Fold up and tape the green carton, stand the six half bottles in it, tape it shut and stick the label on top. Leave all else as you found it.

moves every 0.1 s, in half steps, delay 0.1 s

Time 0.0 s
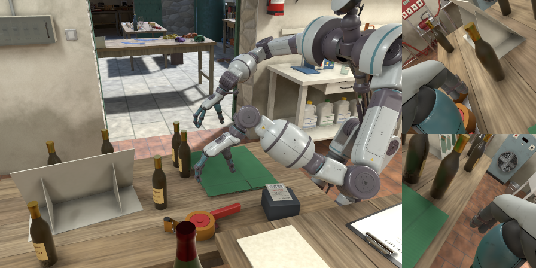C525 R511668648500600500406500467119t521486652i530630654m506630655e602586748 L513659506500600500594500534119t521513652i530370654m506370654e636654482

hold
R499490499e503500500 L499490499e498498510
R496470498500500503500e510496499 L496466498499500501500e499486525
R493448498e519492497 L494442500498500504500e498466537
R496438501500500503500e523490496 L497430500e501452540
R500442500e524492494 L501440501e505452538
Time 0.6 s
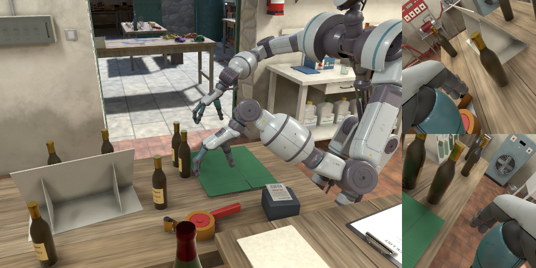C525 R510660647498600500406498466119t521486652i530630654m506630655e604585748 L512650505498600499594502534119t521513652i530370654m506370654e635651486

R503452500e523496493 L501454499e508454539
R503470500500500497500e523508487 L503476500e516458539
R507496502502500496500e521518487 L506504503502500496500e519476539
R508512503502500496500e513518491 L506518503e513496529
L504520502
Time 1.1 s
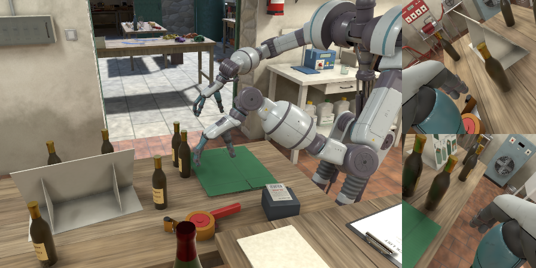C525 R511652648499600500406499466119t521486652i530630654m506630655e609585745 L513643505500600500594500534119t521513652i530370654m506370654e638640496

hold
R496492498
hold
R500496497t500502501i500498501m500498500 L504498502
R503482492t500505501i500495501m500494500 L517494501503500497500
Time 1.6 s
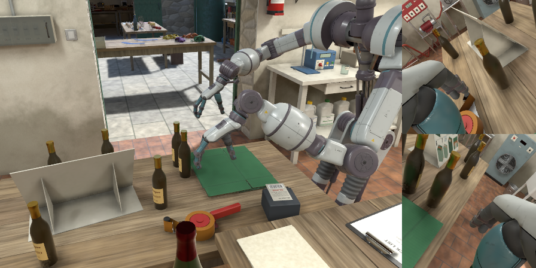C525 R511653648500600500406500466119t521486652i530630654m506630655e610587745 L513644506500600500594500534119t521513652i530370654m506370654e639642498

R508466479500502500500t500508501i500492501m500491500 L537492502507500493500
R518444463500504500500t500510501i500491500m500490500 L565488503515502489500
R524424446500504500500t500510500i500490500m500490500 L590486508519502485500
R530410438500504500500t500510500i500490500m500490500 L607484508522502483500
R532406436500504500500t500510500i500490500m500489500 L611484510525502480500
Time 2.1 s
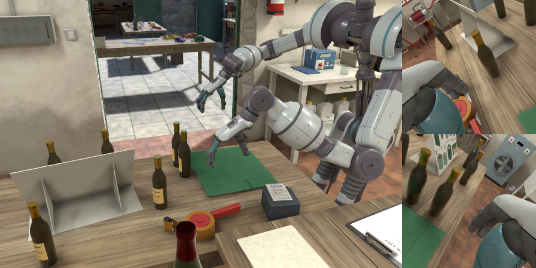C525 R515641639500600500405499469095t522500653i530615655m506616654e607588744 L528642507508599510594489532119t521514652i530370654m506370654e644644497

R528414442501504499500t500511500i500490500m500489500 L607486508525502480500
R522428450501504499500t500511500i500490500m500489500 L599488508522502483500
R516452464t500510500i500489500m500489500 L576490507516502485500e537502478
R508472479t500510500i500490500m500494500 L551492505512502489500e527492462
R503486492t500502500i500495500m500495500 L523494501e513488467
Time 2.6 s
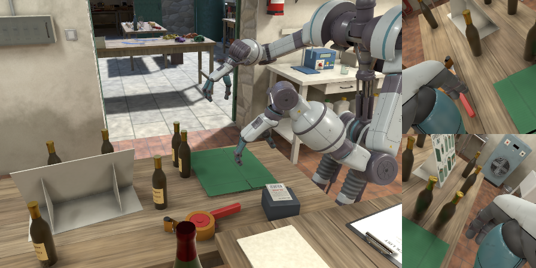C525 R521623627500600500404500472062t522516653i530599655m506599655e599593736 L552639510520594527592472528119t521514652i530370654m506370654e656648496

Rt500502500i500497500m500496500 L508500500504500496500
Rt500502500
Rt500507499i500494499
Rt500501500i500499500
Rt500502500i500499500m500499500 B499499501
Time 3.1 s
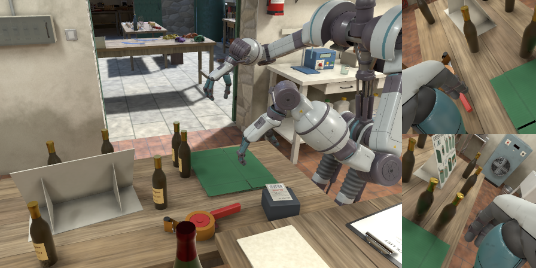C525 R521622627500600500404500471050t522523653i530592654m506594654e598593735 L554638510522593529591470527119t521514652i530370654m506370654e658646492

Rt500499500i500503500m499500500 B498497502
Rm499500500 B496494504
Rm500501500 B494491506
Rm501500500 B491488508
B488484510
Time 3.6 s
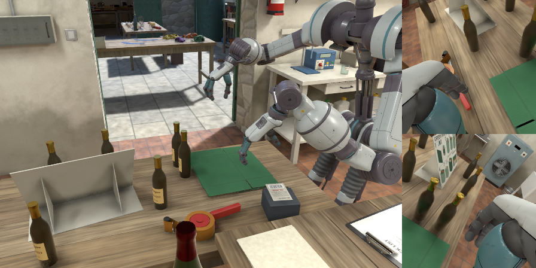C525 R521622628500600500405500470052t522522653i530594654m505594654e597593737 L556639512522593530591469528119t521514652i530370654m506370654e659646494

B486481513
B485478515
B483476517
B481473518
B479471520
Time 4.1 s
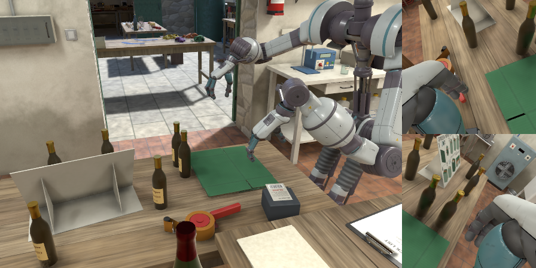C525 R523622632500600500406500466052t522522653i530594654m506594654e594593745 L563639518520593531590470533119t521514652i530370654m506370654e667646505

R501500501 B478468521
B477466523
B475464524
B474463525
B473461526
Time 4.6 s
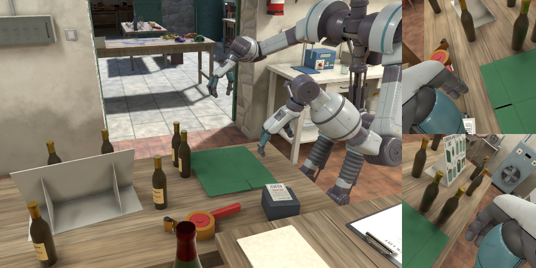C525 R526622640500600500409500458052t522522653i530594654m506594654e587594757 L575639529518593532587470539119t521514652i530370654m506370654e679646523

B472459528
B471458529
B470457529
B470457529
B470456529
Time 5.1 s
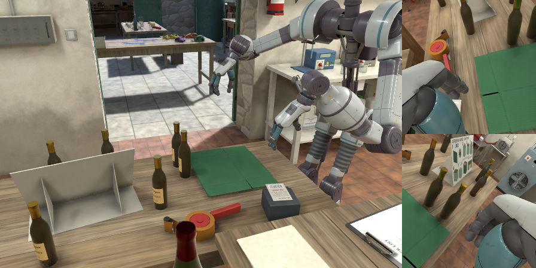C525 R528622650500600500414500450052t522522653i530594654m506594654e578594772 L588638544515593534582470548119t521514652i530370654m506370654e692646548

B470456529
B470456529
B470457530
B470457529
B470458529
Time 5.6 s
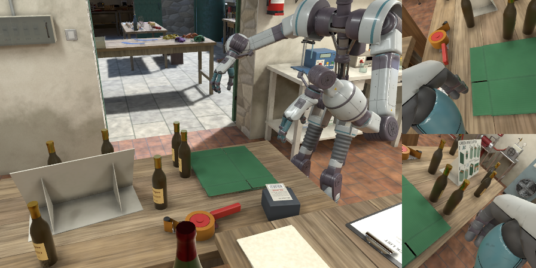C525 R530622660500600500419500441052t522522653i530594654m506594654e567594787 L599638561511593535577470556119t521514652i530370654m506370654e703646576

B471459528
B472460527
B474461526
B475463525
B476465524
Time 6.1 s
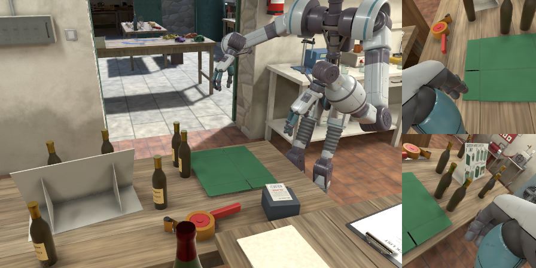C525 R530622670500600500425500434052t522522653i530594654m506594654e555594799 L609638578508593536571470563119t521514652i530370654m506370654e711646603

B477467522
B478469520
B480472519
B482475517
B484478515
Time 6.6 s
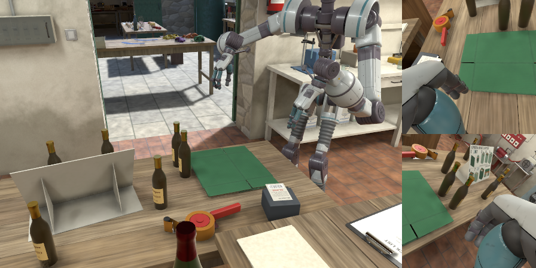C525 R530622678500600500430500428052t522522653i530594654m506594654e544594809 L615638592505593536567470568119t521514652i530370654m506370654e715646625

B486480513
B488483512
B490486510
B492489508
B494492505
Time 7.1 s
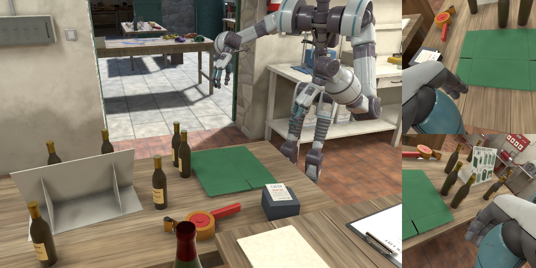C525 R529622682500600500433500425052t522522653i530594654m506594654e538593814 L618638600504593537564470571119t521514652i530370654m506370654e716646638

B497495503
hold
B500499501
B500497502
B501495504
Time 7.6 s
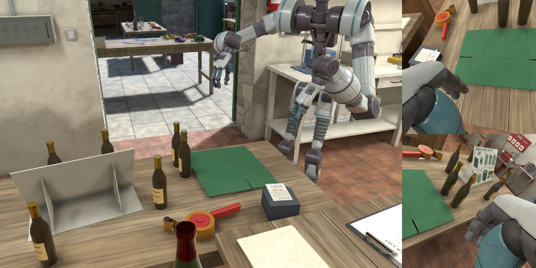C525 R529622682500600500434500425052t522522653i530594654m506594654e536593815 L619638601503593537563470571119t521514652i530370654m506370654e716646641

B501492506
B501490507
B501487509
B502486510
B502484512
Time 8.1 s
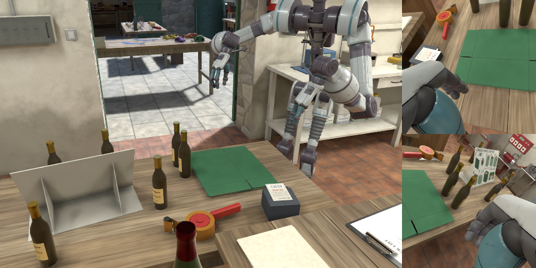C525 R526622681500600500436500423052t522522653i530594654m506594654e531594814 L618638602502593537561470573119t521514652i530370654m506370654e715646644

B502482513
B502480515
B503478516
B504476518
B504474519
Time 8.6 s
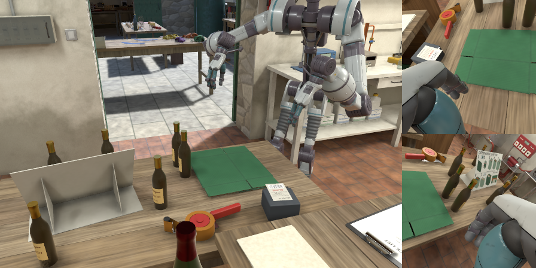C525 R521622679500600500440500420052t522522653i530594654m506594654e520594812 L616638605500593537558470576119t521514652i530370654m506370654e711646650

B504473520
B504472521
B504470522
B504468523
B504466524
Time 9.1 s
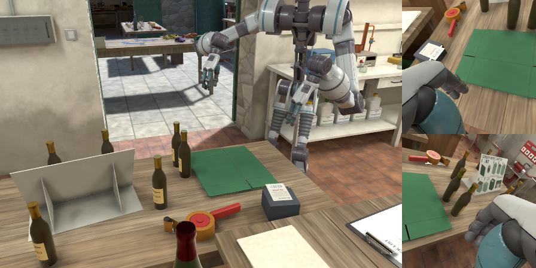C525 R513622674500600500446500416052t522522653i530594654m506594654e502594807 L614638607498593537552470580119t521514652i530370654m506370654e705646660

B505465526
B505464527
B505463528
B505462528
B506460529
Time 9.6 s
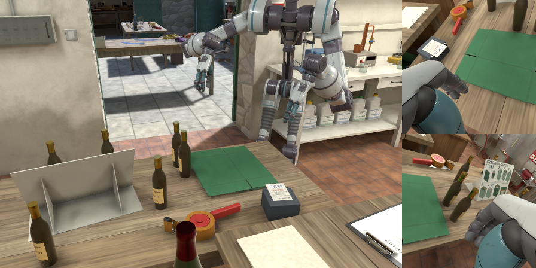C525 R504622668500600500454500411052t522522653i530594654m506594654e481594800 L610638611494593536544470584119t521514652i530370654m506370654e697646671

B506459529
B506459530
B506458531
B506458532
B506457532
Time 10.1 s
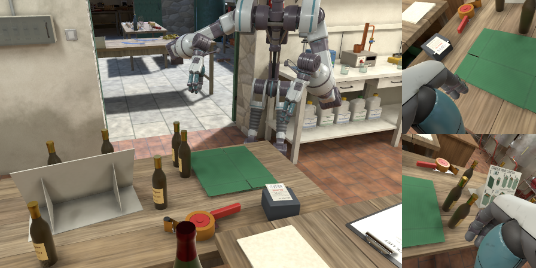C525 R493622661500600500463500407052t522522653i530594654m506594654e458594789 L605638614491593536535470589119t521514652i530370654m506370654e686646683

B507457532
B507456532
B507456532
B506456532
B506456532
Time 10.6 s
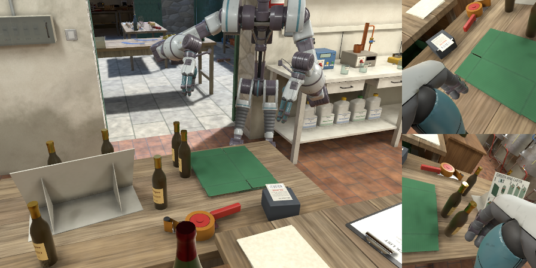C525 R484622651500600500474500403052t522522653i530594654m506594654e434594775 L600638618487593534525470592119t521514652i530370654m506370654e672646695

B506456533
B507456533
B507456532
B506457531
B506457531
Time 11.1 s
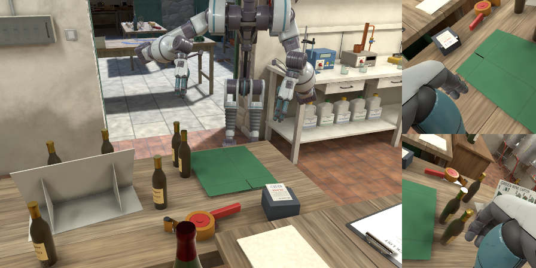C525 R475622640500600500485500401052t522522653i530594654m506594654e412594757 L595638620483593533515470594119t521514652i530370654m506370654e657646705

B506458531
B506458531
B506460530
B506460529
B506461528
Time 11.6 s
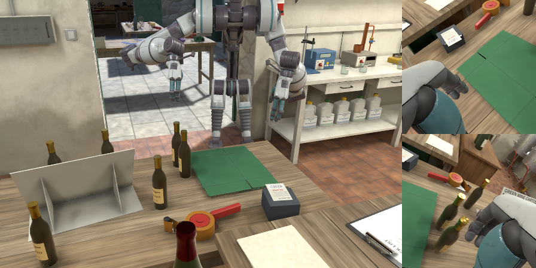C525 R468622629500600500496500400052t522522653i530594654m506594654e393594739 L589638622480593531504470595119t521514652i530370654m506370654e642646714

B505462528
B505464527
B505465526
B505466525
B504468524
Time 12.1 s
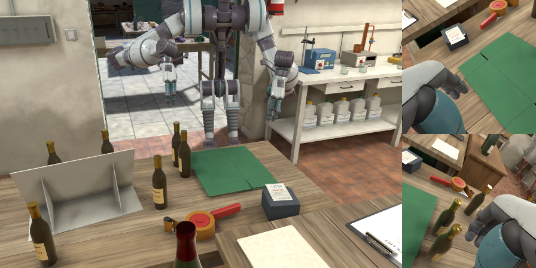C525 R463622619500600500505500400052t522522653i530594654m506594654e377594721 L584638623477593528495470595119t521514652i530370654m506370654e628646720

B504469522
B504471521
B504472520
B503474519
B503476518
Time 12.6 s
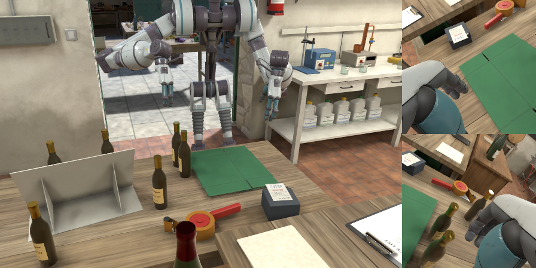C525 R460622610500600500513500401052t522522653i530594654m506594654e366593705 L580638624475593527488470595119t521514652i530370654m506370654e616646723

B503478517
B503479515
B502481514
B502483512
L500500500 B502486511
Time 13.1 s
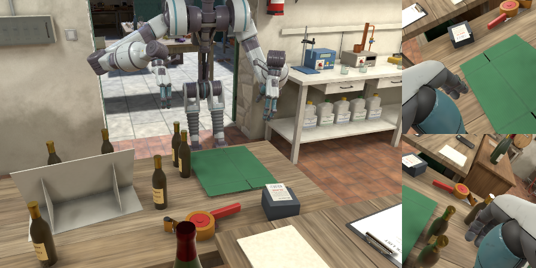C525 R458622604500600500518500402052t522522653i530594654m506594654e359593693 L577638624473593525483470594119t521514652i530370654m506370654e607646725

B502488509
B501490508
B501491506
B501493504
B501496503
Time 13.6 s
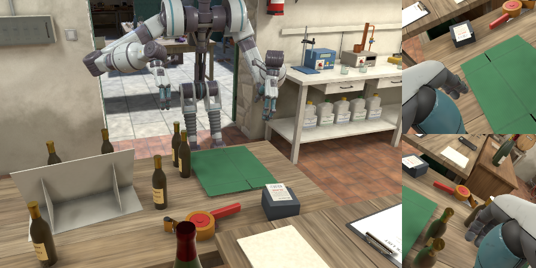C525 R457622601500600500521500402052t522522653i530594654m506594654e355593686 L576638624472593525480470593119t521514652i530370654m506370654e603646726

hold
hold
hold
hold
hold
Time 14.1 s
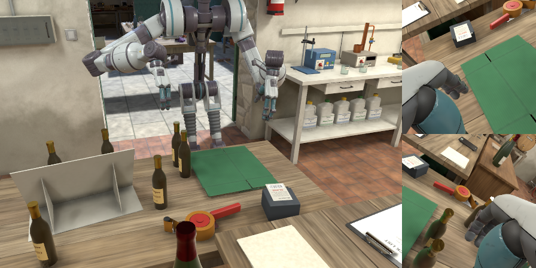C525 R457622600500600500521500402052t522522653i530594654m506594654e354593685 L576638624472593524480470593119t521514652i530370654m506370654e602646726

hold
hold
hold
R504500499
R507498499
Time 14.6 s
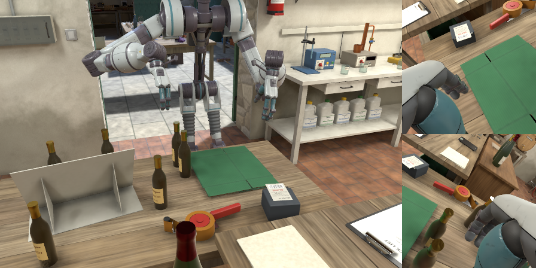C525 R457622600500600500521500402052t522522653i530594654m506594654e354593685 L576638624472593524480470593119t521514652i530370654m506370654e602646726

R507498499
R507498499
R507500499
R509498498
hold
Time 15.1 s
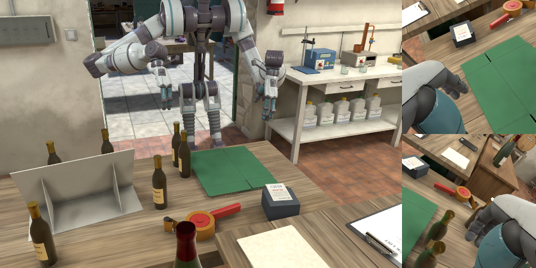C525 R459622600500600500521500402052t522522653i530594654m506594654e356595683 L575638624472593524480470593119t521514652i530370654m506370654e602646726

hold
hold
R507510496
R517522492
R533540486
R543552482500502500500
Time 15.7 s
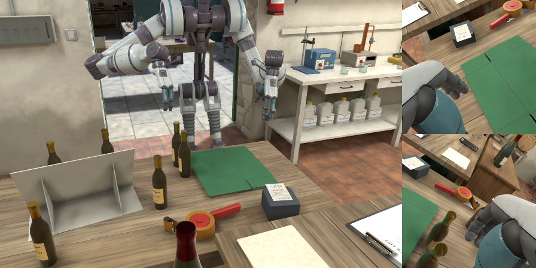C525 R461624599500600500521500402052t522522653i530594654m506594654e358598682 L575638624472593524480470593119t521514652i530370654m506370654e602646726

R543562482
R538564485t500502500i500499500m500498500
R523560490t500501500i500500501m499500500
R513556496t500508499i500496499m500498499
R504546499t500501500i500499500m500499500
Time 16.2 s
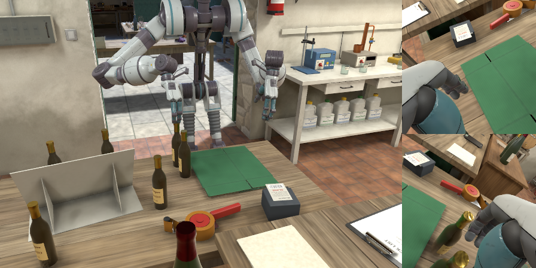C525 R470638595500600500521501402050t522523653i530594655m506593654e368610680 L576638624472593524480470593119t521514652i530370654m506370654e602646726

R501538501t500502500i500496500m500496500
R500526500t500503501i500494501m500494501
R500516500t500508500i500490500m500491500
Rt500511500i500489500m500490500
Rt500511500i500489500m500489500
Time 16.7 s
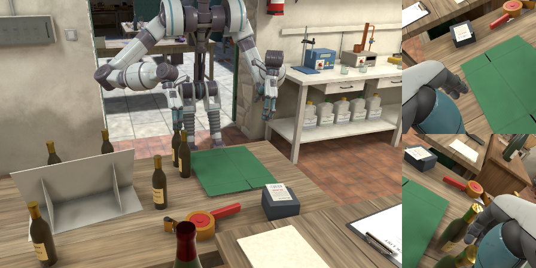C525 R471646595500600500521500402037t522529653i530586655m506587655e369613682 L575638624472593524480470593119t521514652i530370654m506370654e602646726

Rt500510500m500489500
Rt500497500i500494500m500495500
Rt500505498i500494498m500498499
R499502499t502521493i500487495m500495497
Rt503535487i500480491m500491495
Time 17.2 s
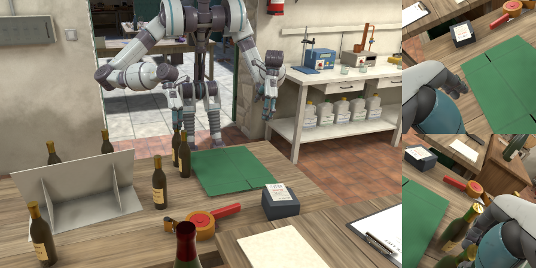C525 R471647595500600500521500402020t522535653i530575655m506575655e369613682 L575638624472593524480470593119t521514652i530370654m506370654e602646726

R500494500t502527491i499484494m500493497
R500486500i499483494m501493497
R494474497t503527491i499482494
R483460491t503530489i499479492m501491496
R464460484t504534486i498477490m501490495
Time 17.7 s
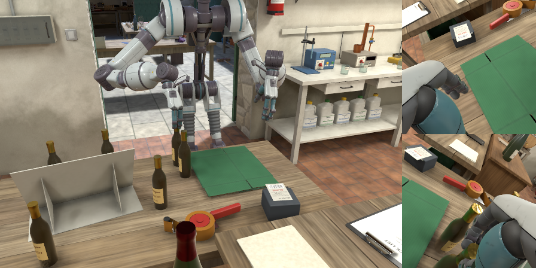C525 R470645595500600500521500402016t522539653i531575655m506575654e368612682 L575638624472593524480470593119t521514652i530370654m506370654e602646726

R439466474i498476490m501489495
R416476463t504533487i499477490e447438516
R402486457e442432522
R398492455t504532488i499478491m501490496e446432524
R398494455t504531488e452436524
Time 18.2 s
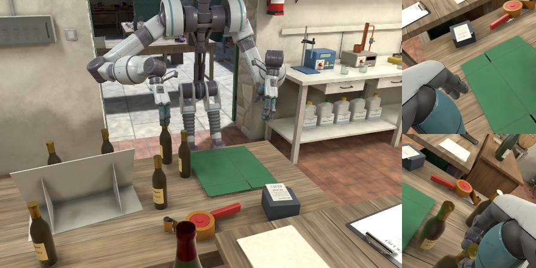C525 R454639587500600500521500402015t522539653i531575654m506575654e359600684 L575638624472593524480470593119t521514652i530370654m506370654e602646726

R399492454e458440522
R403494455t503529489i498480492m500491496e465444518
R417504462e474458516
R438514473t504528490e484474512
R461526484e494494508
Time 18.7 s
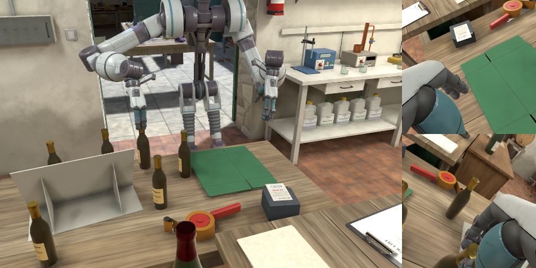C525 R430639576500600500521500402015t521539653i531575655m506575654e349586690 L575638624472593524480470593119t521514652i530370654m506370654e602646727

R483528493e500506506
R497526500e503510503
R501518501
R500512500t502514496i499490497m501496498
R500506500t499500500i500499500m500499500
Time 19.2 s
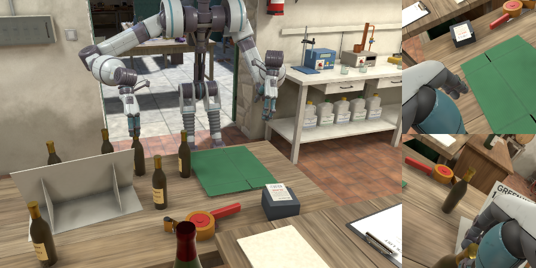C525 R425646574500600500520500402015t522539653i531575655m505575654e348587691 L575638624472593524480470593119t521514652i530370654m506370654e602646726

Rt500499500i500501500m500501500
hold
Rt500500499i500501500m500501500
Ri500501500m500502500
Rt500496500i500505500m500506500
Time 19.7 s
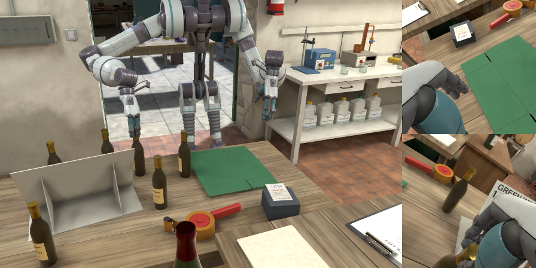C525 R425647574500600500520500402020t522536653i531577655m505576654e349588691 L576639624472593524480470593119t521514652i530370654m506370654e602646727

Rt500492500i499510499m500510500
Rt500489500i499512499m500510500
R500500500t499491500i499507500
Rt500497500
Rt500502500
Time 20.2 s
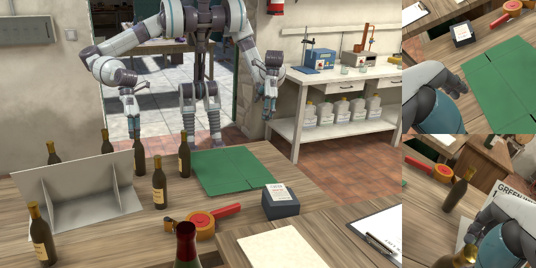C525 R425647574500600500520500402042t521526653i530589654m505588654e349588691 L575638624472593524480470593119t521514652i530370654m506370654e602646727

hold
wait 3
R500490500
R500480500
R501464499
R504454499t500497500i500502500m500503500
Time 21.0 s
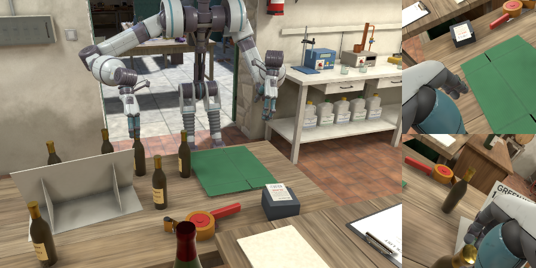C525 R425645574500600500520500402040t522528653i530589655m505588654e348587691 L575638624472593524480470593119t521514652i530370654m506370654e602646727

R514444498t500494500i500505500m500506500
R530442500501498499500i500505500
R552448501
R571454501
R591464502
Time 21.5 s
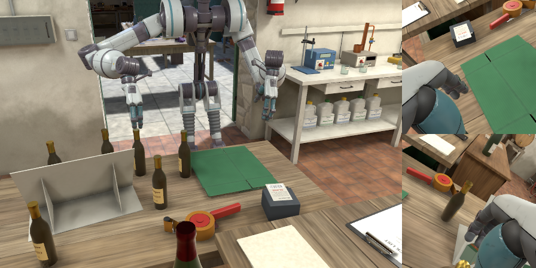C525 R430632574501600500521500402051t521522653i530594655m505594654e349585687 L575638624473593524480470593119t521514652i530370654m506370654e602646726

R602470502
R607476503500498500500
R607476503
R596478502
R581480503
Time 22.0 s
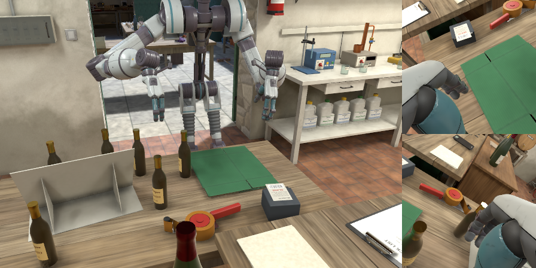C525 R455625575501600500522500402052t521522653i530594655m505594654e364599674 L575638624473593525480470593119t521514652i530370654m506370654e602646726

R558486502
R538490501500498500500
R518496500
hold
hold
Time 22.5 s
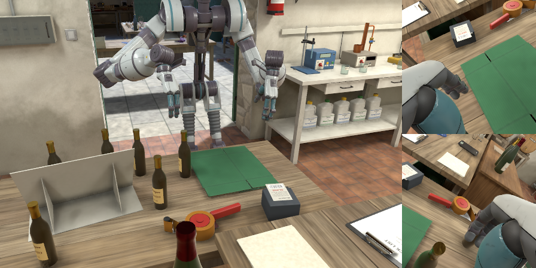C525 R469621575500600500523500403052t521522653i530594655m505594654e374604666 L576638624472593524480470593119t521514652i530370654m506370654e602646726

hold
hold
R509510498
R520522493
R535540488
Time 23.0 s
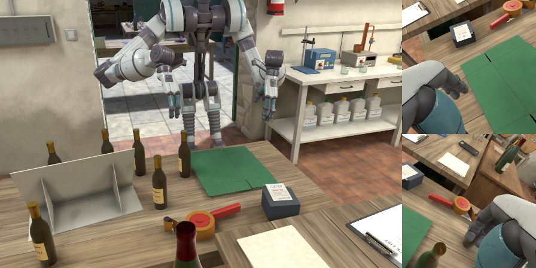C525 R470623575501600500523500403052t521522653i530594655m505594654e375604666 L575638624472593524480470593119t521514652i530370654m506370654e602646726

R543550482499500501500
R546562483
R542564484t500502501i500498500m501498500
R526562490t500503500m501499500
R513554494t501510499i500494499m500497499
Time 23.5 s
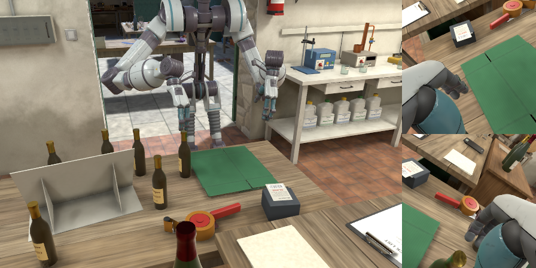C525 R480636571500600500523500403050t521523653i530593655m506593654e384612663 L576639624473593524480470593119t521514652i530370654m506370654e602646726

R503546500t500501500i500499500m499500500e499510511
R501538501t500507499i500495499m500497499
R500526500t499498501i500500501m500500501
R500518500t499502501i500497501m500496501
R500508500t500504501i500495501m500494501
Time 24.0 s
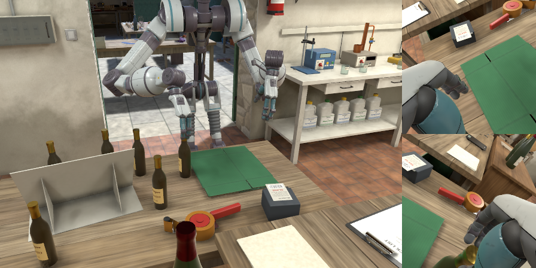C525 R481646570500600500523500403041t522528653i530589655m506591654e385615666 L575638624472593524480470593119t521514652i530370654m506370654e602646727

Rt500509500i500491500m500490500
Rt500510500i500489500m500490500
Rt500511500i500493500m500489500
Rt500498500i500493500m500494500
Ri500497499
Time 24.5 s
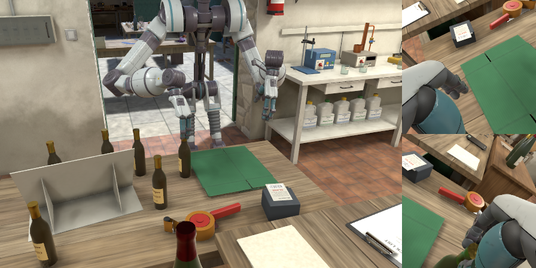C525 R481647570500600500523500403020t521538654i530578655m506578655e385616666 L575638624472593524480470593119t521514652i530370654m506370654e602646727

Rt501516495i500489496m500496498
R499496499t503532490i500484494m501493496
R500486500t502528492i500487496
R493472495t502526491i499485495
R484458488t503528490i499482493m500491496
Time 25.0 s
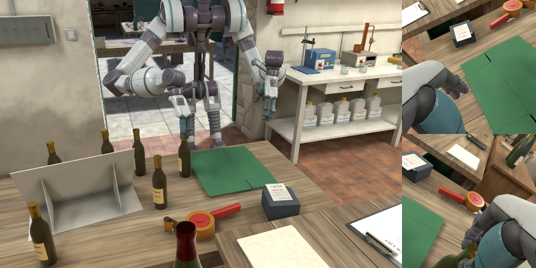C525 R481646570500600500523500403016t522539653i531575655m506576654e385616666 L575639624472593524480470593119t521514652i530370654m506370654e602646726

R462458475t503529489i499480492m500490495
R437466463t503531488i499479492m500489495
R416478452
R402484443
R401492441t504530488m501491496
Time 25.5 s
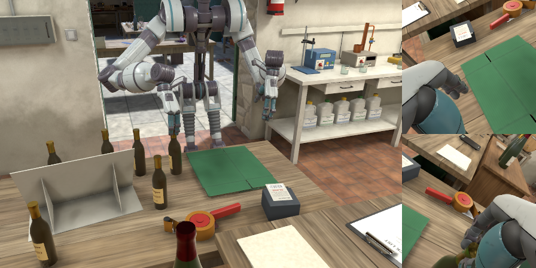C525 R467639562500600500523500403015t521540653i532575655m505575654e380610665 L576638624472593524480470593119t521514652i530370654m506370654e602646726

R401492441t504529489i498480492
R415500450t503528490i498481493e473472503
R431508460e480480505
R456522475t503527490m501492497e490494507
R478528488i498482493e498504507
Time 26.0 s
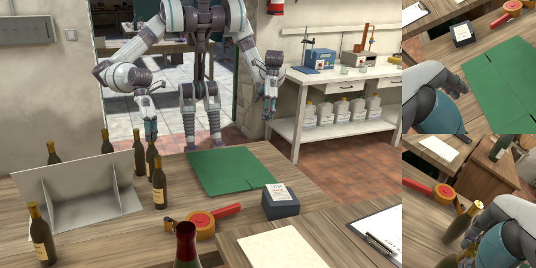C525 R446640549500600500523500403015t521540653i531575655m505575654e372603667 L575639624472593524480470593119t521514652i530370654m506370654e602647726

R493530498e501508507
R500524503t503526491e503508506
R500514500t502513496i499491497m501496498e501504501
R500506500t499500500i501500500m500499500
Rt500499500m500501500
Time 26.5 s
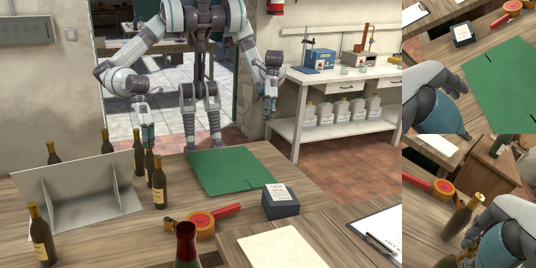C525 R444646548500600500523500403016t521539653i531576655m506576654e373604668 L576638624472593524480470593119t521514652i530370654m506370654e602646726

R500502503i500501500
Rt500500499m500501500
Ri499502500m500502500
Rt500496500i500506500m500506500
Rt500493500i499510499m500510500
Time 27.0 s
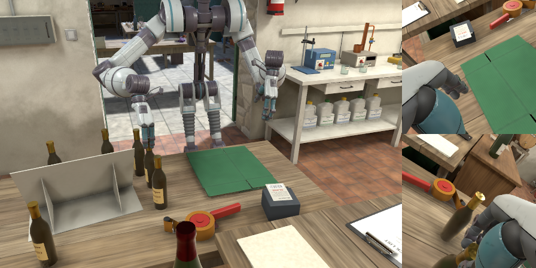C525 R444647548500600500523500403021t521536653i531578655m505578654e372604668 L575639624472593524480470593119t521514652i530370654m506370654e602646727

Rt500489500i499510499m500510500
Rt500490500i499506500m500506500
hold
Rt499500500
Rt500503500
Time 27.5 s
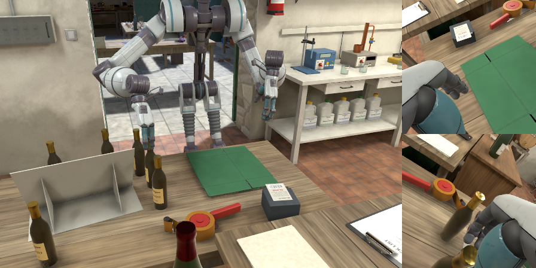C525 R444647548500600500523500403044t521524653i530588655m505589654e372604668 L575638624472593524480470593119t521514652i530370654m506370654e602646726

hold
Rt500502500
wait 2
R500492500
R500482500
R499466499500502500500
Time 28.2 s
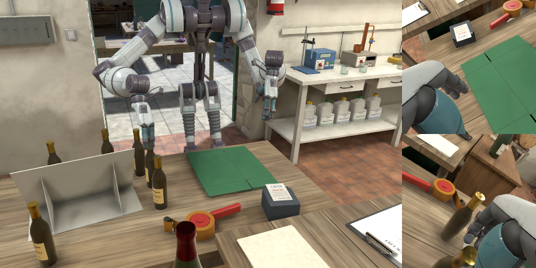C525 R444646548500600500523500403041t521527653i530588655m505589654e372604668 L575639624472593524480470593119t521514652i530370654m506370654e602646726

R501456501
R507450510500504497500
R513452523500506497500
R522464542500510494500
R534476558500514492500
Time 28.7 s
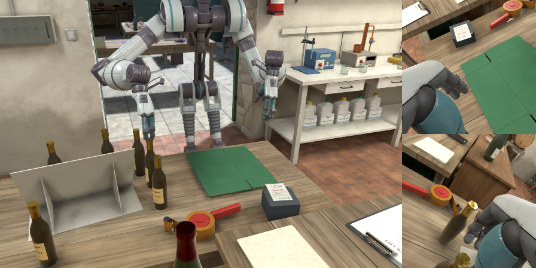C525 R446635551501600500519499402041t521527653i530588655m505589654e371601667 L575639624472593524480470593119t521514652i530370654m506370654e602646726

R543492574501518489500
R549502588501520486500
R552508593501520486500
R553510595501522486500
R553510595501522486500
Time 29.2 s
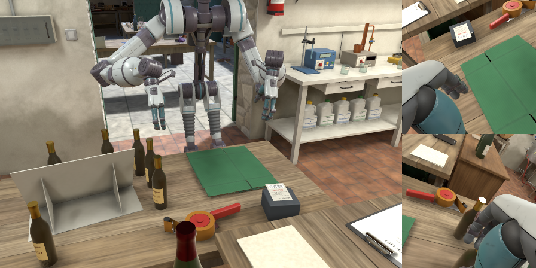C525 R457634571512599498503498400041t521527653i530588655m505589654e367605676 L575638624472593524480470593119t521514652i530370654m506370654e602646726

R553510595501522486500
R553510595501522486500e507536537
R553512595501522486500
R553510595501522486500
R553512592501520486500
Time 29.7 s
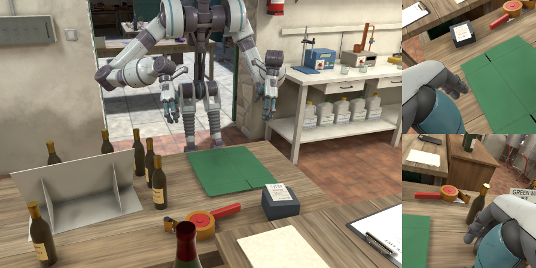C525 R471636595524597494483498402041t521527653i530588655m505589654e368614686 L575638624472593524480470593119t521514652i530370654m506370654e602646726

R548510580502518487500
R539508567502516490500
R527506548502512493500
R518504532500508494500
R509502516
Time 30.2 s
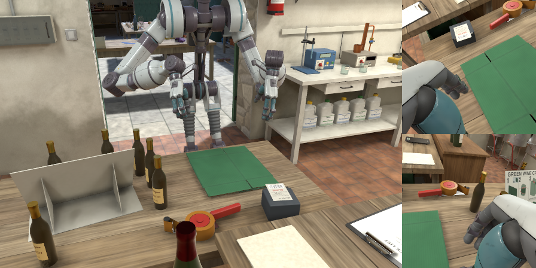C525 R481638612532594490469500405041t521527653i530588655m505589654e375626694 L576638624472593524480470593119t521514652i530370654m506370654e602646727

hold
hold
hold
Lt506497501i500497499m500499500
Lt542471502i502484493m500490499
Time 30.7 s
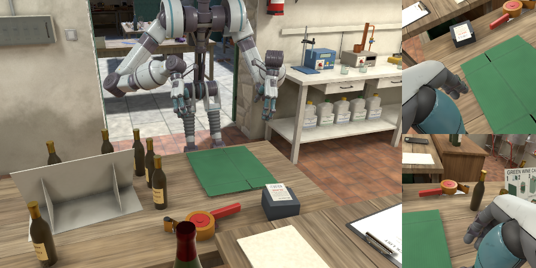C525 R482638613533594490468501405041t521527653i530588655m505589654e376628696 L575638624472593524480470593119t522513652i530370654m506370654e602646727

Lt570435487i505467481m500473494
Lt565403462i507459470m500456483
Lt519394443i505472477m501460480
Lt483422454m501470479
Lt474459475i501494493
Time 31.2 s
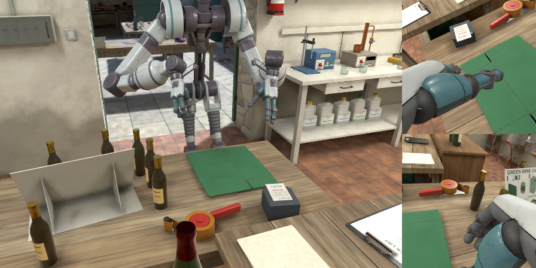C525 R482638613533594490468501405041t521527653i530588655m505589654e376627695 L575638624472593524480470593054t598400608i536330628m506321636e602646726

Lt488489495i499500500m500495495
Lt495507506i493525519m499527519
Lt491525514i489566532m499589524
Lt478541513i491594523m501623483
Lt464551501i497581506m503597445
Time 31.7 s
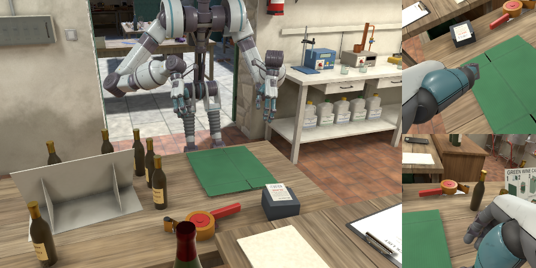C525 R482638613533594490468501405041t521527653i530588655m505589654e376627695 L575638624472593524480470593000t571392607i527374655m505376655e602646727

Lt465543492m503542445
Lt477528494i501517496
Lt488512494i500505498m500501492
Lt491502493i500502499
Rt500499500i499502500m501499500 Lt497502497i500502499
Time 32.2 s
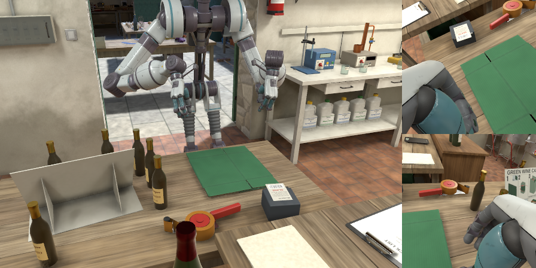C525 R482638613533594490468501405041t521527653i530588655m505589654e376627695 L576638624472593524480470593000t533444603i526439654m508446594e602646727

Rt500491502i498512502m501490495 Lt498502498i500501500
Rt500476502i495524502m502471472
Rt500466500i493533499m502470454
Rt501471497i498528496m499482455
Rt500482496i497518495m500492472
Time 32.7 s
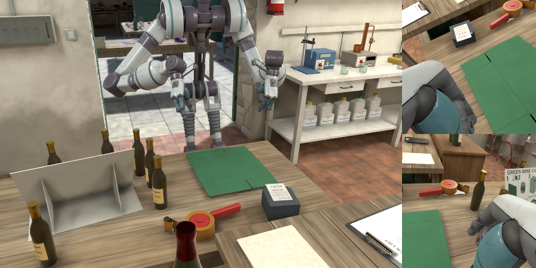C525 R482638613533594490468501405070t521498655i526618656m507558616e376627695 L575638624472593524480470593000t530445600i526440654m508446593e602646727

Rt500492498i497506498m501497489
Rm501498492
Rm501500494
Ri499503499
Le518492502
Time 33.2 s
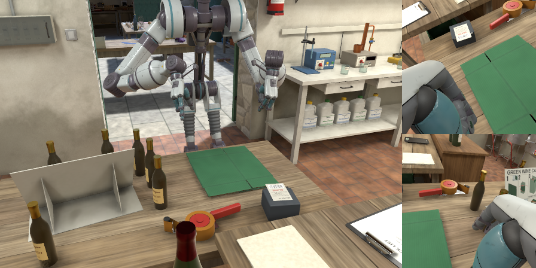C525 R482638613533594490468501405084t521486652i522627654m509554594e376627695 L575638624472593524480470593000t530445600i526440654m508446593e602646727

Le549478507
Le574464511
Le583456511
Le583450511
Le579448510
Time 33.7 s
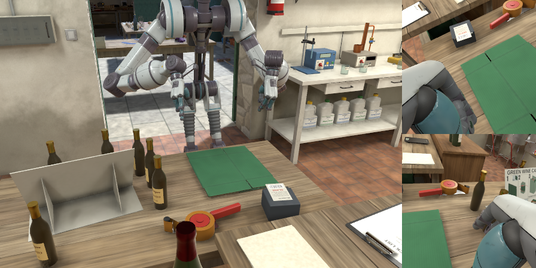C525 R482638613533594490468501405085t521486652i522629653m509554593e376628695 L576638624473593525480470593000t530445600i526440654m508446593e614640728

Le576444507
R500502500 L499500501e575442505
Le571438504
Le566436502
Le562434500
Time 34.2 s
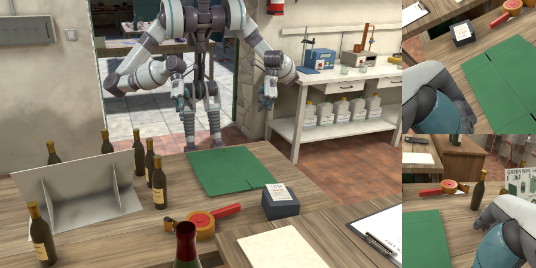C525 R482638613533594490468501405085t521486652i522629653m509554593e376628695 L575639624473593525480470593000t530445600i526440654m508446593e633626729

Le558432499
Le554432497
Le550432496
Le544434495
L500500500e531452496
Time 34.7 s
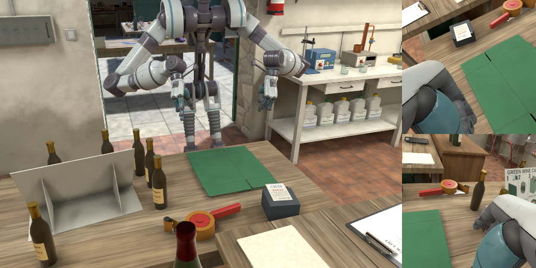C525 R482639613533594490468501405085t521486652i522629653m509554593e376628695 L575639624473593524480470593000t530445600i526440654m508446593e647610729

Re496494496 Le514476498
hold
hold
hold
R500504500 L500504500
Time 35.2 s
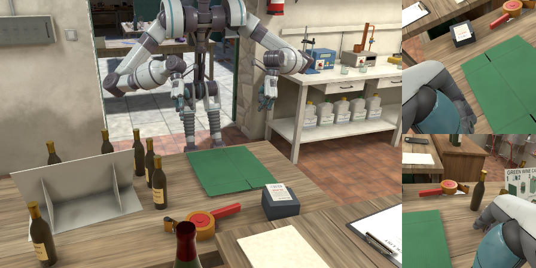C525 R482638613533594490468501405085t521486652i522629653m509554593e375627695 L576638624473593524480470593000t530445600i526440654m508446593e651603728

R501516501 L500516500
R504536502500502500500 L497534500
R507564502500504500500 L497564500
R510588502500506500500 L496588498
R511606503500508500500e515528540 L497606500
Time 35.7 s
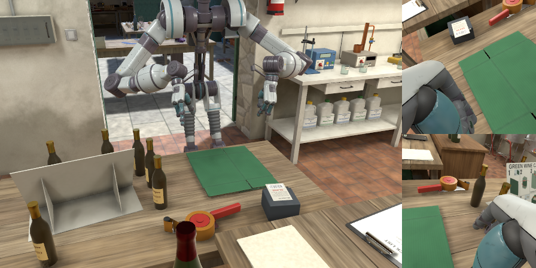C525 R483647613533594489466501406085t521486652i522629653m509554593e376629698 L575647624473593524480470593000t530445600i526440654m508446593e650606729

R511612503499508501500e518528541 L497612500
R510614502499508501500e521528541 L497614500
R511616503500508500500e528532542 L496616501500498500500
R511612503500508500500e529532538 L496614501
R511606503500506500500e528530534 L497606500
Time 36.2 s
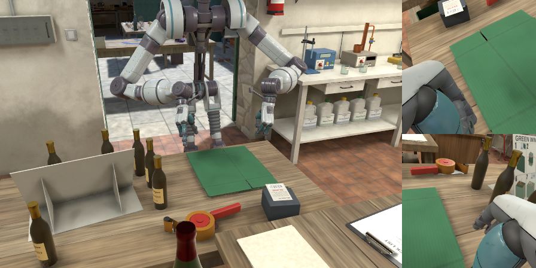C525 R486676614531594488460501408085t521486652i522629653m509554593e381637708 L574676624472593525479469593000t530445600i526440654m508446593e645615734

R508592503e524524527 L497590500
R504574502499504501500e519516521 L496568498
R501548501 L499544499
R501528501 L497526500
hold
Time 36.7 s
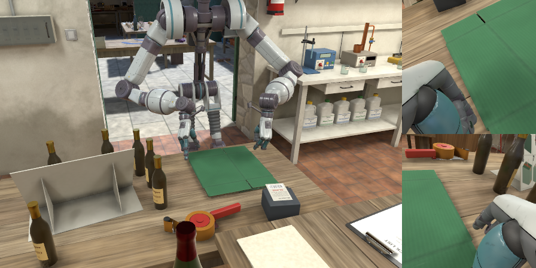C525 R487694614530594486457500410085t521486652i522629653m509554593e387642714 L574694624472593525479469593000t530445600i526440654m508446593e640621735

hold
R501498499
hold
hold
R500500500 L500502500
R500504500 L500506500
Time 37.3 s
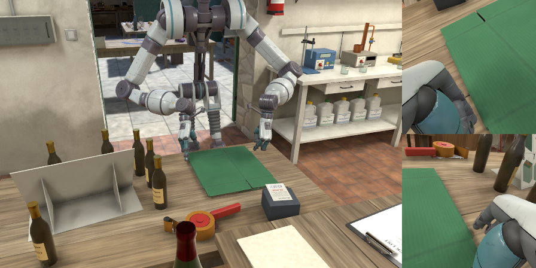C525 R487695614530594486457500410085t521486652i522629653m509554593e388642714 L574695624472593525479469593000t530445600i526440654m508446593e639622736

R500508500 L500508500
R500510500 L500510500
R500508497 L501508499
R500510500 L500510500
R500508500 L500508500
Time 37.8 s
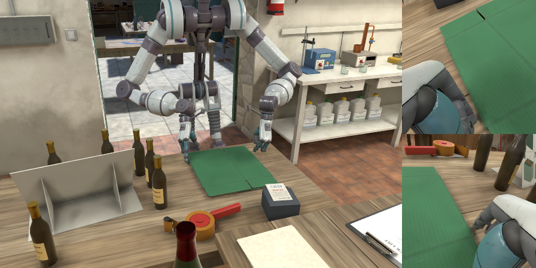C525 R487697614530594486457500410085t521486652i522629653m509554593e388643715 L574697624472593525479469593000t530445600i526440654m508446593e639623736

R500510500 L500510500
R501508499 L500508500
R500510500 L500508500
R500508500 L500508500
R500508500 L500508500
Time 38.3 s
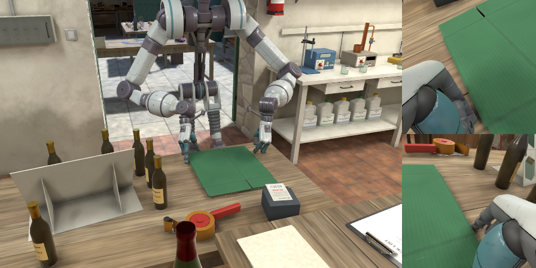C525 R487699614530594486457500410086t521486652i522630653m509554593e389643715 L574699624472593525479469593000t530445600i526440654m508446593e638623736

R500500500 L500498500
Li500501500
Rt500501500
Li500501500
R500500500
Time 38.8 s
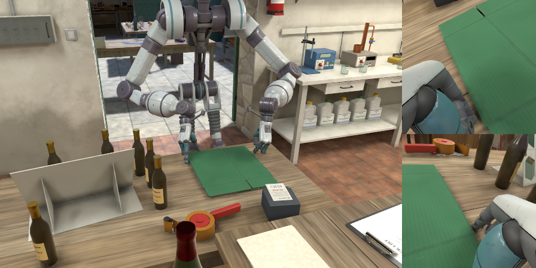C525 R487699614530594486457500410085t522486652i522630653m509554593e389643715 L574699624472593525479469593000t530446600i526441654m508446593e638623736

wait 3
L500504500
L500508500
L500512500
R500500500 L500500500
Li500499500
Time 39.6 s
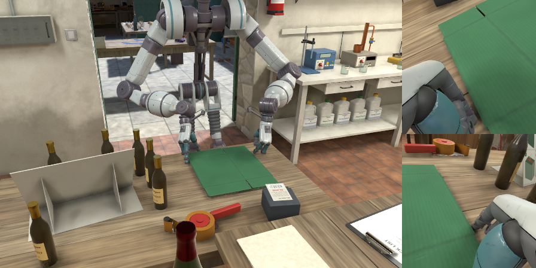C525 R487699614530594486457500410085t522487652i522630653m509554593e389643715 L574699624472593524479469593000t530446600i526442653m508446593e638624736

hold
Li500499500
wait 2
Ri499499500
hold
R506500500 L494500500
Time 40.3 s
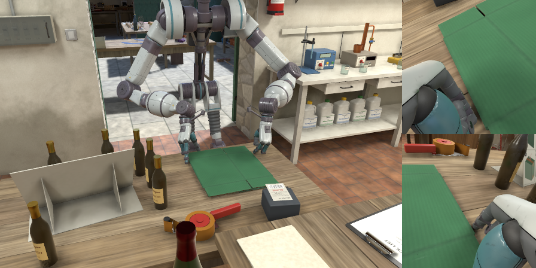C525 R487699614530594486457500410085t522487652i522629653m509554593e389643715 L574699624472593525479469593000t530446600i526441653m508446593e638624736

R513500502500502500500 L489500497
R517500504500504500500 L482500495499500501500
R520500504i501500500 L481500493
R520498504500504497500 L482500495
R521498503 L485498495500498500500i499496502
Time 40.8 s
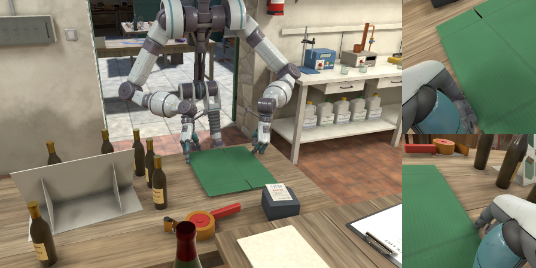C525 R490699614530594485456500410085t522487652i520631652m509554593e392645716 L571699623472593524479470593000t530446600i526441653m508446593e636625735

R517500504i503494503 L487500498
R514500504500498500500i505490504 Li499497501
Ri506486506 Li500499500
Rt500499500i506484506
R508500503i507483507 Li500497501
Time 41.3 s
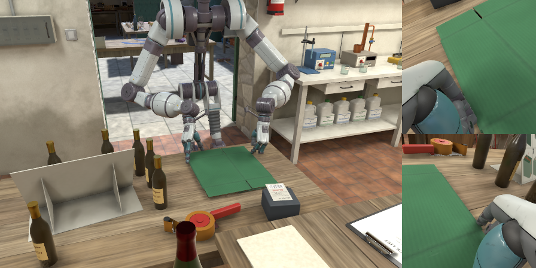C525 R492699615530594484453501412089t521487652i518638648m509554593e395647716 L570699622472593524478470593000t530446600i526440653m508446593e636625734

Ri507482507 Li499496501
R510498505499494499500i508481507
R512490508494490503500i508479507
R517480509490486504500i508478507 L492504500i500502500
R522466512486486505500i508477507e488492495 L492504500i499495502
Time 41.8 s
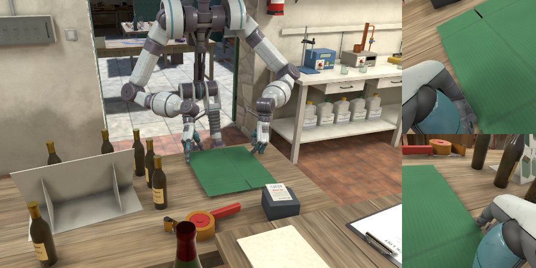C525 R491698615529594483453499412089t521486652i519635650m509554593e394647717 L570699622472593524478470593000t530446600i526440653m508446593e636625734

R528458513484486506500i509478507 Li500498500
R533454513483488508500 L489502499i500501499
R536456513484492506500
R538468512488498505500i510477507 Li500500499
R536480508493502504500
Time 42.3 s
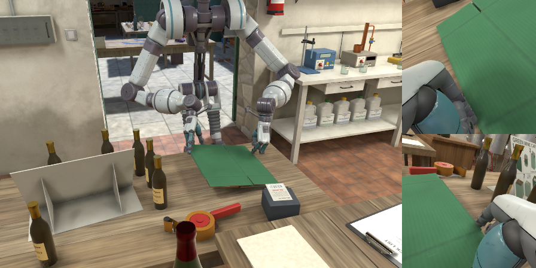C525 R494688615524593471455484412089t522486652i519636650m509554593e395647718 L571699623473593524478470593000t530447600i526442653m508446593e636625735

R537494505497508503500
R534498502503508500500i511475508 Li500499500
R532494503506504497500
R530482503509498495500e521506484 Li500498500
R529478506510496493500t504501501e514502482 Li500498500
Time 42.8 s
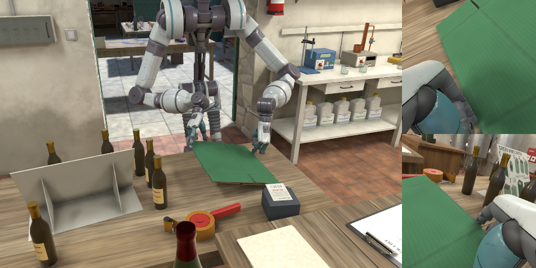C525 R497683615518592465445480419091t518485651i522639649m509554593e406653719 L572699623473593524477470593000t530447600i526442653m508446593e636625735

R529476506512494495500t506501501e512502481 Li500497500
R531476507512494495500t507502501e515504484
R531476507513494494500t508502501i506473508 Li500497501
R528478504515494489500t508502501
R524480503516494488500t509502501i505472509
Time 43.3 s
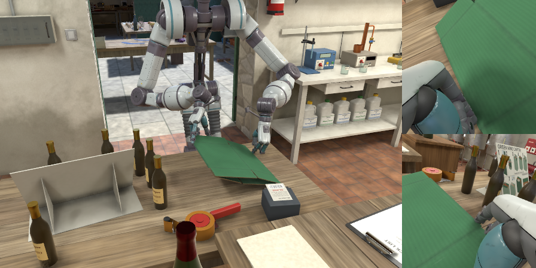C525 R500676616521593470442488420091t518486651i524640648m509554593e409654716 L572699623473593524477470593000t530447600i526441653m508446593e636625735

R521486503519494488500
R518490502521492487500t509502501i504472509
R518492502521490487500t505501501
R515494505519484488500t497499500i504472509
R511496509515470492500t495499500
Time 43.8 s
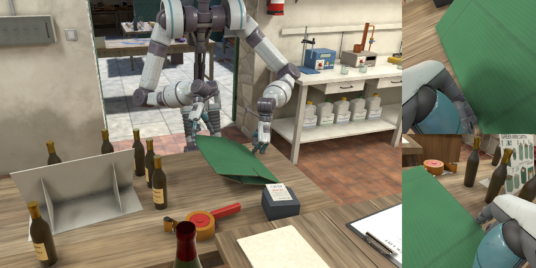C525 R502671616529594481441502419090t527487652i523641648m509554593e412654714 L572699623473593524477470593000t530446600i526441654m508446593e636625735

R506500513510458493500e436472483
R503504516507452496500t498500500e422464482
R505504517506454495500e429464484
R511508515506464495500
R516510512509474495500i510471510
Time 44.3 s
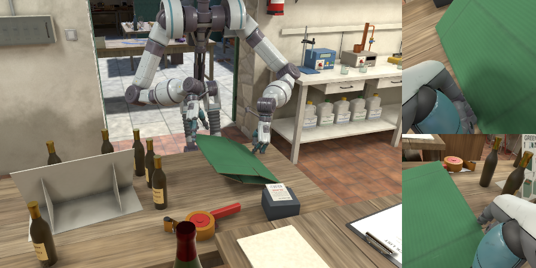C525 R499668617533594492461506408091t522486652i518641647m509554593e400648711 L572699623473593524477470593000t530446600i526440654m508446593e636625735

hold
Ri512471511
Ri512472510
R514508506504488496500i511476508
Li500499500
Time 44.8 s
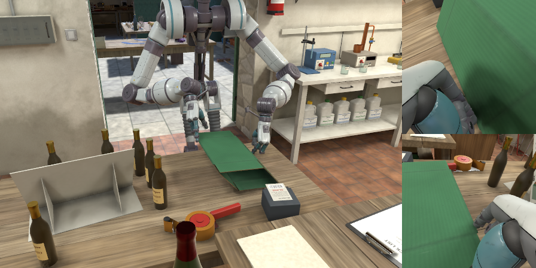C525 R500669619534594496468508406085t522486652i524628653m509554593e398647710 L571699623472593524478470593000t530446600i526440654m508446593e636625735

hold
Ri502489502 Li500498501
Ri501489502
Ri500489502
R508506503506494500500i502490502 L489502499
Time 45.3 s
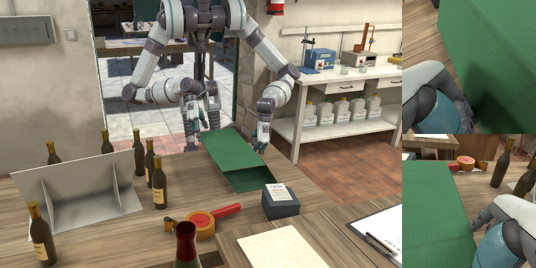C525 R500668619535594497470508405082t522486652i526623655m509554593e397647710 L571699622472593524478470593000t530446600i526440654m508446593e636625734

R511504503505496506500i502490502 L487502498498500507500i500499500
R515498502505498514500i501489502 L485504498495500512500
R522492504506500524500 L482504495493500519500
R525486504508498530500i500490502 L476502495493502525500i500498501
R524482505510492534500i500491502 L474502492492500526500
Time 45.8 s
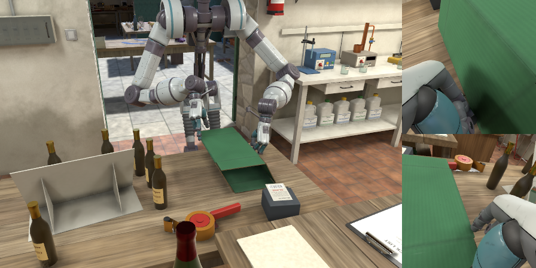C525 R502667619523597498467505406081t522486652i524622655m509554593e402648705 L569699622465591521480471594000t530446600i526440654m508446593e636626736

R518482505512484535500i500491502 L469504493492500526500
R515486505514480536500 L466504493492500526500i500499500
R517488507512478535500e536482427 L465504491491500529500
R521494508511478536500e536480430 L465506491491500529500
R525496507510478532500i503495501e553500466 L468504491493500525500i500498501
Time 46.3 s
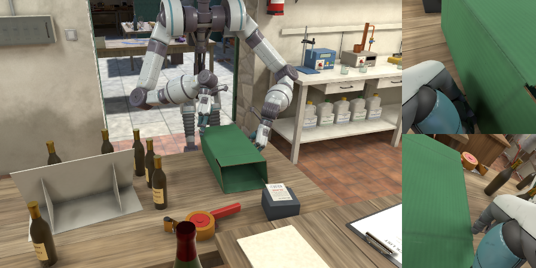C525 R504662620493600506477504403079t522486652i521618656m509554593e414647688 L561700620445582516487473596000t530446600i526441653m508446593e635628740

R530496503506482522500i503496501e595546543 L475502493495500518500
R517504507506488516500i503498501e629578616 L482502495495500512500
R502510511506492516500e606562606 L485502498497500511500
R499510511505492517500i502499500e554524548 L485502498497500511500
R507506505502492517500i502499500e521500503 L483502496497500511500
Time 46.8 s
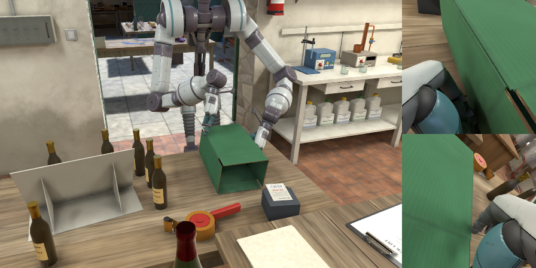C525 R507662622474596509486505401079t522486652i522618656m509554593e435656698 L557700619435575513491476597000t530446600i526440654m508446593e633630741

R517510504502490517500i502500500e526500498 L483504493497498511500
R525512507502490514500e535506506 L486502496498498510500
R530516513 L500500506498500507500
R529514511503496503500 L518496514
R531514510 L540492523
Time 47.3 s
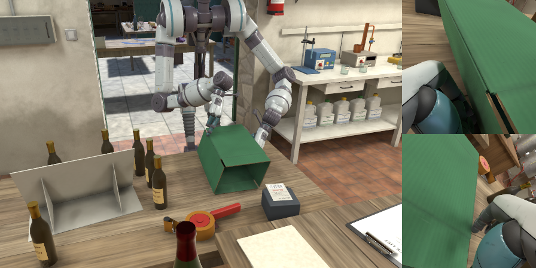C525 R511664623463593508490505401080t522486652i522620655m509554593e443657700 L555700618430571511492477597000t530446600i526439654m508446593e632631742

R535516509 L558484531501500499500i500501500e541466533
R540520512 L573480539503500494500e550454538
R542520513 L577468541502500490500i500501500e553448538
R542524513 L576462542505500485500
R539528513 L572458541507500481500
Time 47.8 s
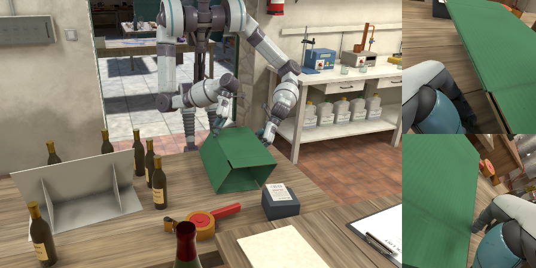C525 R520667626463593508491505401080t522486652i522620655m509554593e449657701 L571694627434574511491477597000t530446600i526439654m508446593e641623750

R538530512 L566454535508500476500
R535530512 L558458528508502476500
R526524508 L541468519507502483500
R517518507i501497501 L525482513505502490500
hold
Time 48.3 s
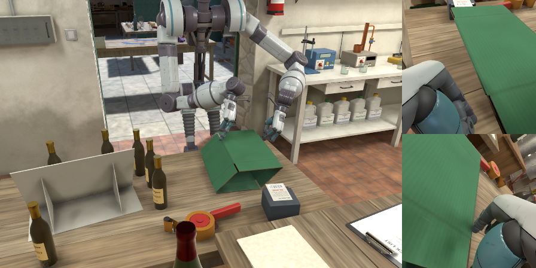C525 R527672628463593508490504401081t522486652i521621655m509554593e455658703 L585685635447583516486473595000t530446600i526440654m508446593e652610756

L503498500
Ri505495502
hold
Ri506495502
hold
Ri507496502
hold
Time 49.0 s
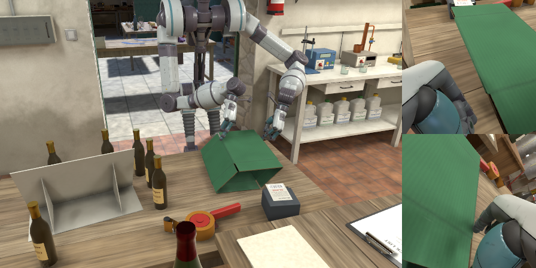C525 R528673628463593507490503401081t522486652i520622655m509554593e455658703 L586684635448584517487473595000t530446600i526440654m508446593e653609756

hold
Ri508497501
hold
Ri508498501
hold
Ri506497501
Ri506496502
R503512500i506495502
hold
L503502497
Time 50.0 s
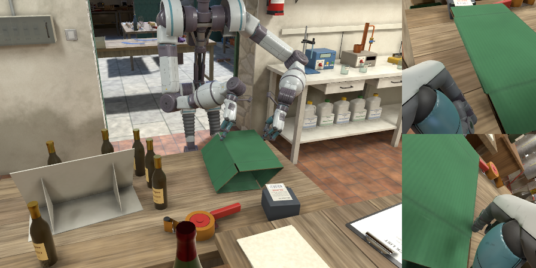C525 R528673628463593506490503401081t522486652i522622655m509554593e455658703 L586684635448584517487473595000t530446600i526440654m508446593e653609756

hold
Ri506495502
Ri505495502
hold
Ri505495501
Ri505496501
R497506500
R487496498
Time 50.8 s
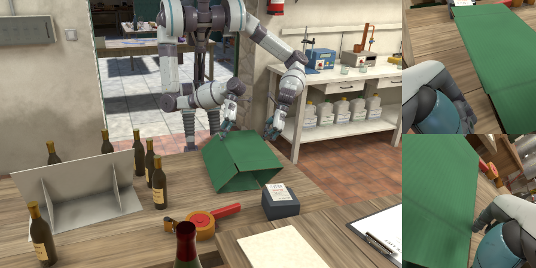C525 R528673628463593506490503401081t522486652i522622655m509554593e455658703 L586685635448584517487473595000t530446600i526440654m508446593e653609756

R472482493
R453468486i502496501
R440460481503500497500i502497501e459496481
R430462479i501498501
R429470478502506490500 L488500492503498500500
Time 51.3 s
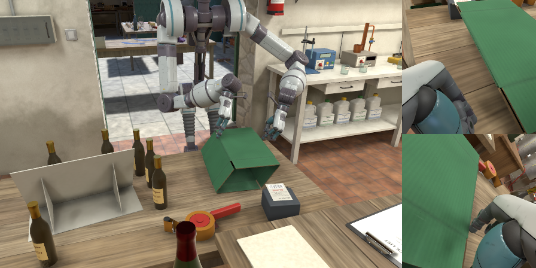C525 R520667626464593508491505401079t522486652i527618656m509554593e450658701 L586684635448584516487473595000t530446600i526440654m508446593e653609756

R428474476500510482500i500501500 L474496477506494500500
R429480475497512473500i499502499 L450494462511490501500
R428482476499514469500i496505498 L428492447517486501500
R428484476503508468500i495510497e451502536 L418490439517484501500
R428488476507496469500i496510497e446498527 L422490441516486499500
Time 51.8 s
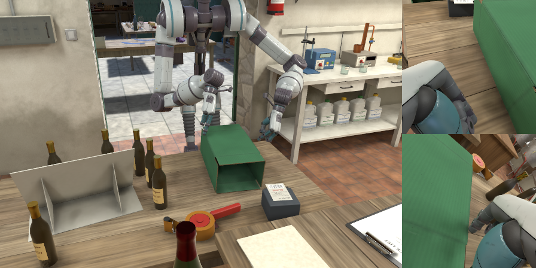C525 R503660621481598509484506401080t522487652i526619656m509554593e439659706 L578683629446582519481466592000t530446600i526440654m508446593e648615748

R430492477513486472500e444494518 L443494457513490499500
R435498478517480471500e451494512 L466498477508494500500
R445502474518478473500 L489498491
R458514471518476473500
R476524462518476473500
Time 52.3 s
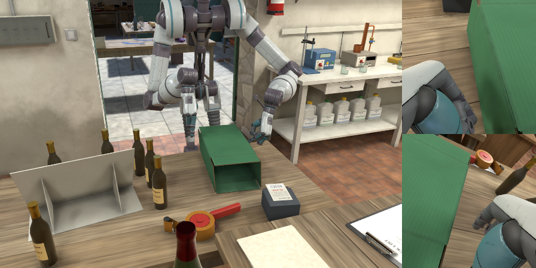C525 R488659615505598520498520402085t522486652i522629653m509554593e426657710 L565681619444580522474457587000t530446600i526440654m508446593e639622735

R491536454518476473500
R504544451518476473500
R510546448518476473500
R511546450518476473500
R510546451517476474500
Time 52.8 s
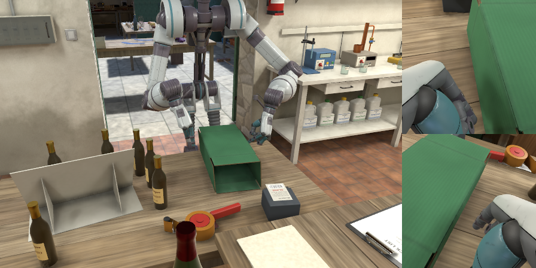C525 R486667605521590539525533409085t522486652i522629653m509554593e425655703 L565681619444580522474458587000t530446600i526440654m508446593e639622735

R508540458515480478500
R506530468511486482500
R504516483506492489500
R503508494
L499500501
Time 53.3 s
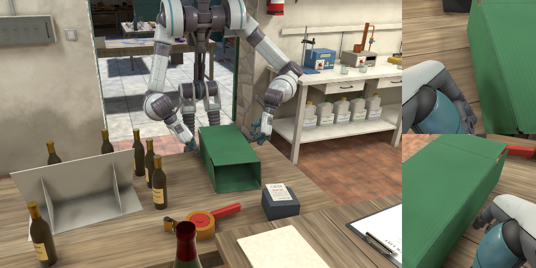C525 R488674596528580553545538419085t522486652i522629653m509554593e428653692 L565682619444580522474458587000t530446600i526440654m508446593e639622735

hold
hold
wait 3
L499500501
hold
hold
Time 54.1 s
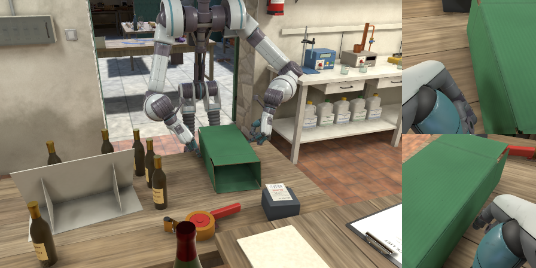C525 R488675596528580553545537419085t522486652i522629653m509554593e428653692 L565681619444580522474458587000t530446600i526440654m508446593e639622735

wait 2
Rt506503501i500503499m500500501
Rt539526502i503517493m499500518
Rt569563488i509534481m497536555
Rt566595463i511540472m497601552
Rt522607444i511527478m499624514
Rt483583452i508515486m501591481
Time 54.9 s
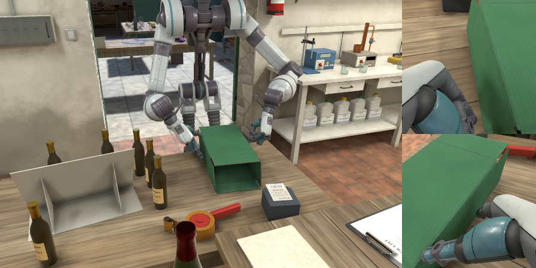C525 R488675596528580553545537419062t593544641i530660637m506592651e428653692 L565681619444580522474458587000t530446600i526440654m508446593e639622735

Rt471545474i504506493
Rt484513495i500499500m500508494
Rt494494507i492475519m499474516
Rt493476515i489435531m499416519
Rt481459514i491408522m501382478
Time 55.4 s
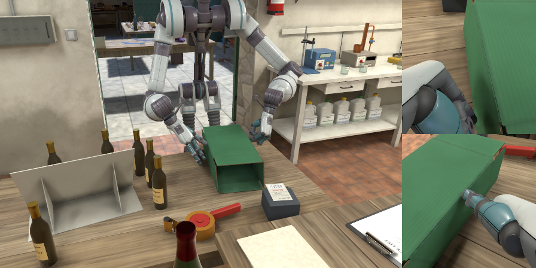C525 R488675596528580553545537419025t576624596i534663635m506676638e428653692 L565681619444580522474458587000t530446600i526440654m508446593e639622735

Rt466448503i498421505m503408444
Rt465454494i501455495m502459446
Rt476470493
Rt486485496m501499492
Rt489492497i499504501
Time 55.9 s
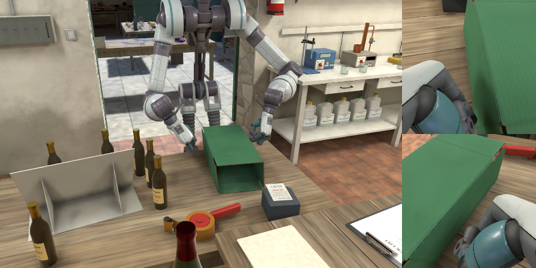C525 R488675596528580553545537419000t544564606i527553651m508555596e428653692 L565681619444580522474458587000t530446600i526440654m508446593e639622735

R503502503500504500500i499507501 L500500497500502500500
R507504507501508501500t489492497i498508500 L502500490500508500500
R513510515503516503500t489493498i498509500 L500498482500514500500
R519514521503524503500t492494498i497512502 L498498474499520499500
R524518527503530506500t496497497i498505502 L491498475500518500500
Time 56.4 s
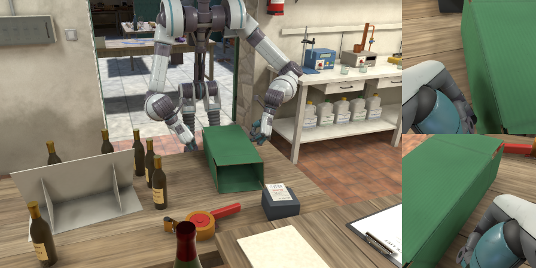C525 R490675597531580552540538417000t535556604i527557650m509555593e429654695 L565681618445580525478458588000t530446600i526440654m508446593e639621732

R527518530503532506500t497498497i498508504 L488498484500512500500
R528516528503530506500i500499501e501512543 L489500494
R530514524503524503500t499501499i500496500e488506532 L492500500
R525508515501516501500t499501499i500495499
R521504508501508501500i500497500
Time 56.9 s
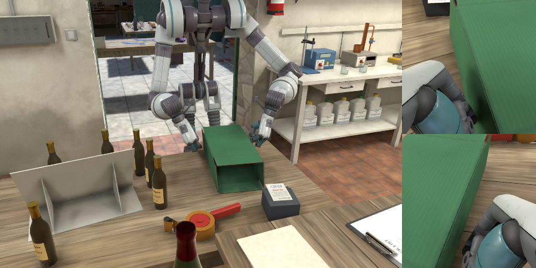C525 R497680604540580545517542411000t531553601i526562653m509555593e432657706 L563681614448580530486458590000t530446600i526440654m508446593e637621727

R513502502i500498500
R506502500t500501499i500498500
Ri501496499
R499500501i500498500
hold
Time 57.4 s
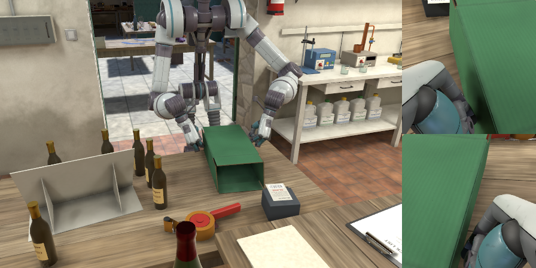C525 R500680605541580544513543411000t530555600i526558653m509555593e433658707 L563681614448580529486458590000t530446600i526440654m508446593e636621727

hold
R503500500i500501500 L499500499
R506500500 L496500498
R508500500i500499500 L492500500
R508500500i500501501 L492498500
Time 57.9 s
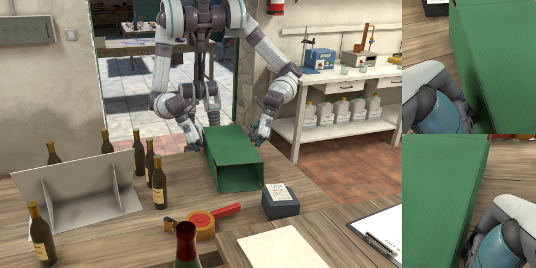C525 R500680605541580544514543411000t530555600i526559653m509555593e433658707 L562681614448580529486458590000t530446600i526440654m508446593e636621727

R507494505i500502501 L490492501
R508482509i500501500 L490482504
R506458516499500499500 L491458514500502500500i500501500
R509434522499498499500 L493434522
R511416525i500502501 L496414525500500500500
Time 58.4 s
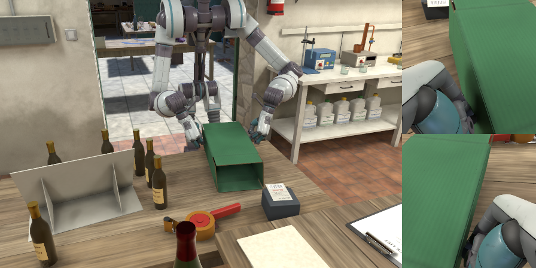C525 R500675606541580544513542410000t530555600i526560653m509555593e433658707 L562676616449580530486458590000t530446600i526439654m508446593e637621727

R516408521501496499500i499503501 L502410526501498501500i500502499
R519404512501496499500i500501501 L505406517501498501500
R523404501501496499500i501497499 L510406508501498501500i501503499
R525406489501496499500 L513404494501498501500i500499500
R527408479501494499500i501497499 L515406484
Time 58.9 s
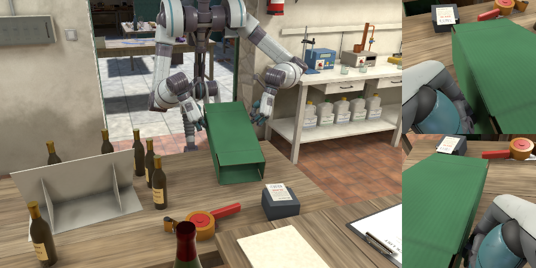C525 R503652609540580544515542410000t530555600i526560654m509555593e435656700 L564653620449581528483458589000t530446600i526440653m508446593e644613729

R527414467i500496499 L514410471500498503500i500499500
R528418456501496499500 L516416461500496503500i499497501
R530428446501496499500i500499499 L518426449
R530436441 L519436443501498501500i501505499
R530448435500496500500i500499500 L519448434501498501500i501508498
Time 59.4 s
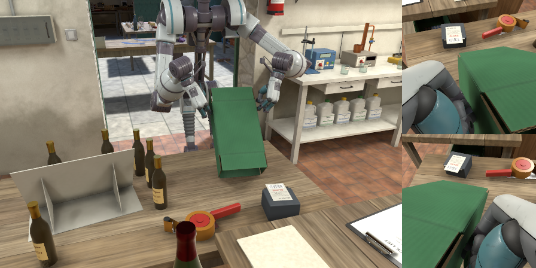C525 R509632599538580546518542411000t530554600i526559653m509555593e442649680 L569633611447581527481458589000t530446600i525435655m508446593e646606721

R530458432499496499500i500501500 L519456432
R531466429499496499500 L521466427500498500500i501505498
R532474428 L521474425499496501500
R532480425499498499500i500501500 L520482423i501503499
R532486425499498499500 L520488423499498501500i500501500
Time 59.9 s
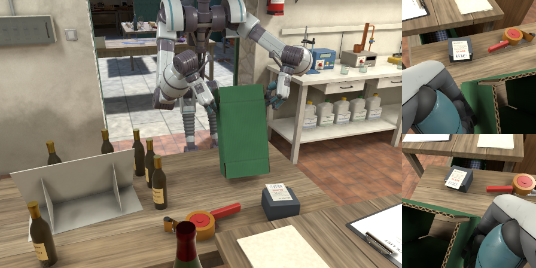C525 R515623581537580547520543412000t530554600i526559653m509555593e448638662 L576623593446580526479457588000t530446600i526443652m508446593e642601707

R531490427499496499500i500502501 L518494427499498499500i500500499
R531492429 L516496431499496499500
R529496434i500501500 L515500436i500501499
R526500439499498499500i500499500 L514504441
R526504445 L511506447499498501500i500499500
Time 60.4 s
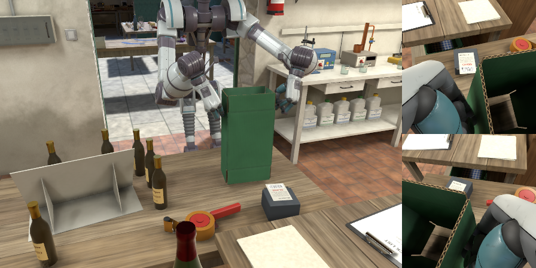C525 R521621563536580548522543412000t530554600i526561654m509555593e454627650 L581622576446580525478457588000t530447600i526442653m508446593e635598694

R524506449 L510510451
R524508454 L508512458i500499500
R520510460499498499500i500498499 L506514465499498499500
R519514467 L504516469i500498500
R517514471i500497499 L503516470497498500500
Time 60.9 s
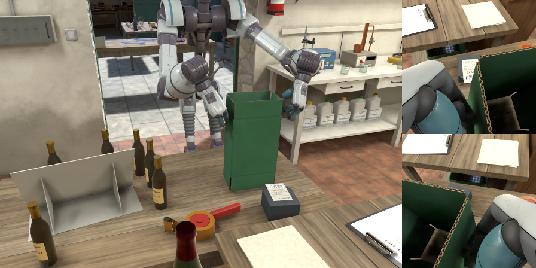C525 R525623551535580549524543413000t530555600i526560654m509555593e458619642 L585625565446580525476457587000t530447600i526442653m508446593e630595687

R517516474 L503516476499498501500
R517516474i500498500 L500514482i499497501
R517514480499500499500i500501500 L499510487
R515510487i499503501
R512506495
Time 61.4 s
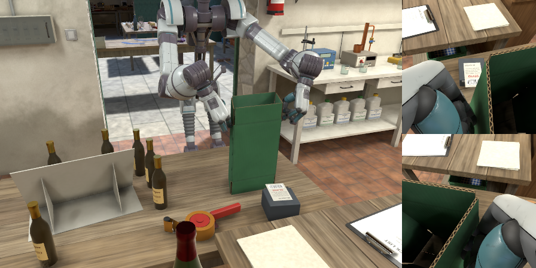C525 R527626545535580549524543413000t530554600i526558653m509555593e460614639 L586627561445580524476458587000t530446600i526441653m508446593e627595683

Ri500503501
R507504502
Ri499503501 L496504498i500497501
R507506502500498500500
Ri499504501
hold
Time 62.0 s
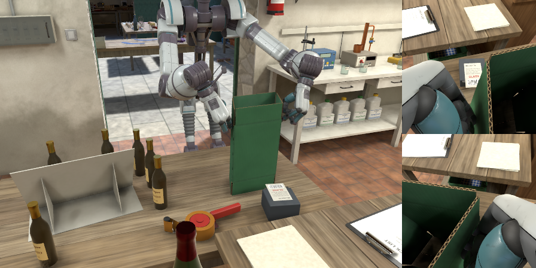C525 R528626544535580548524542413000t530554600i526558653m509555593e461614639 L587627561445580523476458587000t530446600i526440654m508446593e627595683

R503502500 L500504500
R496502498i499504501e485500498 L507504502
R485500498497498500500e466498495 L517502507499502499500
R469498498494496500500e448496496 L526498514497504497500i499500500
R463488504490490498500i500501500e436496498 L529486523492510497500i500502499
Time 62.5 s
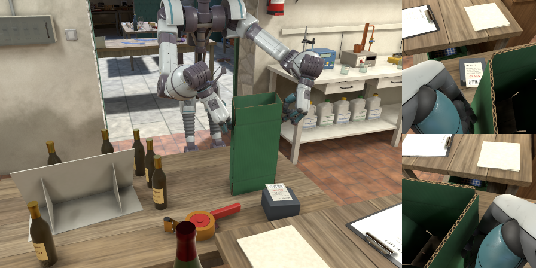C525 R527627544535580548525542413000t530554600i526560654m509555593e458614638 L588628561445580524476458588000t530446600i526438654m508446593e627595684

R465482515485482498500e436504504 L521480532486518494500
R472478528479476497500e446516511 L511478539481524491500
R477472534476472497500i500501500 L504472540477528489500i500501500
R477468534473468497500 L502470541475530487500i500500501
R478474536473468497500 L500472545475532487500
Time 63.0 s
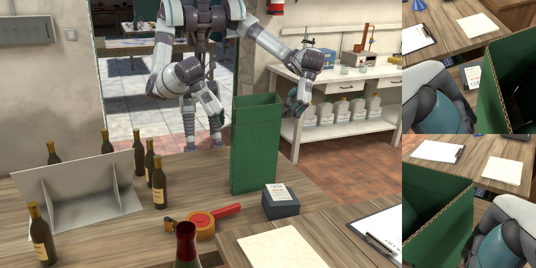C525 R519622548528587540539528412000t530554600i526560654m509555593e444616640 L593623569455587520488472595000t530446600i526440654m508446593e635596693

R477474537473468497500 L501472543477532489500
R477472537476468497500 L501472543477532489500
R475470536475468499500 L501470543477532489500
R478472536473468497500 L502472544477532489500
R477472537473468497500 L502472544477532489500
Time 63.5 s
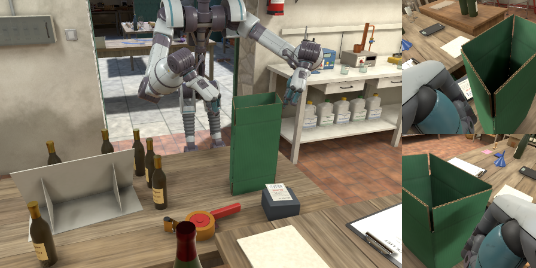C525 R513615556520595525563507423000t530554600i526560654m509555593e433620645 L593616579470595511513493599000t530446600i526440654m508446593e643596704

R477474537475468496500 L502472544477530489500
R475472536476470497500 L501474543477530489500
R477476534476472497500 L502476541478528488500
R482478527480476499500 L501480534483524491500
R486486521486482499500 L502484523488518495500
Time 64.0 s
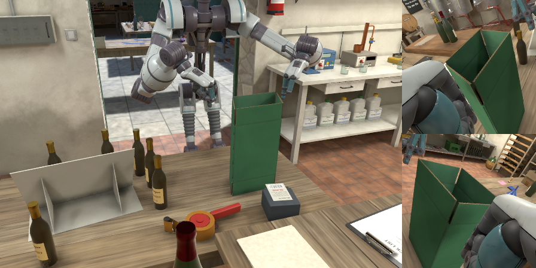C525 R507608564518598507581489442000t530554600i526560654m509555593e423623650 L594609589482598497539510592000t530446600i526440654m508446593e650595716

R491492511492488500500 L501492513493512498500
hold
L500500500
R501500499
hold
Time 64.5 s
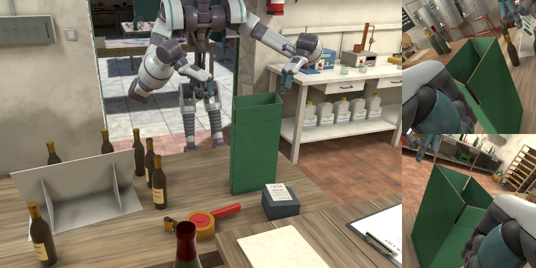C525 R505607567518598501586485451000t530554600i526560654m509555593e419623652 L595607593484598492547515587000t530446600i526440654m508446593e652595719

hold
hold
B504500500
B516500500
B533500500
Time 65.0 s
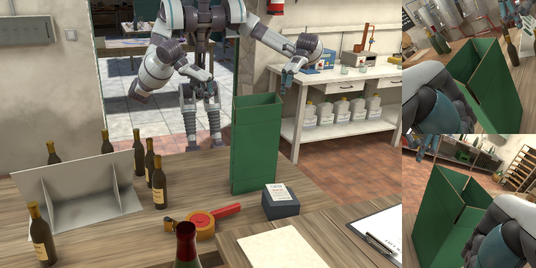C525 R505606567518598501586485451000t530554600i526560654m509555593e420623651 L595607592484598492547515587000t530446600i526440654m508446593e652595719

B547500500
B553500500
B548500500
B535500500
L498490513499500499500 B517500500
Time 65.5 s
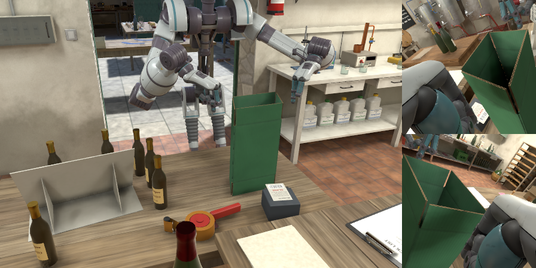C525 R511608543518598502586485451000t530554600i526560654m509555593e425623631 L601609568484598493547514587000t530446600i526440654m508446593e658595699

hold
hold
hold
hold
hold
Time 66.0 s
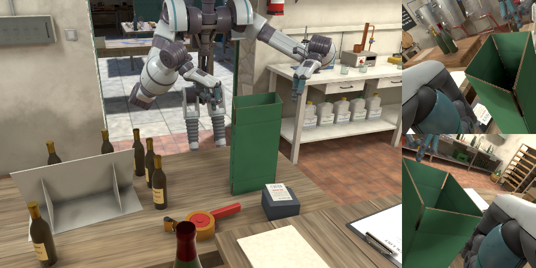C525 R511606544518598501586485451000t530554600i526560654m509555593e426623627 L601606569484598492547515587000t530446600i526440654m508446593e659595695

hold
hold
hold
hold
hold
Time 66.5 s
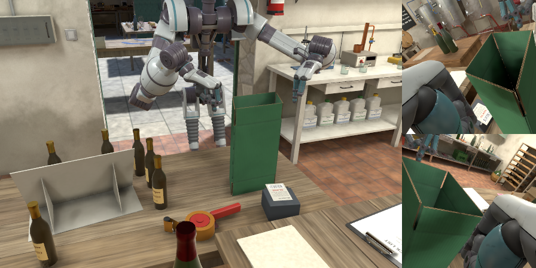C525 R511606543518598501586485451000t530554600i526560654m509555593e426623627 L601607568484598492547515587000t530446600i526440654m508446593e659595694

R514502498 L489502494
R530500500500498500500 L475500490500498500500
R551500503500496500500 L454500485500496500500
R565500503500494500500 L444500480500494500500
R573500504500494500500 L437500478500494500500
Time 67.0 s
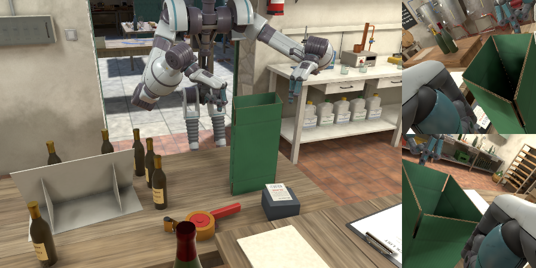C525 R518606543518598501587485453000t530554600i526560654m509555593e429623626 L595607566484598492546514588000t530446600i526440654m508446593e657596692

R573502507500496500500 L436500477
R570504512500498500500 L435506478
R567512520 L434512481
R561524520 L437524481499498501500
R558540520i499503501 L441540483
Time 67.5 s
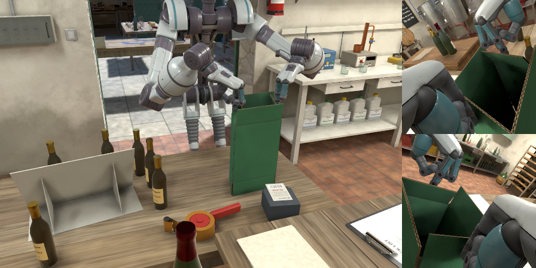C525 R535608545517599502588486455000t530553600i526556652m509555593e440622622 L580608560485599492544514589000t530447600i527445652m508446593e650599682

R546558515 L453558486i499494502
R532570512e515536532 L468570491i499494502
R511574503i499506502 L486576496i499495502
R496568496i499505502 L506568500i499496501
R486550494 L515550502
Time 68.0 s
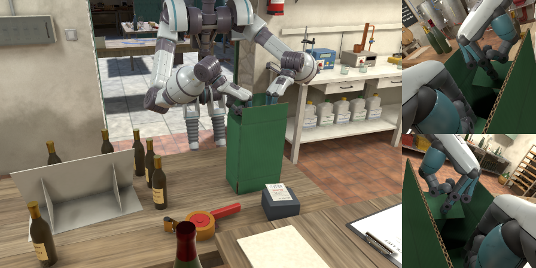C525 R543621548517598502588485455000t530554600i526559654m509555593e445629628 L572622558484598491543515589000t530446600i526439654m508446593e644606681

R482538495 L518536505i500499500
R485522495 L514522504i500502499
R490516495 L510514502
Rt499498501 Li500502500
hold
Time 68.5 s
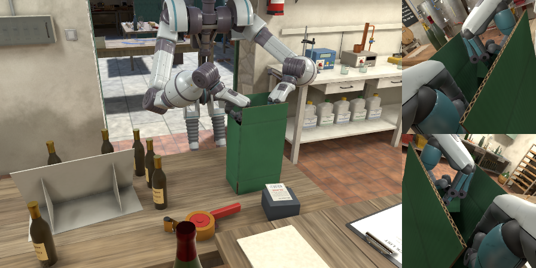C525 R541626548517598502588485455000t531557599i525563655m509555593e442631630 L575628559484598491543515589000t530445600i525437654m508446593e645608684

hold
R492514494t498497501i500499500
Ri500498500 Lt499500500i500502499
Rt498496502
Ri500497499 Li500503499
Rt498496502 Li501506498
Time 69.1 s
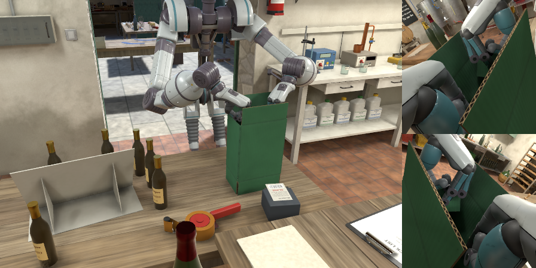C525 R541626548516599502588486455000t530556599i525563654m509555593e443630630 L575628559485598491543514589000t530445599i525437654m508446593e645608684

Rt498496502i501497499 Lt499501501
Rt498496502i501496499 Li501504499
R489514494t498496502 Li501504499
Ri500496499
Rt498496502 Lt499502501i500502499
Ri500496498 L506508497
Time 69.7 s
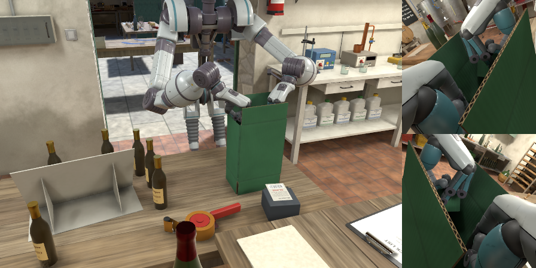C525 R541626548516599502588487454000t530555599i526561654m509555593e443630630 L574628559485598491543514589000t530445599i526440654m508446593e645608684

Rt498496502
Lt498501501
Ri500498499 Li500501499
L509508498499502501500
Rt497497502i500499500 Li500500499
hold
L507508499t498500500
Rt497497501i500498499 Li500499500
hold
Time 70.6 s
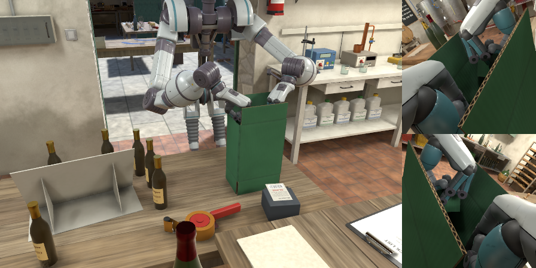C525 R542626548516599502588487454000t530554600i526560654m509555593e443630630 L574628559485599491543514589000t530446600i526441653m508446593e644608683

Rt498498501
Ri500499500
Li499499500
hold
Lt499500500
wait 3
Li499499500
hold
Rt498498501 Lt499500501
hold
hold
Ri500498499
hold
hold
Ri500499500
Rt498499501
hold
Ri500498499
hold
hold
R488506495 L509498498
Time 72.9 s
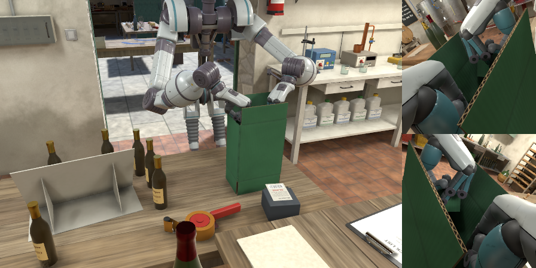C525 R541626548516599502588486454000t530555599i526560654m509555593e443630630 L574628559485599491543514589000t530445600i526440654m508446593e644608684

R485496495502496496500 L510486496
R482478495502498493500t498498502 L514466495
R478462493502500493500 L516452499498500504500
R474460489503508492500i500499500 L522452510498494507500t501500500
R468470480506516492500t501501500i500501500 L527466524501490510500
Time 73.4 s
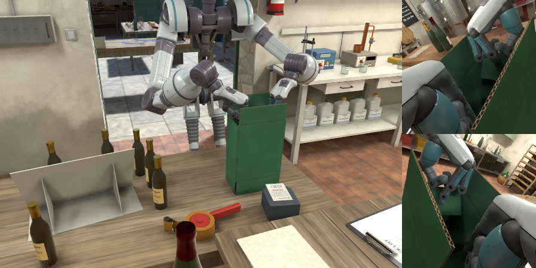C525 R539622547519598502588485454000t528553601i526558653m509555593e441630629 L576622558484598491543515589000t529446600i526440654m508446593e646606683

R461484468509524489500t501502499 L539482537502484511500i500499500
R455490459511530488500t501502499 L544492543503480516500
R454502458512534489500t501502499i499502501 L546502542502478517500e533502570
R457512464512536489500 L543512536503478516500
R464530475509532492500 L536528525504482513500
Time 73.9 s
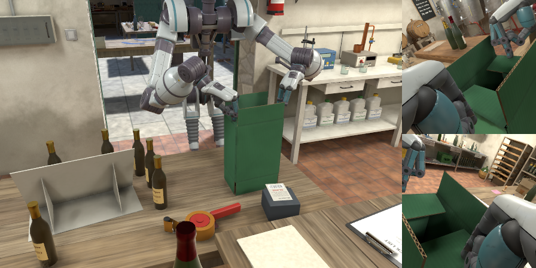C525 R530616540528596505575481436000t529553600i526558653m509554593e438630630 L585616567475596489528518594000t530446600i526441653m508446593e653605695

R474548486507526493500 L523542514502486511500
R489554494504516496500 L511544503501490507500
R499546496i500502500e506522524 L503534497
R503518497500502500500 L499516496
hold
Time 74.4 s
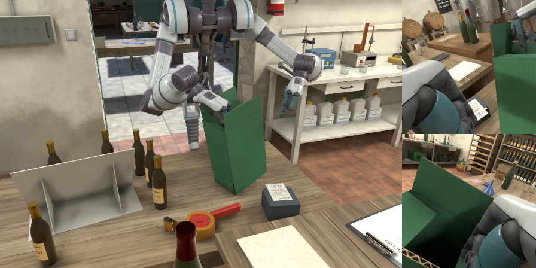C525 R525624536535594504560481422000t529554600i526560654m509554593e437635637 L590624570469594487515519597000t530447600i526441653m508446593e655608704

R501506504i499502501 L500504503
Ri499503501
Ri499501500 L500502500501500501500
hold
Ri500499499
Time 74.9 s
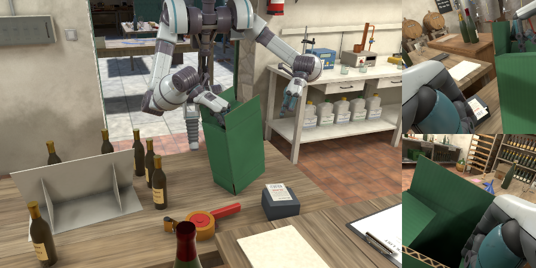C525 R525625536535594504560481422000t530555600i525561654m509554593e438636637 L590625570469594487515519597000t530447600i526441653m508446593e654608704

hold
R501502501i500498499
R504502504499500501500i500499500
R511502509496500504500i500500501
R516502515495500507500i500499500
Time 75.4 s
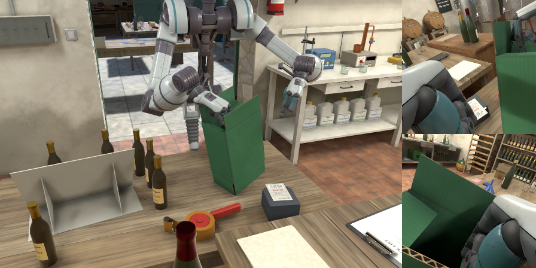C525 R525625536535594504560481422000t530555600i526560653m509554593e438636637 L590624570468594487515519597000t530447600i526441653m508446593e654608704

R519500518495500507500i500498499
R520500519493500507500i500498499
R520502519493500507500i499500500
R520502519494500508500i500501500
R520502519494500508500
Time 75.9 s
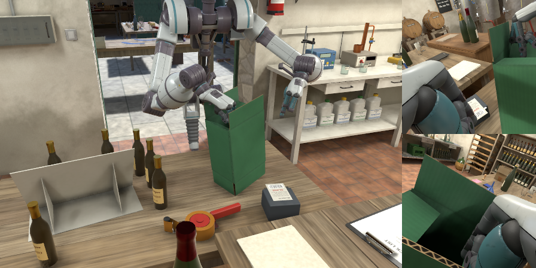C525 R530625540529596498561480423000t530554600i526559653m509554593e439637639 L590625570468594487515519597000t530447600i526441653m508446593e654608704

R520504519493500507500i500499500
R520506519493500507500i500501500
R520504519494500508500i499500500
R520502519495500507500i500499500
R519500518494500505500i500501500
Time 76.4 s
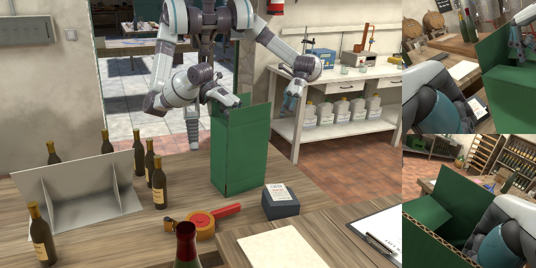C525 R535625545523597493562480425000t530555600i526560654m509554593e440638640 L590625570468594487515518597000t530447600i526441653m508446593e654608704

R516498518496498504500i500499500
R511490515497500503500
R505478512
R502470509
R500462503
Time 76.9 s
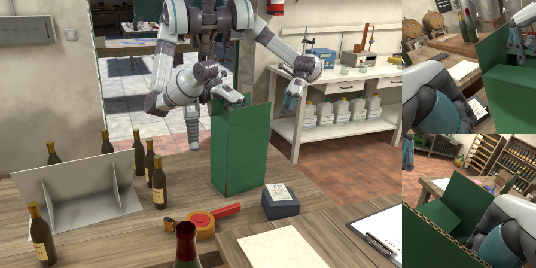C525 R538623549520597489563479425000t530555600i526560654m509554593e442638640 L590625570468594487515519597000t530447600i526441653m508446593e654608704

R497458500
R497460500
R497470500
R500482500
hold
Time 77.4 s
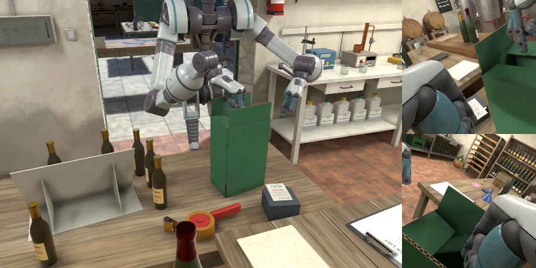C525 R537614549520597490563479425000t530555600i526560654m509554593e443635636 L590625570468594487515518597000t530447600i526441653m508446593e654608704

hold
hold
hold
R496494496501496499500
R491486487504492499500 L497500503500498500500
R478480469507488496500 L485498508500494500500
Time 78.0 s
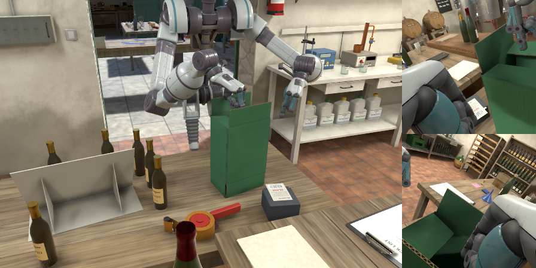C525 R537613549520597490564479426000t530555600i526560654m509554593e443635635 L590625570468594487515518597000t530447600i526441653m508446593e654608704

R461482454510486493500 L469498517500488500500
R441490437513484491500e480472472 L446496527501478499500
R424500428513482491500e477470472 L427492536500470497500
R422516428512480489500 L419492533500470497500
R424532434512482489500 L425496522500476500500
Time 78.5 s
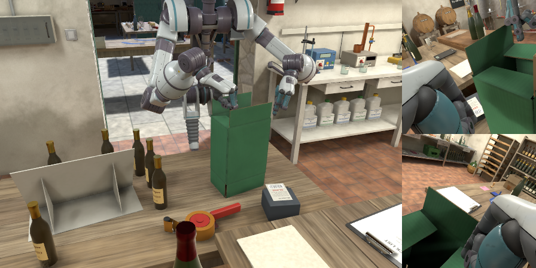C525 R527609538526597502572482433000t530555600i526560654m509554593e439628628 L581624575471594483502518598000t530447600i526441653m508446593e651613705

R443550452509486492500 L440502505500484500500
R465560470507490496500 L456504493
R485554489 L475502490
R496536498501498499500 L489500494
R503518503 L496500498
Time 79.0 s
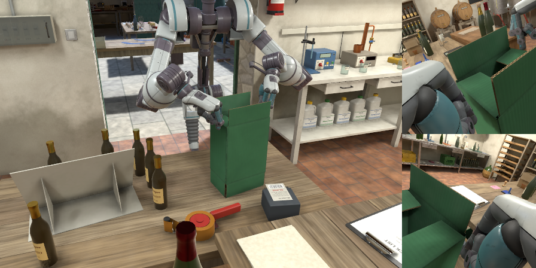C525 R514621527531594512578482440000t530555600i526560654m509554593e435625626 L567624576474594479490519598000t530447600i526441653m508446593e643621700

hold
hold
hold
hold
R503500503 L496500498
R510500508 L490498495
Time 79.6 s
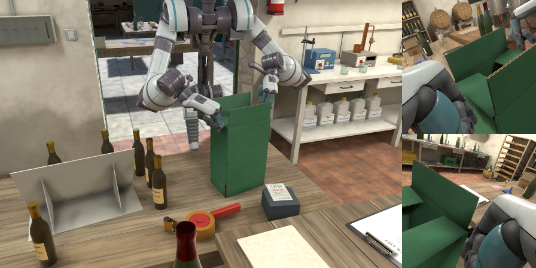C525 R515623528531594512578482440000t530555600i526560654m509554593e435626627 L567624576474594479490519598000t530447600i526441653m508446593e642621700

R519500512500502500500 L486498494
R525502515 L488500495
R532502514500504503500 L496502504
R538500512500504503500 L506500513
R546500512501506504500 L513500523
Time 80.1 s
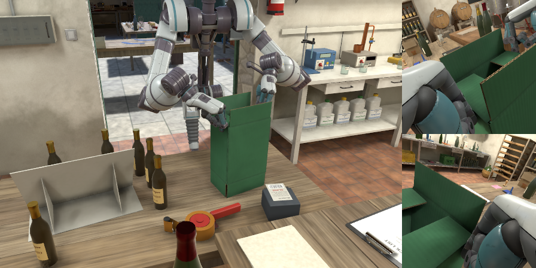C525 R519623530531594512577482439000t530555600i526559653m509554593e437628628 L564624575474594479490518598000t530447600i526441653m508446593e641622698

R549500510501508504500 L513500529499500499500
R554500503501510507500 L504500534497500497500i499497501
R558500496501514510500i500499500 L491500535496500496500
R564500491501518513500 L476500533493500495500
R569500487502522514500i500499500 L459502529493500495500
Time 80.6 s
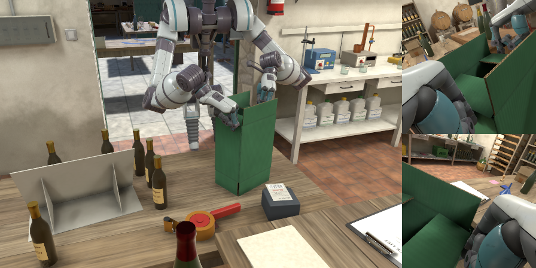C525 R531623531526596511573487433000t530555600i526560654m509554593e443627626 L566623583476594478490520597000t530447600i526441653m508446593e644622704

R573500485502524514500 L442502525492500494500i499497501e475522493
R576500488502526517500 L433500518492500494500i499496501
R577500495500528518500 L426500507492500494500
R576498504502528520500i500497499e544466471 L425500500492500494500
R573500509500526518500e522454461 L428500492490500492500i499496501
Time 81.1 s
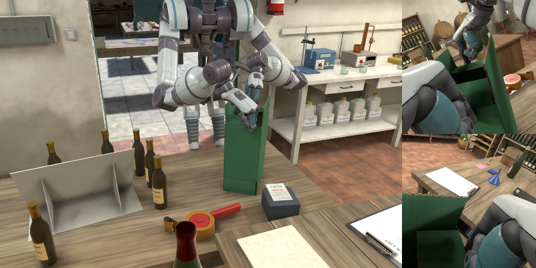C525 R548623528515598509558498419000t530555600i526561654m509554593e458623621 L552624588480594471491527596000t530446600i526441653m508446593e637628703

R566498513502526517500e522454464 L434498487490502492500
R552502515501520513500e527468476 L447500486493502495500
R536498513501514510500e522478486 L465500488496500498500i499496501
R518498508500508506500i500498499e509488492 L483500493
Re503496497 L493500498499500499500
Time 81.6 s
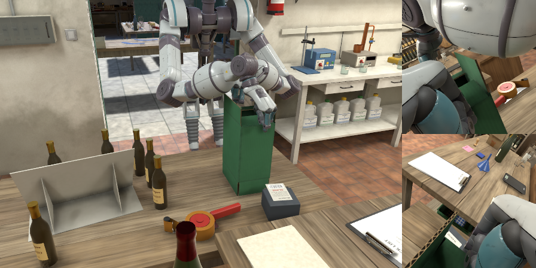C525 R562623531504600508542506409000t530555600i526560654m509554593e464614614 L538623585484593465493534594000t530446600i526440654m508446593e626633695

R500500500
Ri501496499
hold
R503498497i501496499 L500500506
R505492490i500499499 L496498514
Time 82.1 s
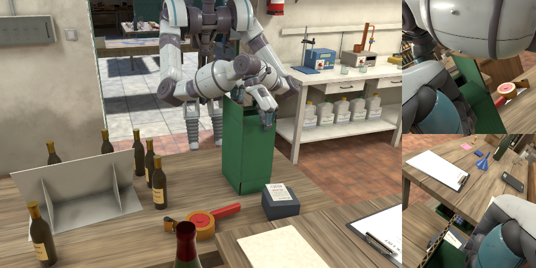C525 R563623531503600508540506409000t530555600i526559653m509554593e465613613 L537623585485592465493534594000t530446600i526440654m508446593e625633694

R507474483 L501494528501500504500i500499500
R507450481i499501500 L512490543502500509500i500499500
R505424485i500502501e502446466 L537486556505502514500i500499500
R503402492i500502501e490432456 L565480563506502522500i500499500
R482402498500500494500i500501500e476444465 L589474560507502529500e597454604
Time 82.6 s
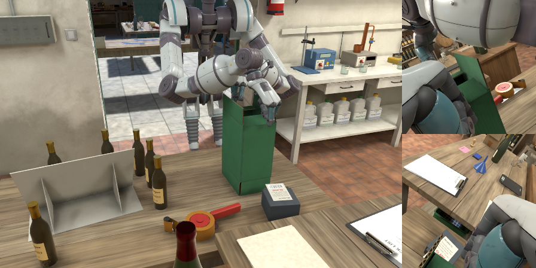C525 R564614528504600508540506409000t530554600i526559653m509554593e467607609 L539622593480592466492533594000t530446600i526441653m508446593e629634701

R457422503502498487500 L599474550508502533500
R423448507504498480500 L603466525510504534500
R396470510506496473500i500499500 L601464498510504534500
R379488512507496469500i500498499 L588464464510504532500
R375494513507496466500i500499500 L567472434507502529500
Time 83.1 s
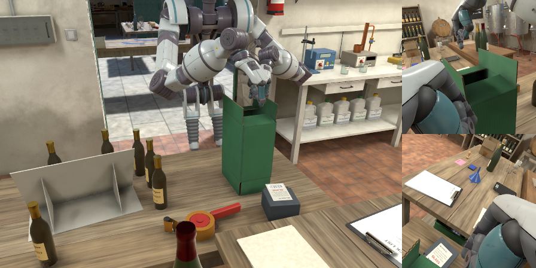C525 R552596529515598509542502409000t530555600i526560654m509554593e455603607 L562614603455585473486523596000t530447600i526441653m508446593e651619725

R383500522507496466500i500501500 L544478412506502524500
R393512540507494466500i500501500 L526488404506502522500
R409524560507494469500i500499500 L511494417505500517500
R424534580506496468500i500501500 L504498445
R443542592507496466500i500501500 L500498473500500503500
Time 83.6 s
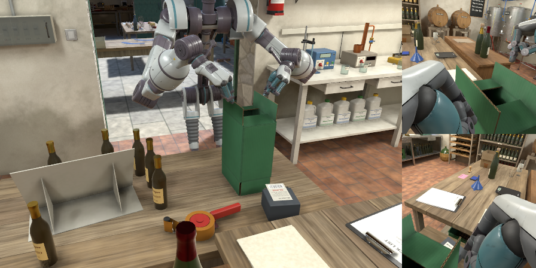C525 R525596537541590515545494411000t530554600i526559654m509554593e430619622 L572608583437575479485514598000t530447600i526441653m508446593e653615715

R462550599507496466500 L500498492499500501500
R481548590507496472500 L500500500
R494540568507496478500
R498524540505496485500
R499514517
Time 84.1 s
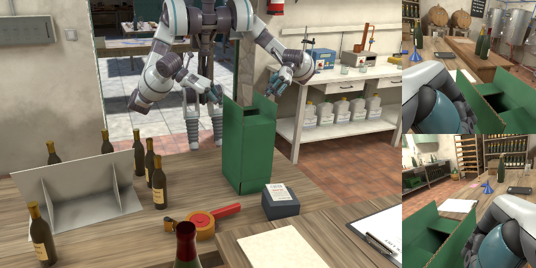C525 R517606559562576520545486412000t530555600i526560653m509554593e419637647 L572608580436574479484514598000t530447600i526441653m508446593e651616713

hold
hold
hold
R499496499 L506496503
R493490495499498501500 L511490506500502497500
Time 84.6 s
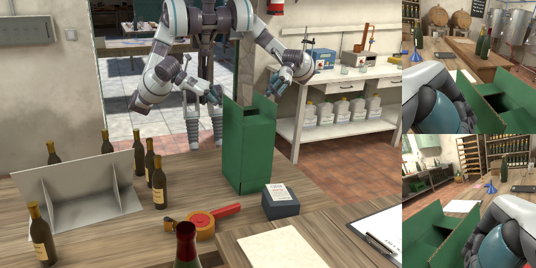C525 R517607561564574521546486412000t530555600i526560653m509554593e419639650 L572608580436574479484514598000t530447600i526441653m508446593e651616713

R492482491494492505500 L515480505500508492500
R495476486490484507500 L514474504499514487500
R501472480485478508500 L510472499497522481500
R505474479481474509500 L502474496497530479500
R508472479478472509500 L499472493497532476500
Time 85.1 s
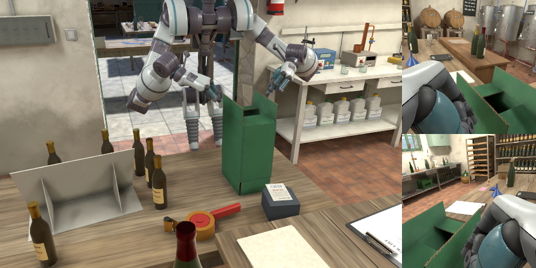C525 R516603559559578522554482418000t530555600i526560653m509554593e418634644 L575604581441579484494516599000t530447600i526441653m508446593e655610710

R508472479478470509500 L499470493497532476500
R508472479480470507500 L499470496497532476500
R508470479480470507500 L499470496498534477500
R509472481480470507500 L497470494498534477500
R509472481478472509500 L497472494497532476500
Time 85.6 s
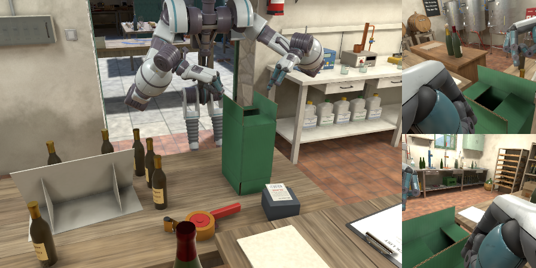C525 R518596554547586521575474439000t530555600i526560653m509554593e420625631 L576597580456590496525517595000t530447600i526441653m508446593e657600698

R509474481478472509500 L496472496497532476500
R508472479480472510500 L497472497497532476500
R512472481481472509500 L493472495497532479500
R519474483481472509500 L488474492497530479500
R538482485483476508500 L471482489498526480500
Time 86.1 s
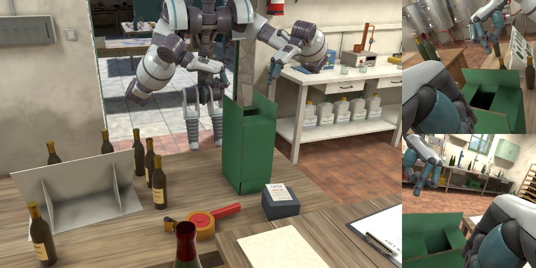C525 R520589548535592515589472464000t530555600i526560653m509554593e424614620 L576590579475597503553511584000t530447600i526441653m508446593e656592685

R555488486486480505500 L453486483498522483500
R570494488488482505500 L437494481499520484500
R578496488488482505500 L432496478498518486500
R581496489487484504500 L428496476496518487500
R583498490487484504500 L429496478496518487500
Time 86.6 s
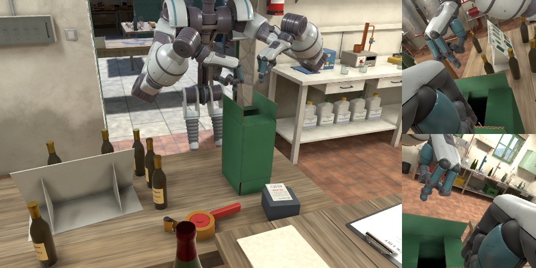C525 R533587545528596509595474485000t530555600i526560653m509554593e436607611 L564587575490599506570503571000t530447600i526441653m508446593e648587670

R577500490487486504500 L432500481498518489500
R570506491490488504500 L439506483498516489500
R550530493491490502500 L454530488499510493500
R531550496 L472550493499506496500
R511568498497498500500i500499500 L489568499
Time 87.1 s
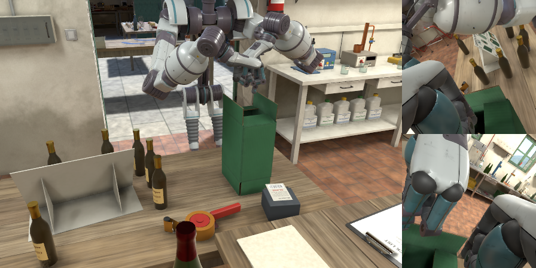C525 R551589542524597504597476499000t530555600i526560653m509554593e449602606 L549589571501600505579496561000t530447600i526441653m508446593e637585656

R504574499 L494574503
R500576497 L498576504
R499576499 L500576503e506530524
R499560499 L501558501
R500542500 L501540501
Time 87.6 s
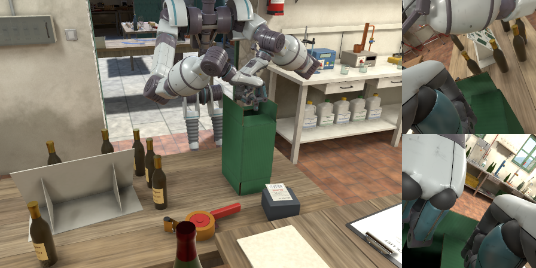C525 R553607541524597503597476501000t530555600i526560654m509554593e449610611 L547607571502600505580496560000t530447600i526441653m508446593e637594661

R501520499 L499520501
hold
hold
hold
L500500497
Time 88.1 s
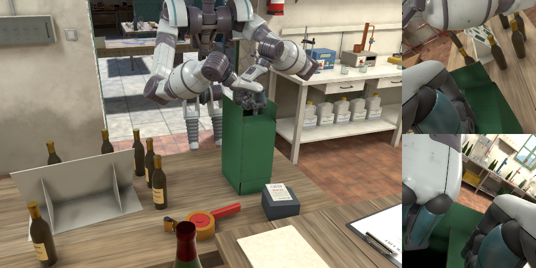C525 R553611541522598502598478501000t529554600i526560654m509554593e449611612 L547613571502600504580496560000t530447600i526441653m508446593e637596663

hold
hold
L502496496
hold
Rt501501500
hold
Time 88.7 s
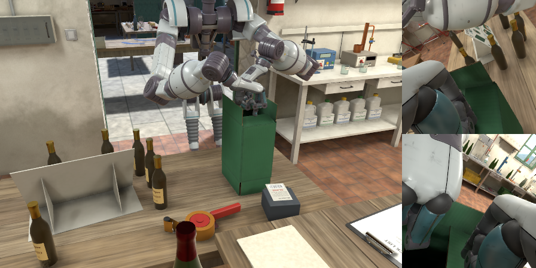C525 R553611541521598502598479501000t529554600i526560654m509554593e449611612 L548613571502600504580496560000t530447600i526441653m508446593e637596663

hold
R497526503500500492500 L499510493
R494542505502500490500t501502499 L498524489
R494564505503500489500 L498544489
R497560500t500501500 L499554493t500498499
R500562494500500494500 L500564503
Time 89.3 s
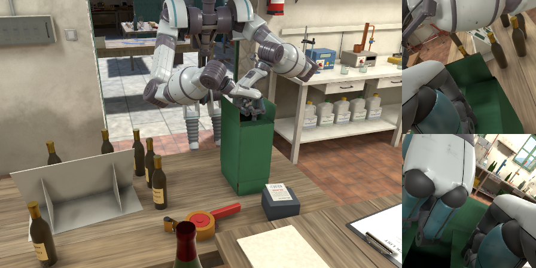C525 R552619542525597503597475501000t530556599i526560654m509554593e447615615 L547617570502600504580496560000t530447600i526442653m508446593e636597663

R503558489t499499500 L499560511i499497501
R505538485 L499540514t500498499i499497501
R502524487 L499526511t500498499
R500514492 L500516506
R497508494
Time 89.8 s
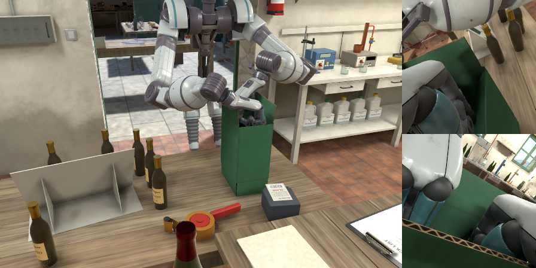C525 R553628540526597503597474501000t530555599i526560654m509554593e448618617 L546627572503600504580495560000t530445599i526439654m508446593e636602666

Li500501500
hold
hold
hold
Rt499499500 Li500502499
hold
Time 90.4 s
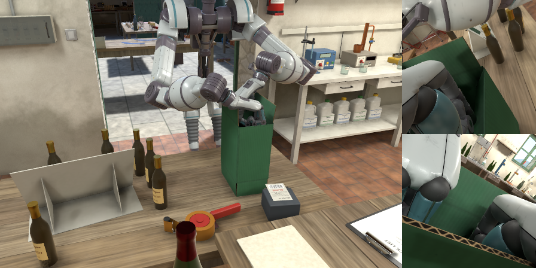C525 R553628540525597502597475500000t530555599i526560654m509554593e448618617 L546628572502600504580495560000t530444599i526439654m508446593e636602667

Lt500501500i500501500
Lt500501501i500499501
Li500499500
Li500502499
Lt500501501i500503499
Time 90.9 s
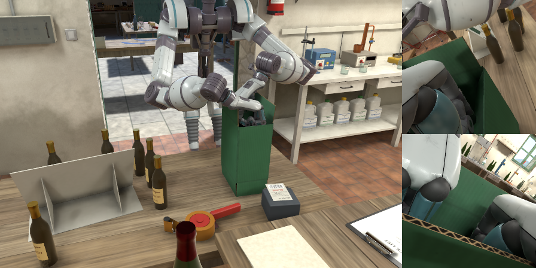C525 R553628540525597502597475500000t529555600i526559653m509554593e448618617 L546628572502600504580496560000t530445599i526439654m508446593e636602667

Rt500499500i499501500 Li500501500
Li500501500
Ri499500500 Li500502499
Ri500499500
Ri500498499
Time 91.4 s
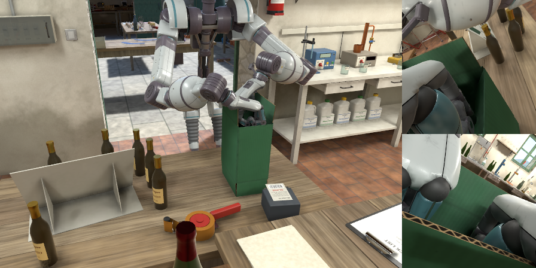C525 R553628540525597502597475500000t530555600i526559653m509554593e448618617 L546628572502600504580496560000t530446600i526440654m508446593e636602667

Ri499501500 Li500501500
Lt500499500
Ri499500500
hold
hold
Ri500500499
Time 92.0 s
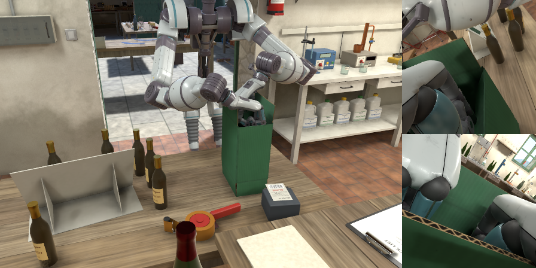C525 R553629540525597502597475501000t530555600i526558653m509554593e448618617 L546628572502600504580496560000t530445600i526440654m508446593e636602667

hold
hold
Ri499502501
Ri500499500 Lt499499499
hold
Ri500497499
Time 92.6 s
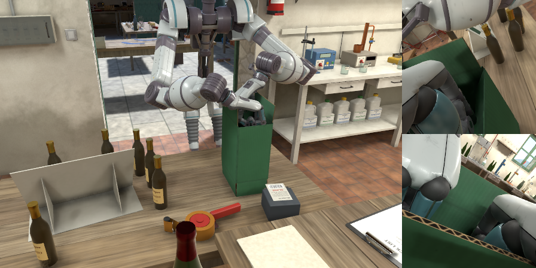C525 R553629540525597502597475501000t530555600i526557652m509554593e448618617 L546628572502600504580496560000t529445600i526440654m508446593e636602667

Rt501500500i500496499
Ri501495498
Ri501494498 L500504500500502500500
Ri501495498 Lt501501500
hold
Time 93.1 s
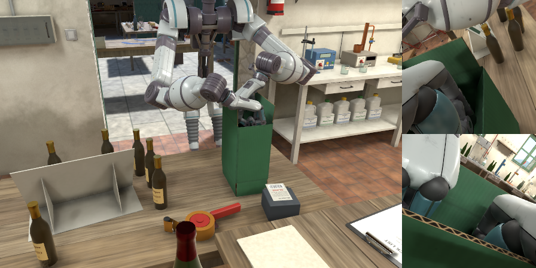C525 R553629540525597502597475501000t530554600i527553651m509554593e448618617 L546628572503600504580495560000t529445599i526440654m508446593e636602667

Rt499501500 L501502499
R499504499i500497499
Ri500498499
hold
Ri500497498
Ri500497498
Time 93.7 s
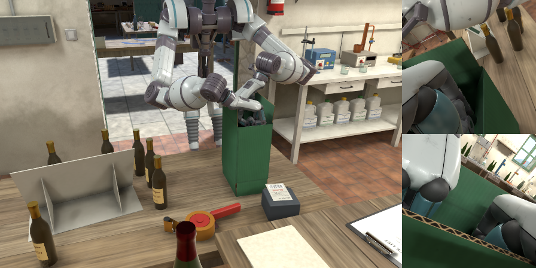C525 R553629540525597502597475501000t530553600i526557653m509554593e448618617 L546628572503600504580495559000t530445600i526441654m508446593e636602667

Rt500503499i500497498
R497498500i500498498 L501498499
R496490501 L503490497
R494476505501498499500i500499499 L505478493
R492460510 L506466489500498503500
R494448508501500501500t500502500i500500499 L505456490
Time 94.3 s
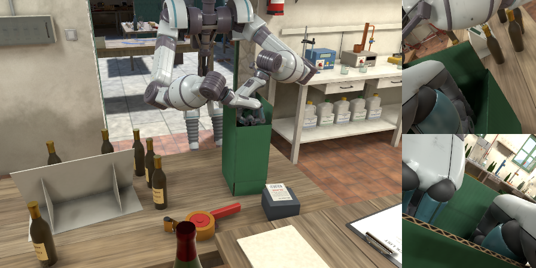C525 R552625541525597503597474501000t529553600i526558653m509554593e448618617 L547625571502600504580496559000t530445600i526440654m508446593e636602666

R496448504 L503452497
R499442499i500501500 L499444501
R500436494t500501500i500502500 L500438503
R500430494i500503501 L499430501i500499500
R499424499 L501426501500500500500
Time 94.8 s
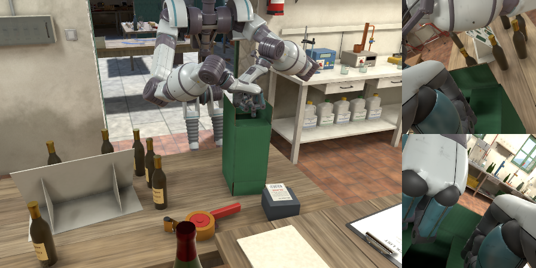C525 R552610541525597503597475501000t529553600i526559653m509554593e447613613 L547611570501600504580496560000t530446600i526441653m508446593e637596662

R499420501 L500420500
R499418501i500501500 L501418499i500501500
R494426503 L506424500i500502500
R483438502503502500500 L515436502500496503500i500501500
R463456504506506497500 L532458509501492507500
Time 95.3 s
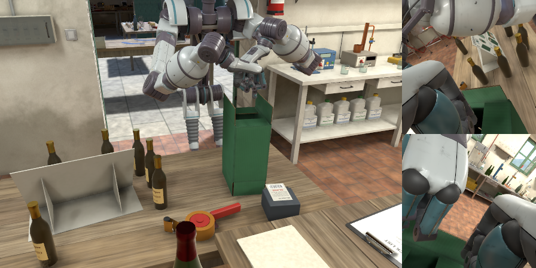C525 R551591541525597503597475501000t529554600i526559653m509554593e449604607 L548591570501600504580497560000t530446600i526441653m508446593e637587657

R443476506509512495500i499502501e464512511 L552476515502488509500i500499500e538494536
R429496510512514495500e451526523 L566496519502484511500e548504553
R420502510513516496500i499501500e443528527 L571500522504482513500
R419504511513516496500 L572504524502482514500
R417506510513516496500 L574504522502482514500
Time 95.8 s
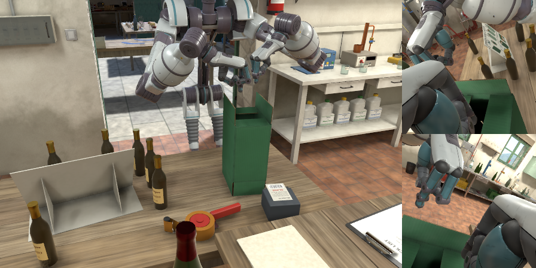C525 R535587543529595508595472488000t529554600i526559654m509554593e439606610 L562587575491600505572503570000t530446600i526441653m508446593e646586666

R422508512514516495500 L567508520502482514500
R431510513514518495500 L560510519503480516500
R448514514516522494500 L543516515505476517500
R468520515519526494500 L528522510505472520500
R484526518522528491500 L512526505504470523500
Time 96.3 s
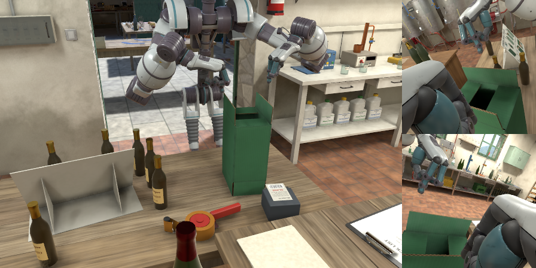C525 R518589547536592514590470468000t529554600i526559653m509554593e425613619 L576589579477597504557510582000t530447600i526441653m508446593e655590683

R489528518522528491500 L507528505503468524500
R491528519522530491500 L504528504503468524500
R489526521522530491500 L503528506503468524500
R489530521522530491500 L503528506503468524500
R491530519522528491500 L503530506503466524500
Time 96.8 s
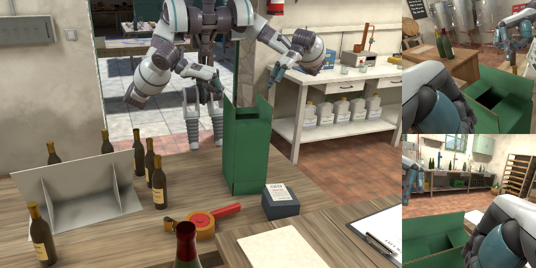C525 R516595552547586521576472441000t529554600i526559653m509554593e419622629 L576596580457590497529517594000t530447600i526441653m508446593e657598696

R491528519522530491500 L503528506504466526500
R492528521522530491500 L503530506504468526500
R490528522522530491500 L503530506503468524500
R492528521522528491500 L501530507503468521500
R496528520519524494500 L494528505503472519500
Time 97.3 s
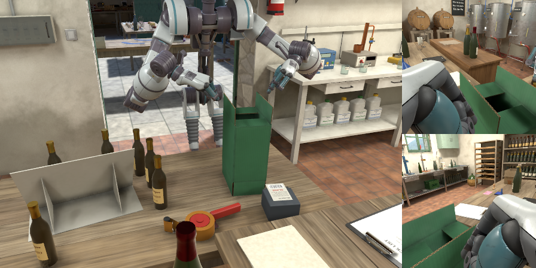C525 R514602557559577522556480419000t529554600i526559653m509554593e416632642 L576602581441579485497516599000t530447600i526441653m508446593e657607709

R508528517513518496500 L487528501502480514500
R515526514509510498500 L482526495501488510500
R518520508504504499500 L483520493
R514512504 L486512494
hold
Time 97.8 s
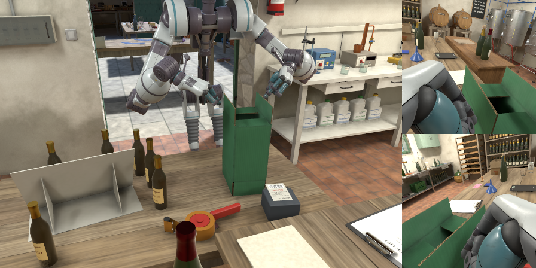C525 R516607560564573522546486412000t529554600i526559653m509554593e416637649 L573608580436574478483514598000t530447600i526441653m508446593e653614714

R501502501
hold
hold
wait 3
L501502501
hold
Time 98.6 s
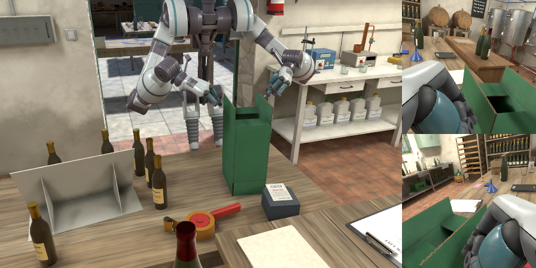C525 R517608561564573522546486412000t529554600i526559653m509554593e416637650 L572608580436574479484514598000t530447600i526441653m508446593e652615713

hold
hold
R498500504500504500500e505508509 L499500493500504500500
R497498508499510501500 L499498484501510499500
R495498515499518501500 L500498473501516499500
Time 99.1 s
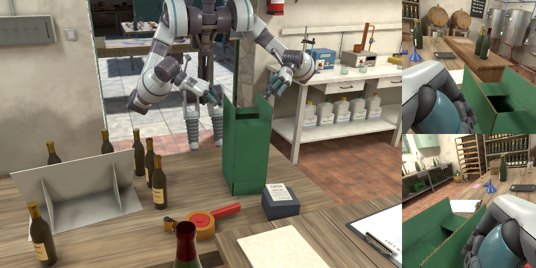C525 R517608561565573521544486411000t529554600i526559653m509554593e417638650 L572609580436574480485514598000t530447600i526441653m508446593e652615713

R493496519499522501500 L500494467500520500500
R493500519499520501500 L499498472500518500500
R496498514499514501500 L501496480500514500500
R500498508 L502498490
R500498503500502500500 L502498496
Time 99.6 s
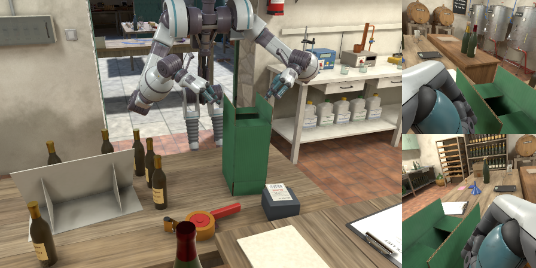C525 R515607565566574510531486406000t529554600i526559653m509554593e416641657 L572608574434574489499514599000t530447600i526441653m508446593e652612705

hold
hold
hold
R513502502 L489502499
R528502504 L478502496500502500500
R544500507 L462502494
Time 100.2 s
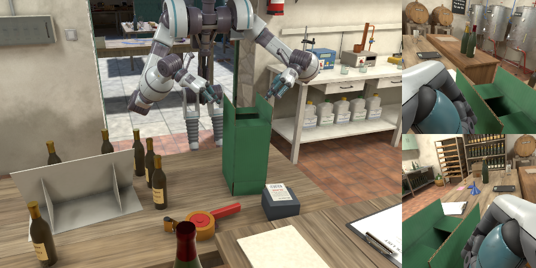C525 R516607565566574510530486406000t529554600i526559653m509554593e417642657 L572608574434574489499514599000t530447600i526441653m508446593e652612704

R549500507503500500500 L454502491
R552504507 L449506492499500499500
R552512510 L448512493i499498501
R552522510i500503501 L446522494
R546534509 L452532495
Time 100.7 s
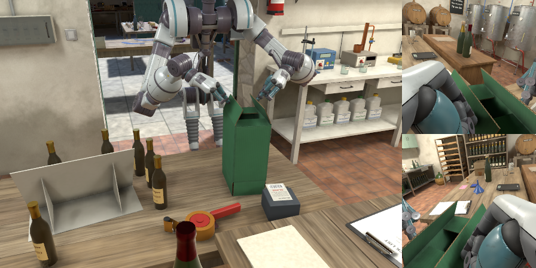C525 R527608566566574511530487406000t529553600i526558653m509554593e424643654 L562609572434575489500514599000t530447600i526442653m508446593e647615699

R536540508 L463538495
R525542504 L475534496
R514536504i499503501 L479524497i500499501
R507528502500500500500 L480514496
R503518500 L479506495i500498501
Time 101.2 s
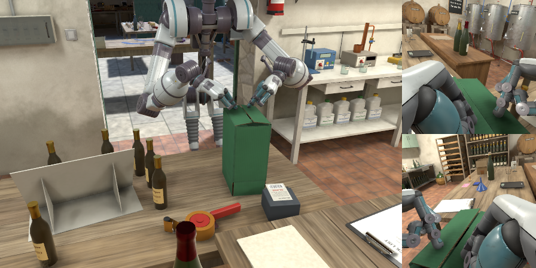C525 R534615568566574511530487406000t529554600i526559654m509554593e428646657 L554615571434575489500514599000t530446600i526441653m508446593e642620697

L479504495
L485504495i499498501
hold
hold
hold
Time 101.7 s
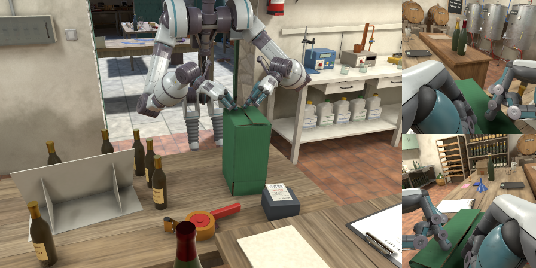C525 R535616568567574510530486406000t529554600i526560654m509554593e428646658 L550615570434575489500514599000t530446600i526441654m508446593e640621695

R503516497
R503518497
R503522497 L497504497
R504524499 L494504497
L488506495
R504524499 L483510493e495502491
L486514494
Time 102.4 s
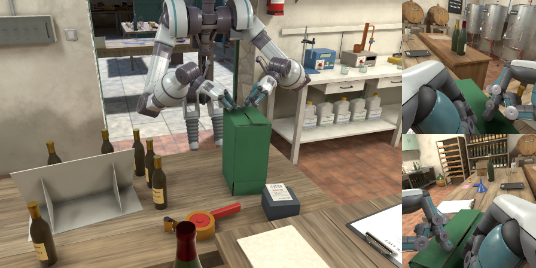C525 R535616568567574510530485406000t529554600i526559654m509554593e428646659 L548615570434575489500514599000t530446600i526440654m508446593e639621695

R503524497 L495518494
R499518499 L500516494
R492508497 L502512496
R475478493
R458446487i499501500
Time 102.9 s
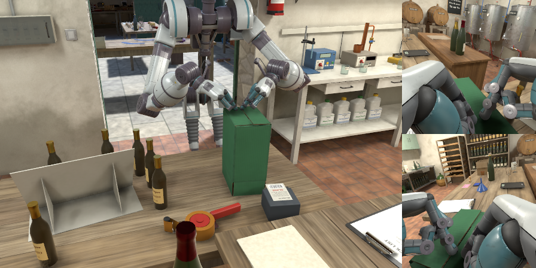C525 R534616568567574510530486406000t529554600i526561654m509554593e427646658 L547617570434574489500515599000t530446600i526440654m508446593e639622694

R453426486i500499500e481472464
R462440491
R480466496i500499500
R493488498
Li499497501
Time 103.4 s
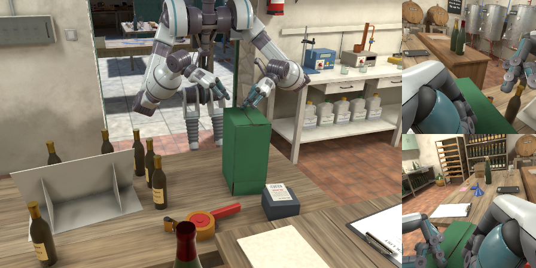C525 R525603566566574511530486406000t529554600i526561654m509554593e423642652 L547617570434574489500515599000t530446600i526441653m508446593e639622694

hold
R500504497
hold
hold
R500506497 Li499496501
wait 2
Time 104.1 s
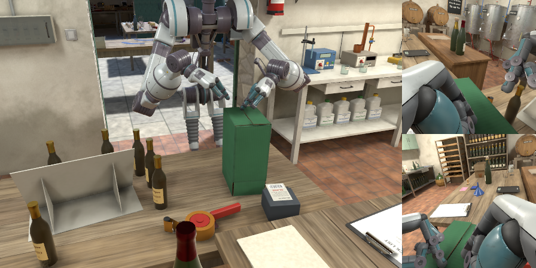C525 R525603566566574511530486406000t529554600i526560654m509554593e423641652 L547617570434574489500515599000t530446600i526441653m508446593e639622694

R500502497
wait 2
Rt500501501i500503501
Rt499500516i498518504m499501511 Li499495501
Rt496482544i497542505m498515539
Rt493448550i499554501m497540555
Rt494435532i504548497m498565545 L503512497i499494502
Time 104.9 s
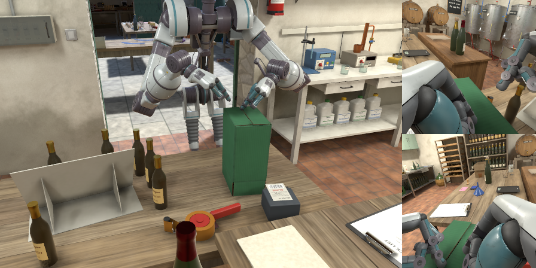C525 R525603566566574511530486406000t528553620i524577658m508556609e423641652 L547617570434574489500515599000t530446600i526441653m508446593e639622694

Rt497456510i505526496m499555521
Rt499478498i505517496m500532504
Rt499491498i503510497m500516500
hold
hold
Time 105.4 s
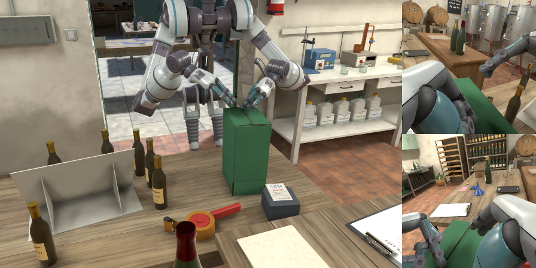C525 R525603566566574511530486406117t522489652i529627654m506625654e423641652 L547617570434574489500515599000t530446600i526441654m508446593e639622694

hold
R499510487500500503500t500508502i500494501m500497500
R497520476498498507500t500511502i500490501m500493500
R492534456496498514500t500513501i500488501m500491500
R487546441495498518500t500512500i500489500m500490500
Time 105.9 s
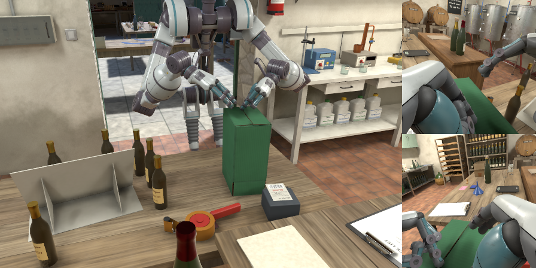C525 R525605564564576511531487406112t521493653i530623654m506626655e423641651 L547617570434574489500515599000t530446600i526440654m508446593e639622694

R487558426495498524500t500510500i500490500m500490500
R484568417493496528500t500509500i500490500m500489500 Li498495501
R483572410493496531500t500510500i500490500m500489500
R482574408491498529500t500510500i500489500m500489500 Li499496501
R482574408491498529500t500510500i500489500m500489500 Li498491503
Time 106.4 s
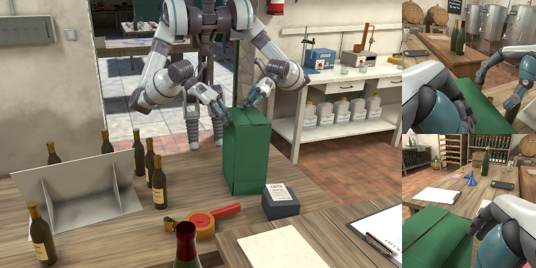C525 R520620546547588508537489408078t521509654i530606655m506610655e422634642 L547617570434574489500515599000t530446600i526440653m508446593e639622694

R483574410491498529500t500509500i500489500m500489500
R483572410491498529500t500509500i500495500m500489500 Li498492502
R483574410490498531500t500507500i500495500m500495500 Li498494502
R485576409490496531500t500502500m500495500 Li498493502
R486576410491496532500t500498500i500499500m500499500 Li498492502
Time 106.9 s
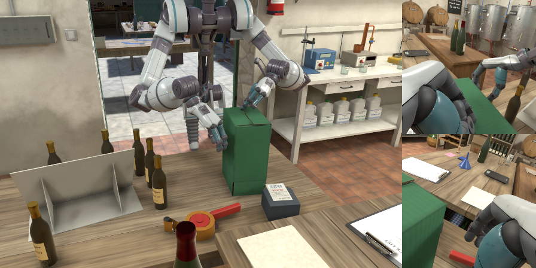C525 R515638523524597503541493409049t521523654i530593655m506593655e426627631 L547617570434574489500515599000t530446600i526439654m508446593e639622694

R486576410491498529500t501505499i500496499m500497499 Li498494502
R485574411491498529500t500501500i500499500m500498500
R484568420492498526500t500504500i500498500 Li498493502
R489556431492498524500t499500500i500501500 Li499495501
R493544450492498518500i500501500 Li499496501
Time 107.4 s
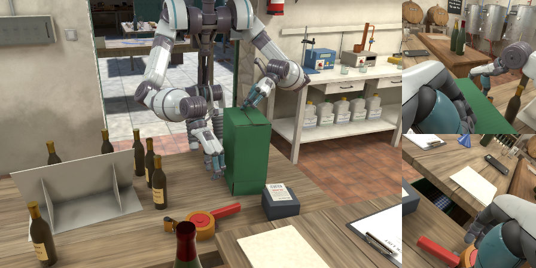C525 R510656501499600498545499411044t521526653i530589654m506590654e436619620 L547617570434574489500515599000t530446600i526440654m508446593e639622694

R497530467494498511500t500499500 Li498493502
R498516483 Li499497501
R500506494499500501500 Li498492502
hold
R501502499 Li498492502
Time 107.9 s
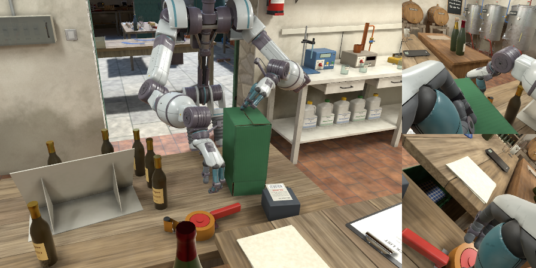C525 R508662494490599494546500411044t521526653i530590654m506590655e442616617 L547617570434574489500515599000t530446600i526440653m508446593e639622694

Li499499501
R503510497 Li499500500
R509522495 Li500502499
R516544491501502501500 Li499499500
R525566486 Li500503499
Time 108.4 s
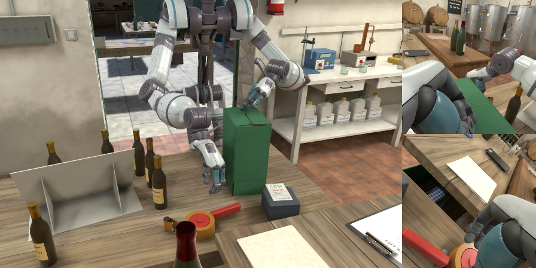C525 R509664494490599494546500411044t521526653i530590654m506590655e442616617 L547617570434574489500515599000t530446600i526440653m508446593e639622694

R528582483499502501500 Li499498501
R526586484499502501500 Li501505498
R518580487 Li500502499
R510568491499502499500 Li500503499
R503558494499502499500 Li500503499
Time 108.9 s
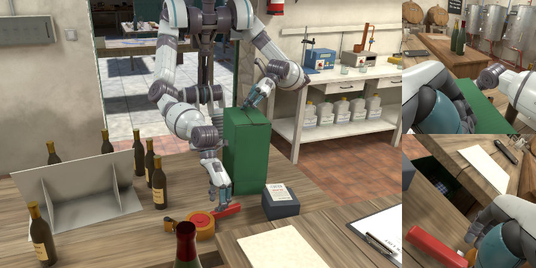C525 R514683490488599495544501410044t521526653i530590654m506590655e455616616 L547617570434574489500515599000t530446600i526443652m508446593e639622694

R499550496 Li500504499
R497538497t500504500i500497500m500496500 Li501506498
R497526497t500507500i500494500m500493500 Li501506497
R496514498t500510500i500491500m500490500
R499506499t500511500i500489500m500489500
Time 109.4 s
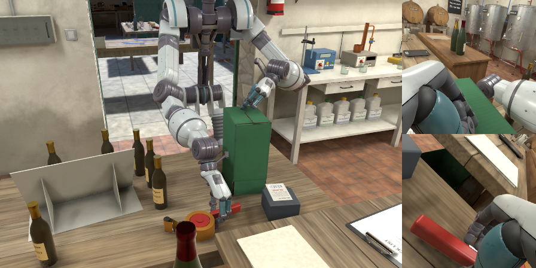C525 R514694489489599495544500410037t521529653i530587654m506586655e460616615 L547617570434574489500515599000t530446600i527448650m508446593e639622694

Rt500511500i500489500m500489500
Rt500498500i500495500m500495500
Rt500499499i500499500m500499499 Li500499501
Rt501515495i500492497m500495497
Rt503530490i500484494m501491496
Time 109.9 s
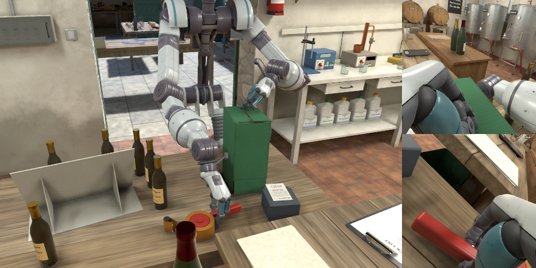C525 R514694489489599495544500410021t521535654i530576655m506576655e460616615 L547617570434574489500515599000t530446600i528451649m508446593e639622694

Rt504539485i499477491m501488495
Rm501488495
R500500500i499477490 Li499500500
R500498500m500487494
Rt504534486i501477491
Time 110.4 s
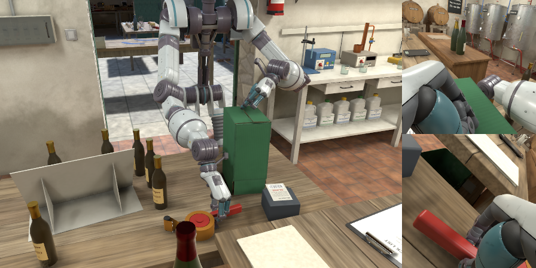C525 R514694489489599495544500410015t521540653i528576654m506575654e460616616 L547617570434574489500515599000t530446600i528449650m508446593e639622694

Rt504533487i501478491m501488495
Li500499500
Rt503532488i500479492
R500498500t503531488i500480492m500489495 Li499499500
R500494500501500499500
R499486499505500493500t502530488 L501512499
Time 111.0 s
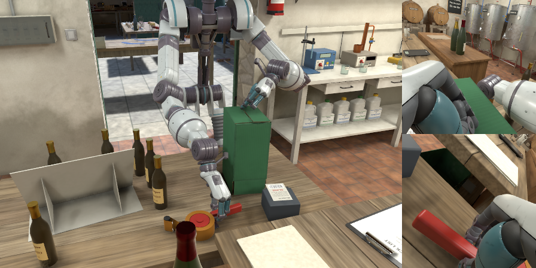C525 R514694489489599495544500410016t522539653i531575654m506575654e460616616 L547617570434574489500515599000t530446600i527449649m508446593e639622694

R494474497506500486500 L503512497i499500500
R493462495509500481500 L503512494
R493454495511500477500 L503514494i500501500
R496446496513500472500 L502514493
R496444498514500468500
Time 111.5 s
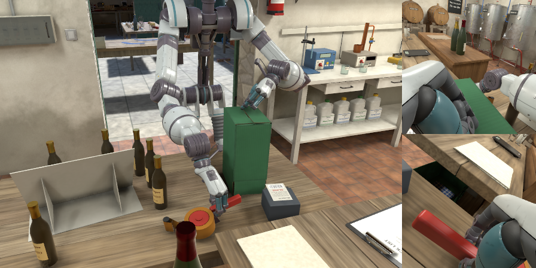C525 R514686489504600502544501410016t521540653i531575654m506576655e456615614 L547617568434574489500515599000t530446600i528450649m508446593e638622693

R499444499514500468500 L502514496
R500446497514500468500
R504448499514500468500
R504452502516500470500
R507456505516500470500
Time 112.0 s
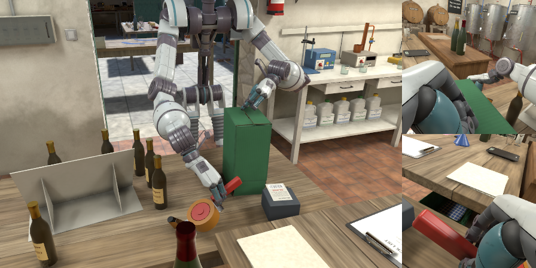C525 R515672489531594515544500410016t521540653i531575654m506576655e453612612 L547617567434574489500515599000t530446600i528450650m508446593e638621693

R511456503516500470500 Li500499500
R514460504514500468500
R515462505514500468500
R515466508514502471500t504529489 Li499499501
R515460508514502471500 L501512501
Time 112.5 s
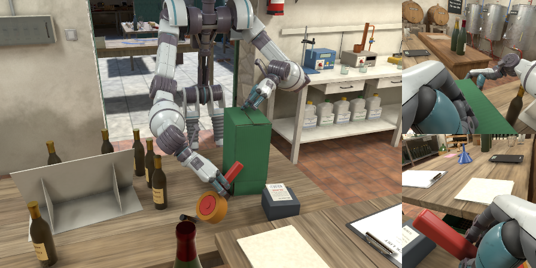C525 R519661491554579527544500410016t521540653i531575654m506576655e454608610 L547617567434574489500515599000t530446600i528450649m508446593e638621693

R514452506514500471500
R510436502514500471500
R506420500514500471500
R501408499514500471500
R500400500514500471500e489490494
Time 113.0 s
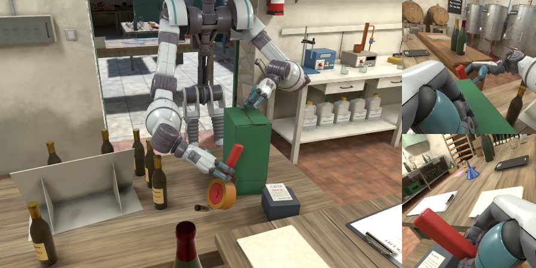C525 R522645493573559535544500410016t522540653i531575654m506576655e455606608 L547617567434574489500515599000t530446600i527449650m508446593e638621693

R503394503511500471500e487502501
R508396509508502474500e488518511
R518400516504504478500 Li499499500
R528400526501508480500
R539404535497510484500
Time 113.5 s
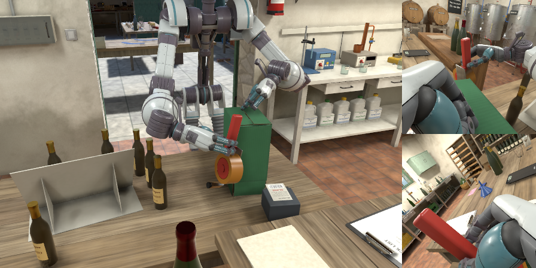C525 R525619495584539537542498409016t522540653i530576654m506576655e453608610 L547617567434574489500515599000t530446600i527449650m508446593e638622693

R546408542494512484500
R549408545492512485500
R550410546492512485500
R549408545491512487500e512538535
R551410545489512485500e493528525
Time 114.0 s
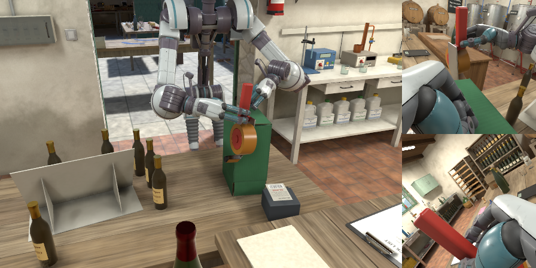C525 R537595506592530526531488406016t522540653i530576654m506575654e455622620 L547617567434574489500515599000t530446600i527449650m508446593e638622693

R551410545489512485500e492522521 Li499500500
R549414545491512487500 Li500501500
R543420539492510488500e511514515
R538434533493508490500e491504505
R529452523495506491500e487500501
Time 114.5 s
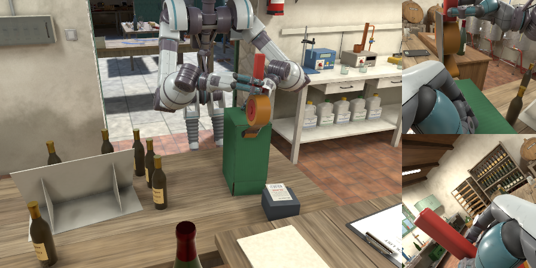C525 R549573516596522514519478404015t523539653i530576654m506575654e455627625 L547617567434574489500515599000t530446600i527449650m508446593e638622693

R516468515497504494500e496502501
R508484506499502496500e503502503
Re501502501
Li499500500
hold
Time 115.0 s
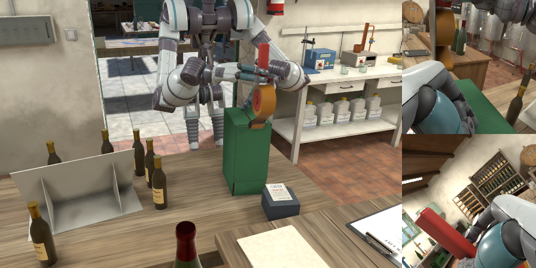C525 R552567519598519511516476404015t523539653i530576654m506575654e454627625 L547617567434574489500515599000t530446600i527449650m508446593e638621693

Li499499500
R500506503t501530489
R498518507
R499536514499500499500
R499552520
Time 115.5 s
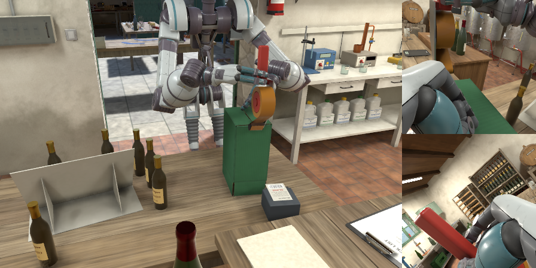C525 R552570520598519511516476404015t523539653i530576654m506575654e453628626 L547617567434574489500515599000t530446600i527449650m508446593e638622693

R500560527500500497500
R499552528502500496500
R497536530506500497500 Li499500500
R497522530513498502500 Li500501500
R497508524521498505500
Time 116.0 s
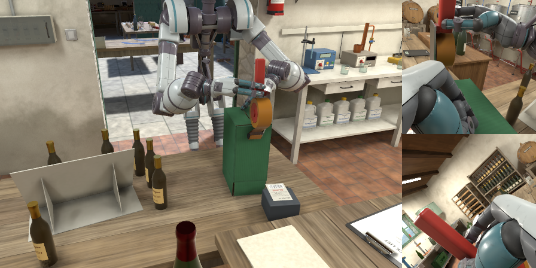C525 R551582526598516511515479403016t522539653i530575654m506575654e452636635 L547617567434574489500515599000t530446600i528449649m508446593e638622693

R498502513529500509500
R500500506535500509500i499480492m501487494
R499500501539500511500t507531488m501485494
R500500500535500509500 Li499499500
R500498500528500507500t511532488i499483493m500483493 Li499498501
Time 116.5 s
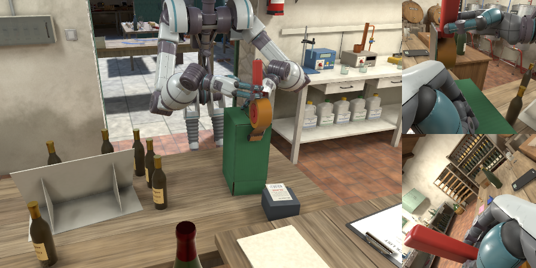C525 R551583529597519516516506401016t515539652i531572653m507579655e449635634 L547617568434574489500515599000t530446600i528451649m508446593e638622693

R501494501518500505500
R500488503t515534488 Li499495502
R500482503
R501476501t517533488i499486494m499483493
R501476501 Li498493504
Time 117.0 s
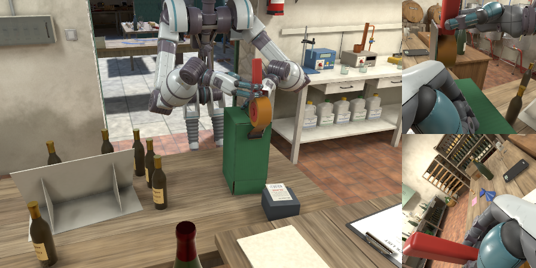C525 R551580529596520518515515402016t513539652i530571653m507580655e449632631 L547618568434574489500514599000t530446600i528454647m508446593e638622693

R501480501t518532488i499487494 Li498493504
R501490501
hold
Rt520534488i499486494m499482493 Li498493503
hold
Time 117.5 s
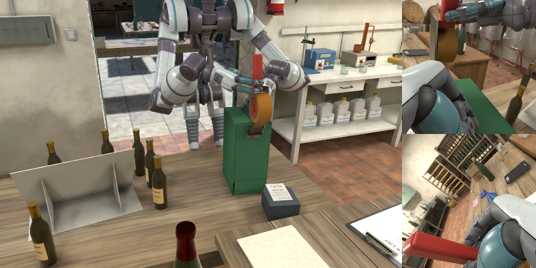C525 R551577529596520517515514402016t514539652i530571653m507580655e449631629 L547617568434574490500514599000t530446600i528453648m508446593e638622693

Rt521535487i499485494
Li498492504
R501496501
R501490501t522534487i499486494m499483493
R500482503
R500480503504498499500t523533487
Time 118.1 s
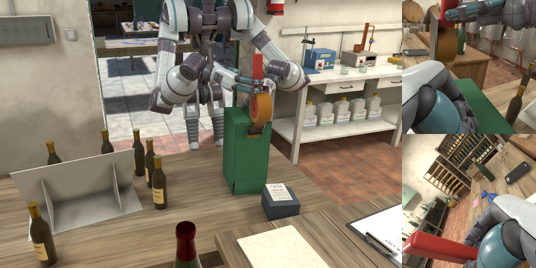C525 R551576529596520517515514402016t514539653i529571653m507580655e449630629 L547617568434574490500514599000t530446600i528453648m508446593e638622693

R500478506499498496500
R499480511492500494500 Li498491504
R497486521482500492500
R496490531472500490500t523534487m500482493
R494496541468498491500
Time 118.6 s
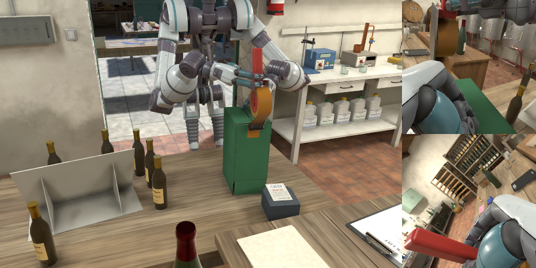C525 R551572531597519515515504401017t516538653i529572653m506579655e449632630 L547617568434574490500514599000t530446600i528452648m508446593e638622693

R493496549466498493500
R493500552465498494500
R493504552464498492500 Li498494503
R492510553465498491500
R491512556466498493500m501486494 Li499496502
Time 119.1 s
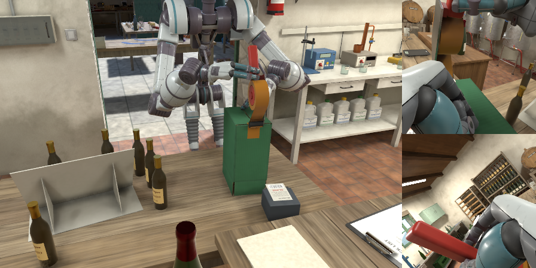C525 R549571542598517510515470406017t519538653i529573653m505577654e445640641 L547617568434574489500514599000t530446600i528450649m508446593e638622693

R491514556469498496500
R492512553473498494500e489526550
R493512549480498496500
R495512548489498497500 Li499496502
R493512549494500500500
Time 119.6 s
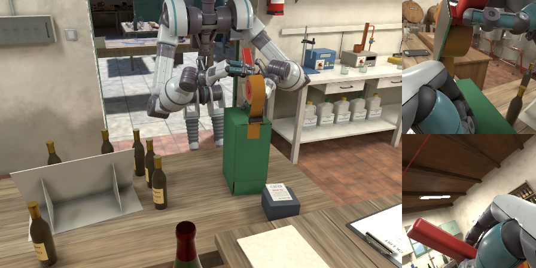C525 R547574556599514506513445418016t521538653i529573653m505576654e442647654 L547617567434574489500515599000t530446600i527448650m508446593e638621693

R490510549497500500500t515533487 Li499500500
R492506551499498499500 Li500501500
R492506548500498500500
R494506541500498500500 Li500502499
R494504529
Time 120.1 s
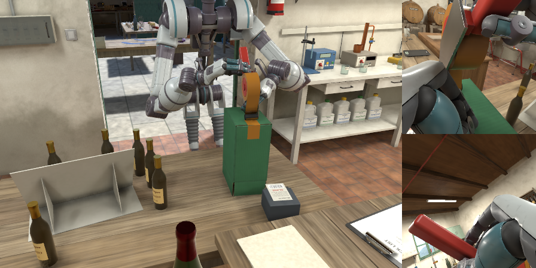C525 R545575569599513505512439421016t523538653i529574653m505576654e438651664 L547617567434574489500515599000t530446600i527449650m508446593e638621693

R498504515
Li500502499
hold
Rt513534486m501488495 Li500502499
hold
L500510503i500503499
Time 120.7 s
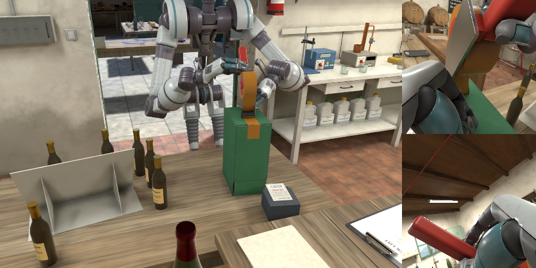C525 R544576573599514505512438422016t523538653i529574653m505576654e436652667 L547617567434574489500515599000t530446600i528449649m508446593e638622693

L501506507
L509498510
L523490511
R501502499503500500500 L545486508i500502499
L564490499i499495503
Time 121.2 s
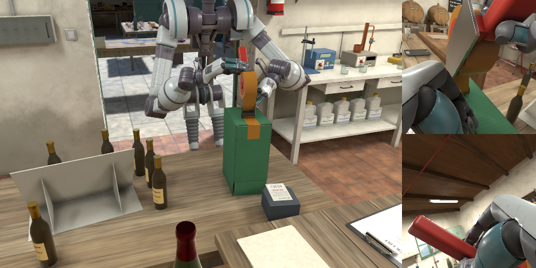C525 R544575573599514505513439422016t523538653i529574653m506576654e436652667 L549617569434575489500514599000t530446600i528450650m508446593e640621694

L566502492i498492504
L553512490i499493503
L530518492i499497501
Rt511534486i500482493 L514518495
L506512497i500499500
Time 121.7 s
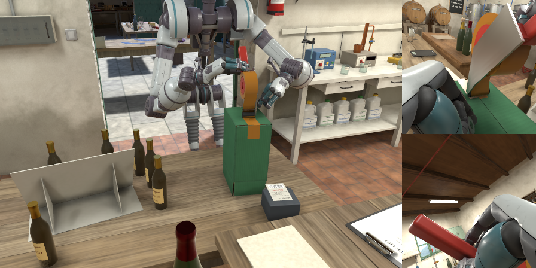C525 R544575573599513505512438422016t523538653i529574653m506576654e436652667 L562617568434575489500514599000t530446600i526441653m508446593e645617698

hold
hold
Li499497501
hold
R501502499
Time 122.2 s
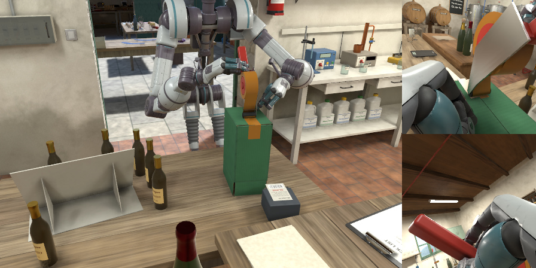C525 R544575573599513505513438422016t523538653i530574653m506576654e436652667 L563617568434574489500515599000t530447600i526442653m508446593e645617699

R500502508 Li499497501
R497502521 L500512497
R494502538 Li499496501
R492502551
R491500556e493514546
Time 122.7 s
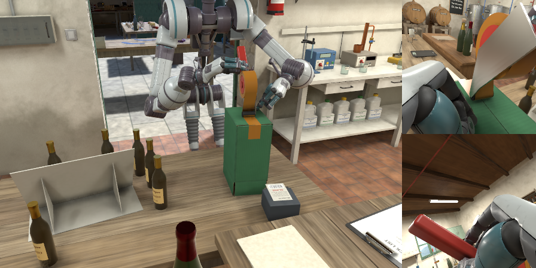C525 R544576577599514505513439422016t523538653i530574653m506576654e435653670 L563617568434574489500515599000t530446600i526442653m508446593e645617699

R491500556 Li499495502
R491500556t510534487i500483494
R493502558
R493502558 Li499496501
R493502558 Li499495502
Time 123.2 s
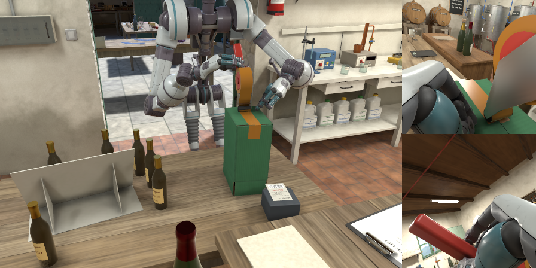C525 R541575592599514505512439422016t523538653i530574654m506576654e432656682 L563617568434574489500515599000t530446600i526442653m508446593e645617699

R491502556t509533487 Li499494502
R491504556497500500500
R492514551487498498500e469500549 Li499495502
R495524545479498497500e450492543
R494532538472498496500t508532487m500488495e443488535
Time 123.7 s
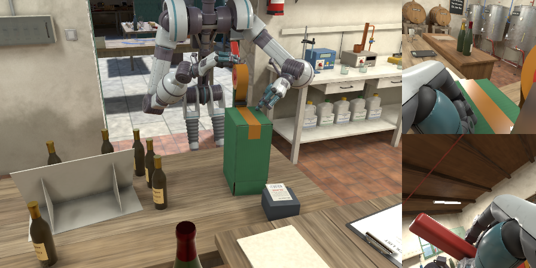C525 R539576607599513504512435425016t523539653i531574654m506576654e427657695 L563617568434574489500515599000t530446600i526441653m508446593e645617699

R494536532468498494500e474496545 Li498495501
R494536532465498494500t498530488i499478491m500497499e519510563
R495532534461500492500t493529489m501500501e557520575 Li498494502
R497536535461500492500e557518570 Li498493502
R497538530461498492500t492529489e547512555 L499508499i498494502
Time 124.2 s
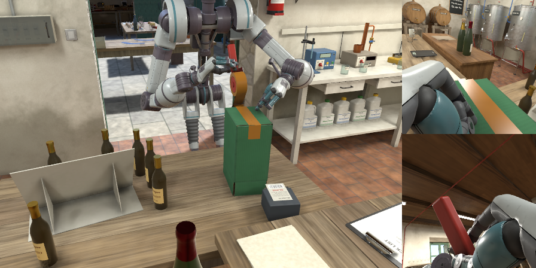C525 R537585616599510501509417445012t534540652i528578655m506568651e425658709 L563617568434574489500515599000t530447600i526442653m508446593e645617699

R497538524459498494500t492528489e534506534 L492502497i498494502
R496538517458498492500t491528489e525504518 L482494492
R495540515458498492500t491528490i501478492e515502508 L468492488
R496538517459498494500t490527490e507502499 L460490485i500501500
R496540517459498494500e498500491 L453496483i500503499
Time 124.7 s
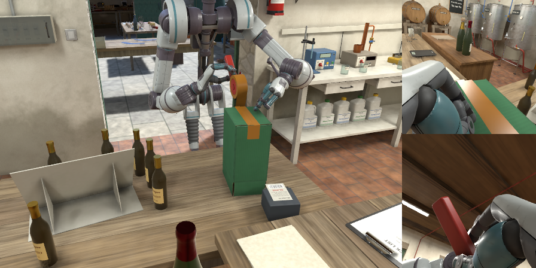C525 R536595622600504499504403476013t532540653i528578655m506569652e433660719 L560616567434574490500514599000t530446600i525436655m508446593e644617696

R496542517459498494500t489527490e488500484 L453506483i501503499
R498538515459498494500e484498477 L464510487i500502499
R499538514462498494500t488527490m500498499e493500480 L475520493i500501500
R498528510472498496500e504502486 L487520498
R500518508482498498500e506502492 L492518500
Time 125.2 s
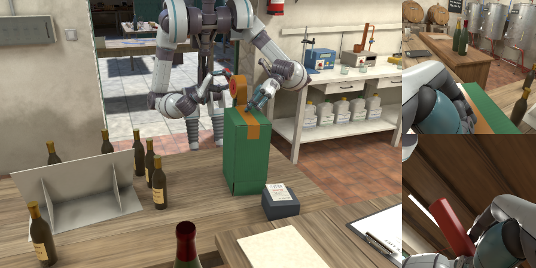C525 R536604627600498498499400509014t530540653i528577655m506571653e432659716 L550617563434575489500514599000t530446600i526440653m508446593e638620690

Rt488527490e503502494 L496518501
R500502500494498500500t487528489 Li500499500
R499500496
R500500494497500500500 Li500501500
Rt486529488i501477491
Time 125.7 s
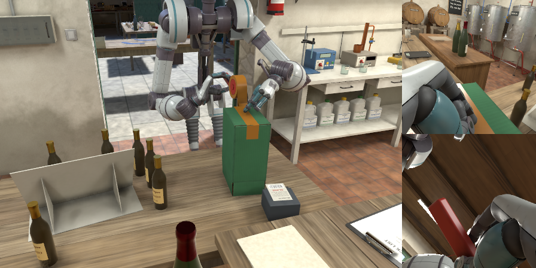C525 R535607628600497499497401516014t529540653i528578655m506571653e432659716 L549617563434574489500515599000t530446600i526440653m508446593e637620690

R500500500493500498500
R498500507485500498500
R498504513476502495500e499500496 Li499500500
R498508518471506494500t484529488m500496499e485496495 Li499499500
R496512522474512492500e484496518
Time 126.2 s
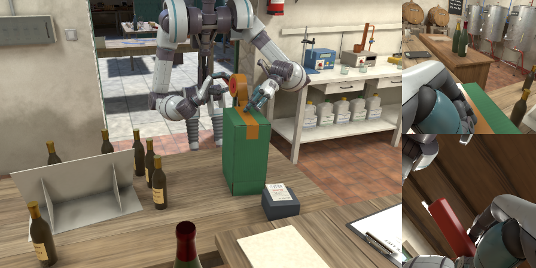C525 R535607630600496499496403524014t528540653i529577655m506572653e433660716 L549617563434574489500515599000t530446600i526441653m508446593e637621690

R497516527483522491500m501492497e496496558
R499520525493526490500e498494572 Li499497501
R500524518498520491500t496529489i499482493m501487495e493492555 L499516501
R500528506497510494500e497496530
R500526492497504497500e505500509
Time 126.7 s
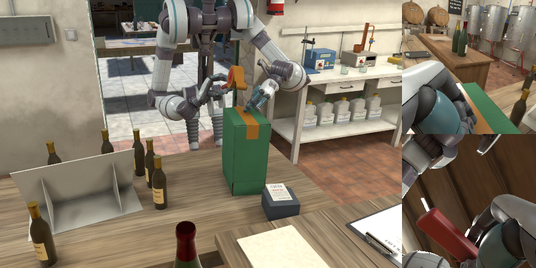C525 R535612635598489483495407535016t517539653i530574654m506577655e430658727 L549617563434574489500515599000t530446600i526440654m508446593e637621690

R502520485e507504493
R504510480496500498500e505504482
R504504480494500500500t498529489m500488495e507506478
R503500479494500500500e507504478
R502506482494500500500
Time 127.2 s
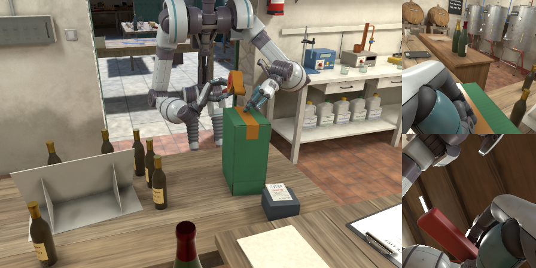C525 R535616632597486482494407537016t517539653i529574654m506577655e431658726 L549617563434574489500515599000t530446600i526441654m508446593e637620690

R502510487
R502516496t499529489
R500516497
R500510497
R500504497
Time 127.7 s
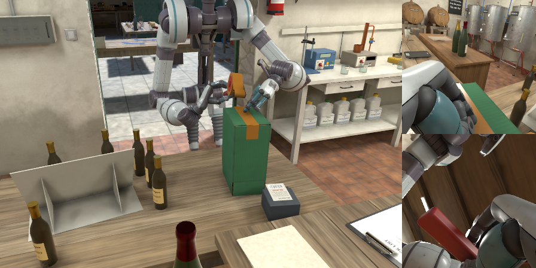C525 R535619630597486482494408539016t518539653i529574654m506576655e433659724 L549617563434574489500515599000t530446600i526441654m508446593e637620690

hold
Rt500530489
hold
R501500499500500500500
R500498503507500502500
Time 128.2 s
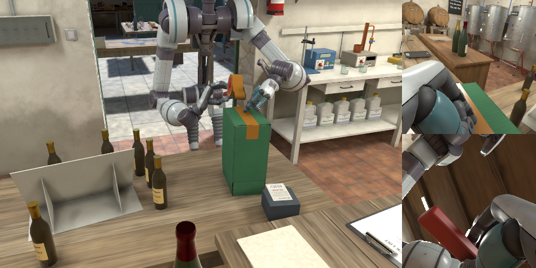C525 R535619630597486482494408539016t519539653i529574654m506576655e433659724 L549617563434574489500515599000t530446600i526441654m508446593e637620690

R498494507515500502500 Li499497501
R497490511525500504500
R498488515531500504500e474488543
R498488518535502506500e469484549
R498488515534504505500e473484551
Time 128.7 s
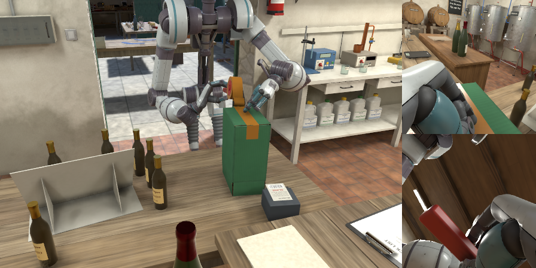C525 R535618632598492480497403523016t520538653i529575654m506575655e430657730 L549617563434574489500515599000t530446600i526441654m508446593e637620690

R498486510525510501500e491486556
R500486506513518499500e511490557
R502490496501516499500
R504496486496510498500
R504498478t498529489m500492496
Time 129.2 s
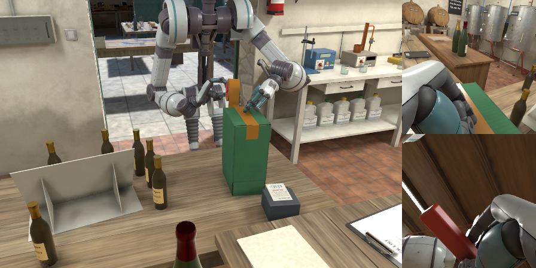C525 R535616635596499470500400504016t521538653i529575654m506574654e428654742 L549617563434574489500515599000t530446600i526440654m508446593e637621690

R503502476496500498500
R503504479494500500500
R504504480
R502510485t496530489i500480492
R500516492497500500500
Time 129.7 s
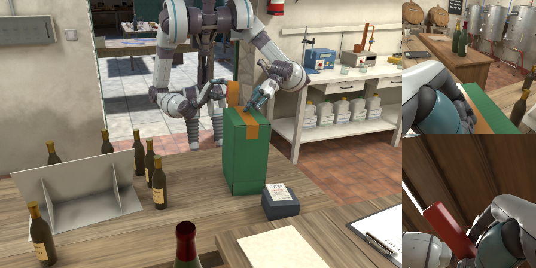C525 R535616630595497469499400507015t523539653i529576654m505573654e431656739 L549617563434574489500515599000t530446600i526440654m508446593e637621690

R500518494t494531488i500478491
R502514496
hold
hold
R500500497
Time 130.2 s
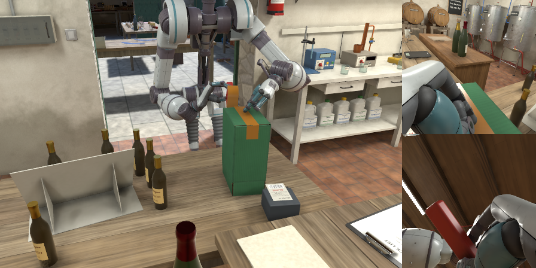C525 R535619629595497469499400507015t524539653i528577654m505572653e432656739 L549617563434574489500515599000t530446600i526440654m508446593e637621690

Rt493531488i501477491
hold
R500500500494500500500
R500496508490500498500t492531488m501494498
R496492517483500496500e500498503
R496488525478498496500e499498501
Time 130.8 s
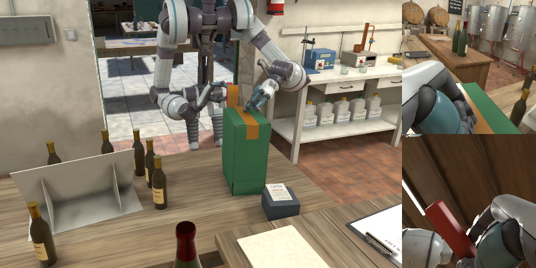C525 R535619630595496469499400509015t524539653i529576655m505573654e433656739 L549617563434574489500515599000t530446600i526440654m508446593e637621690

R496486522477496499500e496500493
R498488510484492501500t493530489i500480492e493504480
R500488494490490501500e489508464
R502494482e495508464
R504498478494498500500t495529489i499482493e503508470
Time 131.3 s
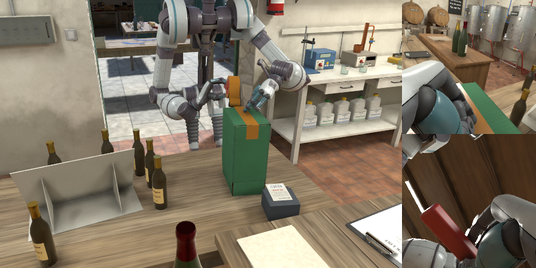C525 R535616634596491474497402522016t521538653i531575654m506574655e431656736 L549617563434574489500515599000t530446600i526440654m508446593e637620690

R504500478
R504502478496500498500
R504502478496500498500
R504506480
R502512487
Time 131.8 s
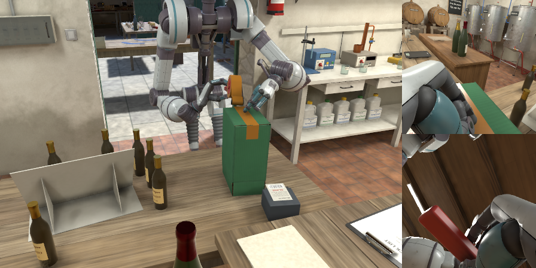C525 R535616629596490475496403524016t520538653i531574654m506575655e433658730 L549617563434574489500515599000t530446600i526440654m508446593e637621690

R500516494497500500500
R500516497
R500512497t497529489m501491496
hold
hold
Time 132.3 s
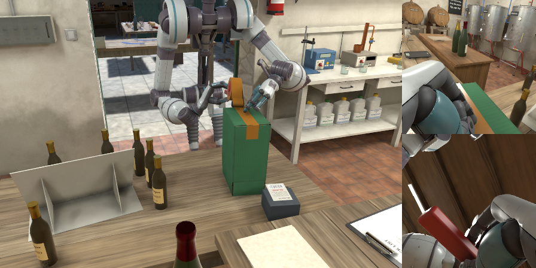C525 R536619628596490475496403525016t519538653i531574654m506575655e434658729 L549617563434574489500515599000t530446600i526440654m508446593e637621690

Rt499530489
hold
R500500500500500500500
R500496506507500502500
R498492515514500504500
R496488525521500503500e471486542
R494486532527502503500
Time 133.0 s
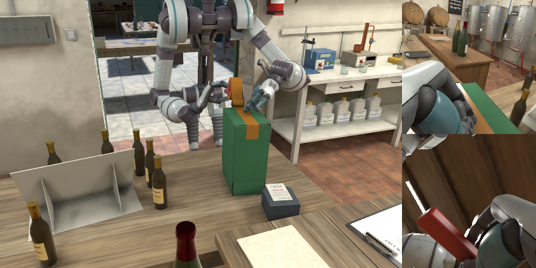C525 R535619630596493474498402519016t519538653i531574654m506576655e433658732 L549617563434574489500515599000t530446600i526441654m508446593e637621690

R496484525524506503500t501530489m500489495
R498484515515510502500 Li499497501
R501488499
R502496485499504499500i499482493m500492497
R504500475
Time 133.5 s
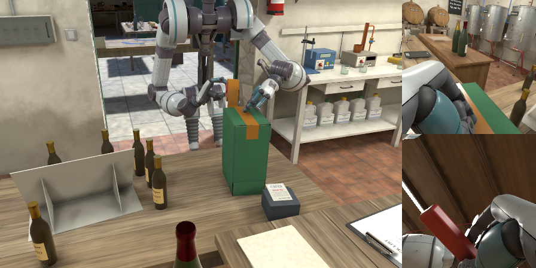C525 R535616634595499469500400504016t521538653i531575654m506574654e429654743 L549617563434574489500515599000t530446600i526440654m508446593e637621690

R503502473493500498500
R503502476
R503502476
R504508483
R502516487e502502490
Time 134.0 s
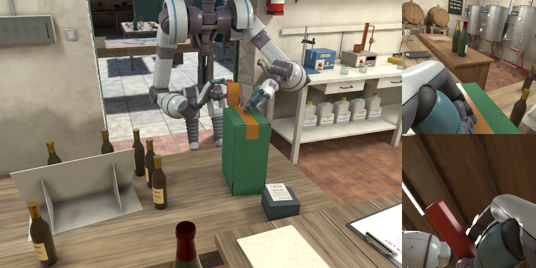C525 R535616629595497469499400506015t525538653i530577655m506572654e432656738 L549617563434574489500515599000t530446600i526440654m508446593e637621690

R502518493t493530489i499479492m501496498e500502497
R500514494494500500500e500502497
R500510497
hold
hold
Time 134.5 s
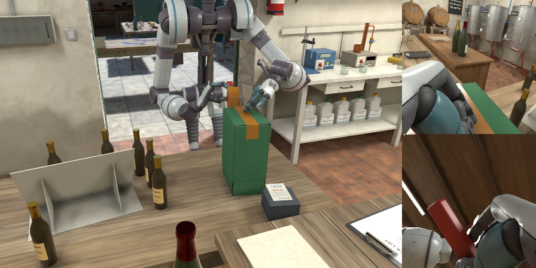C525 R536619628595497469499400507015t525539653i529577655m506572654e432656737 L549617563434574489500515599000t530446600i526440654m508446593e637620690

R500502500t491529489
R498504507
R498506515
R496506522
R496510522496498498500
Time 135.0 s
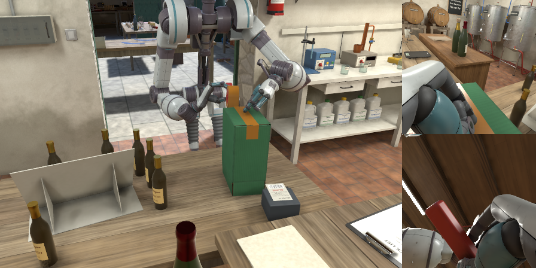C525 R535620630595497469499400507016t523539653i529577655m506573654e432656739 L549617563434574489500515599000t530446600i526440654m508446593e637620690

R495514521492494494500i500478492m500493497
R495520512486490488500 Li499497500
R496524504481484485500
R497522494481484485500 Li500499500
R498518489484486488500 Li499499501
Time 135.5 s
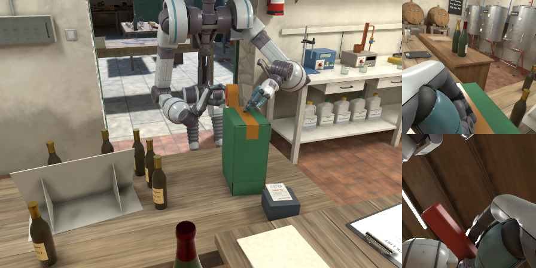C525 R534624635596487477490402516016t521539653i530576655m506574654e435656740 L549617563434574489500515599000t530446600i526439653m508446593e637620690

R501510486490492492500i500480492e505510461 Li500500501
R502504485494496497500 Li500502499
R504500483 Li500500499
R502498485 Li500502499
R502498487
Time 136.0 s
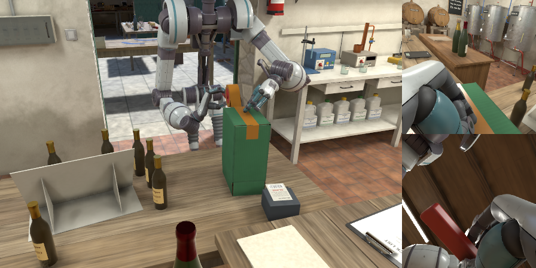C525 R534626632597481483484403520016t521539653i531575654m506574654e437658731 L549617563434574489500515599000t530446600i526440653m508446593e637620690

Li500504499
Li501506498
Li501508497
hold
Li501508497
Li501509496
R500498492 Li502510496
R500492492 Li502510496
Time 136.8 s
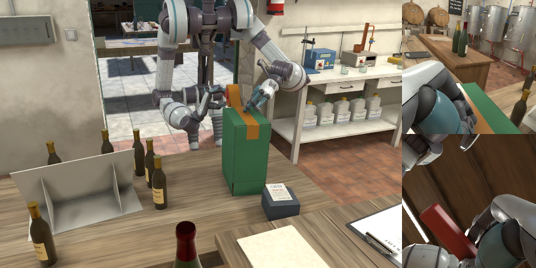C525 R534626632597481483485403520016t521539653i531576655m506574654e437659731 L549617563434574488500515599000t530446600i526442653m508446593e637621690

R502486493 Li502509496
R500480494 Li501509496
R500478494
R500476494
R502478496
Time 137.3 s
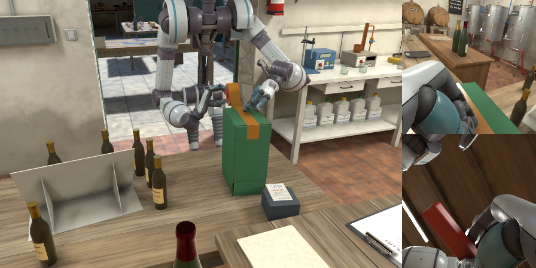C525 R534622631597481483485403520016t522538653i531576655m506573654e437659731 L549617563434574489500515599000t530446600i527447651m508446593e637621690

R500482497
Re495500494
R500506497
R500516497
R500522497
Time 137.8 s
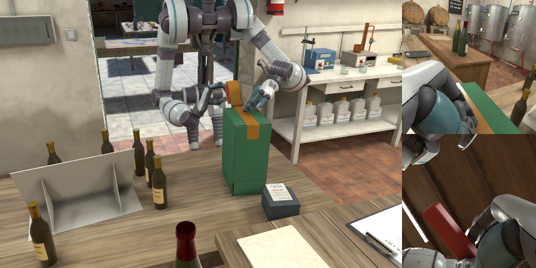C525 R534620631597481483485403520016t522539653i531576655m506573654e436658731 L549617563434574489500515599000t530446600i527447651m508446593e637620690

R500524497
R502524496 Li501505498
R502524496
R500522497
R500524497e497502494 Li500504498
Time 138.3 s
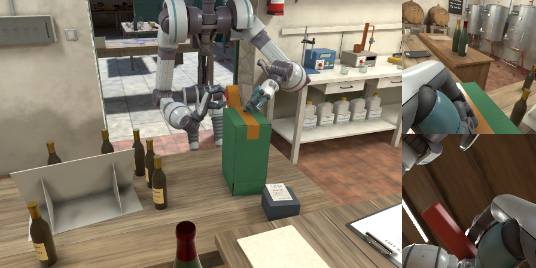C525 R534626632597481483485403520016t522538653i531576655m506573654e437659731 L549617563434574489500515599000t530446600i527447651m508446593e637620690

R502524496 Li500503498
R502522496
R502516496
R500512497
Li501504498
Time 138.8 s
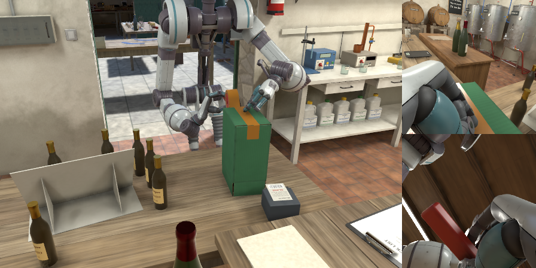C525 R534631632597481483485403520016t522539653i531576655m506574654e438659731 L549617563434574489500515599000t530446600i527447651m508446593e637621690

R499502496 Li501505498
hold
R502500496 Li501505498
R502500496497500500500
R502502493492500500500
R502504490486500499500 Li500505498
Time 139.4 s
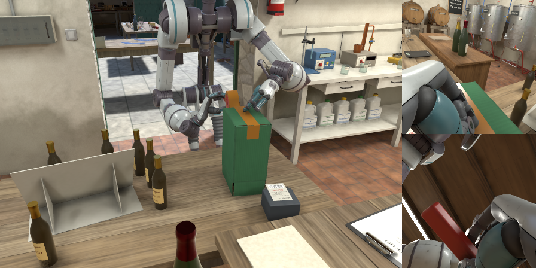C525 R534632631597481483485403520016t522539653i531576655m506574654e438659731 L549617563434574489500515599000t530446600i528448651m508446593e637621690

R502498490487500498500
R502488490490500498500t494529489i498478491m500494498
R502480493 Li500504498
R502476493 Li500503498
R502476493t493530488i501476490e493500495
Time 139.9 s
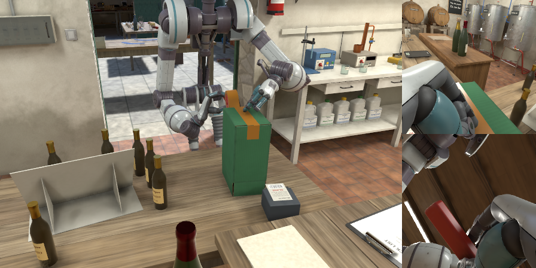C525 R534630631597479484483405527016t524539653i529577655m506572654e439660728 L549617563434574489500515599000t530447600i527447651m508446593e637621690

R503474494e493500495
R502482496
R502490496 Li500504499
hold
Rt490530488m501496498
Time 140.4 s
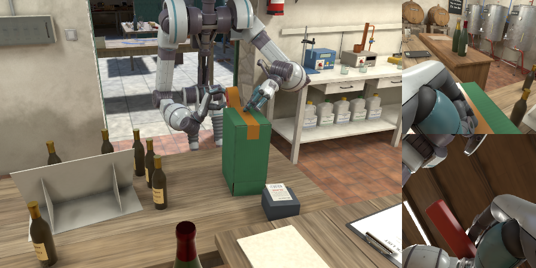C525 R534626631597479484484405526015t525539653i531577655m506572654e438659727 L549617563434574489500515599000t530446600i527447651m508446593e637621690

Li500503498
Li500503498
hold
Li499500499
R499500499t492531487 Li499499499
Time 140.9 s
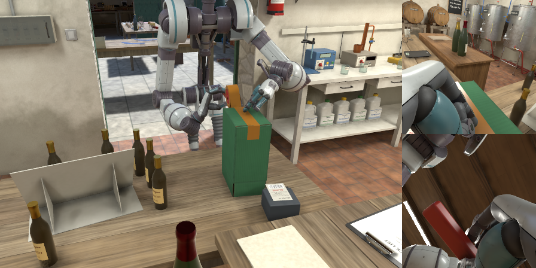C525 R534625631597479484484405526016t523539653i531576654m507573654e438659727 L549617563434574489500515599000t530448601i527445652m508446593e637621690

R500500503 Li499499500
R500502508 Lt500498500i499498500
R498504513t494532487i498477490m500493497 Li498497501
R498506513t498534487m500490497 Li498496501
R498504507t501534487i498478491m500488496 Li499499500
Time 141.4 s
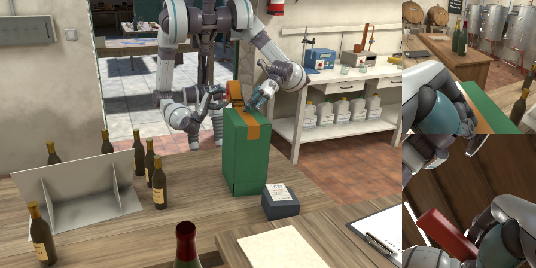C525 R534626632596479484484405527016t517539652i531574653m507576655e438659729 L549617563434574489500515599000t530448601i527445652m508446593e637621690

Li499499500
Li499498500
Rt501533488i499479491m500490496
Rt502532488
Li498494502
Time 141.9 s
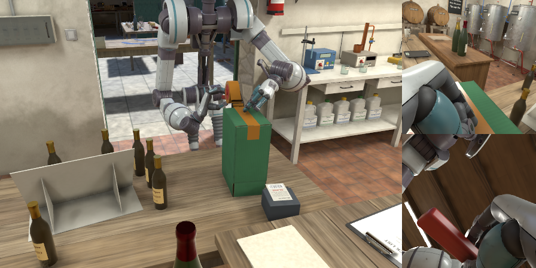C525 R534626634596479484484405527016t517538653i530574654m506576655e437659730 L549617563434574489500515599000t530448601i527445652m508446593e637621690

R501500499t502531489i500480492m501491497 Li497493502
R501504499 Li498496501
R502510496497500500500 Li498495501
R503516492494500500500
R505518490493500498500t501530489i498481492m500493497
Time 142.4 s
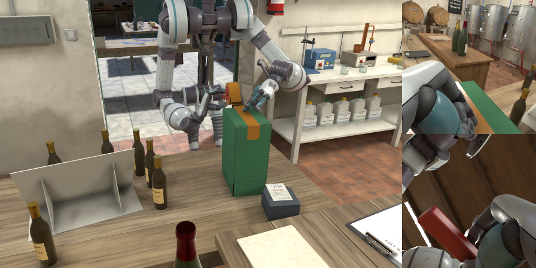C525 R534627634596479484484405527016t519538653i531574654m507575655e438659730 L549617563434574489500515599000t530448601i526444652m508446593e637621690

R506516489i498482492 Li498494501
R505512488497500500500
R504506486i500481492e497502484
R502502485t500531489i500479492 Li497493502
R502500487t500532488i500478491 Li497493502
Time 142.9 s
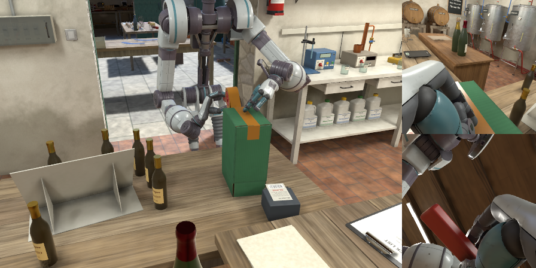C525 R535631631596478485483406530016t520538653i529575654m506574654e439660727 L549617563434574489500515599000t530448601i526444652m508446593e637621690

R502500490 Li497492502
hold
R502502493 Lt500499499i497493502
R500506494 Li497492502
R500512494 Lt500498499i497494502
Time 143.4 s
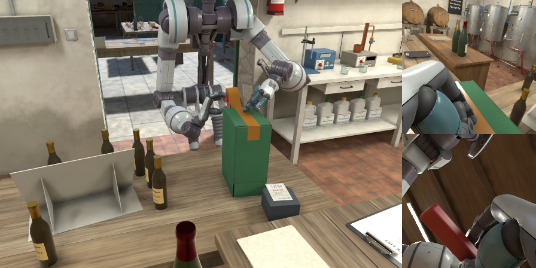C525 R535631630596478485483406530016t521538653i529575654m506574654e439660725 L549617563434574489500515599000t530447601i526440654m508446593e637621690

R500516494
R500516494
R500514494
R502510496 Li497494502
hold
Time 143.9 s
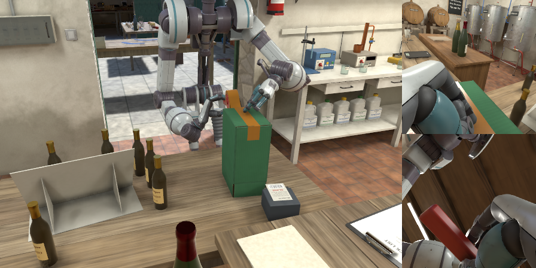C525 R535635630596478485483406530016t520538653i529575654m506574654e440660725 L549617563434574489500515599000t530445600i526439654m508446593e637621690

Li497495501
R500500494 Li498496501
hold
hold
R500500492494500500500 L499518499
R501498489492500500500
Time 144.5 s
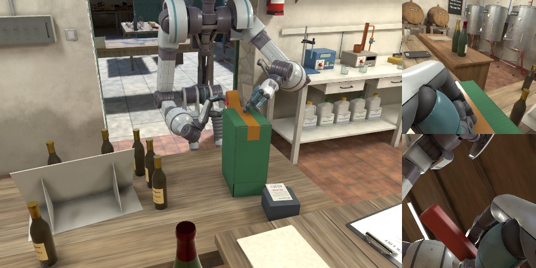C525 R535635630596478485483406530016t521538653i529575654m506574654e440660725 L549617563434574489500515599000t530446600i526440654m508446593e637621690

R502492487493500498500 L499518499
R503486489494500500500 Li498498500
R502482490
R502480490497502500500e496500493 L499518501
R502480490 Li498499500
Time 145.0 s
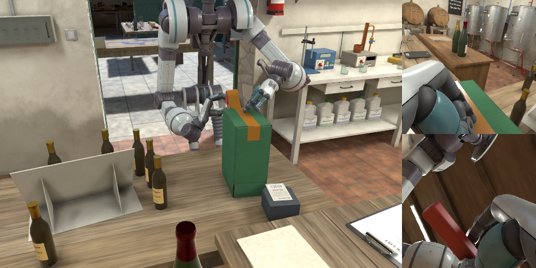C525 R535632629596477486483408534016t523538653i529576654m506573654e441660723 L549617563434574489500515599000t530446600i525438654m508446593e637621690

R503480492496500498500 Li499500500
R502482490 Li499501500
R502482490 Li499500500
R500482492 Li499502499
R502482493 Li499503499
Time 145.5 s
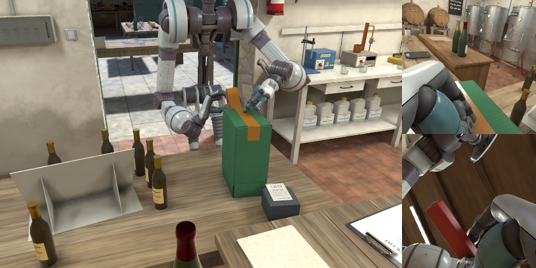C525 R535628629596476487482408535015t525539653i529577654m506572654e440660722 L549617563434574488500516599000t530445600i525436655m508446593e637621690

R502484493 Li499503499
R502486493t494531488i501475490m500497499 Li500506498
R500490494
hold
Li500506498
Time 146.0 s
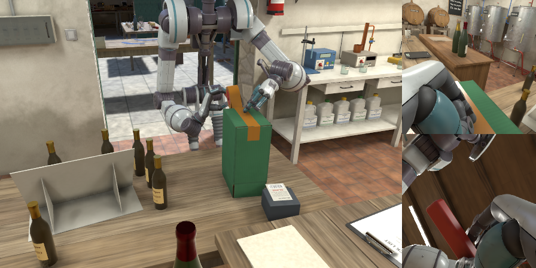C525 R535625628596476486482408534015t526539653i531577655m506572654e440660722 L549617563434574488500516599000t530445600i525437655m508446593e637621690

Rt491531488i498476490
Li500507498
hold
Li501508497
R500496494t491530488m500498499
R500494494
R500490494
R503488494t490531488m500497499 Li501509497
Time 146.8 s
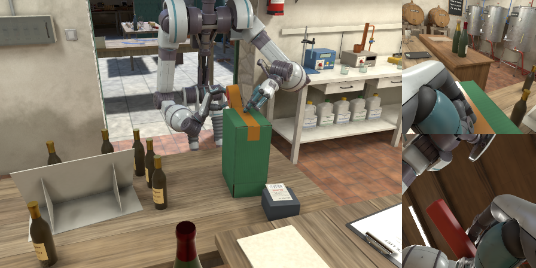C525 R535624628596476486482408534016t526539653i531577655m506572654e440660722 L549617563434574488500516599000t530445600i525438654m508446593e637621690

R503484494e495500494
R502484496 Li501509497
R500484494 Li501510496
R500486494t489531488i499475490
R500486494 Li501510496
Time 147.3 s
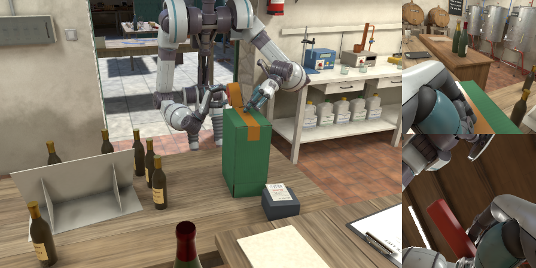C525 R535621628596476487482408534015t526539653i531578655m506572654e440660722 L549617563434574488500516599000t530445600i526439654m508446593e637621690

R500488494t488530488 Li501510496
R500490494 Li501509497
R500494494497502500500
hold
Rt487530488i498476490m500498499 Li501507497
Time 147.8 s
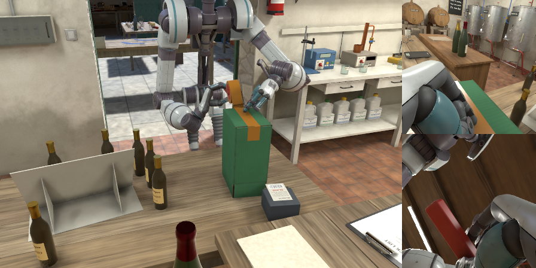C525 R535618628596476486482408534015t526539653i532577655m506572654e439660722 L549617563434574488500515599000t529446600i526442653m508446593e637621690

hold
Li500506498
Li501507497
hold
R500500500 Li500505498
R501500507
R498498518497500500500
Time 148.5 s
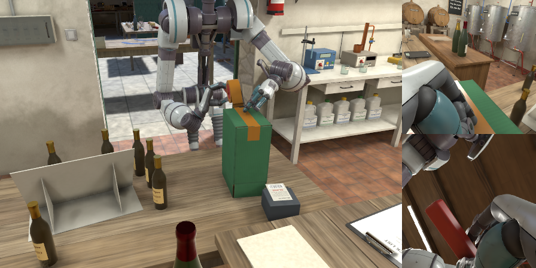C525 R535619629596477486482408534016t523539653i531577654m506573654e439660722 L549617563434574489500515599000t529447600i526442653m508446593e637621690

R494494529499500501500t492530488m500493498e484494528
R490486533506500503500t499530489m501488496e473490538 L503512500
R486478529514500506500t502530489m501486495e467488544 L506508497504500499500i500504499
R481464517524500508500t503530489e460486542 L521496497504498499500i500503499
R477454507531500510500i498482492m500487495e450482540 L540484499
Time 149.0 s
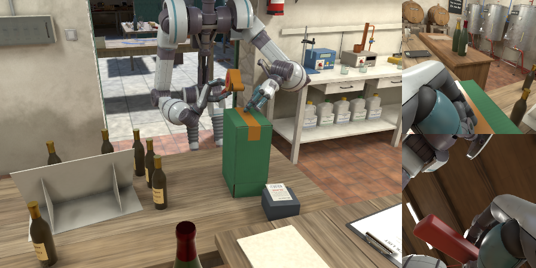C525 R533616635597481484486405527015t513539652i532572653m507578656e435658730 L550617563434574489500514599000t529447600i526443653m508446593e637620690

R474446504533500510500 L566472505503498500500i499501499
R474446504535500512500t504530489 L582464510i499499500
R473448506536500513500 L579472513i500498501
R474448504536500513500e416468511 L560478510
R473450503532502512500t504531489m500490496e412466501 L535490506
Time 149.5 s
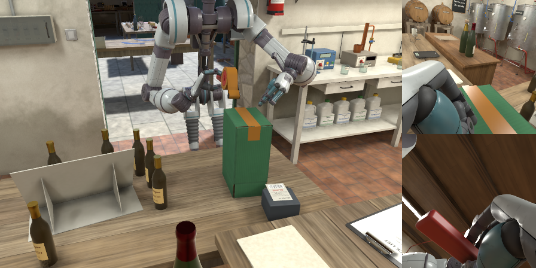C525 R527603636598498481497400497016t516538653i531573653m506576655e420653737 L566610565434574490499513599000t529446600i526441653m508446593e645614694

R474456502529502509500e417464494 L515496502
R482466500522502507500e437472492
R487474501515500505500e458480492
Re480492499
Rt503531489m500493497
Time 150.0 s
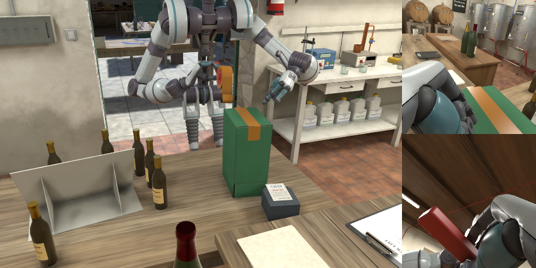C525 R522595637598510482505403475016t518538653i531573653m506574655e400645735 L569609565434574490499512599000t530446600i526440654m508446593e648612696

L501502499
R500498500
L500502500
hold
hold
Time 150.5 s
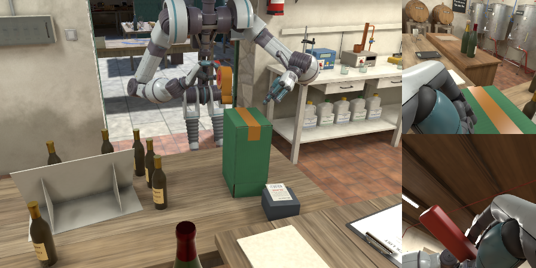C525 R522595637598509482505403475016t519537653i531574653m505574655e399644735 L570609565434574490499513599000t530446600i526440654m508446593e648613696

L500502503
hold
Rt503531489
hold
hold
R500490492
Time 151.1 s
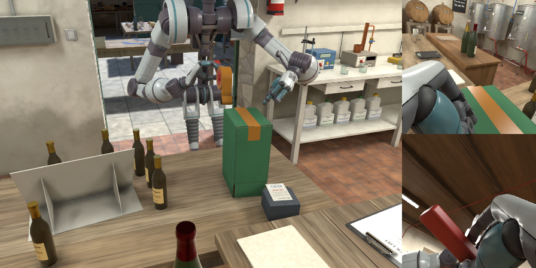C525 R522595637598509482505403475016t520537653i531574653m505574655e399644735 L570609565434574490499513599000t530446600i526440654m508446593e648613696

R500478482500500500500
R500460465501500501500
R498448450
R497438430501500501500
R497442416503500503500
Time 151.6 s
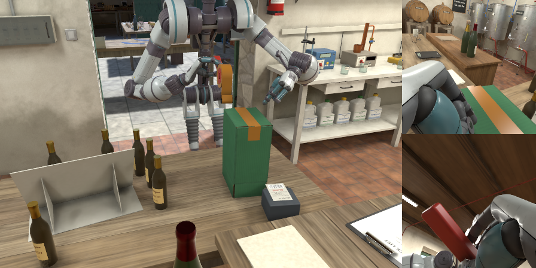C525 R522588630598511482506404473016t521537653i531574653m505573654e396644723 L570609565434574490499513599000t530446600i526440654m508446593e648613696

R498454402503502503500
R497470395504502502500
R497486389
R499494385501500501500
R499500382503500503500
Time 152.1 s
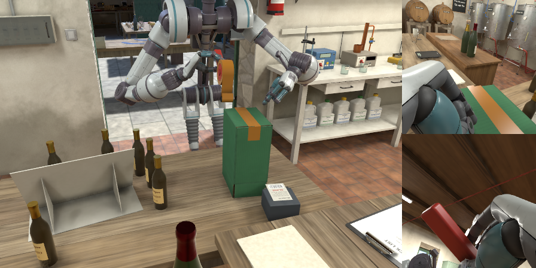C525 R521578606598513483508405469016t521537653i531574653m505573654e391641693 L569609565434575490499512599000t530446600i526440654m508446593e648613696

R498498381503502503500t502532488i498481492e512482409
R496500382504502502500e513480413
R495498384506502503500e524484419
R496500382507500505500t502532488i501478492e525482421
R496496382510502508500t502533487i501477491e514468414
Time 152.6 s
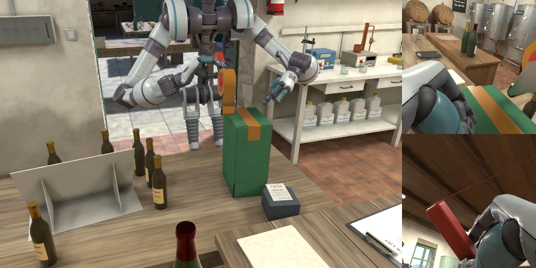C525 R521578577597516485510407465016t522538653i528576654m505572654e395637670 L569609565434575490499512599000t530446600i526440654m508446593e648613696

R496498382517500509500
R496498382522500512500
R498496381523500514500
R498494381526500517500e471390399
R498498381529500517500t500532488e477384402
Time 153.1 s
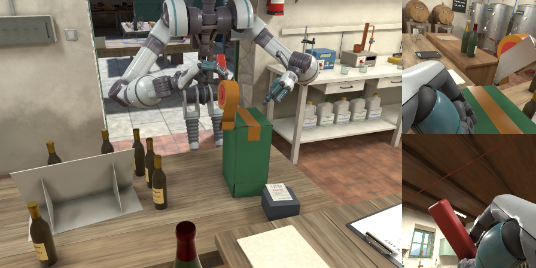C525 R520578547596526490518415451016t522538653i527577654m505573654e395623646 L569609565434574490499513599000t530446600i526440654m508446593e648613696

R494494379529502517500
R495500381528502516500
R496506385528502516500
R497518398529500517500e525418429 L500498500
R497538413527500518500t500531488i502477491e527428441
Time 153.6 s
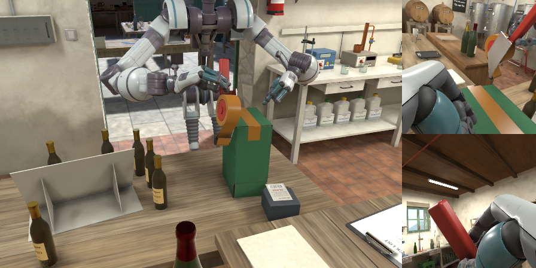C525 R519578518592540499529433431016t522539653i527576654m505573654e396598624 L569609565434574490499512599000t530446600i526440654m508446593e648613696

R496564433527500518500
R498586450528500516500
R499602463529500517500
R502610469529500517500t503530489m501491496e537490475
R501608472528500516500e542490472
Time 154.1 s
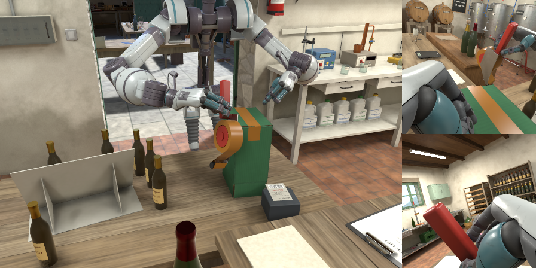C525 R519596502585551513538457418016t519539653i530576654m505575655e405588613 L569609565434575490499512599000t530446600i526440654m508446593e648613696

R500612470528500516500e552494472
R500614470527500518500
R500610470526498517500
R501596475525498515500
R501582477521500514500t505530489i499479492
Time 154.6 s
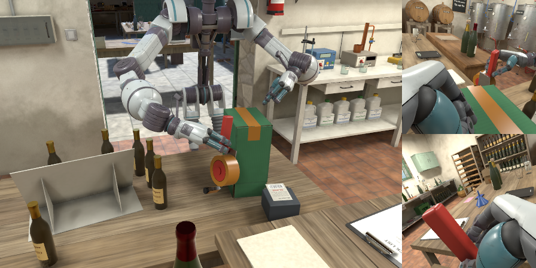C525 R519624495578556528543485411016t519539653i530575654m506575655e420588605 L569609565434575490499512599000t530446600i526440654m508446593e648613696

R501558483515500511500
R499540490510500508500
R500518497
hold
Rt507530490i499480492
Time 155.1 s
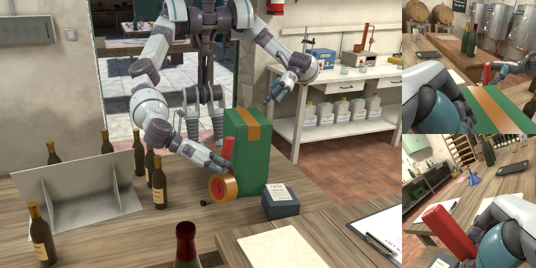C525 R519639491574557536544500410016t518539653i530575654m506576655e436588601 L570609565434574490499512599000t530446600i526440654m508446593e648613696

hold
hold
R490506495496500498500t507529489
R478516490490498495500t507529490
R468532486483496493500i499481493m500491496
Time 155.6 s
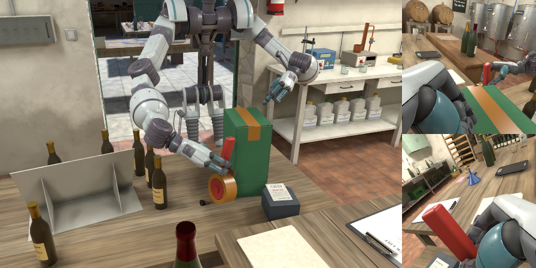C525 R518639491574558535544499410016t519539653i530575654m506575655e436588601 L569609565434574490499512599000t530446600i526440654m508446593e648613696

R470540487482496495500
R493538498483496502500
R518530508485498511500
R543518521486498521500e450510513
R554512530484500528500e436500509
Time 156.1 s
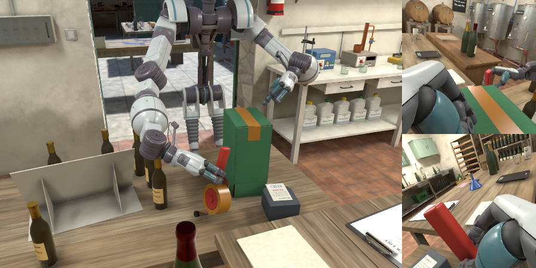C525 R515649489573562530547487412016t520539653i529576654m506575655e442591602 L570609565434574490499512599000t530446600i526440654m508446593e648613696

R561510534484500530500t506528490e443488506
R558514531484500530500e462482499
R544522522484500530500e479474492
R523526511484500533500e488468487
R499528499484500533500e495466486
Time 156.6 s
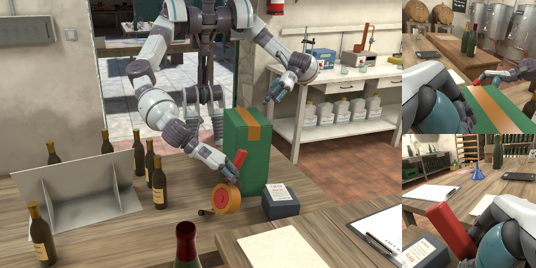C525 R527654496555581521550489414016t521538653i529576654m506575655e431589603 L569609565434574490499512599000t530446600i526440654m508446593e648613696

R478534490483498535500e499468487
R465542485483498535500e504472486
R465548485483500535500e509474486
R471552486483500535500e516478488
R479556489483500535500e525480489
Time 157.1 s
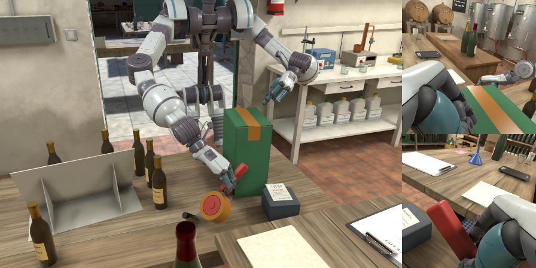C525 R522665493529595509553492416016t521539653i529576654m506574655e432582600 L569609565434574490499512599000t530446600i526440654m508446593e648613696

R486562494483498535500e532486487
R490564495484500533500e539492489
R493564495484500533500e546498491
R497564497483500532500e551506494
R501566501484498530500e554514497
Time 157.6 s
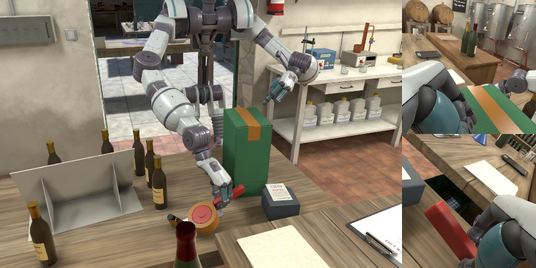C525 R517681490500600496555497417016t522539653i529577655m506574654e441579597 L569609565434574490499512599000t530446600i526440654m508446593e648613696

R504560502486500526500t503521493i500484494m500495498e552520501
R504546502491500519500t501507498i500494498m500498499e544520504
R504532502494500514500t499500500i500501500m500501500e530516503
R500516500495500507500t499500500e515508502
Rt499500500i500501500m500502501
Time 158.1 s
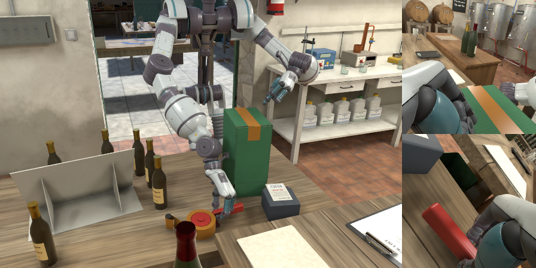C525 R516694490479597486556500417018t522537653i529577655m506574654e452583597 L570609565434574490499513599000t530446600i526440654m508446593e648613696

Ri500501500
Rt500498499i500503500m500504500
Rt500494500i500506500m500508500
Rt500491500i500509500m500511500
Rt500490500i501510500m500512500
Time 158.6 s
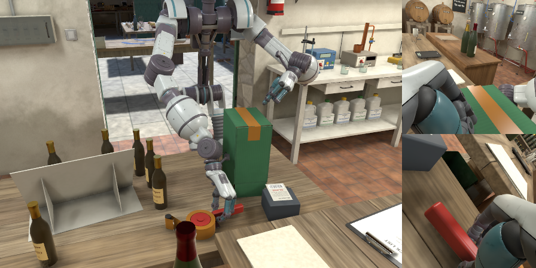C525 R516695490478596485556500417026t522534653i529582655m506579654e453584597 L569609565434574490499512599000t530446600i526440654m508446593e648613696

Ri501506500
hold
Rt500499500
R500498500 L500502500
R500486500 L500508503503498497500
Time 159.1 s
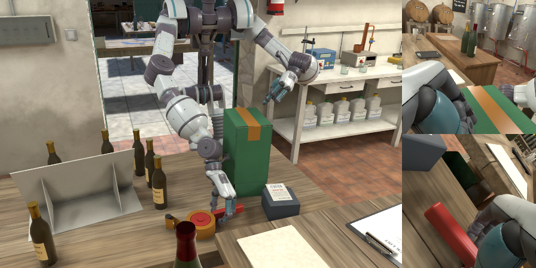C525 R516695490478597485556500417046t521525653i530591655m506591654e453583597 L569609565434574490499512599000t530446600i526440654m508446593e648613696

R500472500 L501518507510498496500
R500450503501500499500 L502530511517496495500
R499436511503500497500 L503544516523494493500
R497428524507502493500 L505560520529494490500
R494430541513504488500e430446494 L506570524535492488500
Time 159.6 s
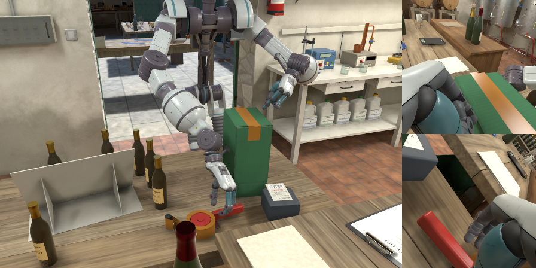C525 R516684492479597486556500417046t521525653i530591655m506591654e447578596 L570616568437578497496500600000t530446600i526440654m508446593e648612696

R490442560519506483500e419452500 L507576526537492488500
R489454577525506477500e413462508 L504574526539492486500
R487466590530508476500e410476517 L506570524537492488500
R487466593531508472500e411482521 L505564520533492489500
R487466596531510472500 L503554519527494492500
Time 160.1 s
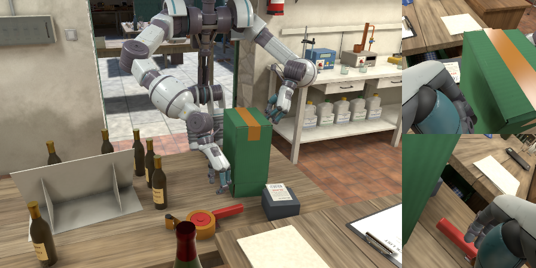C525 R515672510495600504552506415046t521525653i530591655m506591654e427568597 L572635575444581518487469594000t530446600i526440654m508446593e647611692

R485464594533510471500 L502540514520496493500
R488460591534508472500 L502522509513498494500
R487456590533508473500e422492533 L503512503
R488452589530508473500e425490536
R488452591528508475500e426492540
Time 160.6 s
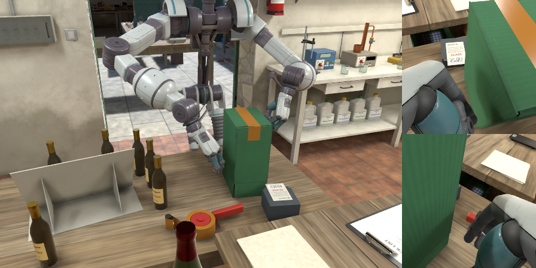C525 R512662534519594528548516414046t521525653i530591655m506591654e406565604 L573643578447580527483458589000t530446600i526440654m508446593e646611690

R490448593525506477500e429490540
R489448596521504481500e431486540
R489450599518504487500e434484540
R492446596515502489500e440478541
R493450587510502491500
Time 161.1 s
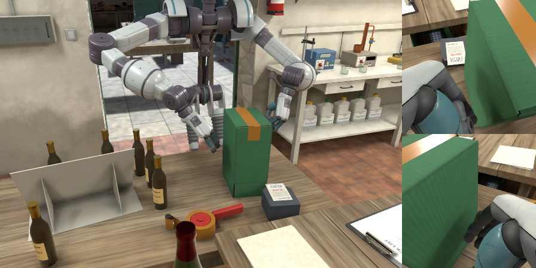C525 R510649558535584542547523415046t521525653i530591655m506591654e388562614 L573642578447580527483458589000t530446600i526440654m508446593e646611690

R493460576507502493500
R494472556
R498480537506500497500
R499490517
hold
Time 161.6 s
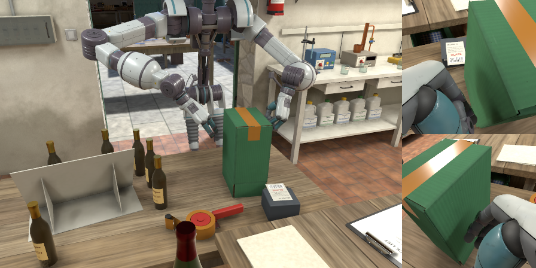C525 R509640573539580545546525415046t521525653i530591655m506591654e378558622 L573642578447580527483458589000t530446600i526440654m508446593e646611690

hold
hold
hold
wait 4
R507502502 L493502498
R514506504 L486504496
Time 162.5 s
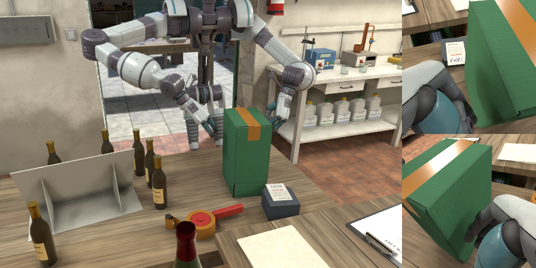C525 R509640573539580546547526415046t521525653i530591655m506591654e377558622 L573643578447580528483458589000t530446600i526440654m508446593e646611690

R522512504 L478510493501502501500
R527516503499502501500 L474514492
R525514504 L475512493
R520508504e512500489 L482508495
R510502502e506496495
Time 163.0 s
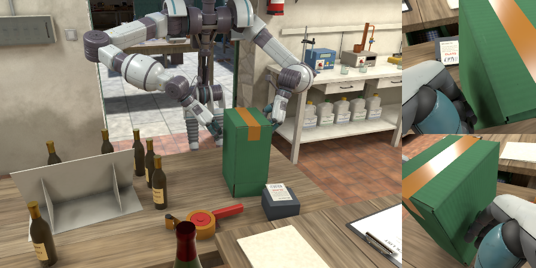C525 R514643574539580545546526415046t521525653i530591655m506591654e381560619 L568645577447580529484457589000t530446600i526440654m508446593e643613687

Re503496497 L497502500
hold
hold
hold
R500500500 L499498499
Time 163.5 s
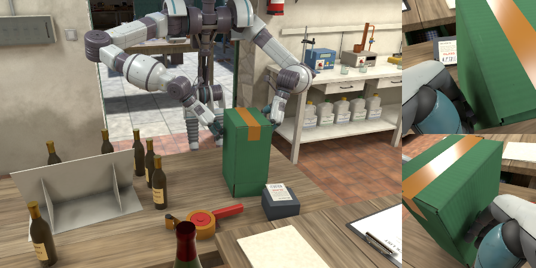C525 R516643574539580545546525415046t521525653i530591655m506591654e382559619 L567646577447580528484458589000t530446600i526440654m508446593e642613687

R504500502 L497500500
R507502502 L494500500
R508500500 L493500501
R506500503 L491498502
R505498512i500501500 L490496509
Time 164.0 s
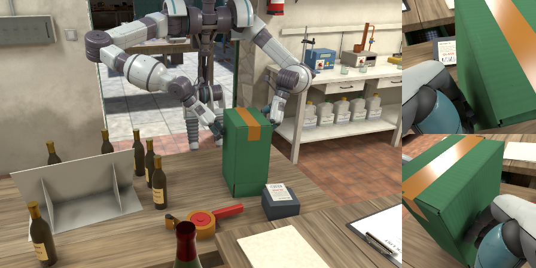C525 R516644574539580545546525415046t521525653i530590655m506591654e382559618 L566645576447580528484458589000t530446600i526440654m508446593e642613686

R500492530 L487492528
R496484555500500497500i501504500 L484486554500502500500
R492478577 L482480576i500501500
R490476590i502505500 L480474588
R488472594i502505501 L477474594
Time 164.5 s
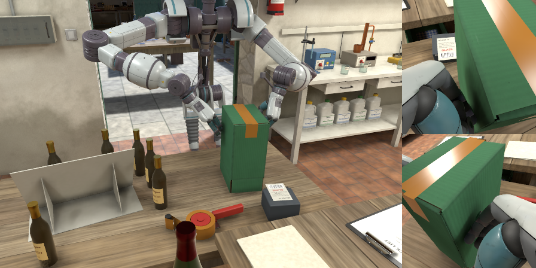C525 R515642583540580545545525414045t521525653i529589654m506591654e378559622 L564643585448580528484458589000t530446600i526440654m508446593e645613692

R487472593i502505501 L477474594
R485472594i502506501 L475476592501500501500
R484472593501496499500i502506501 L474474594i500502499
R482470594 L473472592501498501500
R481470592501494499500 L474472594
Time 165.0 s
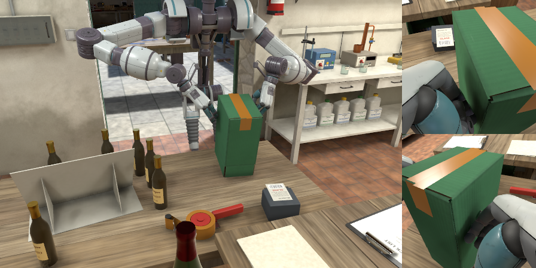C525 R510635606540580544545525414046t521525653i529590654m506591654e368558632 L560637608448581528483459589000t530445600i526440654m508446593e652612705

R483468585i502505501 L476472587i499499500
R485468567501494499500 L476470575503500503500i499499501
R491468529i502504501 L481470539503498503500i499498501
R502474482 L490474492i499498501
R510482440501496499500 L498480448501498501500i500501500
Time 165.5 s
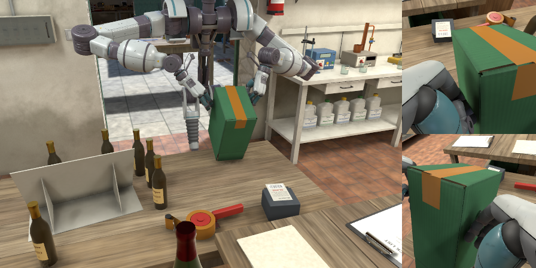C525 R505628623539580545547525415047t521525653i530592655m506591654e360555642 L555629627447581527481458589000t530445600i526439654m508446593e656610714

R514490414501494499500 L503488417i500504499
R515494406i502503501 L503494405i501505498
R515498409500496497500 L505500407500498500500
R513504413499496499500 L505504412i500503499
R514508417499496499500 L503510417499498501500i500501500
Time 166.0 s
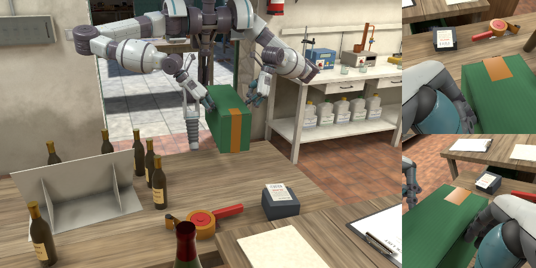C525 R507625604538580547549526417046t521525653i530591655m506591654e365555635 L556627609447580527480457588000t529446600i526441653m508446593e651611701

R514514420i501503500 L503514417499498501500i500501500
R514520420 L503520419
R514522423499496499500i501504500 L503524419497496500500
R512526424 L501530424
R512530427 L501532426
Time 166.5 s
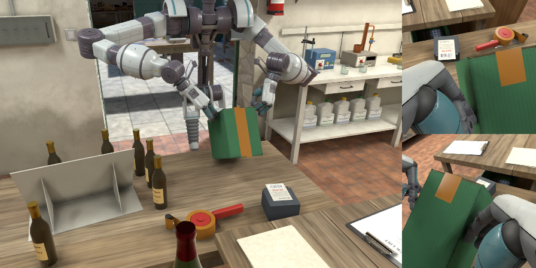C525 R509629583537580547551526418046t521525653i530591655m506591654e372558627 L559631588446580526479457588000t530445600i526441653m508446593e644612689

R512534430499498499500 L501538432499498501500
R512538435 L499540436
R512540441499498499500 L499542442
R511540450499498499500i502505500 L497540449497498500500
R511538455 L498540456497496500500
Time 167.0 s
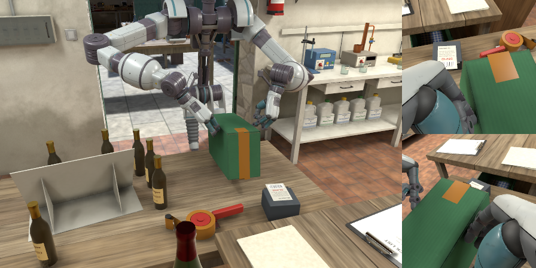C525 R511638566536580548552526418046t521525653i530591654m506591654e381563620 L560640572446580526478457587000t530445600i526441653m508446593e637614680

R509540462499498499500 L496540463
R510536467i502505501 L496538469
R509534471499498499500 L496534471
R510530475 L494530476499498501500
R508528479 L494528478
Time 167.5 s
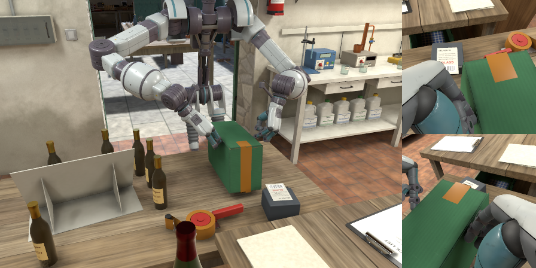C525 R512647556536580548552526419046t521525653i530591654m506591654e388569616 L561649563446580524476457587000t530445600i526441653m508446593e632616676

R509526483500496497500 L492526483
R509522486 L492520485
R509518489 L495518491i500499500
R507514493i501507502 L493514493
Li499497501
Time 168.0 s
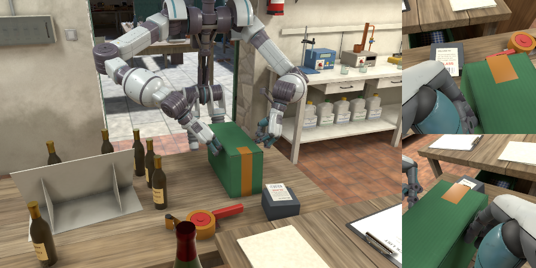C525 R512653552536580549554525419045t521525653i530589654m506591654e392573615 L561654559445580524476458587000t530446600i527446651m508446593e629617674

Ri501508502 Li499495502
R507500502 Li499493503
Ri501509501
L493504501i499494502
R501502499 L499504501i499495502
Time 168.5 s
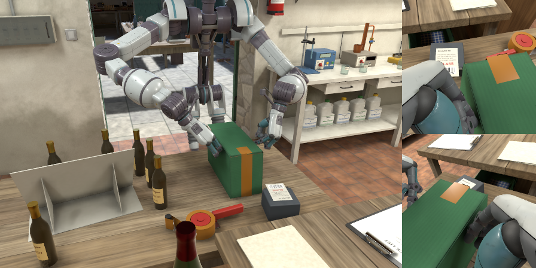C525 R512653551536580548554525419045t521525653i530590655m506591654e392574615 L561655558445580524476458587000t530445600i527447651m508446593e629617674

R493502498 L506506503
R480504502i501508500 L515506514
R470506511i500502499 L520508525
R464516535i499495499 L513516547
R467526559i499494499 L496528568
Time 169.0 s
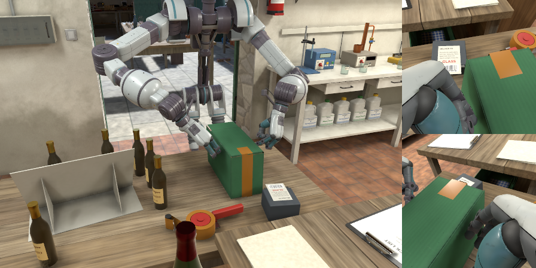C525 R509654551536580549554525420050t521525653i531598655m506591654e390574616 L564656561445580523476458587000t530445600i526442653m508446593e631618677

R472536579i499495500e456496535 L483540583
R473538586 L477542588
R474538588 L476542587
R476538584501498501500i500499500 L477540582
R481530566 L481530563501500501500
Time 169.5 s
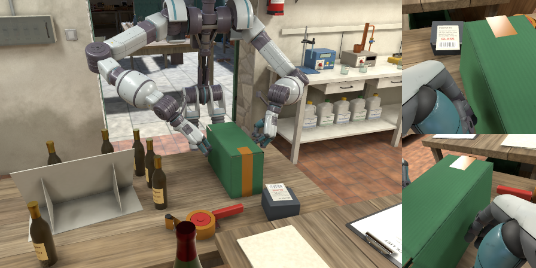C525 R501663570536580548554525419046t521525653i530592655m506591654e379573625 L560665580445580523475458587000t530445600i526442653m508446593e636624693

R488520543 L488520543
R495510521 L495510521e509500516
hold
hold
L500500497
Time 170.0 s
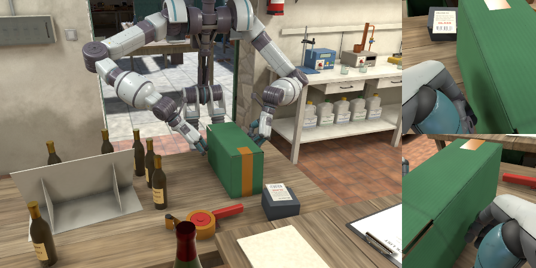C525 R498667580535580549554525420046t521525653i530591655m506591654e374574630 L557670590445580523475458587000t530445600i526442653m508446593e638626701

hold
hold
R504502502 L496500498
R510502502 L492500494500498500500
R518502502e509498489 L488500492
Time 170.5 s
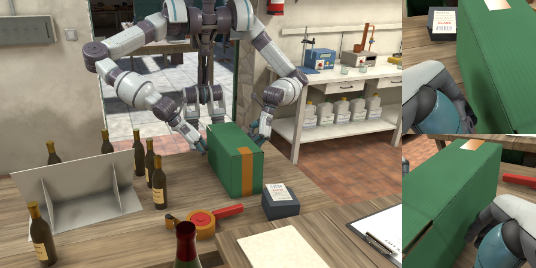C525 R499667580535580549555525420046t521525653i530591655m506591654e374574630 L557670590445580523476458587000t530445600i526442653m508446593e638626701

R523500501 L485498492
R521500503 L488498495
R514502504 L493500498499498499500
R507502502
hold
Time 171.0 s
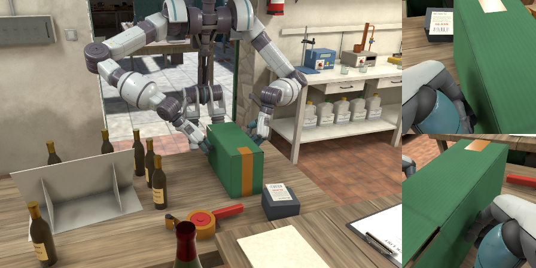C525 R503668580535580549555525420046t521525653i530591655m506591654e377574627 L554669588445580522474458587000t530445600i526442653m508446593e636627699

L500500500
hold
R500500500
L499500499
R504500502 L496500498
R507500502 L494500500
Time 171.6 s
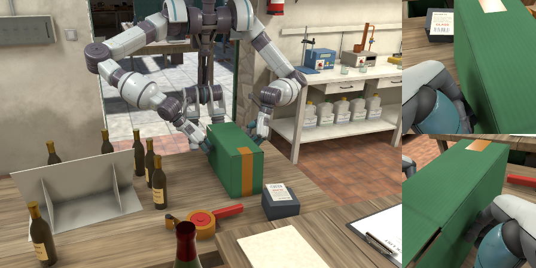C525 R503668581535580549555525420046t521525653i530591655m506591654e377575627 L554670588445580522474458587000t530445600i526442653m508446593e636627699

R508500500 L493500501
R506498503 L491498502i500502499
R505494512 L488492508i500499501
R500482527i501502500 L485482522500502503500
R493466546499498499500 L481466544
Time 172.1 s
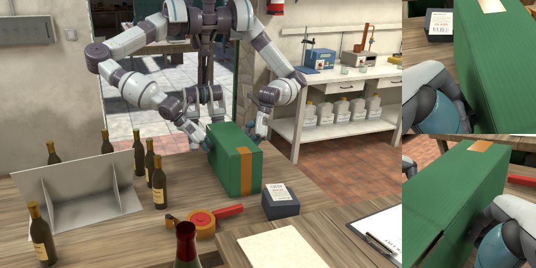C525 R504667582535580549554526420045t521525653i528588654m506591654e377575627 L553669589445580522473458587000t530445600i526441653m508446593e636627699

R488450562i502505501 L476452562
R485442573 L474442572i500502499
R485438576i502506501 L472438574
R483436574i503506501 L472438571501502501500i500501500
R487432569i503507501 L473432565i500498501
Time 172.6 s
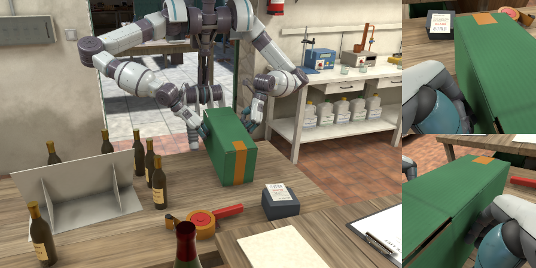C525 R500655597535581548554525420045t521525653i529588654m506591654e368568635 L548656605445580522474459587000t530445600i526441653m508446593e640626706

R488426565501498499500 L476428560i500499500
R493424546i502507501 L481426541i500502499
R500428521i502508501 L488428516
R511440488 L497440481i501504499
R521458454 L505458449
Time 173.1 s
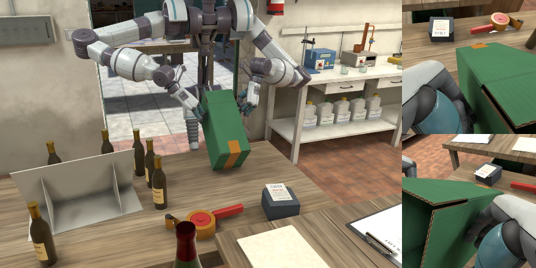C525 R496637607535581548554525419046t521525653i530590654m506591654e359561644 L545639615445580522474458587000t530445600i526440654m508446593e644622706

R528474432 L514476428i501504499
R530486422501498499500 L517486420501502501500i500501499
R530492422 L516494419
R528498424 L516498419
R528504426 L515506421i500500499
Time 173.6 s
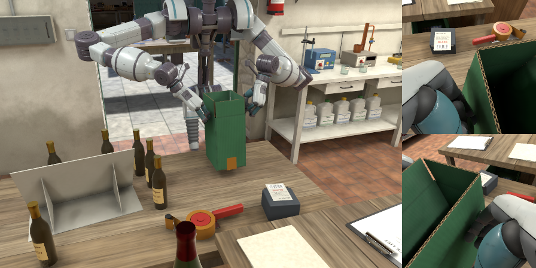C525 R501632590534580549554526420046t521525653i530592654m506591654e365562636 L550634597445580524475457587000t529446600i526441653m508446593e641619694

R528512429 L515510424
R526516433i503505501 L513516431i500499500
R524520438 L510520437
R521522446 L509522444i500499500
R521524454 L507524451
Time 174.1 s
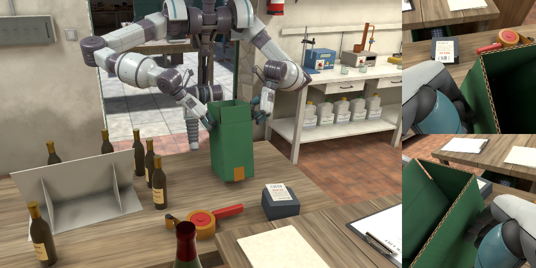C525 R506635572534580549554526420046t521525653i530592655m506591654e374566627 L555637580445580524475457587000t529446600i526441653m508446593e637618685

R518526463i502504501 L505526458i500498500
R517526468i501504501 L503524462
R516520470 L502518466
R514518474 L502516469i500498500
R511518479 L500516476
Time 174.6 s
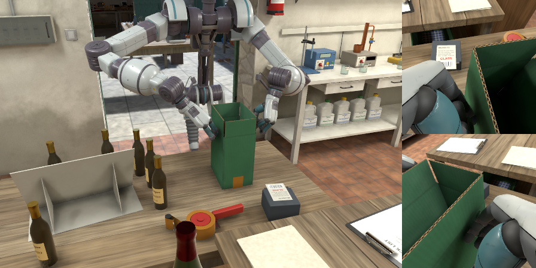C525 R509641563535580548554525420045t521525653i530590655m506591654e381571622 L558643570444580524475457587000t529446600i526441653m508446593e633618680

R511516485i501507501 L498516480
R510510491 L496512487i499496501
R507506496i501508501
R506504500500500500500i501509501
Li499495501
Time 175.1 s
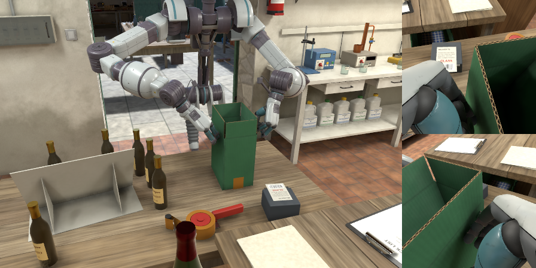C525 R510643560535580548554525420045t521525653i530589655m506591654e384572620 L559645567444580523475457587000t529446600i526441653m508446593e632618678

Ri501510500
Li499495501
L496502498
R497500503 L503500503
R484496503i501507501 L515496508
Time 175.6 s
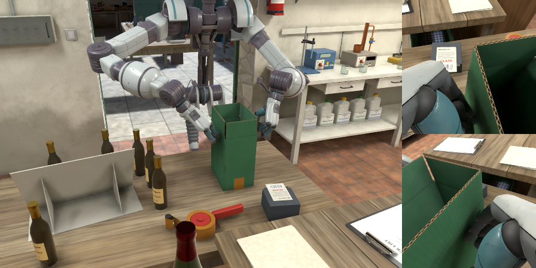C525 R509643560535581548554525419047t521525653i530592654m506591654e384572620 L559645567444580523475457587000t529446600i526440654m508446593e632618678

R466494501 L532494514
R452490500i500497500 L544488519i500498501
R453490502i499493500 L543490521i500499500
R463492501 L533492516i500501500
R480496499 L518496508
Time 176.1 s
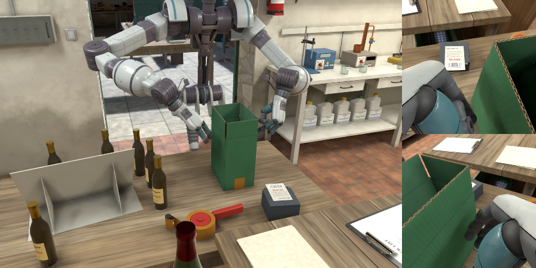C525 R500641560535580548554525420047t521525653i530594655m506591654e378571624 L567643571444580523475458587000t530445600i526439654m508446593e637617683

Li500502500
Ri500499500
hold
hold
hold
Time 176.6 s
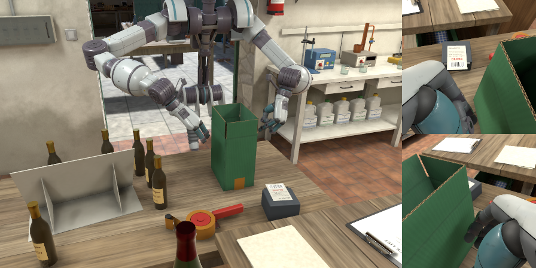C525 R499641560535580548554525420046t521525653i530591655m506591654e377570626 L568643571444580523475457587000t530446600i526440654m508446593e638617685

hold
R500500500 Lt500499508i499491503m500500504
Lt498507532i498476505m499499521
Lt494535551i498449503m498476547
Lt493564542i502446499m498440553
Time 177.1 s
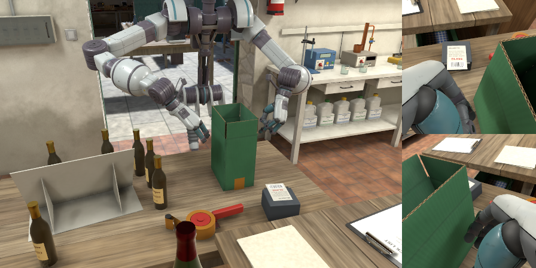C525 R499641560535580548554525420046t521525653i530591655m506591654e377570626 L568643571444580523475457587000t528448621i524424658m507446608e638617685

Li505462497m499429536
Lt498535500i503475495m499449512
Lt499513497i504486497m500477501
hold
Li502497499
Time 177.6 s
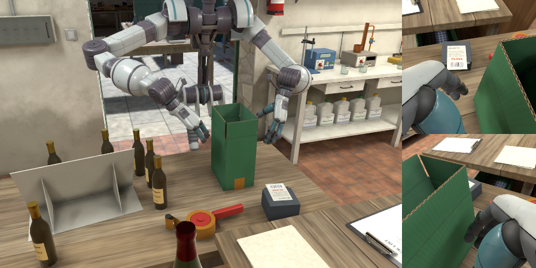C525 R499641560535580548554525420046t521525653i530591655m506591654e377570626 L568643571444580523475457587119t522512652i529372654m506371655e638617685

hold
R500488500 L500488500
R500470500 L500470500
R499440499e492472500 L500440500
R497418500e490462501 L501418501
R497398500e489460502 L503398500
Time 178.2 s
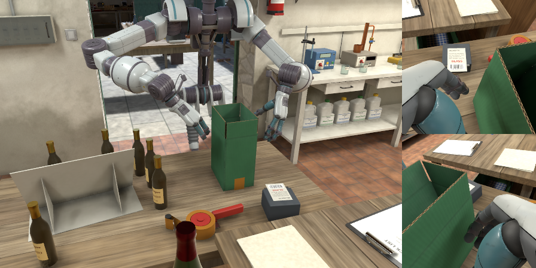C525 R499635560535580548554525420046t521525653i530591655m506591654e376568626 L568637571444580523475457587119t521514652i530373654m506370655e639615683

R497390500e490462501 L503390500
R499388499e492462500 L501388501
R500386497e494464497 L501386501
R500390497500500500500e497464497 L501386499
R497404500e499470496 L503398500
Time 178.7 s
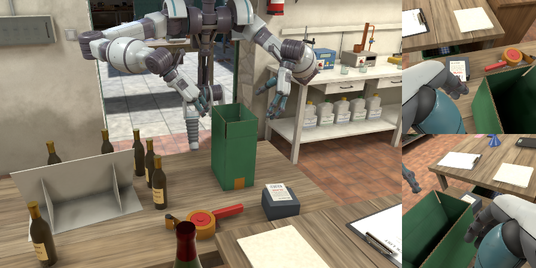C525 R498608560535581548554524419046t521525653i530591655m506591654e374558626 L569610572444580523475458587119t521514652i530373654m506370655e641604675

R500426500 L501418501
R499452499 L501442501
R500480500 L500472500
hold
hold
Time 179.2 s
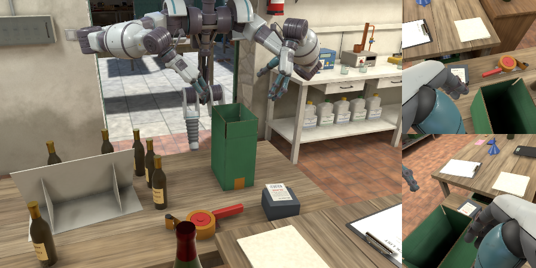C525 R498591560535581548554525419046t521525653i530591655m506591654e374553625 L569592572444580523475458587119t521514652i530373654m506370655e642597669

R500500500 L500500500
hold
hold
hold
B499498500
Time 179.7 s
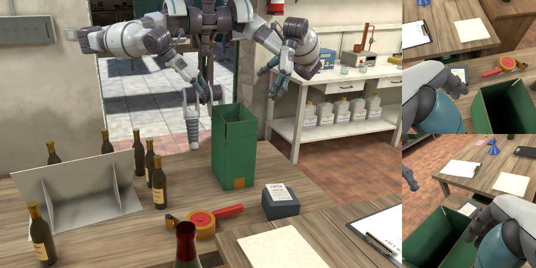C525 R498591560535580548554525420046t521525653i530591655m506591654e374553625 L569591572444580523475457587119t521514652i530373654m506370655e642596669

B496493500
B492487500
B488481501
B485476501
B483471501
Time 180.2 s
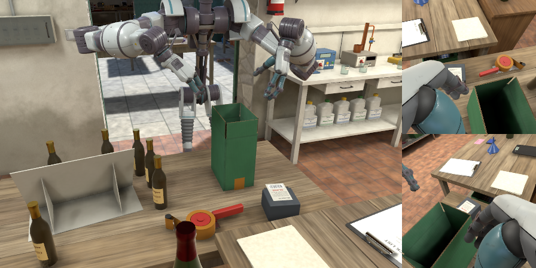C525 R492591562535580548554525420046t521525653i530591655m506591654e369553626 L564592574444579523475457587119t521514652i530373654m506370655e637596670

B481467500
B479464500
B477462501
B477461501
B477461501
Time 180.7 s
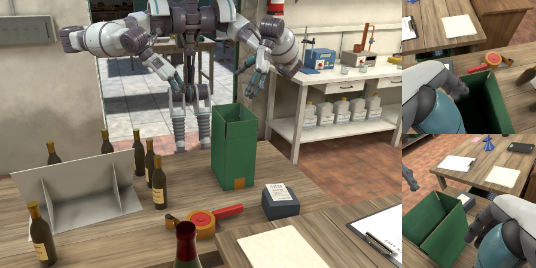C525 R473591567535580548554525420046t521525653i530591655m506591654e350553631 L544592579444580523475457587119t521514652i530373654m506370655e619596676

B477462501
B478464501
B481467501
B483472500
B486476500
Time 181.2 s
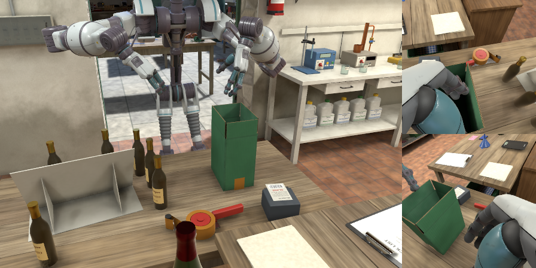C525 R453591573535580548554525420046t521525653i530591655m506591654e330553637 L524591585444580523475458587119t521514652i530373654m506370655e598596682

B489481500
B492487501
B496494500
hold
hold
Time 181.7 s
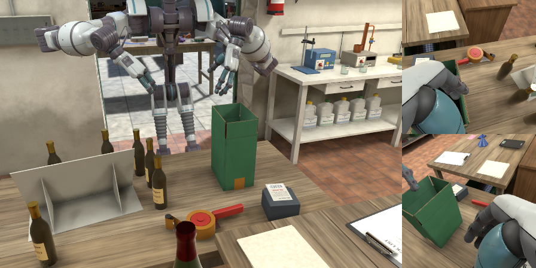C525 R444591575535580548554525420046t521525653i530591655m506591654e320553639 L515591587444580523475458587119t521514652i530373654m506370655e588596685

hold
hold
hold
hold
hold
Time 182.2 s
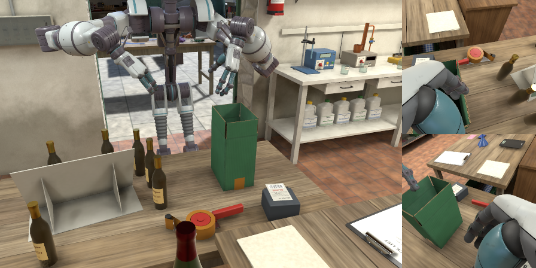C525 R445591575535580548554525420046t521525653i530591655m506591654e321553639 L516591587444580523475457587119t521514652i530373654m506370655e588596684

hold
R500502500 L504500499
R493506501497502503500t500497500i500503500m500503500 L513500499499500499500
R481512503493504507500 L527500503497502494500
R468522507487508512500 L549502504495502488500
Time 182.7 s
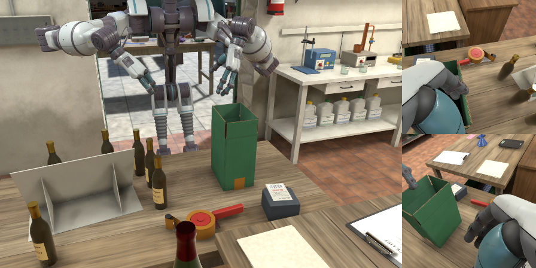C525 R444592575534581547553524419049t521523653i530593655m506593654e320553639 L518591587445580522475458587119t521514652i530373654m506370655e589596685

R456532508482510516500 L572504505492504485500
R446544511479514522500 L593506505490504480500
R436552512475516526500 L607508506488506478500
R434556514473516527500 L614506505489506475500
R436560512473516527500 L616508506489506475500
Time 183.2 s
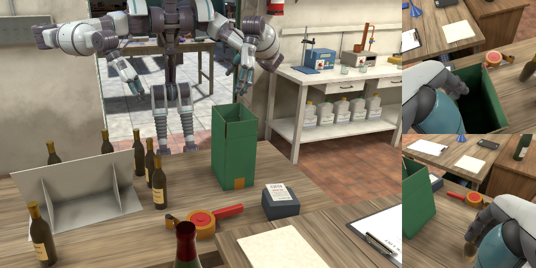C525 R431603576523593528540517410052t521522653i530594655m506594654e312552648 L539593588459589518473469591119t521514652i530373654m506370655e597592693

R441564513473516527500 L614508507489506475500
R446564511473516527500 L614510507487506477500
R456558510476514524500 L614508505487506477500
R466548507481512520500 L613508506489504475500
R477534504488508514500 L613508506489504475500e534476556
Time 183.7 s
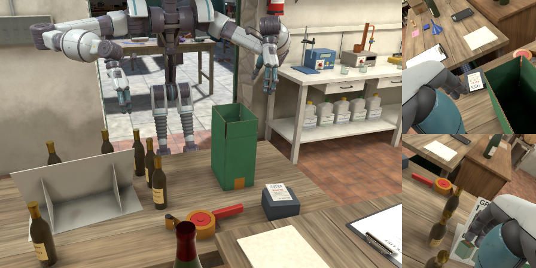C525 R417618578505600505525504403052t521522653i530594655m506594654e306553657 L569595589479597510473484595119t521514652i530373654m506370655e607587706

R484522503491504508500e497498503 L610508506489506475500e531476555
R493510501496502504500 L602508505490506480500
L586506506490504482500
L563506505494502487500
L541504501496502490500
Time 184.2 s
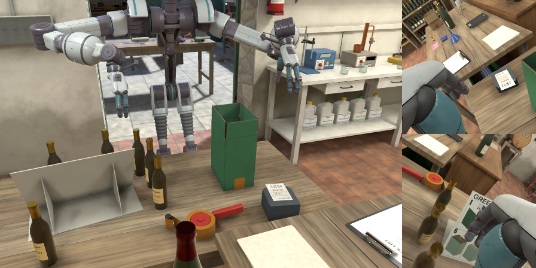C525 R414622578500600500522500402052t521522653i530594655m506594654e305553658 L595597590497600501475498597119t521514652i530373654m506370655e614583719

L520502498
L507502499
R500500500
hold
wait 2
R509510498
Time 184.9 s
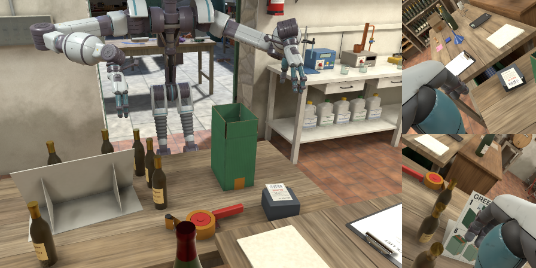C525 R414622578500600500522500402052t521522653i530594655m506594654e305553657 L599597590500600501476499597119t521514652i530373654m506370655e615582721

R519522494
R536540489
R547552487
R552560489
R543562488t500502500i500497500m500498500
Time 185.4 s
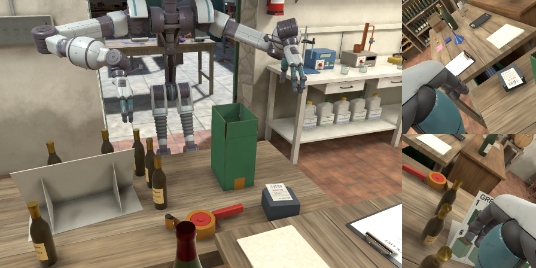C525 R420629577500600500522500402052t521522653i530594655m506594654e310557652 L599597590500600501476499597119t521514652i530373654m506370655e615582721

R527560494t500503500m500499500
R513554496t501509499i500494499m500497499
R503546500t500501500i500499500m500499500e509514495
R503538500t500506499i500495499m500497500e507508496
R500528500t499499500i500499500m500500501
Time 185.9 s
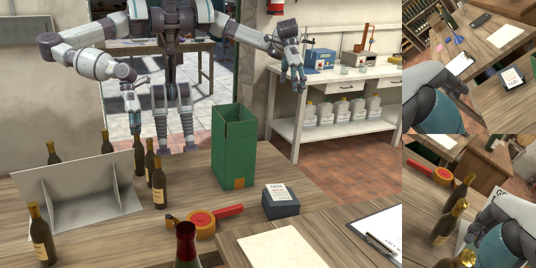C525 R426643575500600500522500402042t522528653i530589654m506592654e316564646 L599597590500600501476499597119t521514652i530373654m506370655e615582721

R500518500t500502500i500496500m500497500 L500502500
Rt500504501i500494500m500494500
Rt500508501i500491500m500490500
Rt500510500i500489500m500489500
Rt500511500i500490500m500489500
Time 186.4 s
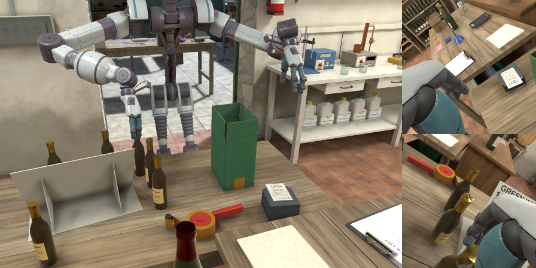C525 R426647575500600500522500402031t522532653i530582654m506585655e316565646 L599598590500600501476499597119t521514652i530373654m506370655e615582721

Rt500498500i500496500m500495500
Ri500501500m500495500
Rt501515496i500491497m500497498
R500496500t503530490i499482493m501493496
R500490500t504540484i499475489m501490494
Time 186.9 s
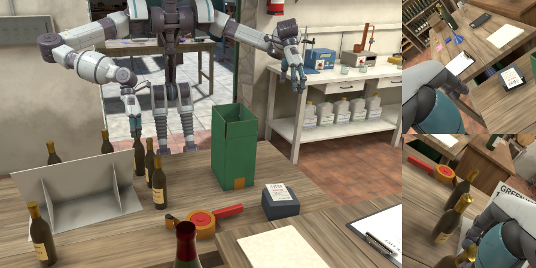C525 R426647575500600500522500402019t522535653i530575655m506574654e316565646 L599598590500600501476499597119t521514652i530373654m506370655e615582721

R503474500t504537485i499474489m501489495
R507454499
R514432498
R521412497t504535486
R531400496t504534487i500476490e512470478
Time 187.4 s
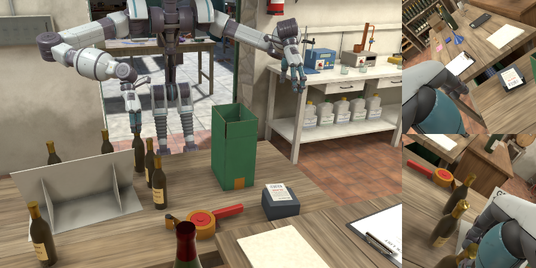C525 R427640575500600500522500402016t522538653i529575654m506574654e316563646 L599597590500600501476499597119t521514652i530373654m506370655e615582721

R538392495t504532488m500490496e520468471
R543394494t503532488i500477491m500491496e524470467
R544390492t503531488i499478491e529470466
R544388492500498500500t503530489e532466463
R543388494t503529490i498479492e534466464
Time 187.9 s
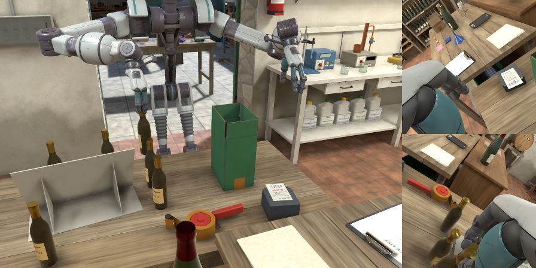C525 R436615573500600500522500402015t521539653i531574654m505574654e321556639 L599597590500600501476499597119t521514652i530373654m506370655e615582721

R544390495e537466464
R546388494t503528490i499479492m501492497e542462463
R546390494i499480492e544458463
R544392495t503527491m501493497e544458463
R543390494e546456464
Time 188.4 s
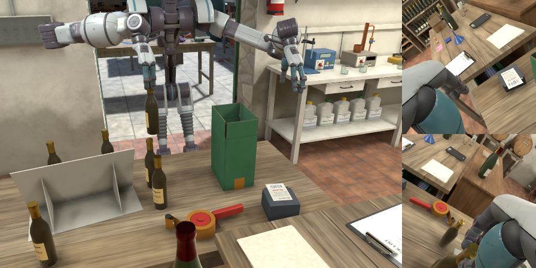C525 R447588572500600500523500403015t521539653i530575655m505574654e330548630 L599598590500600501476499597119t521514652i530373654m506370655e615582721

R543388494e550454466
R546390494t503526491i499481493e553452466
R546390494500498500500t503525491e555450469
R551404494e560454468
R560414492e567458467
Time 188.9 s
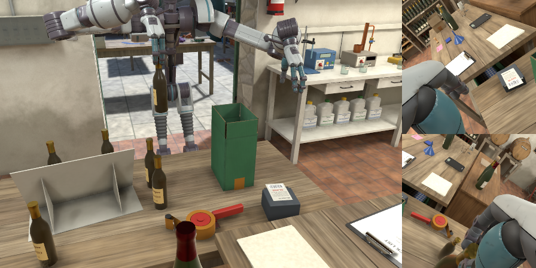C525 R458561570500600500523500403016t521538653i530575655m505574654e342536622 L599598590500600501476499597119t521514652i530373654m506370655e615582721

R574436490e578462464
R588460488e587472462
R603476485e597478464
R610490484e601484466
R614496486e603486471
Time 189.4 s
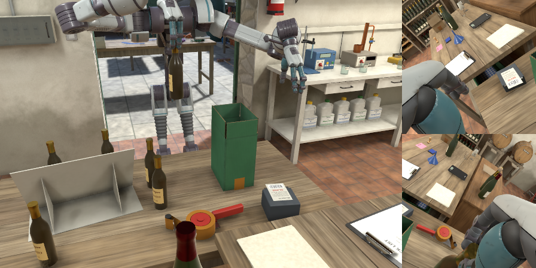C525 R478548567500600501524501403016t521538653i530575655m505574654e362528613 L599598590500600501476499597119t521514652i530373654m506370655e615582721

R613506487e603492474
R611510486e603496480
R610516484e603498483
R611520486e603502488
R611522486497498500500e602504491
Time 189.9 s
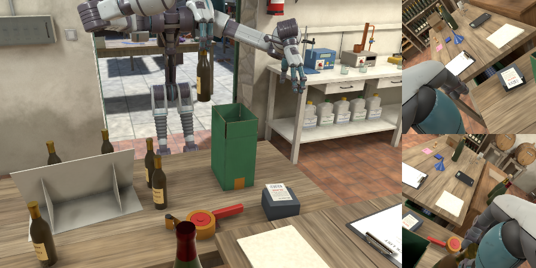C525 R506550563500600501524501403016t521538653i530575655m505574654e389526607 L599597590500600501476499597119t521514652i530373654m506370655e615582721

R604520487t504526491e595504498
R590520489e584504500
R570514491499500499500e565504503
R548506494e545502502
R526502496e524500503
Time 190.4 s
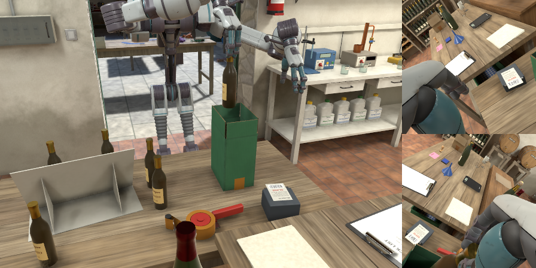C525 R530556560499600501525501403016t522538653i530575655m505574654e412527606 L599598590500600501476499597119t521514652i530373654m506370655e615582721

hold
hold
hold
hold
hold
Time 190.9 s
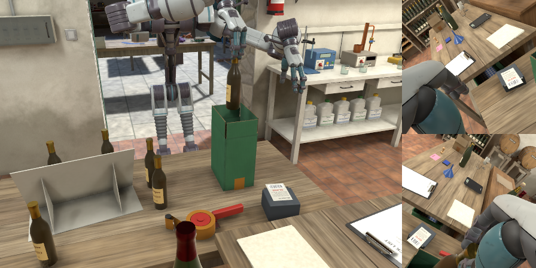C525 R534557559500600500525500403016t522538653i530575655m505574654e415527606 L599598590500600501476499597119t521514652i530373654m506370655e615582721

hold
R500494503
R500492503
hold
hold
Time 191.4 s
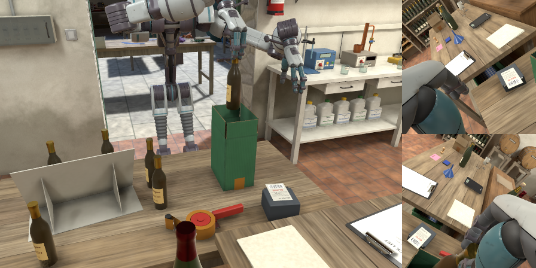C525 R534557559500600500525500403016t522538653i530575655m505574654e415527606 L599598590500600501476499597119t521514652i530373654m506370655e615582721

hold
R500510503
R499524501
R499550501
R499566499497500500500e489534497
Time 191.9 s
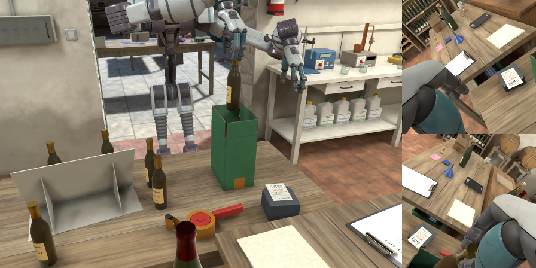C525 R534559560500600500525500403016t522538653i530575655m505574654e415529606 L599598590500600501476499597119t521514652i530373654m506370655e615582721

R497582497490500501500e485540495
R496584493484500501500e483540496
R493588490479500500500i499480492m501494497e483544496
R492584488476500500500e483540499
R493584490476500500500e486542499
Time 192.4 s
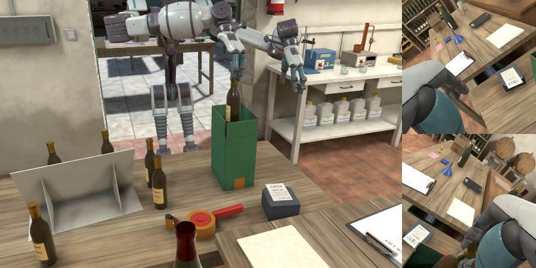C525 R533579557499600491525491403016t522538653i531575655m506574654e412539605 L599598590500600501476499597119t521514652i530373654m506370655e615582721

R495584491479502500500e492542500
R496582493483502499500e496544501
R499580496489500499500e497542503
R499576499t504526491i498479492m500492497e500540503
R497580503t504527491i498478491e503542503
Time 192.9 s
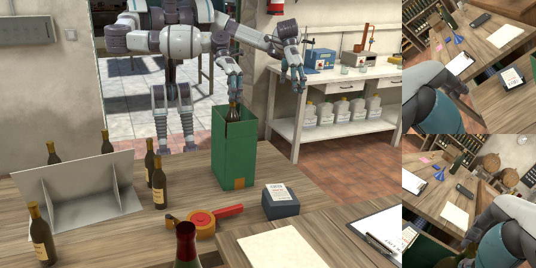C525 R532601554499597475524476406015t522539653i531575655m506575654e410550605 L599597590500600501476499597119t521514652i530373654m506370655e615582721

R500578503e503542503
R500576503e505540506
R499574501e505540506
R499576501e507542507
R500576503t504525491i499479491e507542507
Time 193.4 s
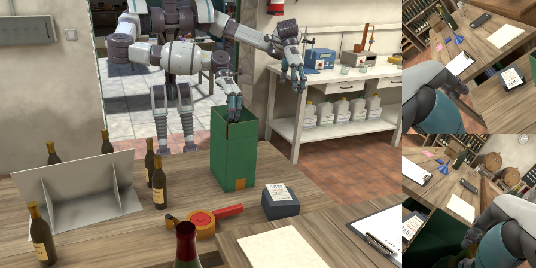C525 R532622554499597475524476406015t522539653i530575655m505574654e411561606 L599597590500600501476499597119t521514652i530373654m506370655e615582721

R500572503e508538509
R500566503e507534507
R500556503e507530507
R499540501e505524506
R499526501t503520494i499484494m501495498e503514503
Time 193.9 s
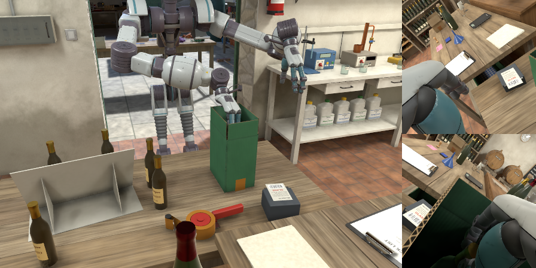C525 R532641554499597475524476406015t522539653i531575655m505574654e413570608 L599598590500600501476499597119t521514652i530373654m506370655e615582721

R499512501t501507498i499494498m500498499e501506501
R500508503t500499500i500501500m500501500e501504501
hold
Rm500501500
R499502501t500499500i500500499m500501500
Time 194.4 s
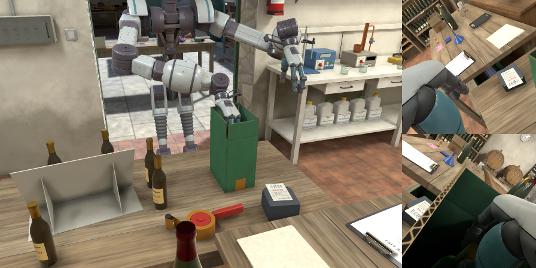C525 R532644554499597474524475406019t522537653i531577655m505575655e413572609 L599597590500600501476499597119t521514652i530373654m506370655e615582721

Rt500497500i500502500m500503500
Rt500493500i500507500m500509500
Rt500493500i499510500m501511500
Rt500497500i499509499m501510499
Ri498506499m501506499
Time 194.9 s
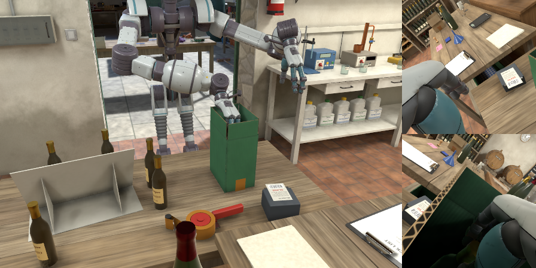C525 R532645554499597474524475406033t522531653i531584655m505584655e413573609 L599598590500600501476499597119t521514652i530373654m506370655e615582721

Rm500499500
R499496499i500498500
Ri501496500m500496500
Ri501496501m500498500
hold
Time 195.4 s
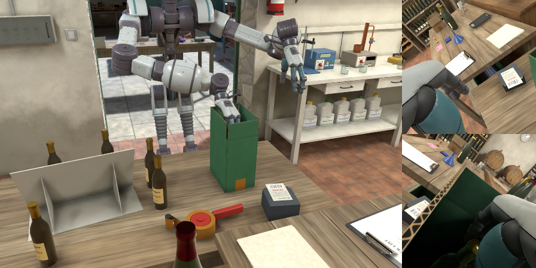C525 R532645554499597474524475406036t522531653i530588654m506587654e413572609 L599598590500600501476499597119t521514652i530373654m506370655e615582721

Ri500498500
Ri500498500
R500496500i500498500
R500488500
R501474499
R500458500
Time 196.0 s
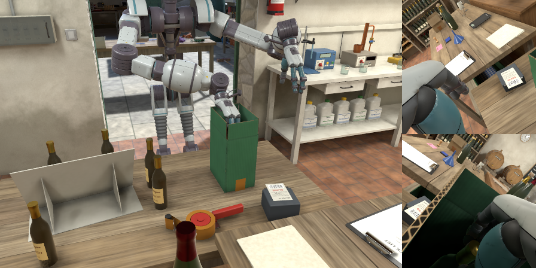C525 R532644554499597474524475406034t522531653i530585655m506586654e413572609 L599598590500600501476499597119t521514652i530373654m506370655e615582721

R501440501i499499499e495466491
R501422504e495456488 L497500500
R501406507i500501500e493448490 L485502498t500492501i500503500m500503499
R498402510e489450491 L469504493t500489501i500506500m500507499
R485410511500502500500t499496500i500505500m500504500e479452492 L445508487499502499500t500487501i500508500m500509500
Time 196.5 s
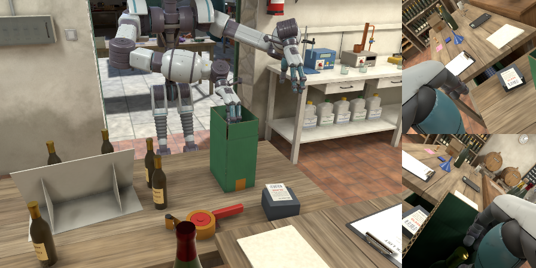C525 R532628555500597474524475406034t522531653i529584654m506586654e411564607 L598598590500600501476499597118t521512652i530374655m506371655e615582721

R465428512503502500500t499493500i500508500m500507500e464462492 L424514482499504499500t500489500i500507499m500510500
R441452515t500492500i500508500m500508500e441474494 L405518478500504500500t500489500i500507499m500510500
R419472514506502500500e421482499 L395514473500504500500t500490500i500508500m500511500
R401494516506502500500t500497500e405492505 L390516473500504500500t500489500i500509500m500511500
R390502516507502499500i500501500e395496509 L390518473500504500500t500489500i500510500m500511500
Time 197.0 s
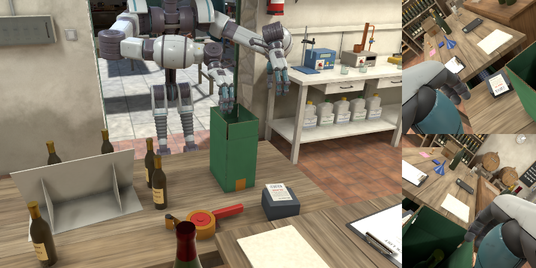C525 R522612559499597475523476406050t521523653i530593655m506594654e400555605 L579601586500600500478500598085t522493653i530388655m506387654e610587713

R386506517506502500500e392498514 L388516474500506500500t500490500i500511500m500511500
R386510517507502502500e391500520 L391520475t500492500i500511500m500511500
R389506517506502500500e393498524 L391516475500504500500t500499500i500505500m500505500
R389508517507504499500e392496530 L391518475500504500500t500499500i500505500m500505500
R386512520508504500500e393498534 L389522476500506500500m500501500
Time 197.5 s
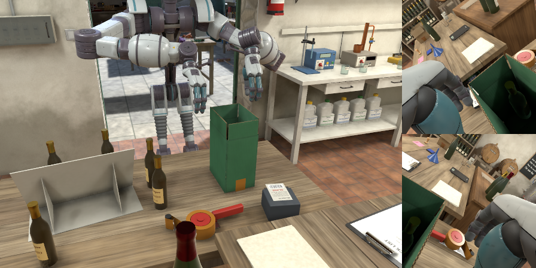C525 R494613563500598479522480404052t521522653i530594655m506594654e373555609 L552605579500600500481500598056t522480653i530403655m506403654e600593698

R386506517508502500500e394494541 L390514473t500489499i500509499m500504500
R389506517506502500500e396492546 L390518473500504500500t500499500i500501500m500501500
R387510518506502500500e398494551 L390520473500504500500t500501500
R389510517507502499500e399494556 L391518475500504500500
R387508515508502500500e402492561 L391518475500504500500
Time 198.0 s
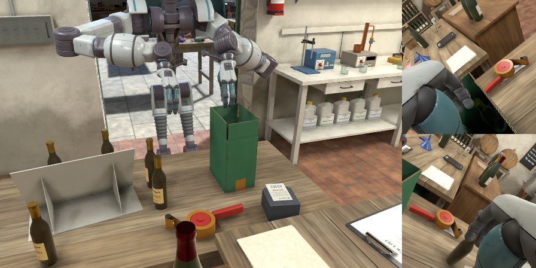C525 R466616568500599484519485403052t521522653i530594655m506594654e346554620 L524611572500600500485500599050t522477653i530407655m506406654e586598683

R387508518507502502500e406490566 L391520475500506500500i500499500
R387506518506504500500e408488572 L390518473
R387508518507504499500e410488576 L391518475497504500500
R387510518507502499500e414488580 L389518476497504500500
R387508518506502500500e419488584 L391518475500506500500
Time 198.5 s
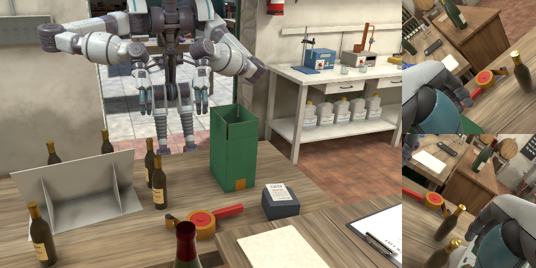C525 R437618573500599490517490402052t521522653i530594655m506594654e322551637 L496615566500600500489500599052t521478653i530406655m506406654e569601669

R389506517506502500500e423486588 L390516473
R389508517506502500500e430486590 L392518473499504501500
R387510518507502499500 L392520476497504500500
R387508518507502499500 L401516476497504500500
R389508517507504499500 L412514480500504500500
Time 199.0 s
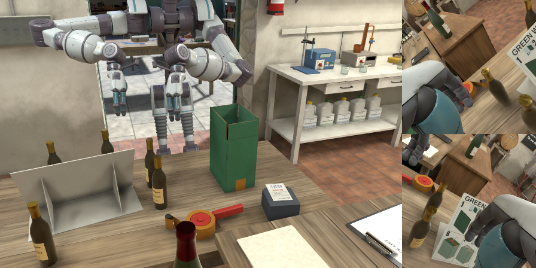C525 R409620577500600495516495401052t521522653i530594655m506594654e303548660 L469620559500600500493500600052t521478653i530406655m506406654e549602658

R396508516 L431512484e450494478
R409506512504502502500 L452508489499502501500
R429504510504502502500 L475504493
R453502507 L490502498
R473502506503500500500
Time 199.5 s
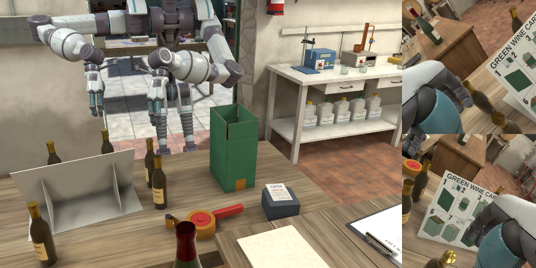C525 R385622581500600499514499401052t521522653i530594655m506594654e293545680 L453623555500600500495500600052t521478653i530406655m506406654e537602653

R489502502
hold
hold
hold
hold
hold
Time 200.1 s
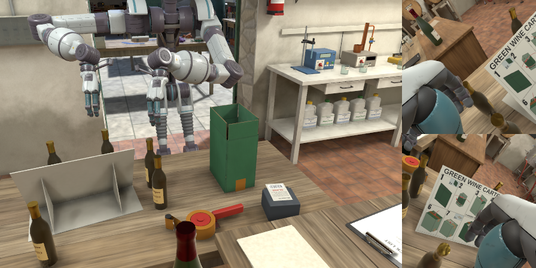C525 R381622582500600500514500401052t521522653i530594655m506594654e292545683 L453623555500600499495501600052t521478653i530406655m506406654e536602653

hold
R500502500
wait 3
L492512494
L481528488
L468554480
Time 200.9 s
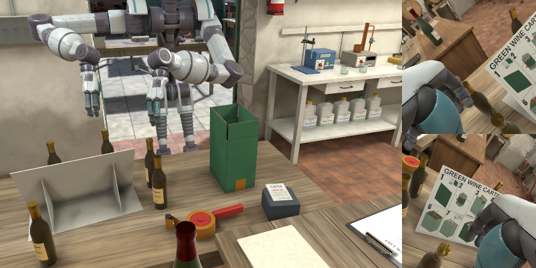C525 R381622582500600500514500401052t521522653i530594655m506594654e292545683 L452623555500600499495501600052t521478653i530406655m506406654e536602653

L462568475
L464574478
L475570485500500500500t500498500i500502500m500501500e474516504
L489562491m500501500
L497552497t501490499i500507499m500503500
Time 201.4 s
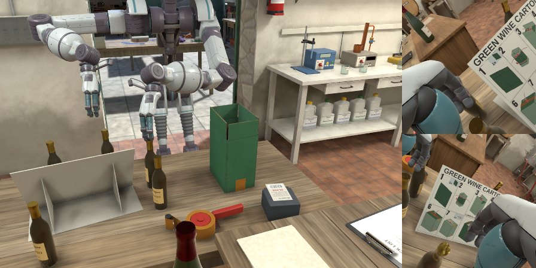C525 R381622582500600500514500401052t521522653i530594655m506594654e292545683 L445639550500600500495500600052t521478653i530406655m506406654e527606653

L501538501t500498500i500503500
L501524501t500497500i500505500m500505500
L500512500t499496500i500506500m500507500
Lt499491500i500509500m500510500
Lt500490500i500511500m500511500
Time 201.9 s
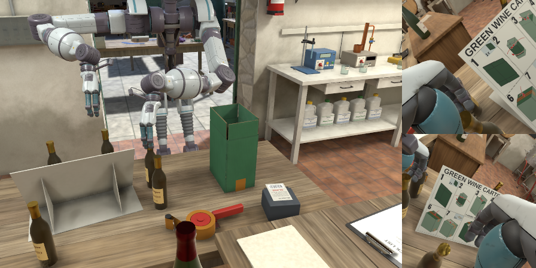C525 R381622582500600500514500401052t521522653i530594655m506594654e292545683 L444648550500600500495500600039t522472653i530414655m506412654e526609655

Lt500490500i500511500m500511500
Lt500501500i500505500m500505500
Lt500501500m499500500
Lt501485496i500509497m500503498
L501496499t503470490i500518493m500508496
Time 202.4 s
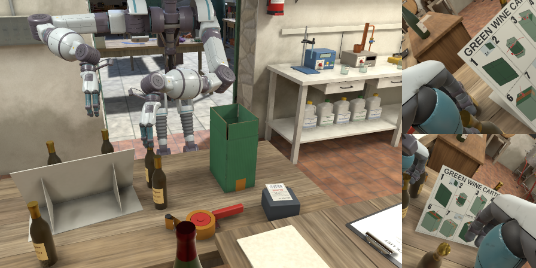C525 R381622582500600500514500401052t521522653i530594655m506594654e292545683 L444648550500600500495500600021t521466653i530425655m506423655e526609655

L501488499t503470490m501509497
L503472500t503475492
L504452502t503472490i498520492m501510496
L510430502t504468488i498522491m501511495
L518410502500498500500t504465486i498524490m500512495e519464483
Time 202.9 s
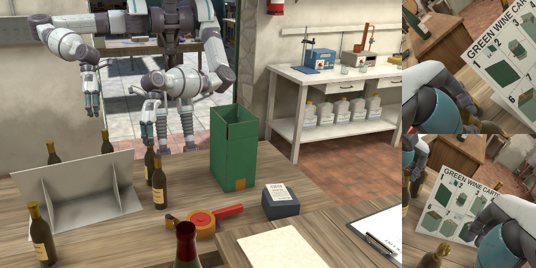C525 R381622582500600500514500401052t521522653i530594655m506594654e292545683 L445644550500600500495500600016t521461653i531426654m506424654e527608655

L527394503e525456480
L534388505501496499500t504466486i499523490e527454479
L538388506501496499500t505468487m502511495e525454480
L541388506501496499500t504469488i500522491m502510496e526452482
L539382505500496500500t504470489e524448481
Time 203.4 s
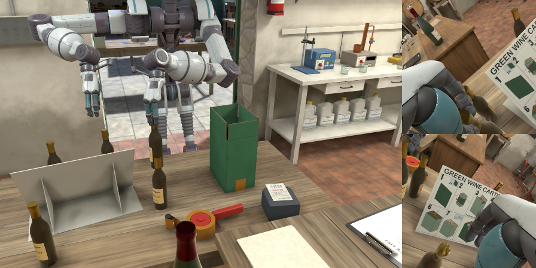C525 R381622582500600500514500401052t521522653i530594655m506594654e292545683 L452620551500600500493500600015t521461653i529426654m505425654e533599650

L539384505500496500500t504471489i500521492e521448481
L538386506501496499500t504472489m501510496e522442480
L539386505501496499500i499520492e538416476
L539384505501496499500t503473490e552394477
L542384505501496499500e562372482
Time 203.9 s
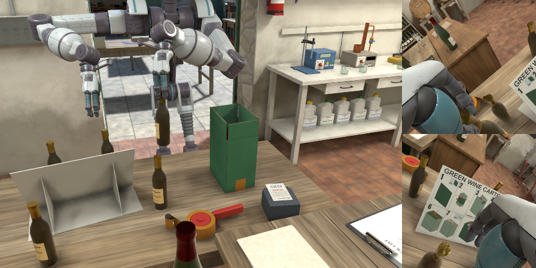C525 R381622582500600500514500401052t521522653i530594655m506594654e292545683 L461592552500600500489500599015t521461653i531426655m506424654e540585646

L541386506501496499500e556374487
L541384506500496500500e551372494
L541388506501496501500e541392501
L545390505501494501500e539392508
L551404505e538414512
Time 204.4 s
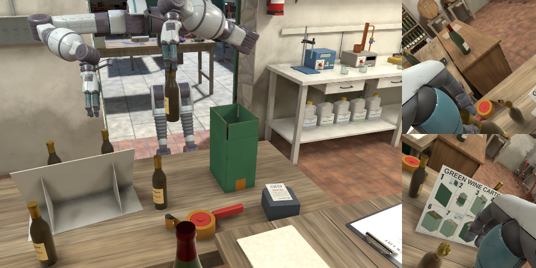C525 R381622582500600500514500401052t521522653i530594655m506594654e292545683 L472565553501600500486500599016t521461653i530426655m506424654e553555643

L566422508500496500500i499519493m501509496e541442519
L582446510500496500500e548474524
L597462512500496500500t503473491e561488531
L608482513500496500500t503474491e567500539
L613496514500496500500e571510543
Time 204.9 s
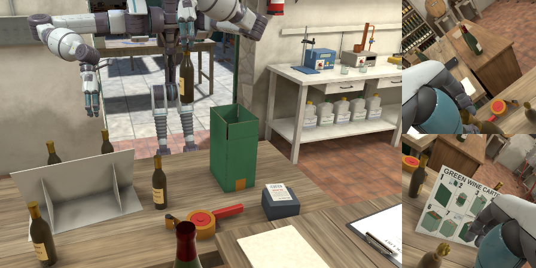C525 R381622582500600500514500401052t521522653i530594655m506594654e292545683 L489548555500600500482500598016t521461653i529425655m506424654e565542648

L613502514500496500500e571512549
L613514514501496499500e570518550
L613522514501494499500e567520553
L613524514e564522556
L604524514500496500500e557520554
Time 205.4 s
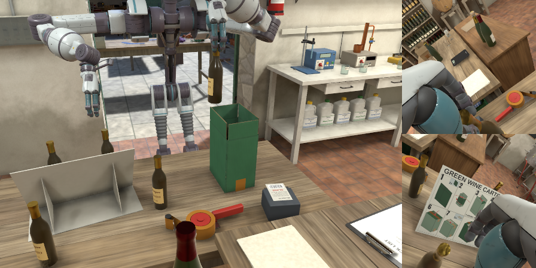C525 R381622582500600500514500401052t521522653i530594655m506594654e292545683 L517551558500600500479500598016t521461653i529426655m506424654e582546660

L591520512500496500500e549516548
L570518509e535512536
L548510505501498499500e523508525
L525504504e513504515
L510498502e507500507
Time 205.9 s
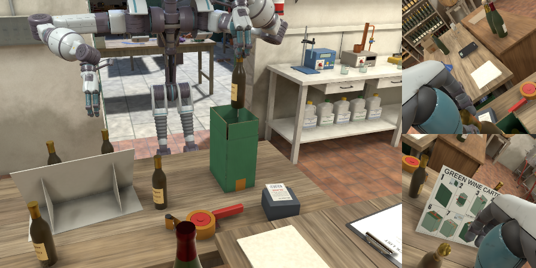C525 R381622582500600500514500401052t521522653i530594655m506594654e292545683 L539557561500600500476500597016t521461653i529426655m506424654e593551671

Le503500503
hold
hold
R509512495 L499508499500498500500
R519526488 L497524497
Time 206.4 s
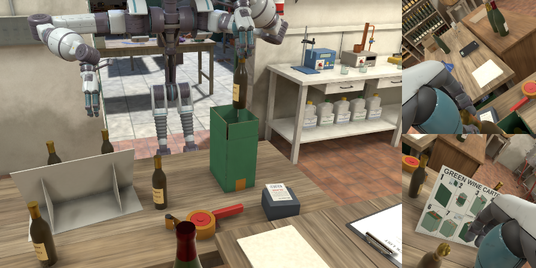C525 R381622582500600500514500401052t521522653i530594655m506594654e292545683 L540557561501600500476500597016t521461653i529426655m506424654e594551672

R531548478 L496550490499496499500
R538562471499500499500 L499568484496494498500
R537570472 L502582485492494497500e508542515
R526570482t500502500i500498500m500498500 L508584488488496492500e513544523
R515560492t500503500m500499500 L510582493482498489500e515546529
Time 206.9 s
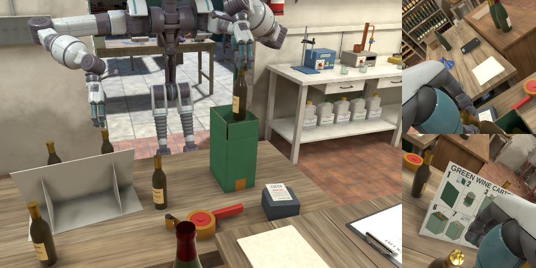C525 R388634576500600500514500401052t521522653i530594655m506594654e296549672 L540571558502600498472503596016t521461653i529426655m506424654e594558673

R506550500t501510499i500494499m500497499e511506479 L509582495478500488500e514550533
R497538503t500502500i500498500m500497500 L510584496478500488500e514550533
R499524501t500503500i500496500m500494500 L509584495482500489500e511548530
R500514503t499504501i500494501m500492501 L507584496486500491500e506546524
R500506500t499509500i500490500m500490500 L504582496490500495500t504473490i500520492m501510495e503542521
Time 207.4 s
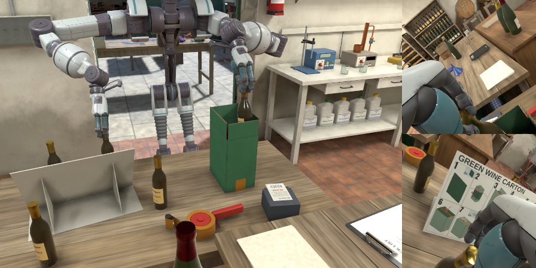C525 R390646575500600500513500401042t522527653i530590654m506590654e299551667 L543593555511598482472520594016t521461653i529425655m506424655e597570680

Rt500511500i500489500m500490500 L501578499494500497500e499538517
Rt500511500i500489500m500489500 L501578501496500498500e496536514
Rt501505498i500497499m500499499 L499578501t504472490i499522491m500513494e496536514
Rt502517494i500491496m500497497 L499578501496500498500t504471489i498523490e495536512
Rt504531487i500483492m501494495 L499578501e492536512
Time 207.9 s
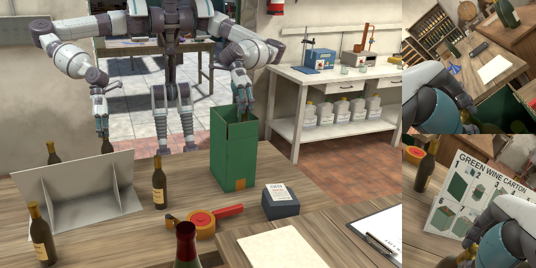C525 R390647575501600500513500401020t521536654i530577655m506577655e299551667 L544614555514597479473524593015t521460652i531425655m506423655e597580684

Rt504532487i499480492m501491496 L500576500e491534511
Rt504532487i499477491m501488496 L501574501e491532511
L500574503t505472490i500522491m502511494e491532508
Rt503526491i499481494m500490497 L500568503e491532508
Rt502521493i499485495m500492497 L500556500e491526505
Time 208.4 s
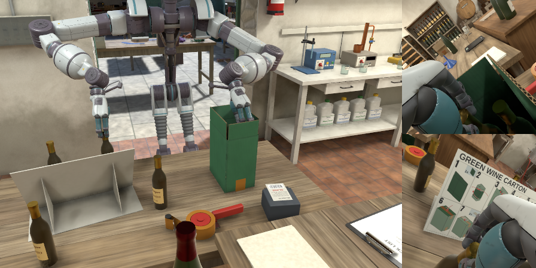C525 R390647575500600500513500401016t522540652i530577654m506578654e299551667 L544635555514597478473525593015t521460652i530425655m505424655e595589687

L499540501t504473490i498521491
L499528501500500500500t503480493i498516494m501508496
L500514500t501493498i499505498m500503499
L500506500t500501500i500499500m500499500
hold
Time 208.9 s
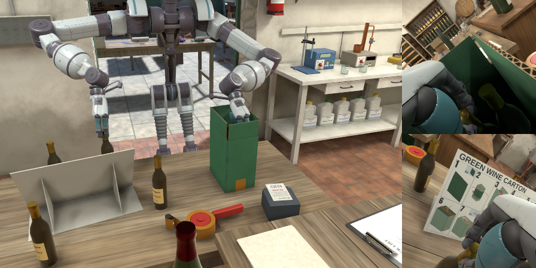C525 R390647575501600500513500401017t521539652i530576654m506577654e299551667 L544645554514597479473525593016t522461652i531425655m505424655e593593688

Lm500499500
Lt500501500i500499500
Lt500503500i500498500m500497500
Lt500507500i500492499m500492499
Lt500508500i499490499m501489499
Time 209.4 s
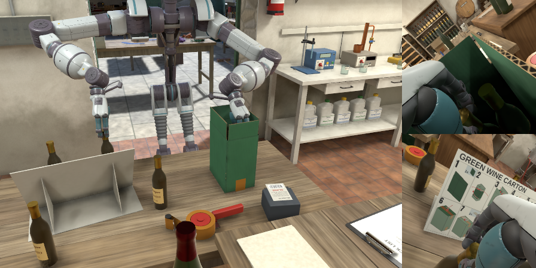C525 R390647575501600500513500401017t521539652i530576654m506577654e299551667 L544645555514597478473525593020t522463653i532422655m505422655e593593688

Lt500505501i498490499m501490499
Lt500501500i498494499m501493499
Li498498500
R500494500 L500494500t500499500m500498500
R500488500 L500488500i499502500m500500501
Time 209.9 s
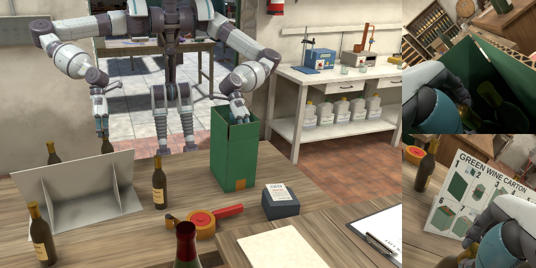C525 R390647575501600500513500401017t521539652i530576654m506577654e299551667 L544645555514597478473525593038t521470653i530410654m506411653e593593688

R501474499t503524492i499484494 L499474499i500503500
R507454499t503528490i499481493m501490496 L499458499i500504500m500501501
R517436501t504531488i499479492m501489496 L499440501i501503500m500501500
R527418500t504533487i499478491m501488495 L497422506m500502500e513464494
R537404499500498500500 L498406507e515456492
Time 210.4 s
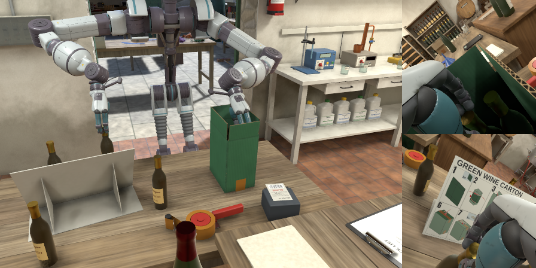C525 R391640575501600500513500401017t521540652i530576654m506577654e299550668 L544638554514596478473525593036t521469653i529414654m506413655e594591687

R547394498i500478491 L501400510501500501500e517452495
R552396498501496501500 L510406518503500503500m500501500e521456503
R555394499 L526418525506500503500e529460514
R554392497 L548432535507500505500e537462529
R555392499500498500500 L570448545508500506500e546462548
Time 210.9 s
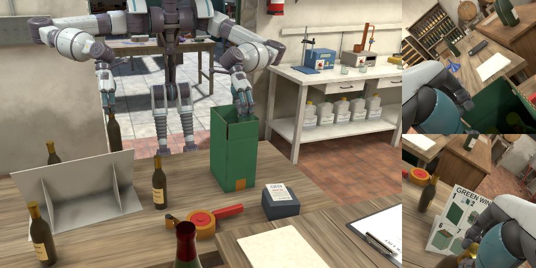C525 R402616575500600500515500401016t521540652i531575654m506577654e301546663 L545615558513597479472524593035t521469653i530414654m506414654e599580688

R555392499500496500500 L586462554511500506500e551464562
R557390497 L595468557511500506500e549466569
R555392499499498501500 L598474557511500506500e547468573
R555392499499498501500 L599474556512500508500e543466574
R555394499500496500500 L598476557512500508500e539466573
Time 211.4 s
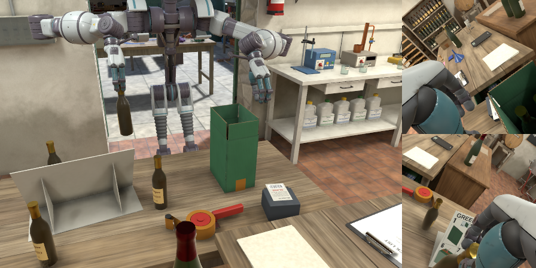C525 R416590574501600499517499402016t521540652i531575654m506577654e307541653 L566605571508599487471515595034t521469653i530414654m506415654e611572703

R554392497 L598474557512500508500e535466571
R554394497501498501500 L595478557511500506500
R554394497501498501500 L587478551511500506500
R558396499500496500500t506533487m500488495e551454454 L573480542508500506500
R562408498e553454455 L555486531507500505500
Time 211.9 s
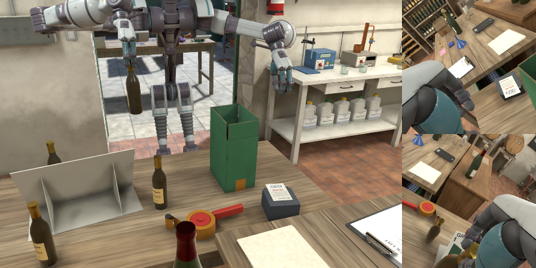C525 R430564574500600500520500402016t521540652i531575654m506577654e318532642 L589599585502600496471504596034t521469653i530414654m506415654e619564720

R571422498500498500500e559456452 L534492520
R584442497500498500500e571464447 L518494511
R595460495e579468445
R606480496499496501500t505534486i498477491m501485494e586474444
R614492495e592478444 L500502500501500501500
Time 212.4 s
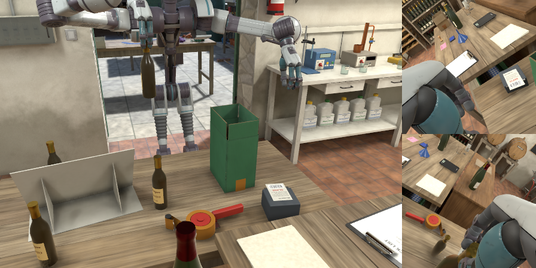C525 R449547573501600500522500402015t522541652i531575653m505577654e334522629 L597597590500600499471501596034t521469653i530414654m506415654e621561725

R616494495e596480448
R616496498499498499500e597482453
R615500499499496499500e597486458
R613506497e600490461
R614508495500498500500e602492467
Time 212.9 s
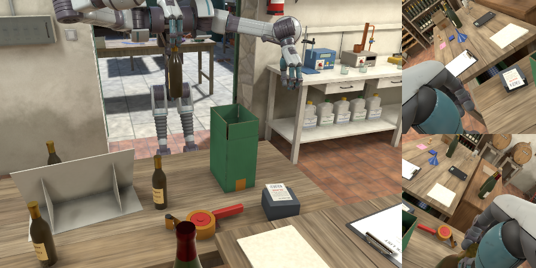C525 R477548572500600500524500403015t522540653i531574654m505577654e359518616 L597598590500600500471500596034t521469653i530414654m506415654e621562725

R614512495500498500500t504533487i498479492e603494471
R613518497499496499500e602498476
R613518497e602500478
R612516496t503532488i500479492m502487495e603500483
R605514497497498500500e600500488
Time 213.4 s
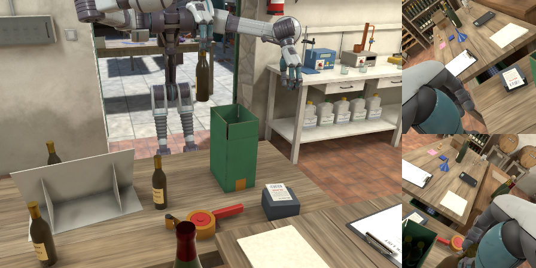C525 R506552570500600500527500404015t523540653i529574654m505576654e385517609 L597598590500600500471500596034t521469653i530414654m506415654e621562725

R594512499t502530489i499481493e588502493
R574508498499498499500t502529489i498482493e568502498
R551504500t502527489i498483493m501487494e548502500
R528500499t502526491i499483494m501488495e527500500
Ri499484494e511500501
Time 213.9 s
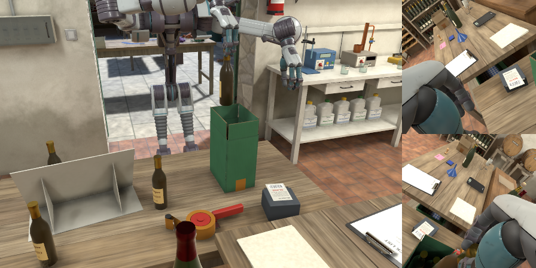C525 R528556569500600500528500404015t522540653i530574654m506577655e405518607 L597597590500600500471500596034t521469653i530414654m506415654e621562725

hold
Rt501525491
hold
hold
hold
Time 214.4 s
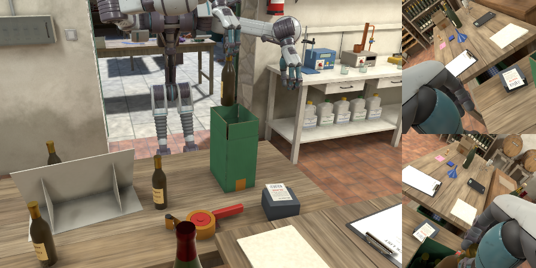C525 R529556569501600500528500404015t522540653i531574654m506577655e407518607 L597597590500600500471500596034t521469653i530414654m506415654e621562725

hold
L500498500
hold
R500494503
hold
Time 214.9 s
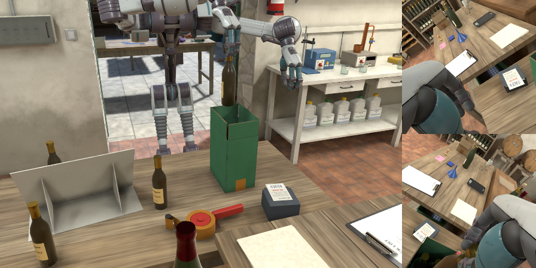C525 R529556569501600500528499404015t522540653i531574654m506577655e407518607 L597597590500600500471500596034t521469653i530414654m506415654e621562725

hold
R499506501
R499524501
R499550501501498501500
R499568501503498503500e500532494
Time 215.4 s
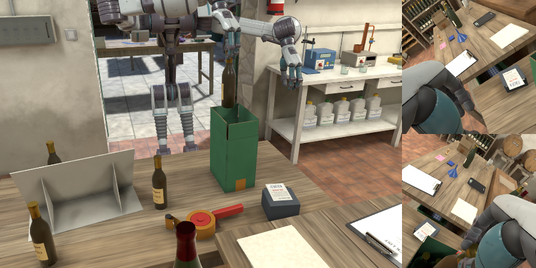C525 R529559569501600500528499404015t522540653i531574654m506577655e407519607 L597597590500600500471500596034t521469653i530414654m506415654e621562725

R497580503508500506500e503534494
R494584505514500509500e506536495
R490586509518500511500e509540495
R487586509522500512500e512540495
R487582509522500512500e514538498
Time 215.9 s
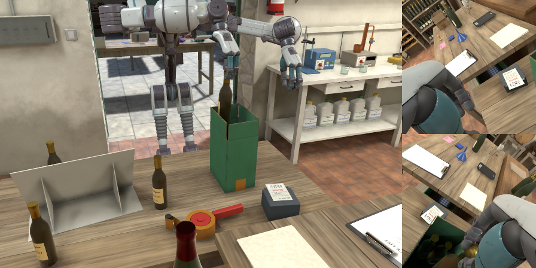C525 R528581571494599510528511405015t522540653i531574654m506577655e407529605 L597597590500600500471500596034t521469653i530414654m506415654e621562725

R490584509519498512500e514540498
R494582508514498509500e513538499
R496582504508500506500e507540499
R497578503e504540499
R499576501e503540500
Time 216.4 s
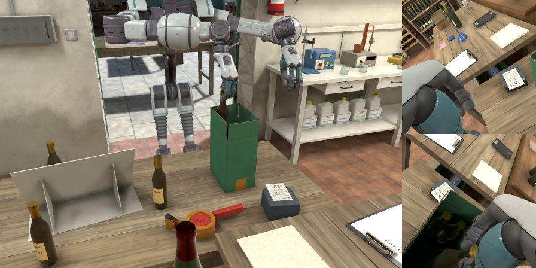C525 R525603573486597522527525407015t523540653i531573654m506577655e410539605 L597597590500600500471500596034t521469653i530414654m506415654e621562725

R499576501e504540502
R499576501e504540502
R500576503e504540502
R501578501e506542503
R501576501e507540505
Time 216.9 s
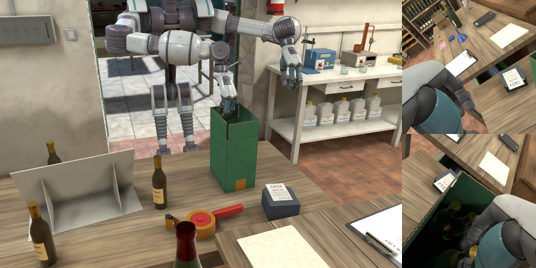C525 R525624573486597522527525407015t523540653i531573654m506577655e411550605 L597597590500600500471500596034t521469653i530414654m506415654e621562725

R500572500e507536505
R500566503t500526491i499486495m501487494e507534505
R499556501e507532505
R500538500e506520503
R499528501t500520494i499490497m501490496e503512503
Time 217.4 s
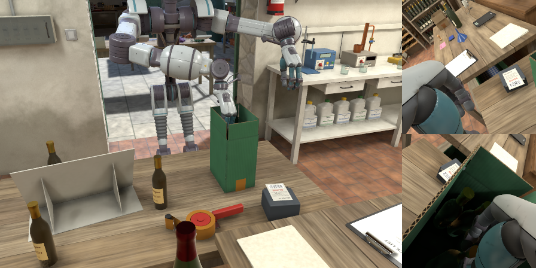C525 R525641573486597522527525407014t522540653i531573654m506577655e413560606 L597597590500600500471500596034t521469653i530414654m506415654e621562725

R499516501t500507498i499497499m500497499 L500500503
R499504501t500499500i500501500m500501500
hold
Ri500501500m500501500
Rt500500499i500501500
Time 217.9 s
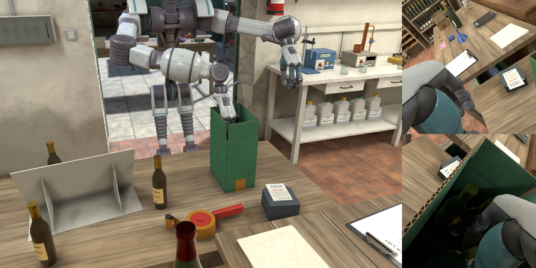C525 R525644573486597522527525407018t522537654i531574654m506578655e413561607 L597597590500600500471500596034t521469653i530414654m506415654e621561725

Rt500498500i500504500m500503500
Rt500494499i500509500m500507499
Rt499492499i499509500m500507499
Rt499493500m500504500
Rt499496500i499503500
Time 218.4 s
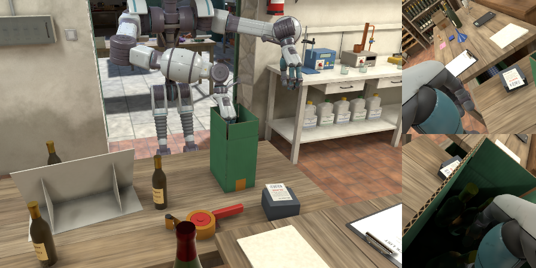C525 R525644573486597522527525407034t522530653i530583654m505585654e413562607 L597597590500600500471500596034t521469653i530414654m506415654e621562725

hold
R500496500
R500488500t499501500
R500474497t499502500
R500456497503498500500t499503500
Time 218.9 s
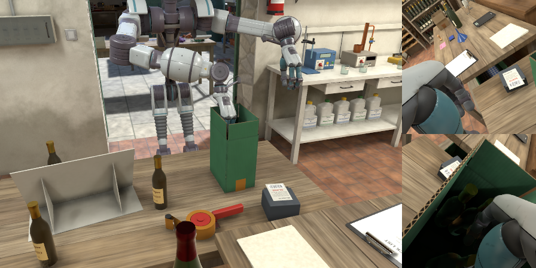C525 R525643573486597522527525407038t521527653i530585654m505586655e413561606 L597597590500600500471500596034t521469653i530414654m506415654e621562725

R502438496t500504500 L497500500
R504418496e500454494 L494500497
R505406493e500446494 L485502492500502500500t500504500i500497500m500496500
R499402493e496444496 L470504484t500508500i500493500m500492500
R485412492500502500500t500496500i500504500m500503499 L450510475500502500500t500508500i500492500m500492500
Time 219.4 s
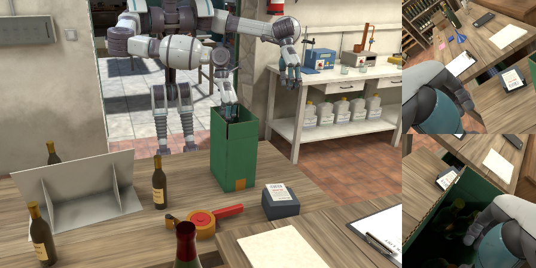C525 R526624572486596523528526408034t521531653i530585654m505586655e412553605 L595597589500600500472500596038t521471653i530413654m506413654e621562724

R464428490t500492500i500508500m500507499 L428514462500504500500
R435454488497502500500t500491500i500509501m500508500 L412518453e476516435
R410478487496504498500 L401520447500504497500
R393494486i500502500e395492503 L397516445499504499500
R384502488499504499500e389496508 L394516445500506500500
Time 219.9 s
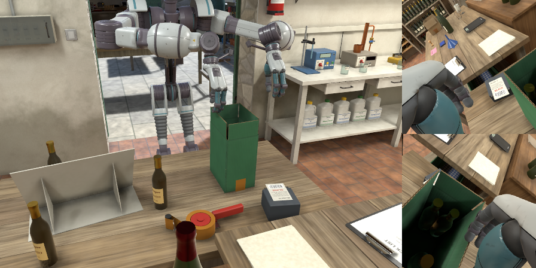C525 R512612569487597521526523406051t521522653i530594655m505594654e400545605 L576602579500600500475500597051t521478653i530406654m506406654e616566711

R383504490496504498500e387498515 L398518447500506500500
R383504490496504498500e388500523 L399518445
R384506488496504498500e390500527 L401518447499504499500
R383508487499504499500e394502531 L397520445500506500500
R382510488497504500500e395504536 L397522445500506500500
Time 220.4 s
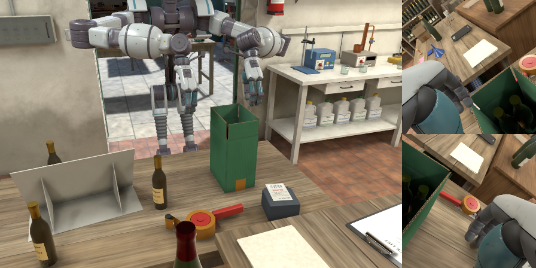C525 R483613566490598517524519405052t521522653i530594654m505594654e372544609 L550606565500600500479500598051t521478653i530406654m506406654e604570690

R382504488496506498500e396502540 L397518445
R383506490e400502544 L398520447499504499500
R383508490499504499500e404504549 L399522448499504499500
R384504488496504498500e407500555 L399514445497506500500
R383506490496506498500e409500558 L398518447499506501500
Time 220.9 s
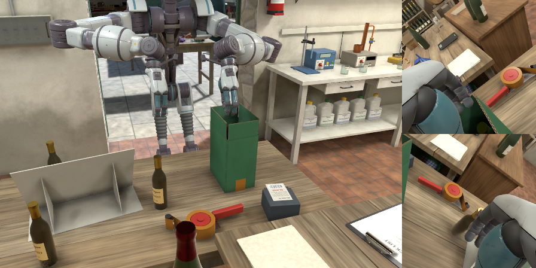C525 R453614563492599515520516403052t521522653i530594654m505594654e346545620 L524611551501600500482500598051t521478653i530406654m506406654e588574672

R383510490496504498500e412502561 L396524448
R383506487496504498500e416502562 L398520447500504500500
R384506488496504498500e420500567 L397518445499504499500
R383508490496506498500e424502568 L398520447497506500500
R383506490e428500570 L398518447497506500500
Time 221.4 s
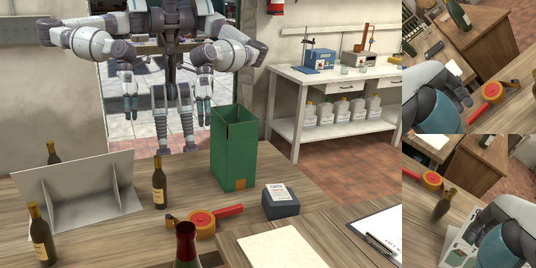C525 R424617560494599511517512402052t521522653i530594654m505594654e324546635 L499617537500600501487499599051t521478653i530406654m506406654e568576655

R383506490496504498500e434500570 L401518447
R383506490496504498500e440498571 L401518447497504500500
R383506490496506498500 L406518450497504500500
R383508490496504498500 L419518458
R384506488496504498500 L438512467500504500500
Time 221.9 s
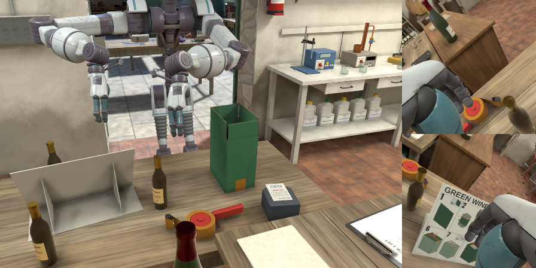C525 R395618558496600508513508401052t521522653i530594654m505594654e308546653 L474621524500600500491500600051t521478653i530406654m506406654e544575644

R382506488496504498500 L460506477e453490486
R384506488496506498500 L481502488e476490495
R384506488496506498500 L493502495497500500500
R386506490496504498500
R383508490496504498500
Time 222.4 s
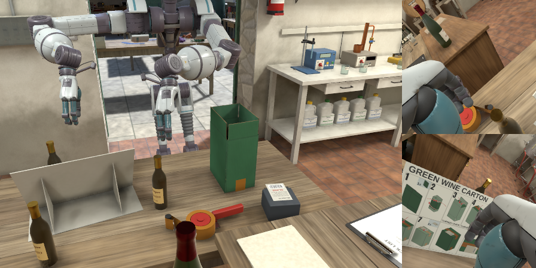C525 R366620554498600505509505401052t521522653i530594654m505594654e298545669 L466622520501600500492500600051t521478653i530406654m506406654e532573640

R383508490496504498500
R389506490496504498500
R403506491496504498500
R423504492496504498500
R446502494
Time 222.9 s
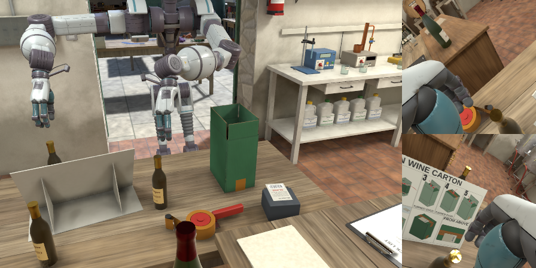C525 R338622552500600501506501400052t521522653i530594654m505594654e292545680 L466623520500600500492500600051t521478653i530406654m506406654e532574640

R468502497
R486500499
hold
R500500500
hold
hold
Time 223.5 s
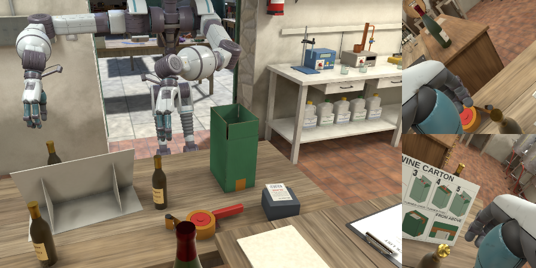C525 R333622551500600501505501400052t521522653i530594654m505594654e292544683 L466623520500600500492500600051t521478653i530406654m506406654e532574640

hold
hold
R501502499 L499502499
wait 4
L492512494
L484526485
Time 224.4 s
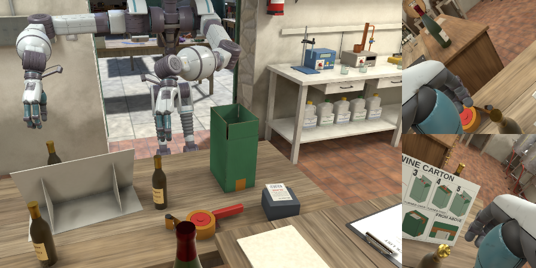C525 R333622551500600501505501400052t521522653i530594654m505594654e292544682 L466623520500600500492500600051t521478653i530406654m506406654e532574640

L467550473e447498489
L462566464e436480483
L465572467e436482485
L479568476499498501500t500498500i500501500m500502500e445500493
L488562489i500500501m500501500
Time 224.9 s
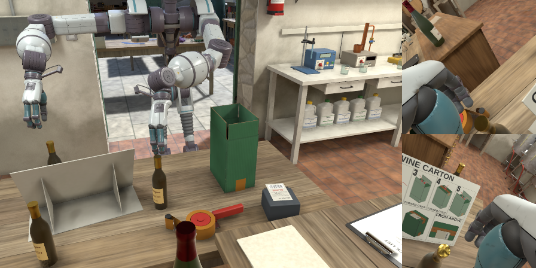C525 R333622551500600501505501400052t521522653i530594654m505594654e292545683 L459635514501600500492500600051t521478653i530406654m506406654e519572637

R501498501 L497552497t501492499i500503500m500502499
L501540501t500499500i500501500m500501500
L500526500t500497500i500504500m500504500
L497512500t499496500i500506500m500507500
Lt500491500i500509500m500510500
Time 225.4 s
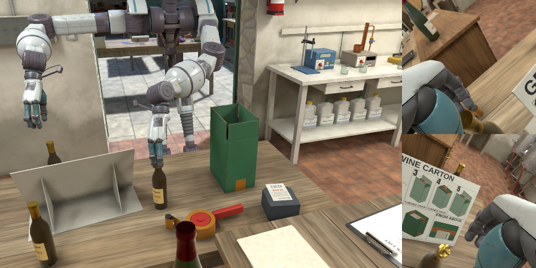C525 R333622551500600501505501400052t521522653i530594654m505594654e292544683 L458647512500600500491500600045t522474653i530408655m506409654e513576638

Lt500490500i500511500m500511500
Lt500491500i500511500m500511500
Lt500502500i500511500m500506500
L501500499t500505500i500505500m500505500
Lt500496499i500502499m500501499
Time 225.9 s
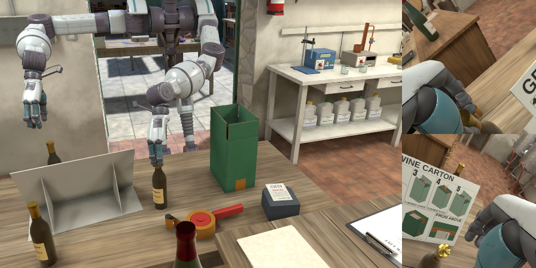C525 R333622551500600501505501400052t521522653i530594654m505594654e292544683 L458647512500600500491500600021t522465653i530423655m506423655e513576638

L500496500t501478495i500508497m500505498
L500490500t503465488i499517493m500508496
L503474500t504463486i499522491m500512495
L506452503
L510426508t504465486i500524490m501514494
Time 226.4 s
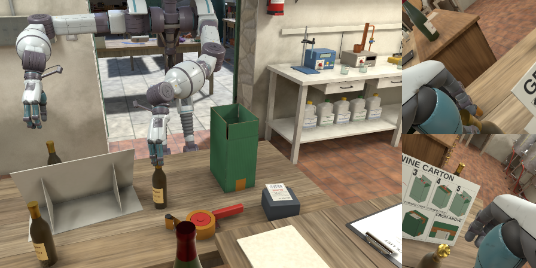C525 R333622551500600501505501400052t521522653i530594654m505594654e292545683 L458647512500600500491500600016t522462653i529425654m506424654e514576638

L515406514500498500500e550446493
L522396518e560428492
L529388523501496499500t504466486i499522491e564428496
L534388526503496500500t503467487m501513494e562440500
L534388526503496500500t503468488i498521492e556444503
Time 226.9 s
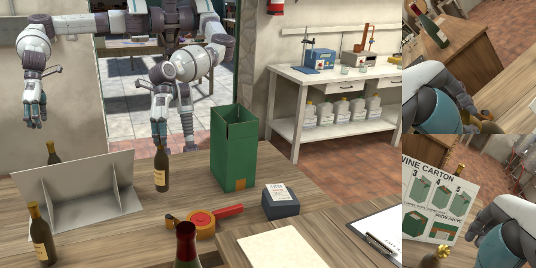C525 R333622551500600501505501400052t521522653i530594654m505594654e292544683 L462625515500600499490501599016t522462653i531426654m506425654e527564637

L536384525503496500500i498520492e552442504
L531382526501496501500t504469488e546442507
L533384527501494501500t504470489i498519492m500512495e542444508
L533384527e538442509
L534384526501496499500e534442507
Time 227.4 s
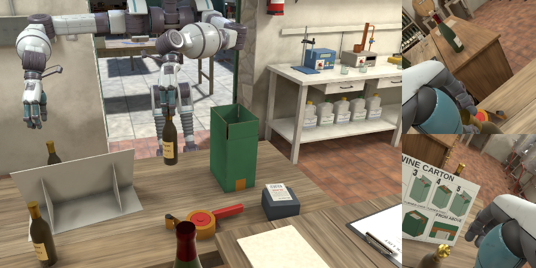C525 R333622551500600501505501400052t521522653i530594654m505594654e292544683 L470598522500600499486501599016t521462653i531426654m506425654e540551638

L533384524501496499500t504471490i500519493e529442509
L533384524501496499500e526442508
L533382524500496500500e523438511
L534386526501496501500t503472490i499518493e525442513
L537390529503496500500e523444514
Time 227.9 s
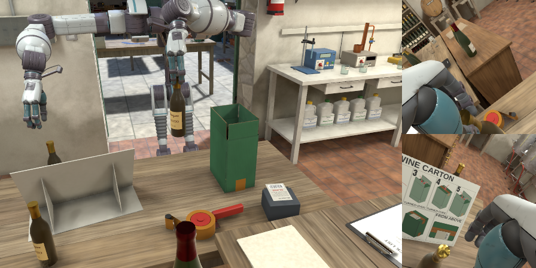C525 R333622551500600501505501400052t521522653i530594654m505594654e292544683 L479570528500600499482501598016t521462653i531426655m505425654e549537641

L544404533501496499500
L553422541501496499500e543478521
L567444550500494500500e559492530
L580470559e577502541
L589484565500496500500e588504550
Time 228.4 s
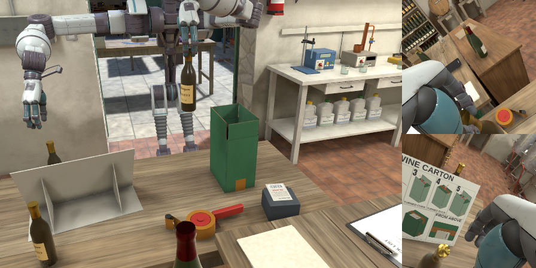C525 R332623551500600501505501400052t521522653i530594654m505594654e292545683 L491549537500600499479500598016t521462653i531426655m505425654e559529646

L595498570503496500500t503473490i498517493e591510556
L594510571503496500500e590516558
L593512570503496500500e587518564
L590520570503496500500e583522568
L590526570503494500500t503472490i500518493e580524571
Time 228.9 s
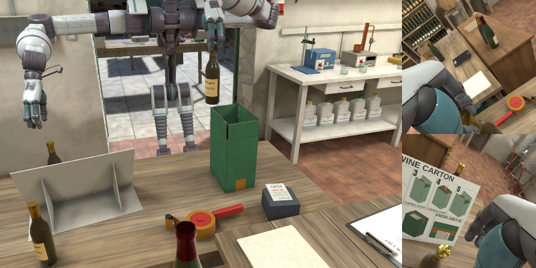C525 R333622551500600501505501400052t521522653i530594654m505594654e292545683 L513549554500600499475501597016t521462653i529425654m505425654e582532660

L583526565e571522570
L575526556501496499500e560520564
L559516544e545512553
L541512530e532508538
L522506518
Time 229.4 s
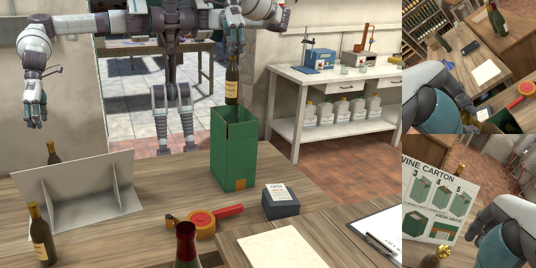C525 R333622551500600501505501400052t521522653i530594654m505594654e292544683 L533556569500600499472501596016t521462653i530426654m505425654e599537677

L507500507
L500494503501498501500
hold
hold
hold
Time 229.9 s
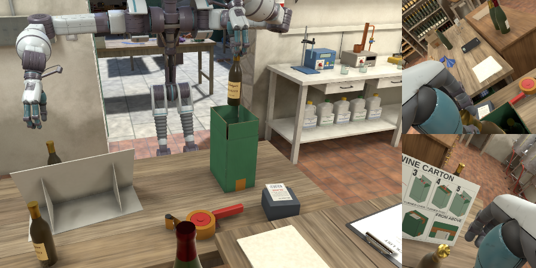C525 R333622551500600501505501400052t521522653i530594654m505594654e292544683 L536557571499600500471500596016t521462653i530426654m505425654e601538680

hold
hold
hold
hold
R506512495 L500508503
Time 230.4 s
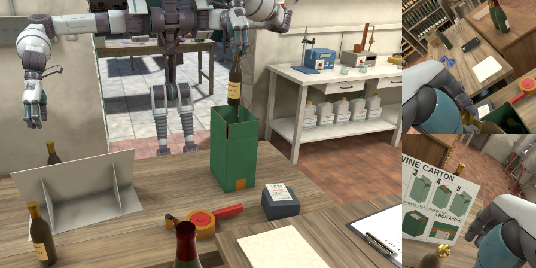C525 R333622551500600501505501400052t521522653i530594654m505594654e292544683 L536557571499600500471500596016t521462653i530426654m505425654e601538680

R516526488 L500524503
R528550477499500501500 L501550501501500499500
R534564472 L501566501504500499500
R531574475 L503580506510502499500e504530504
R522570483t500503500i500499500m500498500e518510463 L502586509515502502500e501528501
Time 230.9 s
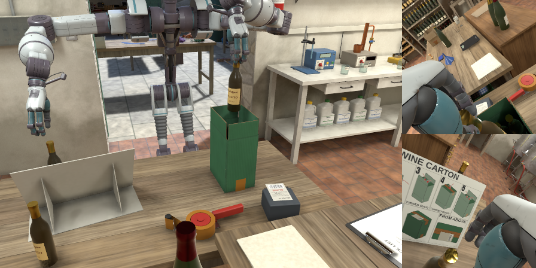C525 R337631547500600500505500400052t521522653i530594654m505594654e294547676 L536566572500600501471499596016t521462653i530426654m505425654e602543681

R510560493497502500500m500499500e514506474 L504584513521500503500e497526497
R503546497t501510499i500494499m500497499 L503582516524500500500e493526493
R499536501t500502500i500498500m500497500 L503582516524500500500e489526491
R500526503t500504500i500496500m500494500 L502584514523502501500e490528492
R500512500t500505501i500494501m500492501 L502582509517500501500e493528495
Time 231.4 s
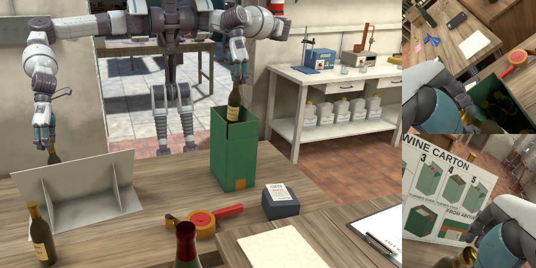C525 R340645545500600499504499400042t522528653i530590654m505591654e297549670 L537589575499598518472482594016t521462653i530426654m505425654e601551680

Rt500509500i500490500m500490500 L502584509511500501500e496532498
R499500501t500510500i500489500m500489500 L501580504t503470489m502511495e497534500
Rt499500500i500489500m500489500 L500574503503500500500e497532503
Rt500496500i500495500m500495500 L499576501e496534504
Rt500503499i500498499m500499499 L499578501e496534504
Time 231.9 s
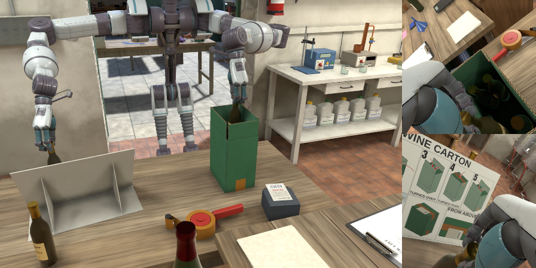C525 R340647545500600499504499400022t521535654i530578655m505576655e298549670 L538610577499597526472475593016t522463653i530426654m506426654e600559680

Rt502519495i500491496m501497497 L499578501e496534504
Rt503530491i500484494m501493496 L499578501e494534503
Rt502521494i500487496m500495498 L499576501e493534501
Rt502523493i499484494m500494498 L499572501e493532501
Rt503525492i499482494 L499568501e493530501
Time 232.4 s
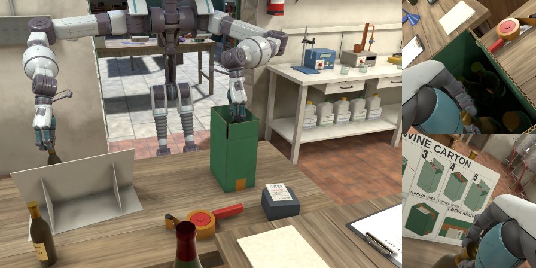C525 R340647545500600499504499400017t521537653i531577654m506573653e298549670 L538631577499597526472475593016t522463653i530427654m506426654e599568681

Rm500494498 L499554501t501469488e492524500
L499538501e493516498
L499528501t501476492i499513495m500508497e493510498
L499516501t500492498i500505499m500503499
Lt500501500i500499500m501500500
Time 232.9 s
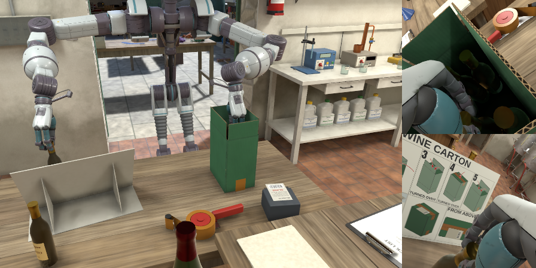C525 R340647545500600499504499400017t521537653i531576654m505573653e298549670 L538645577499597526472475593016t522463653i530427654m506426654e597574682

L499502501m500499500
Lm500499500
Lt500499500i500499500m500499500
Lt500501499i500496500m500497500
Lt500505499i500491500m500492500
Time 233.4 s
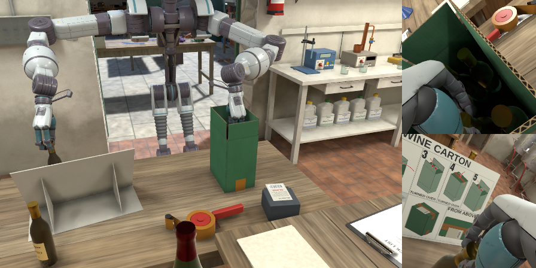C525 R340647545500600499504499400017t521538653i531576654m505573653e298549670 L538645577499596526472474593021t522466654i530425654m506424654e597574682

Lt500505499i500491500m500491500
Rt504529490i498479492m501493497 Lt500504500m500494501
Rt504528490i498480492
Rt503525492i499482493m501494497 Lt499499500
L500498497t499498500
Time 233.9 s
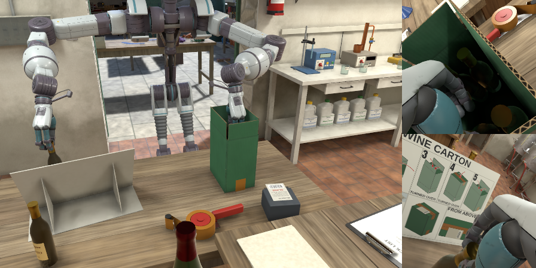C525 R340647545500600499504499400016t521538653i529577654m506572653e298549670 L538646577499596527472474592037t522472653i530415654m506415654e597574682

Li500500501
Lt499498500
Lt499498500
Lt499497500
hold
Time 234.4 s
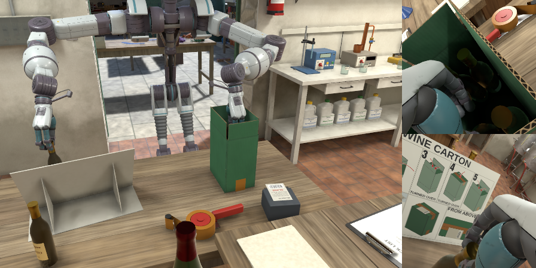C525 R340647545500600499504499400017t521538653i530576654m506572653e298549669 L538645577499596527472474592035t522471653i530415655m506415655e597574681

Lt499498500
R501496499 L501496499
R501490499 L501488499
R504476499 L500474497
R508456500t504528490i499479492m500493497 L499458499
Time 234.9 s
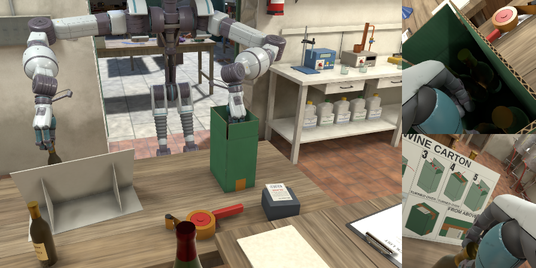C525 R340647545500600500504500400017t521538653i530577654m506573653e298549670 L538645577499596527472474592033t521469653i530415655m506415655e597574681

R521434503500498500500t505532488i499477491m501492496 L500438497
R535418506t505536486i499475490m501490496 L500420497
R548406505500498500500 L503408494500502500500t500501500e506456489
R559404506500496500500t505535486 L506404495e506450489
R565406506 L517406495499500499500
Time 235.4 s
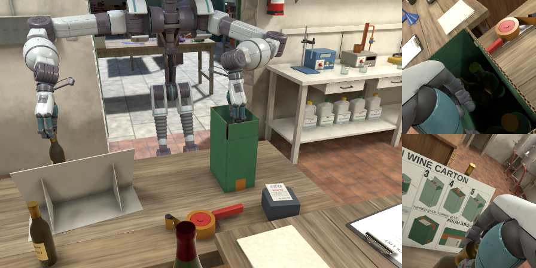C525 R346631545500600499505499400016t521538653i530577654m506572653e296547672 L537628576499596526472475593033t521469653i530415655m506415655e598567680

R568402506501496499500t504534487m500491496 L534414502496500498500
R569402508t504532488i499475490 L557434513493500501500
R569402508500496500500 L582452523490500501500
R572400508t504531488i500477491m501492496 L598462528489500499500e550482573
R572398508500496500500t503530489m501493496 L606470531486498499500e552482582
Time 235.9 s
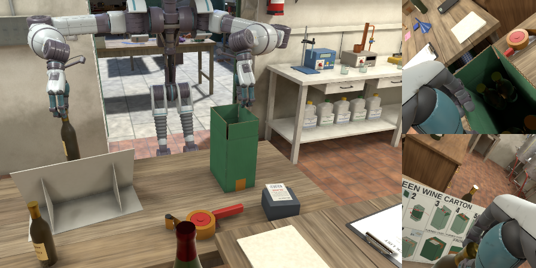C525 R362609547500600499508499400016t522538653i528577654m505572653e297544670 L548609577500598522473479594034t521469653i530415655m506415655e605559686

R570402506e517478468 L607474532487498501500e549486588
R566406508503496500500t503529489i499478491 L609478534487500501500e545492589
R568400506 L609472531486500499500e539488588
R568402506500496500500 L609474531486500499500e536488588
R569406508500496500500t503530489i500477491 L603478531487500501500e530490581
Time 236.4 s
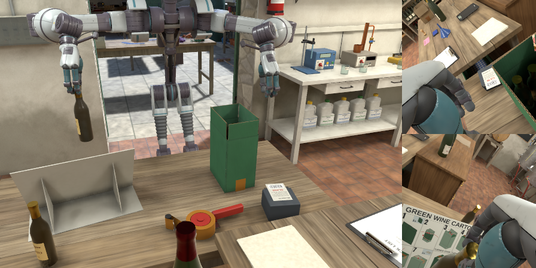C525 R380585549500600499511499401016t522538653i529577654m505572653e301539663 L575602584500599510472490596034t521469653i530415655m506415655e616555708

R568402506t503531488i500476490 L592480527487500501500e525492572
R569400505500496500500 L573482521490498501500e517492558
R568404506 L552490515494498500500
R570410506501496501500 L531492510496500498500
R576418507
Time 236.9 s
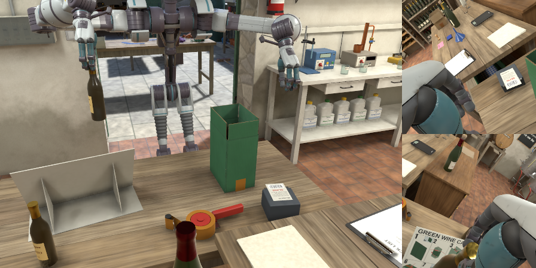C525 R397562550500600499514499401016t522538653i528577654m505572653e309533652 L596598589500600501471499596034t521469653i530415655m506415655e622553724

R585436507500496500500e546468450 L504500502
R594452509500496500500e549466453
R601472511e554474449
R611482513500496500500e562474447
R614496513e564482445
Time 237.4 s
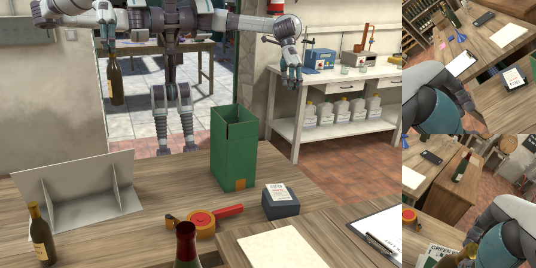C525 R419547552500600499517499401016t522538653i528577654m505572653e321525640 L598597590501600500472500596034t521469653i530415655m506415655e622553726

R616494512500496500500e568480447
R613494512e572482449
R614496513500496500500t502532488m501492496e576482450 L499500501
R614494513e579480453
R616498512499496499500e583482455
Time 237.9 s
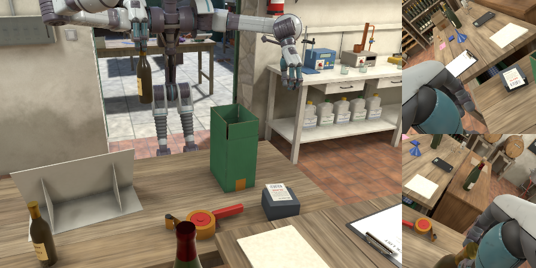C525 R447547555500600500520500402016t522538653i528577654m505572653e339521626 L597597590501600500472500596034t521469653i530415655m506415655e622553726

R616496512e586484458
R616492512499496499500e588482461
R614494513500496500500e591484464
R614498513500496500500e594486467
R614492513e596484472
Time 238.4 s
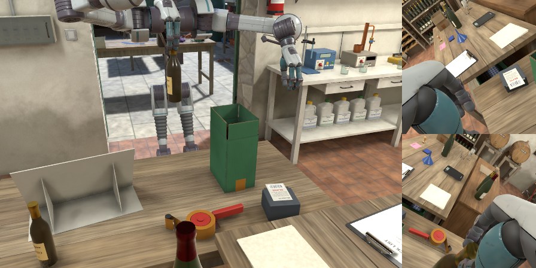C525 R476548558500600500523500403016t521538653i528577654m506572653e361517616 L597598590501600500472500596034t521469653i530415655m506415655e622553725

R613494512499496499500e599486475
R614500513e599490478
R613504512500496500500e600492483
R611510513t501531488e598496487
R607518511497496500500e595502489
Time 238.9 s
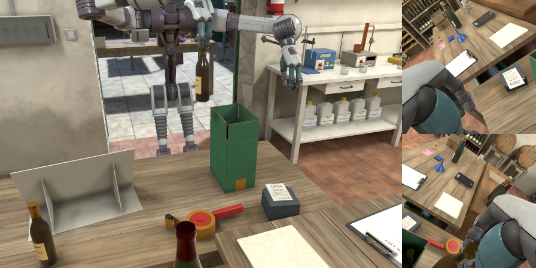C525 R505548560500600500526500403016t521538653i528577654m506572653e386514609 L597597590501600500472500596034t521469653i530415655m506415655e622553725

R597528512e587510492
R584528510499498499500e574512495
R565520506499498499500e558506499
R545516505e541506501
R522510504e521506500
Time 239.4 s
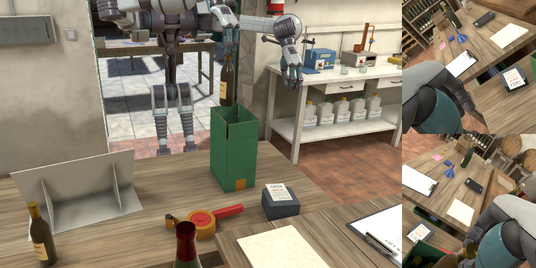C525 R528555562500600500528500404016t521538653i528577654m506572653e407516608 L598597590500600500472500596034t521469653i530415655m506415655e622553725

R508498503e508500500
Re500498500
R499496501
hold
hold
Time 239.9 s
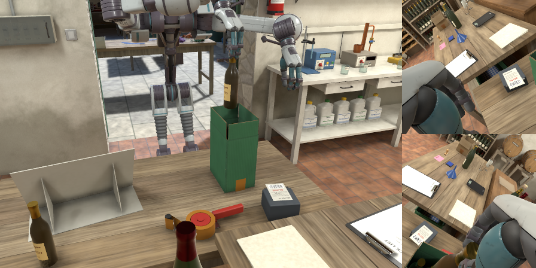C525 R531557563500600499528499404016t521538653i528577654m506572653e410517607 L597597590500600500472500596034t521469653i530415655m506415655e622553725

hold
L500500503
R500494503
hold
hold
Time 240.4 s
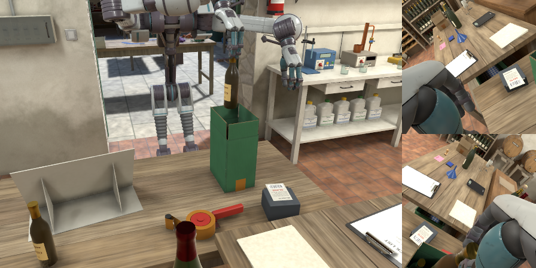C525 R531557563500600499528499404016t521538653i528577654m506572653e410517607 L597597590500600500472500596034t521469653i530415655m506415655e622553726

R499494501
hold
R499496501
R499508501
R499524501
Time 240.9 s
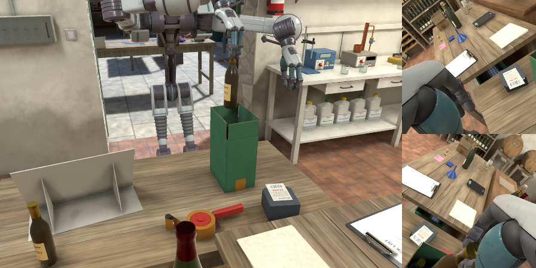C525 R531557563500600499528499404016t521538653i528577654m506572653e410517607 L597597590500600500472500596034t521469653i530415655m506415655e622553726

R499548501
R499564501500500503500e497528494
R496576501498500507500e502528496
R493578501495500510500e506524497
R492574500492500512500e509522498 L500498503
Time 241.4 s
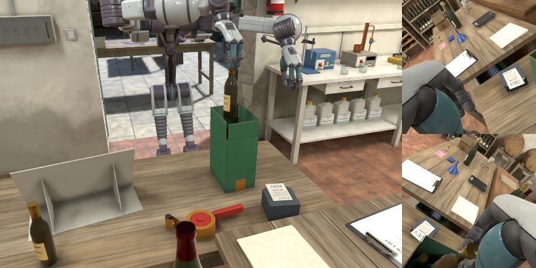C525 R531570563498600499528500404016t521538653i528577654m506572653e409523606 L597598590500600500472500596034t521469653i530415655m506415655e622553726

R490576501494500514500e513524496
R492574500495500512500e513526496
R494566500495500510500t500532488i501475490e510524499
R496562501e507526499
R497564503e504530499
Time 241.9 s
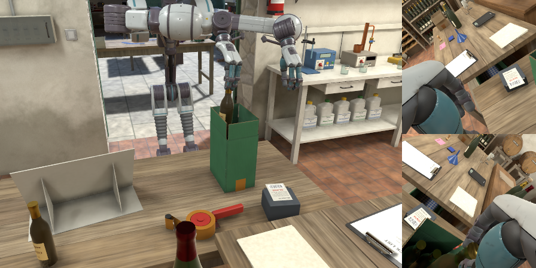C525 R528590562488599494528498404016t521538653i529577654m506572653e412529605 L597597590500600500472500596034t521469653i530415655m506415655e622553726

R496566501t502531489i499477491e503534497
R497560500e503532497
R497562500e503532497
R499564501t504530489e504534499
R500562500501500499500e503534500
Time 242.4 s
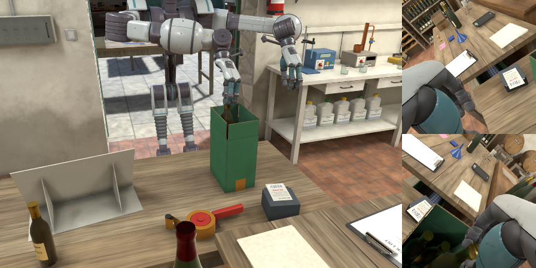C525 R528607562488599494528498404016t518538653i530576654m506574654e412538605 L597598590500600500472500596034t521469653i530415655m506415655e622553726

R500560500500500497500e499534501
R499566501500500494500e494540500
R500566503502500493500t505530489i499478492e493542501
R500562500502500493500e493540501
R501558501500500494500e497536503
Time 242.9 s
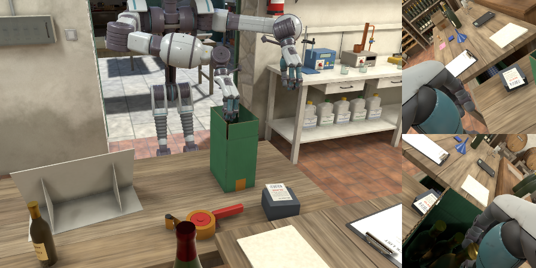C525 R528624562491599495528498404016t518538653i530576654m506573654e412548605 L597598590500600500472500596034t521469653i530415655m506415655e622553726

R500558503e500534503
R500554503e504530504
R499548501t506529489i500479491e506526503
R499544501e506524503
R500534503e504520502
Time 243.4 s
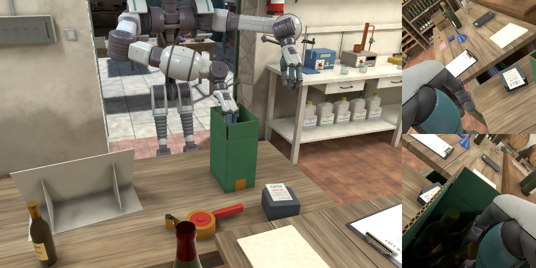C525 R528640562493600496528498404016t519538653i530576655m506573653e412557606 L597597590500600500472500596034t521469653i530415655m506415655e622553726

R500526500t504522493i499484494m500494497e503512503
R500512500t501508498i499495498m500498499
Rt499500500i499500500m500501500
Rt500499500i500501500
Rm500501500
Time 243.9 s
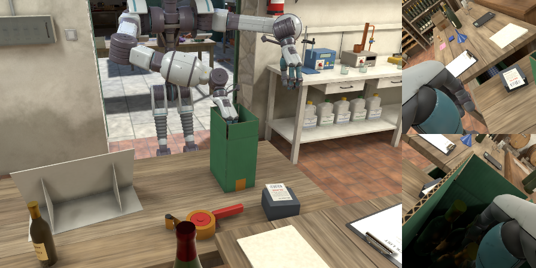C525 R528646562494600496528498404019t519536653i530577654m505574653e413560606 L597597590500600500472500596034t521469653i530415655m506415655e622553726

Rt500500499i500501500m500501500
Rt500498500i500502500m500503500
R500500500t501494500i500507500m500509500
Rt502493500m501511500
Rt502496500
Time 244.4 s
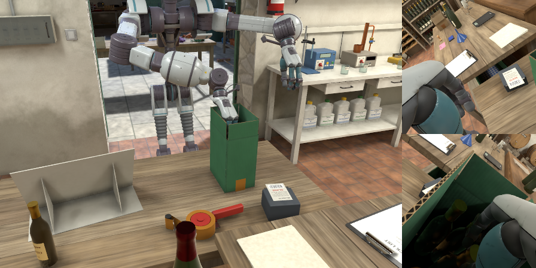C525 R528646562493600496528498404026t519533653i530581655m505579654e413560606 L597598590500600500472500596034t521469653i530415655m506415655e622553726

Rt501500500m500503501
R500494500m500500501
R500486500t501502500
R500472500501498499500m500499500
R500458500
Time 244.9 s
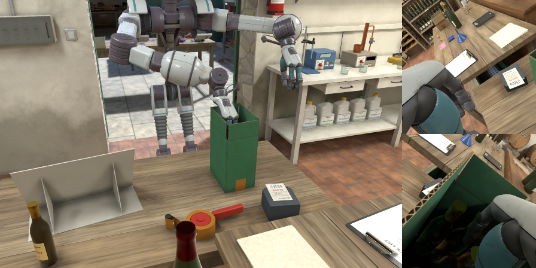C525 R528645562493600496528498404035t521530653i530585655m506586655e413560606 L597598590500600500472500596034t521469653i530415655m506415655e622553726

R499442499503500497500e488468495
R499428499503500494500e482462495
R490424495505500493500e471462494
R482432495506500492500e462468497
R471448489505500493500
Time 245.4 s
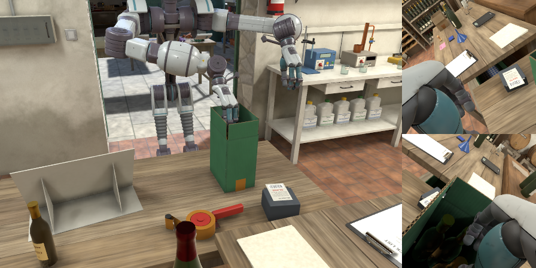C525 R528630562497600498529499404034t521531653i530585655m506585654e409553605 L597597590500600500472500596034t521469653i530415655m506415655e622553726

R467460487
R464470487
R468468491
R475454490
R481448493e482468500
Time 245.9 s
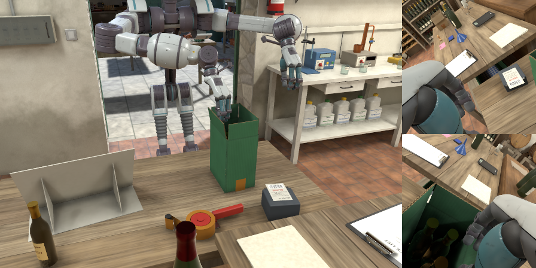C525 R521620560500600500529500404034t521531653i530585655m506586655e399548605 L597598590500600500472500596034t521469653i530415655m506415655e622553726

R485454495e489470499
R492466497
R497480497
hold
hold
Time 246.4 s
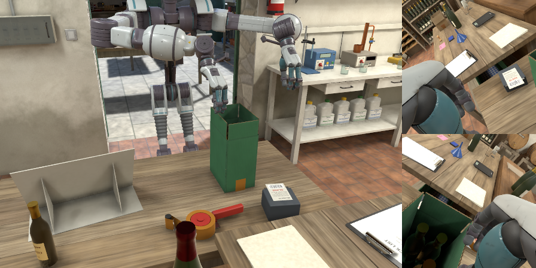C525 R517611559500600500529500404034t521531653i530585655m506585654e396543605 L597597590501600500472500596034t521469653i530415655m506415655e622553726

hold
hold
B501500500
B508499500
B522497500
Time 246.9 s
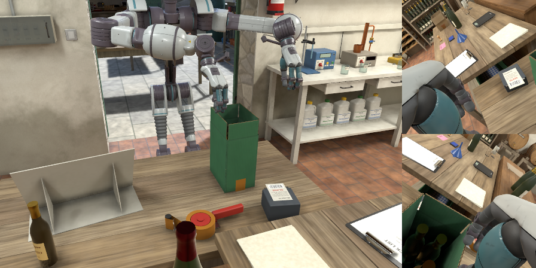C525 R518610559500600500529500404034t521531653i530585655m506585654e396542605 L597597590500600500472500596034t521469653i530415655m506415655e622553726

B538494501
R502510487503500500500 B552492501
B560491502
R501508489 B562492501
B557492502
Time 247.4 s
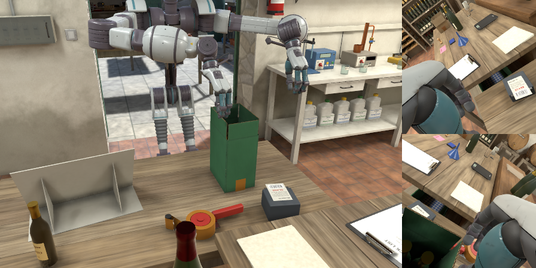C525 R520611540500600500529500404034t521531653i530585655m506585654e399543585 L600597572500600500472500596034t521470653i530415655m506415655e625553707

B546493501
B532495501
B515498500
hold
hold
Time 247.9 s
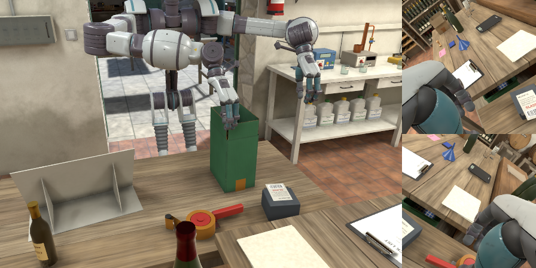C525 R524611518500600501530501404034t521531653i530585655m506585654e402542564 L604598550500600501471500596034t521469653i530415655m506415655e628553686

hold
hold
hold
hold
hold
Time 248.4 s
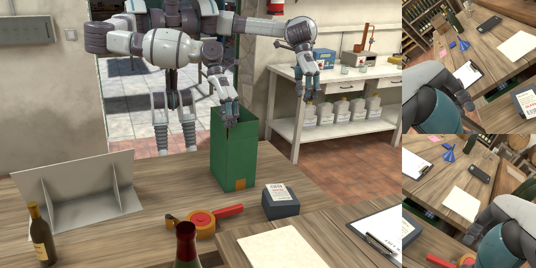C525 R524610520500600500530500404034t521531653i530585655m506585654e402543565 L603597552500600500471500596034t521470653i530415655m506415655e628553687

hold
hold
hold
R489502494t500496500i499504500m500503500
R474504486t500493500i499507500m500507500
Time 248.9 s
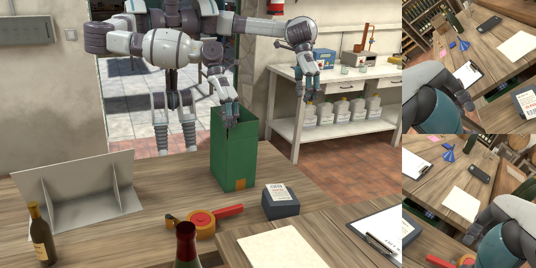C525 R524610520500600500530500404034t521531653i530585655m506585654e402543565 L603597552500600500471500596034t521470653i530415655m506415655e628553687

R452504476500502500500t500492500i500508500m500508500
R432504470m500506500e443500506
R411504461500504500500e429498510
R398506455500504500500e419498514
R392508452500504500500e416502517
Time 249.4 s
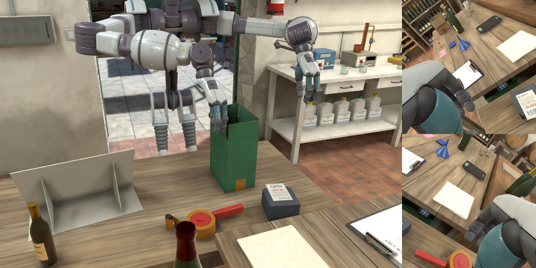C525 R511611513500600500528500404051t521523653i530594655m506594654e391543566 L603597551500600500471500596034t521470653i530415655m506415655e628553687

R392510452500504500500e418504520
R394510451500504500500e422504521
R394504451500504500500e427500523
R393508453e429502523
R393508453500504500500e434504525
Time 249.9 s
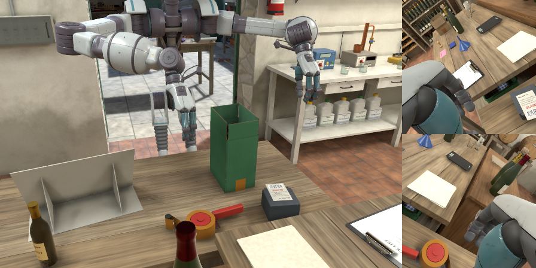C525 R484613501500600500525500403051t521522653i530594655m506594655e371543571 L603597551500600500471500596034t521470653i530415655m506415655e628553687

R394506451500504500500e438502527
R394506451500504500500e441502527
R395510452500504500500e445504525
R393510453500504500500e448504526
R394504451500504500500e452502527
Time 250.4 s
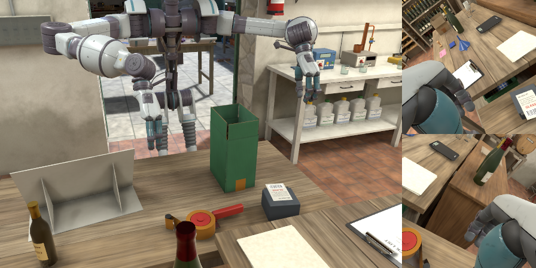C525 R457615489500600500522500402051t521522653i530594655m506594655e355544578 L603598552500600500471500596034t521470653i530415655m506415655e628553687

R394506451500504500500e456502526
R393510453500504500500e462504524
R393510453500504500500e465504521
R392504449499504501500e468504521
R394508451500504500500e474506518
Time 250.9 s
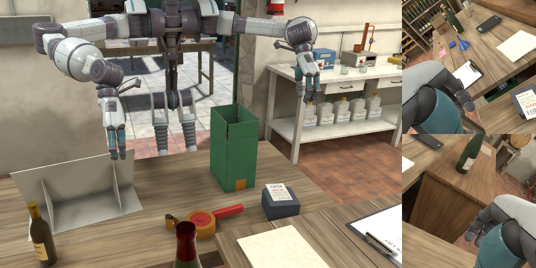C525 R430617477500600500519500402051t521522653i530594655m506594655e344545584 L603597551500600500471500596034t521470653i530415655m506415655e628553687

R395508452500504500500e476506519
R393506453500504500500e482504513 L500498500
R392510452499504501500e485506511
R392510452499504501500e490508507
R395508452499504501500e496510504
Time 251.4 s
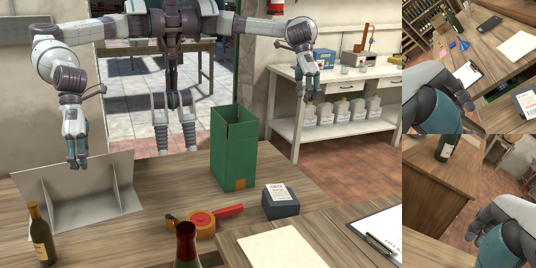C525 R403619465500600501516501401051t521522653i530594655m506594655e339546587 L603597552500600500471500596034t521470653i530415655m506415655e628553687

R394506451499506501500e500510500
R394508451e507510496
R396512454500504500500e513514491
R407504457499504499500e516512491
R421504463
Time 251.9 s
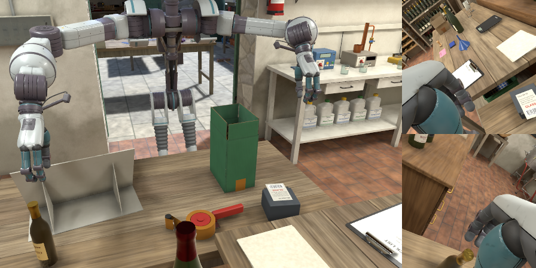C525 R377621453500600501512501401051t521522653i530594655m506594655e340549587 L603597552501600500471500596034t521470653i530415655m506415655e628553687

R442506474499502501500
R463504482
R483500491
hold
hold
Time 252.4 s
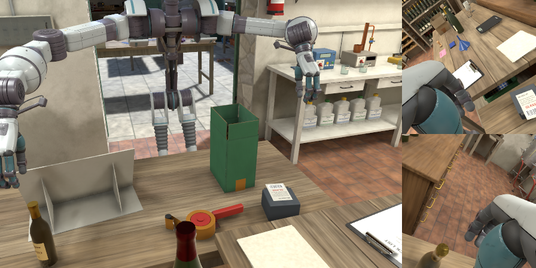C525 R363622447501600500511500401051t521522653i530594655m506594655e344552584 L603597551501600500471500596034t521470653i530415655m506415655e628553687

hold
hold
hold
R499502499
hold
hold
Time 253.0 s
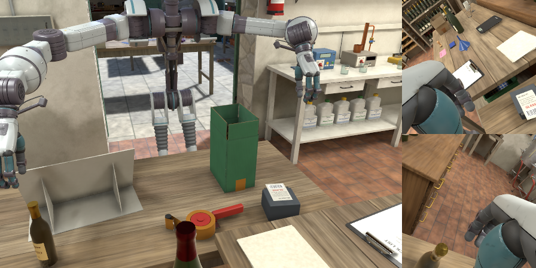C525 R363622447500600500510500401051t521522653i530594655m506594655e344552584 L603597551500600500471500596034t521470653i530415655m506415655e628553687

hold
R510512493
R521526487
R537552478
R545566473
R544574474
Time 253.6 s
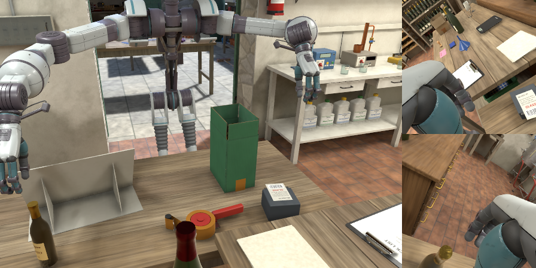C525 R366627444500600500510500401051t521522653i530594655m506594655e349555582 L603597552501600500471500596034t521470653i530415655m506415655e628553687

R531570480499502501500t500502500i500498500m500498500
R513562491m500499500
R503552497t501510499i500494499m500497499
R499538501t500502500i500498500m500497500
R499526501t500503500i500496500m500494500e509506498
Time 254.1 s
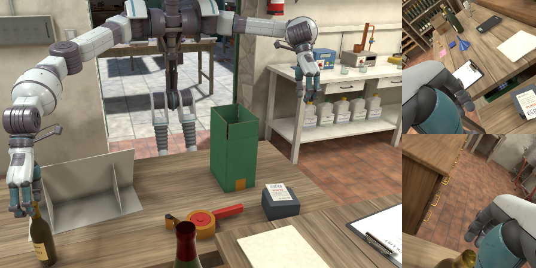C525 R373644440500600500510500400046t522526653i530591654m506593654e361564577 L604597551501600500471500596034t521470653i530415655m506415655e628553687

Rt499504501i500494501m500492501
Rt499508500i500490500m500490500
Rt500510500i500489500m500489500
Rt500498500i500489500m500489500
Rt501506499i500496499m500499499
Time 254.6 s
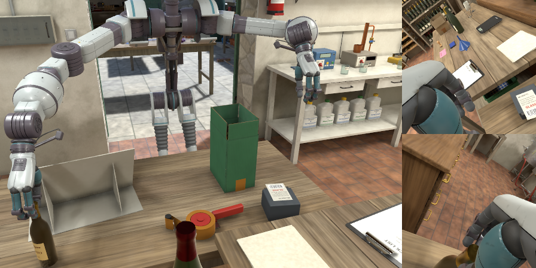C525 R373647440500600500510500400026t521534653i530580655m506580655e362565576 L604597551500600500471500596034t521470653i530415655m506415655e628553687

Rt502518495i499491496m500498498
Rt502523493i499491495m500499497
R501496499t502516495
R500490500t502518494i500486495m500496498
R503474503t503520493i500484494m500494498
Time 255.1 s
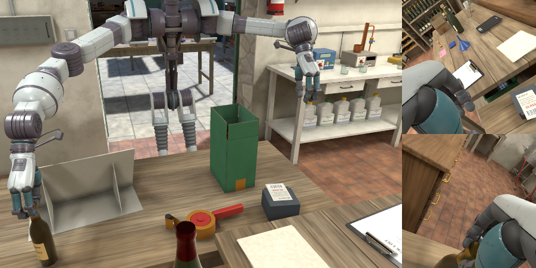C525 R373647440500600500510500400018t521538652i529577654m506577653e362565576 L603597551500600500471500596034t521470653i530415655m506415655e628553687

R508456506t503524492i500482493m501493497
R519434512t504527490i499479492m501492497
R527418521500498500500t504529489
R539408532t504532488i499476491m500488496
R548404538e448442523
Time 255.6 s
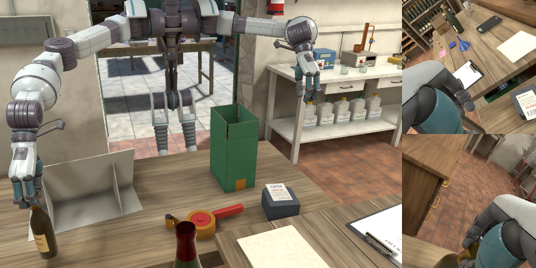C525 R376636442500600500510500401017t521539652i529576653m506577653e355559579 L603597551501600500471500596034t521470653i530415655m506415655e628553687

R554406542501498499500t505532488e455444522
R559406544501496499500e462448518
R559406544e468454515
R560404543e475456514
R559402541501498499500e481458512
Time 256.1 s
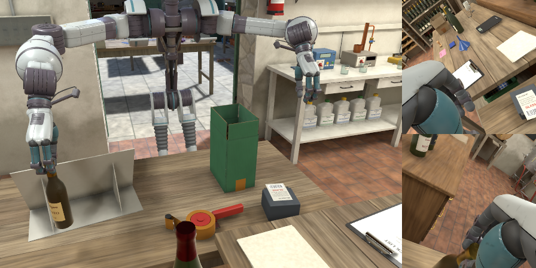C525 R389614453500600499512499401017t520538652i529575654m505576653e343546584 L603597551500600500471500596034t521470653i530415655m506415655e628553687

R560400543501496499500e485458511
R559404544e491462508
R559402544501496501500e495462507
R560400543e500460503
R560404543501496499500e501462501
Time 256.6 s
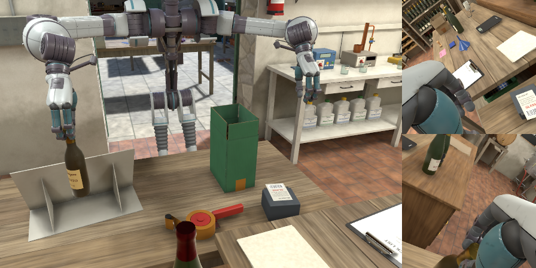C525 R404591463500600499514499401017t520538652i529575654m505576653e339536588 L603597551500600500471500596034t521470653i530415655m506415655e628553687

R561408544e503464503
R560400543e507462502
R559398544500498500500e511460498
R559406544501496501500e514462495
R559408544e517460495
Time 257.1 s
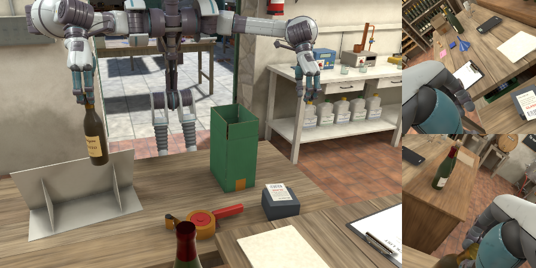C525 R418568474500600499516499401017t520538652i529575654m505576653e340527588 L603597551501600500471500596034t521470653i530415655m506415655e628553687

R563408543e520460495
R568420549500498500500e520464495
R575446556501496501500e522472491
R579464561e522478491
R584472564501498499500e522480491
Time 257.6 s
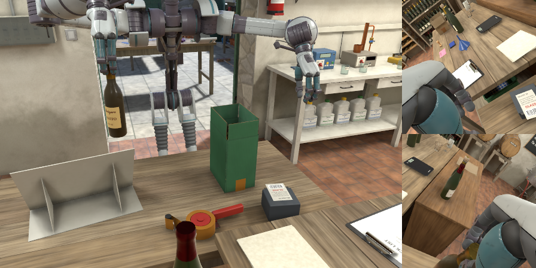C525 R434550486499600500518500402017t520538652i529575654m505576653e344518587 L603598552500600500471500596034t521470653i530415655m506415655e628553687

R590486567501498499500e527482489
R593496570501496499500e530484486
R594494571500496500500t506533487m501489495e535482485
R593492570e539480484
R593496570500498500500e545482481
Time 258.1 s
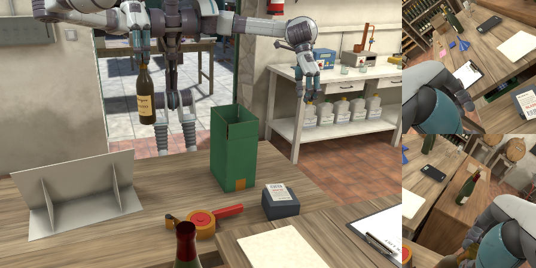C525 R457547502500600500521500402017t520538652i529575654m505576653e351514584 L603597551501600500471500596034t521470653i530415655m506415655e628553687

R593494570e549480480
R593496570503496500500e552480480
R593502570503496500500e556482479
R591502568e560480480
R591502571500498500500e565480482
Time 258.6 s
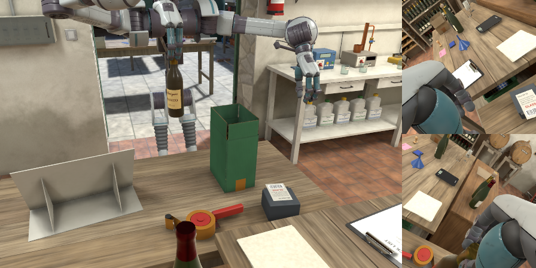C525 R480548520500600500523500403017t520538652i529575654m506576653e363510579 L603598551500600500471500596034t521470653i530415655m506415655e628553687

R591506571500498500500e569484481
R591508571500496500500e570484482
R591512568e576486483
R591510568e580486484
R593506570500498500500e584484489
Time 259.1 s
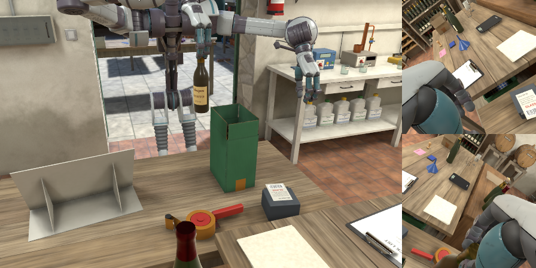C525 R503551537500600500525500403017t521538652i529575654m506576653e381506574 L603598552500600500471500596034t521470653i530415655m506415655e628553687

R591510571500496500500e587488489
R591508571e588486493
R590512570e589490495
R584506564500498500500e586490500
R575504556e578492503
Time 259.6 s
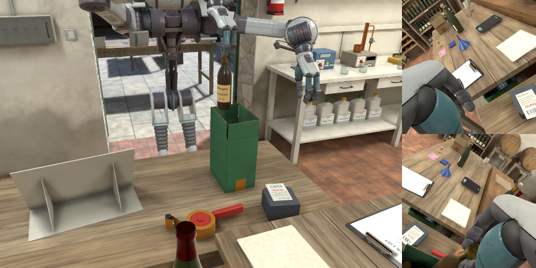C525 R526555554500600500527500404017t521538652i529575654m506576653e403503571 L603598551500600500471500596034t521470653i530415655m506415655e628553687

R557506543500498500500e562494503
R538504530e542498502
R520498517e523498501
R508494509e510496502
Re500498500
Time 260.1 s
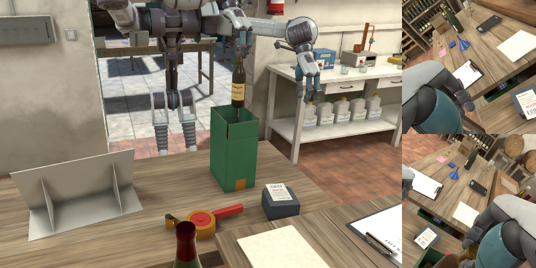C525 R540556564500600500528500404017t521538652i529575654m506576653e417502572 L604597551500600500471500596034t521470653i530415655m506415655e628553687

hold
hold
R500508500
R500524500
R500548500501500499500
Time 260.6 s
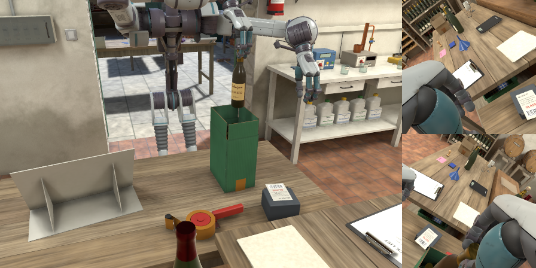C525 R540557565500600500528500404017t521538652i529575654m506576653e417502572 L603597551500600500471500596034t521470653i530415655m506415655e628553687

R501566501500498497500e498534489
R503576503502498493500t507533487i500478491m501488494e494542487
R504578504501500489500e492548485
R507576505502500485500e489554485
R508576506502500485500e489556485
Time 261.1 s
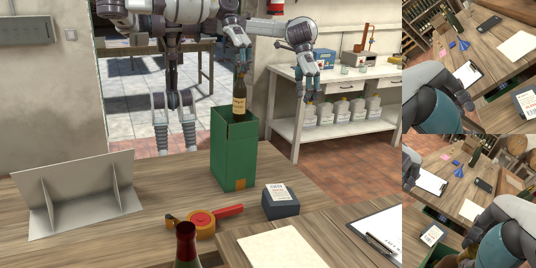C525 R541574565504600501528500404017t522538652i531575654m506575653e417511569 L604597551500600500471500596034t521470653i530415655m506415655e628553687

R507570505502500487500e491552490
R504568504502500490500e495548491
R503566503e499544493
R501566504e503542494
R501560501e504536496
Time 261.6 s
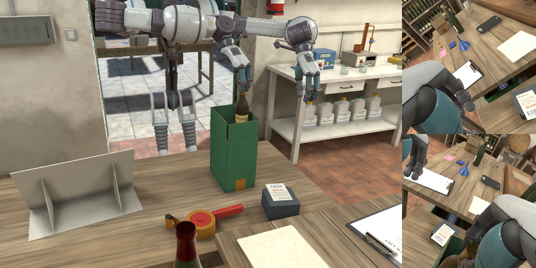C525 R543594566513599503528499404017t522538652i531575654m506575653e415525566 L603597551500600500471500596034t521470653i530415655m506415655e628553687

R501560501e506534497
R500564503e506538497
R500564503e507538496
R500562500e509534498
R500564500499500501500e514536498
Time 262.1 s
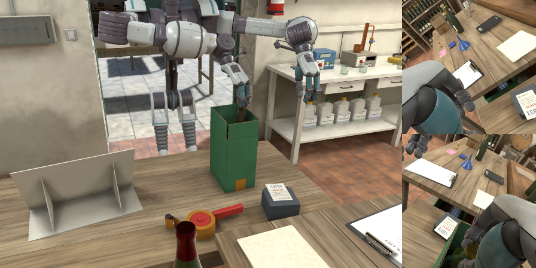C525 R543610566513599502528499404017t522538652i531575654m506575653e417534565 L604597551500600500471500596034t521470653i530415655m506415655e628553687

R500562500497500506500e518532502
R499562501497500508500e521530503
R497564503e521530503
R497564503498500504500e517534501
R499558501e513534502
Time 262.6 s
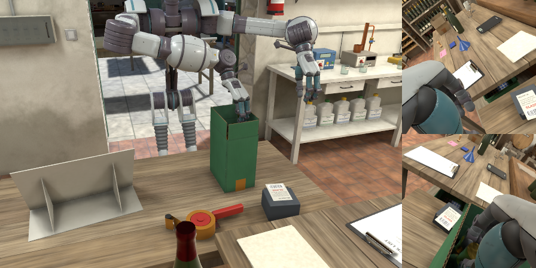C525 R543628566508600501528499404017t522538652i531575654m506575653e422543565 L604597551500600500471500596034t521470653i530415655m506415655e628553687

R499550499e510530502
R499548501e507530502
R499544501e506530503
R500532503e506522503
R500524500t504526491i499484494m500492496e504512502
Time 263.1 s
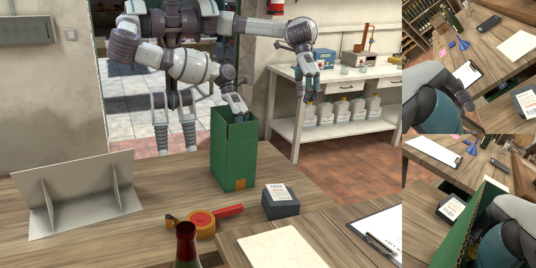C525 R543642566507600501528499404017t522538652i531575654m506575653e424551566 L603598551500600500471500596034t521470653i530415655m506415655e628553687

R499516501t501509498i499494498m500497499e503508500
R499506501t500499500i500501500m500501500e501504501
hold
Ri500501500m500501500
Rt500500499i500501500m500501500
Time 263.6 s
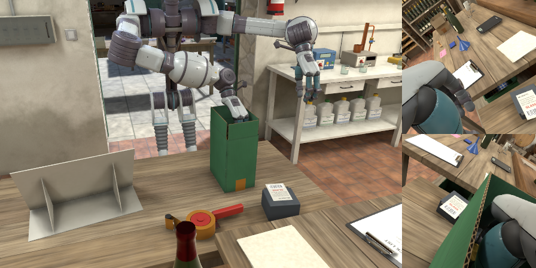C525 R543646566507600500528498404021t522535653i531576654m506576653e425553566 L603597552500600500471500596034t521470653i530415655m506415655e628553687

Rt500498500i500503500m500503500
Rt500495500i500507500m500507500
Rm500507501
Rt500497500i499505500
Ri499502501m500503502
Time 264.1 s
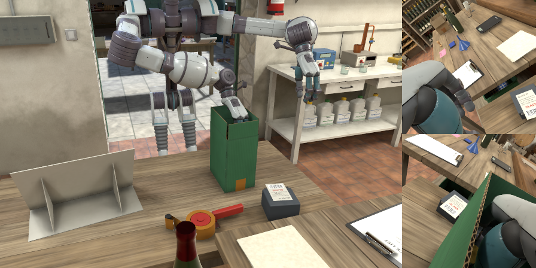C525 R542646566507600501528498404032t522530653i531583654m506582653e425553566 L603597551500600500471500596034t521470653i530415655m506415655e628553687

hold
R501494499t500501501m500502501
R500484500t500502501
R500470500
R499454501t500503500
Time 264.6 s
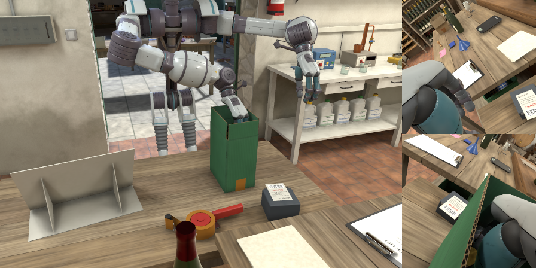C525 R543644566507600500528498404037t521528654i530585655m506586655e424553566 L603597551500600500471500596034t521470653i530415655m506415655e628553687

R501438501500500503500t500503500e501458499
R504424502498500507500m500499500e510444499
R514424504498500510500t500502499e523442501
R522436507501500510500t500500499e532454503
R532452509501500510500e541466506
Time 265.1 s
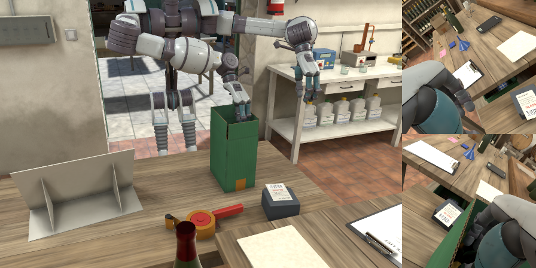C525 R544628567503600500528499404033t522532653i530585655m506585655e425542566 L603597552500600500471500596034t521470653i530415655m506415655e628553687

R541464509e543478509
R542474513e541486509
R536470510e532486506
R529458509i500501499e522480504
R522448507e512474505
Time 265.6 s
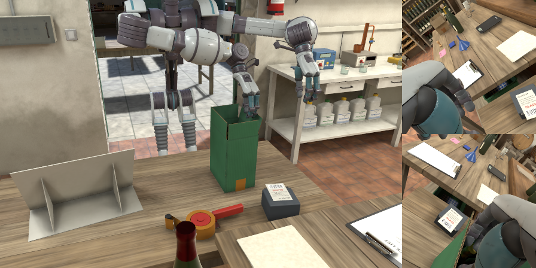C525 R552620569499600500528500404033t522531653i529585655m506585655e435537567 L603597551501600500471500596034t521470653i530415655m506415655e628553687

R517450507e507472505
R512462505i502500500
R504480502i501500500
hold
hold
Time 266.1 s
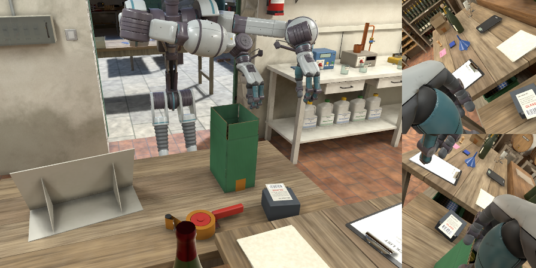C525 R555610570500600500528500404034t522531653i530585654m506585655e437532568 L604597552500600500471500596034t521470653i530415655m506415655e628553687

hold
hold
hold
B499503500
B498509500
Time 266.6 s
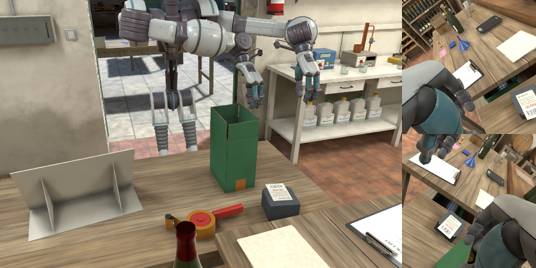C525 R555610570500600500528500404034t522531653i530585654m506585655e437532568 L603597552500600500471500596034t521470653i530415655m506415655e628553687

B497516499
B496522499
B495528499
B495532500
B494535500
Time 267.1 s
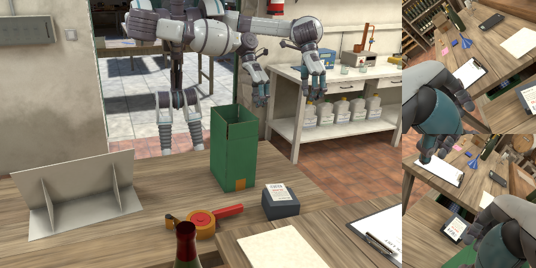C525 R563610574500600500528500404034t522531653i530585654m506585655e444532572 L612597556501600500471500596034t521470653i530415655m506415655e635553690

B493537499
B493538499
B493537499
B494535499
B494532499
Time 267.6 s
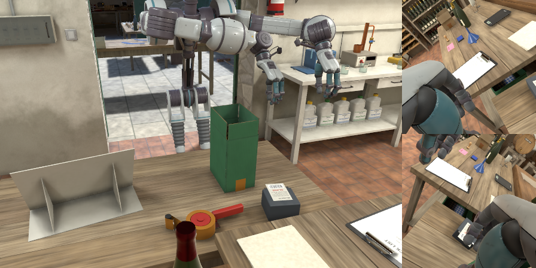C525 R580610582500600500528500404034t522531653i530585654m506585655e461532580 L629597564500600500472500596034t521470653i530415655m506415655e652553698

B495528499
B496523500
B497516500
B498509500
hold
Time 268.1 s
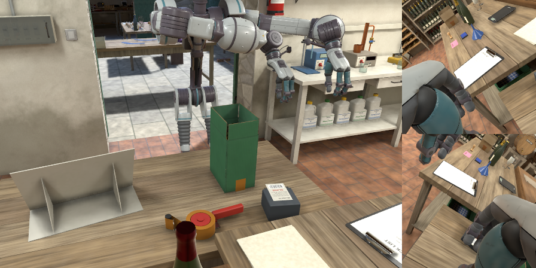C525 R591610587499600500528500404034t522531653i530585654m506585655e473532586 L640597569500600500472500596034t521470653i530415655m506415655e664553704

hold
hold
hold
hold
hold
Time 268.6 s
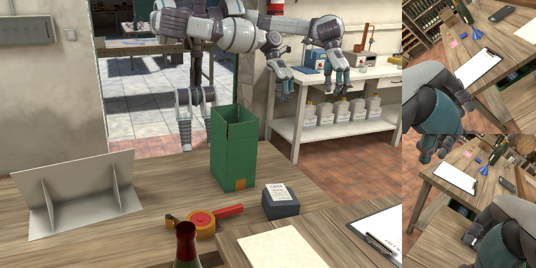C525 R590610587500600500528500404034t522531653i530585654m506585655e473532586 L639597568501600500472500596034t521470653i530415655m506415655e664553704

hold
hold
hold
R488496495 L500486500t500502500i500498500m500498500
R474494492 L500472500499500499500t500505500i500494500m500494500
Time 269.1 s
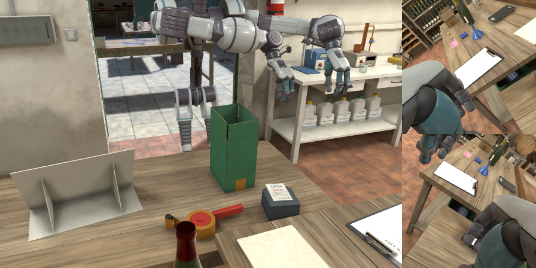C525 R591610587500600500528500404034t522531653i530585654m506585655e473532587 L639597569500600500472500596034t521470653i530415655m506415655e665553704

R450488483501500499500 L499446501496500498500t500508500i500491500m500491500
R429488475502498496500e419490487 L491434502496500498500t501510500i500490500m500489500
R407488465503498494500e394490487 L476426506496500498500t501511500i500489500m500489500
R394492463e379492491 L454432506494500500500t500512500i500489500m500489500
R386496460503498497500e371500498 L429450510493500498500t500512500i500489500m500490500
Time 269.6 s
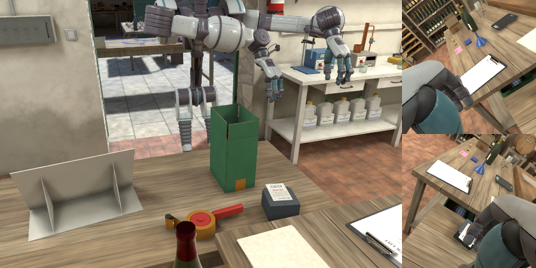C525 R575608581502600501529500404034t522531653i530585654m506585655e457530584 L637583569501600496472504596061t521482653i530401655m506401655e665550704

R386500460504498496500e368502503 L410472514493500498500t500511500i500489500m500489500
R387502459506496495500e362506511 L394490517494500497500t500511500i500489500m500489500
R387502459506496492500e357510518 L387498518496500498500t500511500i500489500m500489500
R387498459508494485500e347514530 L383498519493500498500t500511500i500490500m500489500
R385502459512492481500e338524544 L381500521t500509500i500492500m500492500
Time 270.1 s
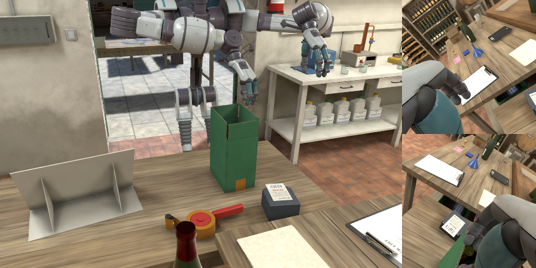C525 R547607571508600504532501405034t522531653i530585654m506585655e424531586 L613577573503599490472510595097t521501654i530383655m506383655e664549700

R385502459515488475500e333532559 L380502519496500498500
R385498456519486470500e336530572 L382496518493500498500
R385506459522484467500e347532578 L382504518493500498500
R387512459522484467500e366534581 L383504519494502500500
R396518459520484466500e391534576 L383498519496502498500
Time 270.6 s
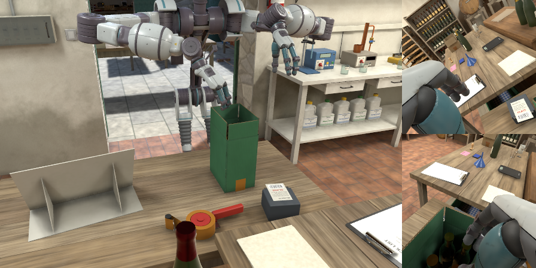C525 R519608562529594521543506410034t522531653i530585654m506585655e384538600 L583578577505599484472517594110t521508654i530377655m506377655e660551688

R403530461520484466500 L383498519494500497500
R418548466520486468500 L382504518494500497500e450502408
R434554471517488471500 L383504517494500500500e445502407
R456544478512492478500 L387502515494500500500e438502408
R468538486508494485500 L394514517496500498500e435510410
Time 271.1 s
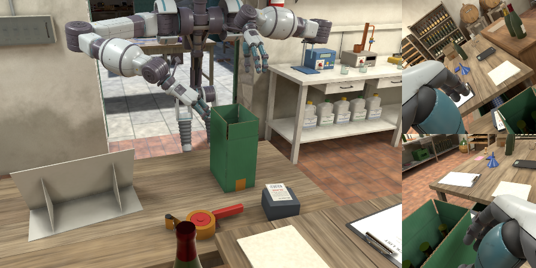C525 R499616555548579539556506417034t522531653i530585654m506585655e364548615 L553577582506597478472523593110t521508654i530377655m506377655e649551666

R486516494 L411526515494500497500e440516428
R494510500 L433550515494500497500e454528449
L458576511493500498500e473546476
L480596505493500498500e488556495
L494612503493502498500e497564511
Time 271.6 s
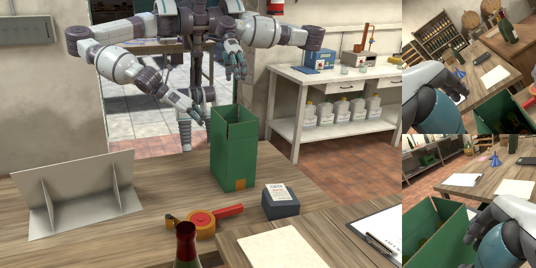C525 R496620554551576541558506419034t522531653i530585654m506585655e362553618 L535589585508596473472528592110t521508654i530377655m506377655e636557650

R501500499 L499614501493500498500e500564518
R500500500501500499500 L500606503494500500500e502560520
L499588501494500500500e499550517
L499568501e501536513
L500542500
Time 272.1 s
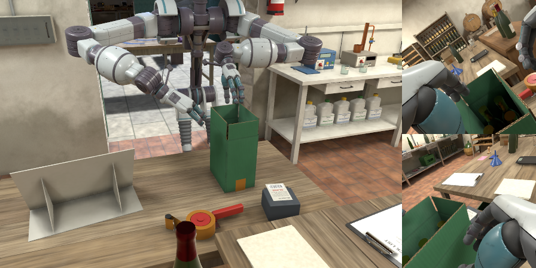C525 R496620554551575542558506419034t522531653i530585654m506585655e363554618 L535615585510594468473533590110t521508654i530377655m506377655e635572654

L500520500
L501510501500500500500
hold
L500500500
hold
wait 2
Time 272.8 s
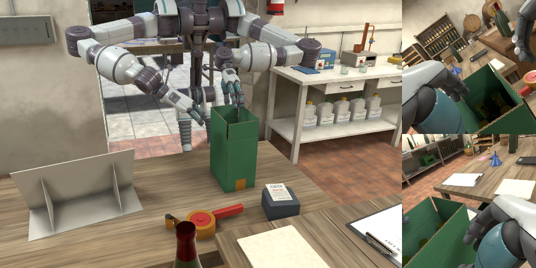C525 R496620554551575542558506419034t522531653i530585654m506585655e363553618 L535619585510594468473534590110t521508654i530377655m506377655e635575655

hold
L500500497
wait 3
L505498488
L511498471
L518500451500498500500
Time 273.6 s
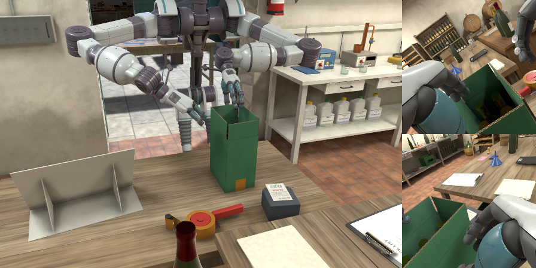C525 R496620554551575542558506419034t522531653i530585654m506585655e363553618 L535619584510594468473534590110t521508654i530377655m506377655e635575655

L522506440e502490496
L520516436497498500500e499494496
L519528437t501497500i500500499e499502499
R500500497 L517544447499500501500t501493501e496514501
L515550457501500501500t502491502
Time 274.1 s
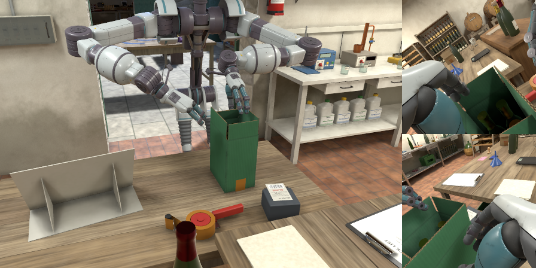C525 R496620554551575542558506419034t522531653i530585654m506585655e362553618 L540621570510594468472534590116t520514652i530377655m506377655e635574654

L510524469508500503500t503488503
L507486478518500505500t503488503
L507452478526500508500t502490502
L508436474533500510500e497444479
L513432461538500512500e492440473
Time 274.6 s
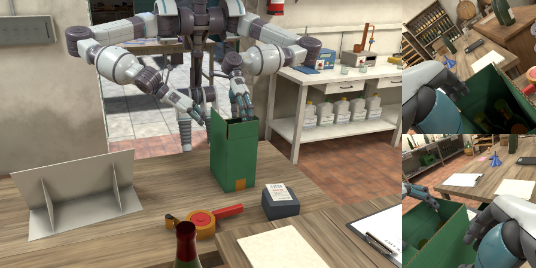C525 R496620553551575542558506419034t522531653i530585654m506585655e363554618 L542623563506598480471521593107t522505654i530377654m506377655e634572652

L517442450540500512500t499501500e482448468
L517466444540500512500t499505499e474466465
L517486441539500513500e468480464
L511514452536500513500e465496467
L506532471533500510500
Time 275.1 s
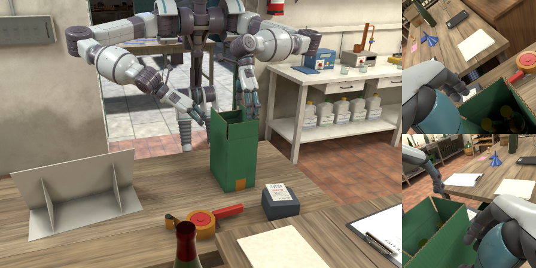C525 R496620554551575542558506419034t522531653i530585654m506585655e363554618 L545611553496599514471485594108t522505653i530377654m506377655e629561644

L493538507522500507500t500501500
L485532535512500505500
R503498503 L481524557504500502500
R507500505 L483524564
R518504505 L483536561m500501500e517518519
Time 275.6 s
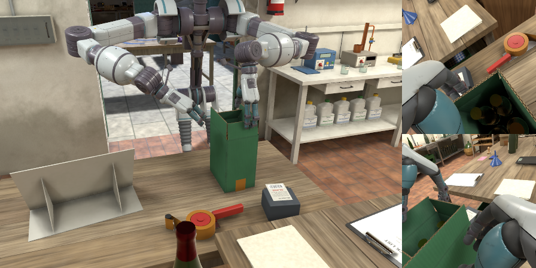C525 R496620553551575542558506419034t522531653i530585654m506585655e363553618 L543619556490594532472466590111t522507653i530375654m506376655e626564642

R528506507500498500500 L486548550499500499500i499504501e516522518
R539506511 L493550534488498495500m499504500e515522519
R542508511499498501500 L497548521478498493500m499506500
R535506509 L502542514469500490500m499506501
R526504508 L504542510467500490500i500499500m499506501
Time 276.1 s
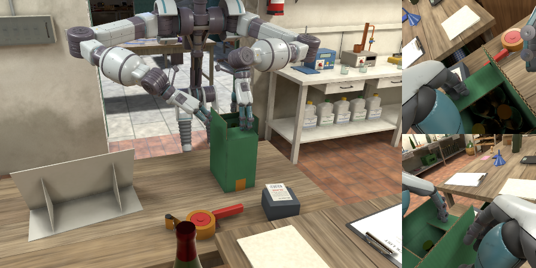C525 R503621555551575542559506419034t522531653i530585654m506585655e366554614 L541627565493597522471477593111t522507653i530378655m507374653e630569647

R514502504 L503534506471500491500
L503526503478498493500
L503518500488498495500m498501501
Lt499500500
R501500499 Lm498498501
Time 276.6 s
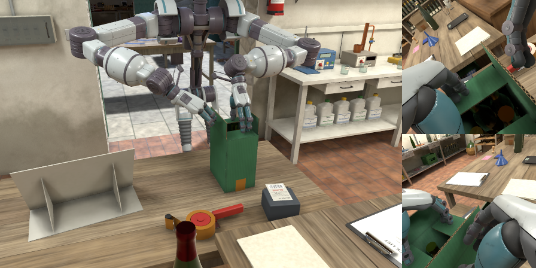C525 R507622556550576542559506419034t522531653i530585654m506585655e368554612 L541633565500600500471500596109t522508653i530376654m506380654e632574652

L503512500t499499501
Lm499497501
Lm500496500
hold
R501498499 Lm500495500
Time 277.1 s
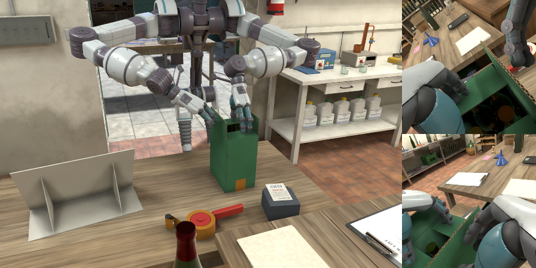C525 R507622556550576542559506419034t522531653i530585654m506585655e368554612 L541633565500600500470500596108t521506654i530376654m505380655e632574652

Lt499501499
Lm500496500
Lm500496500
Lt499501499m500496500
Lm500496500
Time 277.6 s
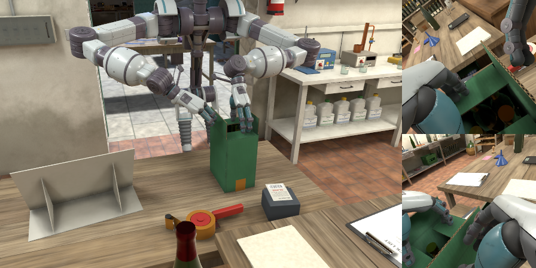C525 R507622556550576542559506419034t522531653i530585654m506585655e369554612 L541633566500600500470500595109t522507653i530376654m506378655e632574652

R508502500 Lm500496500
R520502504 Lm500496500
R535500509501498499500
R547496514e527490476
R553498517i500500501e533486473 Le501498501
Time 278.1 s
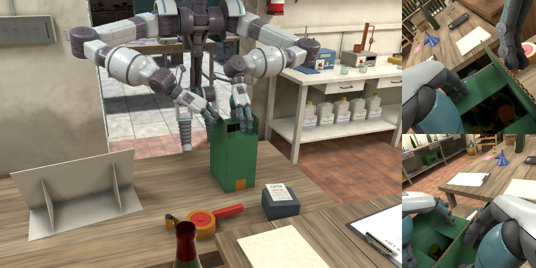C525 R510622557550575542559506420034t522531653i530585654m506585655e370554611 L541633565500600500470500595111t521507653i530376654m506376655e632574652

R557504519i500501501e535488474 Lt499500501
R557514519e538498474
R554526518i501505501e538504474
R546532515i501505502e535510476 Li500501500
R535536512i501505501e529512482 Lt500496501i500504501m500502500
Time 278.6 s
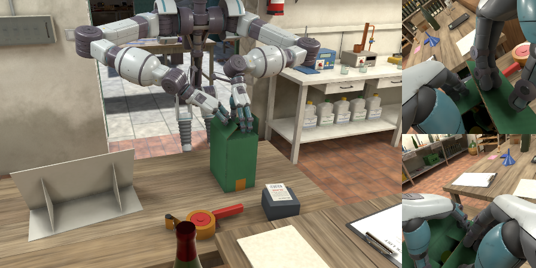C525 R522624561551575543559506420032t522531653i530582654m506584654e378552604 L541633565500600500470500595111t521507654i530376654m506374654e632574651

R522536510501500501500m500505502e521514487 Lt500491501i500507501m500504500
R514532506i500499500m500507503 Lt500486502i500509502m500506501
R507522505m500508503
R504514502m499509503 Lt500492501i500501501m500505501
Ri499499499m499509503 Lt500498500i500498499m500503500
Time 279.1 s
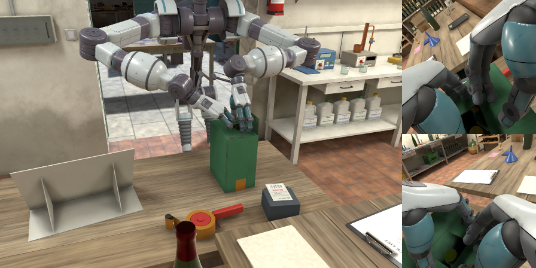C525 R527630563550576542559506420032t522531653i530586655m506581653e383554602 L541633566500600500470501595099t521500655i530385656m506376655e632574651

Rm499510503 Lt500502500i500496499m500501500
Rm499510504 Lt500504499i500495499
Rm499511504
Lt500505499i500497499m500499500
Rm499512504 L501504499t500507499i500495499m500498500
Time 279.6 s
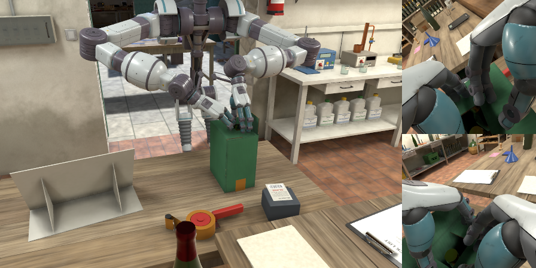C525 R527630563550575542559506420032t522531653i529585654m506582653e383554602 L541633565500600499470501595101t521500655i530380656m506377654e632574652

Rm499512504 L501488499t500509498i500494499m500497500
Rm499513505 L503468497500500503500t500501499i500501500m500503500
L507446499498500507500t500495500i500507500m500507500e515474508
Rm499513505 L512436508498498513500t500491500i500511500m500510500e527472521
L520432517495494524500t500490500i500510500m500511500e544478543
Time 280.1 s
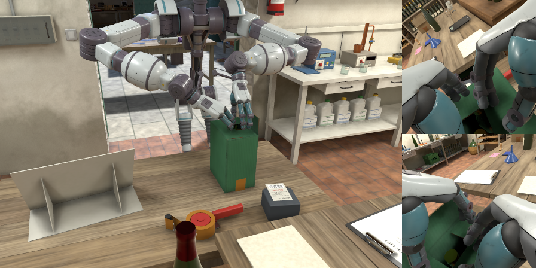C525 R527629563550575542559506420033t522531653i529585654m506584654e383554602 L542628566499600499470501595105t521505653i530380655m506379654e634572652

Rm499513504 L527436527493494534500t500489500i500510500m500511500
L534446534492492539500t500489500i500510500m500511500
L536456540494492541500t500489500i500511500m500511500
L537474550492492542500t500490500i500511500m500511500
L539490559491494541500t500490500i500511500m500511500
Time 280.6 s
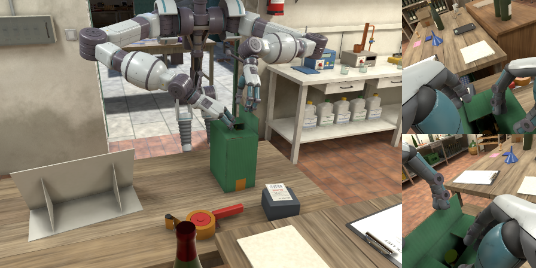C525 R527629563550575542559505420034t522531653i529585654m506585655e382554602 L547612573472596492465498594072t521488653i530396655m506396654e647569669

L543500566491494541500t500491500i500511500m500511500
L545504565492492539500t500491500i500511500m500511500e552500636
L538516557494492538500t500491500i500505500m500505500e540496625
L529526547494494532500t500497500i500504500m500504500
Rm499512503 L513546529496498522500t501488498i500510498m500505499
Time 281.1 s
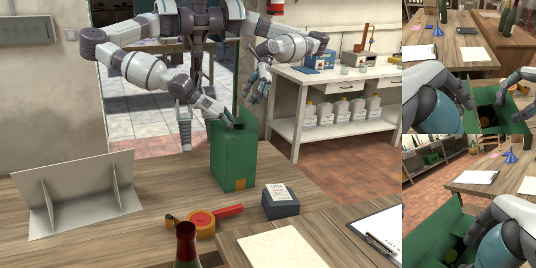C525 R527629563550576542559505420034t522531653i529585654m506586655e383554602 L555611588444581482461493592041t521474653i529413655m506413654e660571700

L499560511t500499500i500502500m500501500
L493558498501500504500t500498500m500500501
Rm499510502 L495544494m500499501
L496524496
hold
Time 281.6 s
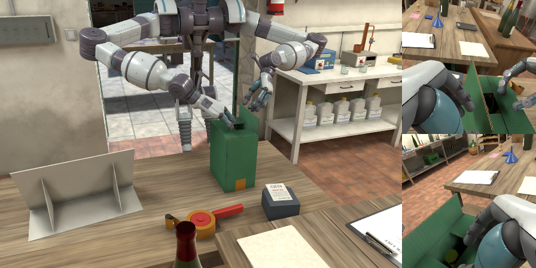C525 R527629563550575542559505420034t522531653i529585654m506586655e383554602 L556622592436574480461490591034t521469653i530415655m506415655e661576709

Rm498510503
hold
Rm498509503
hold
Rm499508503 L503502497
L502504496
L502504496
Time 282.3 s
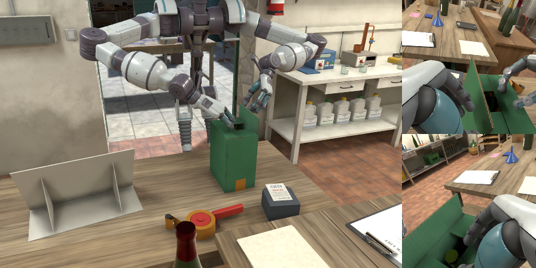C525 R527629563550575542559505420034t522531653i529585654m506586654e383554602 L555623592436574480461490591034t521469653i530415655m506415655e661577709

hold
hold
Rm499508503 L489500494
L475496487499500499500
Rm499507503 L458494484e487516458
Rm499507503 L450494480
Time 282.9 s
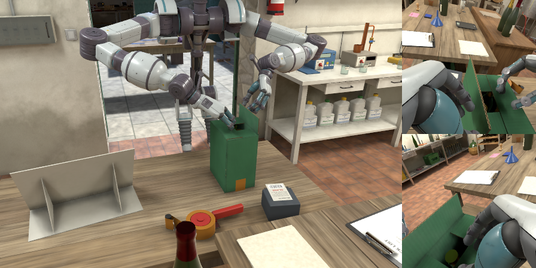C525 R527629563550575542559505420034t522531653i529585654m506586654e383554602 L553623591436574480461491591034t521469653i530415655m506415655e660578707

Rm499507503 L444500480
Rm499507504 L443504481i501500500
L443516481
L446526482i502499500
L451534485e472534463
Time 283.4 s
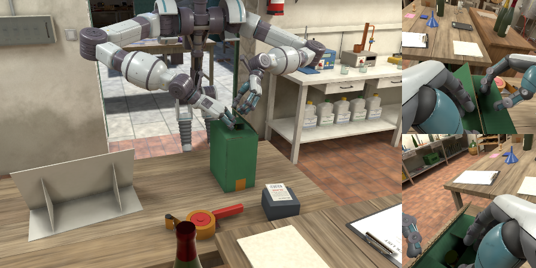C525 R527629563550576542559505420034t522531653i529585654m506585655e383554602 L541623586436574479460491591033t521469653i529415654m506415655e654585695

L455532486e475528466
L461524487i499500500m500498501
Rm499508502 L469516490
L481508493m500497501
Lm500496502
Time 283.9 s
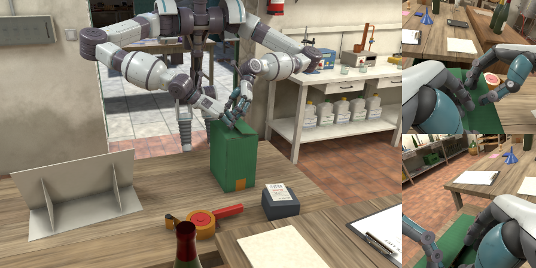C525 R527629563551575542559505420034t522531653i529585654m506585655e383554602 L531628583437575480460491591033t521469653i530414655m506417653e648591687

Rm498507502
hold
L500504497m499496502
R497514500
R497516500
R497520500 L500506497m500496502
R497524500m499506502 L497506497
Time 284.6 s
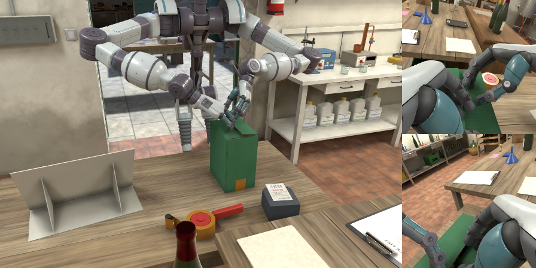C525 R527629563551575542559505420034t522531653i529585654m505586655e383555602 L530628583436574480461491592033t521469653i530414655m505416654e648592686

R497524500 L493508495m500495501
L486510494
L485516492
L490520492
R494518500 L497520494m500499501
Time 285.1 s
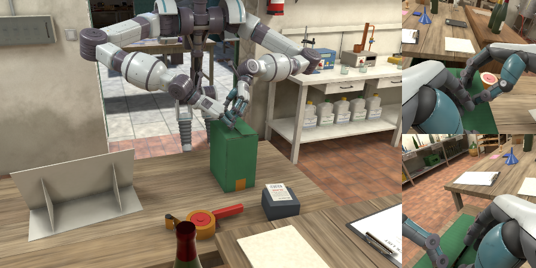C525 R528629563551575541559504420034t522531653i529585654m506585654e383555602 L528629583436574480461491592035t521469653i530414655m506413655e646593685

R492512500 L502514496
R479490495 L501512499
R461458487m497505503 Lm499499501
R453434481m498502502
R458430484m501496498e465470524 Lm498498502
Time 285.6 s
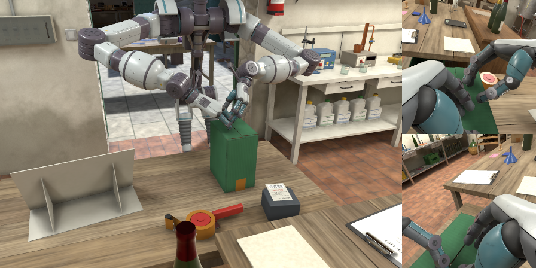C525 R524627562550575542559506420037t522531653i529585654m505591657e379554604 L528630582436574479461492592034t521469653i530414655m507415654e646595685

R472454493m502494497e478478514
R488478495
Lm499498501
Rm500499500
hold
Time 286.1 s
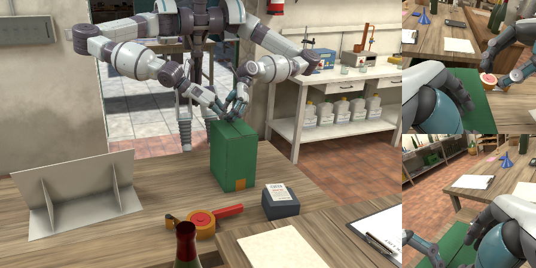C525 R518616560550575543559506420034t522531653i529585654m506586654e374550607 L528630582436574479461492592034t521469653i530414655m506414655e646595685

hold
hold
R500504500
hold
hold
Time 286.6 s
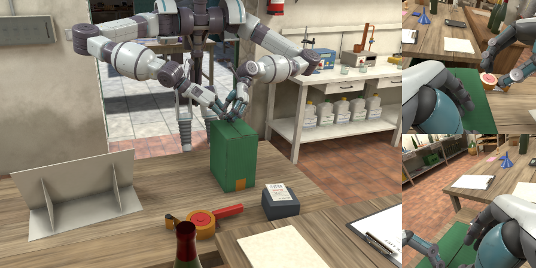C525 R517616560550575543559506420034t522531653i529585654m506586654e374550607 L528630582436574479461492592034t521469653i530414655m506415654e646594685

hold
R499510490497500503500t500497500i500503500m500502500
R498518477495502507500t500495500i500505500m500505500
R497530457492502512500
R496540442489504518500
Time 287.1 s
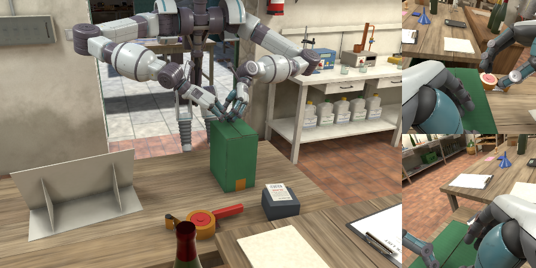C525 R517619557548578541558506419041t521527653i529589654m506589654e375550607 L528630582437574479461492592034t521469653i530414655m506415654e646594685

R494552425483504523500e544486468
R493560415480506526500e554482465
R493564409480506529500
R494564406479506530500
R492568408479506530500
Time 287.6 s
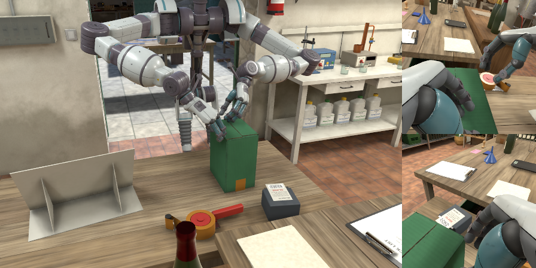C525 R515632537532591528554506416044t521526653i529590654m506590654e386548599 L528630582437574479461492592034t521469653i530414655m506415654e646594685

R492568408477506529500e570504467
R492568408477508529500e574506466
R494564406476506530500e578510467
R495568408477506531500e581522470 Lm498497502
R493566409479506530500e585526475
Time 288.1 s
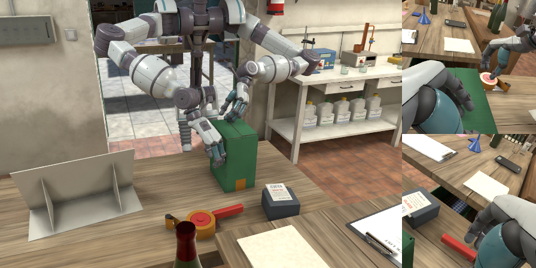C525 R511649513509599510549504413044t521526653i529590654m506590654e404549591 L528630582437574479461492592034t521469653i530414655m506415654e646595685

R496560418480506526500e579528480
R497552430482506522500e570526485
R497540449485504516500 Lm499497501
R498526464489502512500
R498514483
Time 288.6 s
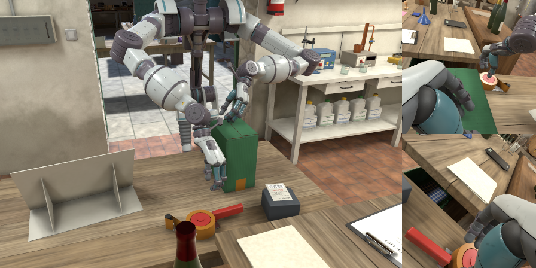C525 R509661495491600496544501410044t521526653i529590654m506590654e422556586 L528630582436574479461492592034t521469653i530414655m505415654e646594685

hold
hold
Lm499497502
hold
R503510497
R507522496500502500500
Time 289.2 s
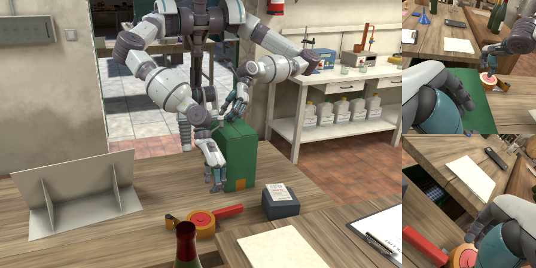C525 R509662494489599495544500410044t521526653i529590654m506590654e424557586 L528630582436574479461492592034t521469653i530414655m506415654e646594685

R516544491500504500500
R525564486500508500500
R530582486500508500500e566556502 Lm499497501
R529588485499508501500e571558504
R522580486497506500500e563556508
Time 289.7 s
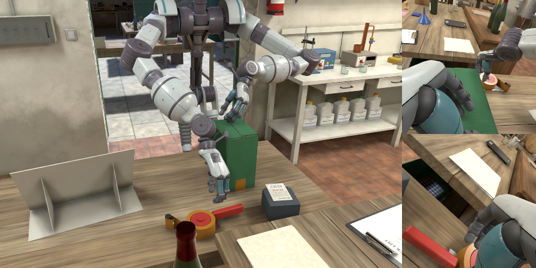C525 R513674492489599496540501408044t521526653i529590654m506590654e433566586 L528630582437574479461492592034t521469653i530414655m506415655e646594685

R512574492
R502556493497502500500
R499548496
R496540498t500504500i500498500m500496500
R497528497500500500500t500507500i500494500m500493500 Lm499497502
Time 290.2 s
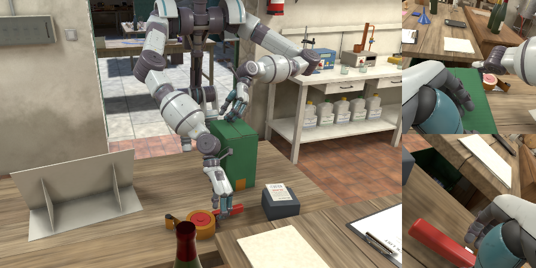C525 R516691490489599495537500407044t521526653i529590654m506590654e445578588 L528630582436574479461492592034t521469653i530414655m506415654e646594685

R499516499t500510500i500491500m500490500
Rt500511500i500489500m500490500
Rt500510500i500489500m500489500
Rt500497500i500496500m500495500
Rt500499500m500499500
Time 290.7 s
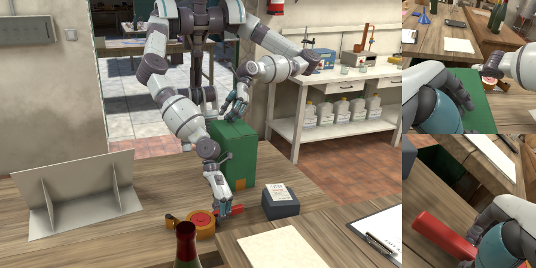C525 R516694490489599495537500407019t522538653i529578655m506578655e446580589 L528630582436574479461492592034t521469653i530414655m506415654e646594685

Rt501514496i500493498m500496498
Rt503529491i500484494m501491496
Rt504537485i500477491m501488494
R499494499502500496500m501487494
R497486497503500492500t504536485i499477490m500486494
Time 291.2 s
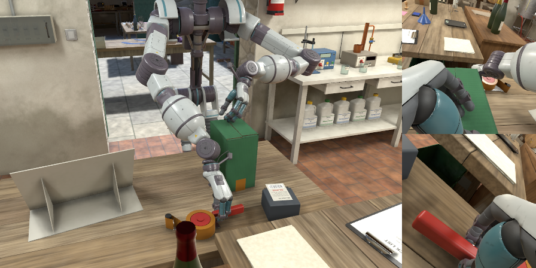C525 R516694490489599495537500407016t522539653i530575654m506576654e446581589 L528630582436574479461492592034t521469653i530414655m506415654e646594685

R495474494506500486500
R493464495508500482500t503535486i499476490
R494452497510500475500e449476495
R494444497511500471500t504533487i500477491m501486494e444478497
R494442497513500467500e445488501
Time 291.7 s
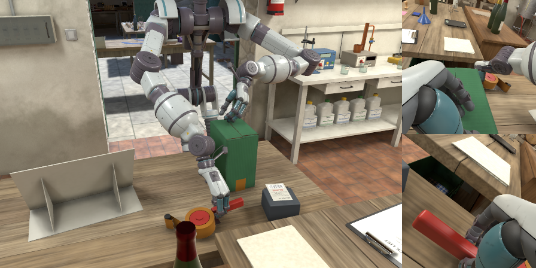C525 R515688489501600501537500407015t522540653i530576654m505576655e438577588 L528630582436574479461492592034t521469653i530414655m506415654e646594685

R497446500513500467500t504532487i499478491m501487494e444500507
R500448500513500467500t503531488e450510510
R503452500513500467500i498479492e457520512
R506450500513500467500t503530489
R508452500513500467500 Lm498496502
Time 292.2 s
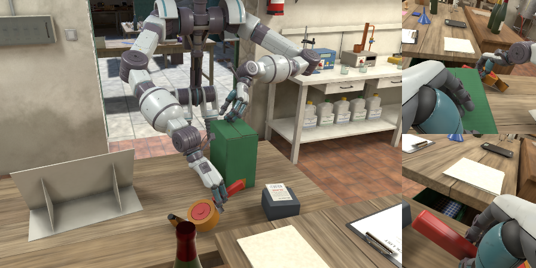C525 R516674490529595512538500407016t522540653i530576654m506576655e426577590 L528630582436574479461492592034t521469653i530414655m506415654e646594685

R511458503513500467500
R512462505512502468500
R515464505512502468500
R518464505512500468500
R517462507513500467500
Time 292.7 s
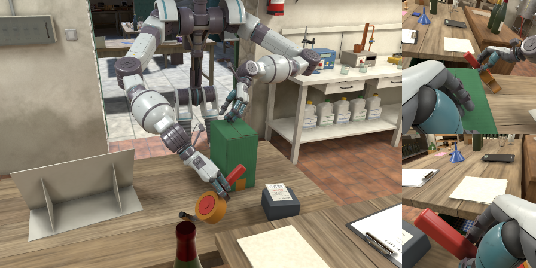C525 R520663491554582521537500407016t521540653i529576654m505576655e420586594 L528630582436574479461492592034t521469653i530414655m505415655e646594685

R515452505513500467500
R508436503512500468500e488512508
R506420500511500471500
R501406501511500471500 Lm499496501
R500400500513500470500
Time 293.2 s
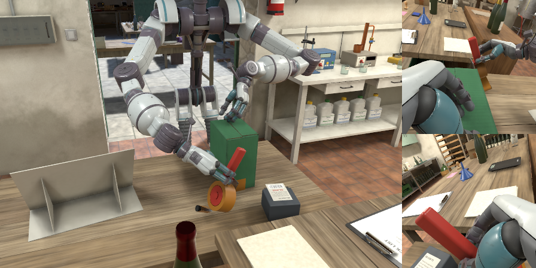C525 R524648493573561529537500407016t522540653i529576654m505576655e418591597 L528630582436574479461492592034t521469653i530414655m505415655e646594685

R501398507511500471500
R508398515507500472500e467496508
R517404531503502476500e455496513 L501512501m499496502
R525412542498502477500e451502517
R534420558495502480500e449506521
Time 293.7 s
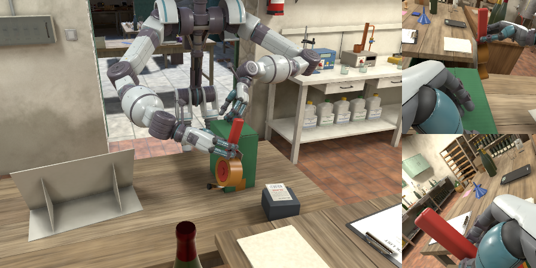C525 R526622496586540533537498407016t522540653i529576654m505575654e411590599 L528630582436574479461492592034t521469653i530414655m506415654e646594685

R538426569492502483500
R540424571491502484500
R542424573491502484500 Lm499496503
R543430574491502484500t502530489m501489495
R543428572490502482500
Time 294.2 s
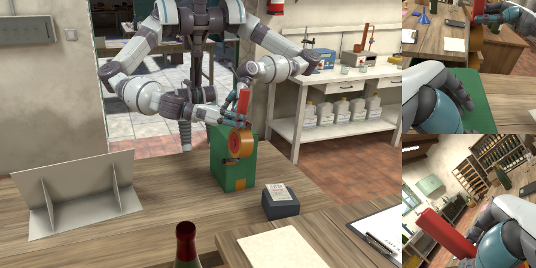C525 R535602512592528529533487407015t522539653i529576654m505575654e399591604 L528630582436574479461492592034t521469653i530414655m506415654e646594685

R539436564491502487500e484502509
R533448554492502488500e488498505
R522458537495500491500e491498502
R514476525496500493500e498506504
R508488512
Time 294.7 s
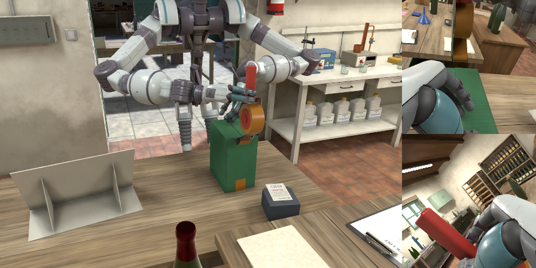C525 R544587527595520525529477407015t522539653i529576654m506575654e394591606 L528630582436574479461492592034t521469653i530414655m506415655e646594685

Lm499495501
hold
hold
Lm498495502
hold
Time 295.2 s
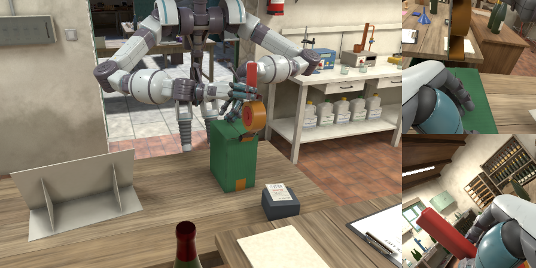C525 R545585529595519525529476407015t522539653i529576654m506575654e394591606 L528630582436574479461492592034t521469653i530414655m506415654e646594685

R500500500
R500512503t500530489m501490496
R498526510
R499546517499498499500
R496556522500498497500
R494558527
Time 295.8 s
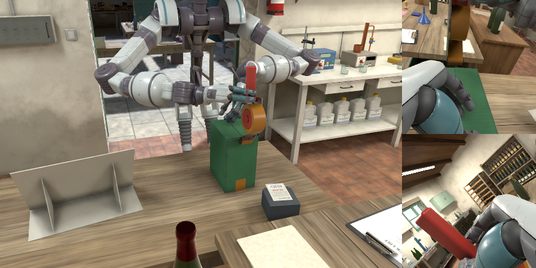C525 R545590531595519525529476408016t522539653i529576654m506575654e395596609 L528630582436574479461492592034t521469653i530414655m506414654e646594685

R493544528503500500500 Lm499496503
R493526528510500502500
R493514525515500505500
R496504517524498508500
R500500508530498513500
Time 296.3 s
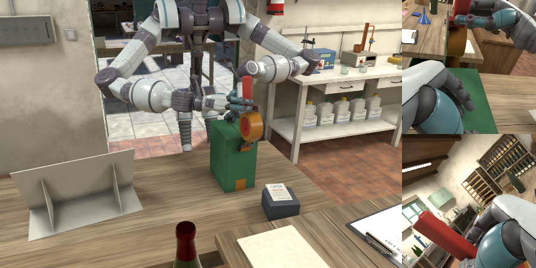C525 R543600538595518526530482406016t520539653i529575654m506576655e391600613 L528630582436574479461492592034t521469653i530414655m506415655e646594685

R499498501535500517500t505529490i500482493
R497500500535500517500i500483493e485364454
R494500500529500514500t509529490i500484494m500485494
R496500501523500511500t511529490i500486494 Lm498494502
R499492501t513530490
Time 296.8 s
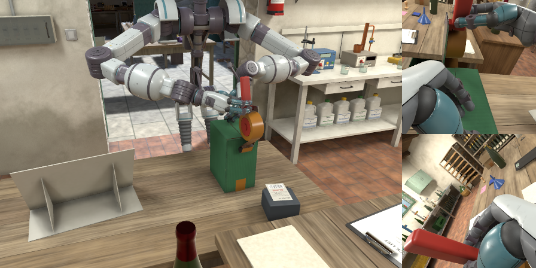C525 R543600539593520532530510405016t513539652i529571653m507579655e387573603 L528630582436574479461492592034t521469653i530414655m506415655e646594685

R501486501507498505500t515530490
R500480503
R500474503t517530489 Lm499494502
R500478503
R501482501t519531489m499483493
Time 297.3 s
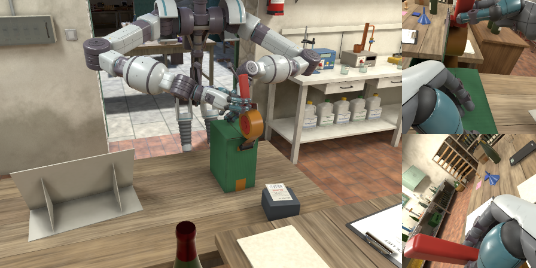C525 R543597539592521532530515406016t512538652i529571653m507580656e386564601 L528630582436574479461492592034t521469653i530414655m506415654e646594685

hold
Rt520533488m499482493
Rm499485494
R500498503
Rt522533488
R500496503m499483493
R500494503
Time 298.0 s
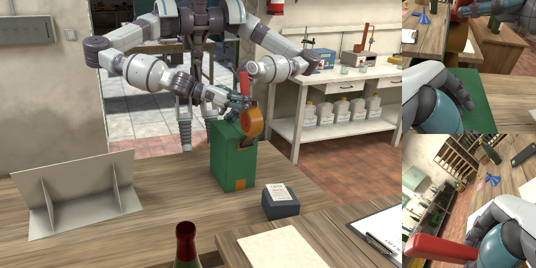C525 R543595539592521532530514406017t513538652i529571653m507580655e386562601 L528630582436574479461492592034t521469653i530414655m506415654e646594685

R500488503t523533487m499484494
R501482504 Lm498494502
R501476504503500500500t524534487
R500478508497500497500
R498482515488498492500
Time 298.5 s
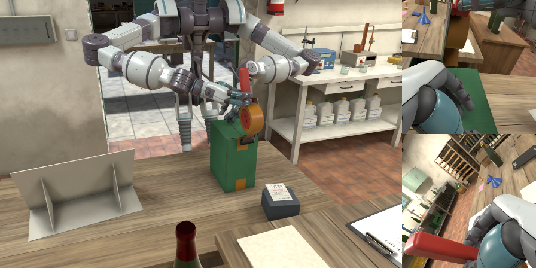C525 R543591539593521531529512405017t514539652i529571653m507580655e386560601 L528630582436574479461492592034t521469653i530414655m506415654e646594685

R495488524479498489500i500486494m499483493
R491492532474498486500m500481492
R489494539472500487500 Lm499494503
R488500540474500489500t522534486i500485494m500483493
R489498542474500489500
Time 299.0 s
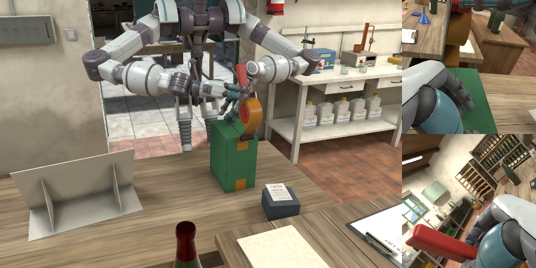C525 R541589546594519527530487405017t517538653i529572653m506579655e382579608 L528630582436574479461492592034t521469653i530414655m506415654e646594685

R488504543474498489500
R488506543474498489500
R485508540474500489500
R485510540475500490500e519604572
R485514543475500490500e527604578
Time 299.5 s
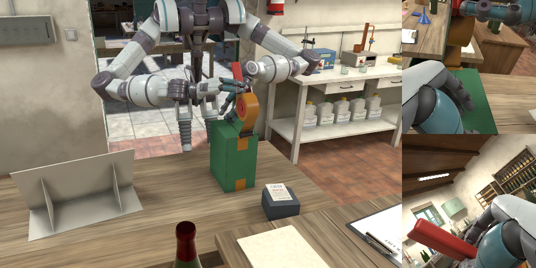C525 R538589556596517523528461412016t520539653i530573653m505578655e384608624 L528630582436574479461492592034t521469653i530414655m506415655e646594685

R485516546475500490500i499483493e537606585
R485518549479500492500
R485514546486500494500i499482493m501486494
R485510546493500495500
R485512546497500497500
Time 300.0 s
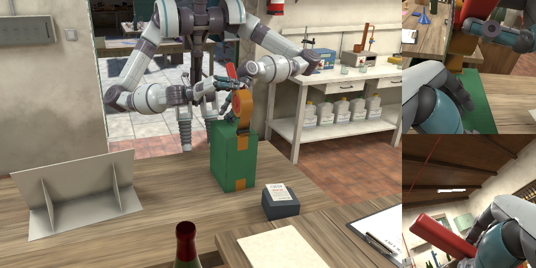C525 R534592567597515519525442422016t523538653i530574653m504576654e391631644 L528630582436574479461492592034t521469653i530414655m506414655e646594685

R485508549499498499500 Lm498495502
R486506550500498500500t515534486
R488506543500498500500
R490506533
R495506518
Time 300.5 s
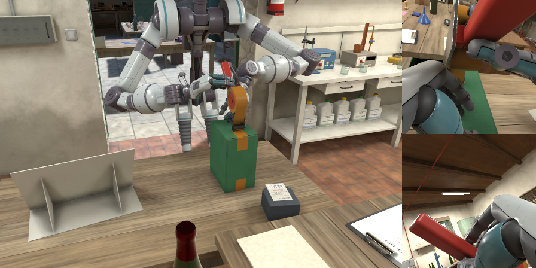C525 R530593579597515519524438425016t523538653i530574654m504576654e388636655 L528630582436574479461492592034t521469653i530414655m505414655e646594685

R498504507503500500500
Lm499496501
R501502501
Li501499500
L504508499m499497502
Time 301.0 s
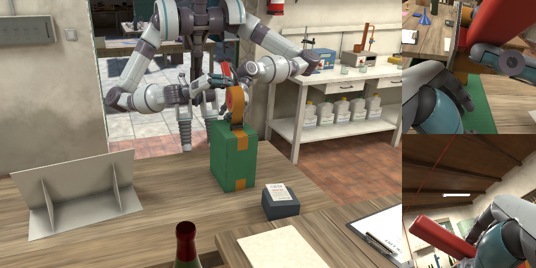C525 R529593581597514518523438425016t523538653i530574653m504576654e387637658 L528630583436574478460493591034t521469653i529415654m506413654e646595686

Rt513534486 L507500502
L521488505
L550474514503498500500m499498501e534458531
Re485484489 L580462520m500501500
R501504504 L599460526m501503499
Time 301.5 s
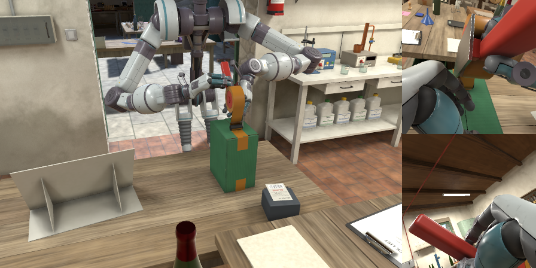C525 R529593581597514519523438425016t523538653i530574653m504576654e387637658 L534626584436574478459492591036t521469653i530415655m505411656e649592688

R498504513 L606466525
R491504529 L602470524m500502499
R486502545t512535486 L584474519
R481504557 L552484513
R480502561 L522492507
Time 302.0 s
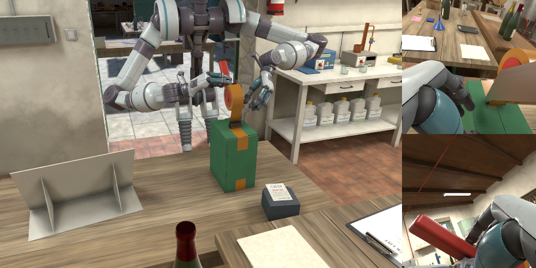C525 R527593587597514519524438425016t523538653i530574653m504576654e383636661 L557618590436574479459491591034t521469653i530414655m505414655e661576708

R480504561
R481502560
R481504560504498502500t511534486m502487495
R480504561 L501502499
R480504561e465486548
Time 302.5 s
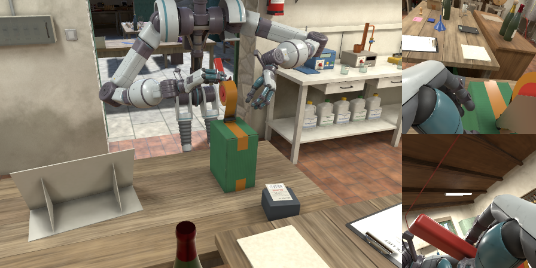C525 R522593603597515519524438425016t523538653i530574653m505576654e375634673 L559618591436574479460491591034t521469653i530414655m505414655e662574711

R481508560499500499500e485506564
R484518554488498495500e533546599 Le502492496
R486532547476498492500e581576632
R488538543468500488500e609580639
R489544542464500487500e610564625
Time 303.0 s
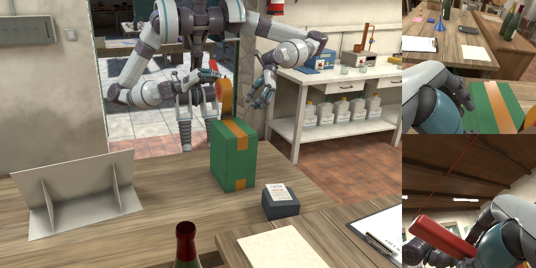C525 R518597616598513517522429433016t523538653i530574653m506577655e379642694 L559617590436574479460492591034t521469653i530414655m505414655e662573710

R488548540462498488500e601548603
R487546536461498487500t510533487i499482494e588534580
R490552531462498488500e576524561
R492556526464498487500e567520542
R493554522462498488500
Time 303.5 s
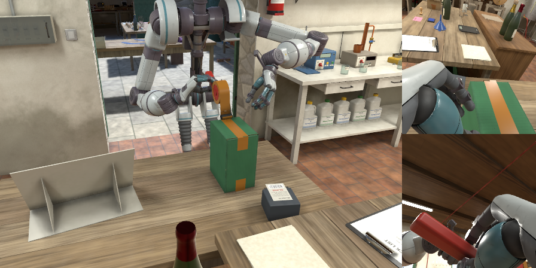C525 R515609626599507513512409461016t524538653i529574654m506576654e404654720 L559618590436574479460491591034t521469653i530414655m505414655e662573710

R495558521462498488500t508531488i500483493
R496556520461498489500i500484494m500489495
R495552518464498490500t508530489e509504486
R495544515471498491500e481498476
R495530510479498495500t507530489e480498478
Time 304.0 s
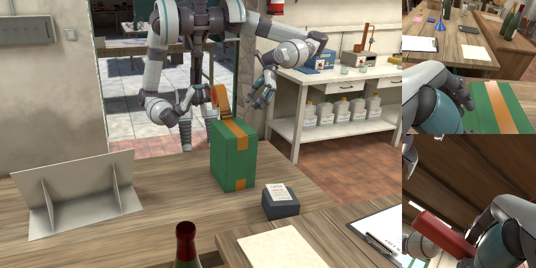C525 R514622631599501512502400493016t524538653i529574654m505575654e416657724 L559618590436574479460491591034t521469653i530414655m505414655e662573710

R498516504e495500488
R501504501497498500500e499500496
Re497500497
hold
Rt505530489
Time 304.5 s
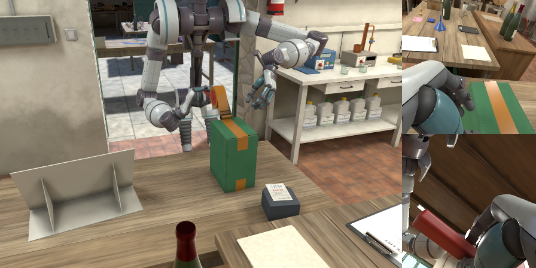C525 R513625632599500513500400501016t525538653i529574654m505575654e414656721 L559618590436574479460491591034t521469653i530414655m505414655e662573710

hold
L499500501
R499498499 L500498503
L500498503
Rt504530489
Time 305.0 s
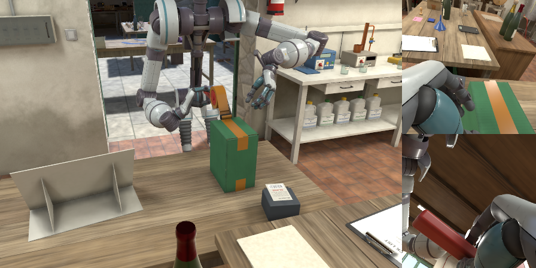C525 R513624632599500513500400500016t524538653i529574654m505575654e414656721 L559617591436574479460491591034t521469653i530414655m505414655e662573710

hold
hold
R497502508496500498500
R496506517489500497500
R493508525488500495500t503529489
R493508528488500495500
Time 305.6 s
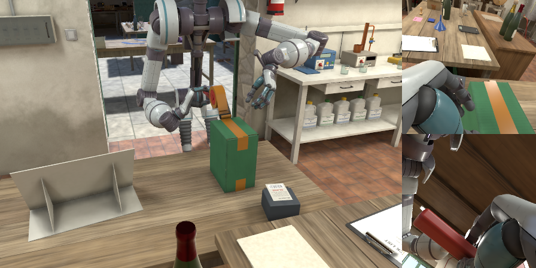C525 R512625634599499513499400505016t525538653i529575654m505574654e414656722 L559617591436574479460491591034t521469653i530414655m505414655e662573710

R492514526
R493518519t500530489i500482493m502492496
R495520512t497530489i501480492m501496498
R498516507497500500500t491530488i501478491m501499500
R500510503
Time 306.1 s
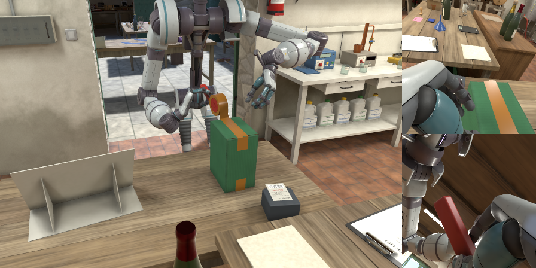C525 R511629639599498513497400509013t533540653i529577655m506569651e414656726 L559617591436574479460491591034t521469653i530414655m505414655e662573710

Rt490530488
hold
Rt489530488i501476491
R500498500t488530488
R501494499497502497500
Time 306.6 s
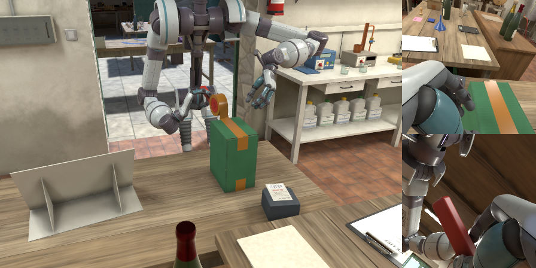C525 R511630639599499513497400509013t531540653i528578655m506570652e414656727 L559617591436574479460491591034t521469653i530414655m505414655e662573710

R500484497497508497500t488529489
R500474494497516497500e496494522
R500464492497524497500t488528489i501477491e479488524
R502462490497522497500e479490519
R501466489497516497500t488529488e494496511
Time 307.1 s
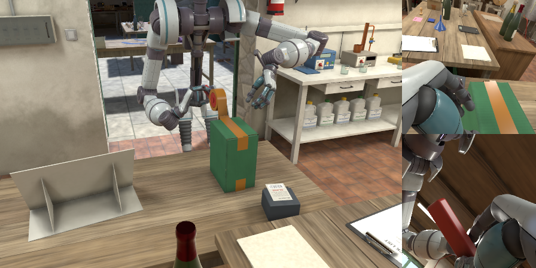C525 R511625637600497501497401510015t528540653i529577655m506572653e413655730 L559617591436574479460491591034t521469653i530414655m505414655e662573710

R504472486497508497500
R505478488497504497500
R503486492
R500492497496500498500t491530487m500492497
R500496500
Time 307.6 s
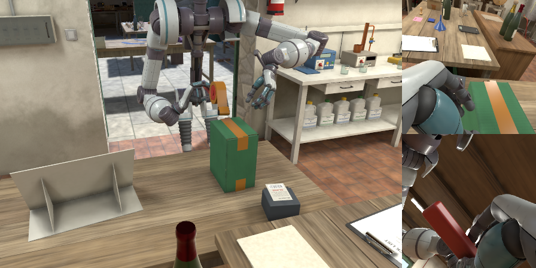C525 R512619634600496495497401511015t525539653i530576655m506574654e413654730 L559617591436574479460491591034t521469653i530414655m505414655e662573710

hold
Rt491532487i499478491m501491497
Rt492533487i499477491
Rt492533486i499477490
hold
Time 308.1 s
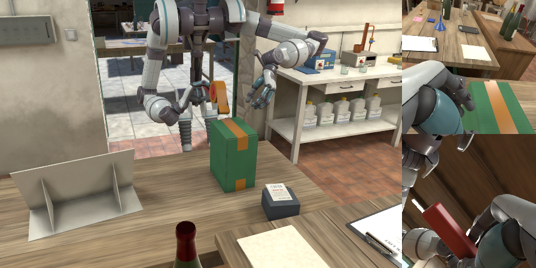C525 R512619634600496496496401512015t523539653i529576654m506574654e413655730 L559617591436574479460491591034t521469653i530414655m505414655e662573710

R501500501
hold
hold
hold
R494506508497496500500
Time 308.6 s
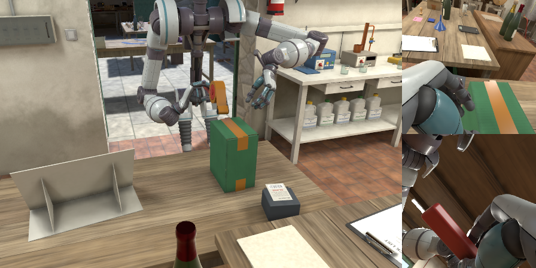C525 R512619634600496496496401512015t522539653i528576654m506574654e413655730 L559617591436574479460491591034t521469653i530414655m505414655e662573710

R489516518497494500500
R488526522499492499500
R490530522499492499500
R495534515497492500500
R498538507e494500497
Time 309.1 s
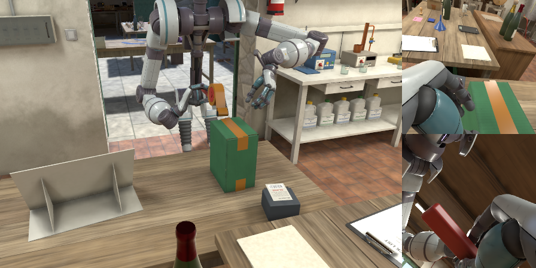C525 R510625639600496501496401512015t522539653i528576654m506574654e412654731 L559617591436574479460491591034t521469653i530414655m505414655e662573710

R500536497e497502494
R500530494t493532487
R503520492496500498500
R503514492493500498500
R505510493489500497500
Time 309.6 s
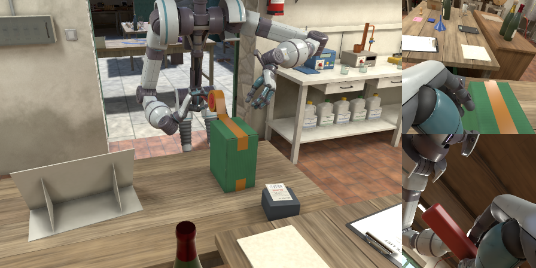C525 R510633638600495502495401513015t522539653i528576654m506574654e412654730 L559617591436574479460491591034t521469653i530414655m505414655e662573710

R503512494485500495500
R502512493482500495500
R502512493481500493500
R503510492481500493500
R503510492482502492500t490533487i502475490
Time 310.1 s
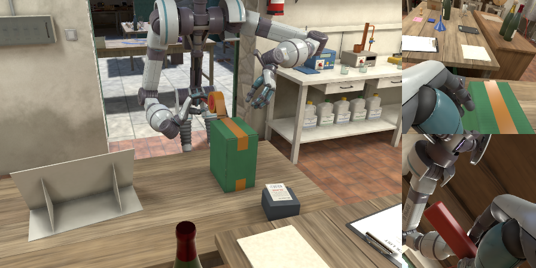C525 R510635638600491503491404525015t524539653i528576654m506573654e415656726 L559617591436574479460491591034t521469653i530414655m505414655e662573710

R503508492483502493500
R505506490486500496500
R503502492490500498500
Rt486531486i498478491m500493497
Rt485530487
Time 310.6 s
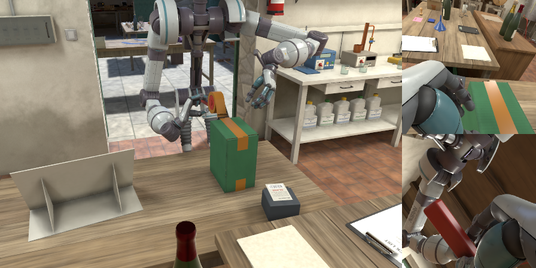C525 R510637637599489504488406533015t526540653i532577655m507573654e418657723 L559617591436574479460491591034t521469653i530414655m505414655e662573710

hold
Rt486529488i498476491
R505500493
R505506493501500501500t486529487i499475490
R503512494506500503500e493498501
R502516493508502503500e491498505
R502518493507502502500
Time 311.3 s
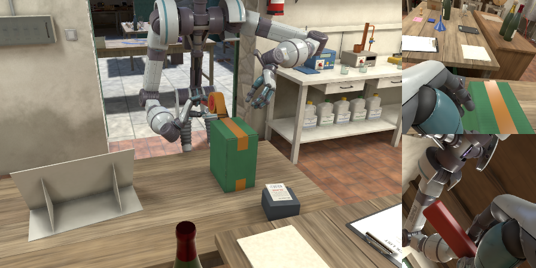C525 R510639638599490504489405530015t524540653i531577655m506575655e417657724 L559617591436574479460491591034t521469653i530414655m505414655e662573710

R503518494507502502500t487531487i498475490m500490496
R505518493
R503520492501502501500t489532486i498475489m500488495
R503520489501500501500
R503520489 L500502497
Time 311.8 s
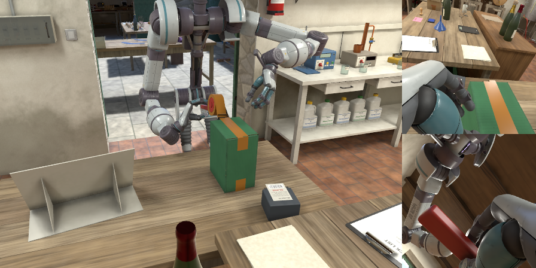C525 R510644638600491503491404526016t520540652i529576654m506576655e417657725 L559617591436574479460491591034t521469653i530414655m505414655e662573710

R505518490i501476490
R505516490
R503510492t494534486m501486495
hold
Rt499534486i499481492
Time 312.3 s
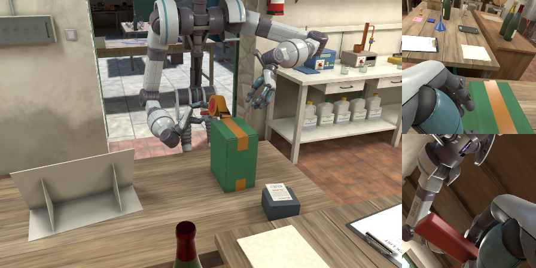C525 R510648637600491503491404525016t514539652i531572653m506577655e418657724 L559617591436574479460491591034t521469653i530414655m505414655e662573710

Rt500533487i499483493
Rt501532488i498484493m500486494
Rt501531488
Rt502530489i499485494
R501498501500502500500i500484494m501487495
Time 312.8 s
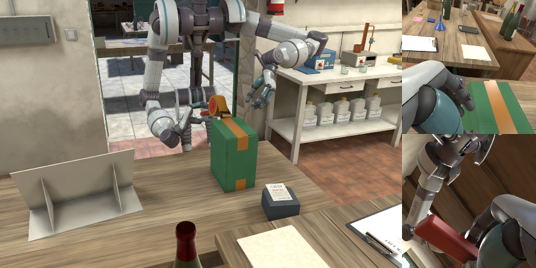C525 R510648637600492503491404525016t514538652i530572653m505577655e418657724 L559617591436574479460491591034t521469653i530414655m505414655e662573710

R500494506503504500500t503530490
R498490510507504502500
R495484512510504502500t504530490i499485494
R495482512510504502500
R497478508508504500500e488490522
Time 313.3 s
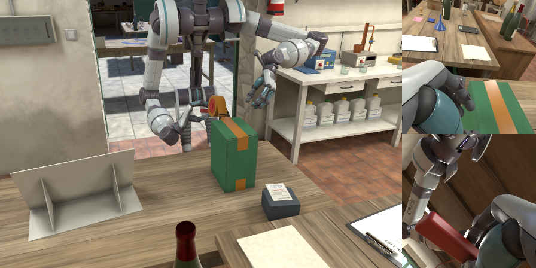C525 R510646639600493500493402519016t517538653i531572654m506576655e417656728 L559617591436574479460491591034t521469653i530414655m505414655e662573710

R500474503506502500500t501529490i499485494m501491496e487492512
R501474501504500502500m501493497e490496507
R500476500503500500500t500528490i499485494
R500474500503500500500
R501472499
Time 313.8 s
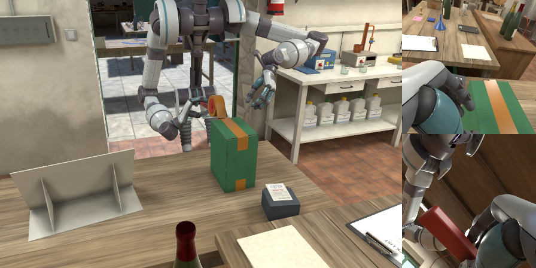C525 R510641639600495499495401513016t519538653i531574654m506574655e414654732 L559618591436574479460491591034t521469653i530414655m505414655e662573710

R500476500500500500500t500529489i499483493m500492496
R499480499
R500482497500500500500t500530489i499482493
R501486499t500531488i499480492
Rt500532488m500492496
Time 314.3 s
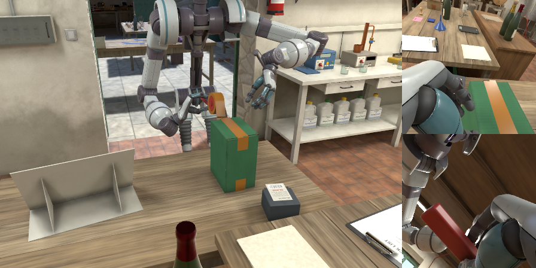C525 R510635639600496499496401512016t521538653i530575654m506574654e413654733 L559617591436574479460491591034t521469653i530414655m505414655e662573710

hold
hold
R500502497
R502506496
R502510493496500498500
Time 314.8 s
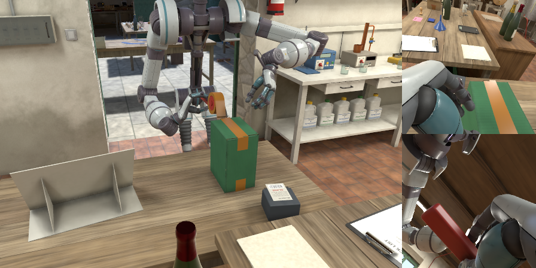C525 R510636638600496499496401512016t521538653i530575654m505574654e413654733 L559617591436574479460491591034t521469653i530414655m505414655e662573710

R503510494494500497500
R502510496492500497500
R502512496489500497500
R500512494489500497500
R502512493489500497500
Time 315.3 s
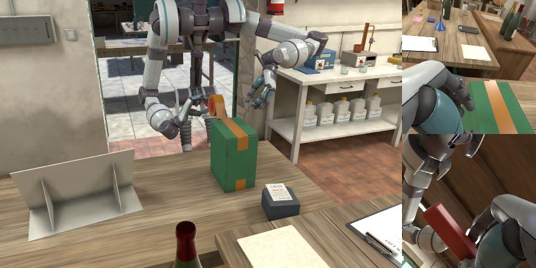C525 R510639638600494499494402517016t522538653i530575654m505574654e415655731 L559617591436574479460491591034t521469653i530414655m505414655e662573710

R503514494492500497500
R503516494492500497500i499478491m501493497e504502486
R503516497
R502516496
R501518499
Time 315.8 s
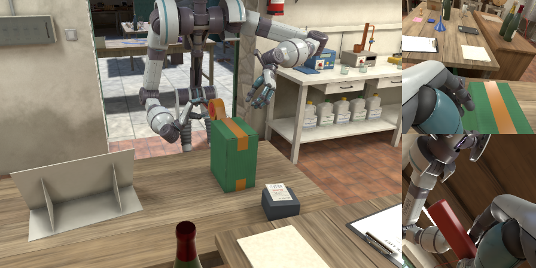C525 R510642637600492500492403521015t524538653i529576654m506572654e417656728 L559617591436574479460491591034t521469653i530414655m505414655e662573711

R500516497
R501514499
R501510499i501476490m500495498
R501506499
hold
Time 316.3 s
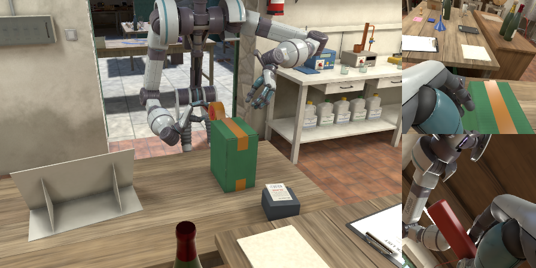C525 R510646637600492499492403521016t524538653i530576654m506572654e418656728 L559617591436574479460491591034t521469653i530414655m505414655e662573710

Rt495532488i499477491
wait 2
R498498504
R497498511
R493496522
R490492531500500500500t496531488m501495498
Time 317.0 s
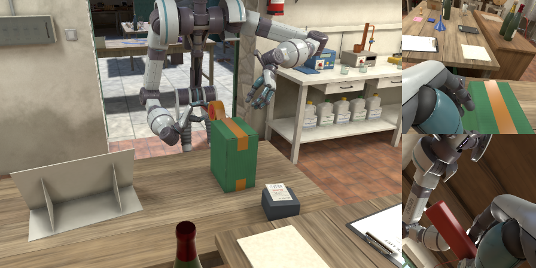C525 R510646638600492499492403521016t522538653i530576654m505573654e417656728 L559617591436574479460491591034t521469653i530414655m505414655e662573710

R484478533507500502500
R480462526514502504500e465478545
R477442516522502507500e455474546
R477428507528502510500
R476420503531504510500
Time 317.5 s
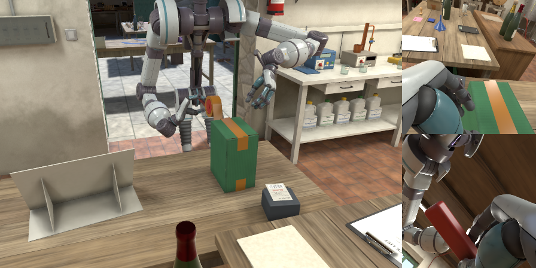C525 R505638644600497498497400508016t522538653i530576654m506574654e411651738 L559617591436574479460491591034t521469653i530414655m505414655e662573710

R476416500532504509500
R474422502532504509500e444462534
R477428502529504509500
R483446502521504505500
R489462499513502502500
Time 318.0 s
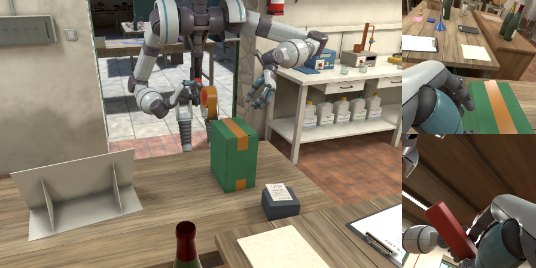C525 R500620644600508496507402480016t521539653i530576654m506574655e397642747 L559617591436574479460491591034t521469653i530414655m505414655e662573710

R496482498506502500500
R500492500
hold
hold
hold
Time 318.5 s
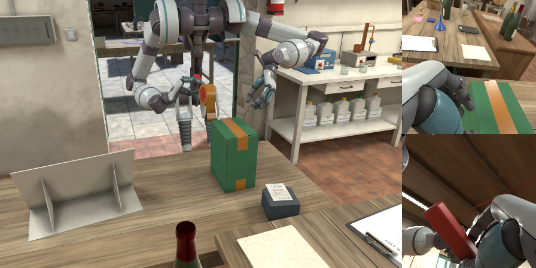C525 R499617644599509495508403475016t521539653i530576654m506574655e393640749 L559617591436574479460491591034t521469653i530414655m505414655e662573710

R499488493
R501474483
R502454469500500500500e478508458
R501438456501500501500e469508439
R500424441501500501500
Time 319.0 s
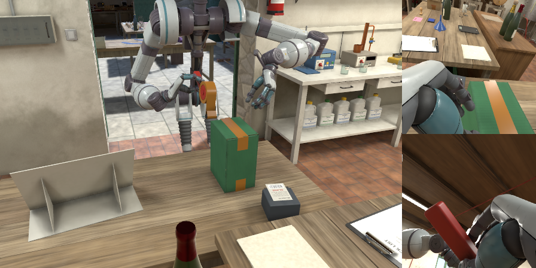C525 R499610640599510496508404474016t521539653i530576654m506574655e392641745 L559617591436574479460491591034t521469653i530414655m505414655e662573710

R501420429501500501500t498530489i499478491m500493497
R503432417501500501500
R503448408501502501500e479514384
R503468395501502501500
R503486387503502500500
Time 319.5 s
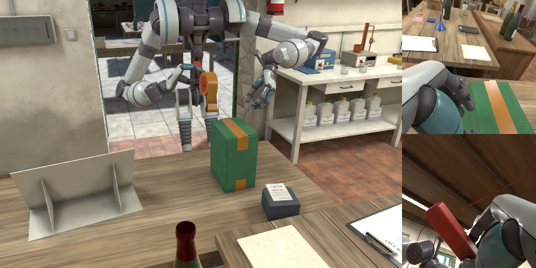C525 R500594621599513497511405472016t520539653i529576654m506574655e384644720 L559617591436574479460491591034t521469653i530414655m505414655e662573710

R503494381503502500500e512510387
R503498381501502501500
R503500381503502503500
R505500380503502503500e517498396
R505500380503502503500e514490396
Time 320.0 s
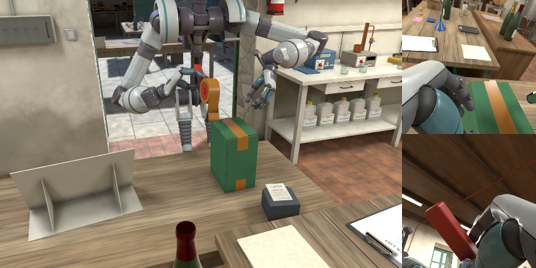C525 R500594591599514497513406468016t520539653i529576654m506574655e386645691 L559618591436574479460491591034t521469653i530414655m505414655e662573710

R503498381503502503500
R503498381508502506500
R503498381514502509500e497464398
R502496380518502514500
R502496380522502515500
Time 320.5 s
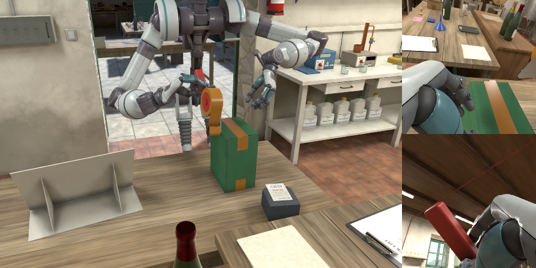C525 R502593561598520499517410460016t520539653i529576654m506574655e388640664 L559617591436574479460491591034t521469653i530414655m505414655e662573710

R503494378525504518500e473420392
R505496380529504520500t500530489e470408392
R503496378529502520500
R502498380529502520500
R503496378529504520500
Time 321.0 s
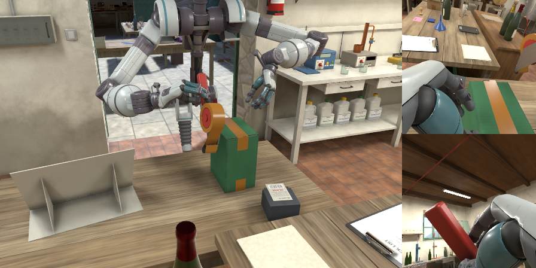C525 R503593531594534506530426440016t520539653i529576654m506574655e383621637 L559617591436574479460491591034t521469653i530414655m505414655e662573710

R502498380529504523500e513402404
R503510390529502523500
R501526400530502521500
R503554417529504520500
R504574429529504520500
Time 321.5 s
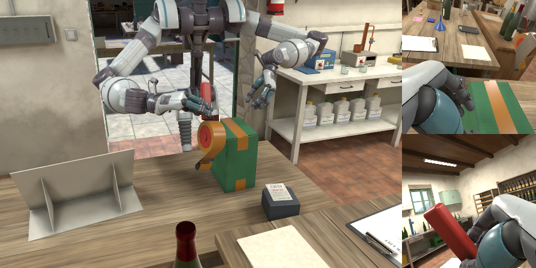C525 R503597504587546516541451423016t520539653i529576654m506575655e390600614 L559618591436574479460491591034t521469653i530414655m505414655e662573710

R504592445527502521500e545468457
R502602455530502521500
R501610459529502523500
R502608460527502521500t503530489m501491496
R505596463525502518500
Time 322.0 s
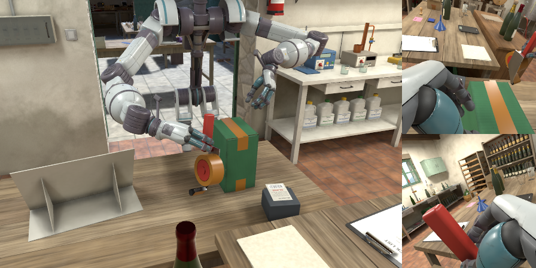C525 R504622492579555529546480413016t518539653i529575654m506576655e404594603 L559617591436574479460491591034t521469653i530414655m505414655e662573710

R504582469522502515500
R503560479515500514500
R501538486509500510500t505530489m500490496
R499516493
hold
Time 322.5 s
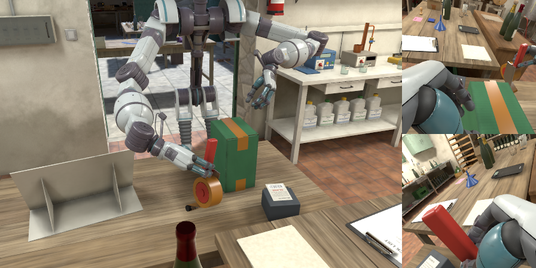C525 R504639486573557538547499412016t518539653i529575654m506576655e423591596 L559617591436574479460491591034t521469653i530414655m505414655e662573710

hold
hold
R500500500
R494504497497500500500t506530489
R486510494494498497500
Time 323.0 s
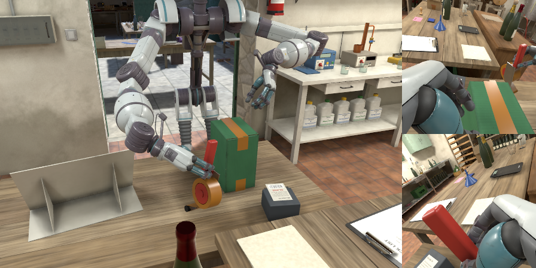C525 R504639486573558538547499412016t518539653i529575654m505576655e424591595 L559617591436574479460491591034t521469653i530414655m505414655e662573710

R475520487488498495500
R470534484483496493500
R479542492482496498500
R507538505484498506500
R532528517485498516500t507530489e455524519
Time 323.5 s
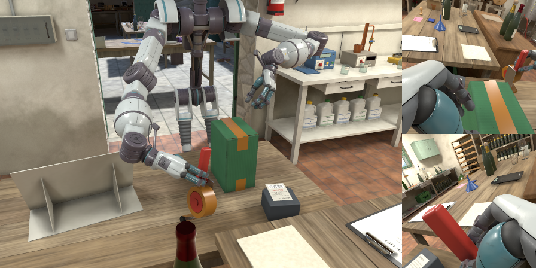C525 R499647483574559533549487413016t519539653i529575654m505576655e432591594 L559618591436574479460491591034t521469653i530414655m505414655e662573710

R547514528486498523500
R558506534484500528500
R562512536483500529500
R558518531483500529500
R546522524483500529500
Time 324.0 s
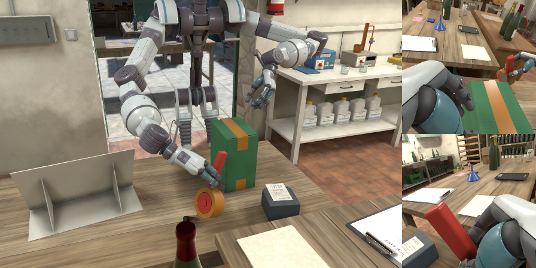C525 R511653490558577525552488415016t520539653i529575654m505575655e420595598 L559617591436574479460491591034t521469653i530414655m505414655e662573710

R528528516483500532500
R511534506481500533500e495468486
R500540500483498535500e502466485
R497546500483498535500e508472485
R499554501483500535500e515480487
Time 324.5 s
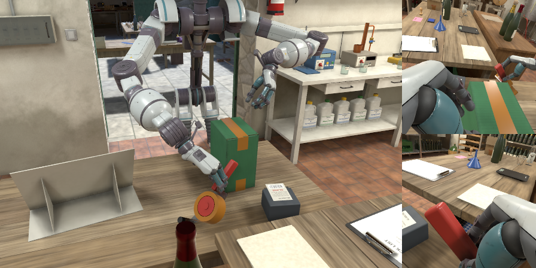C525 R515662491534593513555491417016t520539653i529575654m505575655e417589596 L559617591436574479460491591034t521469653i530414655m505414655e662573710

R500554500481500533500e519482488
R501554499481500533500e527486489
R504564504481498533500e536496489
R507568505481500533500e541504492
R510564502483500532500e546510494
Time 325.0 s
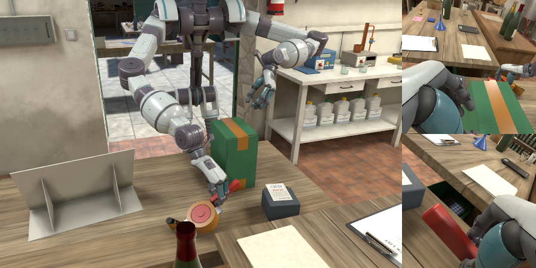C525 R514678491506600498558495419016t520539653i529576654m505575655e423585593 L559618591436574479460491591034t521469653i530414655m505414655e662573710

R510568505484500530500e551520497
R508568506486500529500
R508554503486500523500t503515496i500489496m500496498
R508538503491500517500t500501500i500499500m500500501
R503524503495500510500t499500500i500501500m500501501
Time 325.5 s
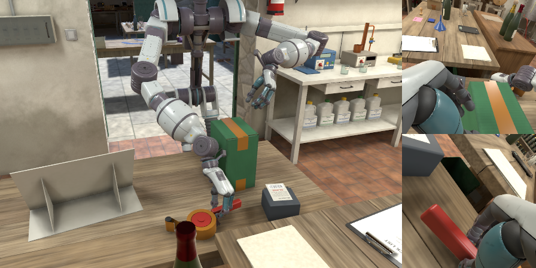C525 R516693491482597486558500419017t521538653i529576654m505574654e436590593 L559617591436574479460491591034t521469653i530414655m505414655e662573710

Rt499500500m500502501
R501506501496502504500i500501500m500502500
Rt500500499i500501500m500502500
Rt500496499i500505500m500505500
Rt500492499i500509499m500510499
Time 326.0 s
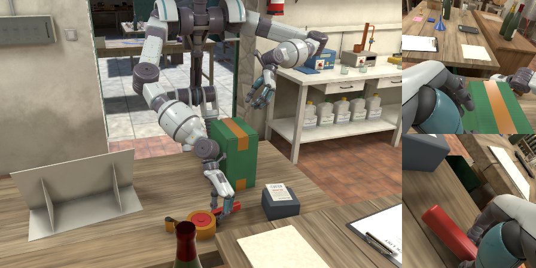C525 R515695492481597486559500419021t521536653i529579655m505577655e438591594 L559618591436574479460491591034t521469653i530414655m505414655e662573710

Rt501489500i501512500m500512499
Rm500510499
Rm500506500
L501500499t500499500i499501500m500503500
R503496500 L506506492499502496500t500498500m501502500
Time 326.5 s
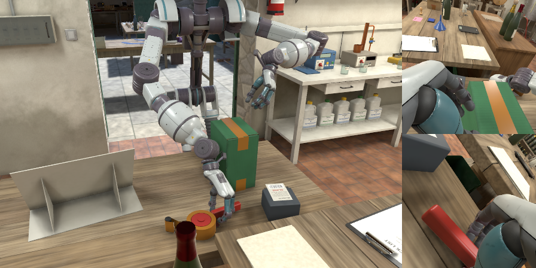C525 R516695492481597485559500420046t521525653i530591654m505591654e438591594 L559617591436574479460491591034t521469653i530414655m505414655e662573710

R503490500 L509512483498504491500t501492499i500505499m501503499
R503476497 L517522468495508486500t500501500i501500500m500501500
R502462496 L524528454491512481500t500501500i500501500
R499444493 L531540439487514474500
R496434493e479460486 L536548432485516471500
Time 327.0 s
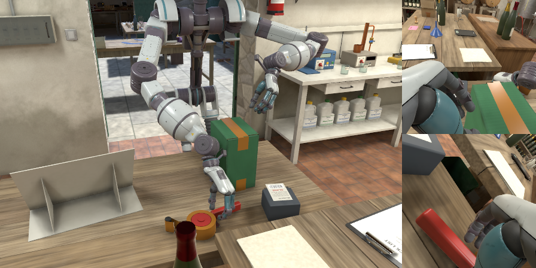C525 R515690491480597484559499419046t521524653i530591655m505591654e436590593 L563622584443580480465499594030t522467653i530417654m506417655e661574707

R493432490e479458486 L538552428485516468500
R491442490e482464489 L538550425483516467500
R492462494 L536554427483516467500
R494476497 L538554425485518468500
R497486497 L539552427485518468500e483508454
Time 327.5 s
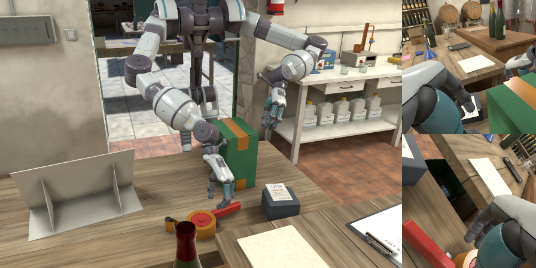C525 R514676489479597484558499419046t521524653i530591655m505591654e431582591 L573636565464590475482519597030t522467653i530417654m506417655e657578697

L539550427483516467500e481508455
L536556432483516467500
L533554435485516468500
L528552445487514471500
L521548457489512475500
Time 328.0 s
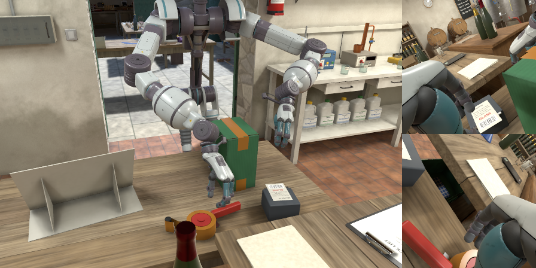C525 R514675489479597485558500419046t521524653i530591655m505591654e430581590 L583649548485594468504533594030t522467653i530417654m506417655e652581686

L513538475490510482500
L508526488492506488500
L503512497496502493500
hold
L497500500500500500500
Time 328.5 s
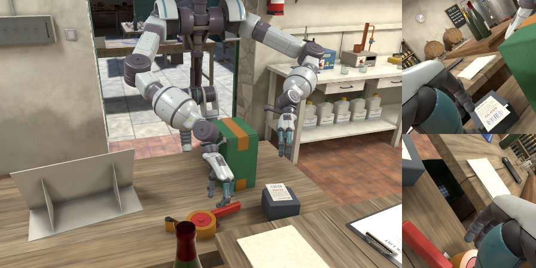C525 R514675489479597485558500419046t521524653i530591655m505591654e430581590 L586657543495593463514537592030t522467653i530417654m506417655e649585682

hold
hold
L499510496493500501500
L496520493484500503500
L492536494477500504500e476576530
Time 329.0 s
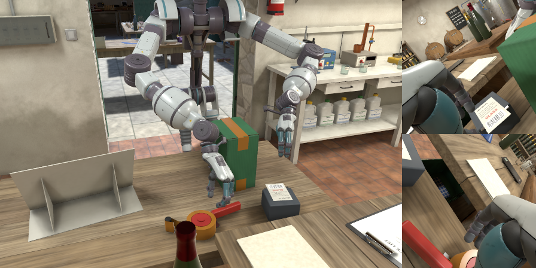C525 R514675489479597485558500419046t521524653i530591655m505591654e430581590 L586657542494592461514540591030t522467653i530417654m506417655e648586682

L491540490471500504500e464596538
L488542487470500506500e448618547
L488546489470500506500
L491544490470500506500
L491538490470498503500
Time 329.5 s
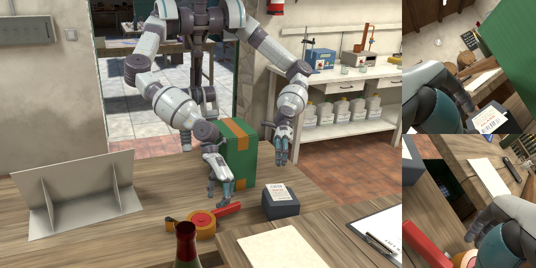C525 R514675489479597485558500419046t521524653i530591655m505591654e430581590 L583667538490580441513560579030t522467653i530417654m506417655e639610691

L492540488471498504500
L493542490471498504500
L495546488474498504500
L494548487476498503500
L494546481479498503500
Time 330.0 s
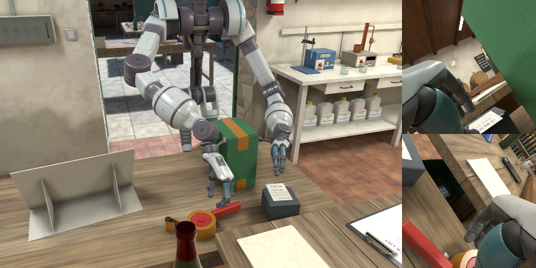C525 R514675489479597485558500419046t521524653i530591655m505591654e430581590 L580676534487565425511576564030t522467653i530417654m506417655e607643702

L493540474486496502500
L493526466493496501500e430514461
L493512463497498500500e468498459
L495506467e485492462
L494502473e490492471
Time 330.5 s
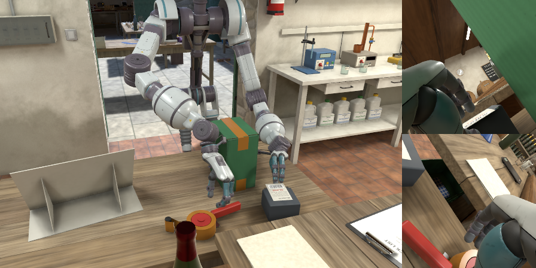C525 R514675489479597485558500419046t521524653i530591655m505591654e430581590 L579683527487558419509582557030t522467653i530417654m506417655e582652696

L498496477e494494476
L498498489e498498486
L499500496e500500494
Le501500499
hold
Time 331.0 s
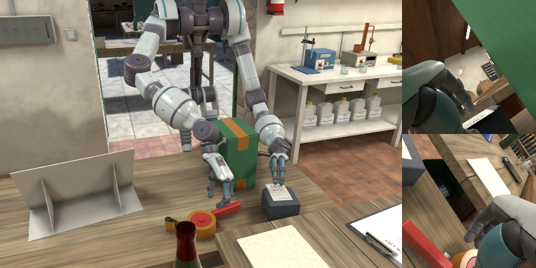C525 R514675489479597485558500419046t521524653i530591655m505591654e430581590 L578682523487558419509582557030t522467653i530417654m506417655e580651691

Lm500501499
Lt500497500i500503500m500505499
Lt500496500i500504500m500505500
Li500504500
Lt500497500i500504500m500504500
Lt500497500i500504500m500505500
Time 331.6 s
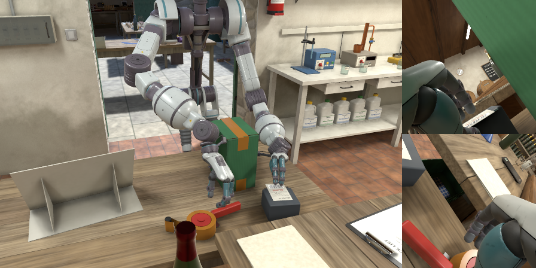C525 R514675489479597485558500419046t521524653i530591655m505591654e430581590 L578682523487558419509582557022t522464653i530421654m506422654e580651691

Lt500497500i500504500m500505500
Lt500497500i500504500m500505500
Lt500496500i500504500m500505500
Li500504500m500505500
Lt499496500i500504500m500505500
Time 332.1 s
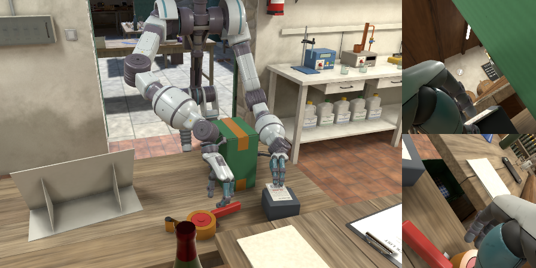C525 R514675489479597485558500419046t521524653i530591655m505591654e430581590 L578682523487558419509582557011t522459653i530427654m506429654e580651691

Lt499496500i500505500m500505500
Lt500496500i500505500
Lt500496500i500505500m500501500
Lt501492497i500505498m501504498
L499502499t502478491i500513493m501508495
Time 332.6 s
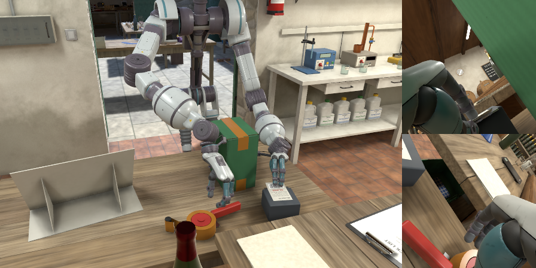C525 R514675489479597485558500419046t521524653i530591655m505591654e430581590 L578682523487558419509582557001t521455653i530433655m505434655e580651691

Lt504467485i499521489m501513493
L500502500500500500500t504468485i499522489m501513493
L499504501m501513493
Li497522489
Li500523489
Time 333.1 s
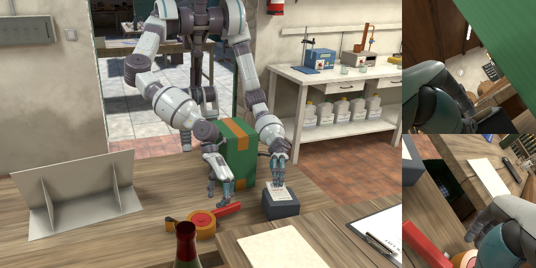C525 R514675489479597485558500419046t521524653i530591655m505591654e430581590 L578682523487557419509582556000t521450651i529434654m507435654e580651691

hold
hold
R498488507503500497500t500502500i500498500m500498500 L499500501
R496476517506500492500t500505500i500495500m500496500 L498494504
R496458531512500486500m500495500 L500482506
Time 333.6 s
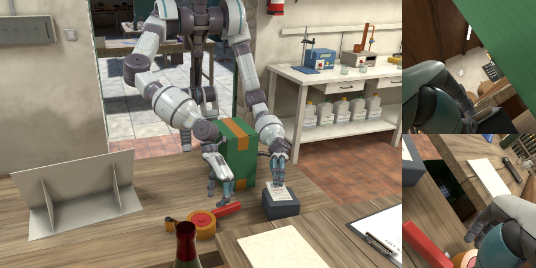C525 R513674490480597486558500419044t521525653i530590655m505590654e430581590 L578682523487557419509582556000t522450651i530434654m507435654e580651691

R492444545517500480500i500495500m500496500 L497470508
R491426559521500476500t500503500i500495500m500496500e417466510 L498454510t504472487m500514493
R489414569524502470500i500495500m500496500e410464514 L501442510
R491410573526500469500t500503500i500495500m500496500e411466518 L501430507t504480491i499521490m501508496
R489414574529500469500t500503500i500495500m500495500 L498426507t505476489i499524488
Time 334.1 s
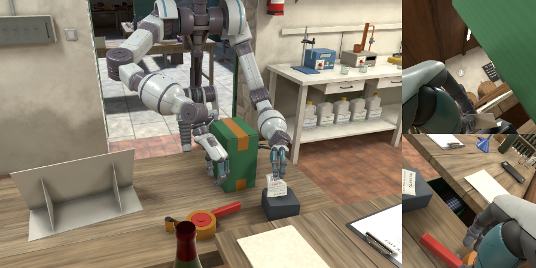C525 R513658504499600500558501419031t522531653i530582655m505583654e412574592 L578671525487558419509582557000t521446650i530434654m505441652e587650694

R489416574529500469500t500503500i500495500m500496500 L497422508499500501500
R491414573530500468500t500503500i500495500m500495500 L497414508
R489414574530500468500t500504500i500495500m500495500 L495406510497498503500
R490414576530500468500i500495500m500495500e433486533 L492398510496496504500
R490416576527500467500t500504500i500495500m500495500e434488535 L488392511494494505500
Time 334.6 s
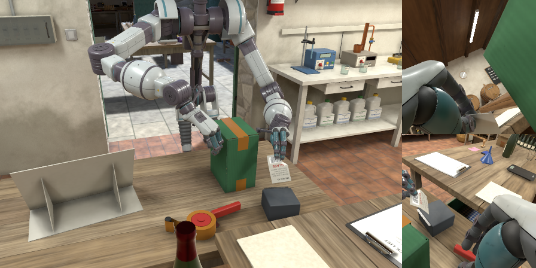C525 R511636523525594523559504419019t522535653i530574655m505576654e392570599 L577650527488556418507583556000t522446650i529434654m506441652e604643697

R489416572527502467500t499504500i500495500m500495500 L488386511493492504500
R491426567526500472500t499504500i500495500m500495500 L488388511493492504500
R493436558524500476500t500504500i500494500m500495500 L485388511491492505500
R496450544518500481500t500504500m500495500 L481396515493492507500
R499468528512500486500t500504500m500495500 L470412524494492505500e504496496
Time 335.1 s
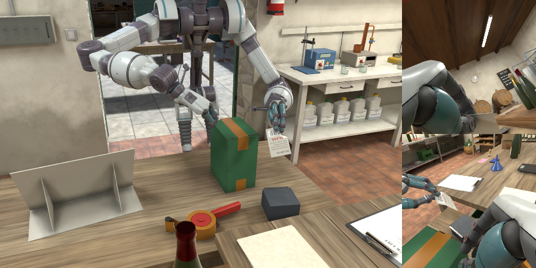C525 R510617541546579539559505419006t521541653i530566655m505568654e378568608 L574621529491551414500586551000t522446650i529434654m506441652e614636696

R499484514506500492500t500504500 L457430536493490504500e487512506
R500494506504500496500t500504500 L441452548491490505500e465532518
Rt500504500 L425478560491492505500e437552532
R500500500t500504500 L414492569493492504500e420562543
Rt500504500 L411500575493490504500e405564550
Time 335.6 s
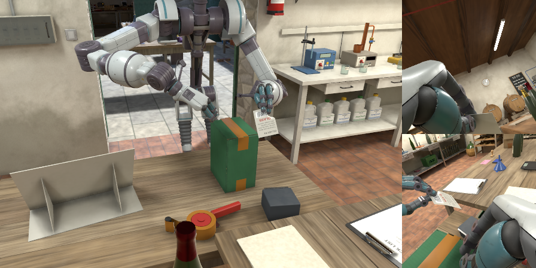C525 R510613544550575543559506420000t522547653i530565655m505564654e375568610 L560608540495545411492589546000t522446650i529434654m506441652e610641699

Rt500501500i500499500 L410504576493490507500e397564556
Rt501509497i500493497m501497498 L408508575493492507500t504476489i500525487e388560561
Rt502521491i499485493m501493496 L411514572493492504500e385554563
Rt503525489i499483492m501492496 L420514564493492504500e391542561
Rt502517494i499488495m500496499 L432516556496492504500e407532555
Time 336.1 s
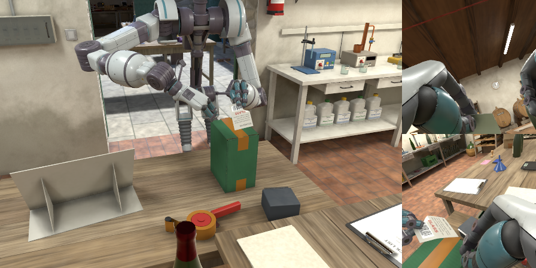C525 R510613544550575543559506420000t521552652i530564654m506561652e375568610 L538609559501540408485591539000t522446650i530434654m506440652e584655713

Rt501508497i500493497m500499500 L450510540496496504500e450516534
Rt500500499i500498499m500502501 L467508527497498503500e492502515
Rt500498500i501500500m500503501 L485504511e511496501
Le509498498
hold
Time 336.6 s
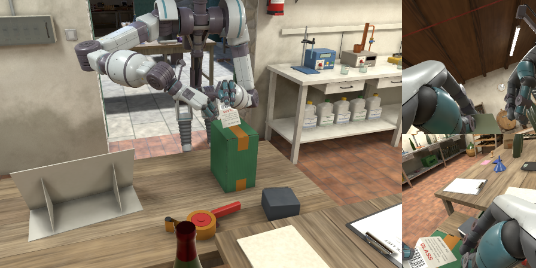C525 R510613543550575543559506420000t521549652i531564654m506563654e375568610 L529611567503537407482591536000t522446650i530434654m506440652e574659721

Rt501506498i499495498m500498499
Rt503520492i498486494m500493497
Rt505532484i498478489m501489494
Rt504526488i498483492m501492496
Rt503517492i500487494m500496497 L501502501
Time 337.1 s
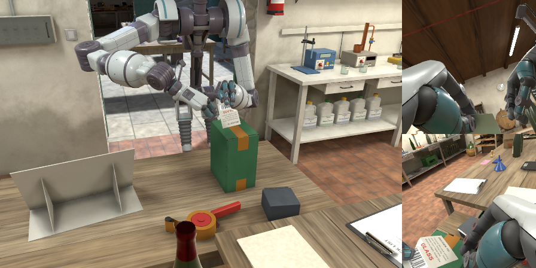C525 R510613544550575543559506420000t520553651i529563654m506561653e375568610 L529611567502538407482591537000t522446650i530434654m506440652e574659721

Rt503510496i502492497m500498499 L501502501
Rt502502498i503497499m499501500
Rt500495501i500503501m500503502
Rt500495501
Ri500502501m500502501
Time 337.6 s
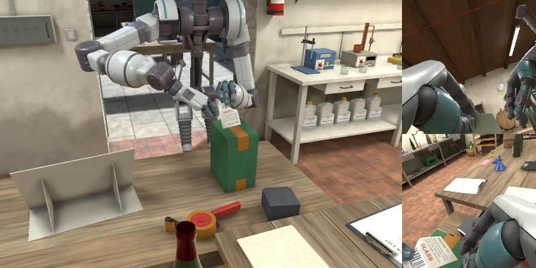C525 R510613544550575543559506420000t520550651i531565654m505563654e375568610 L529612567502538407482591537000t522446650i530434654m506440652e574659721

Rt501505499i500496499m500499499 L501506499499496501500e493500501
Rt503520493i499486494m500494497 L501512499497492506500e479504503
R506502503t505532485i498478489m501489494 L499520499494486511500e463508507
R515508508t504528487i498481490m501491495 L497528500489478518500e455510503
R535516517t504519491i499486493m501495497 L496532498486474521500t503477489i499526486m500505497e461506495
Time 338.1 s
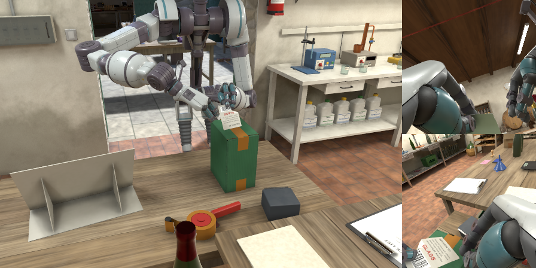C525 R511614544550575543559506420000t519554650i529563654m505561653e375568610 L529615567507535407475591533000t522446650i530434654m506440652e571660722

R559530530t504512495i504490496m501497499 L497534500486474521500e475502485
R576540539t503504497i505494498m500499499 L499534501488480516500e498498480
R583542541499502501500t501496500i500500501m500502501 L498534507494488511500e519496483
R568540536t500493501i499503501m500503501 L498530513497494506500e538492485
R545534526 L496528517e537492493
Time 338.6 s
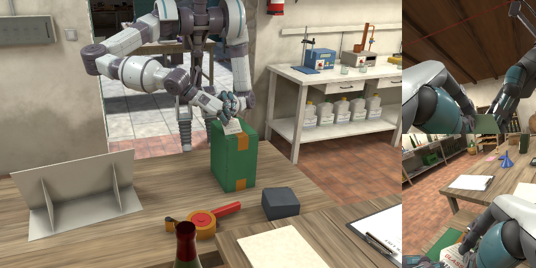C525 R527622552550576542559506419000t520552649i532564655m505562653e382571606 L529622568518528406458589518000t521446650i530435654m506440652e567660719

R521534514 L495526515e521496503
R507532507t502512497i499492497m500496498 L494520511e507500507
R500530506t500491502i500501501m500501501 L496510504e500500506
R501526504t500492503m500501501 Le499500501
R501520504t500494502
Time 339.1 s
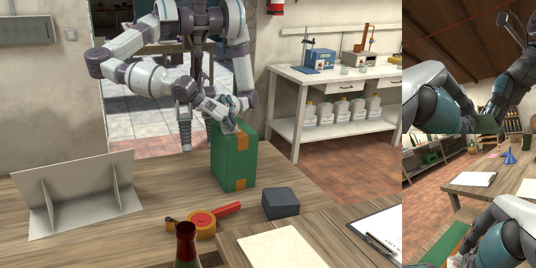C525 R531629555550576542559506419000t520547651i531565655m505563653e386575605 L528627570518527406458589517000t521446650i530435654m506440652e572659719

R501520504t500497502i499500500 L501502501
Rt500499501
hold
R500516506t500500501
Ri500499500m500504503
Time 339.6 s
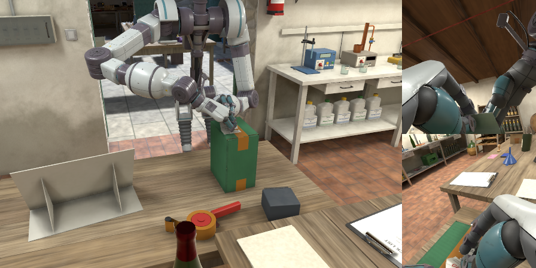C525 R531630555550576541559505419000t521546652i530566655m506560652e386576605 L528627571518528406457589518000t521446650i530434654m506441652e572659719

Rt500501501
Rt500502501
Rt500503501i499499499
Rt500504500 Lt504478490i499527485m501504498
Rt502513495i499490496m500500501
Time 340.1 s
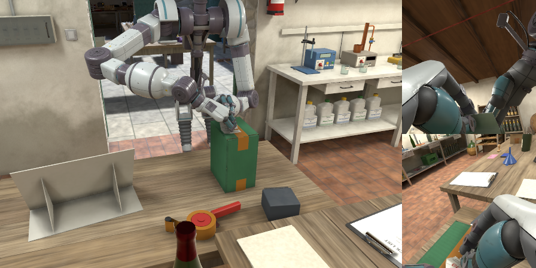C525 R531630555550576541559505419000t521549653i530565655m506561652e386576605 L528627571518528406457589518000t521446650i530434654m506441652e572659719

Rt504527488i499481491m500495498 L499498496
Rt505535482i499475487m501492496 L499496496
Ri499476488
hold
hold
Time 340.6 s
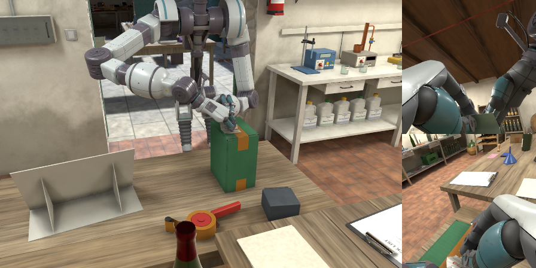C525 R531631555550576541559505419000t521553652i530563654m507559650e386576605 L528627570519528406457589518000t522446650i530435654m506440652e572659719

hold
hold
Rt504526487i499481491m499496499 Lt503483493i499521490m500503498
Rt503519491i500485494m498498501 Lt501494498i500507497m500501499
Rt502512494i500490496m498501502 Lt500501500i500499500m500499500
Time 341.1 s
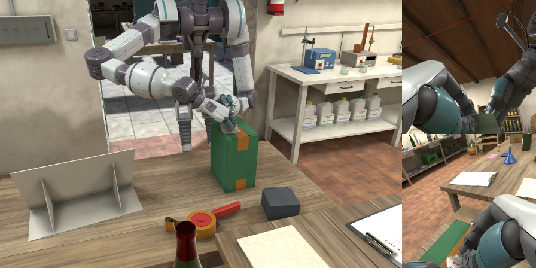C525 R531630555550576541559505419000t521553652i531563654m507559650e386576605 L528627570519528406457589518000t522446650i530434654m506440652e572659719

Rt500504497i499496498m499503503
R497514503t499497500i499501500m499506504 Lt500501500m500499500
Rt499498500i499502501 Lt500501500i500500499m500499500
Lt500503500i500498500m500497500
Rt500506498i499496498m499504503 Lt500510501i500493500m500489501
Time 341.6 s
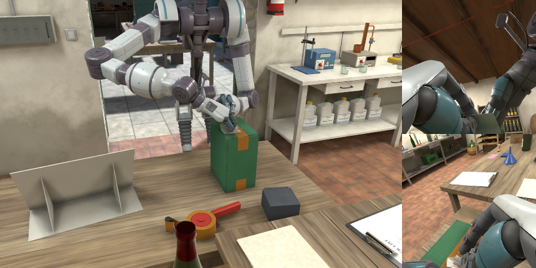C525 R531630555550576541559505419000t521549651i531565655m506559651e386576605 L528627570518527406458589518000t522448651i530432654m506438653e572659719

Rt502520493i499486494m500499501 Lt499514502i500491501m500486501
Rt504532485i499478489m501495498 Lt500516502i500494500m500487501
Rt504532484i498478489m501495498 Lt500513502i500498500m500494501
Rt505531485i499477489 Lt501509502m500499501
L499500499
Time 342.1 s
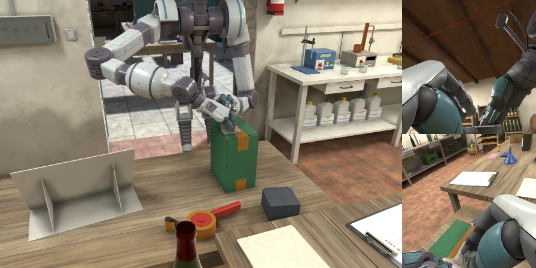C525 R531630555550576541559505419000t520553651i527564654m506558650e386576605 L528627570518527406458589518022t520466653i530424654m506423654e572659719

Ri501476488 L497500503t502502501
L497502508t502499500
Ri500477488 L495502518t502497500
Rt504524488i500481491m500498500 L493502525t501496500
Rt503517492i501486494m499500501 L491502529t501496500
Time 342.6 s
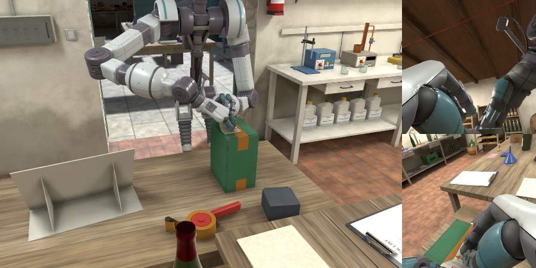C525 R531631555550576542559506419000t520554651i529564654m506558650e386576605 L527627573518528406458589518023t522468654i530424654m506424654e572660720

Rt501510495i500492497m499503503 L491500532t500501500i500496501m500496500
Rt500503498i500497499m499505504 L488490546t499504499i500492500m500492500
R499514501t499495501i499502501m498508505 L484478563t499508499i500489500m500489500e501502543
R498512504i500502501 L482466576t499509499i500489500m500489500e502500550
R497512508m498509505 L483464577t499510500i500489500m500489500e500500554
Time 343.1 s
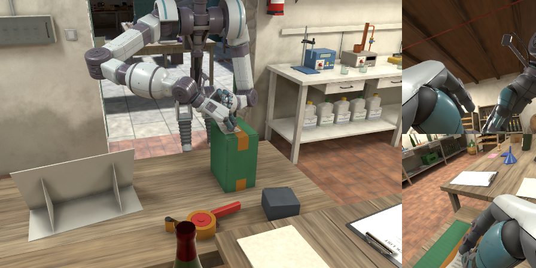C525 R531631555550576542559505419000t521550651i532565655m506557650e386576605 L524624585518528406458589518036t522471653i530415654m506414654e572660728

R492514521t499498500 L487470557t500511500i500489500m500489500e498498540
R488514532i499499500 L493484534e499500523
R488516540t500512495i499490496m499502502 Lt500503500e500500506
R488518543503500500500t503526489i498481491m500495499
R488518546t504532485i498478488m501492498e478496514 L500500497
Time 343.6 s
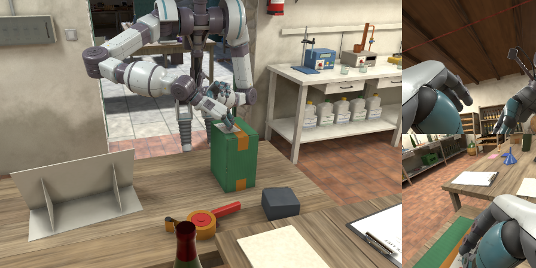C525 R529630561550576541559505419000t520551650i532562654m505561651e383575606 L522619596518528406457589518060t521483653i530402654m506402654e572660737

R486514545t503523489i497485492m500497500
R486514545t502514494i497491496m500500502
R488516543t501506497i497496498m500502502
R490516536t499495501i496504502m500504503
R493516525t499488503i498506502m499506504
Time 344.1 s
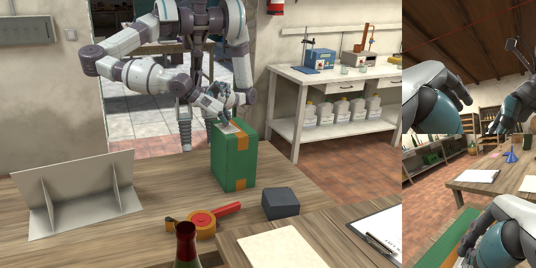C525 R526630570551576541558505419000t520559647i533560653m504560651e377574610 L522619596518527406458589518060t521482653i530402654m506402654e572660737

R501516501t499488503i500505502
R508516479t498488503
R512514462i501505502m498507505
R512512454t497492502i500501501
R514512450m497511506
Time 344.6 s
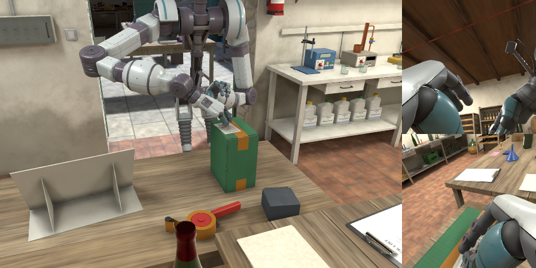C525 R528631567550576542559506419000t521553648i533567656m505556650e379574609 L522618596518527406458589518060t521482653i530402654m506402654e572660737

R514512450t497493501i499498499e529504482
R515512451e529502482
R514512453i499498499
R514512455
R511512458t498496501i499498500m496512507
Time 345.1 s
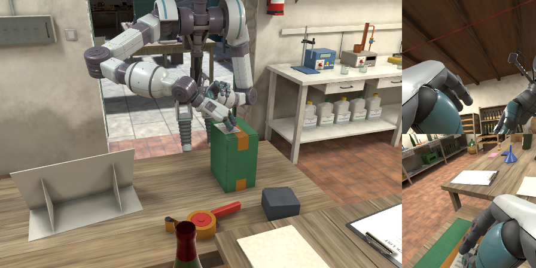C525 R531631556550576542559506419000t521549648i532565655m505556649e385575605 L522618596518527406458589518060t521482653i530402654m506402654e572660737

R509512471
R504512483i499499499
Ri499499499
hold
hold
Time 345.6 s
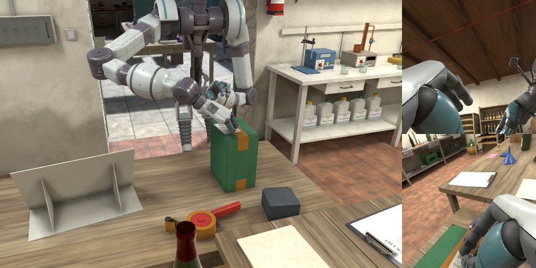C525 R533630551550576542558506419000t521547649i530563654m505556650e389576603 L522618596518527406458589518060t521482653i530402654m506402654e572660737

hold
hold
Rm497512506 L500504497
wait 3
R500506497i500499499 L500490506
R497496497 L498474515t500501500i500499500m500499500
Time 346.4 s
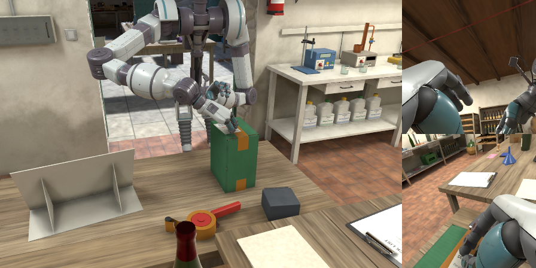C525 R533630551550576542558506419000t520546649i530563654m505556650e389576603 L522619596518527406458589518060t521482653i530402654m506402654e572660737

R489478499t498490502i500509502m496519507 L494452527501498499500t500504500i500495500m500495500
R474460504t499475503i500527503m498534506 L494440535t500505500
R453444513t500466502i500537501m499536502e452468519 L491444535
R434436519501500499500i499526499m502527499e438462529 L493460528
R419434524t501486500i500517498m502515498e429460540 L495480515
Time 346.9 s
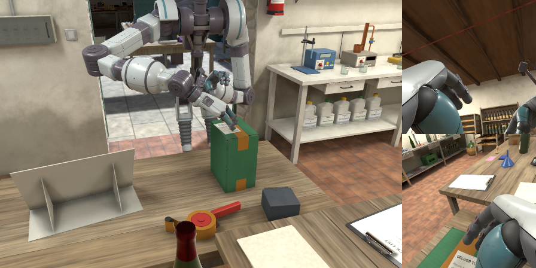C525 R526622552550576542558506419055t519518652i530593656m502595657e384572605 L520607603519528406458589518069t521487653i530397654m506397654e569660740

R415432525t501496500i500507499m502506498e427462547
R415434525m502502499e428464549
R419442524t501501501e434468549 L501504499
R432450521e448472541
R450460516m500499500
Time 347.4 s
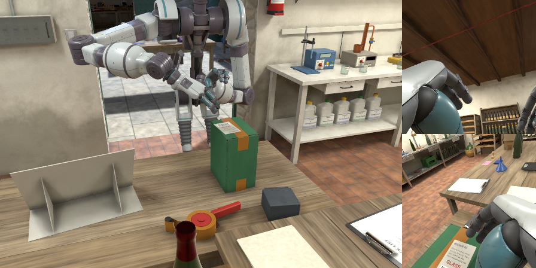C525 R506605559551575541558506419073t520511653i530603654m505605655e366563616 L520605604519528406458589518070t521487653i530397654m506397654e568660741

R473482508t501501500m500499500
R490494504
Rt501501500m501499500
R500500500
hold
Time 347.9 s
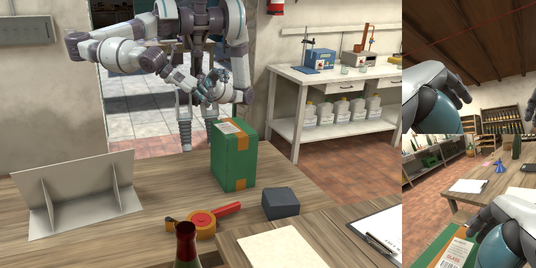C525 R501601561551575542558506419071t521512653i530603654m506603655e360560621 L520605604519528406458589518070t521487653i530397654m506397654e568660740

hold
R500502500
hold
hold
hold
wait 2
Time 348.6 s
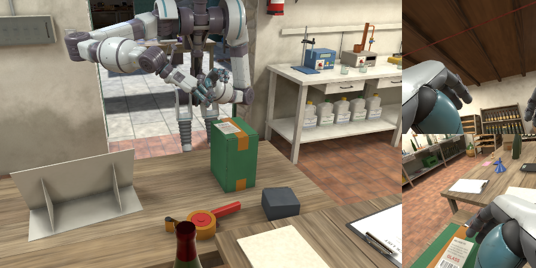C525 R501601561551575542558506419070t521512653i530603654m506603655e361560621 L520605604519528406458589518070t521487653i530397654m506397654e568660740

hold
L500500503
hold
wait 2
L500500500
hold
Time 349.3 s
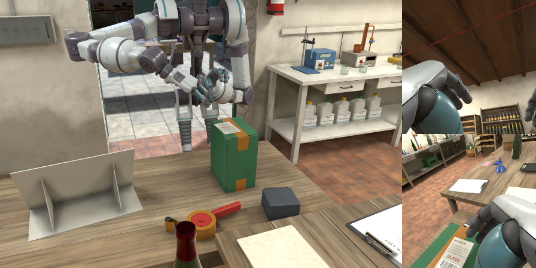C525 R501601561551575542558506419070t521512653i530603654m506603655e361560621 L520605605519528406458589518070t521487653i530397654m506397654e568660741

hold
hold
hold
hold
hold
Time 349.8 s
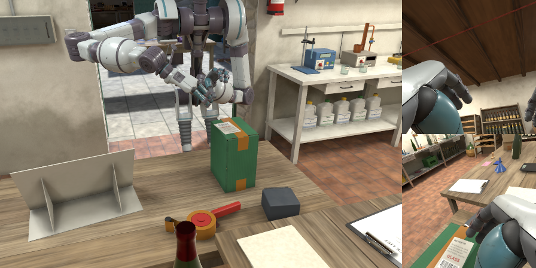C525 R501601561551575542558506419070t521512653i530603654m506603655e361560621 L520605605519528406458589518070t521487653i530397654m506397654e568660741

done
